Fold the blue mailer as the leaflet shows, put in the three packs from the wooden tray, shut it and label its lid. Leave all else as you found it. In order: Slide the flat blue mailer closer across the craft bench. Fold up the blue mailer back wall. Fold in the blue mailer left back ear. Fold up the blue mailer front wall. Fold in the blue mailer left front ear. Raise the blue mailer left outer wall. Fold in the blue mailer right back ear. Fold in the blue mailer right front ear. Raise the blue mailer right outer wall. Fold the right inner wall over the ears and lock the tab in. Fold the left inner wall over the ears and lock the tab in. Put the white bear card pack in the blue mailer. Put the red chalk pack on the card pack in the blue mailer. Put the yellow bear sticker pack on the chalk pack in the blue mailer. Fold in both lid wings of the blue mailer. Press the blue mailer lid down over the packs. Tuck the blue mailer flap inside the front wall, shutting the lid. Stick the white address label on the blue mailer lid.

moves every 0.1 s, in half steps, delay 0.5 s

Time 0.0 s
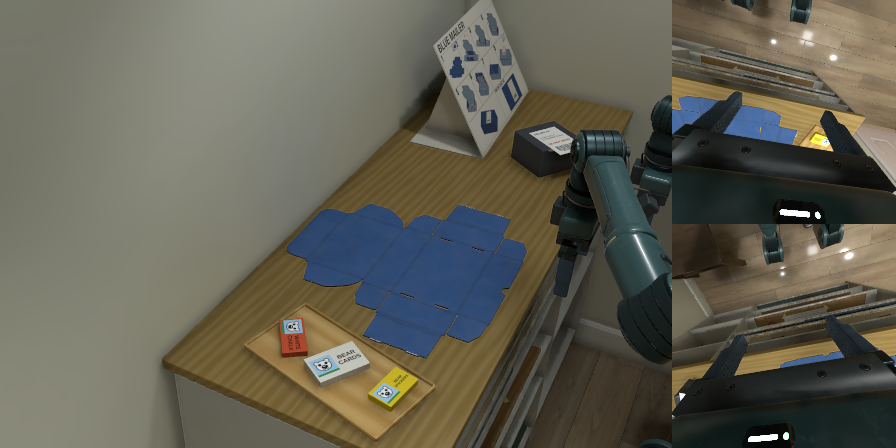C535 R640705537501600500450500413110e692662588 L592696493499600500451500413110e594654419

hold
B501497500
B503491502
B506483503
B509475504
B511470505
B512469506
B511473505
B508478504
B505485502
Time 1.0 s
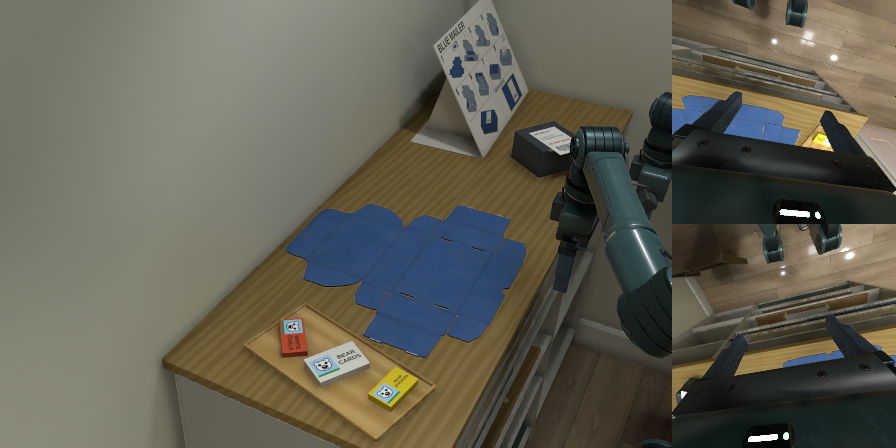C535 R640705541501600500451501413110e692662592 L593696497499600500452500412110e595654422

hold
hold
hold
hold
hold
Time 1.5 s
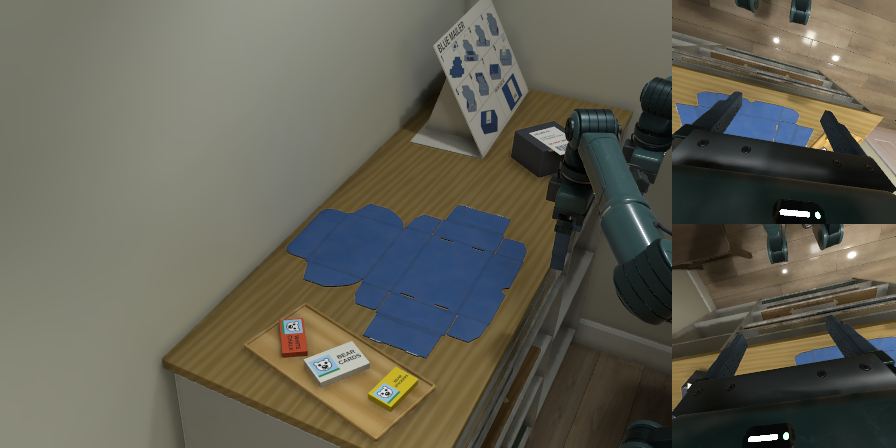C535 R641705556501600500452500412110e693662607 L595696510499600500453500412110e598654436

hold
R495502503501500502460 L493502500501500502460
R465510523503500505460 L463514504503500505460
R432520546506500510460 L430528507505500509460
R413526557507500512460e479518503 L410538510507500512500
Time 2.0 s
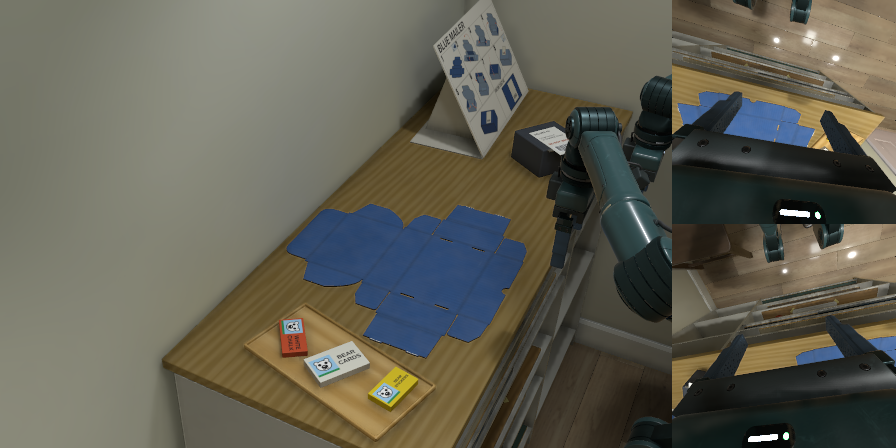C535 R642705556501600500452500412110e693662608 L595696511499600500453500412110e598654437

R413528557507500515460e479516501 L410536510508500514500
R415526556508500516460e477516500 L411534507507500515500
R414526559509500515460e474518499 L409536508507500515460
R411526561509500515460e470518497 L407538509508500514460
R409526559509500515460e469518495 L407536509508500514460
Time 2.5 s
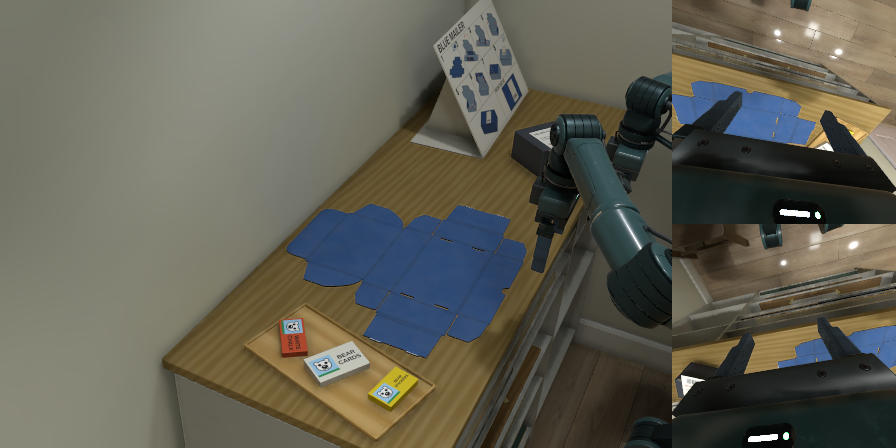C535 R632708562496600503452501412084e691664609 L585700512495600503453500412110e596656437

R413526557508500516460e468518494 L410534510507500515460
R413526557508500516466 L410536510508500516460
R414526559508500514500 L411536511508500514460
R411526558509498515500 L409536508508500514460
R411526558508498516500 L410536510508500514460e488526519
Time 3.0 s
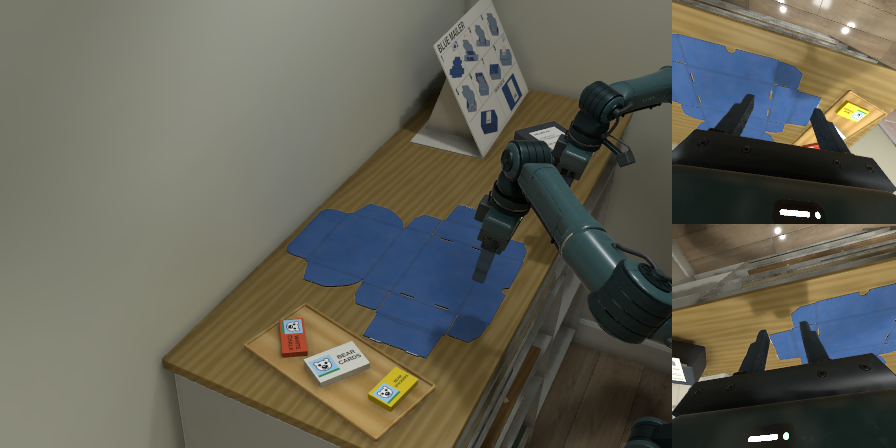C535 R610715577484598509452500412039e684669609 L562709514484598509453500412075e592663437

R413526557508500516500 L412536509508500514466e489526521
R413526557509500515500 L410536510508500514500e488530526
R414530554508500514500 L413542510505500513500
R424540548507500512500 L427548511504500511500
R438550537503500510500 L445554514504500507500
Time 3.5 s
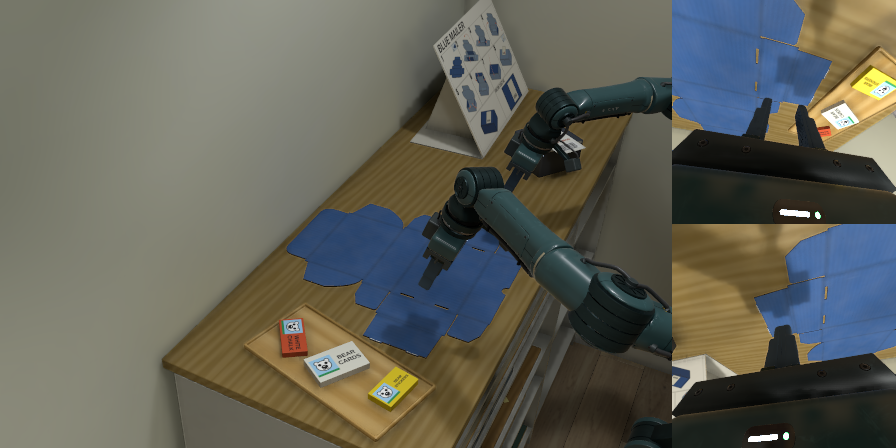C535 R587722592471595516452500412000e675674606 L538719516472595515453500412030e588671441

R455558527 L462556514
R470556516 L475552513501500502500
R485536507501500502500 L488532507
hold
hold
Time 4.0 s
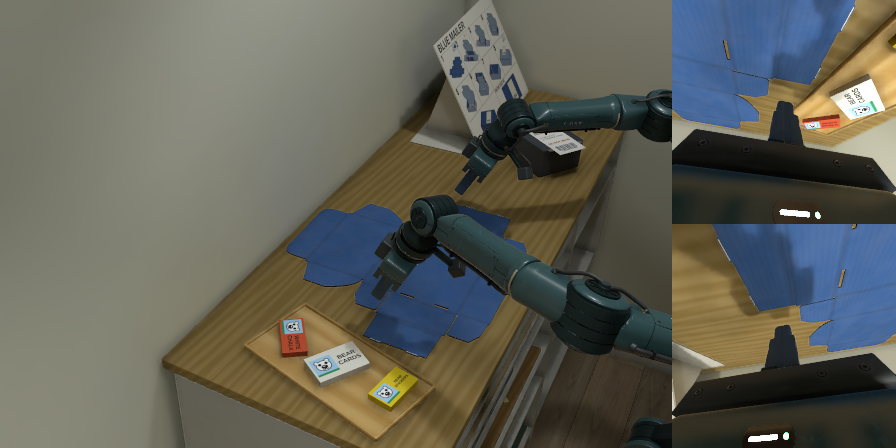C535 R567730606461590521452500412000e663682601 L517730518462590520453500412000e585679448

hold
R498514501501500502500 L498514501501500502500
R497528502 L498528501
R497534502501500502500 L500536500501500502500
R498528501 L502530499501500502500
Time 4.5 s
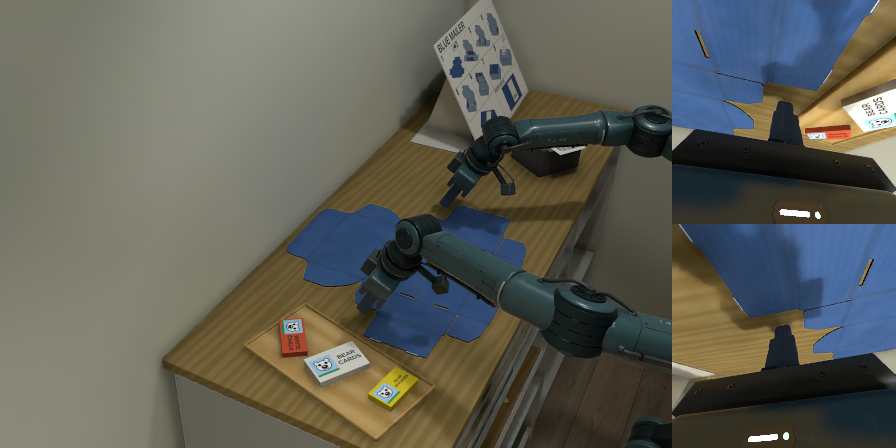C535 R561740609460589521452500412000e658689598 L513739520461590521453500412000e584686453

R507518496 L507518496
R516518492 L516512492
R536518490 L534512491
R557518487 L554514489498502497500
R572520487 L566514489
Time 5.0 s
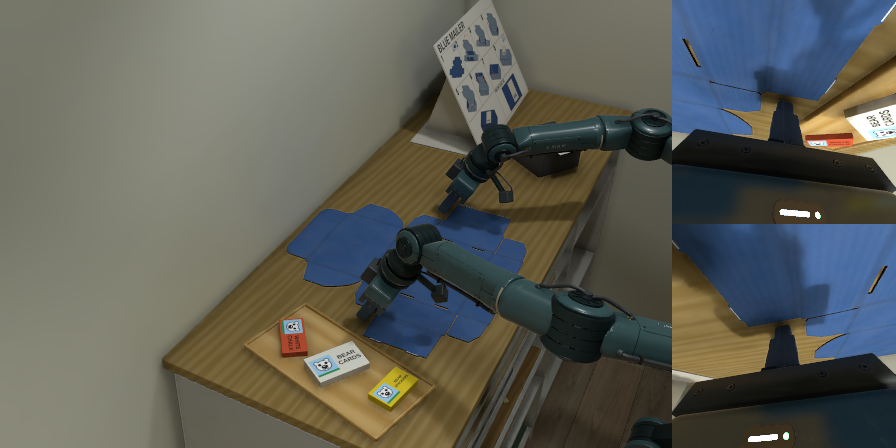C535 R561744609459588522452500412000e658691598 L512744521460589521453500412000e583688453

R573520489e552484536 L568514489
R574520488498502492500 L571514490e507480468
R577520489 L571514490
R575520490 L572514492
R574520491 L571514490
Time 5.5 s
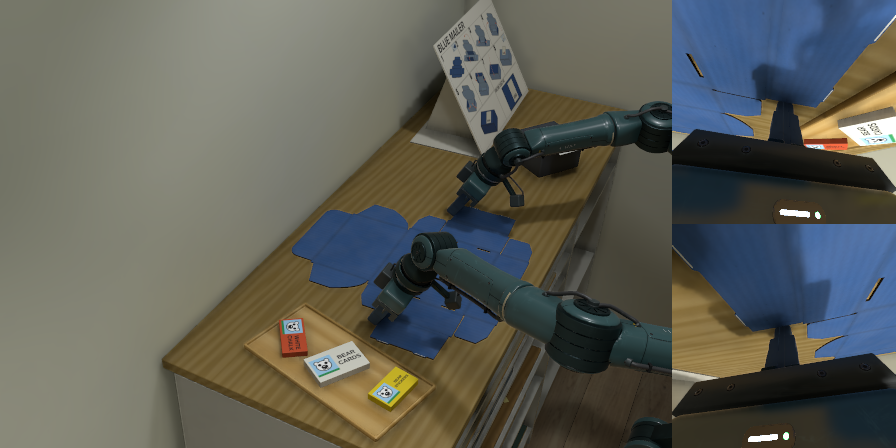C535 R567744607456587523452499412000e663690603 L519744519458588523452500412000e583686446

R571520490498502492500 L571514490
R575520490 L571514490498502492500
R571520490 L567514490
R567520490498502492500 L562514491497502495500
R559520493 L556514492
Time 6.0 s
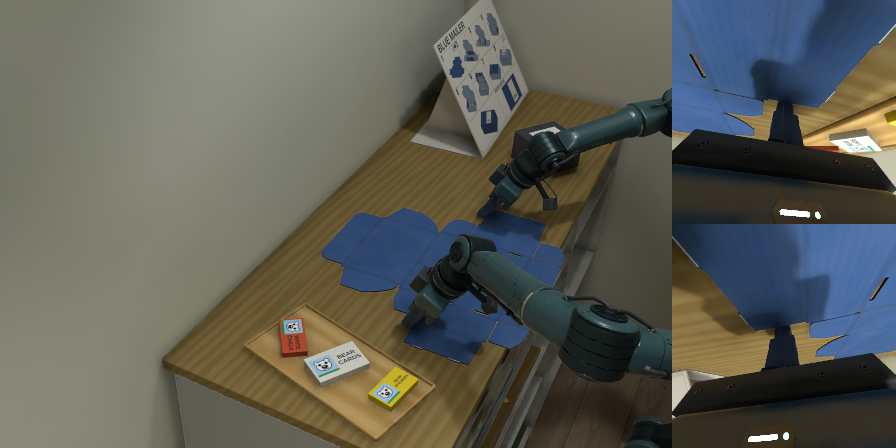C535 R583744605455586524452499412000e677686612 L534744517457588523452500412000e585681437

R551520492 L547514493
R539520495 L535514496
hold
hold
R512520500498502492500
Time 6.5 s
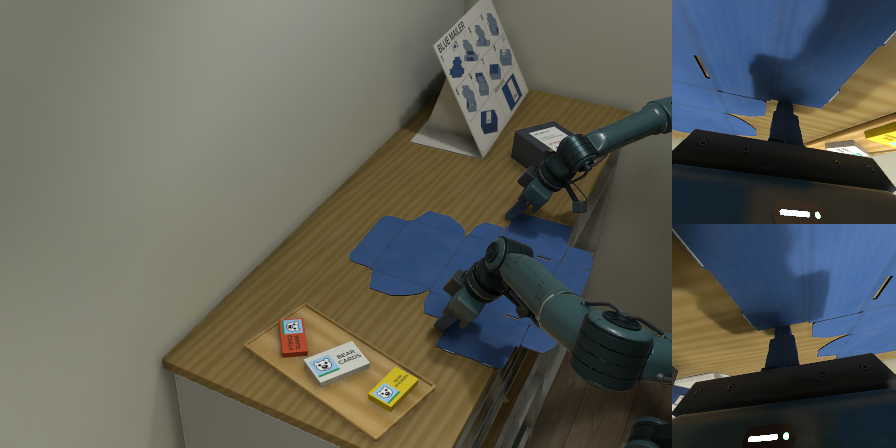C535 R597744602456586524451499413000e689685617 L548744515458588523451500413000e586678431

hold
hold
R505498501498500492540 L504492502e502490503
R503478498498500492540 L500474504498498492500e505484504
R513462471498502497540 L491466508504486479500e502490511
R526462435500500500540 L488476507510470462500
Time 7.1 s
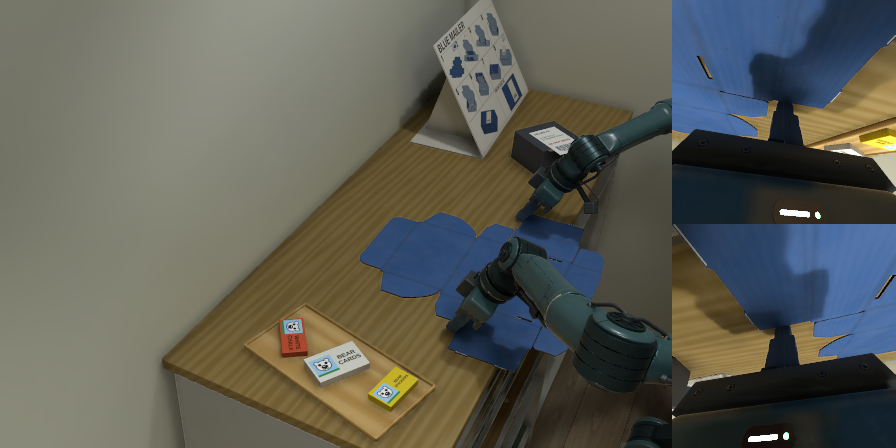C535 R602744602456587524451499413000e694686618 L552744514458588523451500413000e587677430

R530474414502500503540e491470489 L486486511513462452500
R525486410503500505540 L486488511513462452500
R522494408504500507540 L487488510514462454500
R519498404504498507540 L487488510514460454500
R519502404505498509540 L487490510513460452500
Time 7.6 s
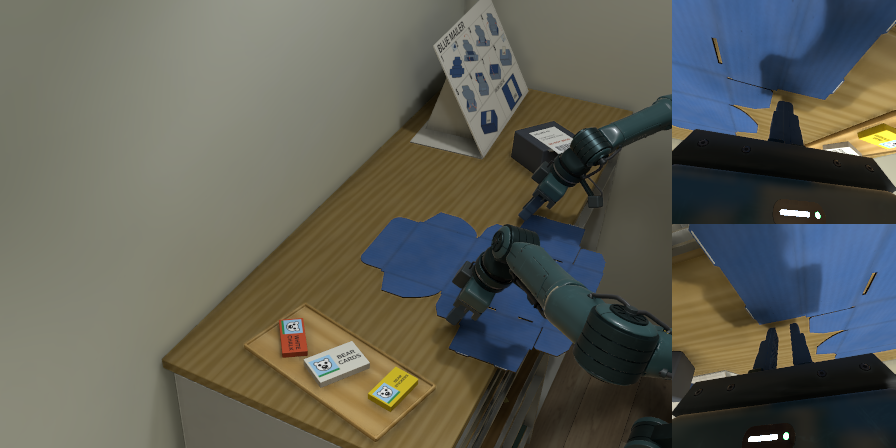C535 R604739598459588523450499413023e694684618 L552739515466592522458506410000e587675431

R519502404503498510540 L488492512513462452500
R518502405503500510538 L488496512514462454500
R519502407505500509500 L486498511514462454500
R519502404505500509500e425476440 L487502513513462452500
R518506410502498508500e429478433 L488506512512462453500
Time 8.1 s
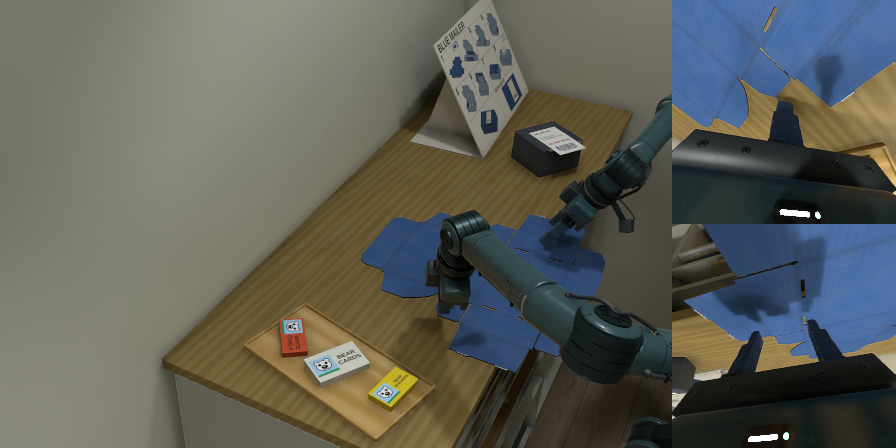C535 R610736574453585526451500413068e688677614 L548736517499596528499528404000e585680436

R516526422502498508500 L489510513513460452500
R511546444 L488514514514462454500
R506546471501500502500 L489518516514462454500
R501532490 L490522518513462452500
R500524500 L489524516512462453500
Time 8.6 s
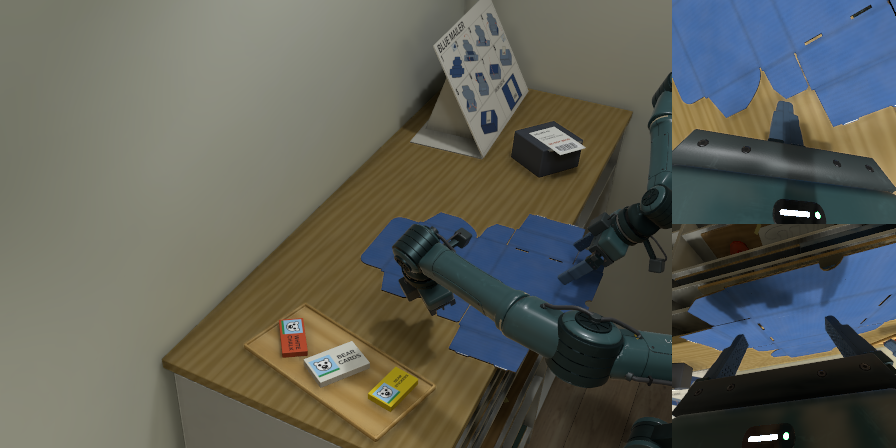C535 R615736550446579530451500413110e671672603 L545735520527586544544529415000e583688442

R498520501 L491522520512464458500
R498514501 L507514535512476469500
L524506551511490484500
L533500559510498494500
L531500556510500497500e499506517
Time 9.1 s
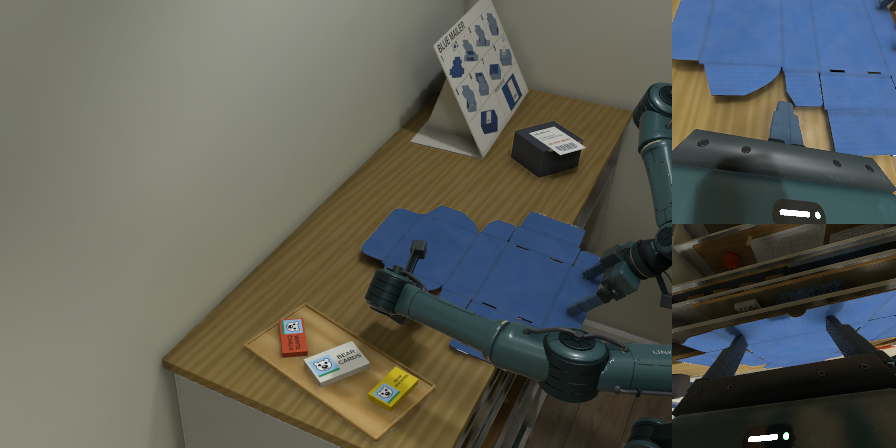C535 R617745540444576531452500412110e658674591 L542740524540564565579511440000e581699445

R500500500 L527500549508500498500e500500516
L523500542507500496500
L514500524
hold
hold
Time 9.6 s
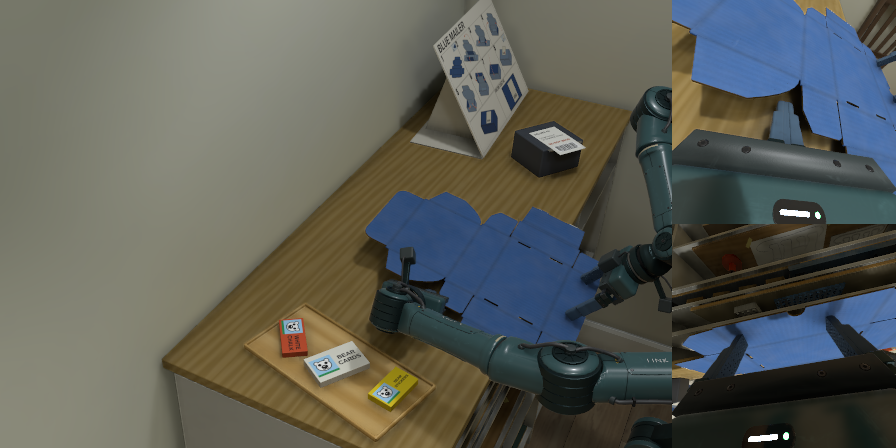C535 R617747540444577531452500412110e657676591 L546742535542549576588500452000e582706447

L500500500
R498496501501500502500
R491470505505500509500
R481444511509502515500
R474444515514504524500
R467460520516504530500
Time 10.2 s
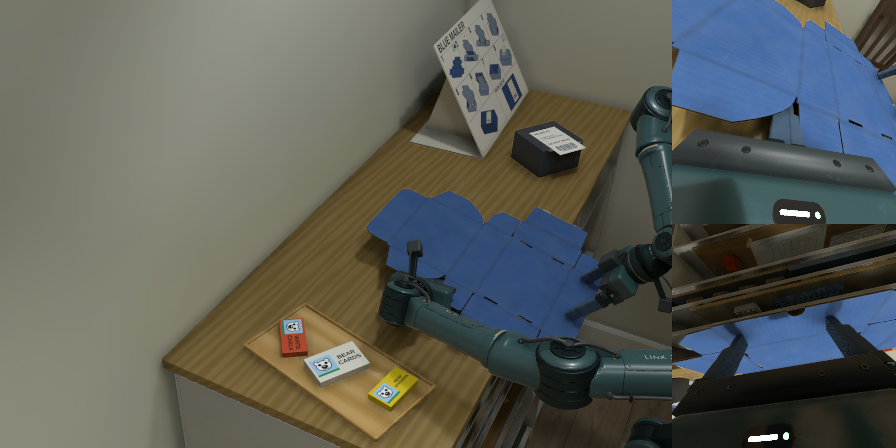C535 R617747540444577531452500412110e657676591 L550742542543545578588499452000e582707450

R448478529516502530500
R429492541516502527500
R425518545513500522500
R433538540509500515500
R457548526
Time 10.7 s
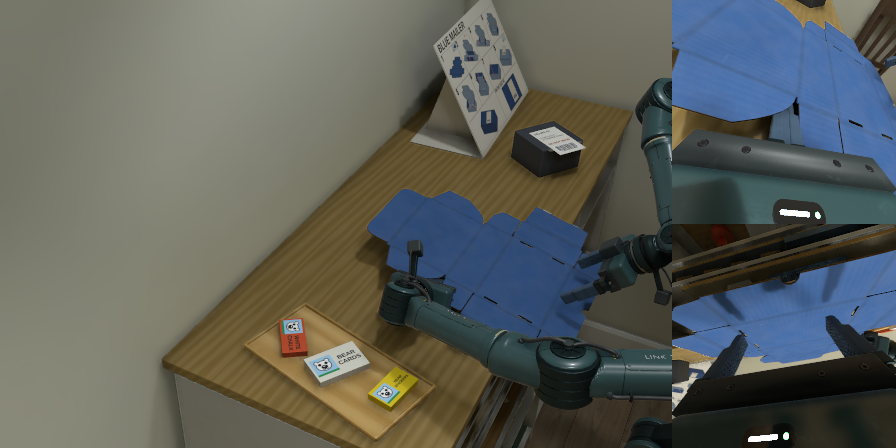C535 R613738542435566538450500413110e658671590 L550742542543545578588500452000e582707450

R484546508
R500536500499498498500
hold
R504532502
hold
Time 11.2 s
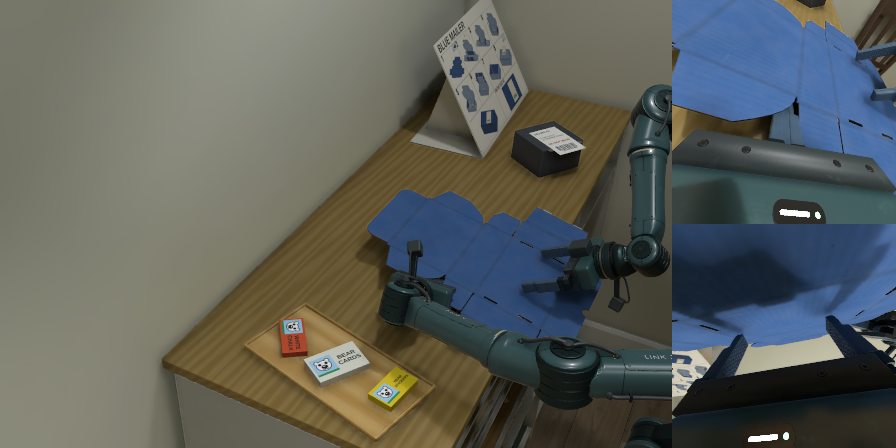C535 R596741552424547545449500414110e655674589 L550742543543545578588500452000e582707450

hold
L511484514515504493500
L523470523527506486500
L535458512529506482500
L542448496523504484500
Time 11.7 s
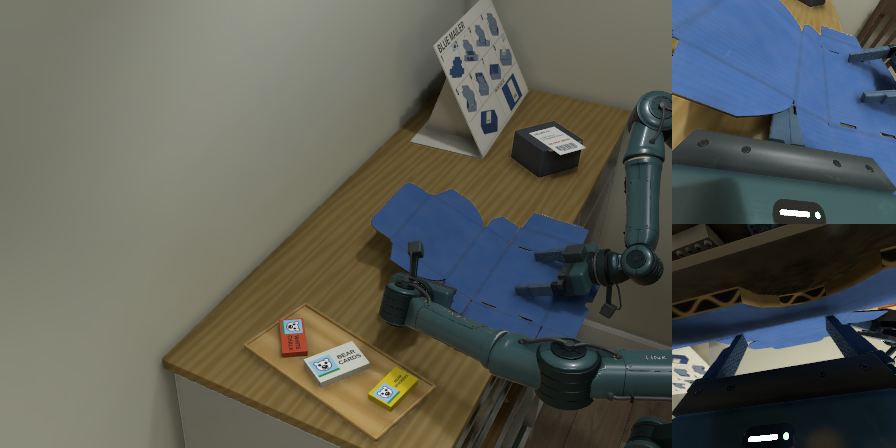C535 R595742552422543545450500414110e653677588 L550743542543545578588500452000e582707450

L549450480513502490500
L557456475
L565470468
L570486465
L566502470
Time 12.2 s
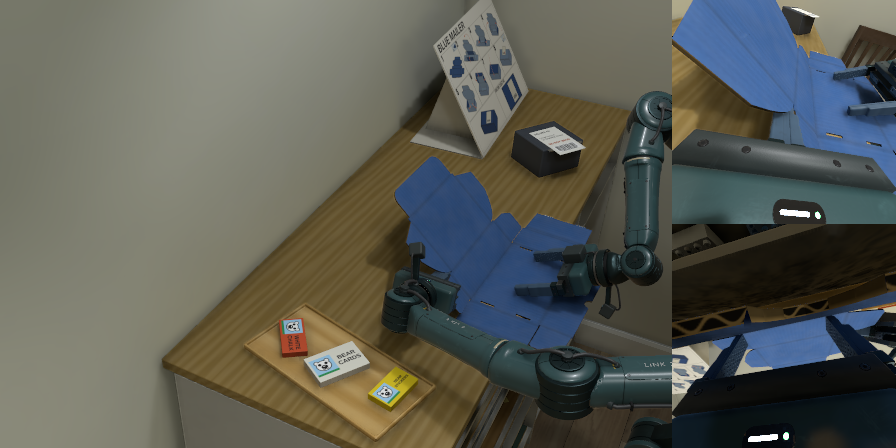C535 R594742552422543545450500414110e653677587 L554736543548529583587500450000e582710448

L566512477e513500448
L552518485e511500463
L537516492
L503502510
R502530503495502487500 L470490527
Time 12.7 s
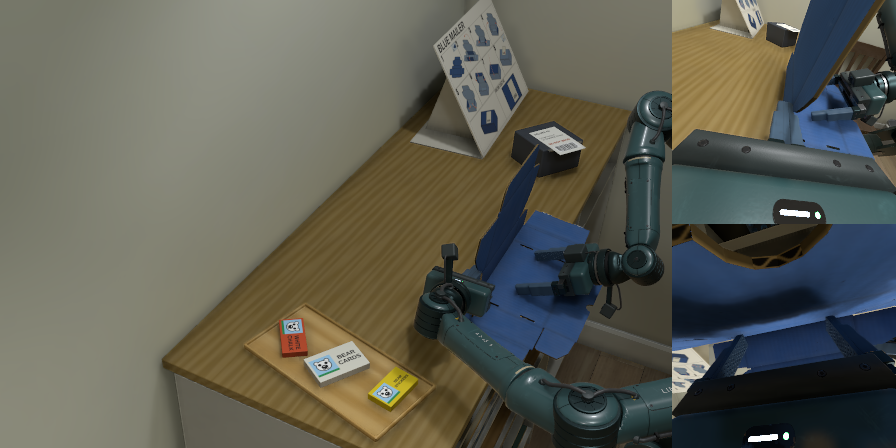C535 R595742552422542546450500414110e653677587 L568729534547525584587501451000e583709429

R500530504485502472500 L443498537
R500530507475502454500 L438520537
R498530508470502446500 L443544534
R500530504469500444500 L450554530
R503530501469500444500 L469540519
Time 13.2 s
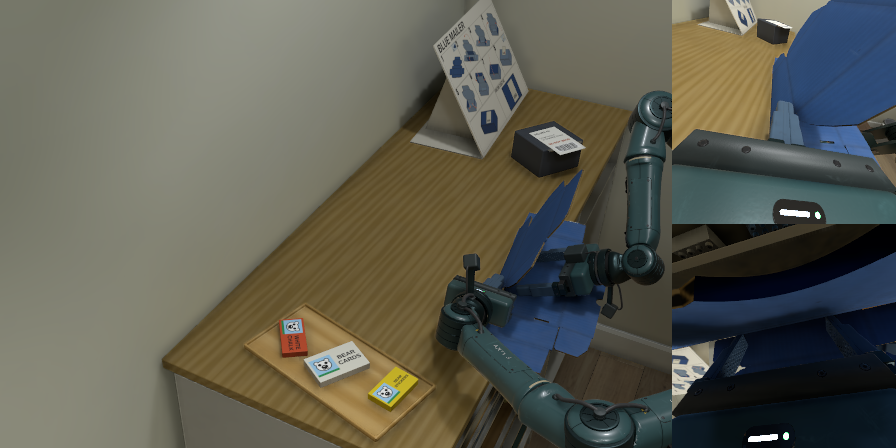C535 R595742552422544545450500413110e654677588 L574730533548524584587501450000e585709421

R504530502469500444500
R504532502467500445500
R504530502470500450500
R503530501480500467500
hold
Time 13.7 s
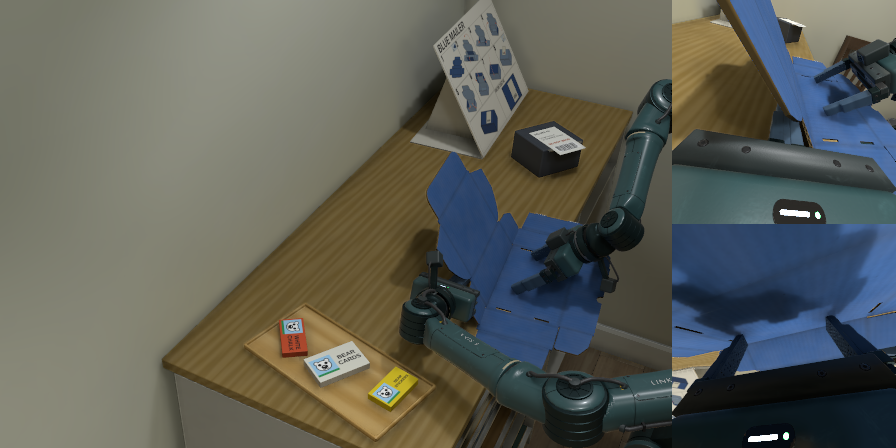C535 R594743553444575534449500414110e660674594 L561737541549524584586500449000e582713438

hold
hold
hold
hold
L495504503
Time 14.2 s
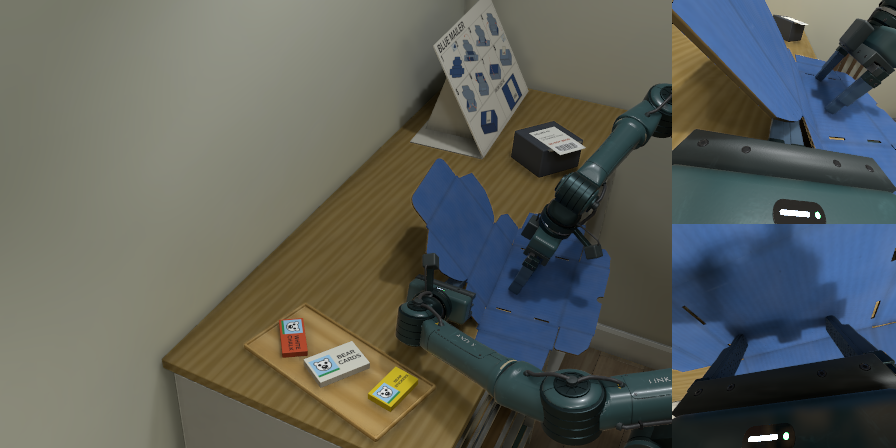C535 R594744553475596515450500414110e660677596 L560738541549524584586500449000e582714440

L495506503
hold
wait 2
L485504472493500504500
L473508444485498507500
L474512441476496510500e500464461
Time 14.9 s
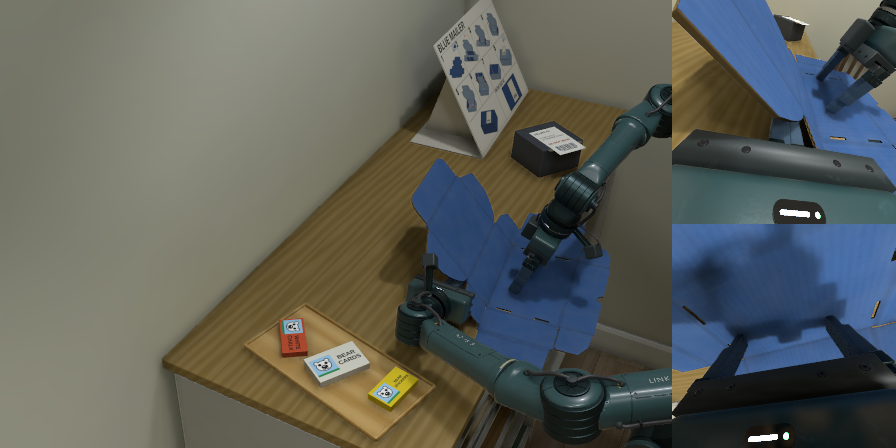C535 R594744553474596515450500414110e660677596 L560738541549524584586500449000e582714440

L487516459468496512500e500452469
L493516469464498514500
L494518471463498515500
L495518473464496517500
L500514472467496515500
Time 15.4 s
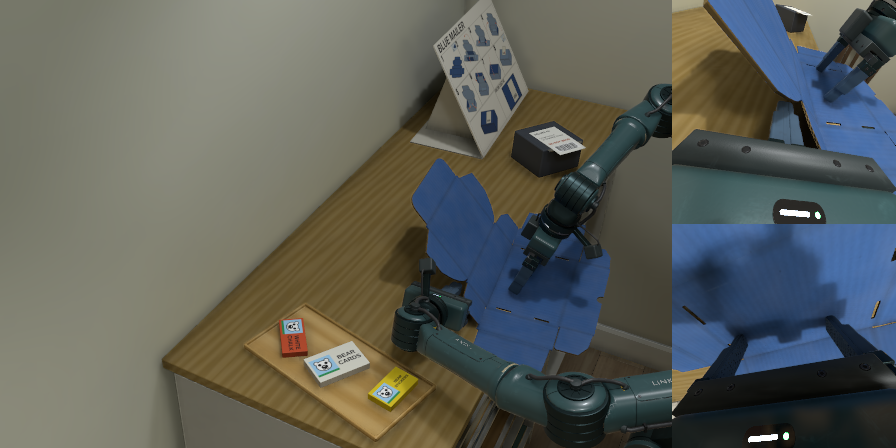C535 R594744553474595515450500414110e660677596 L557739534547531582587499450000e582712437

L516494472478496511500
L532474476491496508500
L545464485497494507500
L551468495497492507500
L551472511498492508500
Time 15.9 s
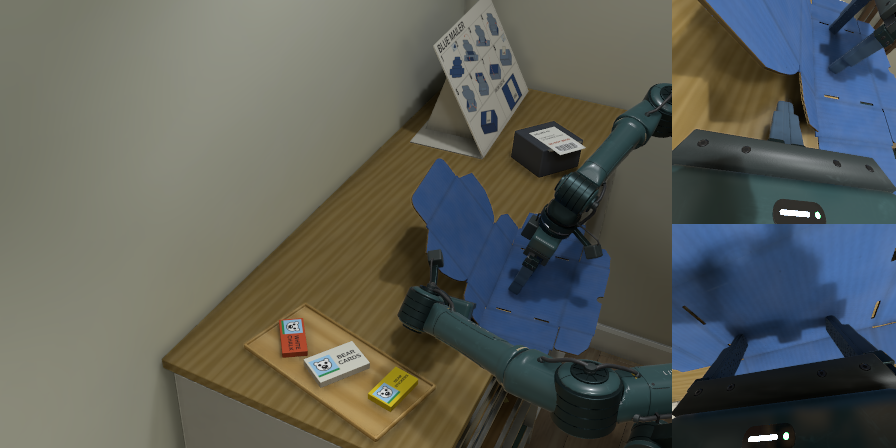C535 R594744553474595515450500414110e660677596 L556743525538562569589497454000e582700431

L550478526499492510500e510464489
L541484541497490514500
L530494550491488517500
L516506551491486520500
L506514545492486521500
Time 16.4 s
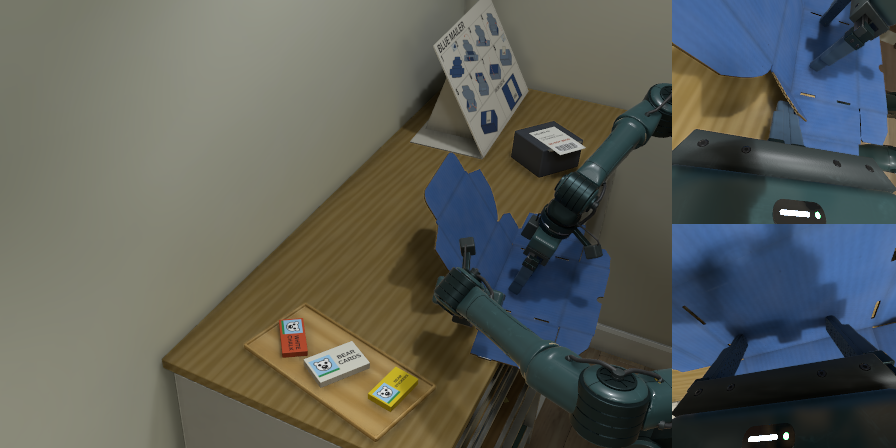C535 R594744553474596515450500414110e660677596 L566736521529569566592500460000e585692421

L500518539492490519500
L495518531494494513500
L495502496501502497500
L497484460508510481500
L490482441511516472500
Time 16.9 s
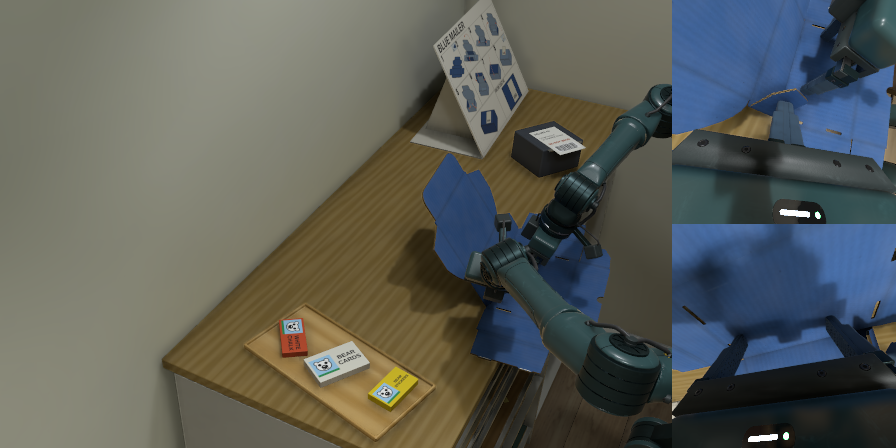C535 R594744553474595515450500414110e660677596 L574734532511576565594513469000e587681424

L486492441513520476500
L498504445516530495500
L516508449520540518500
L528510450522544533500
L530510449524544537500e525524441
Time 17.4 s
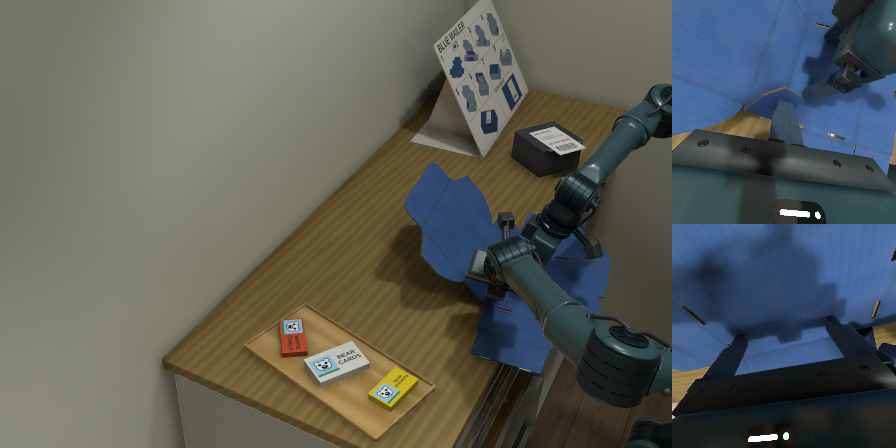C535 R594744553474595515450500414110e660677596 L574733531512575565594512469000e587680426

L533512445527540537500
L539512444530536538500
L550514440534528540500
L558514437538520540500
L563516434543514540500
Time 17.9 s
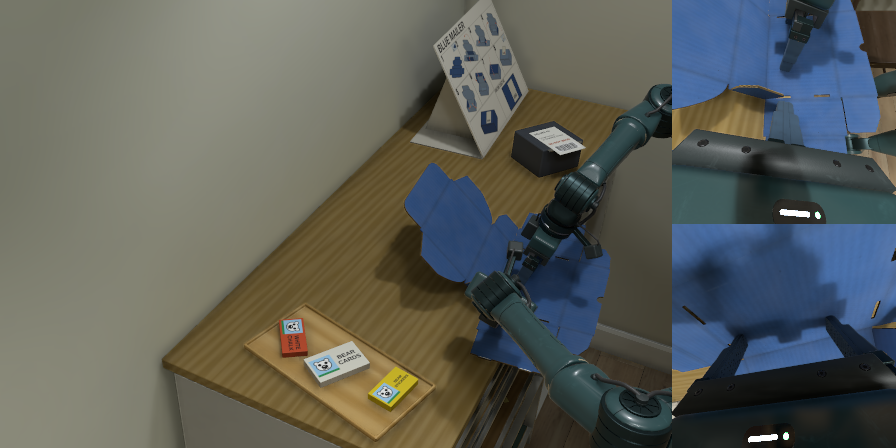C535 R594744553474596515450500414110e660677596 L577734517527567569578527444000e589692411

L563520439544512539500
L559542451537510531500
L551568469526508524500
L545582505514504515500
L542580543
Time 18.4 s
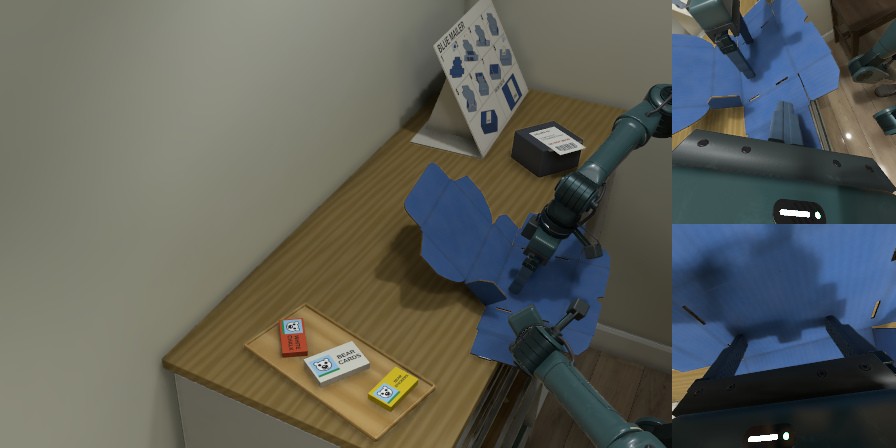C535 R594744553474596515450500414110e660677596 L590737501524554581546567442000e603700390

L541562576
L541536587
L534514575
L520492549
L508464525500500500500
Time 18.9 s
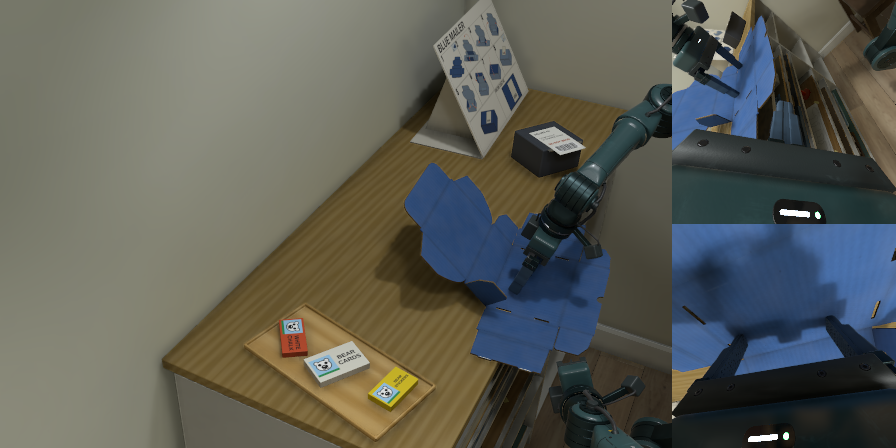C535 R594744553474595515450500414110e660677596 L604751494519537591526588459000e619704378

L502440511e497464502
L503428505498502501500e501458495
Re498514504 L503430505496504505500e502452499
L499434510488510512500e493444509
L487442513483514518500e487442524
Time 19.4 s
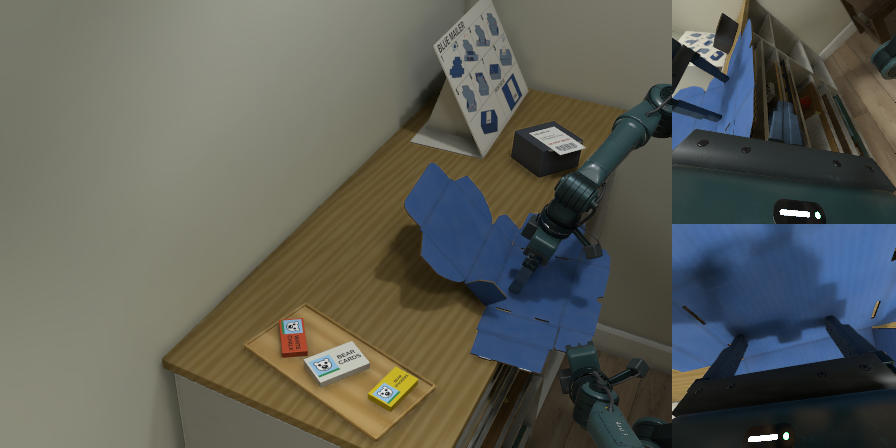C535 R594744553475596515450500414110e660677596 L612756511519537591525588459000e603709391

L470448520479516520500
R503534501495504496500 L457456526480518521500
L447466532480520521500
L439478534481518519500
L441492533488512512500
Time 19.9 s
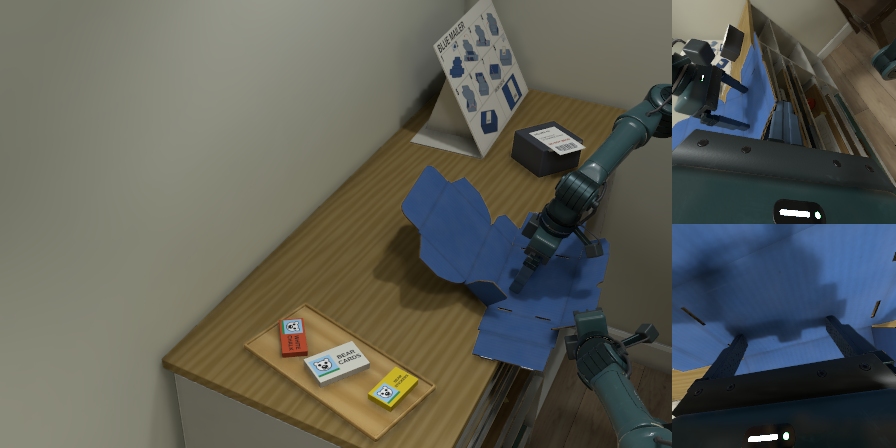C535 R594743553474595515450501413110e661677596 L613740512521543588518586453000e602697392

R504528500 L445508528
L451520523499500503500
L464522514
L502502499502498499500e504496495
L535484484505496497500e519490473
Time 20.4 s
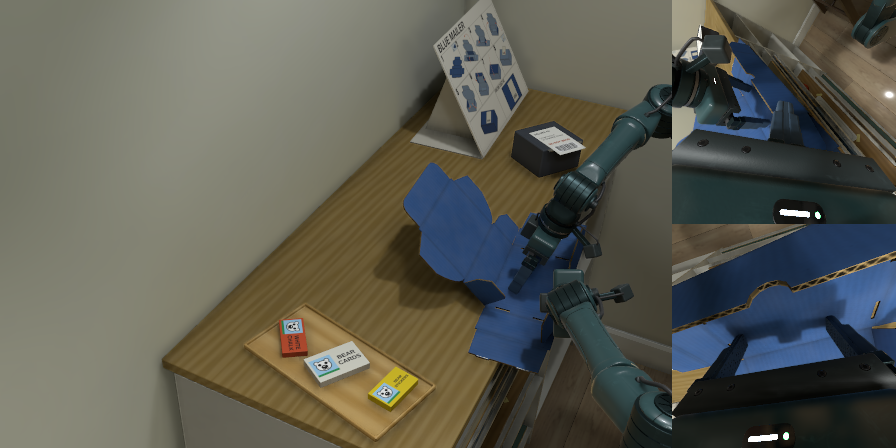C535 R594744553475596515449500414110e660677596 L602732518525563573496576436000e595685403

L559486474508494493500
L562502472512490488500
L556516473519484484500
L547524477520484483500
L529518487512490488500
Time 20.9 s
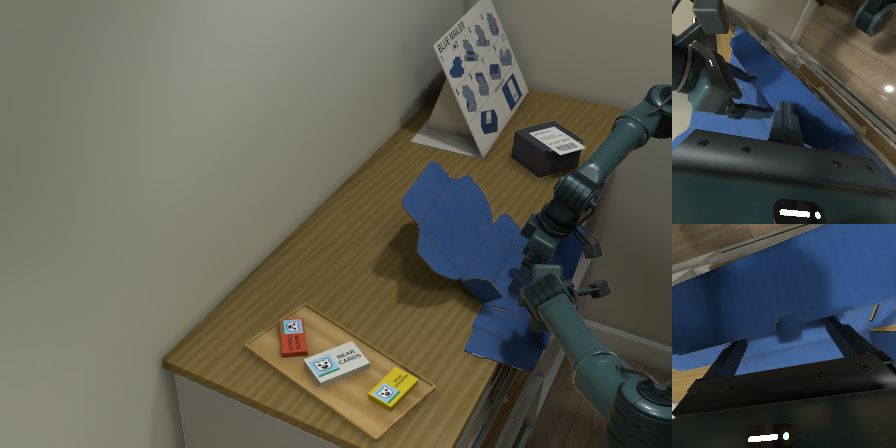C535 R594744553475596515449500414110e660677596 L596733520525563573495576436000e592686408

L510508497
hold
hold
L486506476496506505500
L475508454490514511500
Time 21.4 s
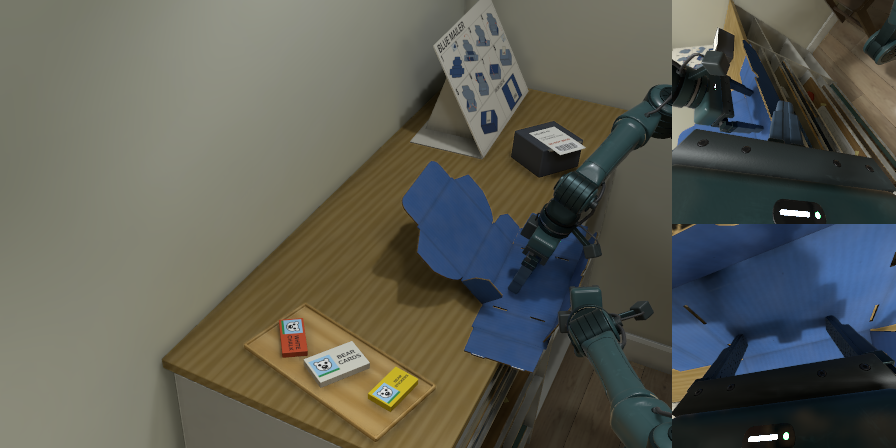C535 R594744553475596515449500414110e660677596 L611735514522550584510584447000e599690395

L469510456486520515500
L473512474482526520500
L476514484481528523500e485476521
L477514486481528523500
L477514486481526523500
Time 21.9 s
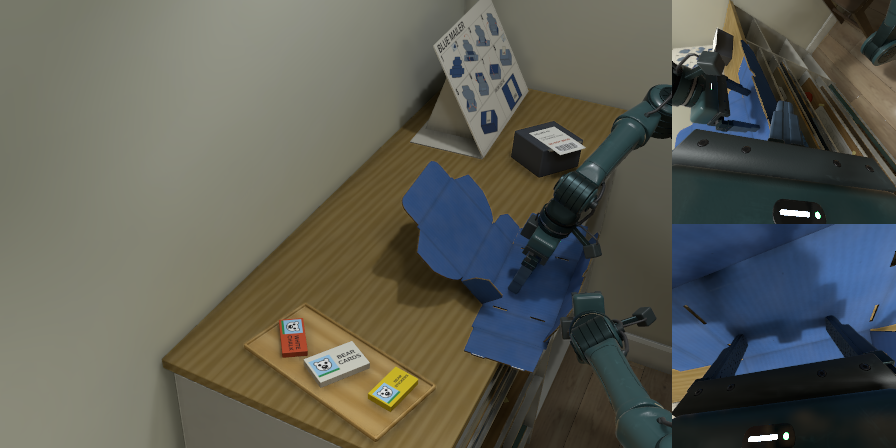C535 R594744553475596515449500414110e660677596 L609736510523552582507583445000e601692393

L475514489480524521500
L463500508483516518500
L452488529486506511500
L455484546485500507500
L465486554485500507500
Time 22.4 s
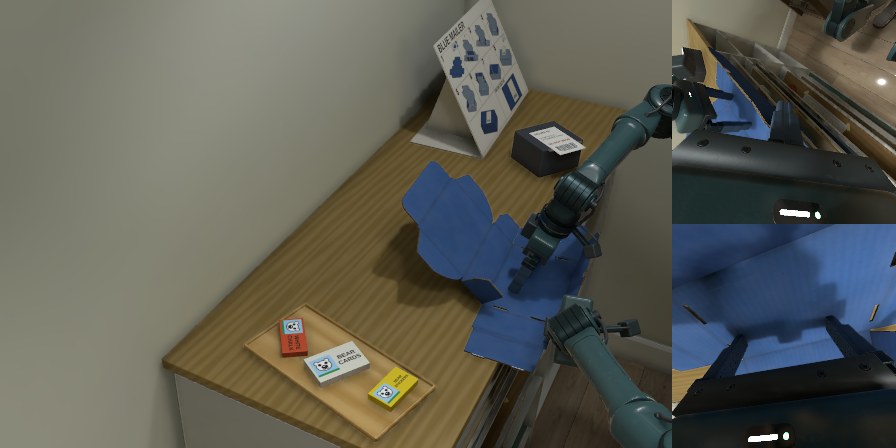C535 R594744553475596515449500414110e660677596 L603738503529568567479573435000e601691393

L483490561486502504500e471458580
L501492564488502500500
L519498559491504496500
L531506547493506492500
L534510533495506491500
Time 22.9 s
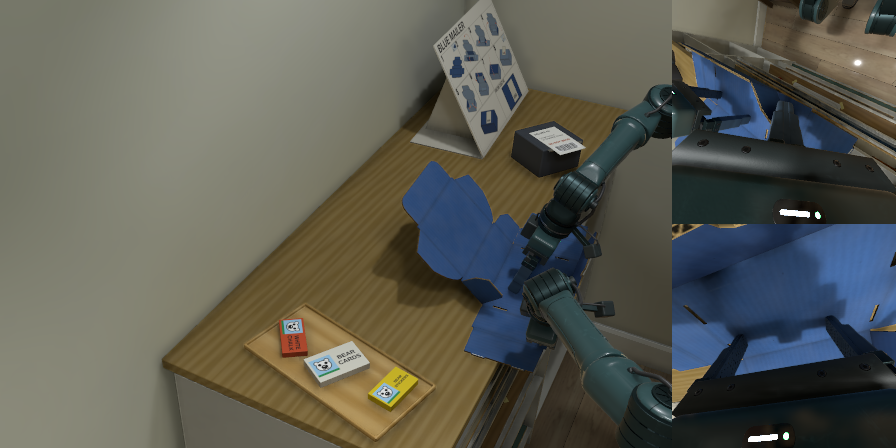C535 R594744553475596515449500414110e660677596 L594737509526581553464559427000e594684405

L530512519498504492500
L500502500502500499500
L467494480503496505500e509498472
L453492461504492511500e516498449
L464498447506488510500e522504431
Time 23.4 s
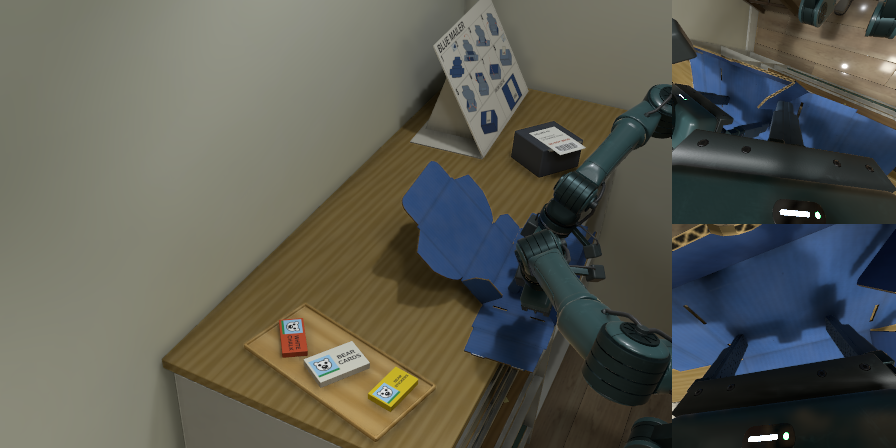C535 R594744553475596515449500414110e660677596 L597736523530585544462553424000e588677424

L485506432510476505500
L506512421513464499500
L520516420516458495500
L521524429516458495500e565568386
L514542450519458496500e560574410
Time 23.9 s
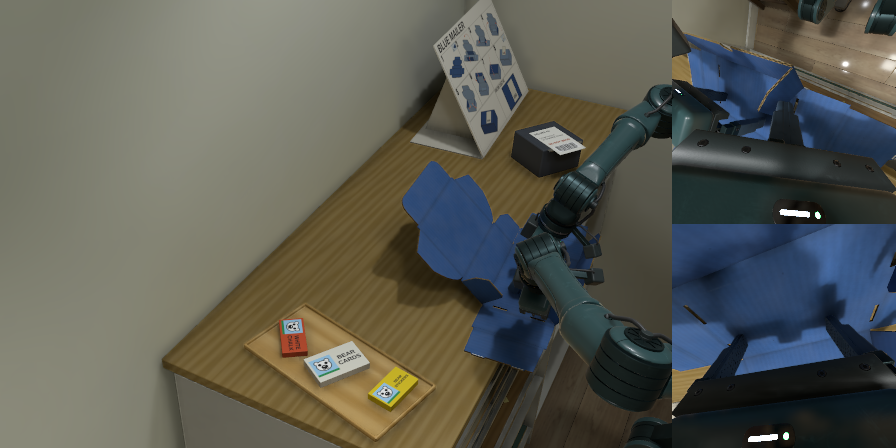C535 R594744553475596515449500414110e660677596 L594735518526585546463553424000e589677422

L508560474520460498500e546572440
L501564497519464500500e525552468
L495562510517466501500e504536491
L482554525517468501500e485526509
Re498512504 L467540538520468502500e470528527
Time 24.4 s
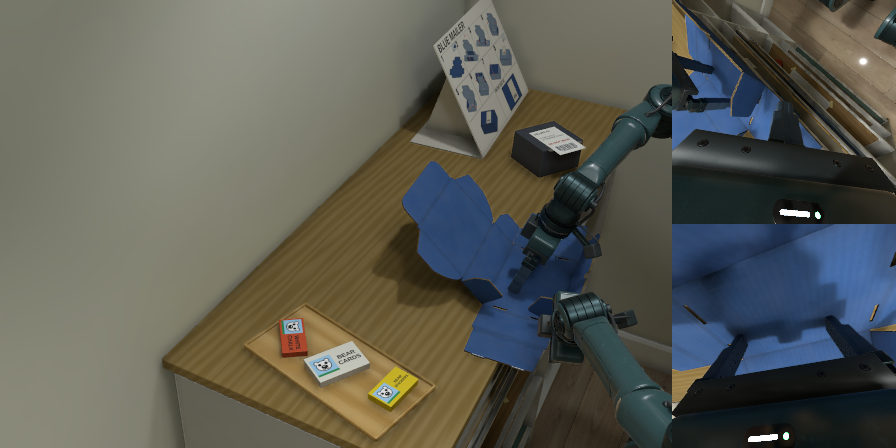C535 R594744553475596515449500414110e660677596 L596740499508577563489564424000e602687394

Re498516504 L455518546518472503500e467530534
L466480532e480510517
Re498506501 L481448511500502500500e498480501
L490436499495518499500
L491442501493528500500
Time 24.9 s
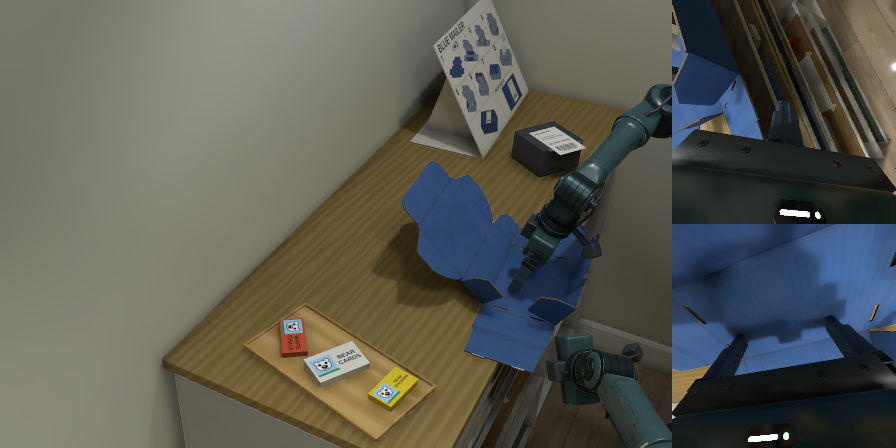C535 R594744553475596515449500414110e660677596 L595755501486565575511576436000e607700387

L495454508496534500500
L500462512498538501500
L499472514500538500500
L499478514502538499500
L499484514503538498500
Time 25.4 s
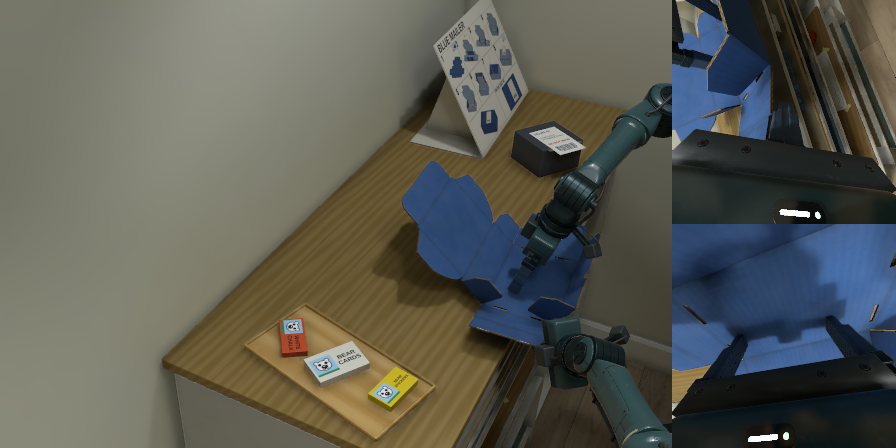C535 R594744553475596515449500414110e660677596 L590746505485562577512579439000e603699390

L503486517504538500500
L507486524503534501500
L510484529502530499500e470490544
L513488529500526500500
L509494523500522500500
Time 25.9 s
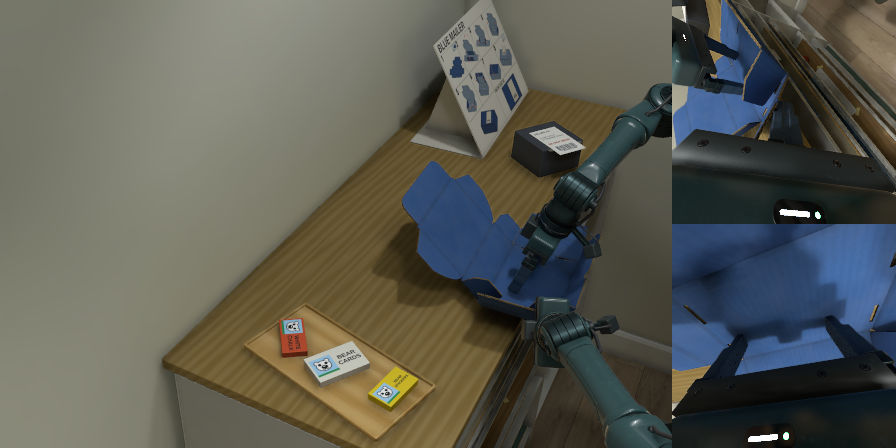C535 R594744553475596515449500414110e660677596 L590738508511563577492578438000e601696393

L496508500500514500500
L482518478
L473526467
L480522463500496500500
L516508460494486501500
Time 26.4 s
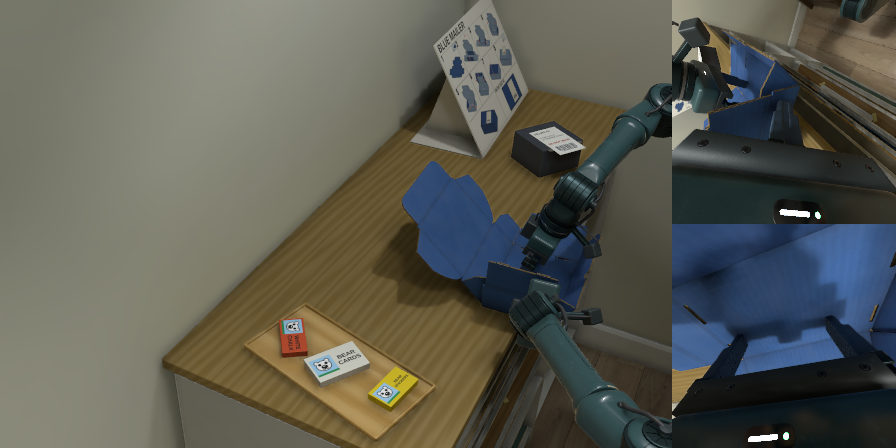C535 R594744553475596515449500414110e660677596 L592735514532562572475579444000e594695401

L554494454488476503500
L572486452486472504500
L568488457487474505500
L541494475492484502500
L514498492
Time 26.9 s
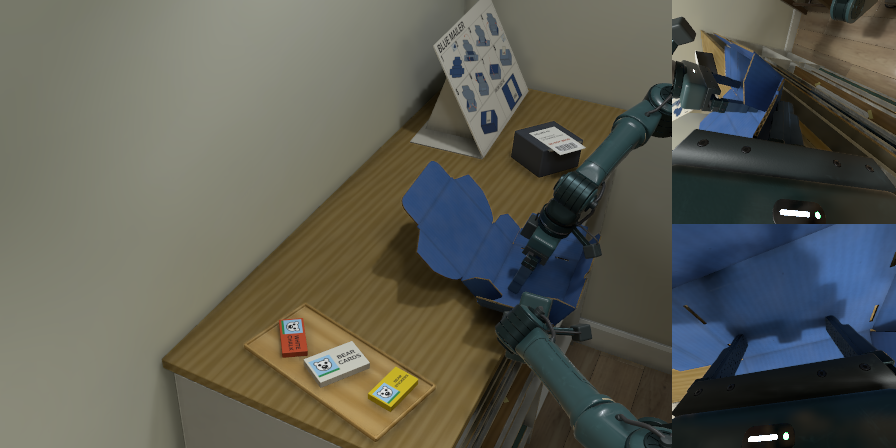C535 R594744553475596515449500414110e660677596 L589739507534562571473579444000e595698400

hold
hold
R506498499498498497460 L498480501500500500540
R506464499498498497460 L498460504496498500540
R503426501497500499460 L500448512478486502540e471458534
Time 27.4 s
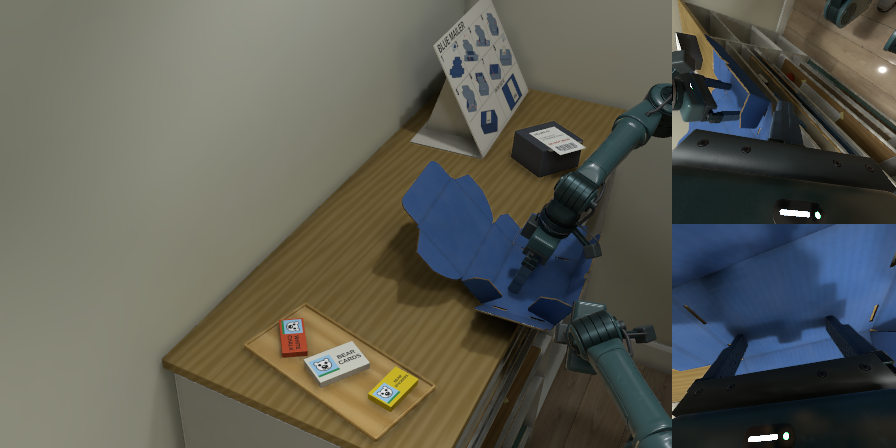C535 R594744553475596515449500414110e660677596 L603736498517569570483572433000e608698386

R507404503493500500460 L499446522457472502540e446422570
R524414521483494499460 L495450531447462501533
R542430538470492497460 L489456537450456498500
R550458556459496494460 L484466547461450486500
R547482567451504492460 L476478554474446476500
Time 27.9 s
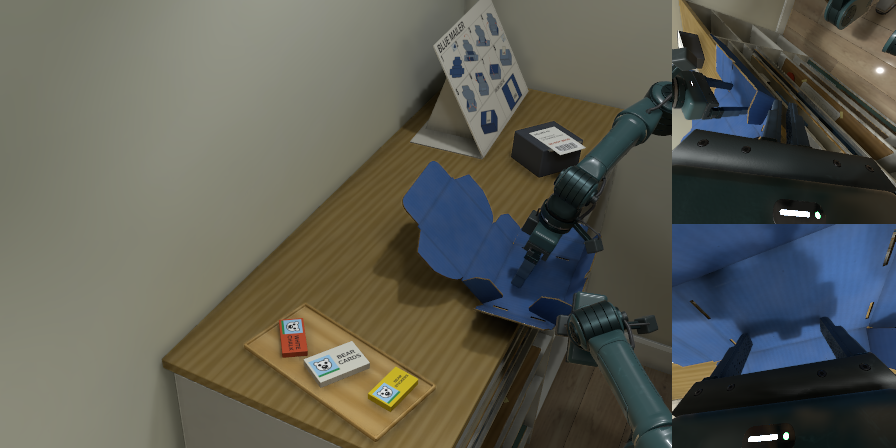C535 R594739553476596515449501414091e661676596 L603731498516571568484570431013e608697386

R534508573448516491460 L471490557484444470500
R523520573447526490460e567554549 L469494561490442468500e485470572
R514530571449530489500 L468496563492442467500
R511534573450532486500 L467498562492440467500
R510534571452532487500 L469500561492442467500
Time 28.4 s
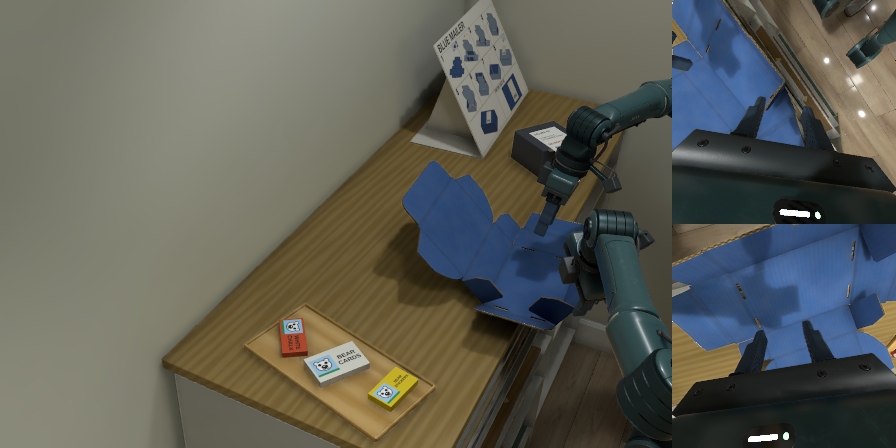C535 R603721562479597491452481414046e675673606 L600719507502592538518538409050e595675409

R510534571452532487500 L470500567494444471500
R509532569452532487500 L480512580496452474500
R509532565453530488500 L491530587498462480500e495504585
R506520541470520492500 L502558573498478489500e496512570
R504508514 L507576550
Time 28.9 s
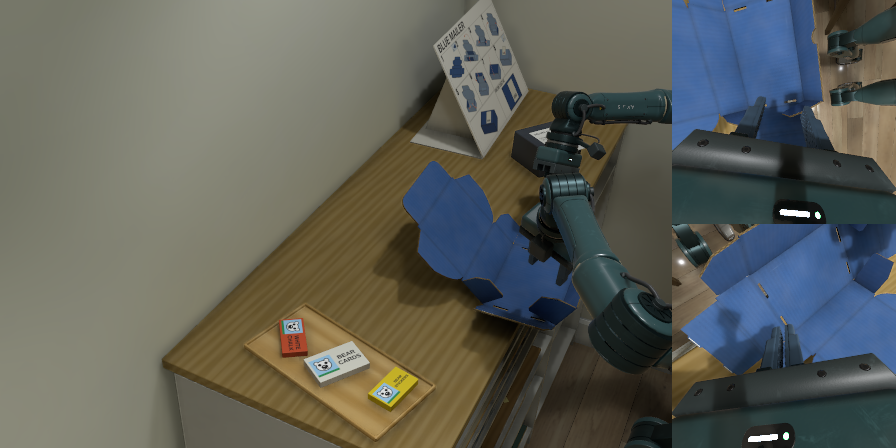C535 R608727581480585452431453445001e691688618 L592718523511594532569516430050e591668429

R499498498 L506584522
L502580508
L500552500
hold
hold
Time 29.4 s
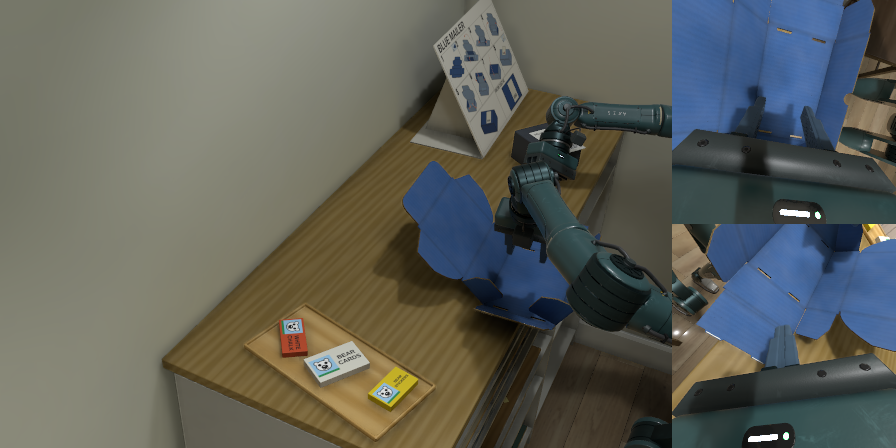C535 R610733595473566430418446481000e698699621 L589726542517593533590500456050e589669448

hold
L500500500
hold
L502500499
L502498499
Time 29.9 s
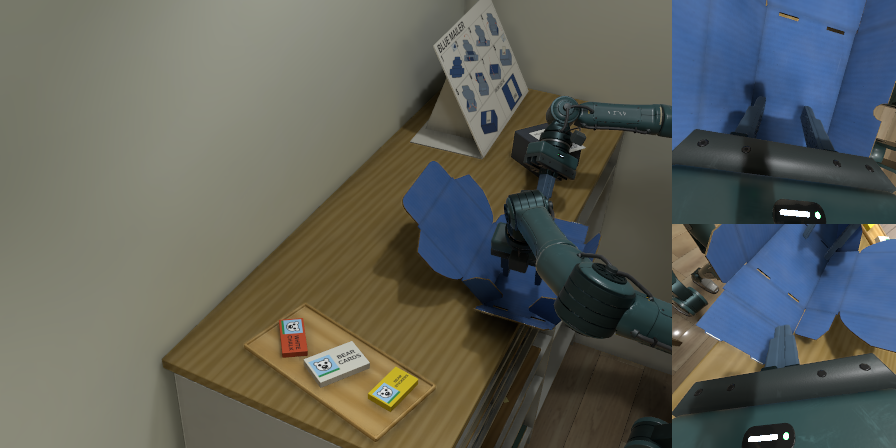C535 R610733595473567430418446480000e698699621 L590739544516593534590500456050e587675452

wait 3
R467510515 L503518501
R436518529e423504481 L504536502
R418528523e404508472 L502544503
R423534504e410510467 L501536502
R433540475 L503526501
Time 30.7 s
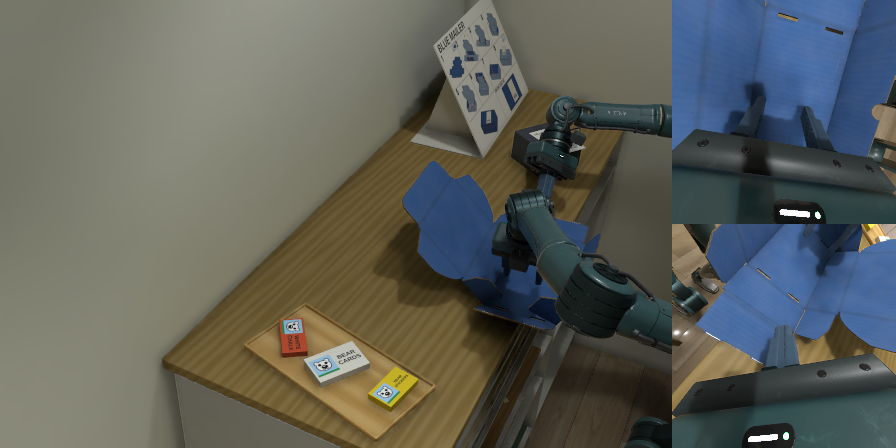C535 R610733595473567430418446480000e698699621 L590738544516593534590500456050e587675452

R448540456501500502500
R490510460504496507500 L503526501497500499500
R526474473511492514500
R542458473516490523500
R539458465518486526500
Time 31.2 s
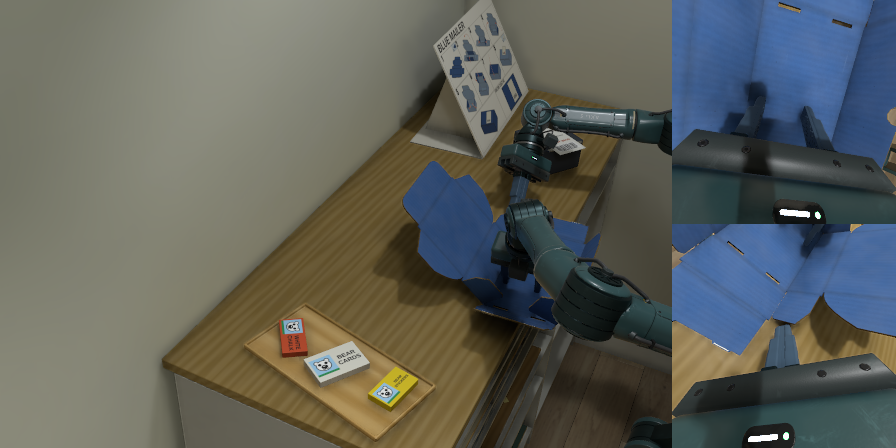C535 R596738599474566430418446480000e681701615 L590744544516592535590501456050e586677452

R522466452519486528500
R502474441521486527500
R487486443524488525500
R479496450527492521500e492472495
R475506462527494519500e487476494
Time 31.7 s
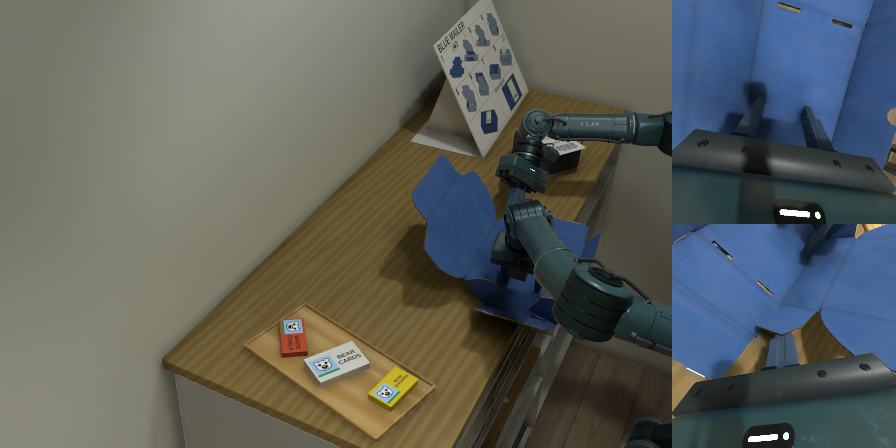C535 R595738589470569434424441472000e685700617 L590744544516592534590501456050e586677453

R474510472528494516500
R472518480524496513500
R475520485518498510500
R497506502500500500500
R521486520483502491500
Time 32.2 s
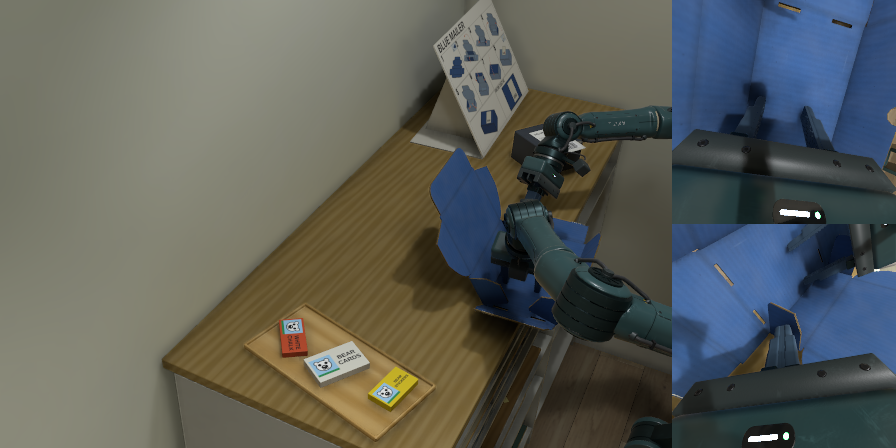C535 R596732576460574445443434452000e691695619 L590744544516593534590501456050e586677453

R530482531475504485500
R526490531471504483500
R521496534471504483500
R523502538475502485500
R532506530490490495500
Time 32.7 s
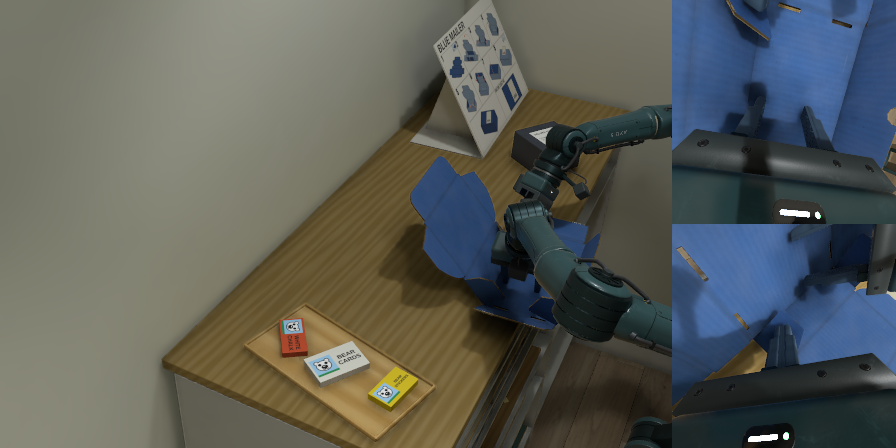C535 R591735571454578457451438439000e687693617 L590744544516592534590501456050e586677453

R545512517507476508500
R554512512514470515500
R559514513515470517500
R569512514514472515500e559498509
R583512513512476512500
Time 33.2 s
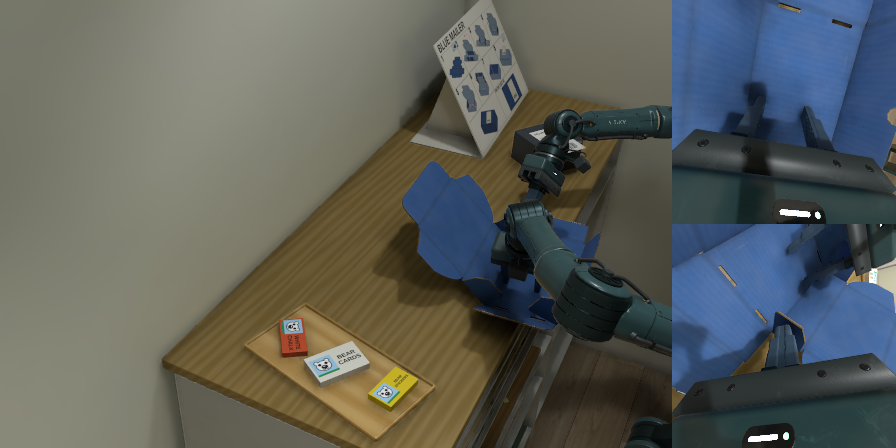C535 R598732579463571441441433456000e692697619 L590744544516593534590501456050e586677453

R596510512507484508500
R604512505
R598512481
R583516455
R546522428
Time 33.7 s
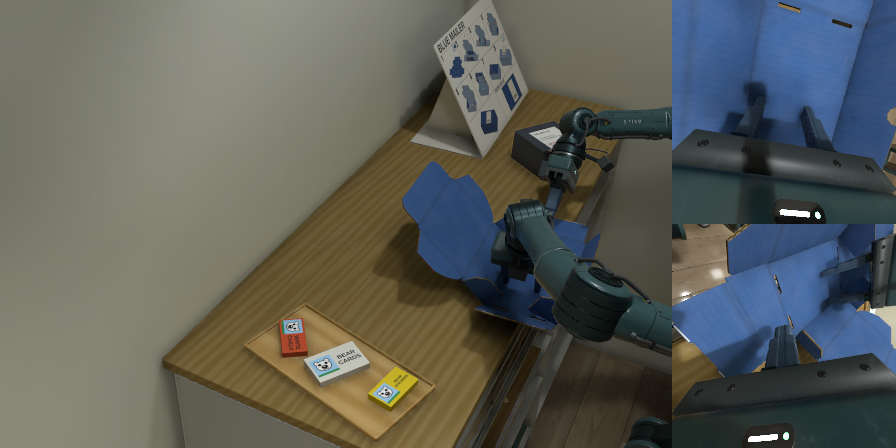C535 R613735583469573439461432438000e704699622 L590744544516593534590501456050e586677453

R507524419
R469508456504500495500
R448486506510500494500e437482508
R434474523513500495500
R431474509515500493500
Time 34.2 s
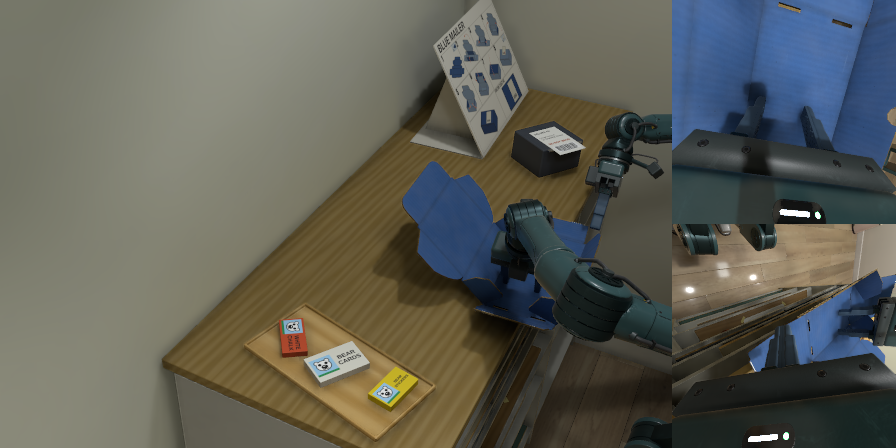C535 R638737580470574440468433433000e728701621 L590744544516593534590501456050e586677453

R432480485515500491500
R439486464513498490500
R456496450505496490500
R475504443497494488500
R492512449494494490500e459494490
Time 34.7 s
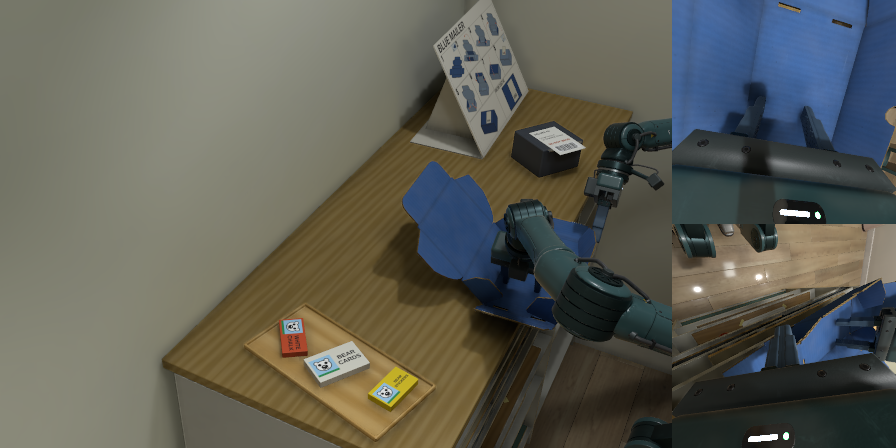C535 R631737572473579444466438429000e718699622 L590744544516593534590501456050e586677453

R501514460
R499504498
R498492539503502505500
R505490562503506510500
R515494561505508513500
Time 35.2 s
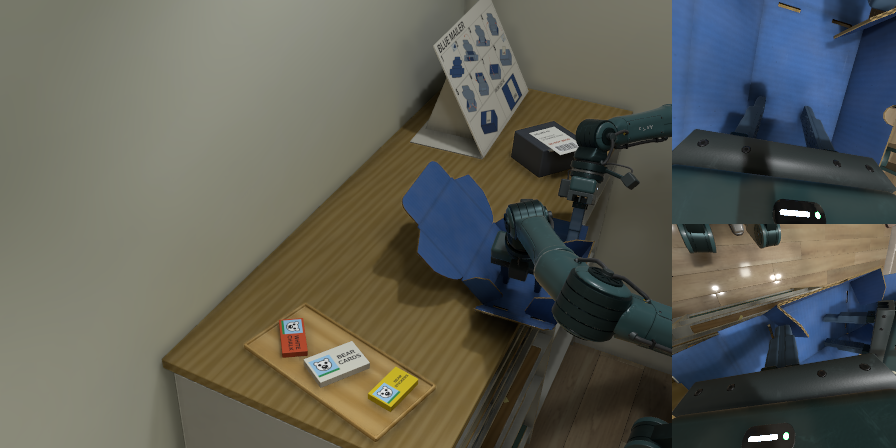C535 R619734563482585450462448424000e696694620 L590744544516593534590501456050e586677453

R514500538
R505502516502502503500
hold
hold
hold
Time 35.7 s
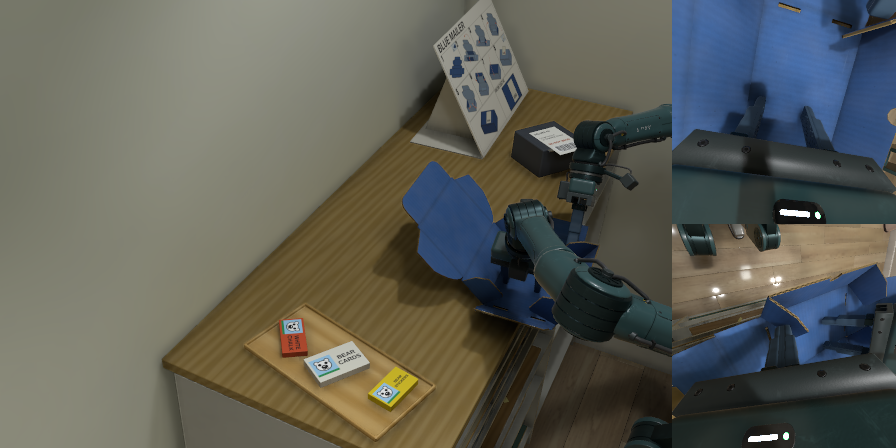C535 R619734564481585450463447424000e698694620 L590744544516592534590501456050e586677453

hold
R496502500
hold
R497504502
hold
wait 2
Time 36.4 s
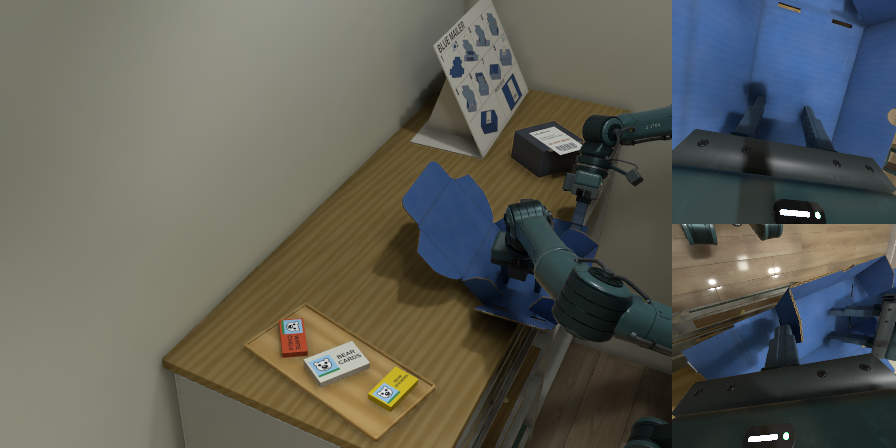C535 R621734569477585452463447424000e703695621 L590744544516593534590501456050e586677453

R528508516493518504500
R560514529488536507500
R575518536485544509500 L503524501
R566524533486542511500
R548544522485542514500
R528562511485542514500
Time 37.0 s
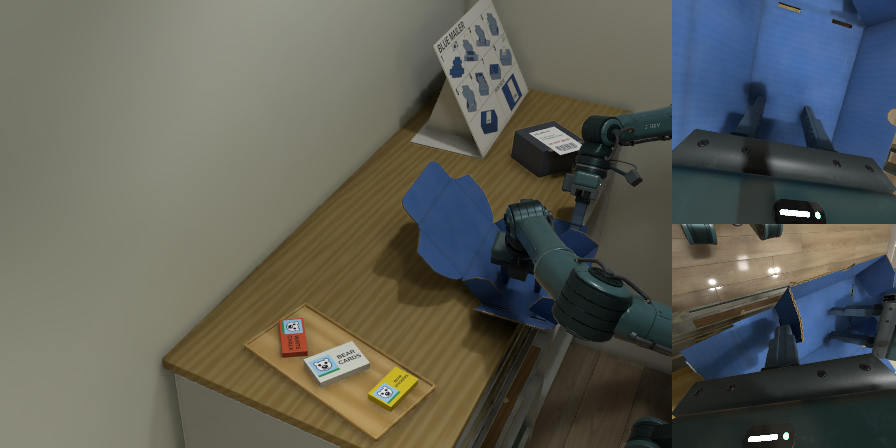C535 R621734569477585452463447424000e703695621 L590744544516593534590501456050e586677453

R503572501486540515500
R482572497487538517500
R458554500488536519500
R439534504489534521500
R445500505492522514500
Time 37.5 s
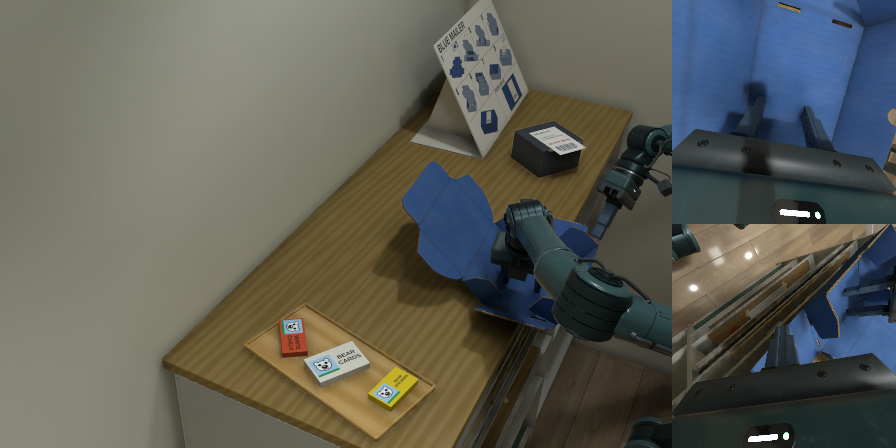C535 R636740576452576456446435447000e734701620 L590744544516593534590501456050e586677453

R471464506498504504500
R489440509502490496500
R493438509503478493500
R491448505504470495500e484482505 Le499506505
R491458496502464496500
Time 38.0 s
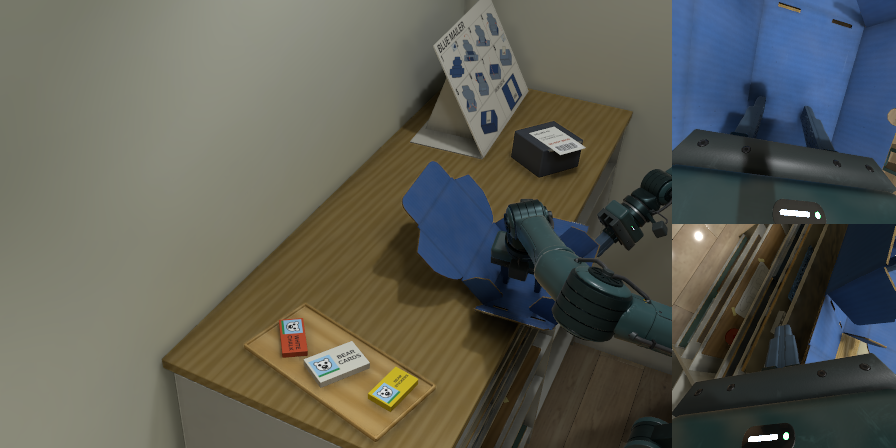C535 R630755577428562469443421475000e738705618 L590744544516593534590501456050e586677453

R491468493502462499500
R490476492498462501500
R490482492498462501500
R488486491498462501500
R487488487498464501500
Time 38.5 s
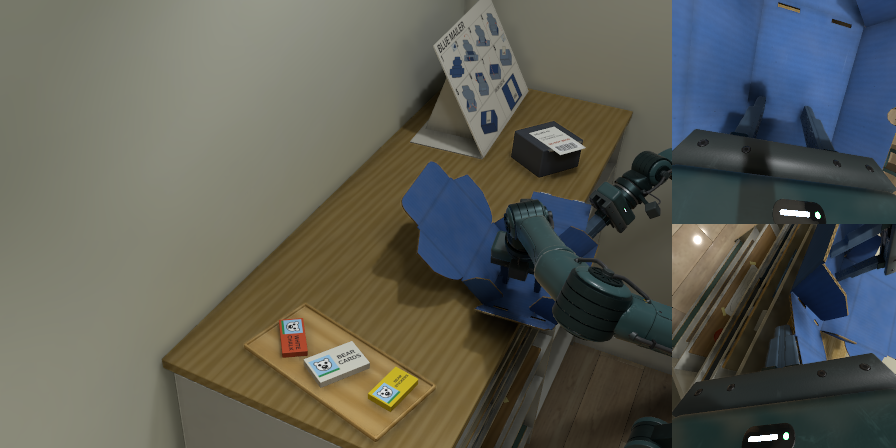C535 R626743577432563462445422469000e734702619 L590744544516592535590501456050e586677453

R485484479498468501500
R484486473500470500500
R482490471500474500500
R490500487499482498500
R500514516e497500502
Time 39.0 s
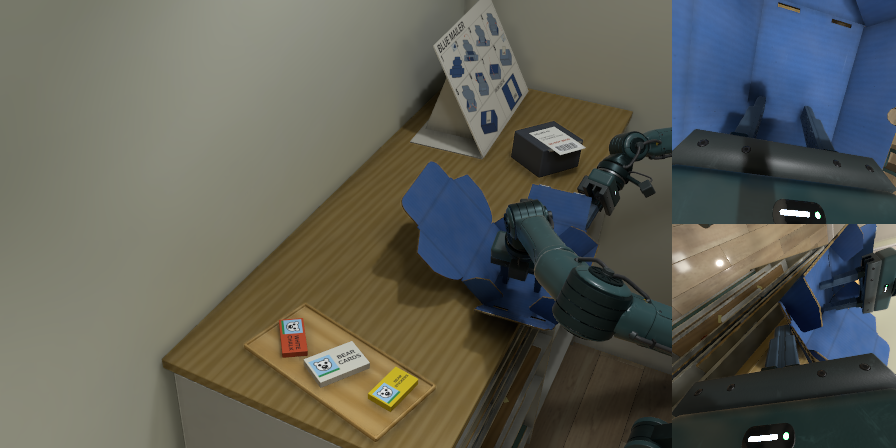C535 R624737575449562441459422453000e725701621 L590744544516592534590501456050e586677453

R509524539e514502501 L503516501
R512528547e519504500 L503502501
R528518546 L498496508
R553502550 L487496522
R557494540 L474498530
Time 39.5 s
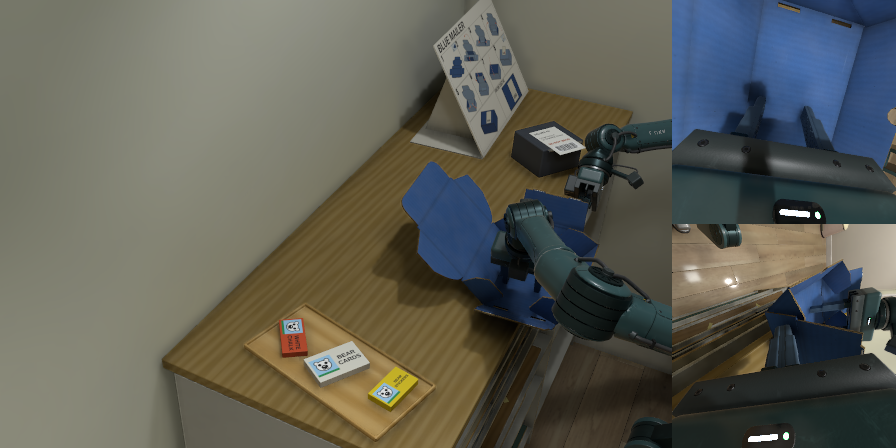C535 R621734570465562430472421445000e713702622 L590744544516592535590501456050e586677453

R531496521 L460500531
L454500528
L453502526
R500502500 L459502525
L462502523
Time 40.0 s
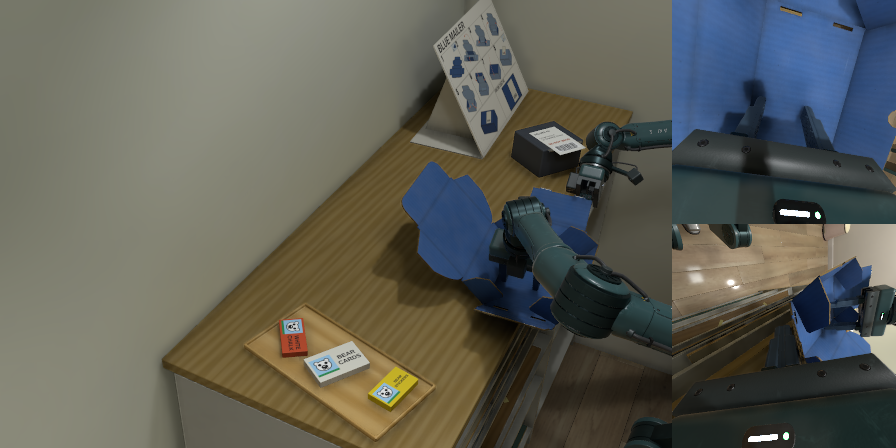C535 R628738581465562429472421445000e721702622 L589743546516593534590500456050e586677455

L479482512
L503448498e508468498
L518440491
L512466493
L503494498
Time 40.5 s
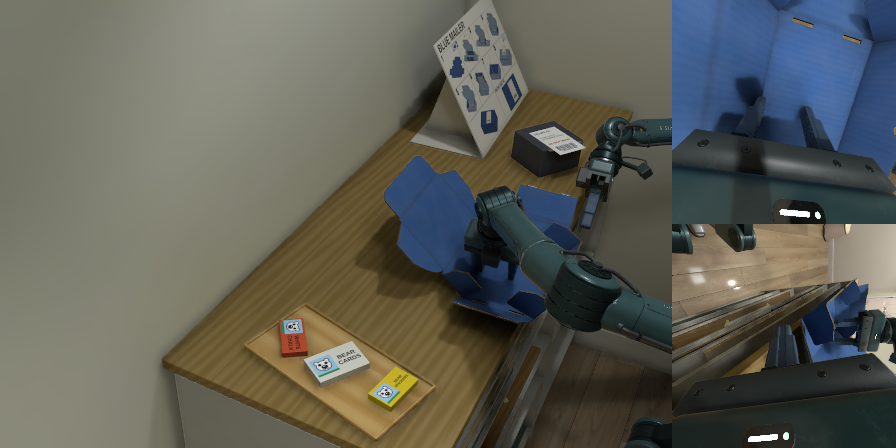C535 R632737583465562429473421445000e725702621 L578743553517593533590500456050e586682463

hold
hold
hold
L500500500
R502500499
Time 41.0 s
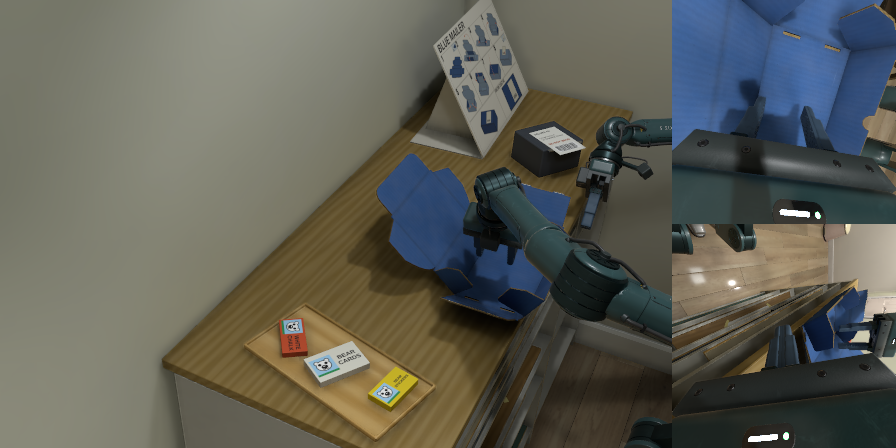C535 R632737583465562429473421445000e725702621 L578734554516593534590500456050e588677463

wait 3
R495498515506510506500 L500466488500504500540
R489494528512520512500 L500434472498506501540
R487492533515524514500 L491430450491506505540
R481494535514524512500 L477456430482504509540
R465496542512522512500 L463478419478502511537
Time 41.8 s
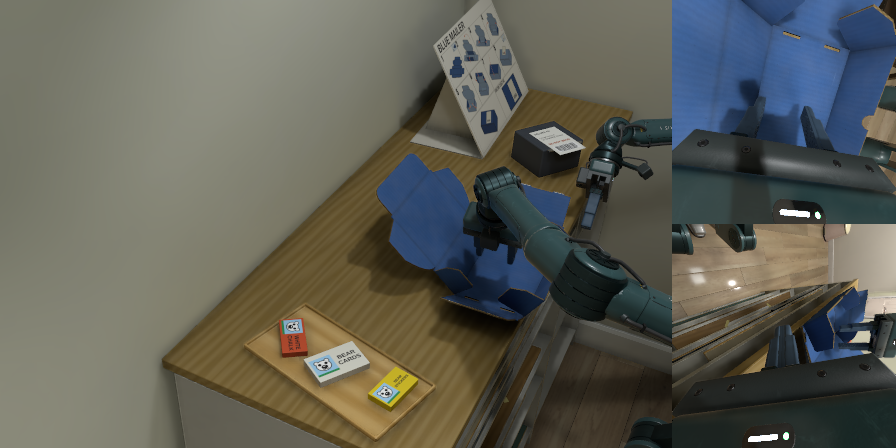C535 R632737583465562429472421445000e725702621 L578734554516593534590500456050e588677463

R450496549511520510500 L461492419477500512500
R434498549509512507500 L466514427480500510500e503486470
R425500545 L473534444485500509500
R418500542500502500500e420498511 L485546467491500505500
R425500538e423496504 L494542490
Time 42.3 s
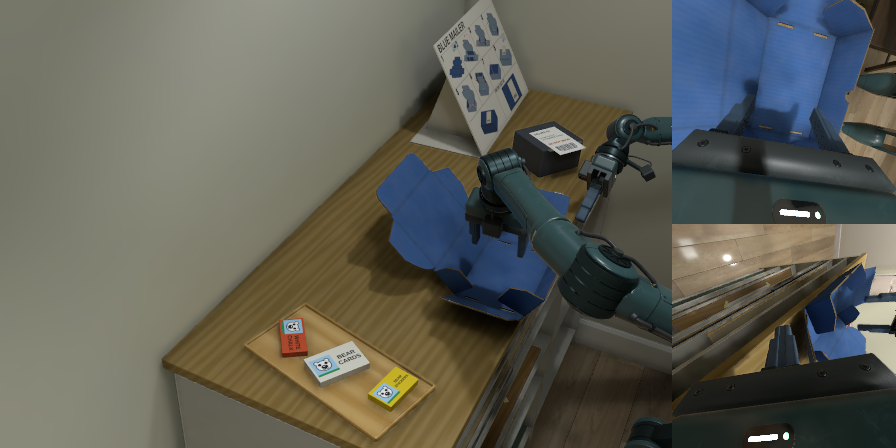C535 R629737589450564442470424442000e731702620 L576722544514595527588500453082e589671457

R454500525e452498501 L499528498
R481504511e482500501
Re500500500
hold
R499500498500500500540 L508522502496502493460
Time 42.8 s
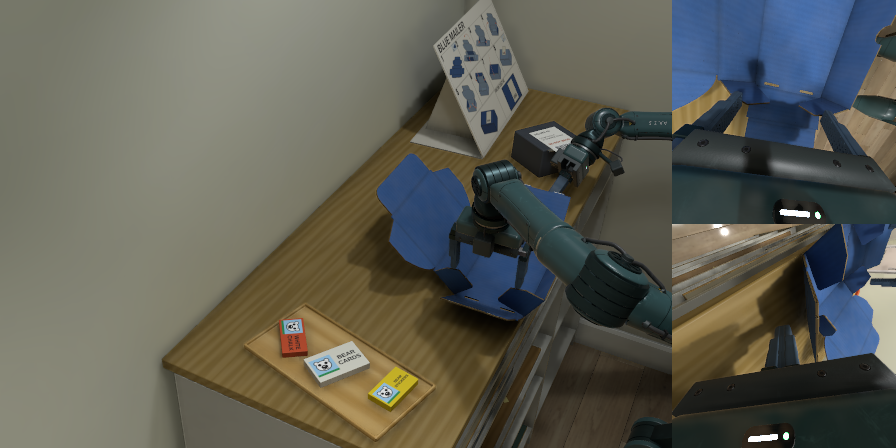C535 R612736601442564450468426441000e718702622 L568727528506599513588501453110e589669450

R493492492498500504540 L511524503496502493460
R488484484496502505540 L515526505496502493460
R487482478494504506536 L515528505496502493460
R486482476494504506500 L515530505496502493460
R484484477494504506500 L512530504496502493460
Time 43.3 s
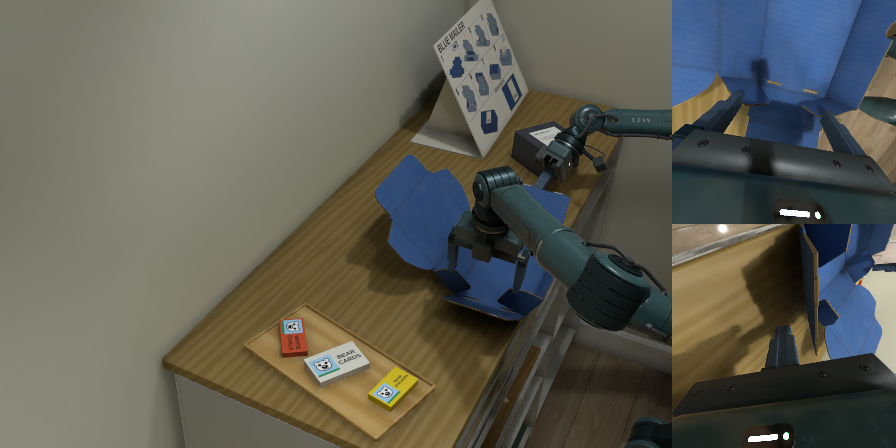C535 R606736604442564450468426441000e712702622 L567727528504599514588503453110e589669449

R484482477496504505500 L510530505497502495460
R485482474499504505500 L510528505497502495469
R485482474500506504500 L510528505
R486482476500506504500 L510526505
R487482478500506504500 L511524503501500497500
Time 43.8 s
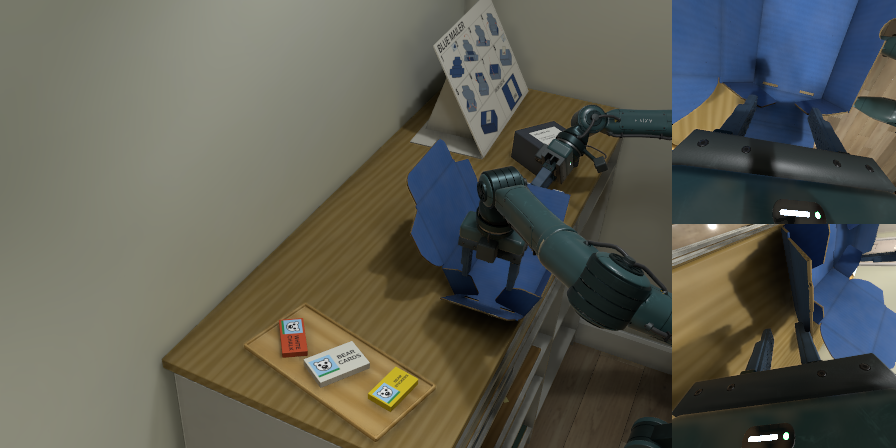C535 R604732600438560449470422444036e712701622 L570728528504599514588503454066e589669449

R491490485 L511528503
L510528501
L510528501
hold
hold
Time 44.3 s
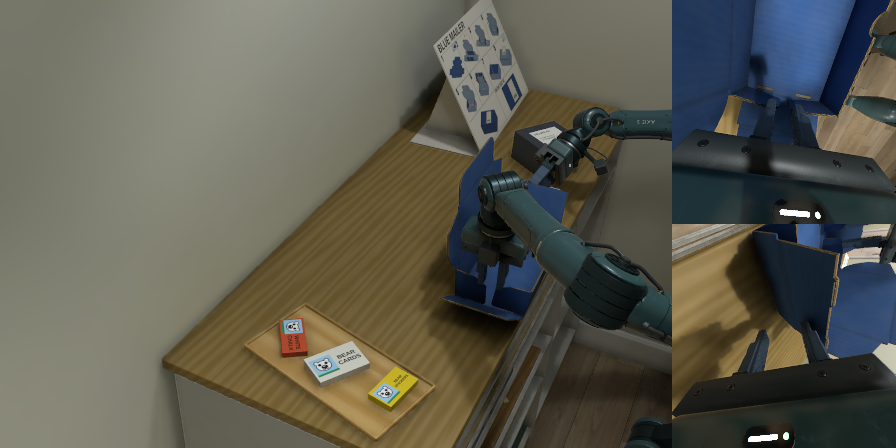C535 R600727594434557452471421447045e711700622 L571731529505599512588501453024e588670450

hold
hold
hold
R498502501
hold
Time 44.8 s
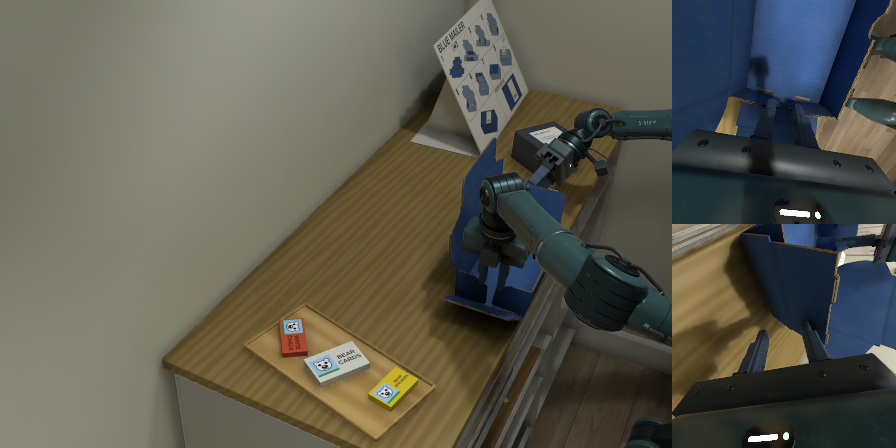C535 R599726592432556453471420447045e711700622 L572731529505599514588502453023e588670450

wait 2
R484494477505504504500
R469490456512510504500e480472498
R466494448523512503500
R474502457529514499500
R482508466535512496500
R487512475536510494500
R489514481536508494500
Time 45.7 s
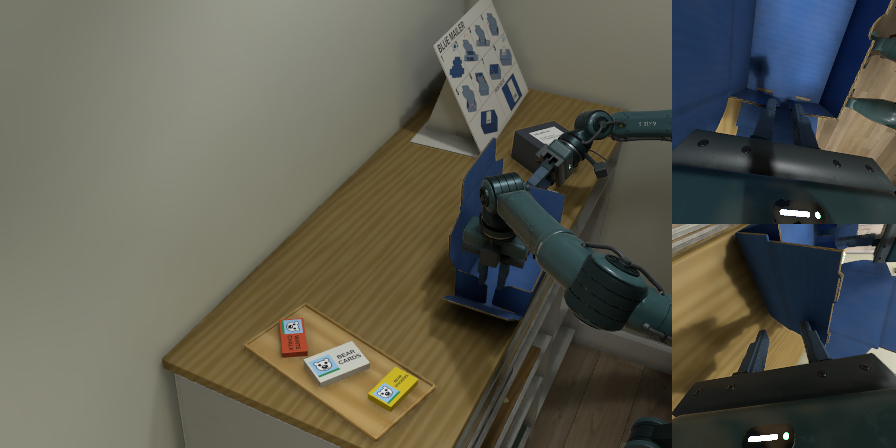C535 R597725589430556455471421446045e710700622 L572731529505599514588502453023e588670450

R491516485535506493500
R492518486536506490500
R493520488538506489500
R496522493538504489500e452470478
R498524497538502489500e452472475
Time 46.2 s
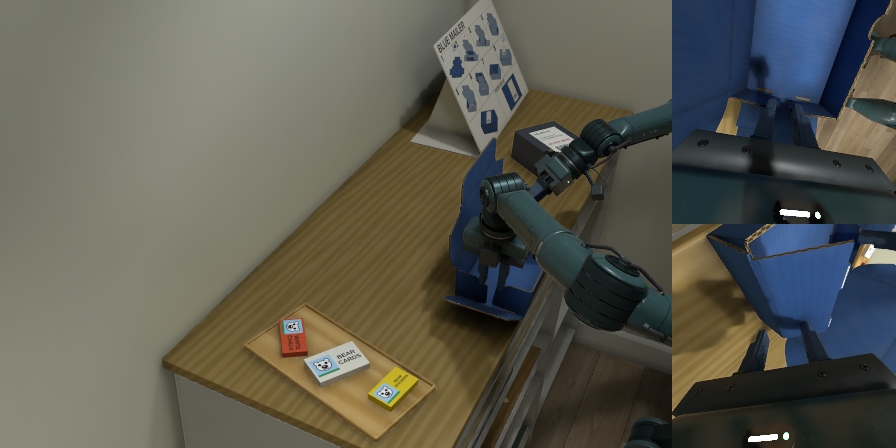C535 R592727580428567481463440429045e701689620 L572731529505599514588502453023e588670450

R499522498537502487500
R498524501537502487500
R499524503536502486500
R501524506536502486500
R501524506537500485500
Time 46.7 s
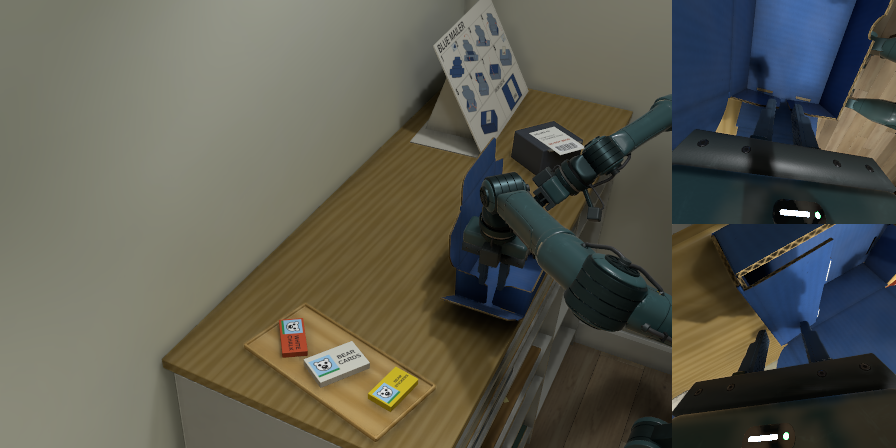C535 R591730578433573508456469416045e690682616 L572731529505599514588502453023e588670450

R501524506533500485500
R500516504522502489500
R500508504509502495500
hold
hold
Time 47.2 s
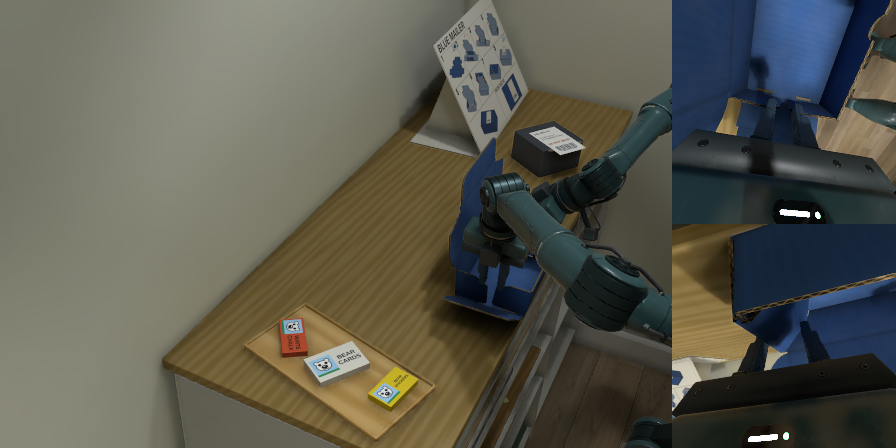C535 R591735578440573533453501412045e678676609 L572731529505599514588502453023e588670450

R499502503499500498465
R500502504
R500502504
R500504500498500501500
R500506500497500502500
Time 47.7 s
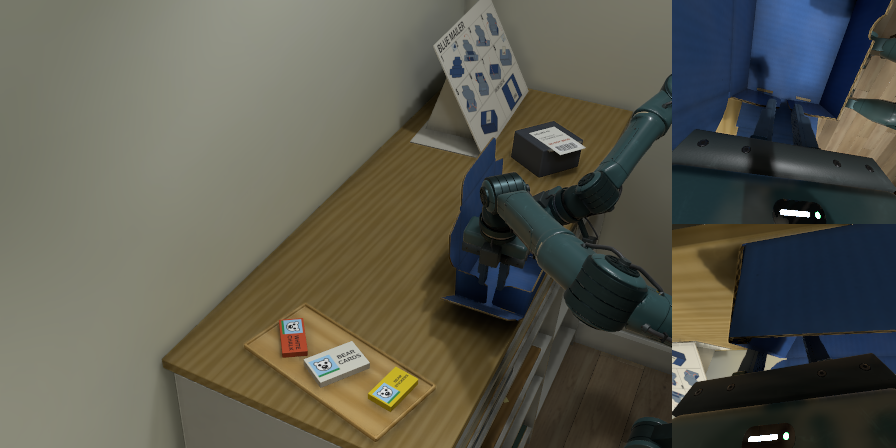C535 R591737578445572542454515413045e672675605 L572731529505599514588502453023e588670450

R499508498494500501500
R498508501490500503500
R499508503490500503500
R500508504495500503500
R500510504
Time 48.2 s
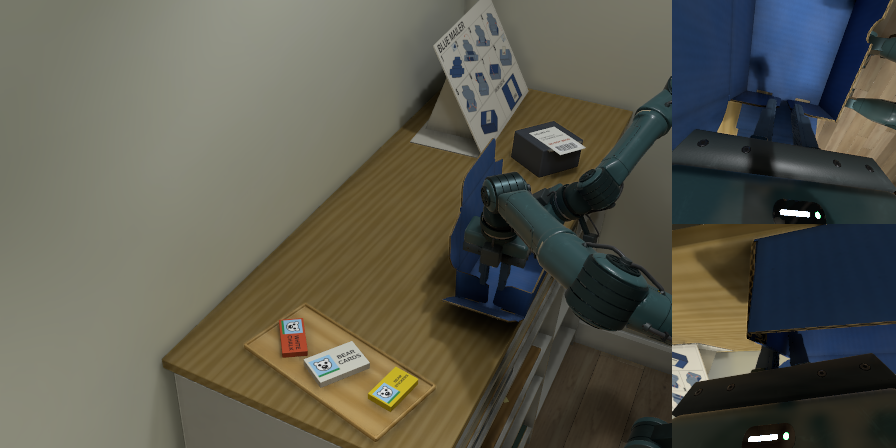C535 R592737580444572541453513413013e674675606 L572731529505599514588502453023e588670450

R500518504
R500526504
R500532504
R500534504
R500534504
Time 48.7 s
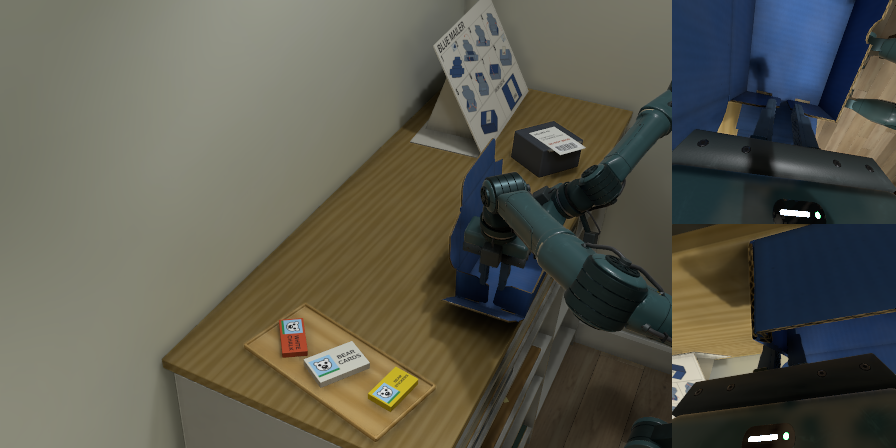C535 R592737580441573535453504412010e677677609 L572731530505599514588502453023e588670450

R502538503
R502542503
R500544504
R501534506e490504495
R501522506503500498500e495498496
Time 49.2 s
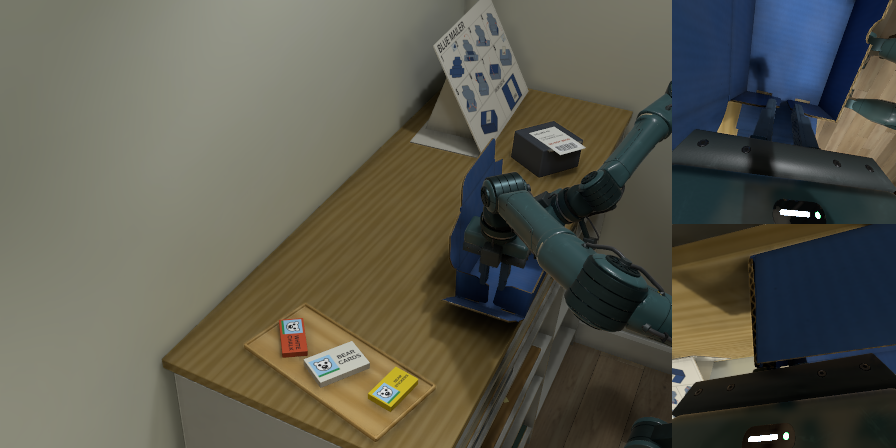C535 R592740580440572535453503412011e677679609 L572731529505599514588502453023e588670450

R499508505
R499498505
R499496505
hold
R499498505
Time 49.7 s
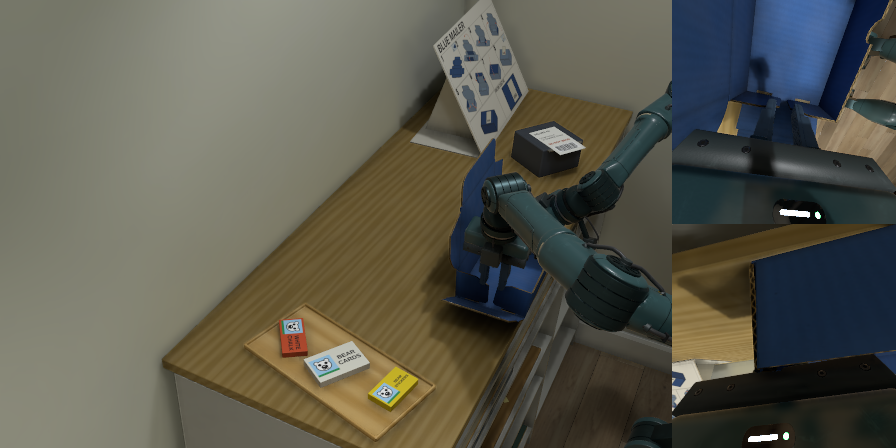C535 R592741579442574534453503412010e676678609 L572731529505599514588502453023e588670450

hold
R499498505504500502538 L505520497496500498477
R498496504502500503500 L501490495
R497496499498500504500 L497452490497502499500
R496492498496500505500 L492420479504512507500
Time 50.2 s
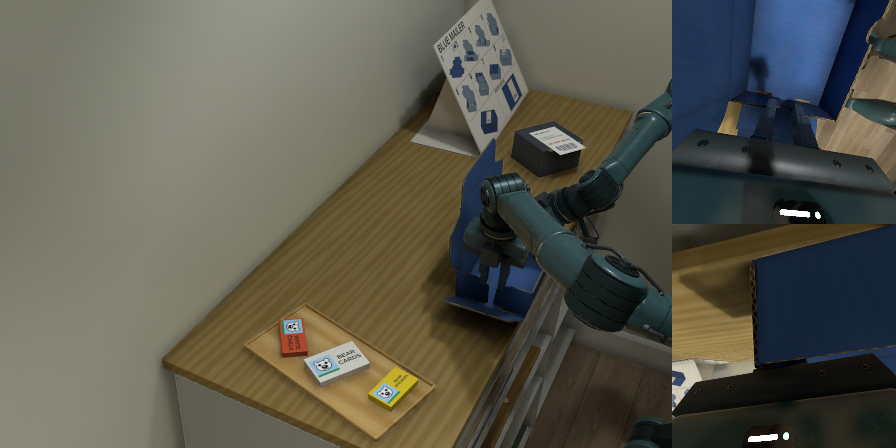C535 R592741579442575534453504412011e677678609 L572732529505599514588502453023e588670450

R502486496496500505500 L489420462510526513500
R518468487497500502500 L481450449514542520500
R536448478 L474476441518552526500e505504408
R546438475 L473492439520556530500e506516401
R541440475498500497500 L470494439521558532500e508528397
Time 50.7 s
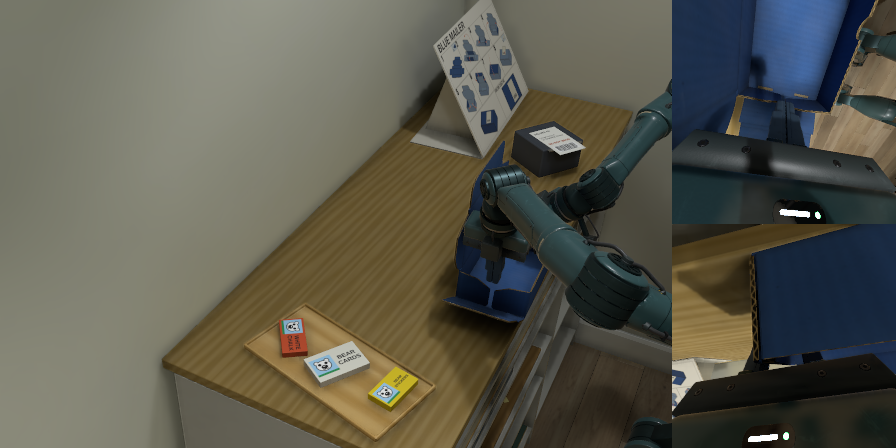C535 R592740580441574533453502412039e677677609 L572725528505599513588501452000e589669450

R512460477490500480500 L469500441521560532500
R476484475482500462500 L468508447522558529500
R457498475476502452500 L465522458529556525500
R456506473474502453500 L464538468534556522500
R462530479477500462500 L467550476537554520500
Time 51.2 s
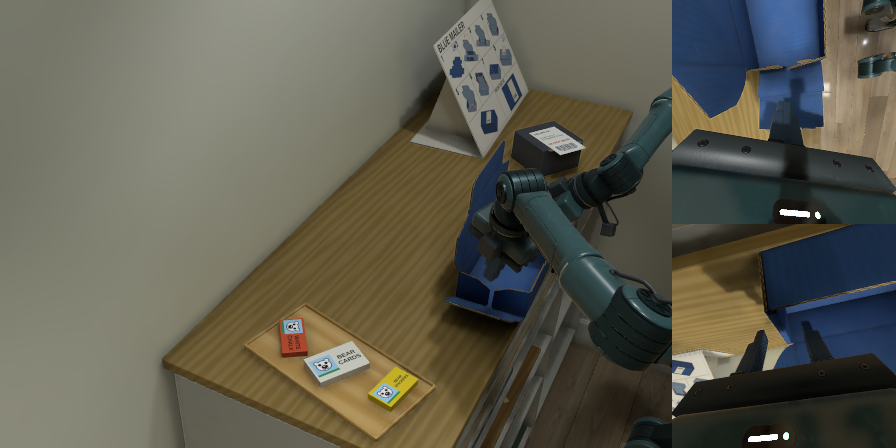C535 R599728576440573532453500412049e682673610 L566716514492596528558527423000e591667430

R466560486482498471500 L467554480539554519500
R476582498492500484500 L465560484538554517500
R483588506 L468566494535550516500
R491574505 L486566527523534512500e485536518
R497556502 L504556558511516507500e474518539
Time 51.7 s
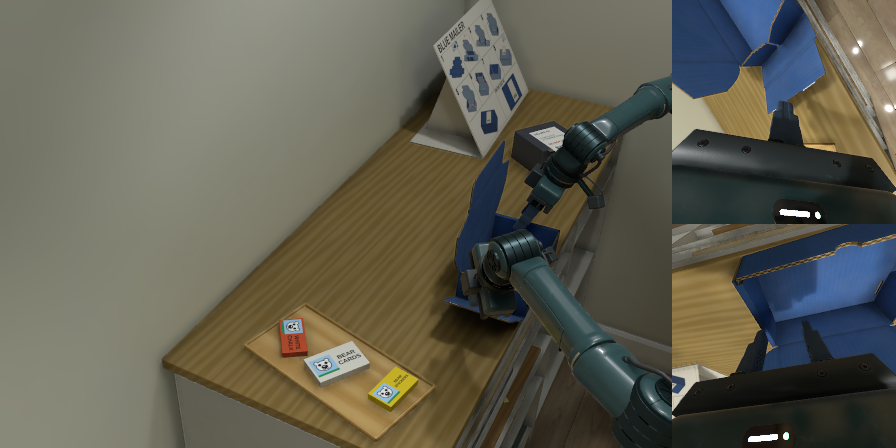C535 R593725569469594517453500412049e673669603 L558721502492583556506556417000e594682406

R500530500 L511534549
L504514519
hold
hold
hold
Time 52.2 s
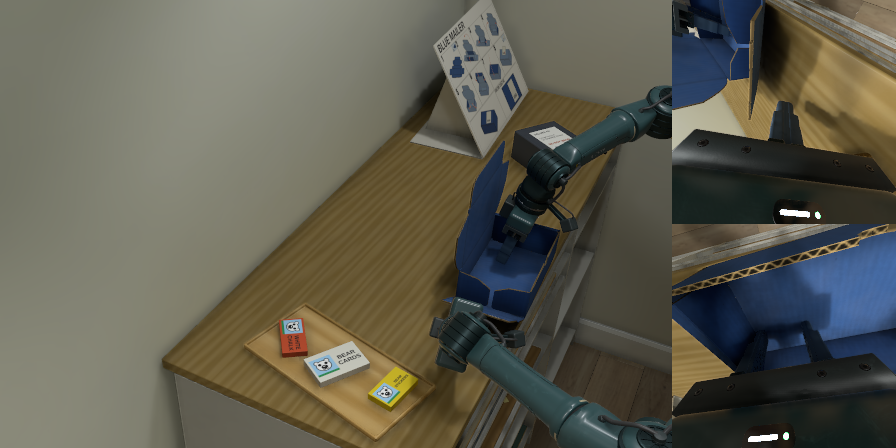C535 R588744568479597512453500412048e663680599 L552737503509564576470575441000e594698402

hold
L497502502
hold
L497502502
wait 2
L509478518506498499540
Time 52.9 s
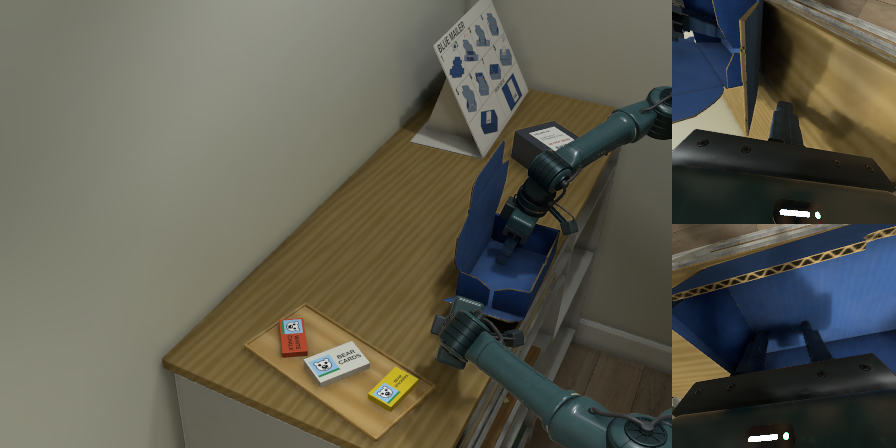C535 R588744568478597512453500412048e663680600 L553739508509564576469575441000e592699406

L518456534511494498540
L523448547512490500540
L526454552511488503535
L529464555509488507500
L530472557503488510500e493462520
L527484556494486517500e492444530
L524496551486484523500
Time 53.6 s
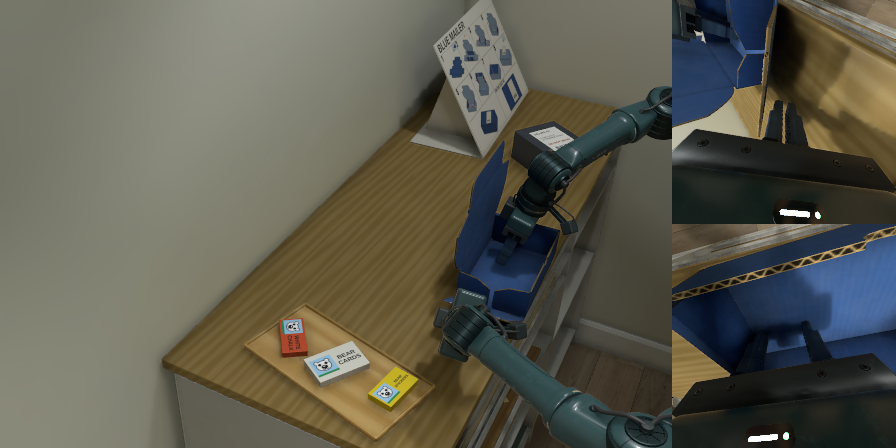C535 R588744568478597512453500412048e663680600 L554735511508561579470577444010e592698406

L519508540479486524500
L515514528476488526500
L511518522474490527500
L509520518472492526500
L507520515471494525500
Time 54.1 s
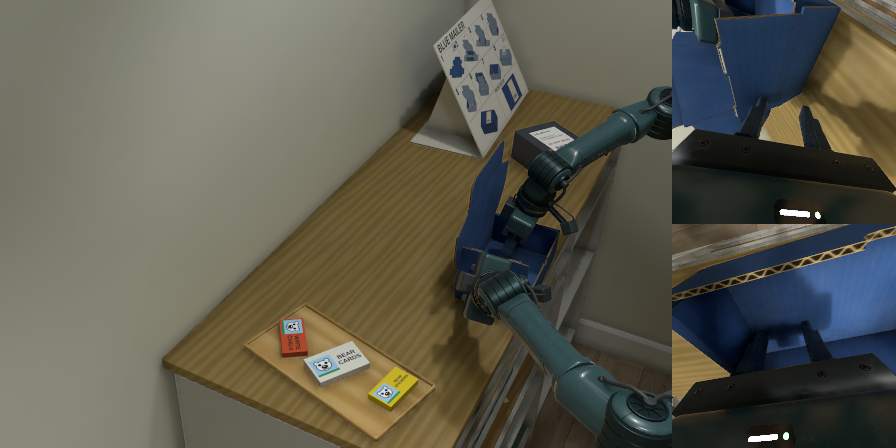C535 R588744568478597512453500412048e663680600 L562726525494558581470577443045e590690410

L504522511471494525500
L502524508469496526500
L499526505469496526500
L497526502468496524500
L495526499465498523500
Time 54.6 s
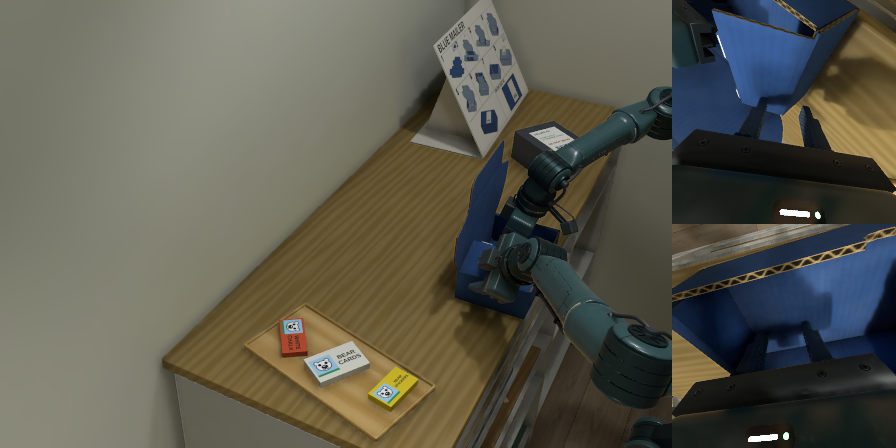C535 R588744568478597512453500412048e663680600 L566728532470568567461555426045e590674423

L495528496465498523500e512474567
L495530496464498522500
L495528496466498521500
L495526496467500520500
L495518496477500512500
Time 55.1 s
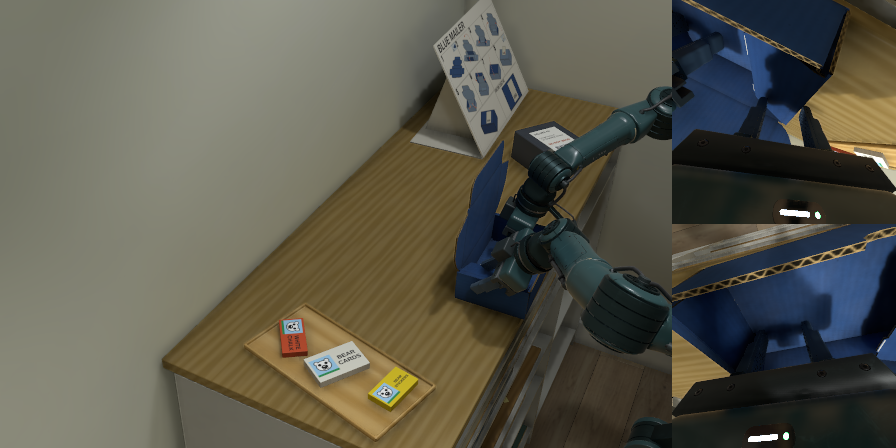C535 R588744568478597512453500412048e663680600 L567732534451573547454524414045e590667438

hold
hold
hold
L496504498500500500464
hold
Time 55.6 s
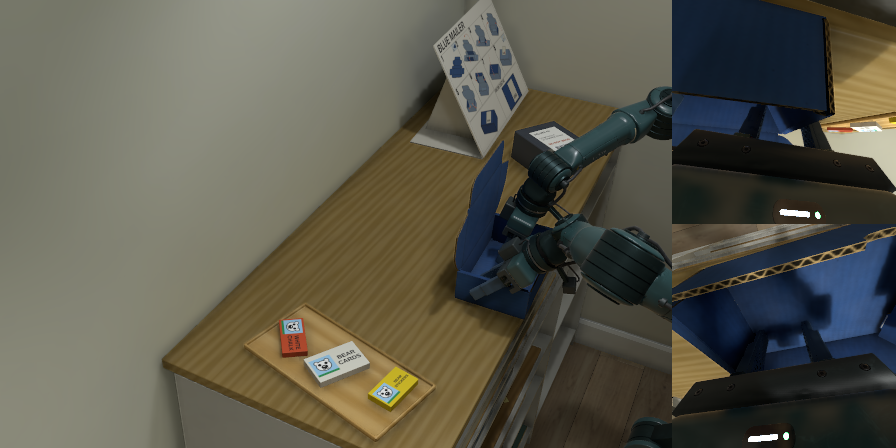C535 R588744568478597512453500412048e663680600 L567737534436572525453489412045e593662455

hold
L494504494502498499500
L495506496503498498500
L498508501504500495500
L496508498506500494500
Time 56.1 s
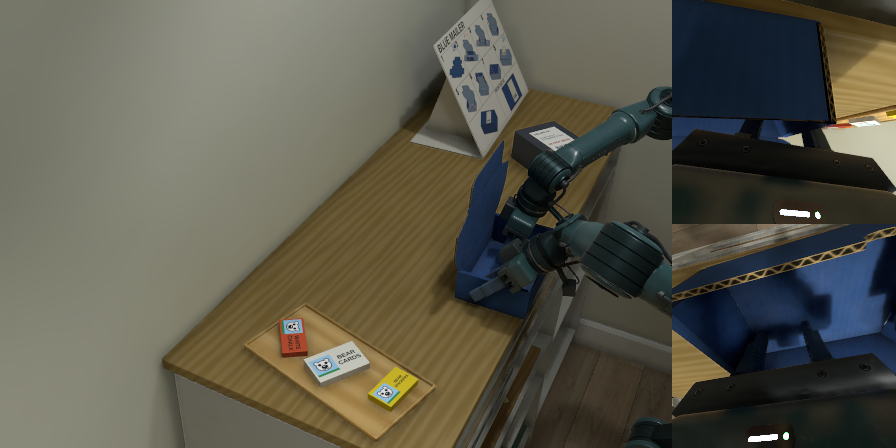C535 R588744568478597512453500412048e663680600 L566738533434572522454485413040e594662457

L495506496507498496500
L494508494503496498500
L494510494
L494516494
L494526494
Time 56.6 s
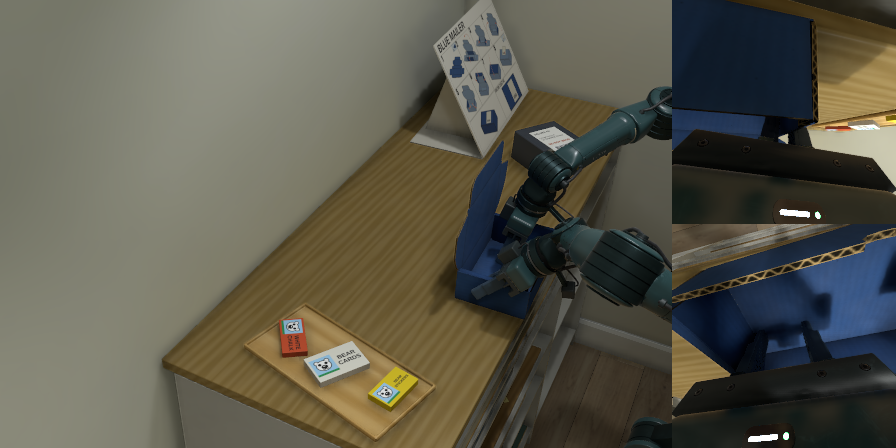C535 R588744568478597512453500412048e663680600 L566738532436572526453491412011e593662452

L494534494
L494538494
L494538494
L494544494e488524507
L494548494495500499500e484534505
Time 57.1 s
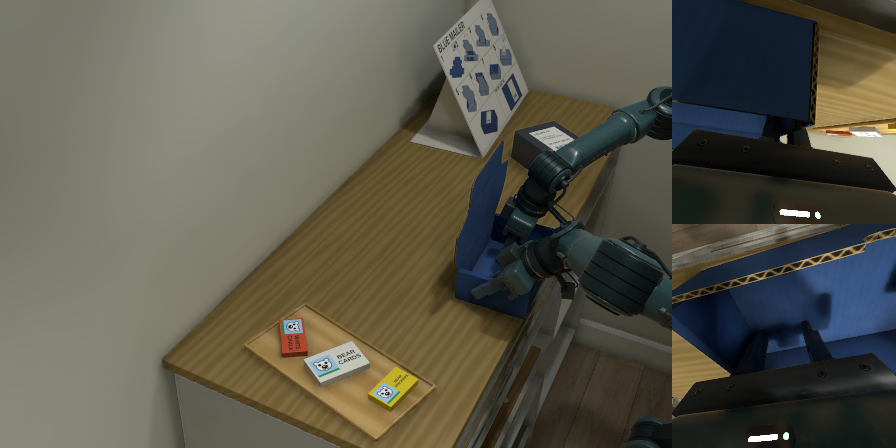C535 R588744568478597512453500412048e663680600 L566738532438572530453497412010e592664450

L494550494e484538508
L493540492
L492528495
L492514495
L492504495
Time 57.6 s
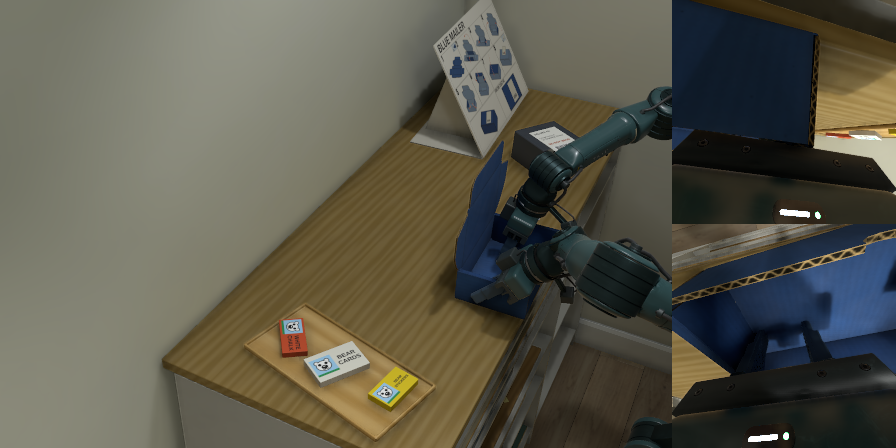C535 R588744568477597512453500412048e663680600 L566740532438572530453497412010e590666450

L491502496
hold
hold
R501494502499500498487 L492498498501500506540
R503462501e507474496 L491496501505500504540
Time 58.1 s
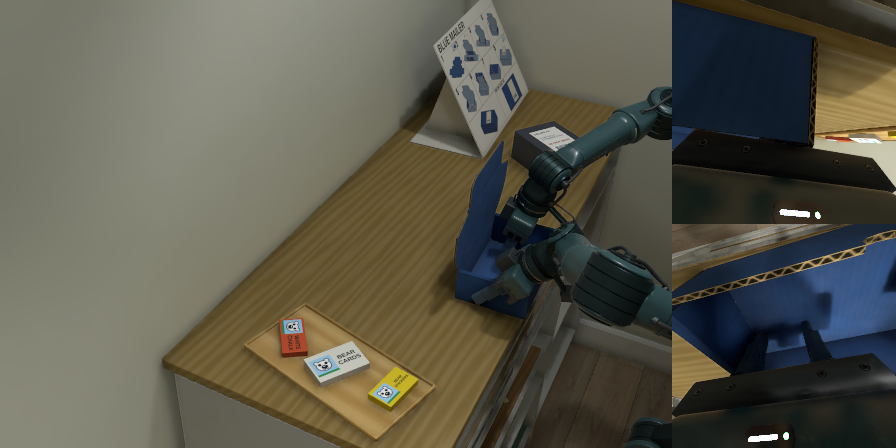C535 R588744568477597512453500412048e663680600 L566741532440575529453497412010e589668449

R505426497 L492492502507500503540
R512404493 L502488503507500500540
R515400493 L520468495504500500540
R520406498499504498500 L536446483503500501540
R542432515495528499500 L546434475501500502540
R564460536491556496500 L541436471499500498500
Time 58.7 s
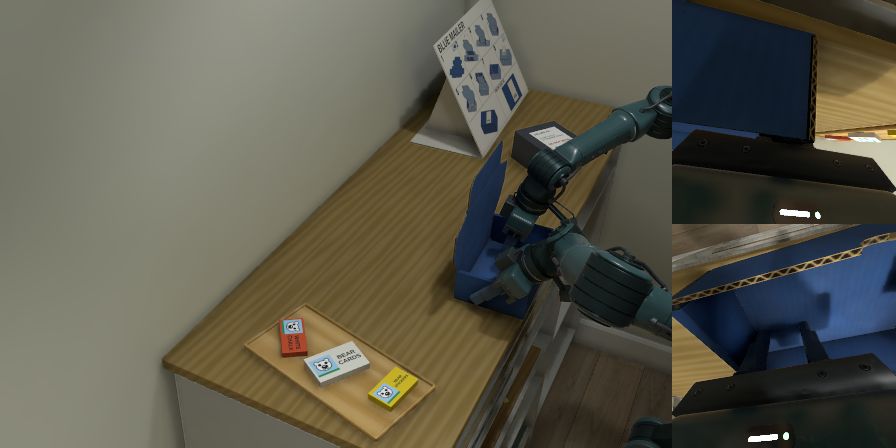C535 R588741569479597511453500412039e663678599 L565740532440574530453497412019e589668448

R577476550488570496500 L508446451490500483500
R577478550488572496500e562482530 L472456426480500467500
R575478548488572496500e566484528 L452460412476500456500
R577478547488572496500e568488527 L451460411477500453500
R579478550488572496500e568496527 L452460412478500455500
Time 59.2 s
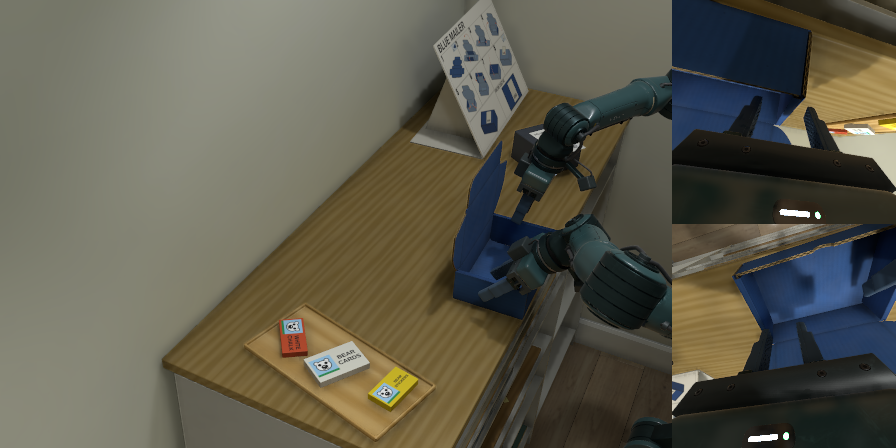C535 R593718568480597511447499415035e669668599 L571731529440573532453501412064e592663443

R577478550488572496500e569500526 L455464417477500458500
R575478548488572496500e570502523 L474480448486502473500
R577478550488572496500e571506521 L490494480494500490500
R579476550488572496500e574510518
R572480546488566496500e568514515
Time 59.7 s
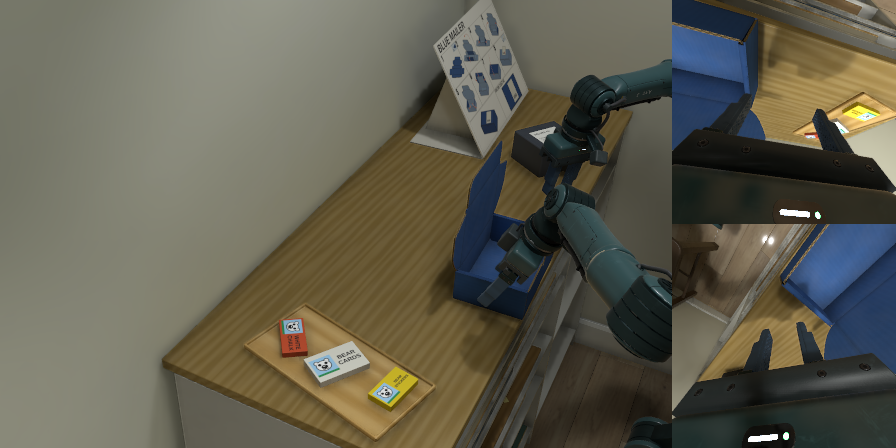C535 R613712581490599511407495464035e685664607 L566718511462591520454500411086e595662426

R545486529492542498500
R516496511497516499500
hold
hold
hold
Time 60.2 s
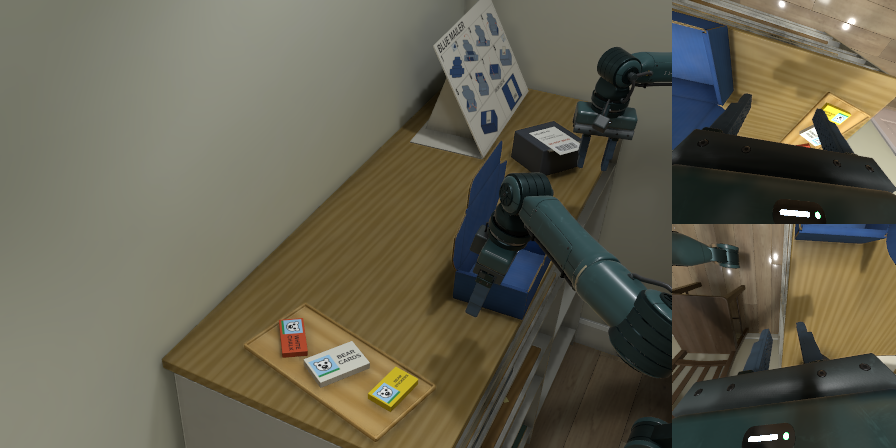C535 R633706593498600503404498528035e704665613 L560713499482598510454500411086e595664423

hold
R499500498
R499498498 L503500501
hold
hold
hold
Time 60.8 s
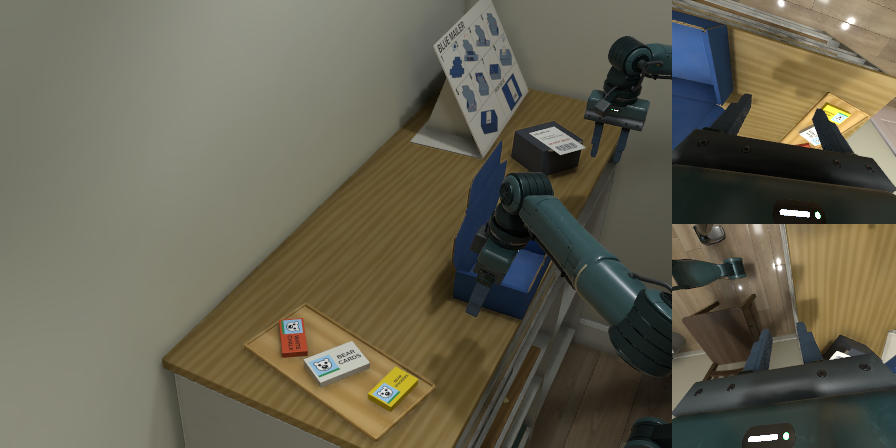C535 R639704597500600500411500546035e710667614 L560713499482598510454500411086e595664423

B504502500
B515507499
B529513497
B538517496
B538517496
B527512498
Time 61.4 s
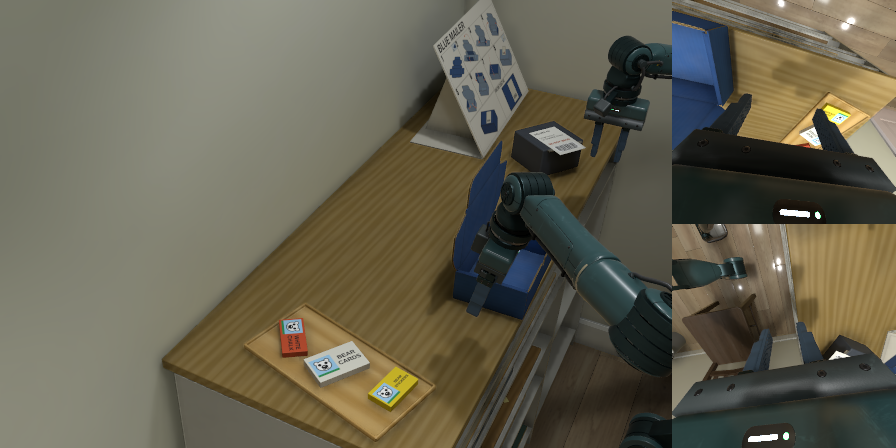C535 R639704597500600500411500545035e710667614 L560713499482598510454500411086e595663423

hold
hold
hold
hold
L497502499
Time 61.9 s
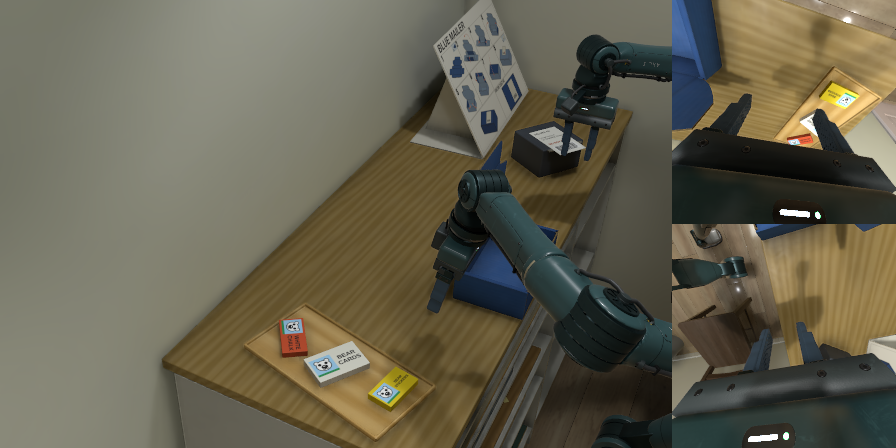C535 R623704599500600500411500546035e696667615 L543714502482598510453500412086e579663425

hold
hold
hold
L460514489500474500514
L422528480500450500500
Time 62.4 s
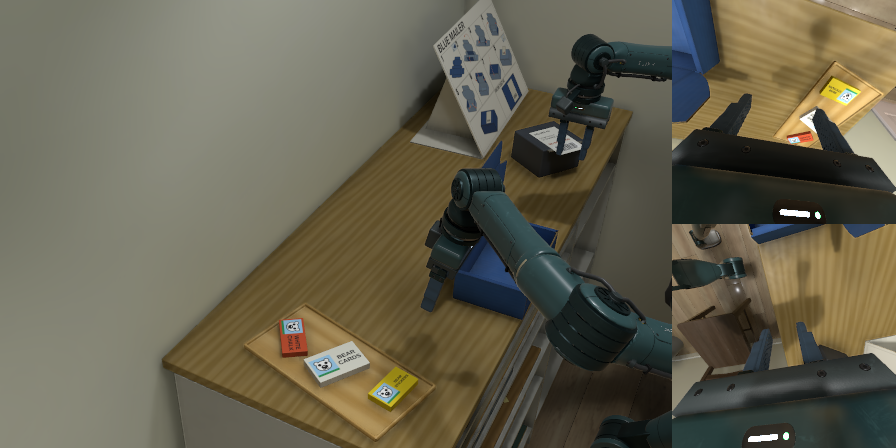C535 R622704599500600500411500546035e693667615 L542713502482598510453500412086e576663426

L402536474500438500500
L402536474500436500500
L403534473500436500500
L404534474500436500500
L407534475498440501500e485520559
L415534477498446501500
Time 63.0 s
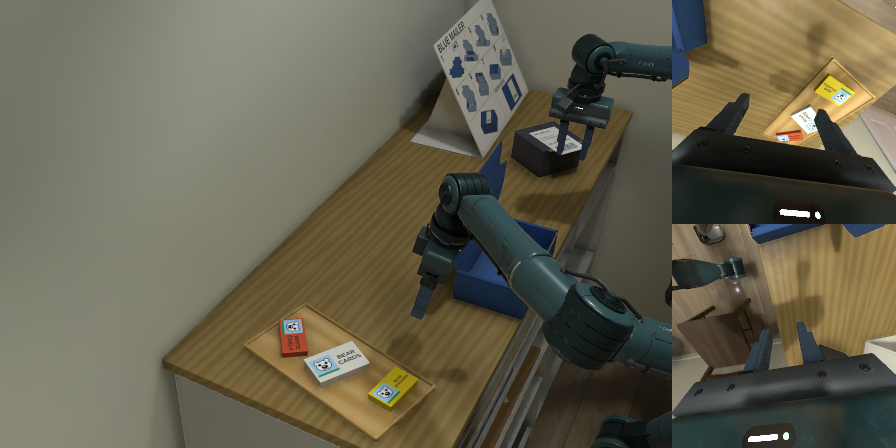C535 R622704599500600500411500546035e693667615 L535716500480598507469500405096e575665427

L431540484499456503500
L450546488501468502500
L474532492501482502500
L491514496
hold
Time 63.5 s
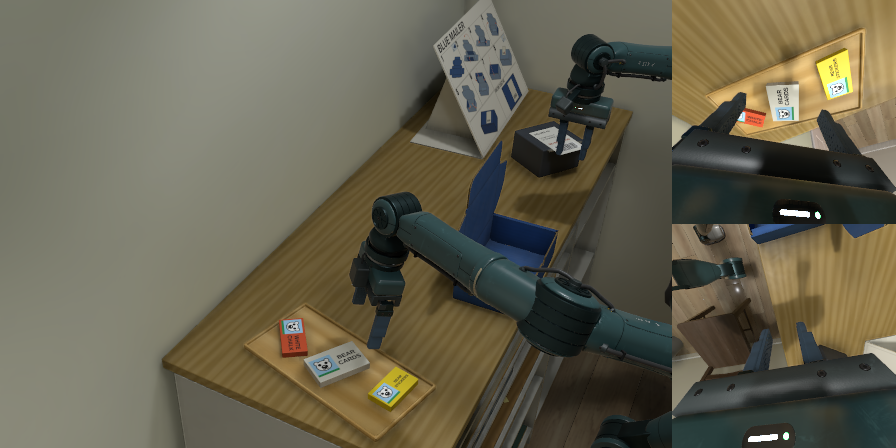C535 R622704599500600500411500546035e693667615 L510725493481598495524500403100e570670439

hold
L501516494500498500487
L504534491500496500500
L504544491500496500500
L502538496
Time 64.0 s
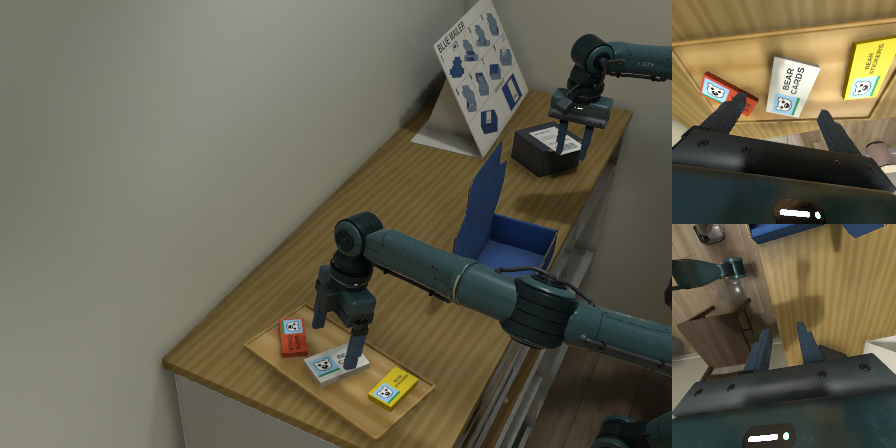C535 R622704599500600500411500546035e693667615 L499733490482598490548500412100e567677448

L502530499
L500522500
L500512500
hold
hold
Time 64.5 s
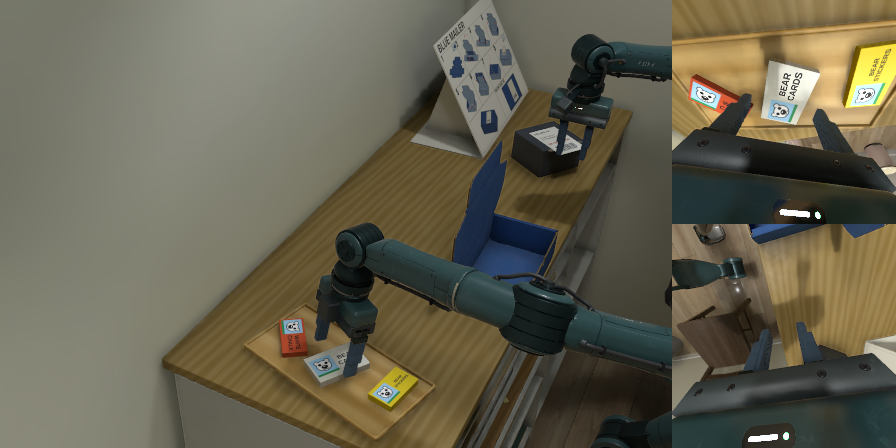C535 R622704599500600500411500546035e693667615 L500738489482598490549500413087e566678446

hold
L500500500500500500497
L500500500500500500496
hold
L500500500500500500497
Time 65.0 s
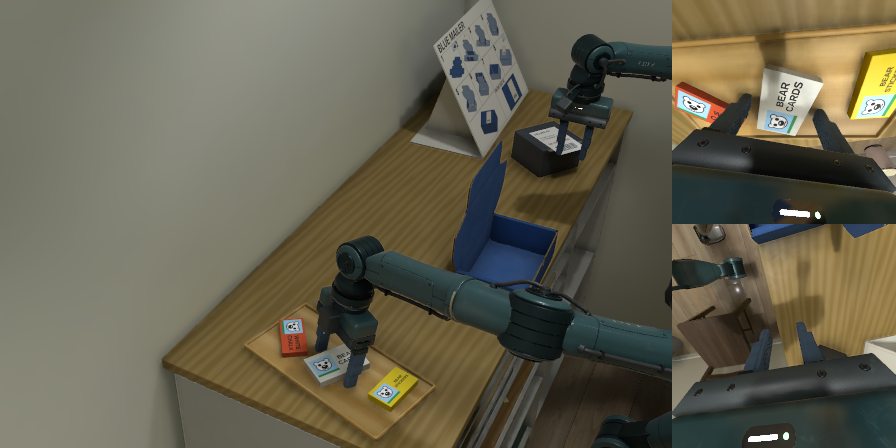C535 R622704599500600500411500546035e693667615 L500743489482598490549500413087e566680445

hold
L500500500500500500497
hold
L500500500500500500497
hold
L500500500500500500497
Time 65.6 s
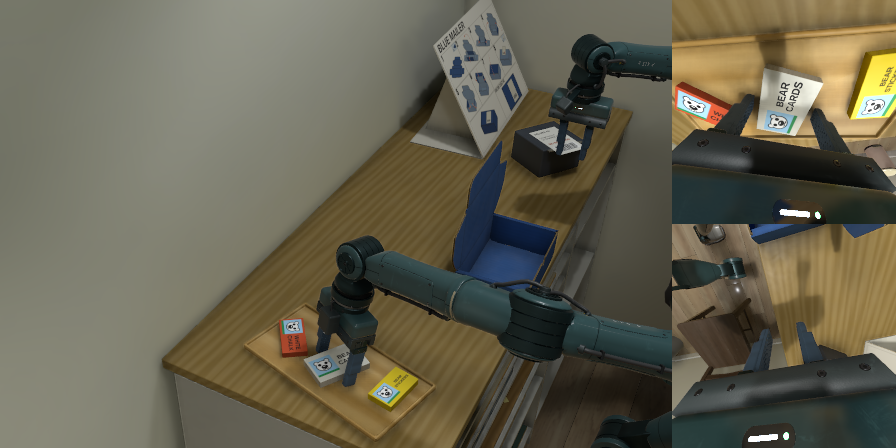C535 R622704599500600500411500546035e693667615 L500743489482598490550500413080e566680445

hold
L500500500500500500497
hold
L500500500500500500497
hold
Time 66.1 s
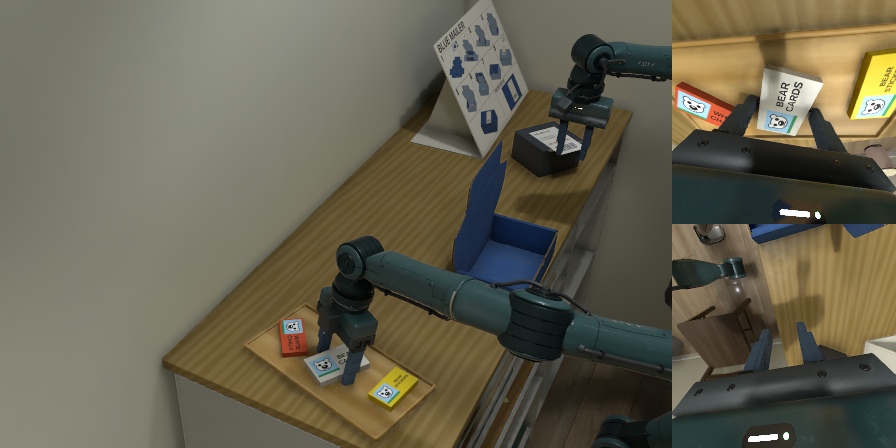C535 R622704599500600500411500546035e693667615 L500743489482598490550500413071e566680445

L500500500500500500497
hold
L500500500500500500497
hold
hold
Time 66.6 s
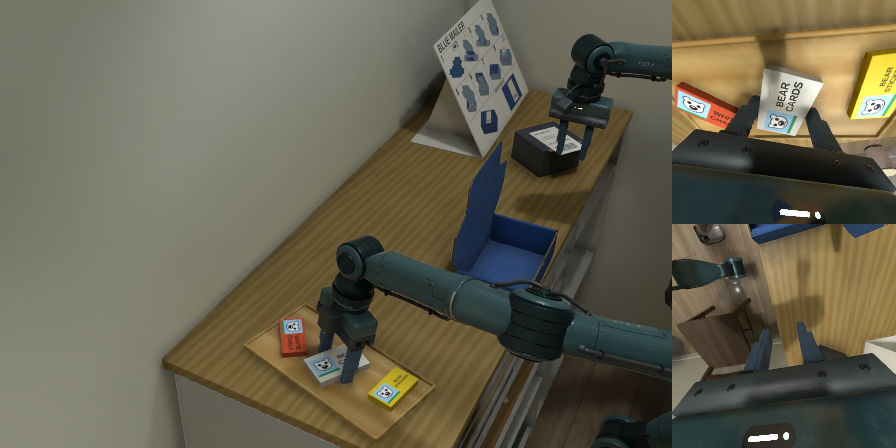C535 R622704599500600500411500546035e693667615 L500743489482598490550500413065e566680445

L501478502
L506436501500502500500
L526412505500510500500
L560422510500520500500
L587448515500528500500
L602466517500534500500
L607478517499536498500
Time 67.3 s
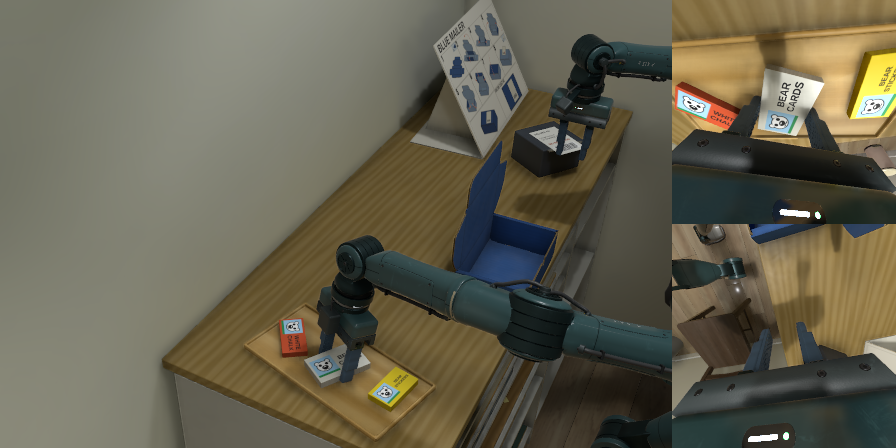C535 R622704599500600500411500546035e693667615 L500742488482598490550500413061e566680445

L608482518499536498500
L608482518499536498500
L609482520499538498500
L610482522501538497500e518482475
L606482527501536497500e516480488
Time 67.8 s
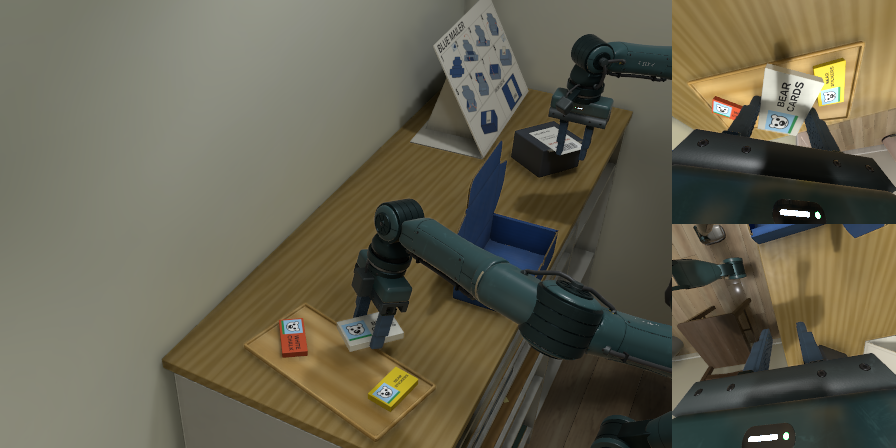C535 R622704599500600500411500546035e693667615 L516725492480598494532500405061e571669434

L600486540502534499500e511478510
L591490559500532500500
L575496576499526498500
L561502592499522498500
L551504598502518499500e500482592
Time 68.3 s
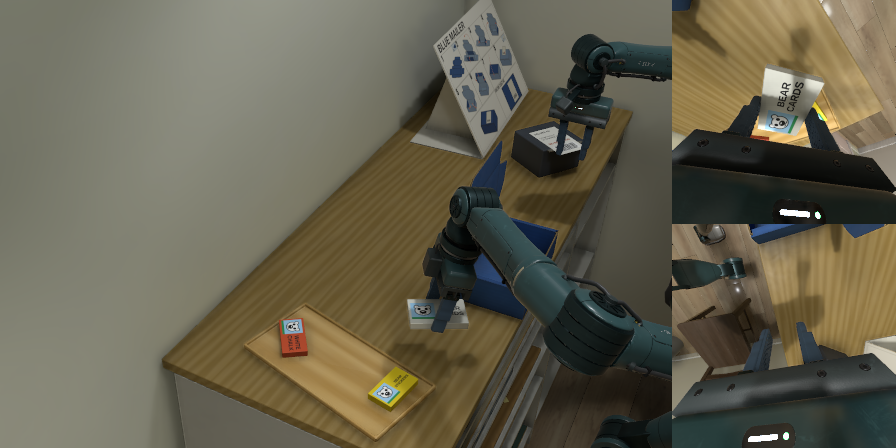C535 R622704599500600500411500546035e693667615 L544721497479598500499500400061e576664425

L547504600502516499500
L546502601502516499500
L545504599500516500500
L544504598500516500500e515500594
L542506591500516500500e519502589
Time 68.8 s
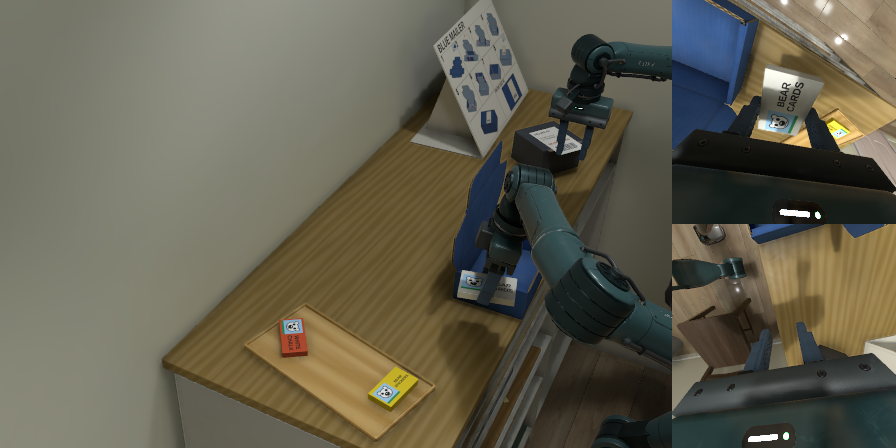C535 R622704599500600500411500546035e693667615 L565719513480598505474499404061e576659435

L537516578502514499500e517508574
L527534559502510499500
L516536537
L507520515501502502500
hold
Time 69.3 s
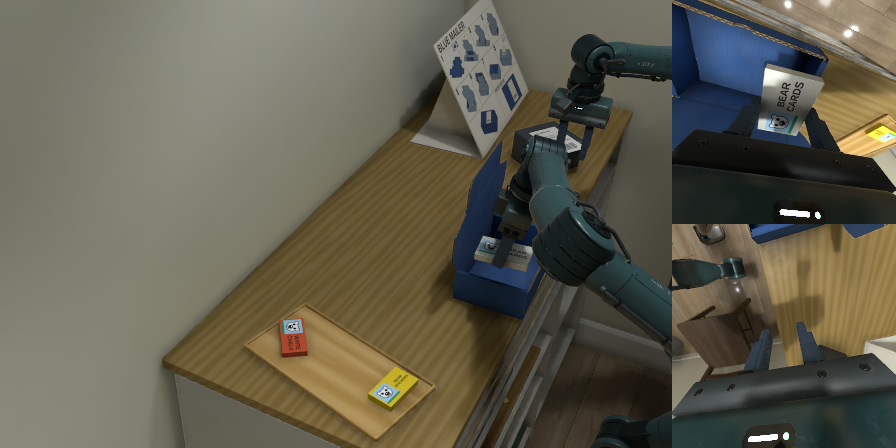C535 R622704599500600500411500546035e693667615 L577720539481598508460499408061e579657461

L499498498
hold
hold
L502530499
L503562498
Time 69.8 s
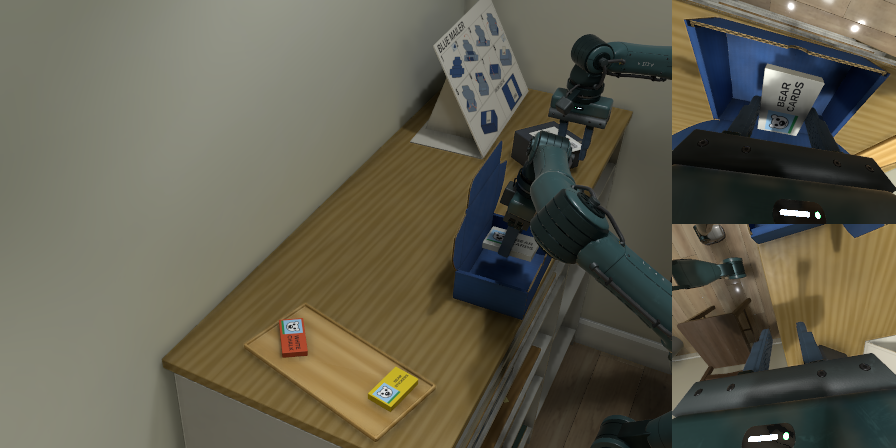C535 R622704599500600500411500546035e693667615 L583726552482598509453500412061e581660474

L503574498
L502560499
L502546499
L500536500
L500520500
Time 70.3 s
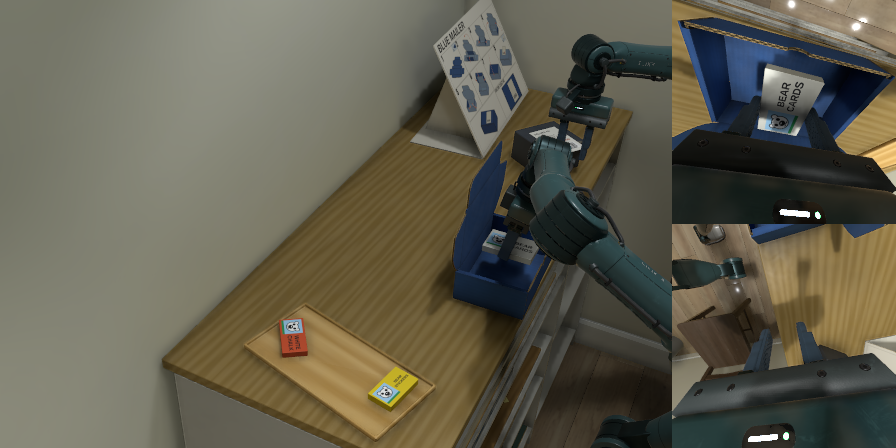C535 R622704599500600500411500546035e693667615 L583730552481598510453500412061e581661474

hold
L500500500500498500500
hold
hold
L500498500500500500540
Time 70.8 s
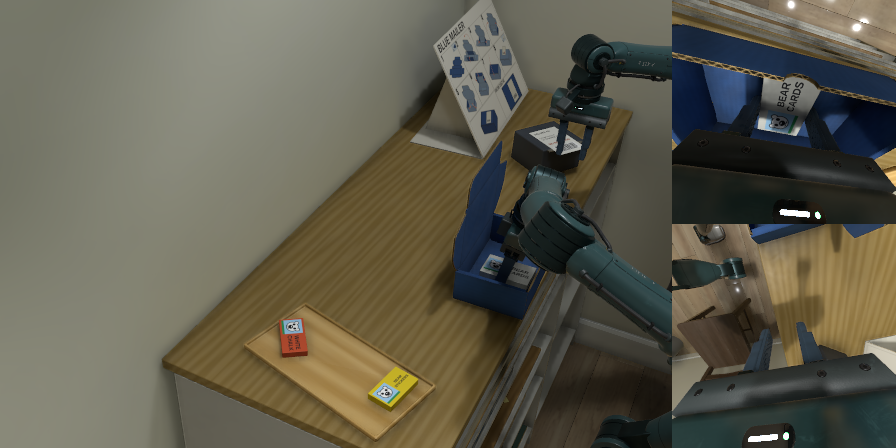C535 R622704599500600500411500546035e693667615 L583743552481598510453500412061e578667477

L500498500500500500540
L500500500500500500540
L500500500500500500535
hold
hold
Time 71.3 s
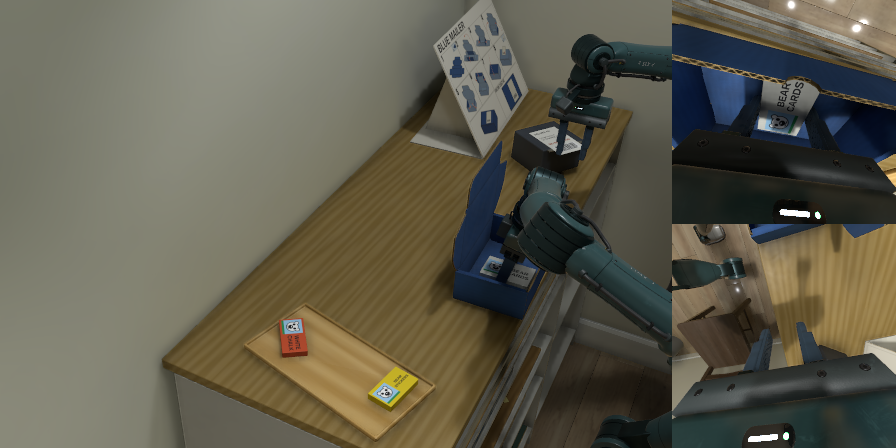C535 R622704599500600500411500546035e693667615 L583743552481598509454500411062e578667477

hold
hold
L500494500
L500456500
L499414498e515462482
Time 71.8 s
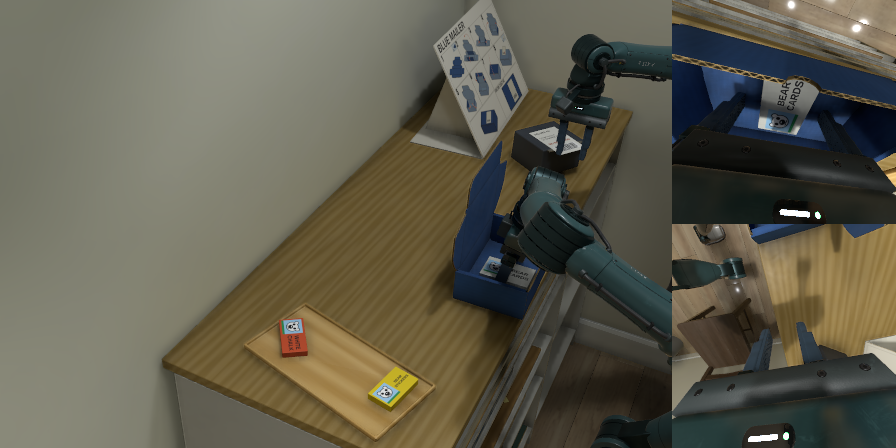C535 R622704599500600500411500546035e693667615 L583743552481598509454500411107e578667477

L494394487e516452469
L487404468500498500500
L472430440499494503500
L461460418500492504500
L456482405501490506500
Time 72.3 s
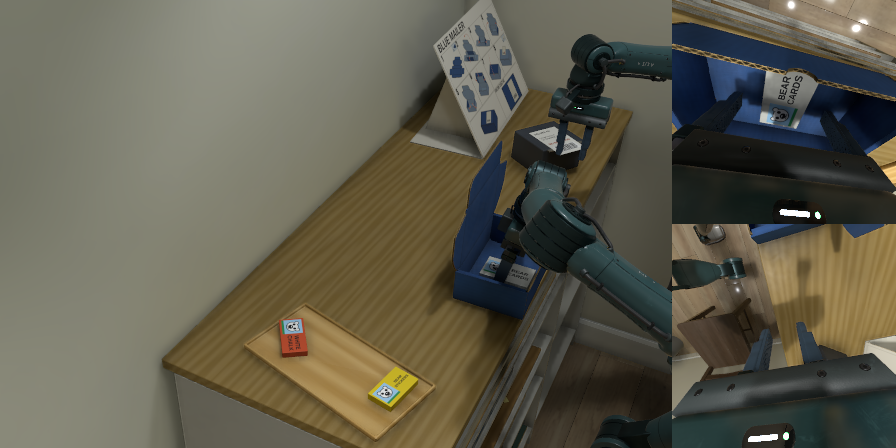C535 R622704599500600500411500546035e693667615 L583737552481598510454500411110e579666476

L453492397501490506500e489492399
L456496398499490506500e496496402
L454496399499490506500e498504401
L453498400501490506500e500512401
L449498402501488506500e504518404
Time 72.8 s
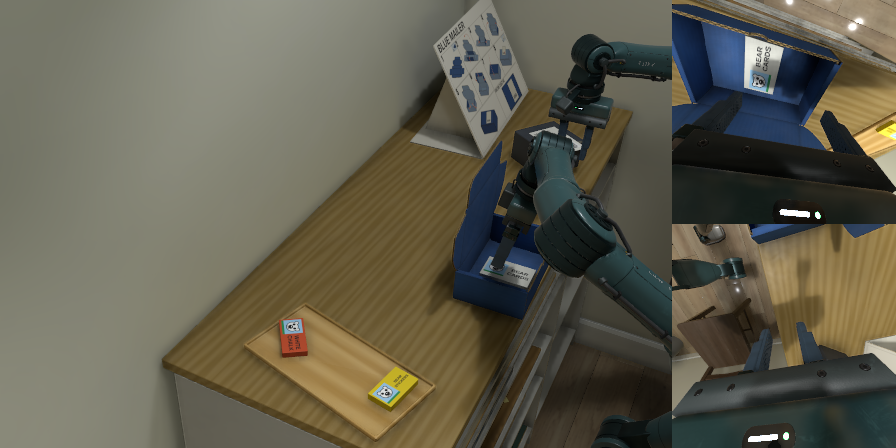C535 R622704599500600500411500546035e693667615 L577719538479597509457500410110e579657462

L436500415500486507500e504522422
L419504437500484507500e501524445
L404508465501484509500e495520480
L394512488502484511500e488516507
L390514504500484512500
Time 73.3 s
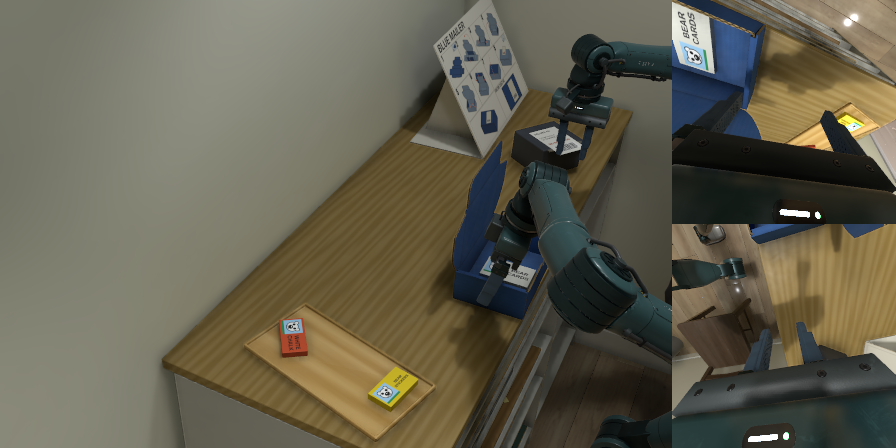C535 R622704599500600500411500546035e693667615 L565718512473596509466499406110e578657435

L390514511500482512500
L391514513502482511500
L389516514502484511500
L389516514502484511500
L389514514502484511500e483518560
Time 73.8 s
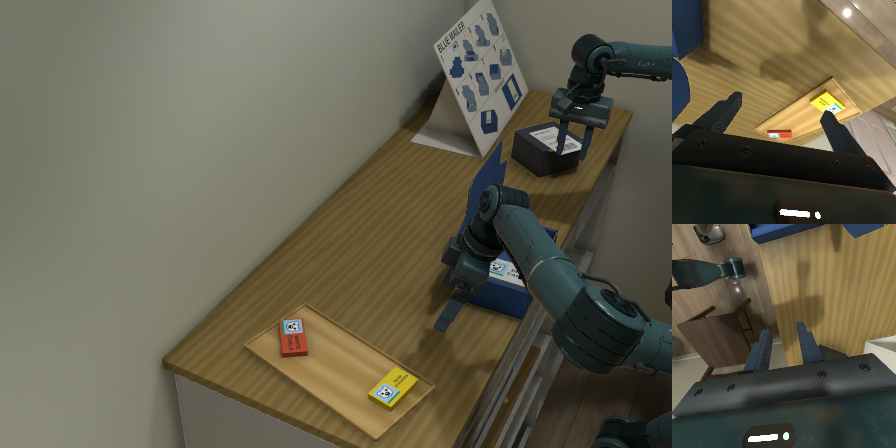C535 R622704599500600500411500546035e693667615 L542719500465593505479498402110e577663424

L392514515503484512500
L392514515503484512500
L396514515502484511500
L403514515502486511500
L415522515504488510500
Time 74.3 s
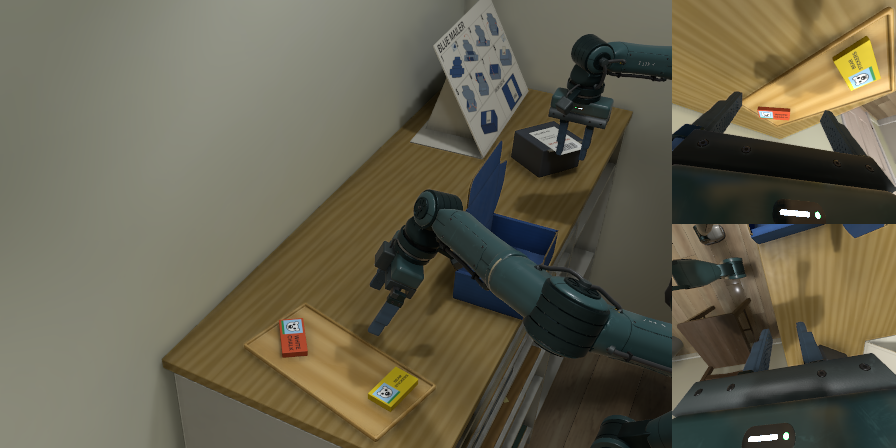C535 R622704599500600500411500546035e693667615 L513723503457590500495497400110e571668435

L435528512502490508500
L461520510
L486508508
hold
hold
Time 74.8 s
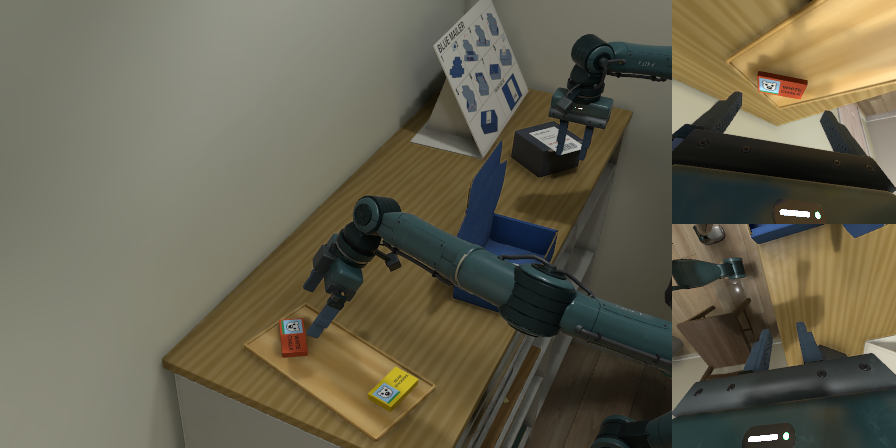C535 R622704599500600500411500546035e693667615 L487727505450586494509499400110e567676453

hold
hold
hold
hold
hold
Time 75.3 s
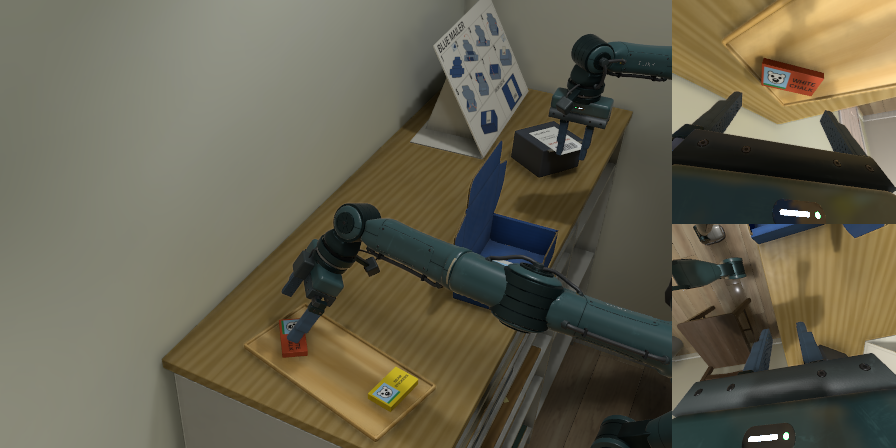C535 R622704599500600500411500546035e693667615 L480731506448585493513500401110e567683463

L505518497500500500490
L509538495500502500500
L507546496
L502540499
L500530500
L502522499
L502512499
L500504500
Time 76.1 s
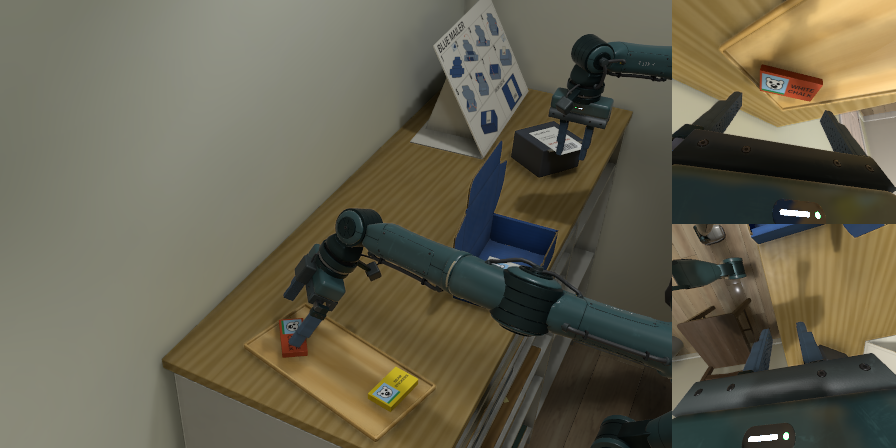C535 R622704599500600500411500546035e693667615 L481734506447585494512500401110e566684461

hold
hold
hold
hold
L500500500500500500497
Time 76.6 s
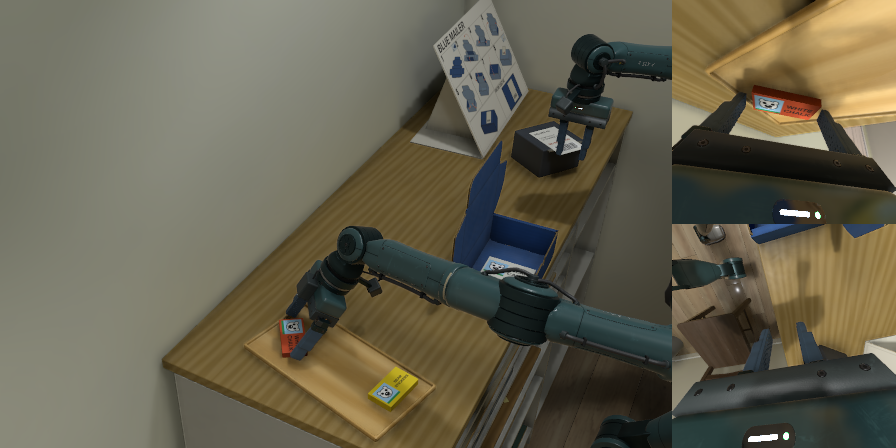C535 R622704599500600500411500546035e693667615 L481741506447585494512500401100e566686459

L500500500500500500496
hold
L500500500500500500497
hold
L500500500500500500497
hold
L500500500500500500497
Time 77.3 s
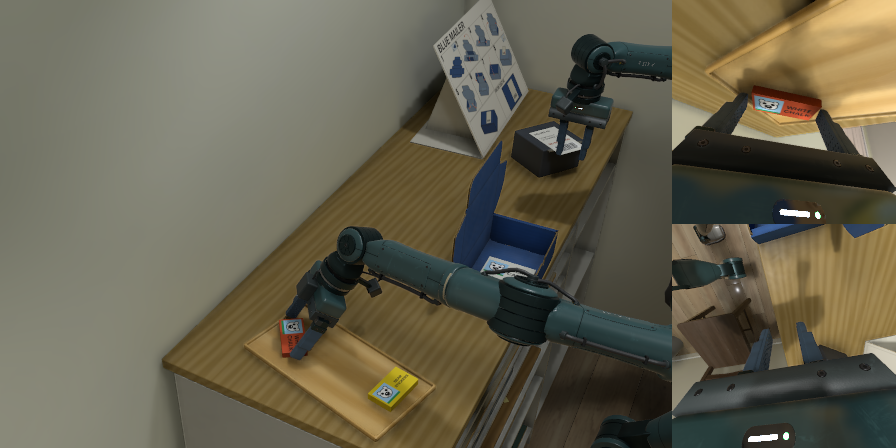C535 R622704599500600500411500546035e693667615 L481741506447585494512500401096e566686459

hold
L500500500500500500497
hold
hold
L503476501
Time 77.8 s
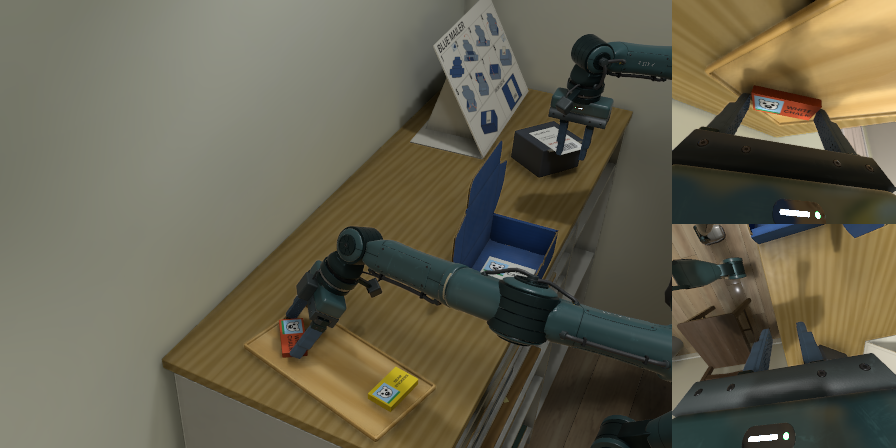C535 R622704599500600500411500546035e693667615 L481741506447585494512500401087e566686459

L509434499
L531414497500504500500
L564432493500510500500e512432436
L591458491500514500500e516434415
L605476487500516500500e519444413
L610484489499518498500
L611488490499518498500
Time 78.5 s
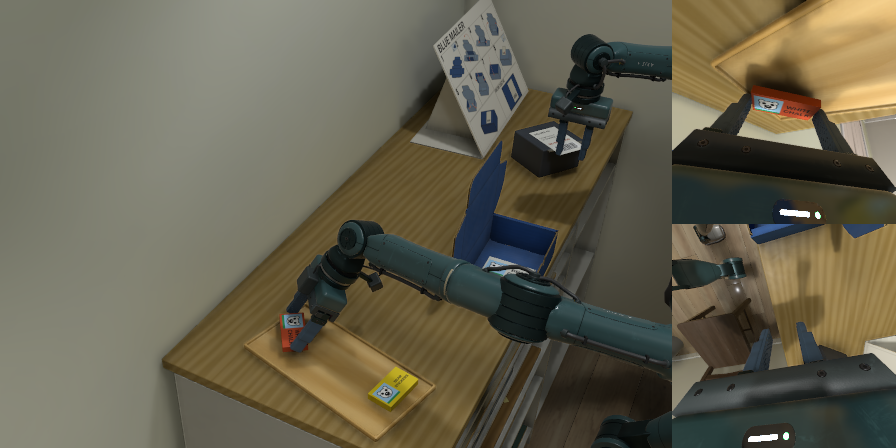C535 R622704599500600500411500546035e693667615 L482736506447585494512500401085e566683459

L614486491501516497500
L616486490501516497500
L613486489499518498500
L613486489500518500500e526480454
L613486489500516500500e526480458
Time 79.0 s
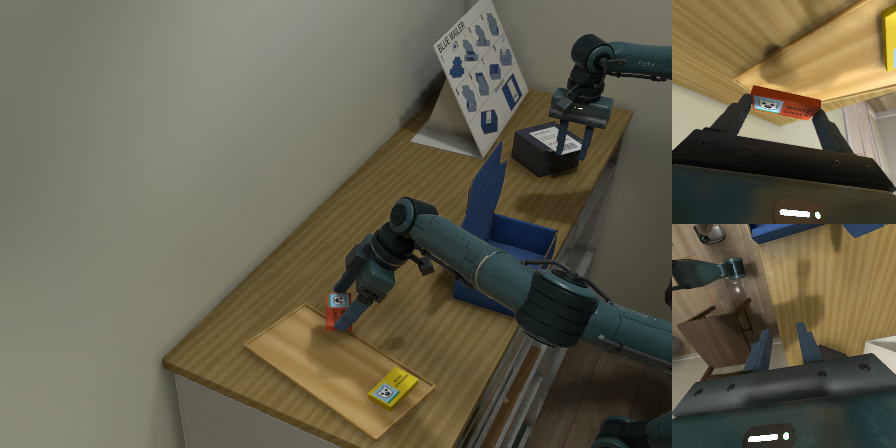C535 R622704599500600500411500546035e693667615 L504724504447585500499500400085e570669439

L612486492499516498500e524484466
L613488504499518498500e519484481
L607490526499518498500e513474510
L595494552499516498500e507466545
L574500579499514498500e499464578
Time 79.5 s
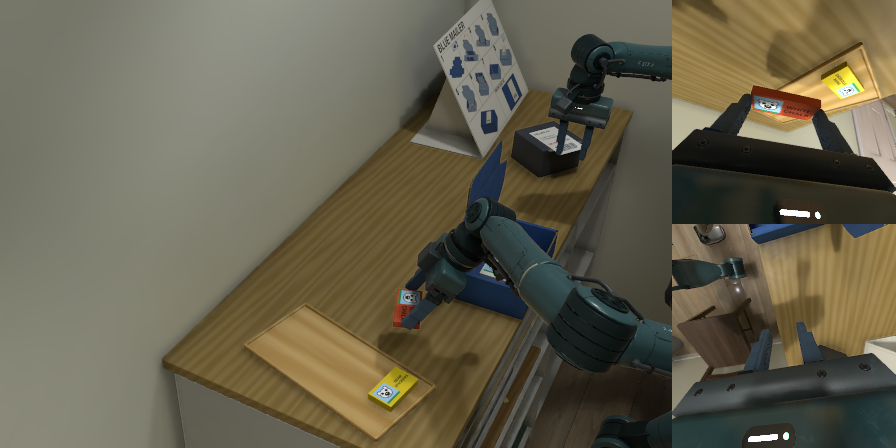C535 R622704599500600500411500546035e693667615 L533720501447585509484500401085e577663424

L558502594501512497500e497470598
L549504603502510499500e500476608
L548504604500510500500e505484607
L546504605500512500500e509490607
L546504601502510499500e512494600
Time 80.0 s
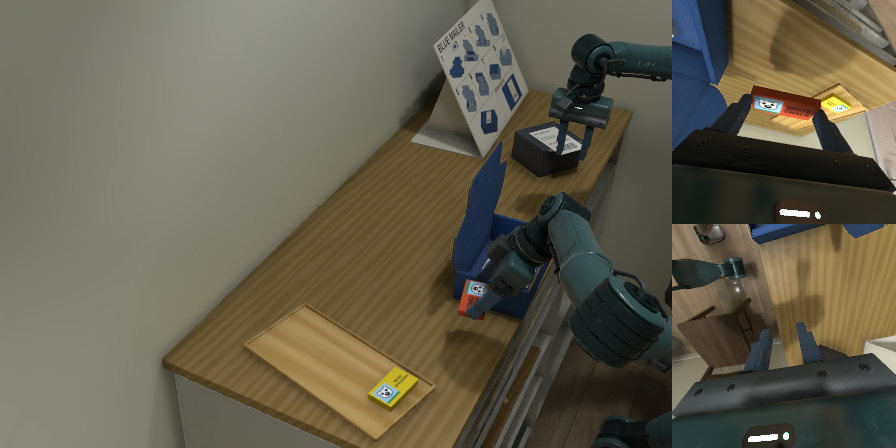C535 R622704599500600500411500546035e693667615 L561717505449585516469499405085e581657423

L543506596502510499500e515500594
L538512585500510500500e516506584
L530524568500508500500
L520530548
L510520524503502501500
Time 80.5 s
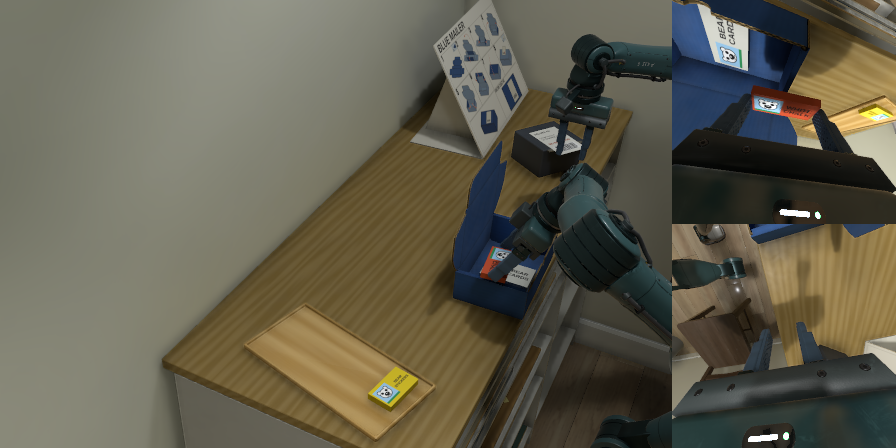C535 R622704599500600500411500546035e693667615 L574718531451585521460499408085e582651451

hold
L499500498
hold
L501510502
L502536503
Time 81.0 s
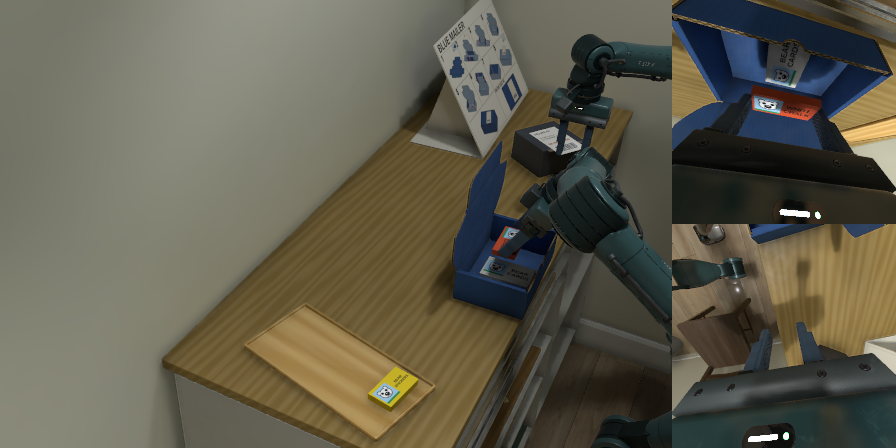C535 R622704599500600500411500546035e693667615 L583723552453585524454499411085e585653471

L503558505
L502560503
L501550502
L500540500
L500528500500502500500
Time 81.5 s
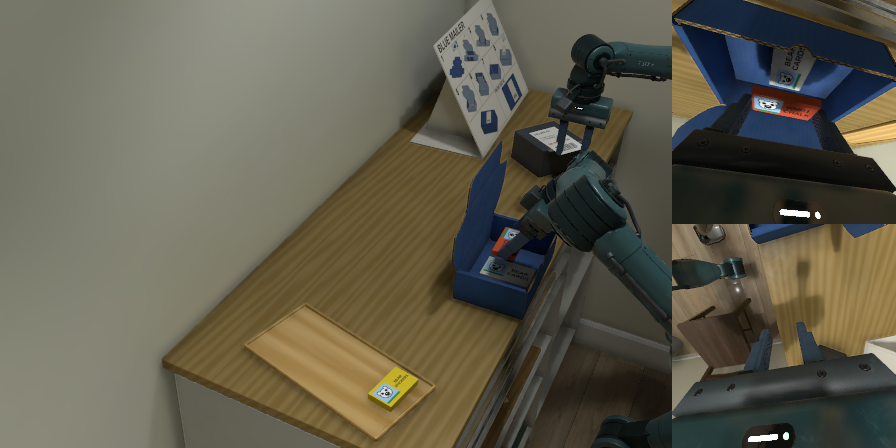C535 R622704599500600500411500546035e693667615 L583724552453585525454500411085e585654472

hold
hold
L502506499499500498500
hold
L500500500500500500500
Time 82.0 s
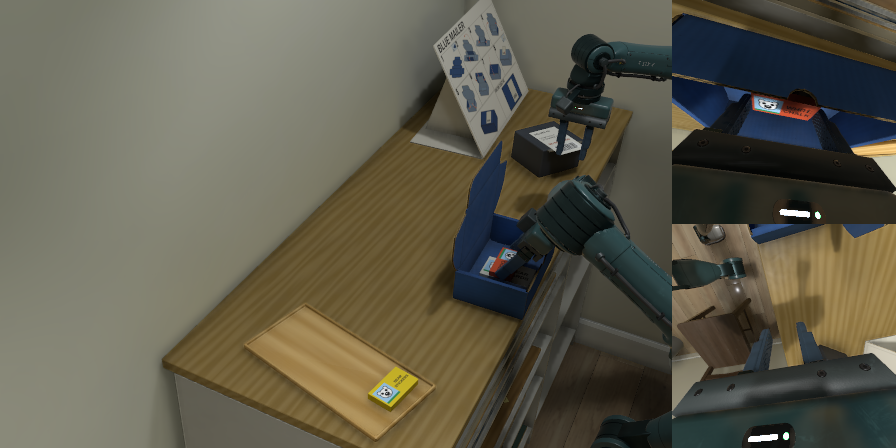C535 R622704599500600500411500546035e693667615 L584738553453585525454500411085e583659477

hold
hold
hold
L500500500500500500514
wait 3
L500492500
L500456500499500498500
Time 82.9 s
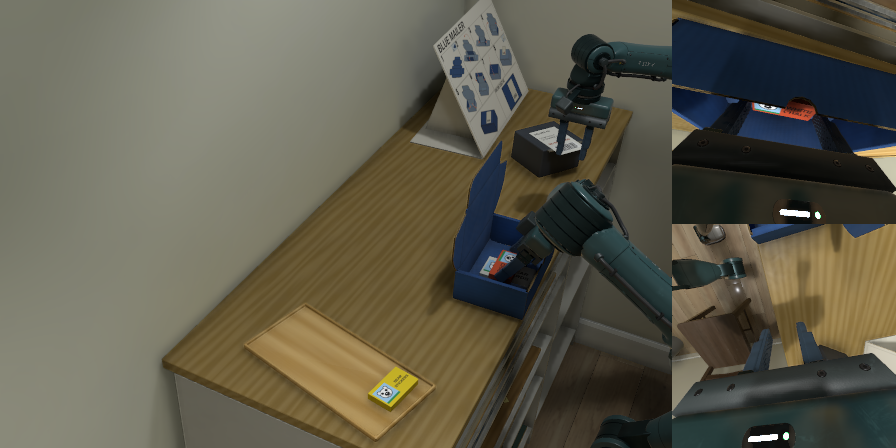C535 R622704599500600500411500546035e693667615 L584739553453584525453500412085e583659477

L499418494
L489408471499500498500
L476422446498502497500
L463452422497502495500
L457478407497502495500e477496394
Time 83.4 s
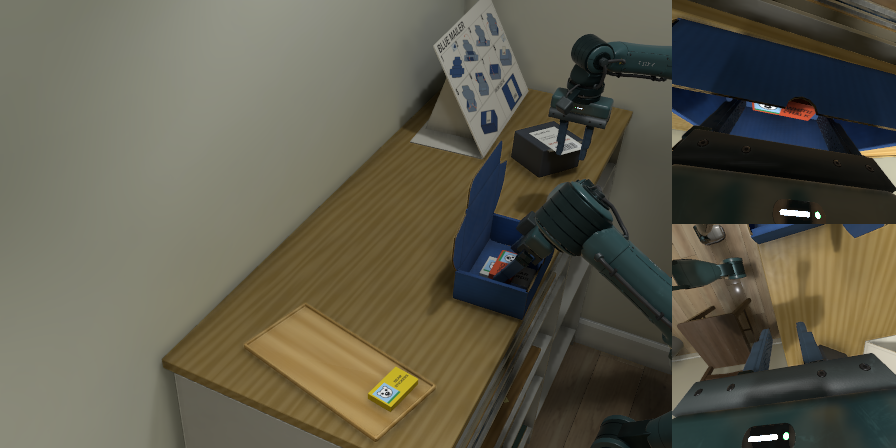C535 R622704599500600500411500546035e693667615 L584738553453584525453500412099e583659477

L455494401495504496500e480504390
L455496401495504496500e485514387
L454496399497502495500e489524387
L454496399497502495500e495530385
L453498400497504495500e502536388
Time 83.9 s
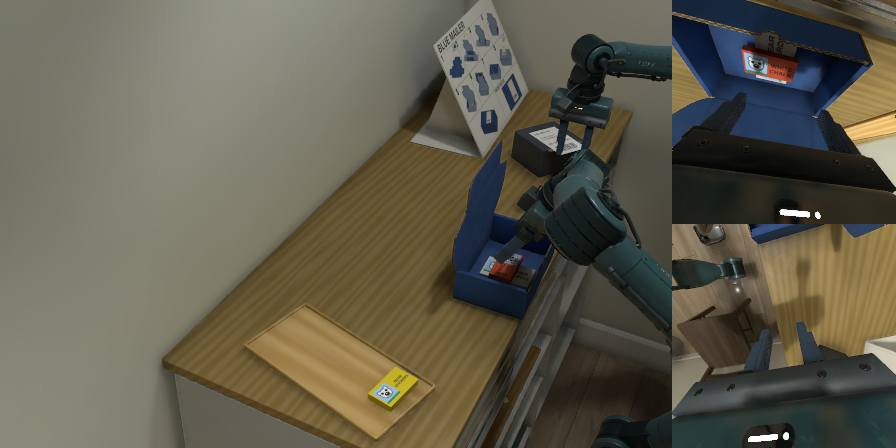C535 R622704599500600500411500546035e693667615 L579719543455586524452500412099e582653461

L449500405494504494500
L438506411493504493500
L428512417492506491500
L419518430491508489500
L414522440490508487500e502534468
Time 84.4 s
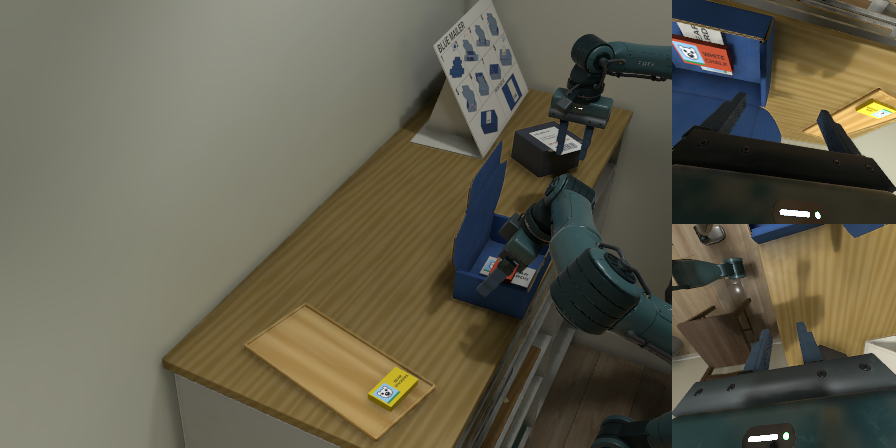C535 R622704599500600500411500546035e693666615 L568718517460588524450500414099e578657431

L409524443490510487500e498526482
L410524445492510486500e495522491
L414524447492508486500
L422528454491508489500
L436536462493508493500
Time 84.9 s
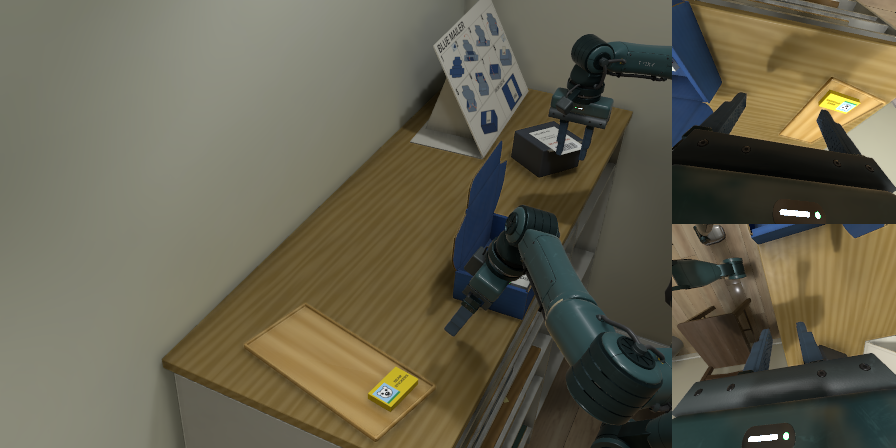C535 R622704599500600500411500546035e693667615 L551720495468592521445499417099e579670409

L454542472495506496500
L477528486496502498500
L492510495
hold
hold
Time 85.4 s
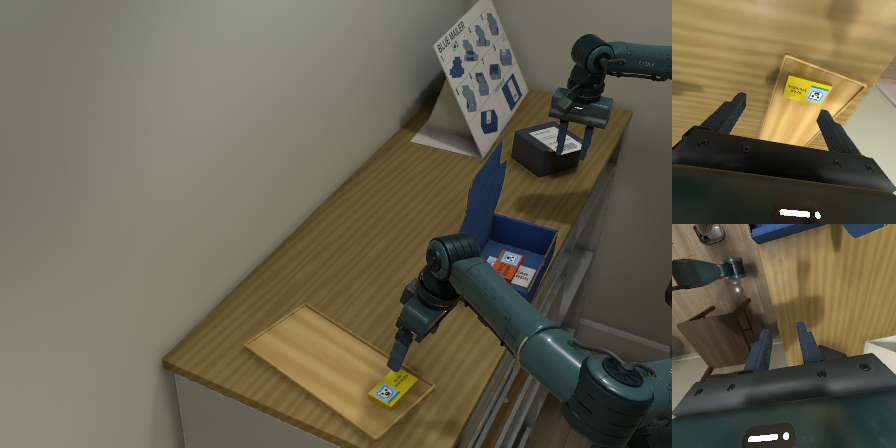C535 R622704599500600500411500546035e693667615 L529727481481597515438500421099e577676408

L502516492500500500505
L503534486
L504542488500498500500
L502538496
L500530500e501504497
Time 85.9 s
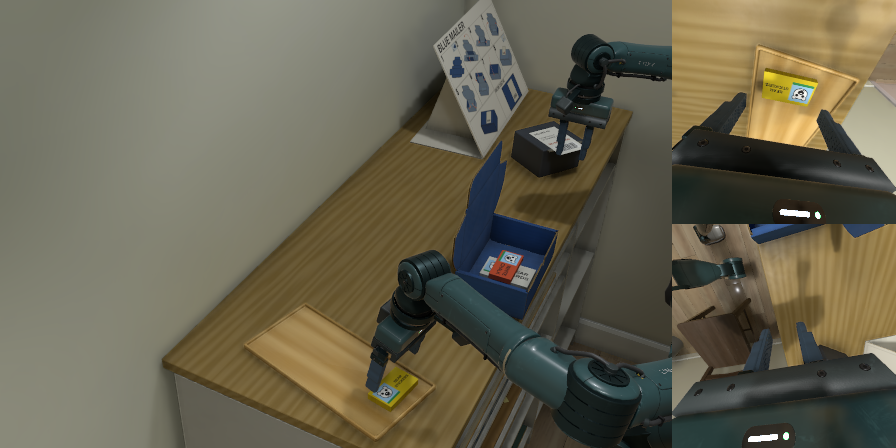C535 R622704599500600500411500546035e693667615 L523733477484598513436500423099e576678409

L500524500
L500512500
hold
hold
L500506500500500500497
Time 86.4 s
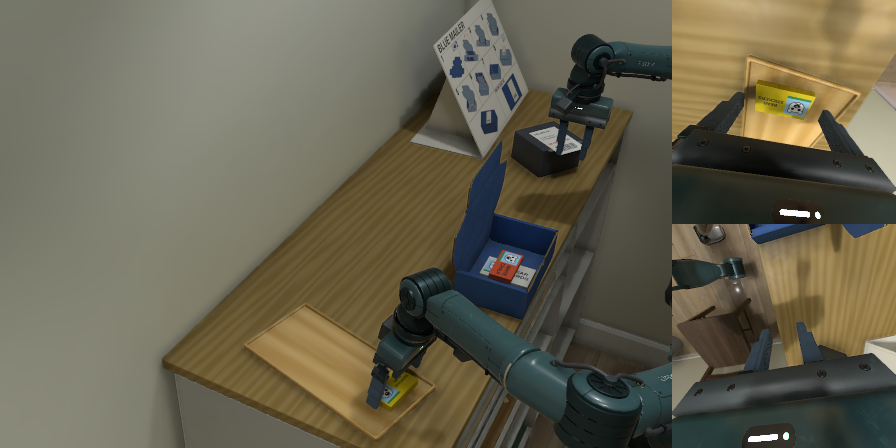C535 R622704599500600500411500546035e693667615 L523740475484598513437500422104e576681407

hold
L499506498498500501497
L499504498
L499504498498500501497
hold
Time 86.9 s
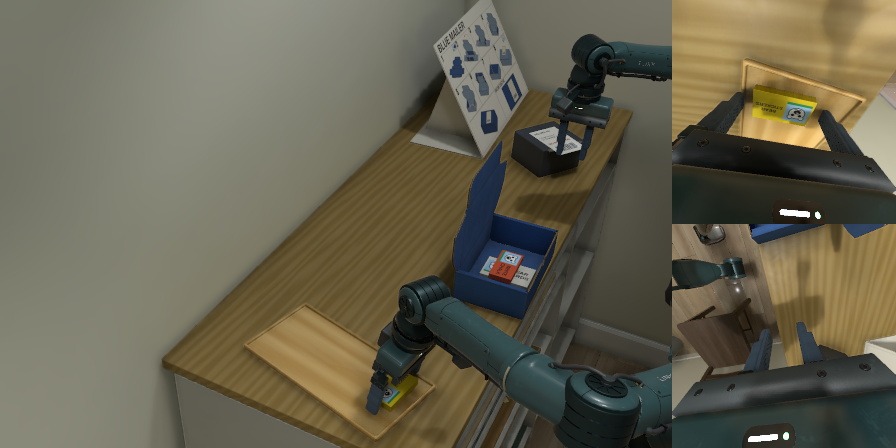C535 R622704599500600500411500546035e693667615 L523742475484598513437500422104e576682407

L499504498498500501497
hold
L499504498498500501497
hold
L499504498497500499497
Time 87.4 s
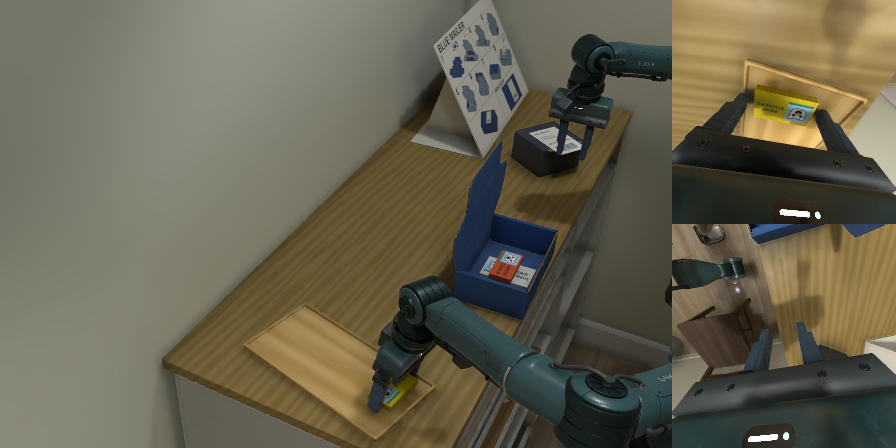C535 R622704599500600500411500546035e693667615 L523742475484598514437501422096e576682407

hold
L499504498498500501497
hold
L499504498498500501497
hold
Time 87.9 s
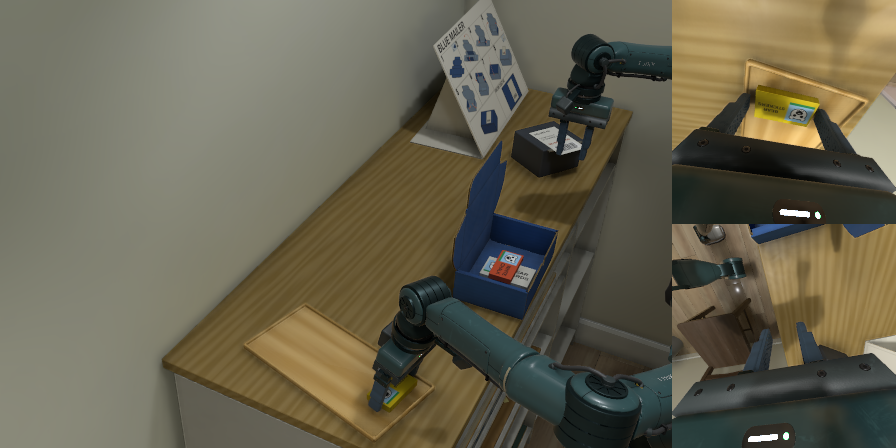C535 R622704599500600500411500546035e693667615 L523742475484598514437501423090e576682407

L501504497500500500497
hold
L501504497497500499497
L499504498497500499500
L502482499
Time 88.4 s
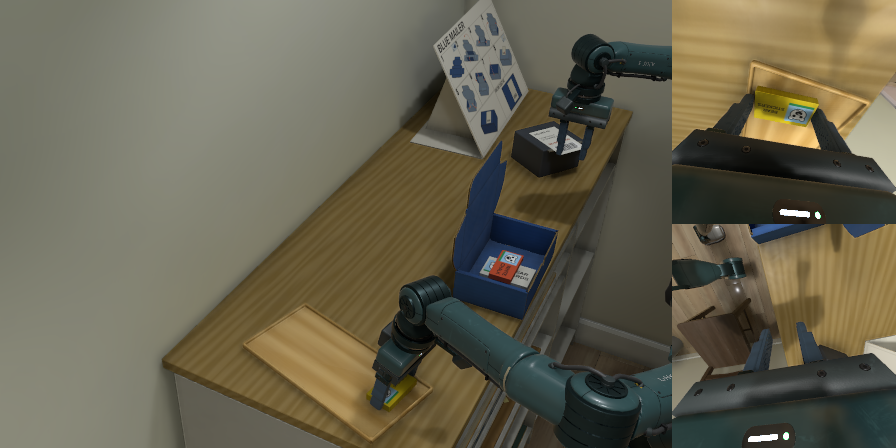C535 R622704599500600500411500546035e693667615 L523742475484598514437500423081e576682407

L503440501
L521414515498498501500
L547420534498496501500e508462509
L569444547500492500500e507462512
L580460554500490500500
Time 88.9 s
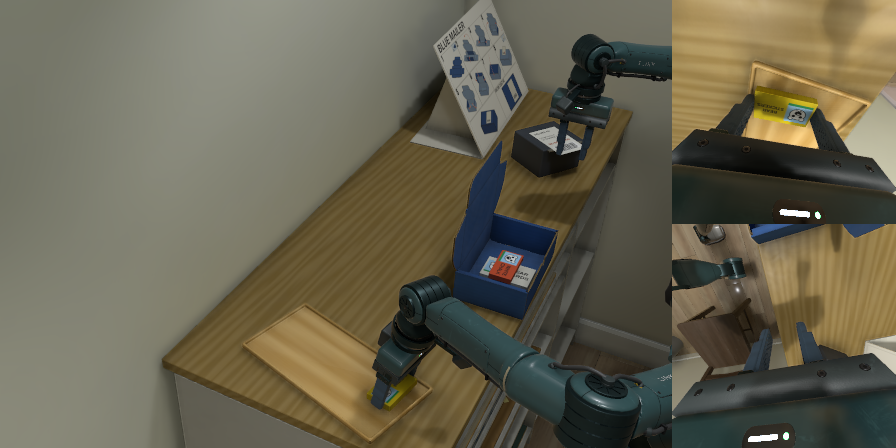C535 R622704599500600500411500546035e693667615 L523742475484598514437500423078e576682407

L587472557500490500500
L588476559500492500500
L585478563499492498500e500462538
L583478566499492498500e500456549
L577484572499492498500e497458560
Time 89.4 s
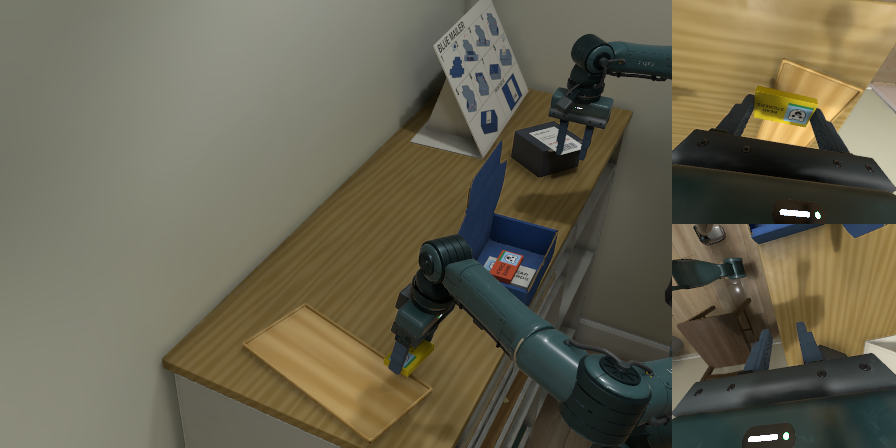C535 R622704599500600500411500546035e693666615 L532726481483598512439500421078e578675409

L568488580502494499500e496462570
L559496588502496499500e496466585
L550500593502496499500e497470594
L546504598500496500500e501476600
L545504599500496500500e505482603
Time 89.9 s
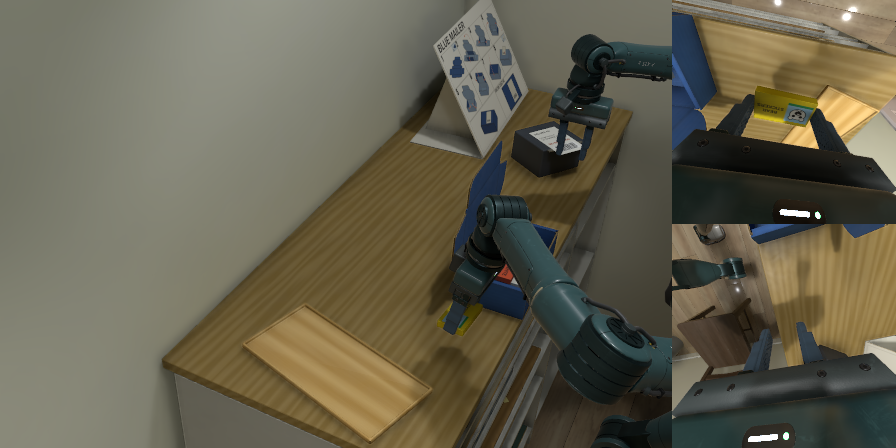C535 R622704599500600500411500546035e693667615 L554719497482598511446499416078e578666417

L545504599e509488602
L544502598502498499500e515490601
L541506594
L542506591502498499500
L537516578
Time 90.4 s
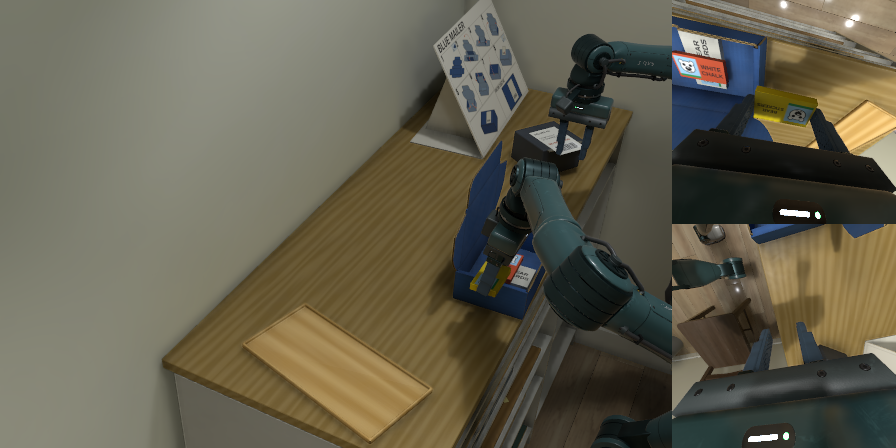C535 R622704599500600500411500546035e693666615 L569718520482598510450499413078e577657440

L526534557501498502500
L514536534501498502500
L507520515
hold
L499500498
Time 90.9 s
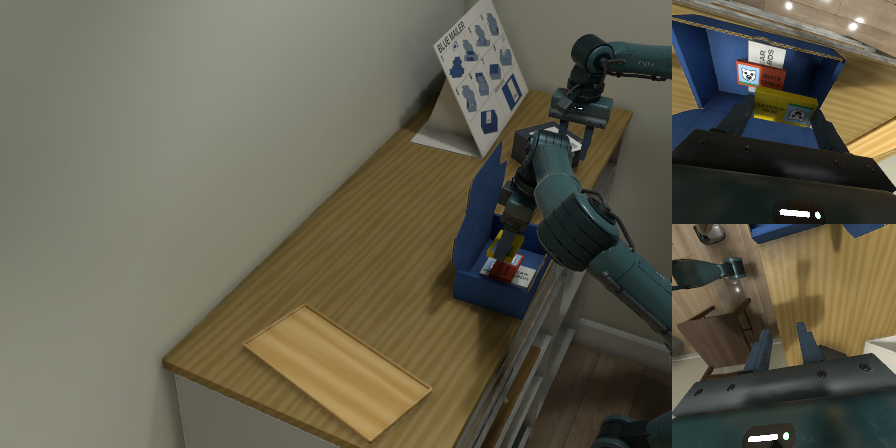C535 R622704599500600500411500546035e693666615 L580719545482598509452500412078e581656466

hold
hold
hold
L499500498
hold
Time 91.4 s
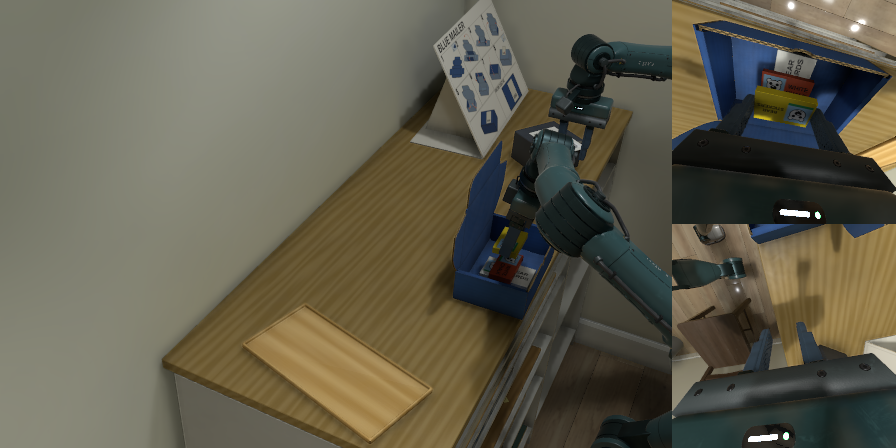C535 R622704599500600500411500546035e693666615 L584725553482598509453500412078e583658475

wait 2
L498522497
L496542493e494510501
L497550495e495512503
L499540498
L502532499
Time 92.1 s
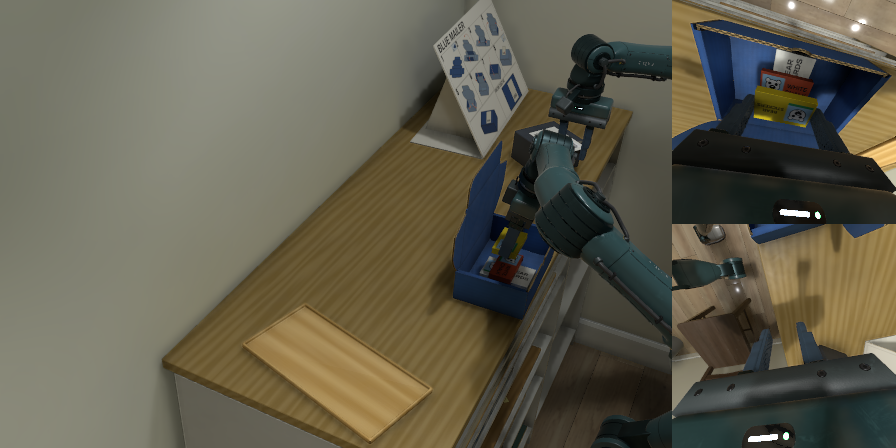C535 R622704599500600500411500546035e693666615 L584725553482598510453500412078e583658475

L500524500
L500514500
L500508500500500500496
L500508500500500500509
hold
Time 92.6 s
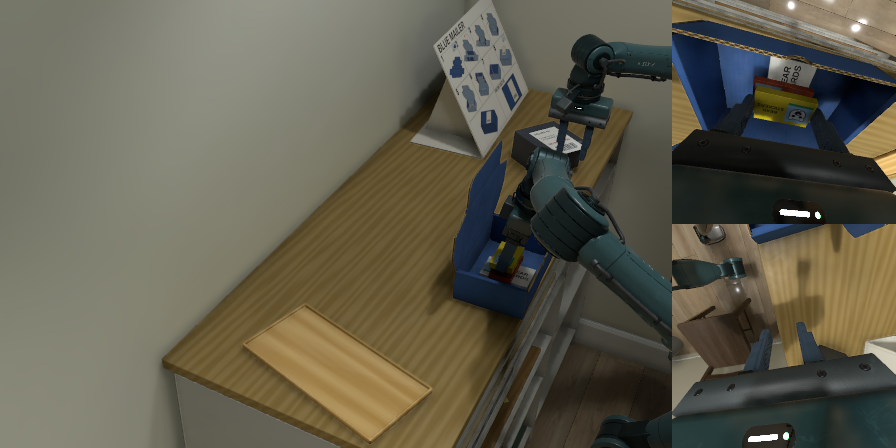C535 R622704599500600500411500546035e693667615 L583734552482598509453500412078e581661475

L500506500
hold
hold
L500500500
hold
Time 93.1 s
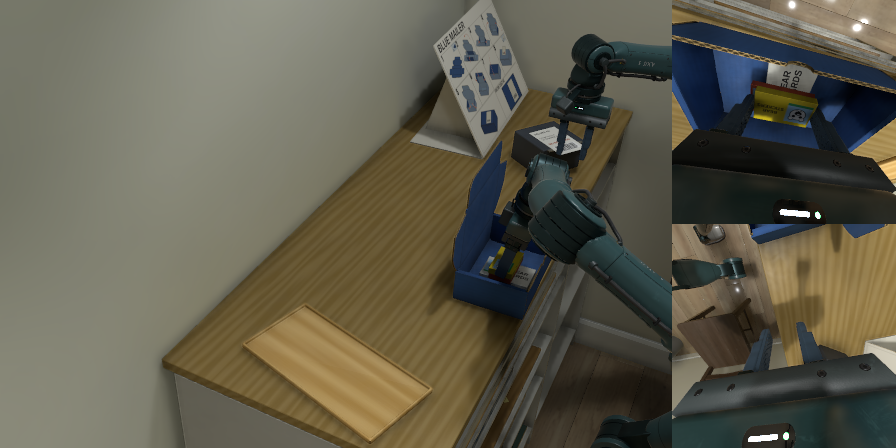C535 R622704599500600500411500546035e693667615 L583737552481598510453500412078e581662476

hold
hold
L500500500500500500514
hold
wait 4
R497500499 L500486500
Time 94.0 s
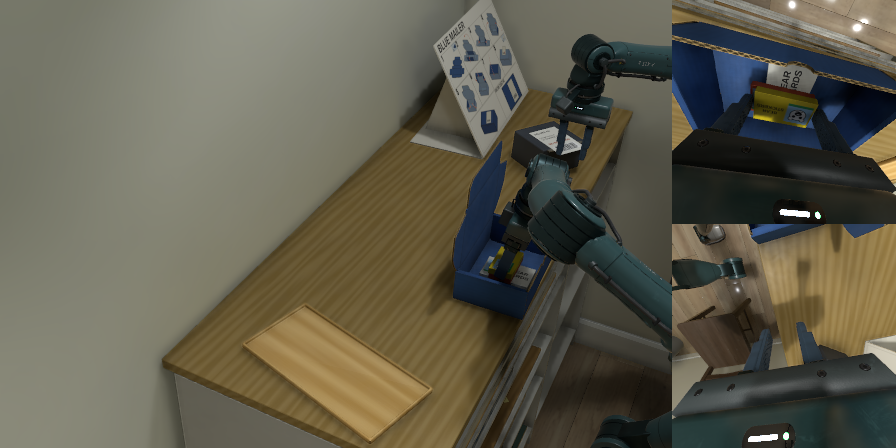C535 R622704599500600500411500546035e693667615 L583737552482598510453500412089e581662476

R488500500 L500452500
R480502503 L500420496500496500500
R478502502 L497406483501488497500
R478502502 L493410462502476496500
R478500502 L488430435506460494500e506460430
R478500502 L483448414506446491500e504464415
R478500502 L475460405507438489500e500474408
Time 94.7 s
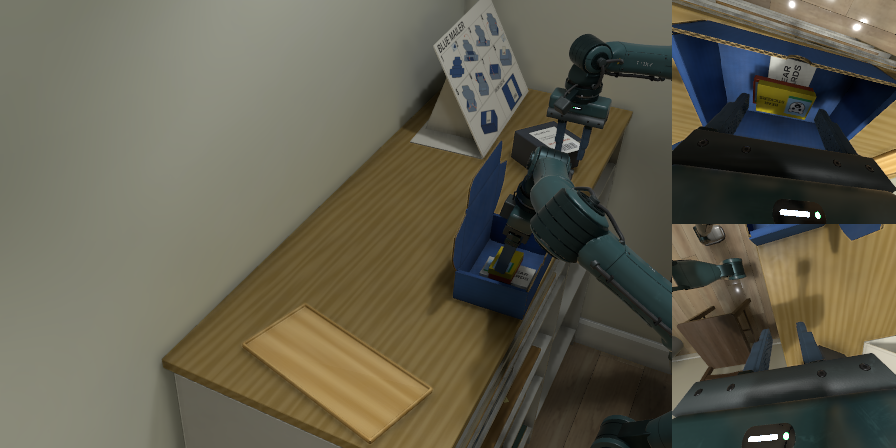C535 R620704599500600500411500546035e692666615 L583730552481598510453500412092e581661475

R478502502 L463468405505432490500e499484411
R478502502 L450476411503430489500e500492423
R478502502 L440484417500430488500e500500434
R476502503 L430488421500428488500e498506440
R476502503 L426490421500428488500e498508447
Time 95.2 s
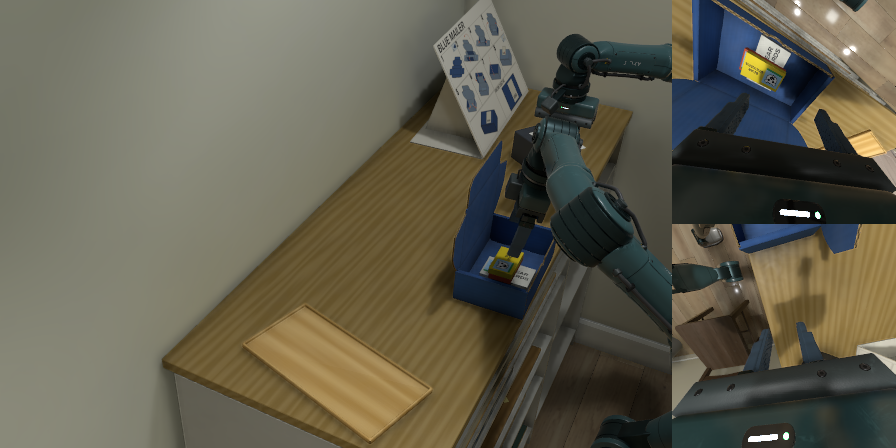C535 R615704599500600500411500546035e687665614 L580711537484598509485506401092e583651460

R478500502 L428492425500430488500e498510454
R478500502 L428490425500430488500e498510459
R478502502502498499500 L427490423500428488500e492518460
R479502501 L437492436500440488500e486526466
L466498464499468494500e488520484
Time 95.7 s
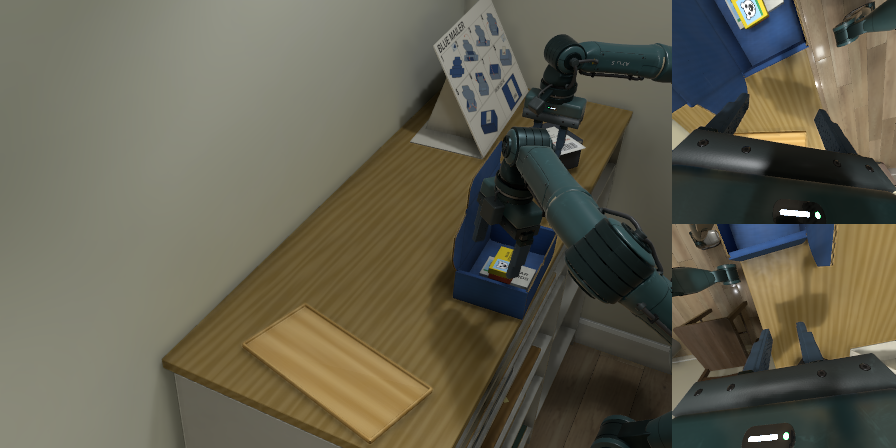C535 R609705600500600500411500546035e681665613 L566706515490599503547507412092e583650440

hold
hold
hold
L498502501
hold
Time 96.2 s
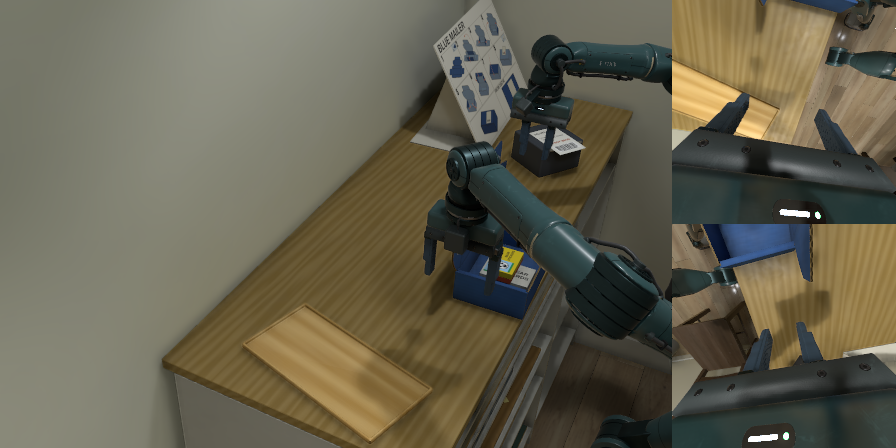C535 R603705600500600500411500546035e676664611 L549704496501600501588500453092e581654429

L500500500 B493497499
B480493498
B466488497
B460485497
B465486497
B478492498
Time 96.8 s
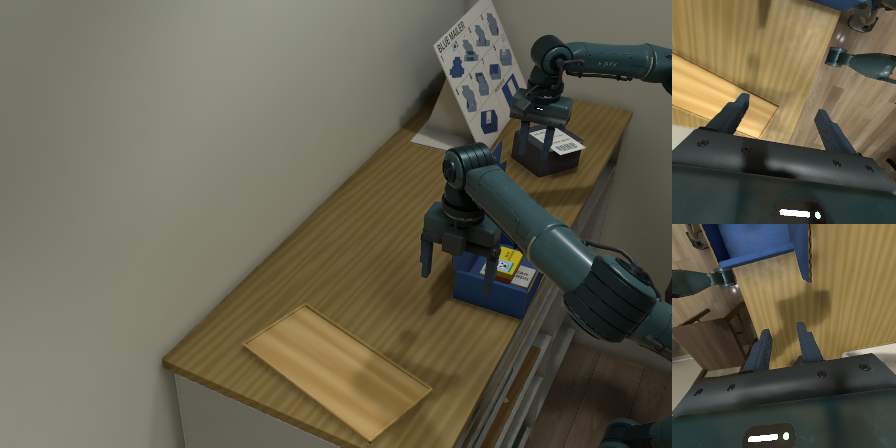C535 R603705600500600500411500546035e676664611 L548704496500600500589500454092e581655429

hold
hold
hold
hold
hold
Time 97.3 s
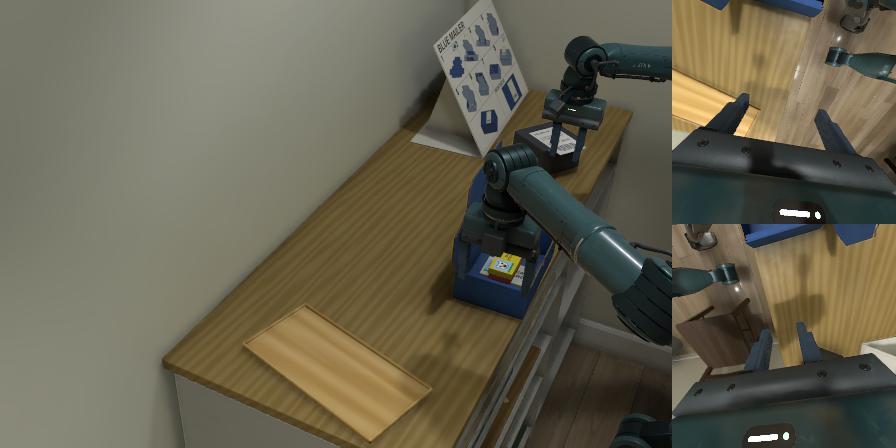C535 R621704599500600500411500546035e693664608 L565704495500600500588500453092e596655427

hold
hold
R465486489 L489484535500500500460
R431470477 L478470570500500500460
R412464473 L472464591500500500460
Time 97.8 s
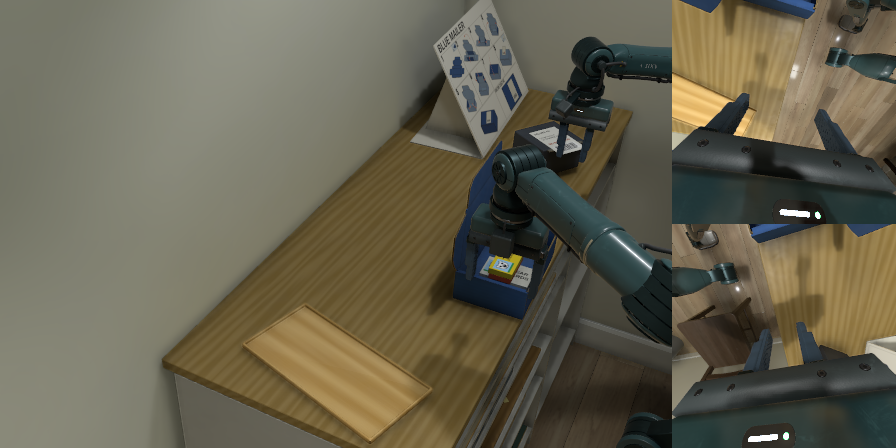C535 R622705598500600500412500547035e695664608 L566704495500600500588500453092e598655427

R415466473 L474466587500500500460
R415464473500502500500 L474464587500500500467
R416468475 L472470584
R422482485 L467484575
R432498493500500500500 L466496562
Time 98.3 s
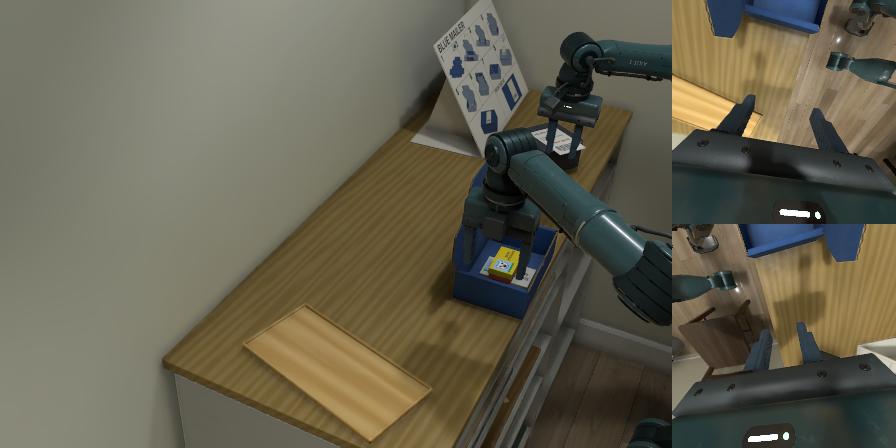C535 R613701596500600500412500547035e688662604 L563700504501600500588499453072e597654435

R441508500 L466506552
R462528500 L480528532
R487548501 L490548511
R499558503 L497556499
R500554500 L500554500
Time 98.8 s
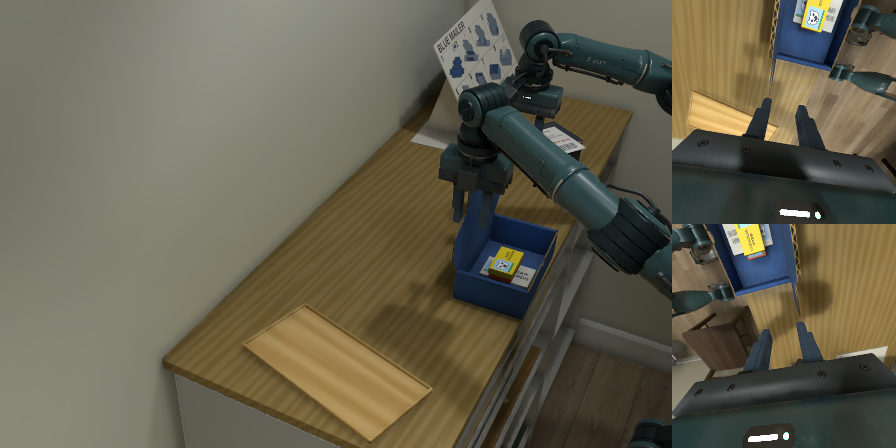C535 R592694590501600500412501547035e665662587 L556693524501600499588499453035e598657463

R500536500 L500536500e493500481
Le500496493
L502500499
hold
hold
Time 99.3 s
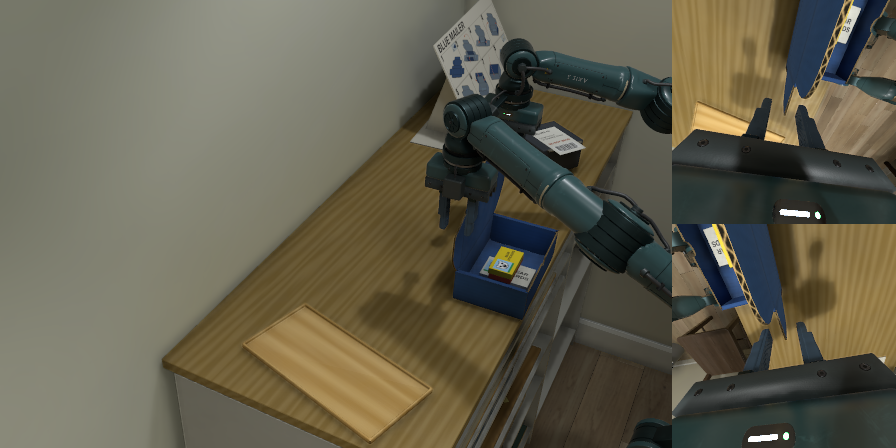C535 R586704590501600500412501547035e657667582 L553703530501600499588499453035e597664472

R500500500500500500465 L500498500500500500465
hold
hold
hold
hold
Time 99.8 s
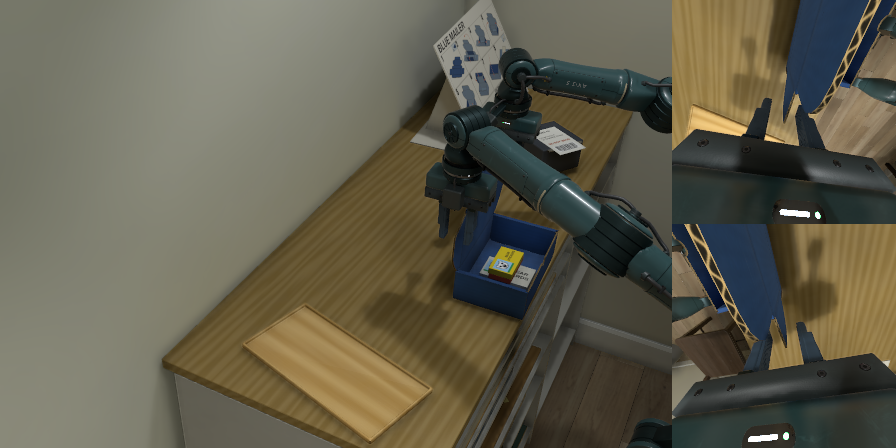C535 R586707590501600500412501547035e658669585 L553706530501600499588499453035e596663470

hold
R502500499501502502500 L502500499501500502500
R508500495506508513500 L511502495506490510500
R519498488509516522500e569464549 L524502490513482520500
R525498484508528524500 L532504487514470519500
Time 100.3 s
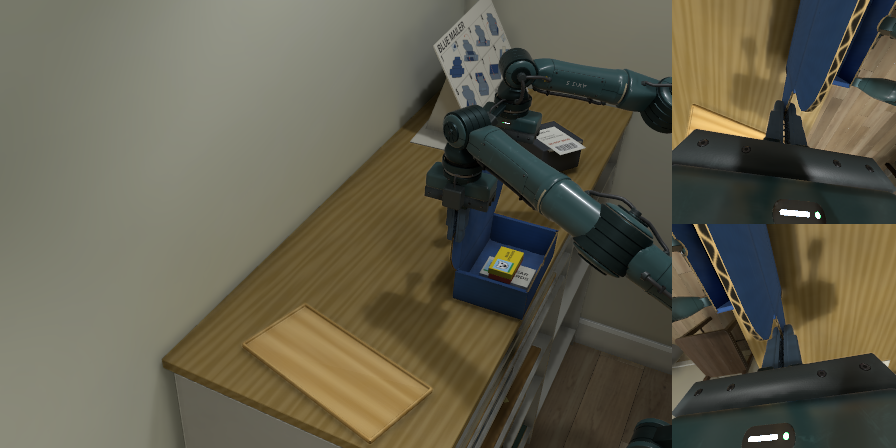C535 R586707590501600500412501547003e658669585 L553706530501600499588499453002e596663470

R523500483502544518500 L529504489511458510500
R518502484496552512500 L525506494510448501500
R513502483493556511500 L524506497510444496500
R512500481493556511500 L524506497510442496500e505492485
R511502479491556513500 L523506499511444498500e504492488
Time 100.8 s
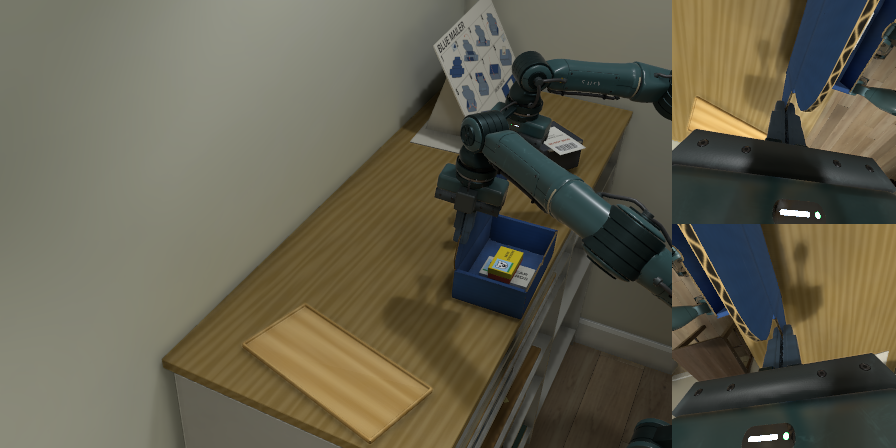C535 R589707588492600505416491554002e665665591 L556706528490599505591511461001e596659462

R509502480491556513500 L524506501511444498500
R508502479492556514500 L524506504512444497500
R508502479492556514500 L524508504513444499500
R507504477492554517500e520480494 L525508506513444499500e504496491
R505504478491554520500 L525508506516446499500
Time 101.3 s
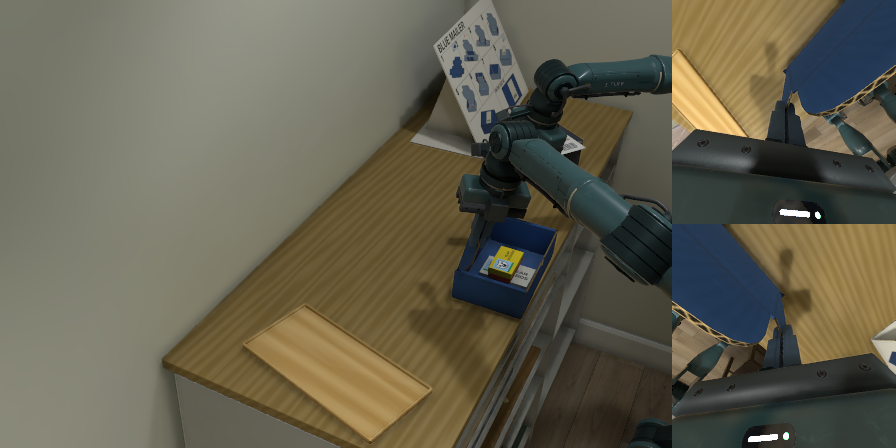C535 R593708584485599508451486586002e674660595 L562707527484598509598516508001e598653453

R504504476491554520500 L523510507519446500500
R504506476492554521500 L521510508519448500500
R502508477492552524500 L521512508520448502500e506492494
R505512478495548529500 L523518507523452507500e501496487
R508516479499540536500 L525524503528458515500e504494483
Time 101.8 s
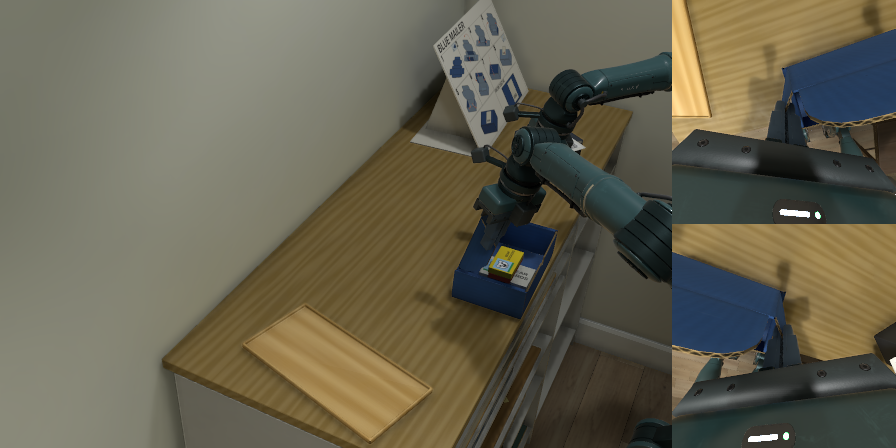C535 R596710579479597511500489599002e678656595 L568709528477597512582512556001e601649450

R513524480507528545500 L524532497530470526500e510490482
R520532483515516550500e533480496 L525538491528482537500e507494484
R522538486521506548500e516504511 L522544486524494542500e496506493
R520540490522500546500e497524521 L516544488521498541500e477522505
R515538493522498543500e479532523 L510542489518500540500e471528521
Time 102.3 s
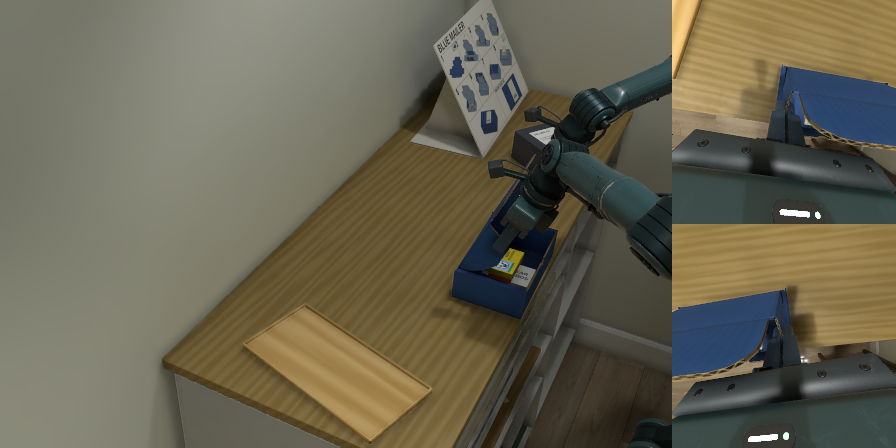C535 R597712573466592519545499589002e683651593 L573712530464591519549501587001e604646447

R508532495522496538500e466542521 L506538491516500537500
R507524496517496527500e470540519 L503528493510500527500
R503510498507498515500 L501516497505500511500
hold
R499498498 L497502499
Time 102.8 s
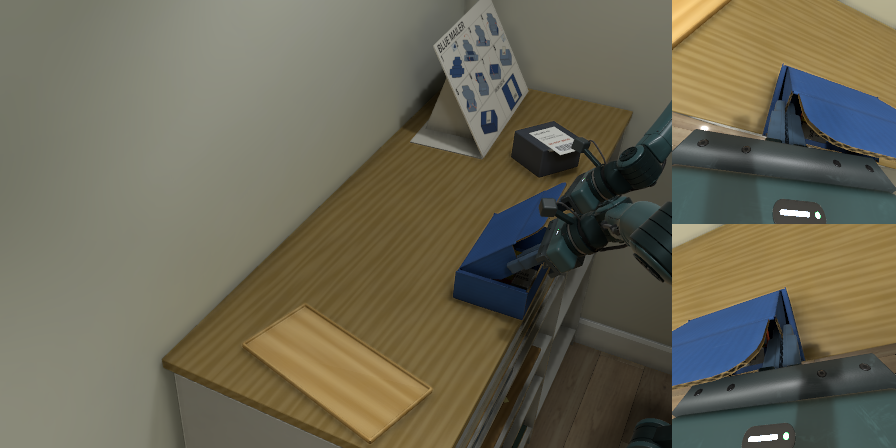C535 R602722570435567535552506585002e688649594 L579721528434566536542493591001e604646444

hold
L497502499499498498540
L499502498499498498540
L499500498499498498540
L502496499500500500540
L508488483500500500540
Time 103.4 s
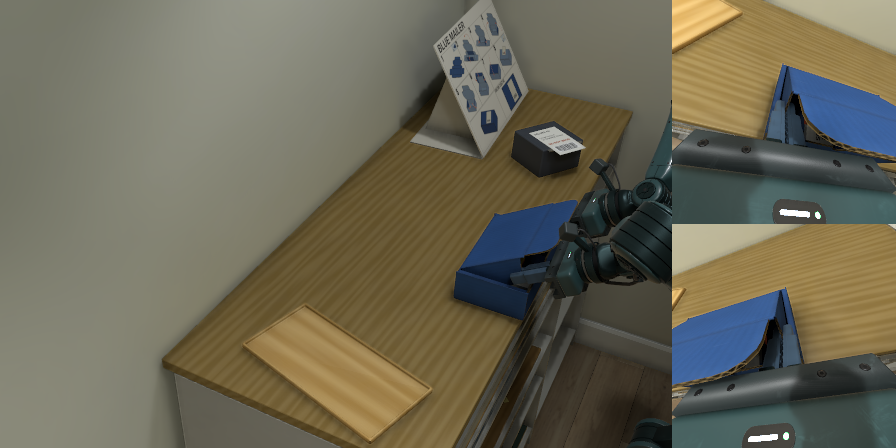C535 R603726570426553541551506586002e682656597 L580725527425552541544494589001e600650450

L521474454500500500540
L510470433498502494540
L481476425499506484532e493530353
L462482439501510468500e480574333
L462480470501516452500e482588358
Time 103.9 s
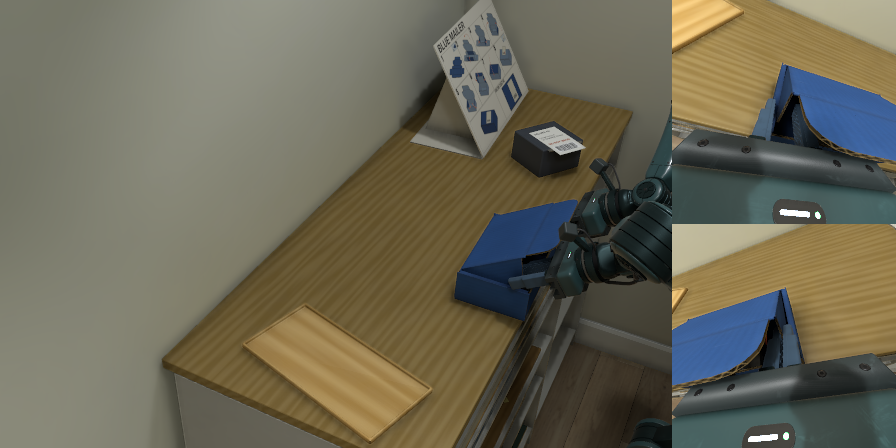C535 R603726569425553540550506586002e682656597 L580725527425552540544494590030e600650450

L471474499500520441500e490568412
L477470517503522437500e492542460
L484474534503524437500e482524505
L486480553503524437500
L490488575503524437500
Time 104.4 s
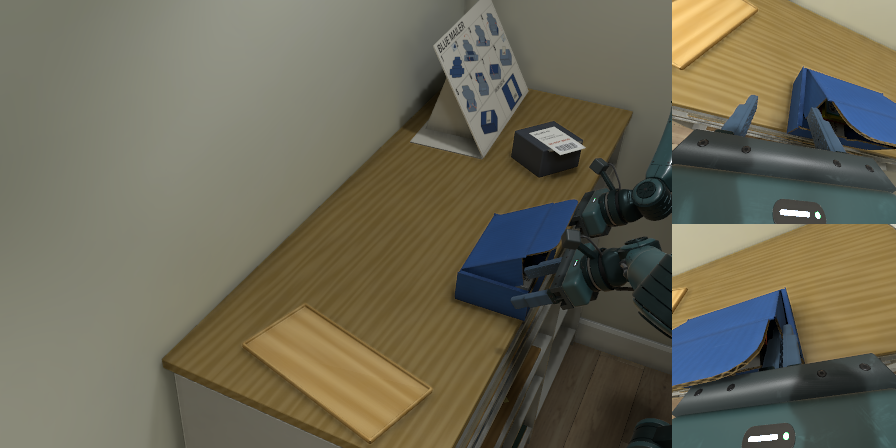C535 R603726569425553540550506586002e683656597 L579719512433560543546489588075e600655422

L495494590503522437500
L502512593504520446500
L507540583504514457500
L506554555503508475500
L504548526
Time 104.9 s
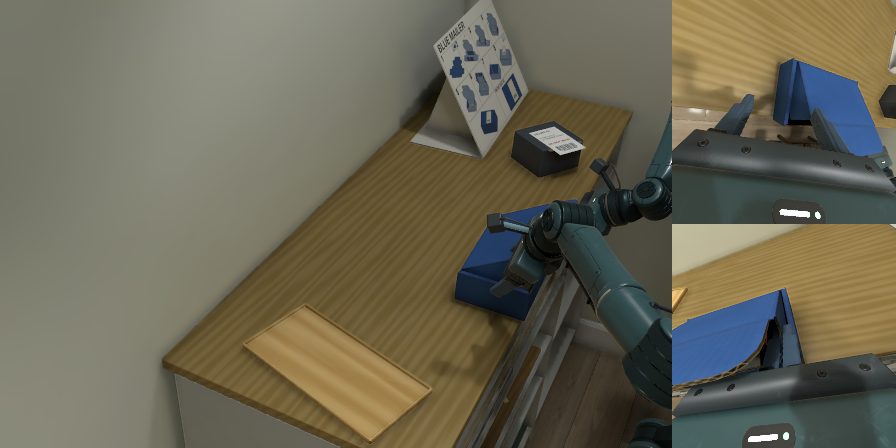C535 R603725569425553540550506586002e682656597 L573713517483584552548461578080e595666415

L502538506
L500536500
R497498499501498502500 L500538500499500498500
L500538500
hold
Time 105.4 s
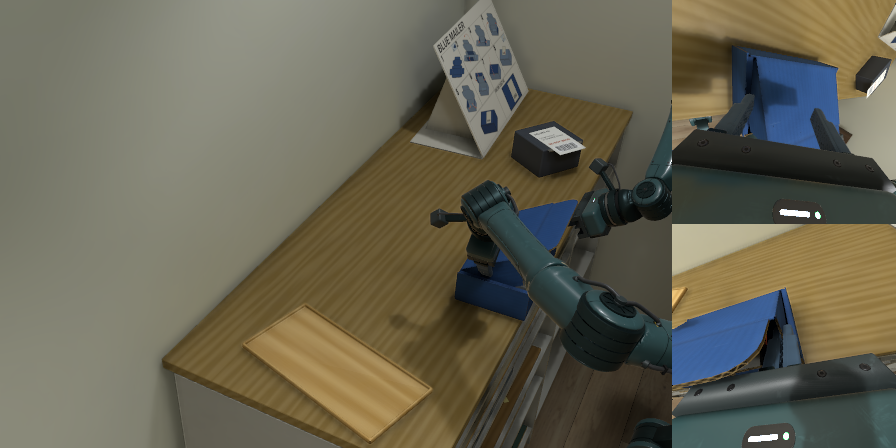C535 R603726569425553540550506586002e682656597 L573719537528580553538440571080e585676438

hold
R499498498499498503540
R499498498499498503540
R502498499501500502540
R505496497500500500540
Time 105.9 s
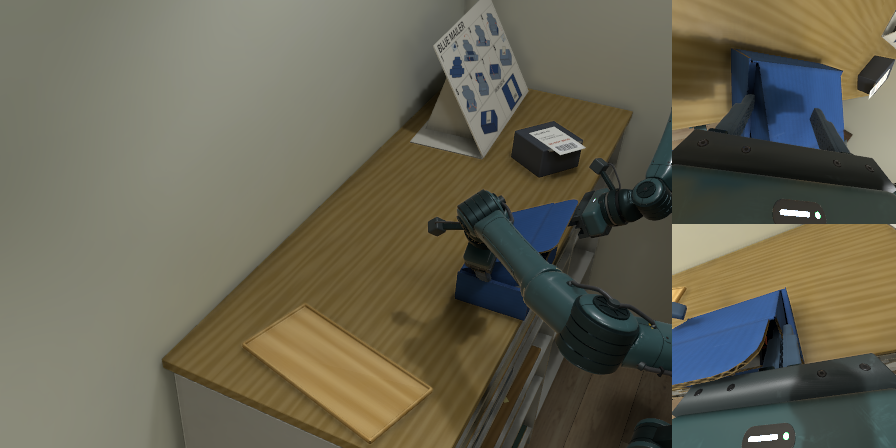C535 R604726569426553540551506586002e682656597 L573722538528580553538440570079e584678439

R528480485498500497540
R551460472496500493540
R560448467491500478540e566454489
R555448468483498461540e572456487
R538450467477498453540e556470491
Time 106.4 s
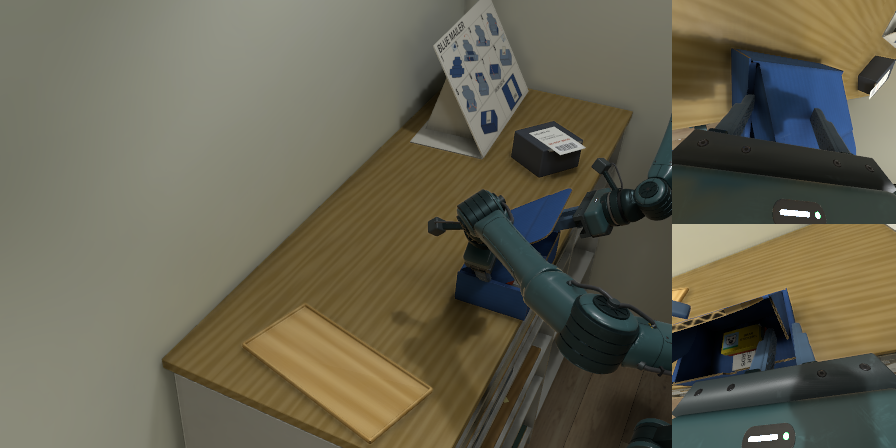C535 R604725569425552540550506586028e683656597 L573722538528580553538440570079e584678439

R524452466475496449500
R506458468475496449500
R491460468475496449500
R476462466477496448500
R463462464478496454500
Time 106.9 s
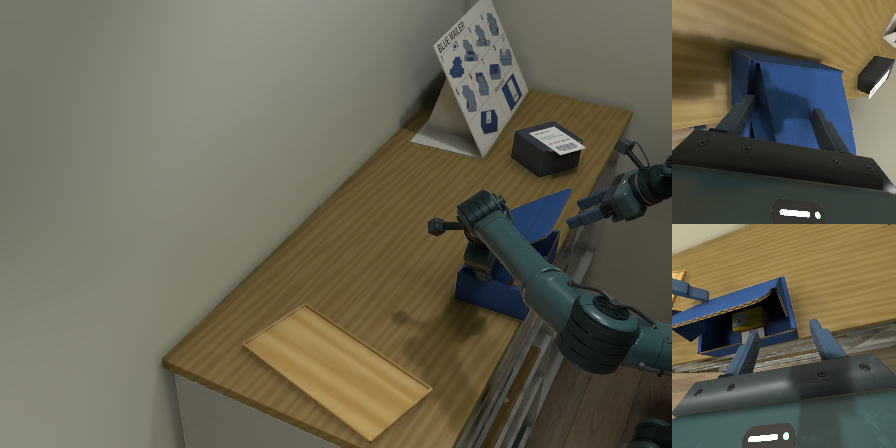C535 R617714561436569534550504586073e695648596 L573722538528580553538440570079e584679439

R440464469485498469500
R427476478
R456522483
R497572488e488510503
R520600490498500501500e498514515
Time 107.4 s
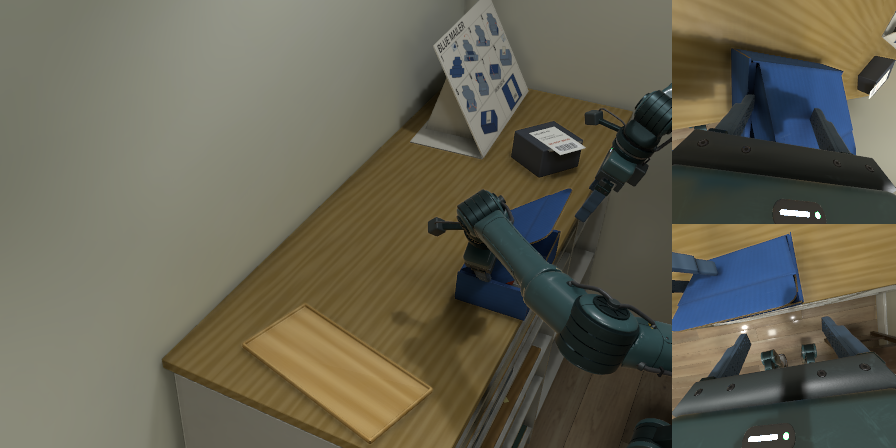C535 R617702552473595515548500588100e691646593 L573722538528580553538440570079e584679439

R515610493
R511612495
R513606494500500500500
R506584498
R495562503
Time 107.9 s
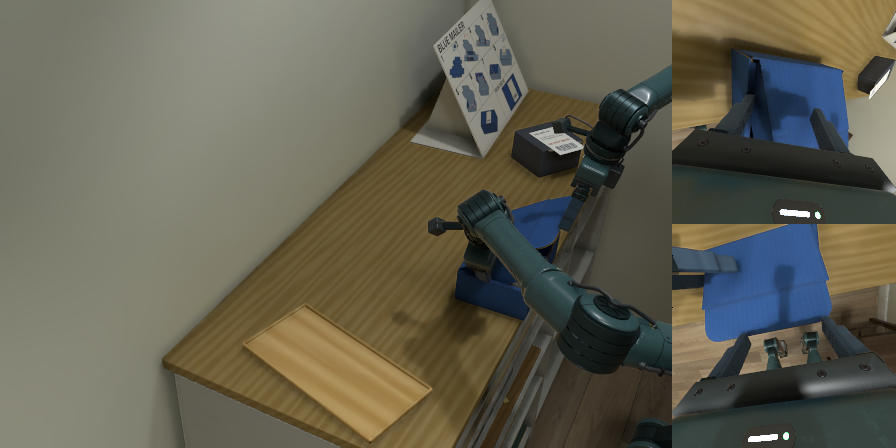C535 R610706546481598510547500588100e678648586 L573722538527580553538440570079e584679439

R484540508
R479536511
R490540506
R503544498
R510552496
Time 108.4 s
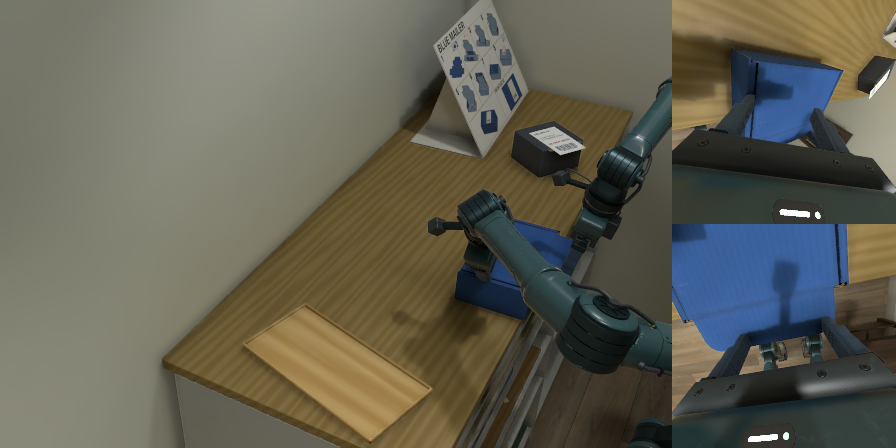C535 R612730545482598510547500588100e674654589 L573722538528580553538440570079e584678439

R504548500e489510497
R490518506
R477480512
R475454513
R477444512
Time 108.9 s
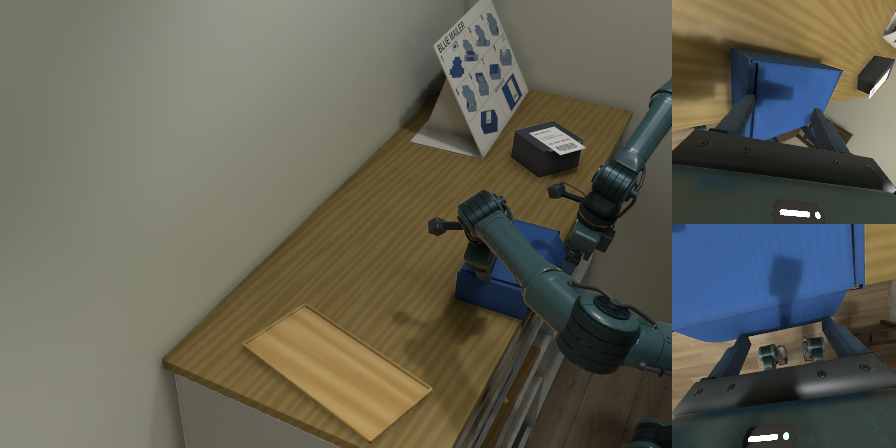C535 R611738545481598511547500588100e671657589 L573722538528580554538440570079e584679439

R480442510
R480448510
R475462513
R468480517
R462494519
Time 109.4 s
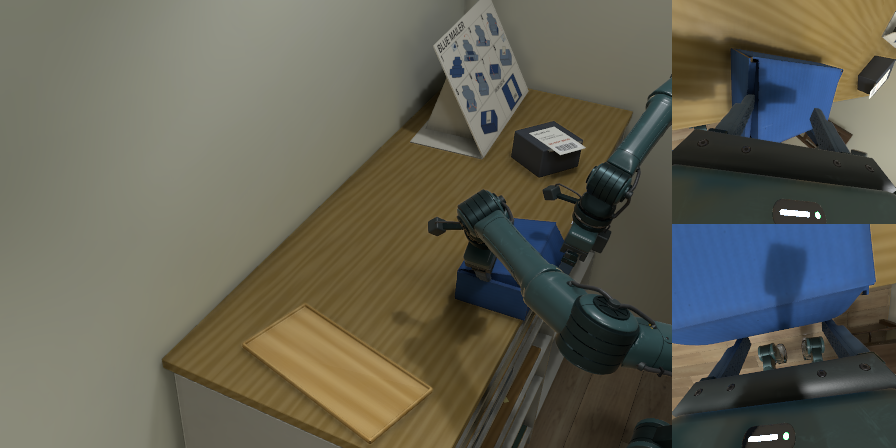C535 R610736546482598510547500588100e670657589 L573722538528580553538440570079e584679439

R461502520
R472502515
hold
hold
hold
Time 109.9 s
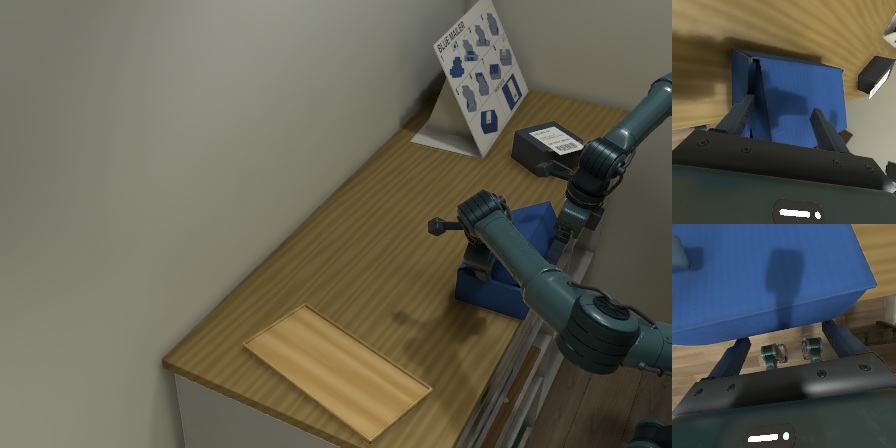C535 R605727549482598509547500588100e671656589 L573722538528580553538440570079e584679439

R495502503500500500460 L505540504487500506500
R495504503500500500460 L506546506476500510500e506478536
R495502503501500502460 L507546507471500514500
R496498500501500502460 L507544503472502513500
R496496500500500500467 L507544503474502512500
L505544504473500510500
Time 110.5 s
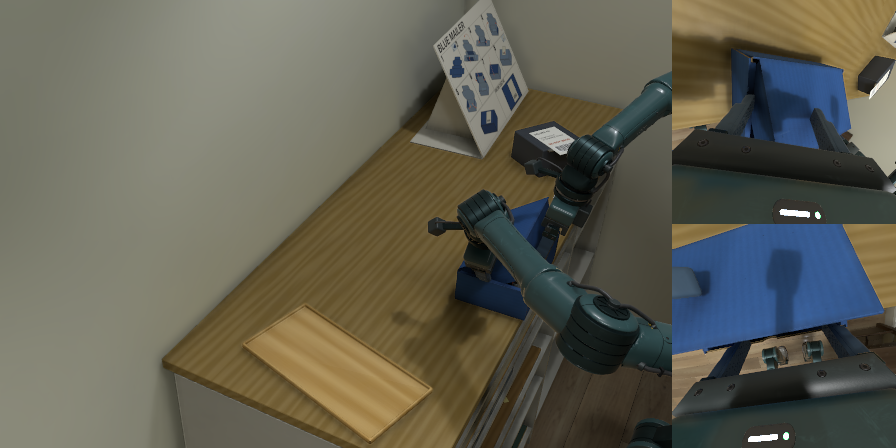C535 R601727551482598509547500588100e669657588 L573722538528580553538440570079e584679439

R499500503 L505544504475500509500
R503502501 L505544504478500509500
R510500496 L507542503479500508500
R519494497 L507540503479500508500
R548478517 L506540501478500507500
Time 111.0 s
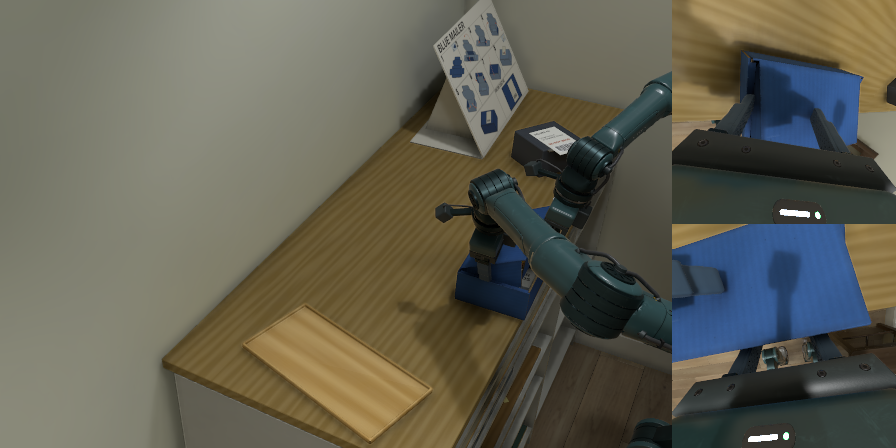C535 R601728551482598509547500588058e669657588 L574725539517592535544461581079e587671449

R572464542503496501500 L504538500479500508500
R568466563511478495500e577484539 L503536498481500507500
R547474574521458489500 L503532498483498506500
R535480582528446485500 L502526499489498502500
R534482585530444484500 L502518499
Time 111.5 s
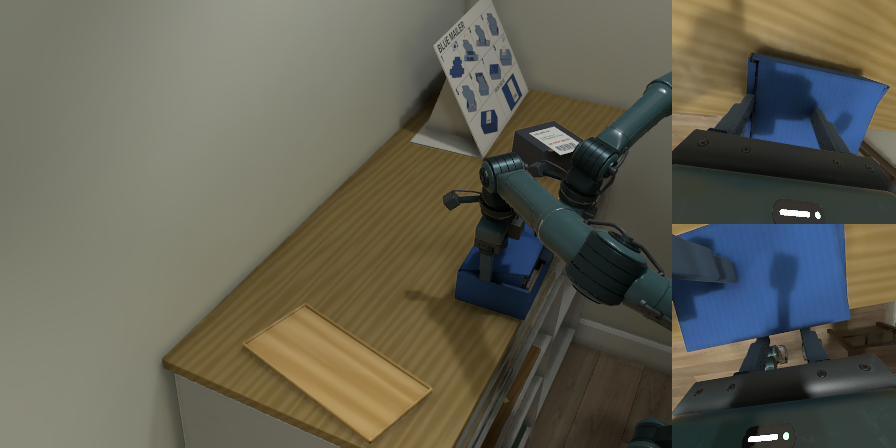C535 R604728550482598509547500588043e671656589 L574727540507599516547483587080e591666460

R535484589531448485500 L501498497
R535488594532452487500 L498474497503498501500
R538494594532462491500e559508527 L477444493510498512500
R539500596533472496500e564512526 L458430489515498524500
R537508597531480500500e565520528 L466452491512498519500
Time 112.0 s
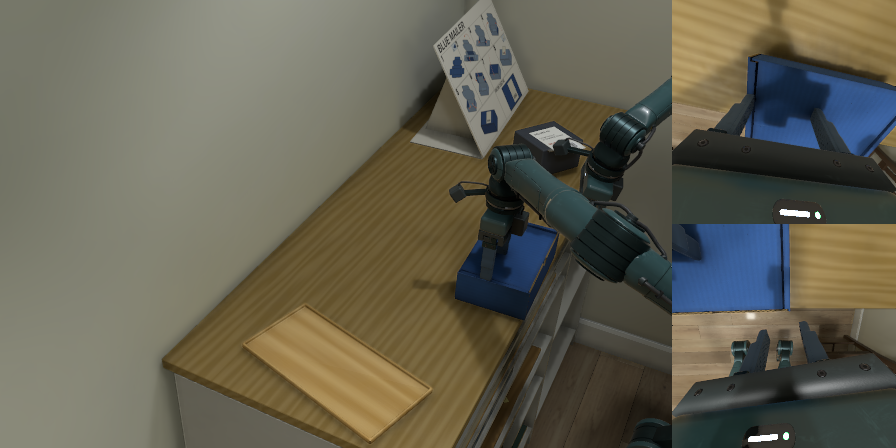C535 R618720565484597518523486596043e687654598 L574729540498600499548502588080e594665469

R536514598529486501500e562534532 L485484495
R536514598528488504500e566552537
R537514597528488504500e568572540
R537514597528488504500e570582536
R537514597530488502500e573586530
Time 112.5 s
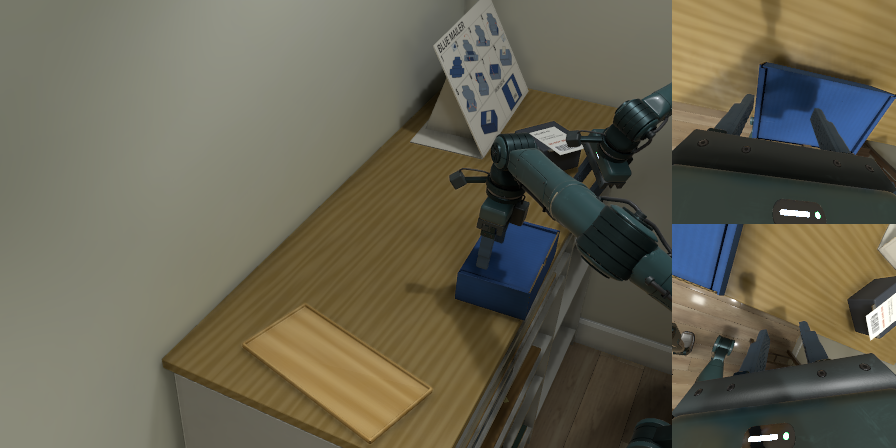C535 R628718589482591538484459590043e702657605 L570720539491599505547500588080e596660465

R533514593531488504500e568582518
R523514589532490506500e561576511
R503514581532494510500
R490512570534496512500
R488506541523498509500
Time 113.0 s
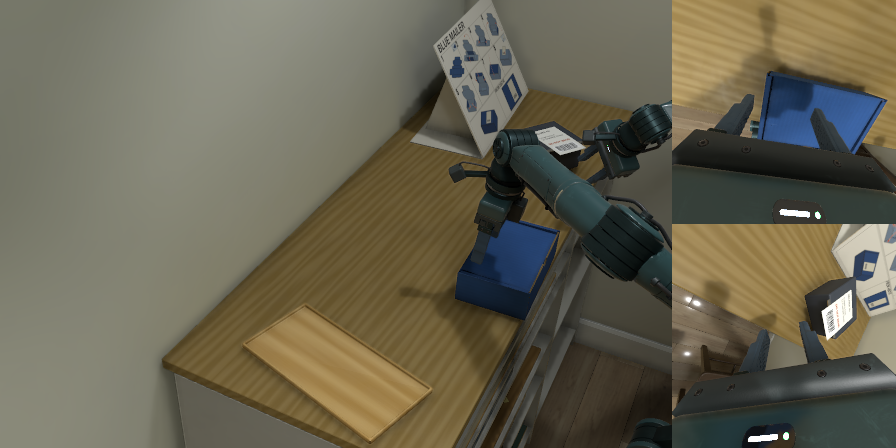C535 R637721614474579556475438575043e719672615 L568718538488599507547500588080e596659463

R495502515
hold
hold
R493500516 L501500502500502500460
R489498531
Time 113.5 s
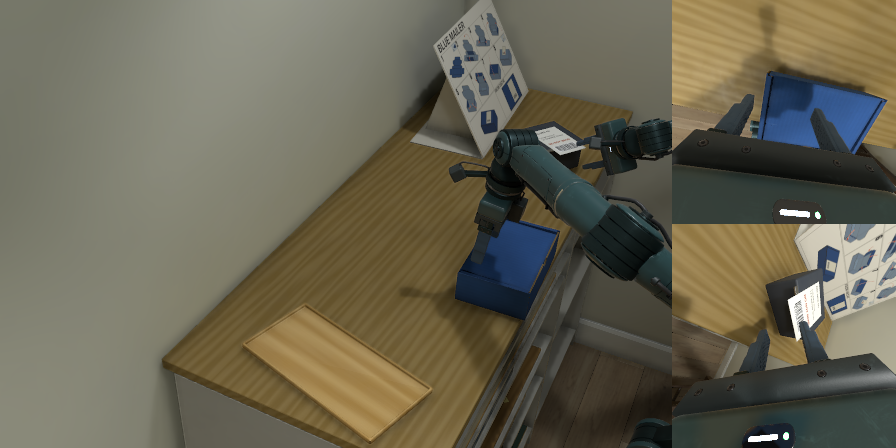C535 R641725636465558573475419552043e732689617 L568718538488599507547500588080e596659463

R487496536 L500502500500500500500
R489494531
R488490526
R489488521
hold
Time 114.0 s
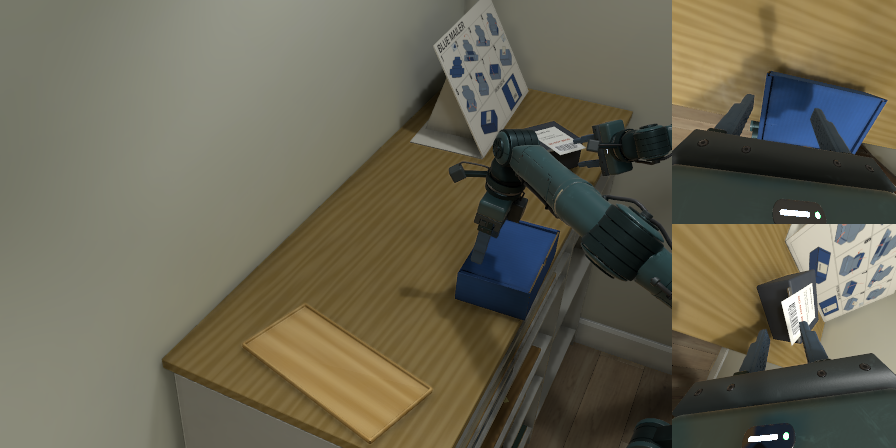C535 R640725639464555576476416549043e732689618 L568717538488599507547500588077e596659463

hold
R500500500
hold
R500500500500502500460
R500500500500502500460
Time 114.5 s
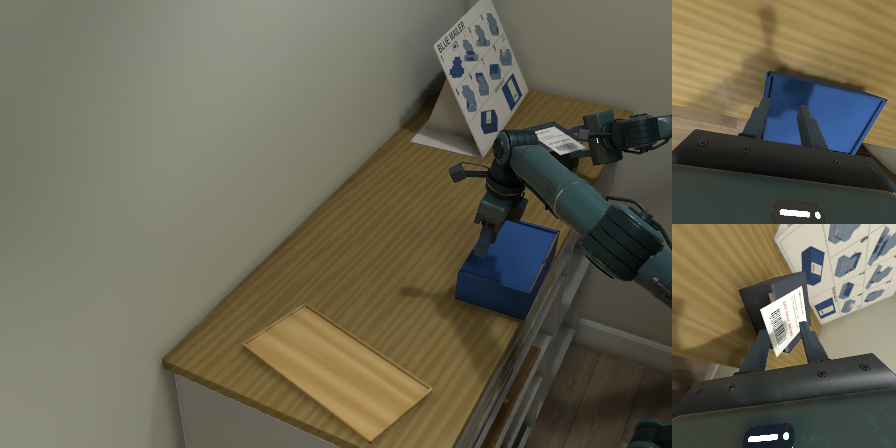C535 R637723647464555575476416549043e731689618 L568718538488599507547500588040e596659463

R500500500500500500460
R500500500500500500468
hold
R500500500
hold
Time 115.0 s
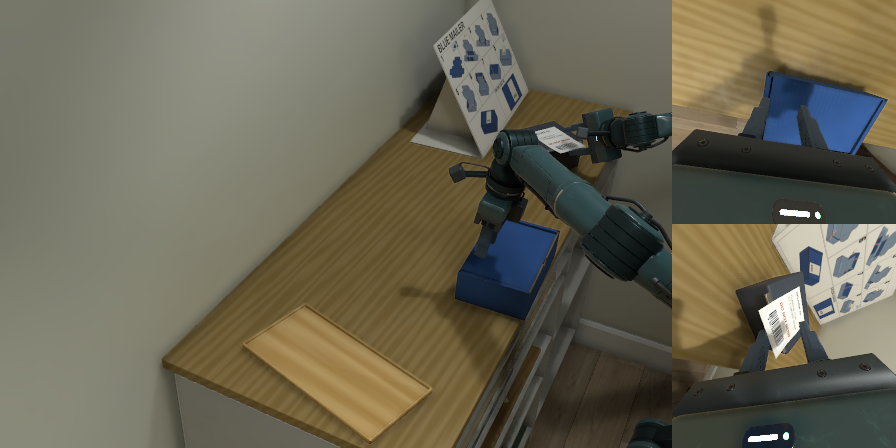C535 R637723648464555576477416549042e730689618 L568718538488599507547500588040e596659463

hold
R499494503
R498456508
R493414511e497470495
R484398493500496500500
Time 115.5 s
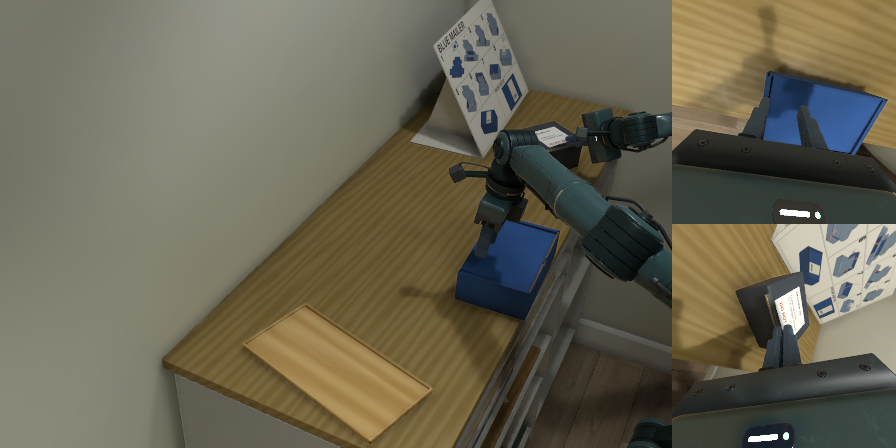C535 R637723647464555576477416550000e730689618 L568718538488599507547500588040e596659463

R475406468502490499500 L500498500
R464444435502484499500
R455478410500478500500
R451500396500476500500e467472497
R451504396500474500500e464470495
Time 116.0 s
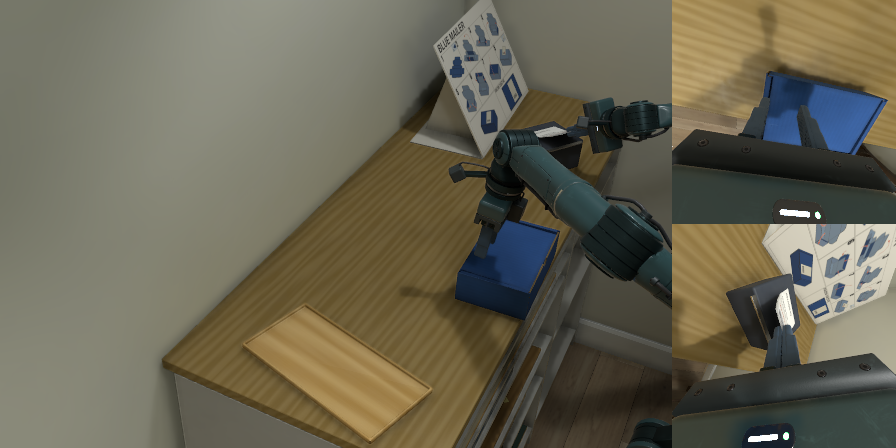C535 R636714649464555575477416550000e730686617 L568718539488599507547500588040e596659463

R450502394500474500500e458468493
R450504394498474501500e451470490
R450504394498474501500e448470488
R451504396500474500500e444470486
R452502398500476500500e440470483
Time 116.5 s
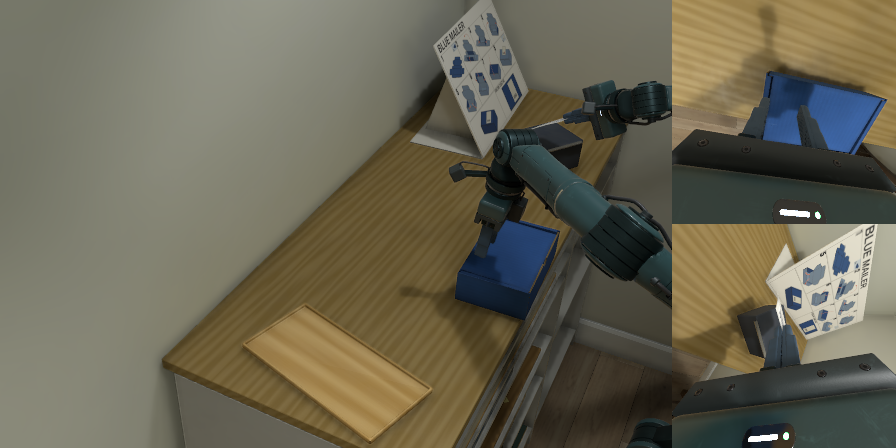C535 R627701632453555569469416545000e723678616 L568718539488599507547500588040e596659463

R451502396500476500500e437470478
R450502394498474501500e435474475
R451502396500474500500e435476472
R449504397500478500500e427478466 L500500500
R450508399499484498500e422480459
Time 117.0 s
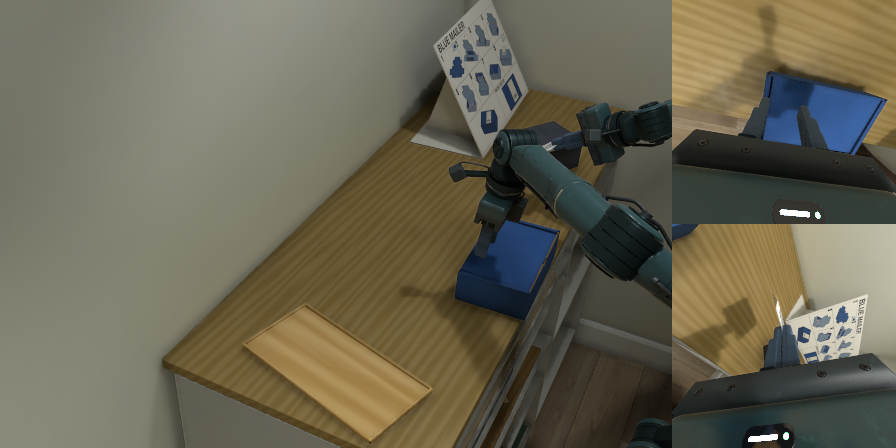C535 R614702605439554557460416537000e711670614 L568718539488599507547500588040e596659463

R454512404497488499500e421482453
R457512413
R463514426
R468514438
R481508462
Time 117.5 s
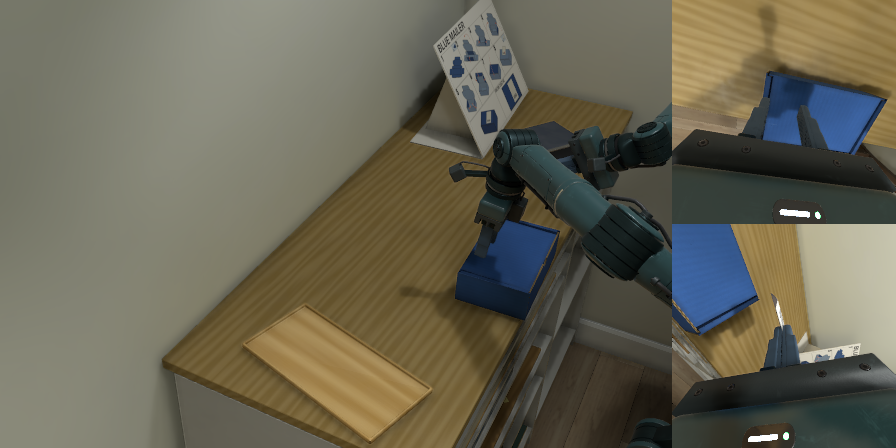C535 R601703578428554543453416527000e693663607 L568718539488599507547500588040e596659463

hold
hold
hold
hold
hold
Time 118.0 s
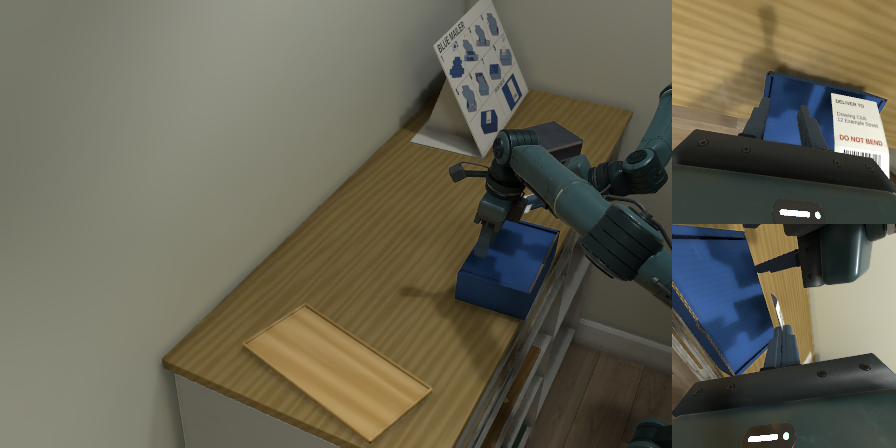C535 R591706556426555539451416526000e674659594 L568718538488599507547500588040e596659463

R508516497
R515532493
R518540491
R516540492 L502500503
R518540491 L515504524
R518540491e491506496 L530506545
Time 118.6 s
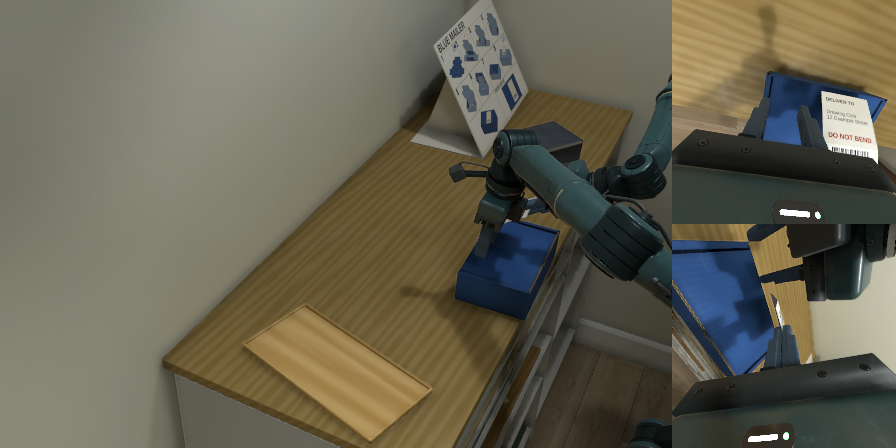C535 R590706555426555539452416526000e672659593 L568718538488599507547500588040e596659463

R516538492500498500500 L539508558
R513534494 L539508558500498500500
R510534496 L539510558e525504555
R507528496 L537516555
R503518498 L527534540
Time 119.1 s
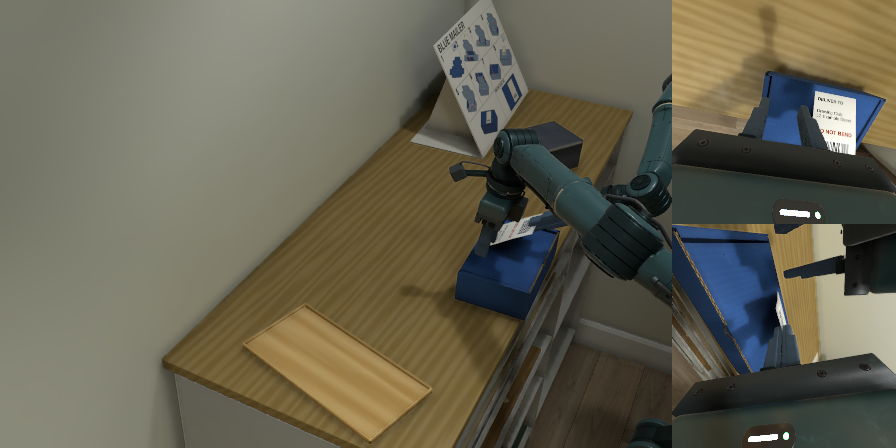C535 R594715553426555539452416526000e670663593 L569718540488599507547500588040e596659464

R502506499 L517550523
L506548510
L502532503
L500516500
hold
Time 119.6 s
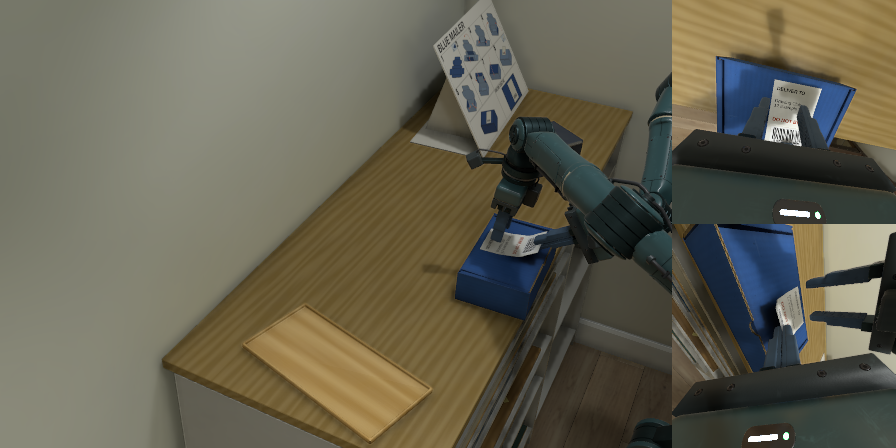C535 R597724551425554538452416525000e667665593 L579720555488599506546500589040e602661478

hold
hold
R500500500500500500516
hold
hold
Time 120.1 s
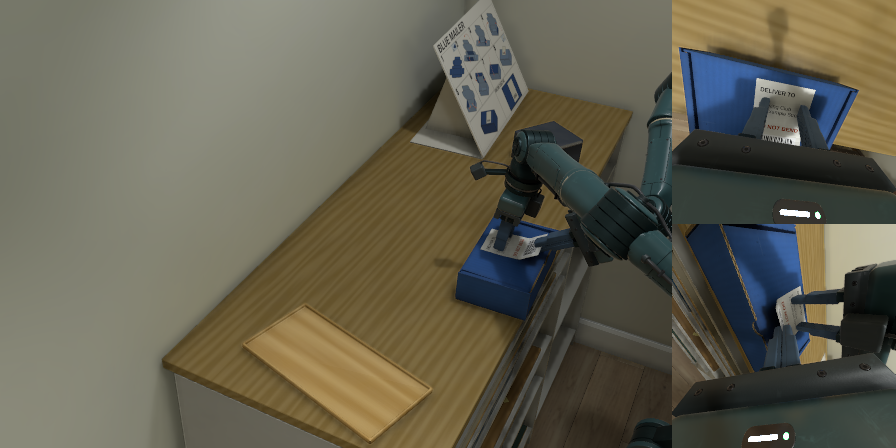C535 R597725551425554538452416525000e667666593 L581728558487599507546500589040e601664481

hold
R503498498
R512494493
R521488489 L500508500
R533488484 L500494500
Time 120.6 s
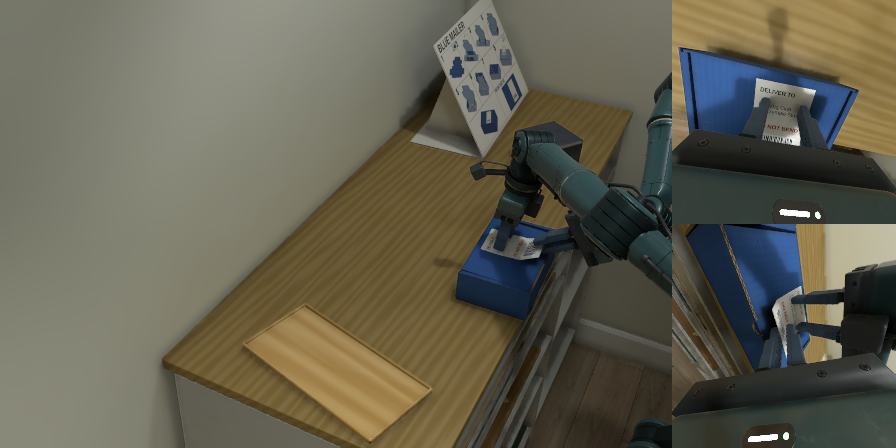C535 R597725551426554539452416525013e667666592 L581729558488599506546500589040e601665481

R540488484 L502480499
R544482503 L514470491
R548474527 L530474484
R547470541e564482538 L539488480
R546472542 L539500480
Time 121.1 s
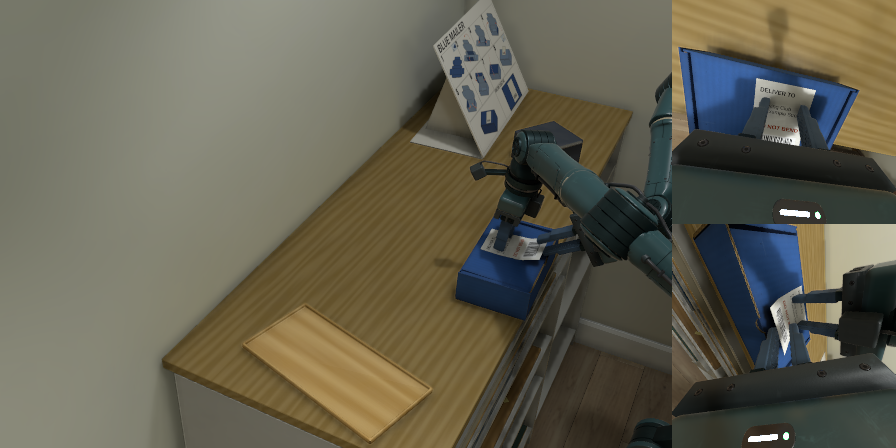C535 R599724550425554538452416525016e667665592 L581729558488599506546500589040e601665481

R543474539497502495500 L530516484
R540474537495502489500 L520530490
R536476534494500487500 L508532495
R531482527494500487500 L502524496
R520490516 L502514499
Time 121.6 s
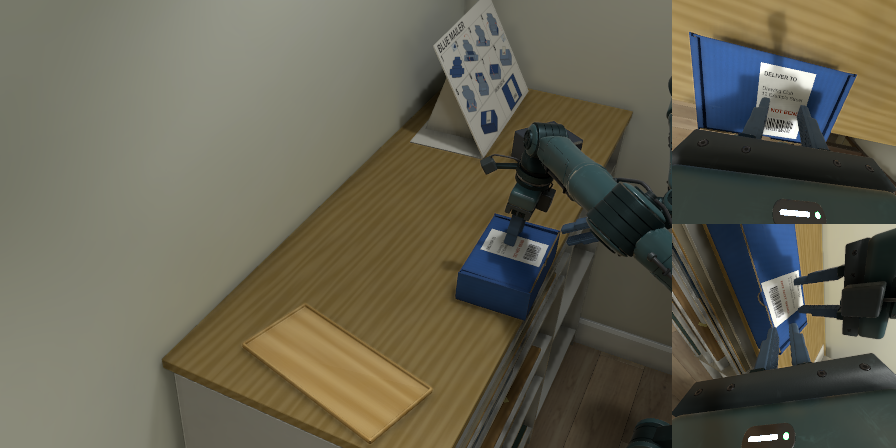C535 R611718553425554538452416525016e676661597 L587724556488599507546500589040e602660478

R506496506498500497500
hold
R498500501
hold
hold
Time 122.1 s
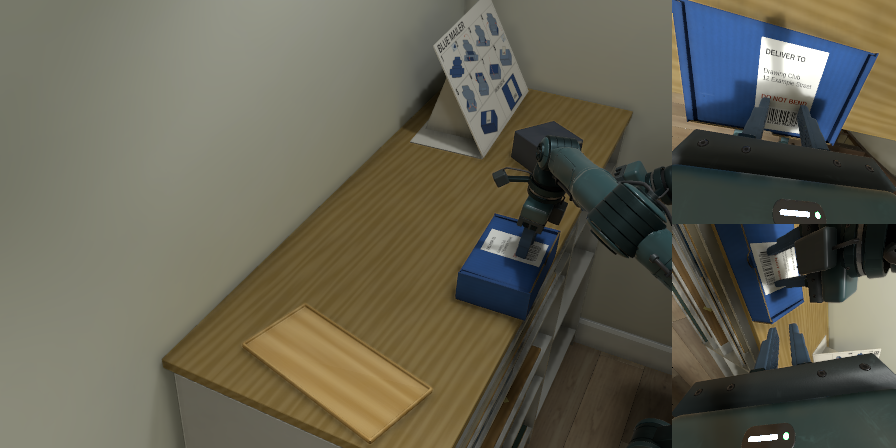C535 R621712561430562536445421528016e694661606 L591729553488599507546500589040e601659476

R498500501
R498500504
hold
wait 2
R500500500500500500529 L500486500499500498530
L499462498
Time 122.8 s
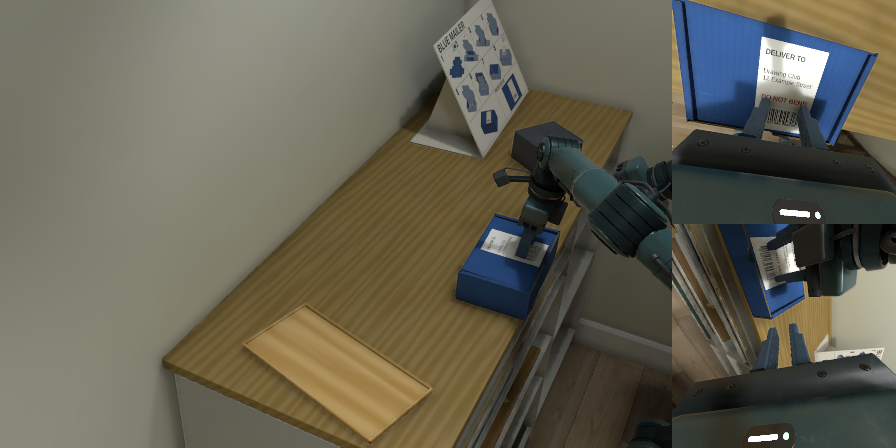C535 R622712562431563536444422529016e695661607 L591729553487599507546500589040e602659476

L487436491
L474428478
L461440456
L457462435
L455476422e486482426
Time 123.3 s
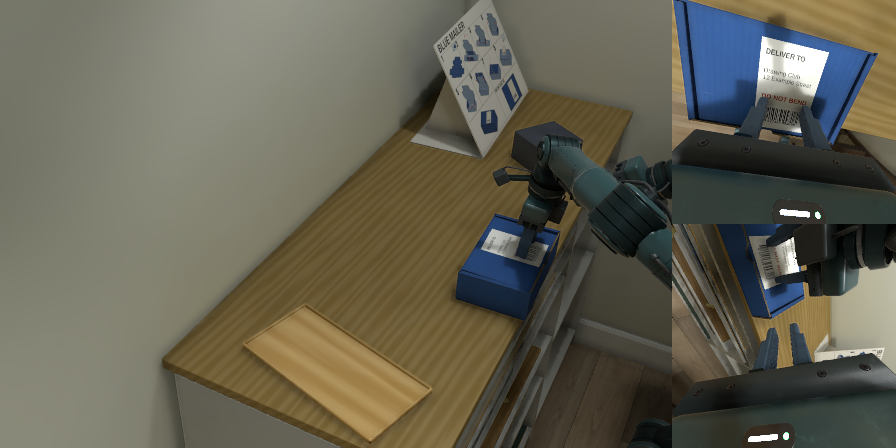C535 R622712563431563535444422529023e696662607 L591727553488599506546500589050e602659476

L456478419
L460480426
L461482430
L465484437
L471484447
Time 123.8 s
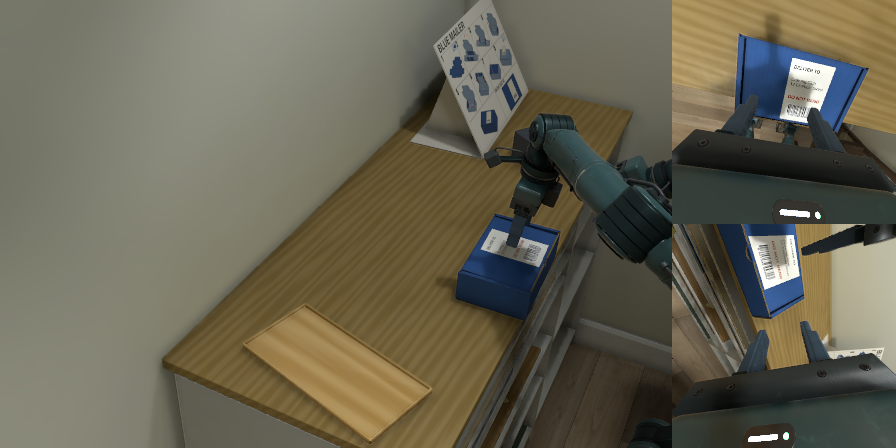C535 R622712563431563535444422529045e696662607 L583713542488599506546500589070e601655467

L483492468
L493498488
hold
hold
hold
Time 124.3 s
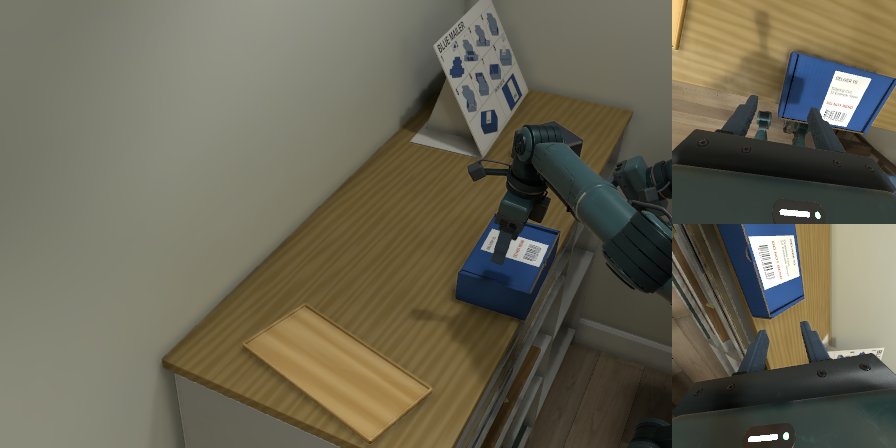C535 R622712563431563535444422529045e696662607 L573708524488599507546500589070e598653449

hold
hold
R501500497
hold
hold
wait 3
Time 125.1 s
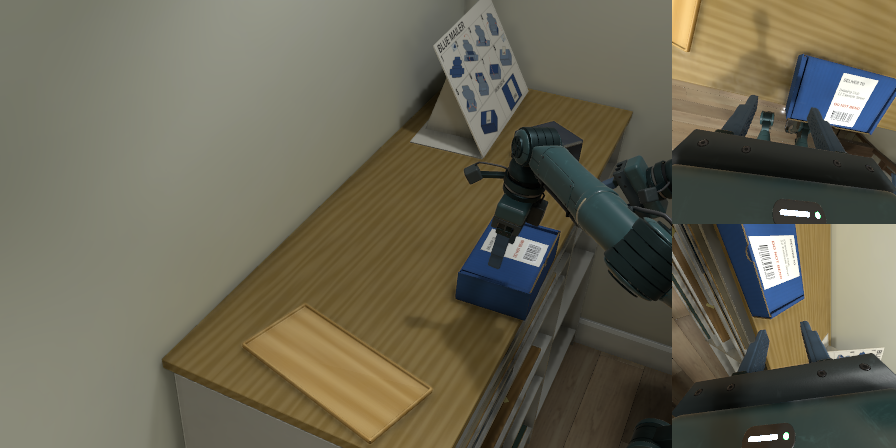C535 R622712563431563536444422529045e696662607 L572708521488599506546500589070e597653445

hold
hold
hold
hold
hold
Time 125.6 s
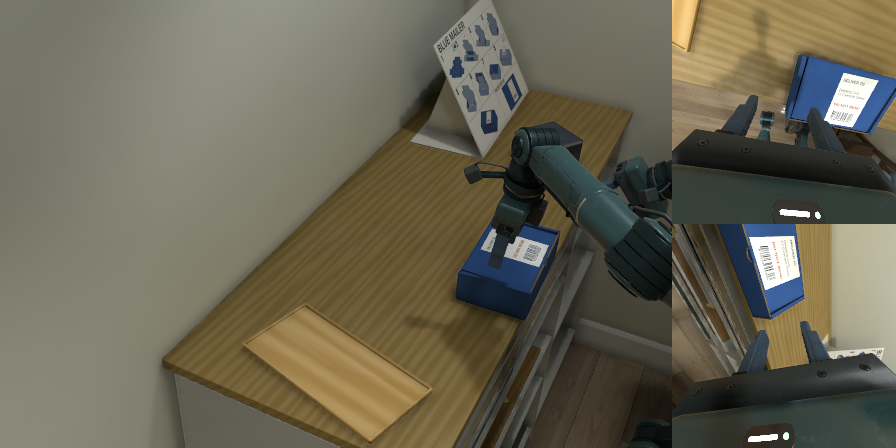C535 R622712562431563536444422529045e695661607 L572708521488599506546500589070e597653445

hold
hold
hold
hold
hold
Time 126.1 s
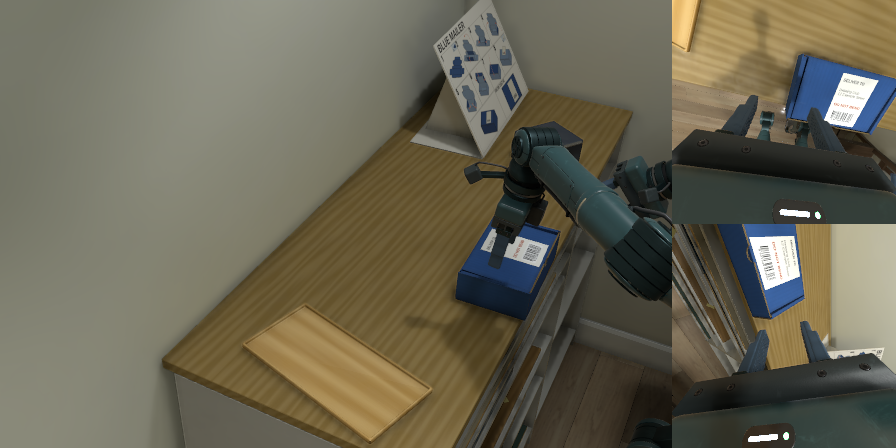C535 R622712562431563536444422529045e695661607 L572708521488599506546500589070e597653445

done
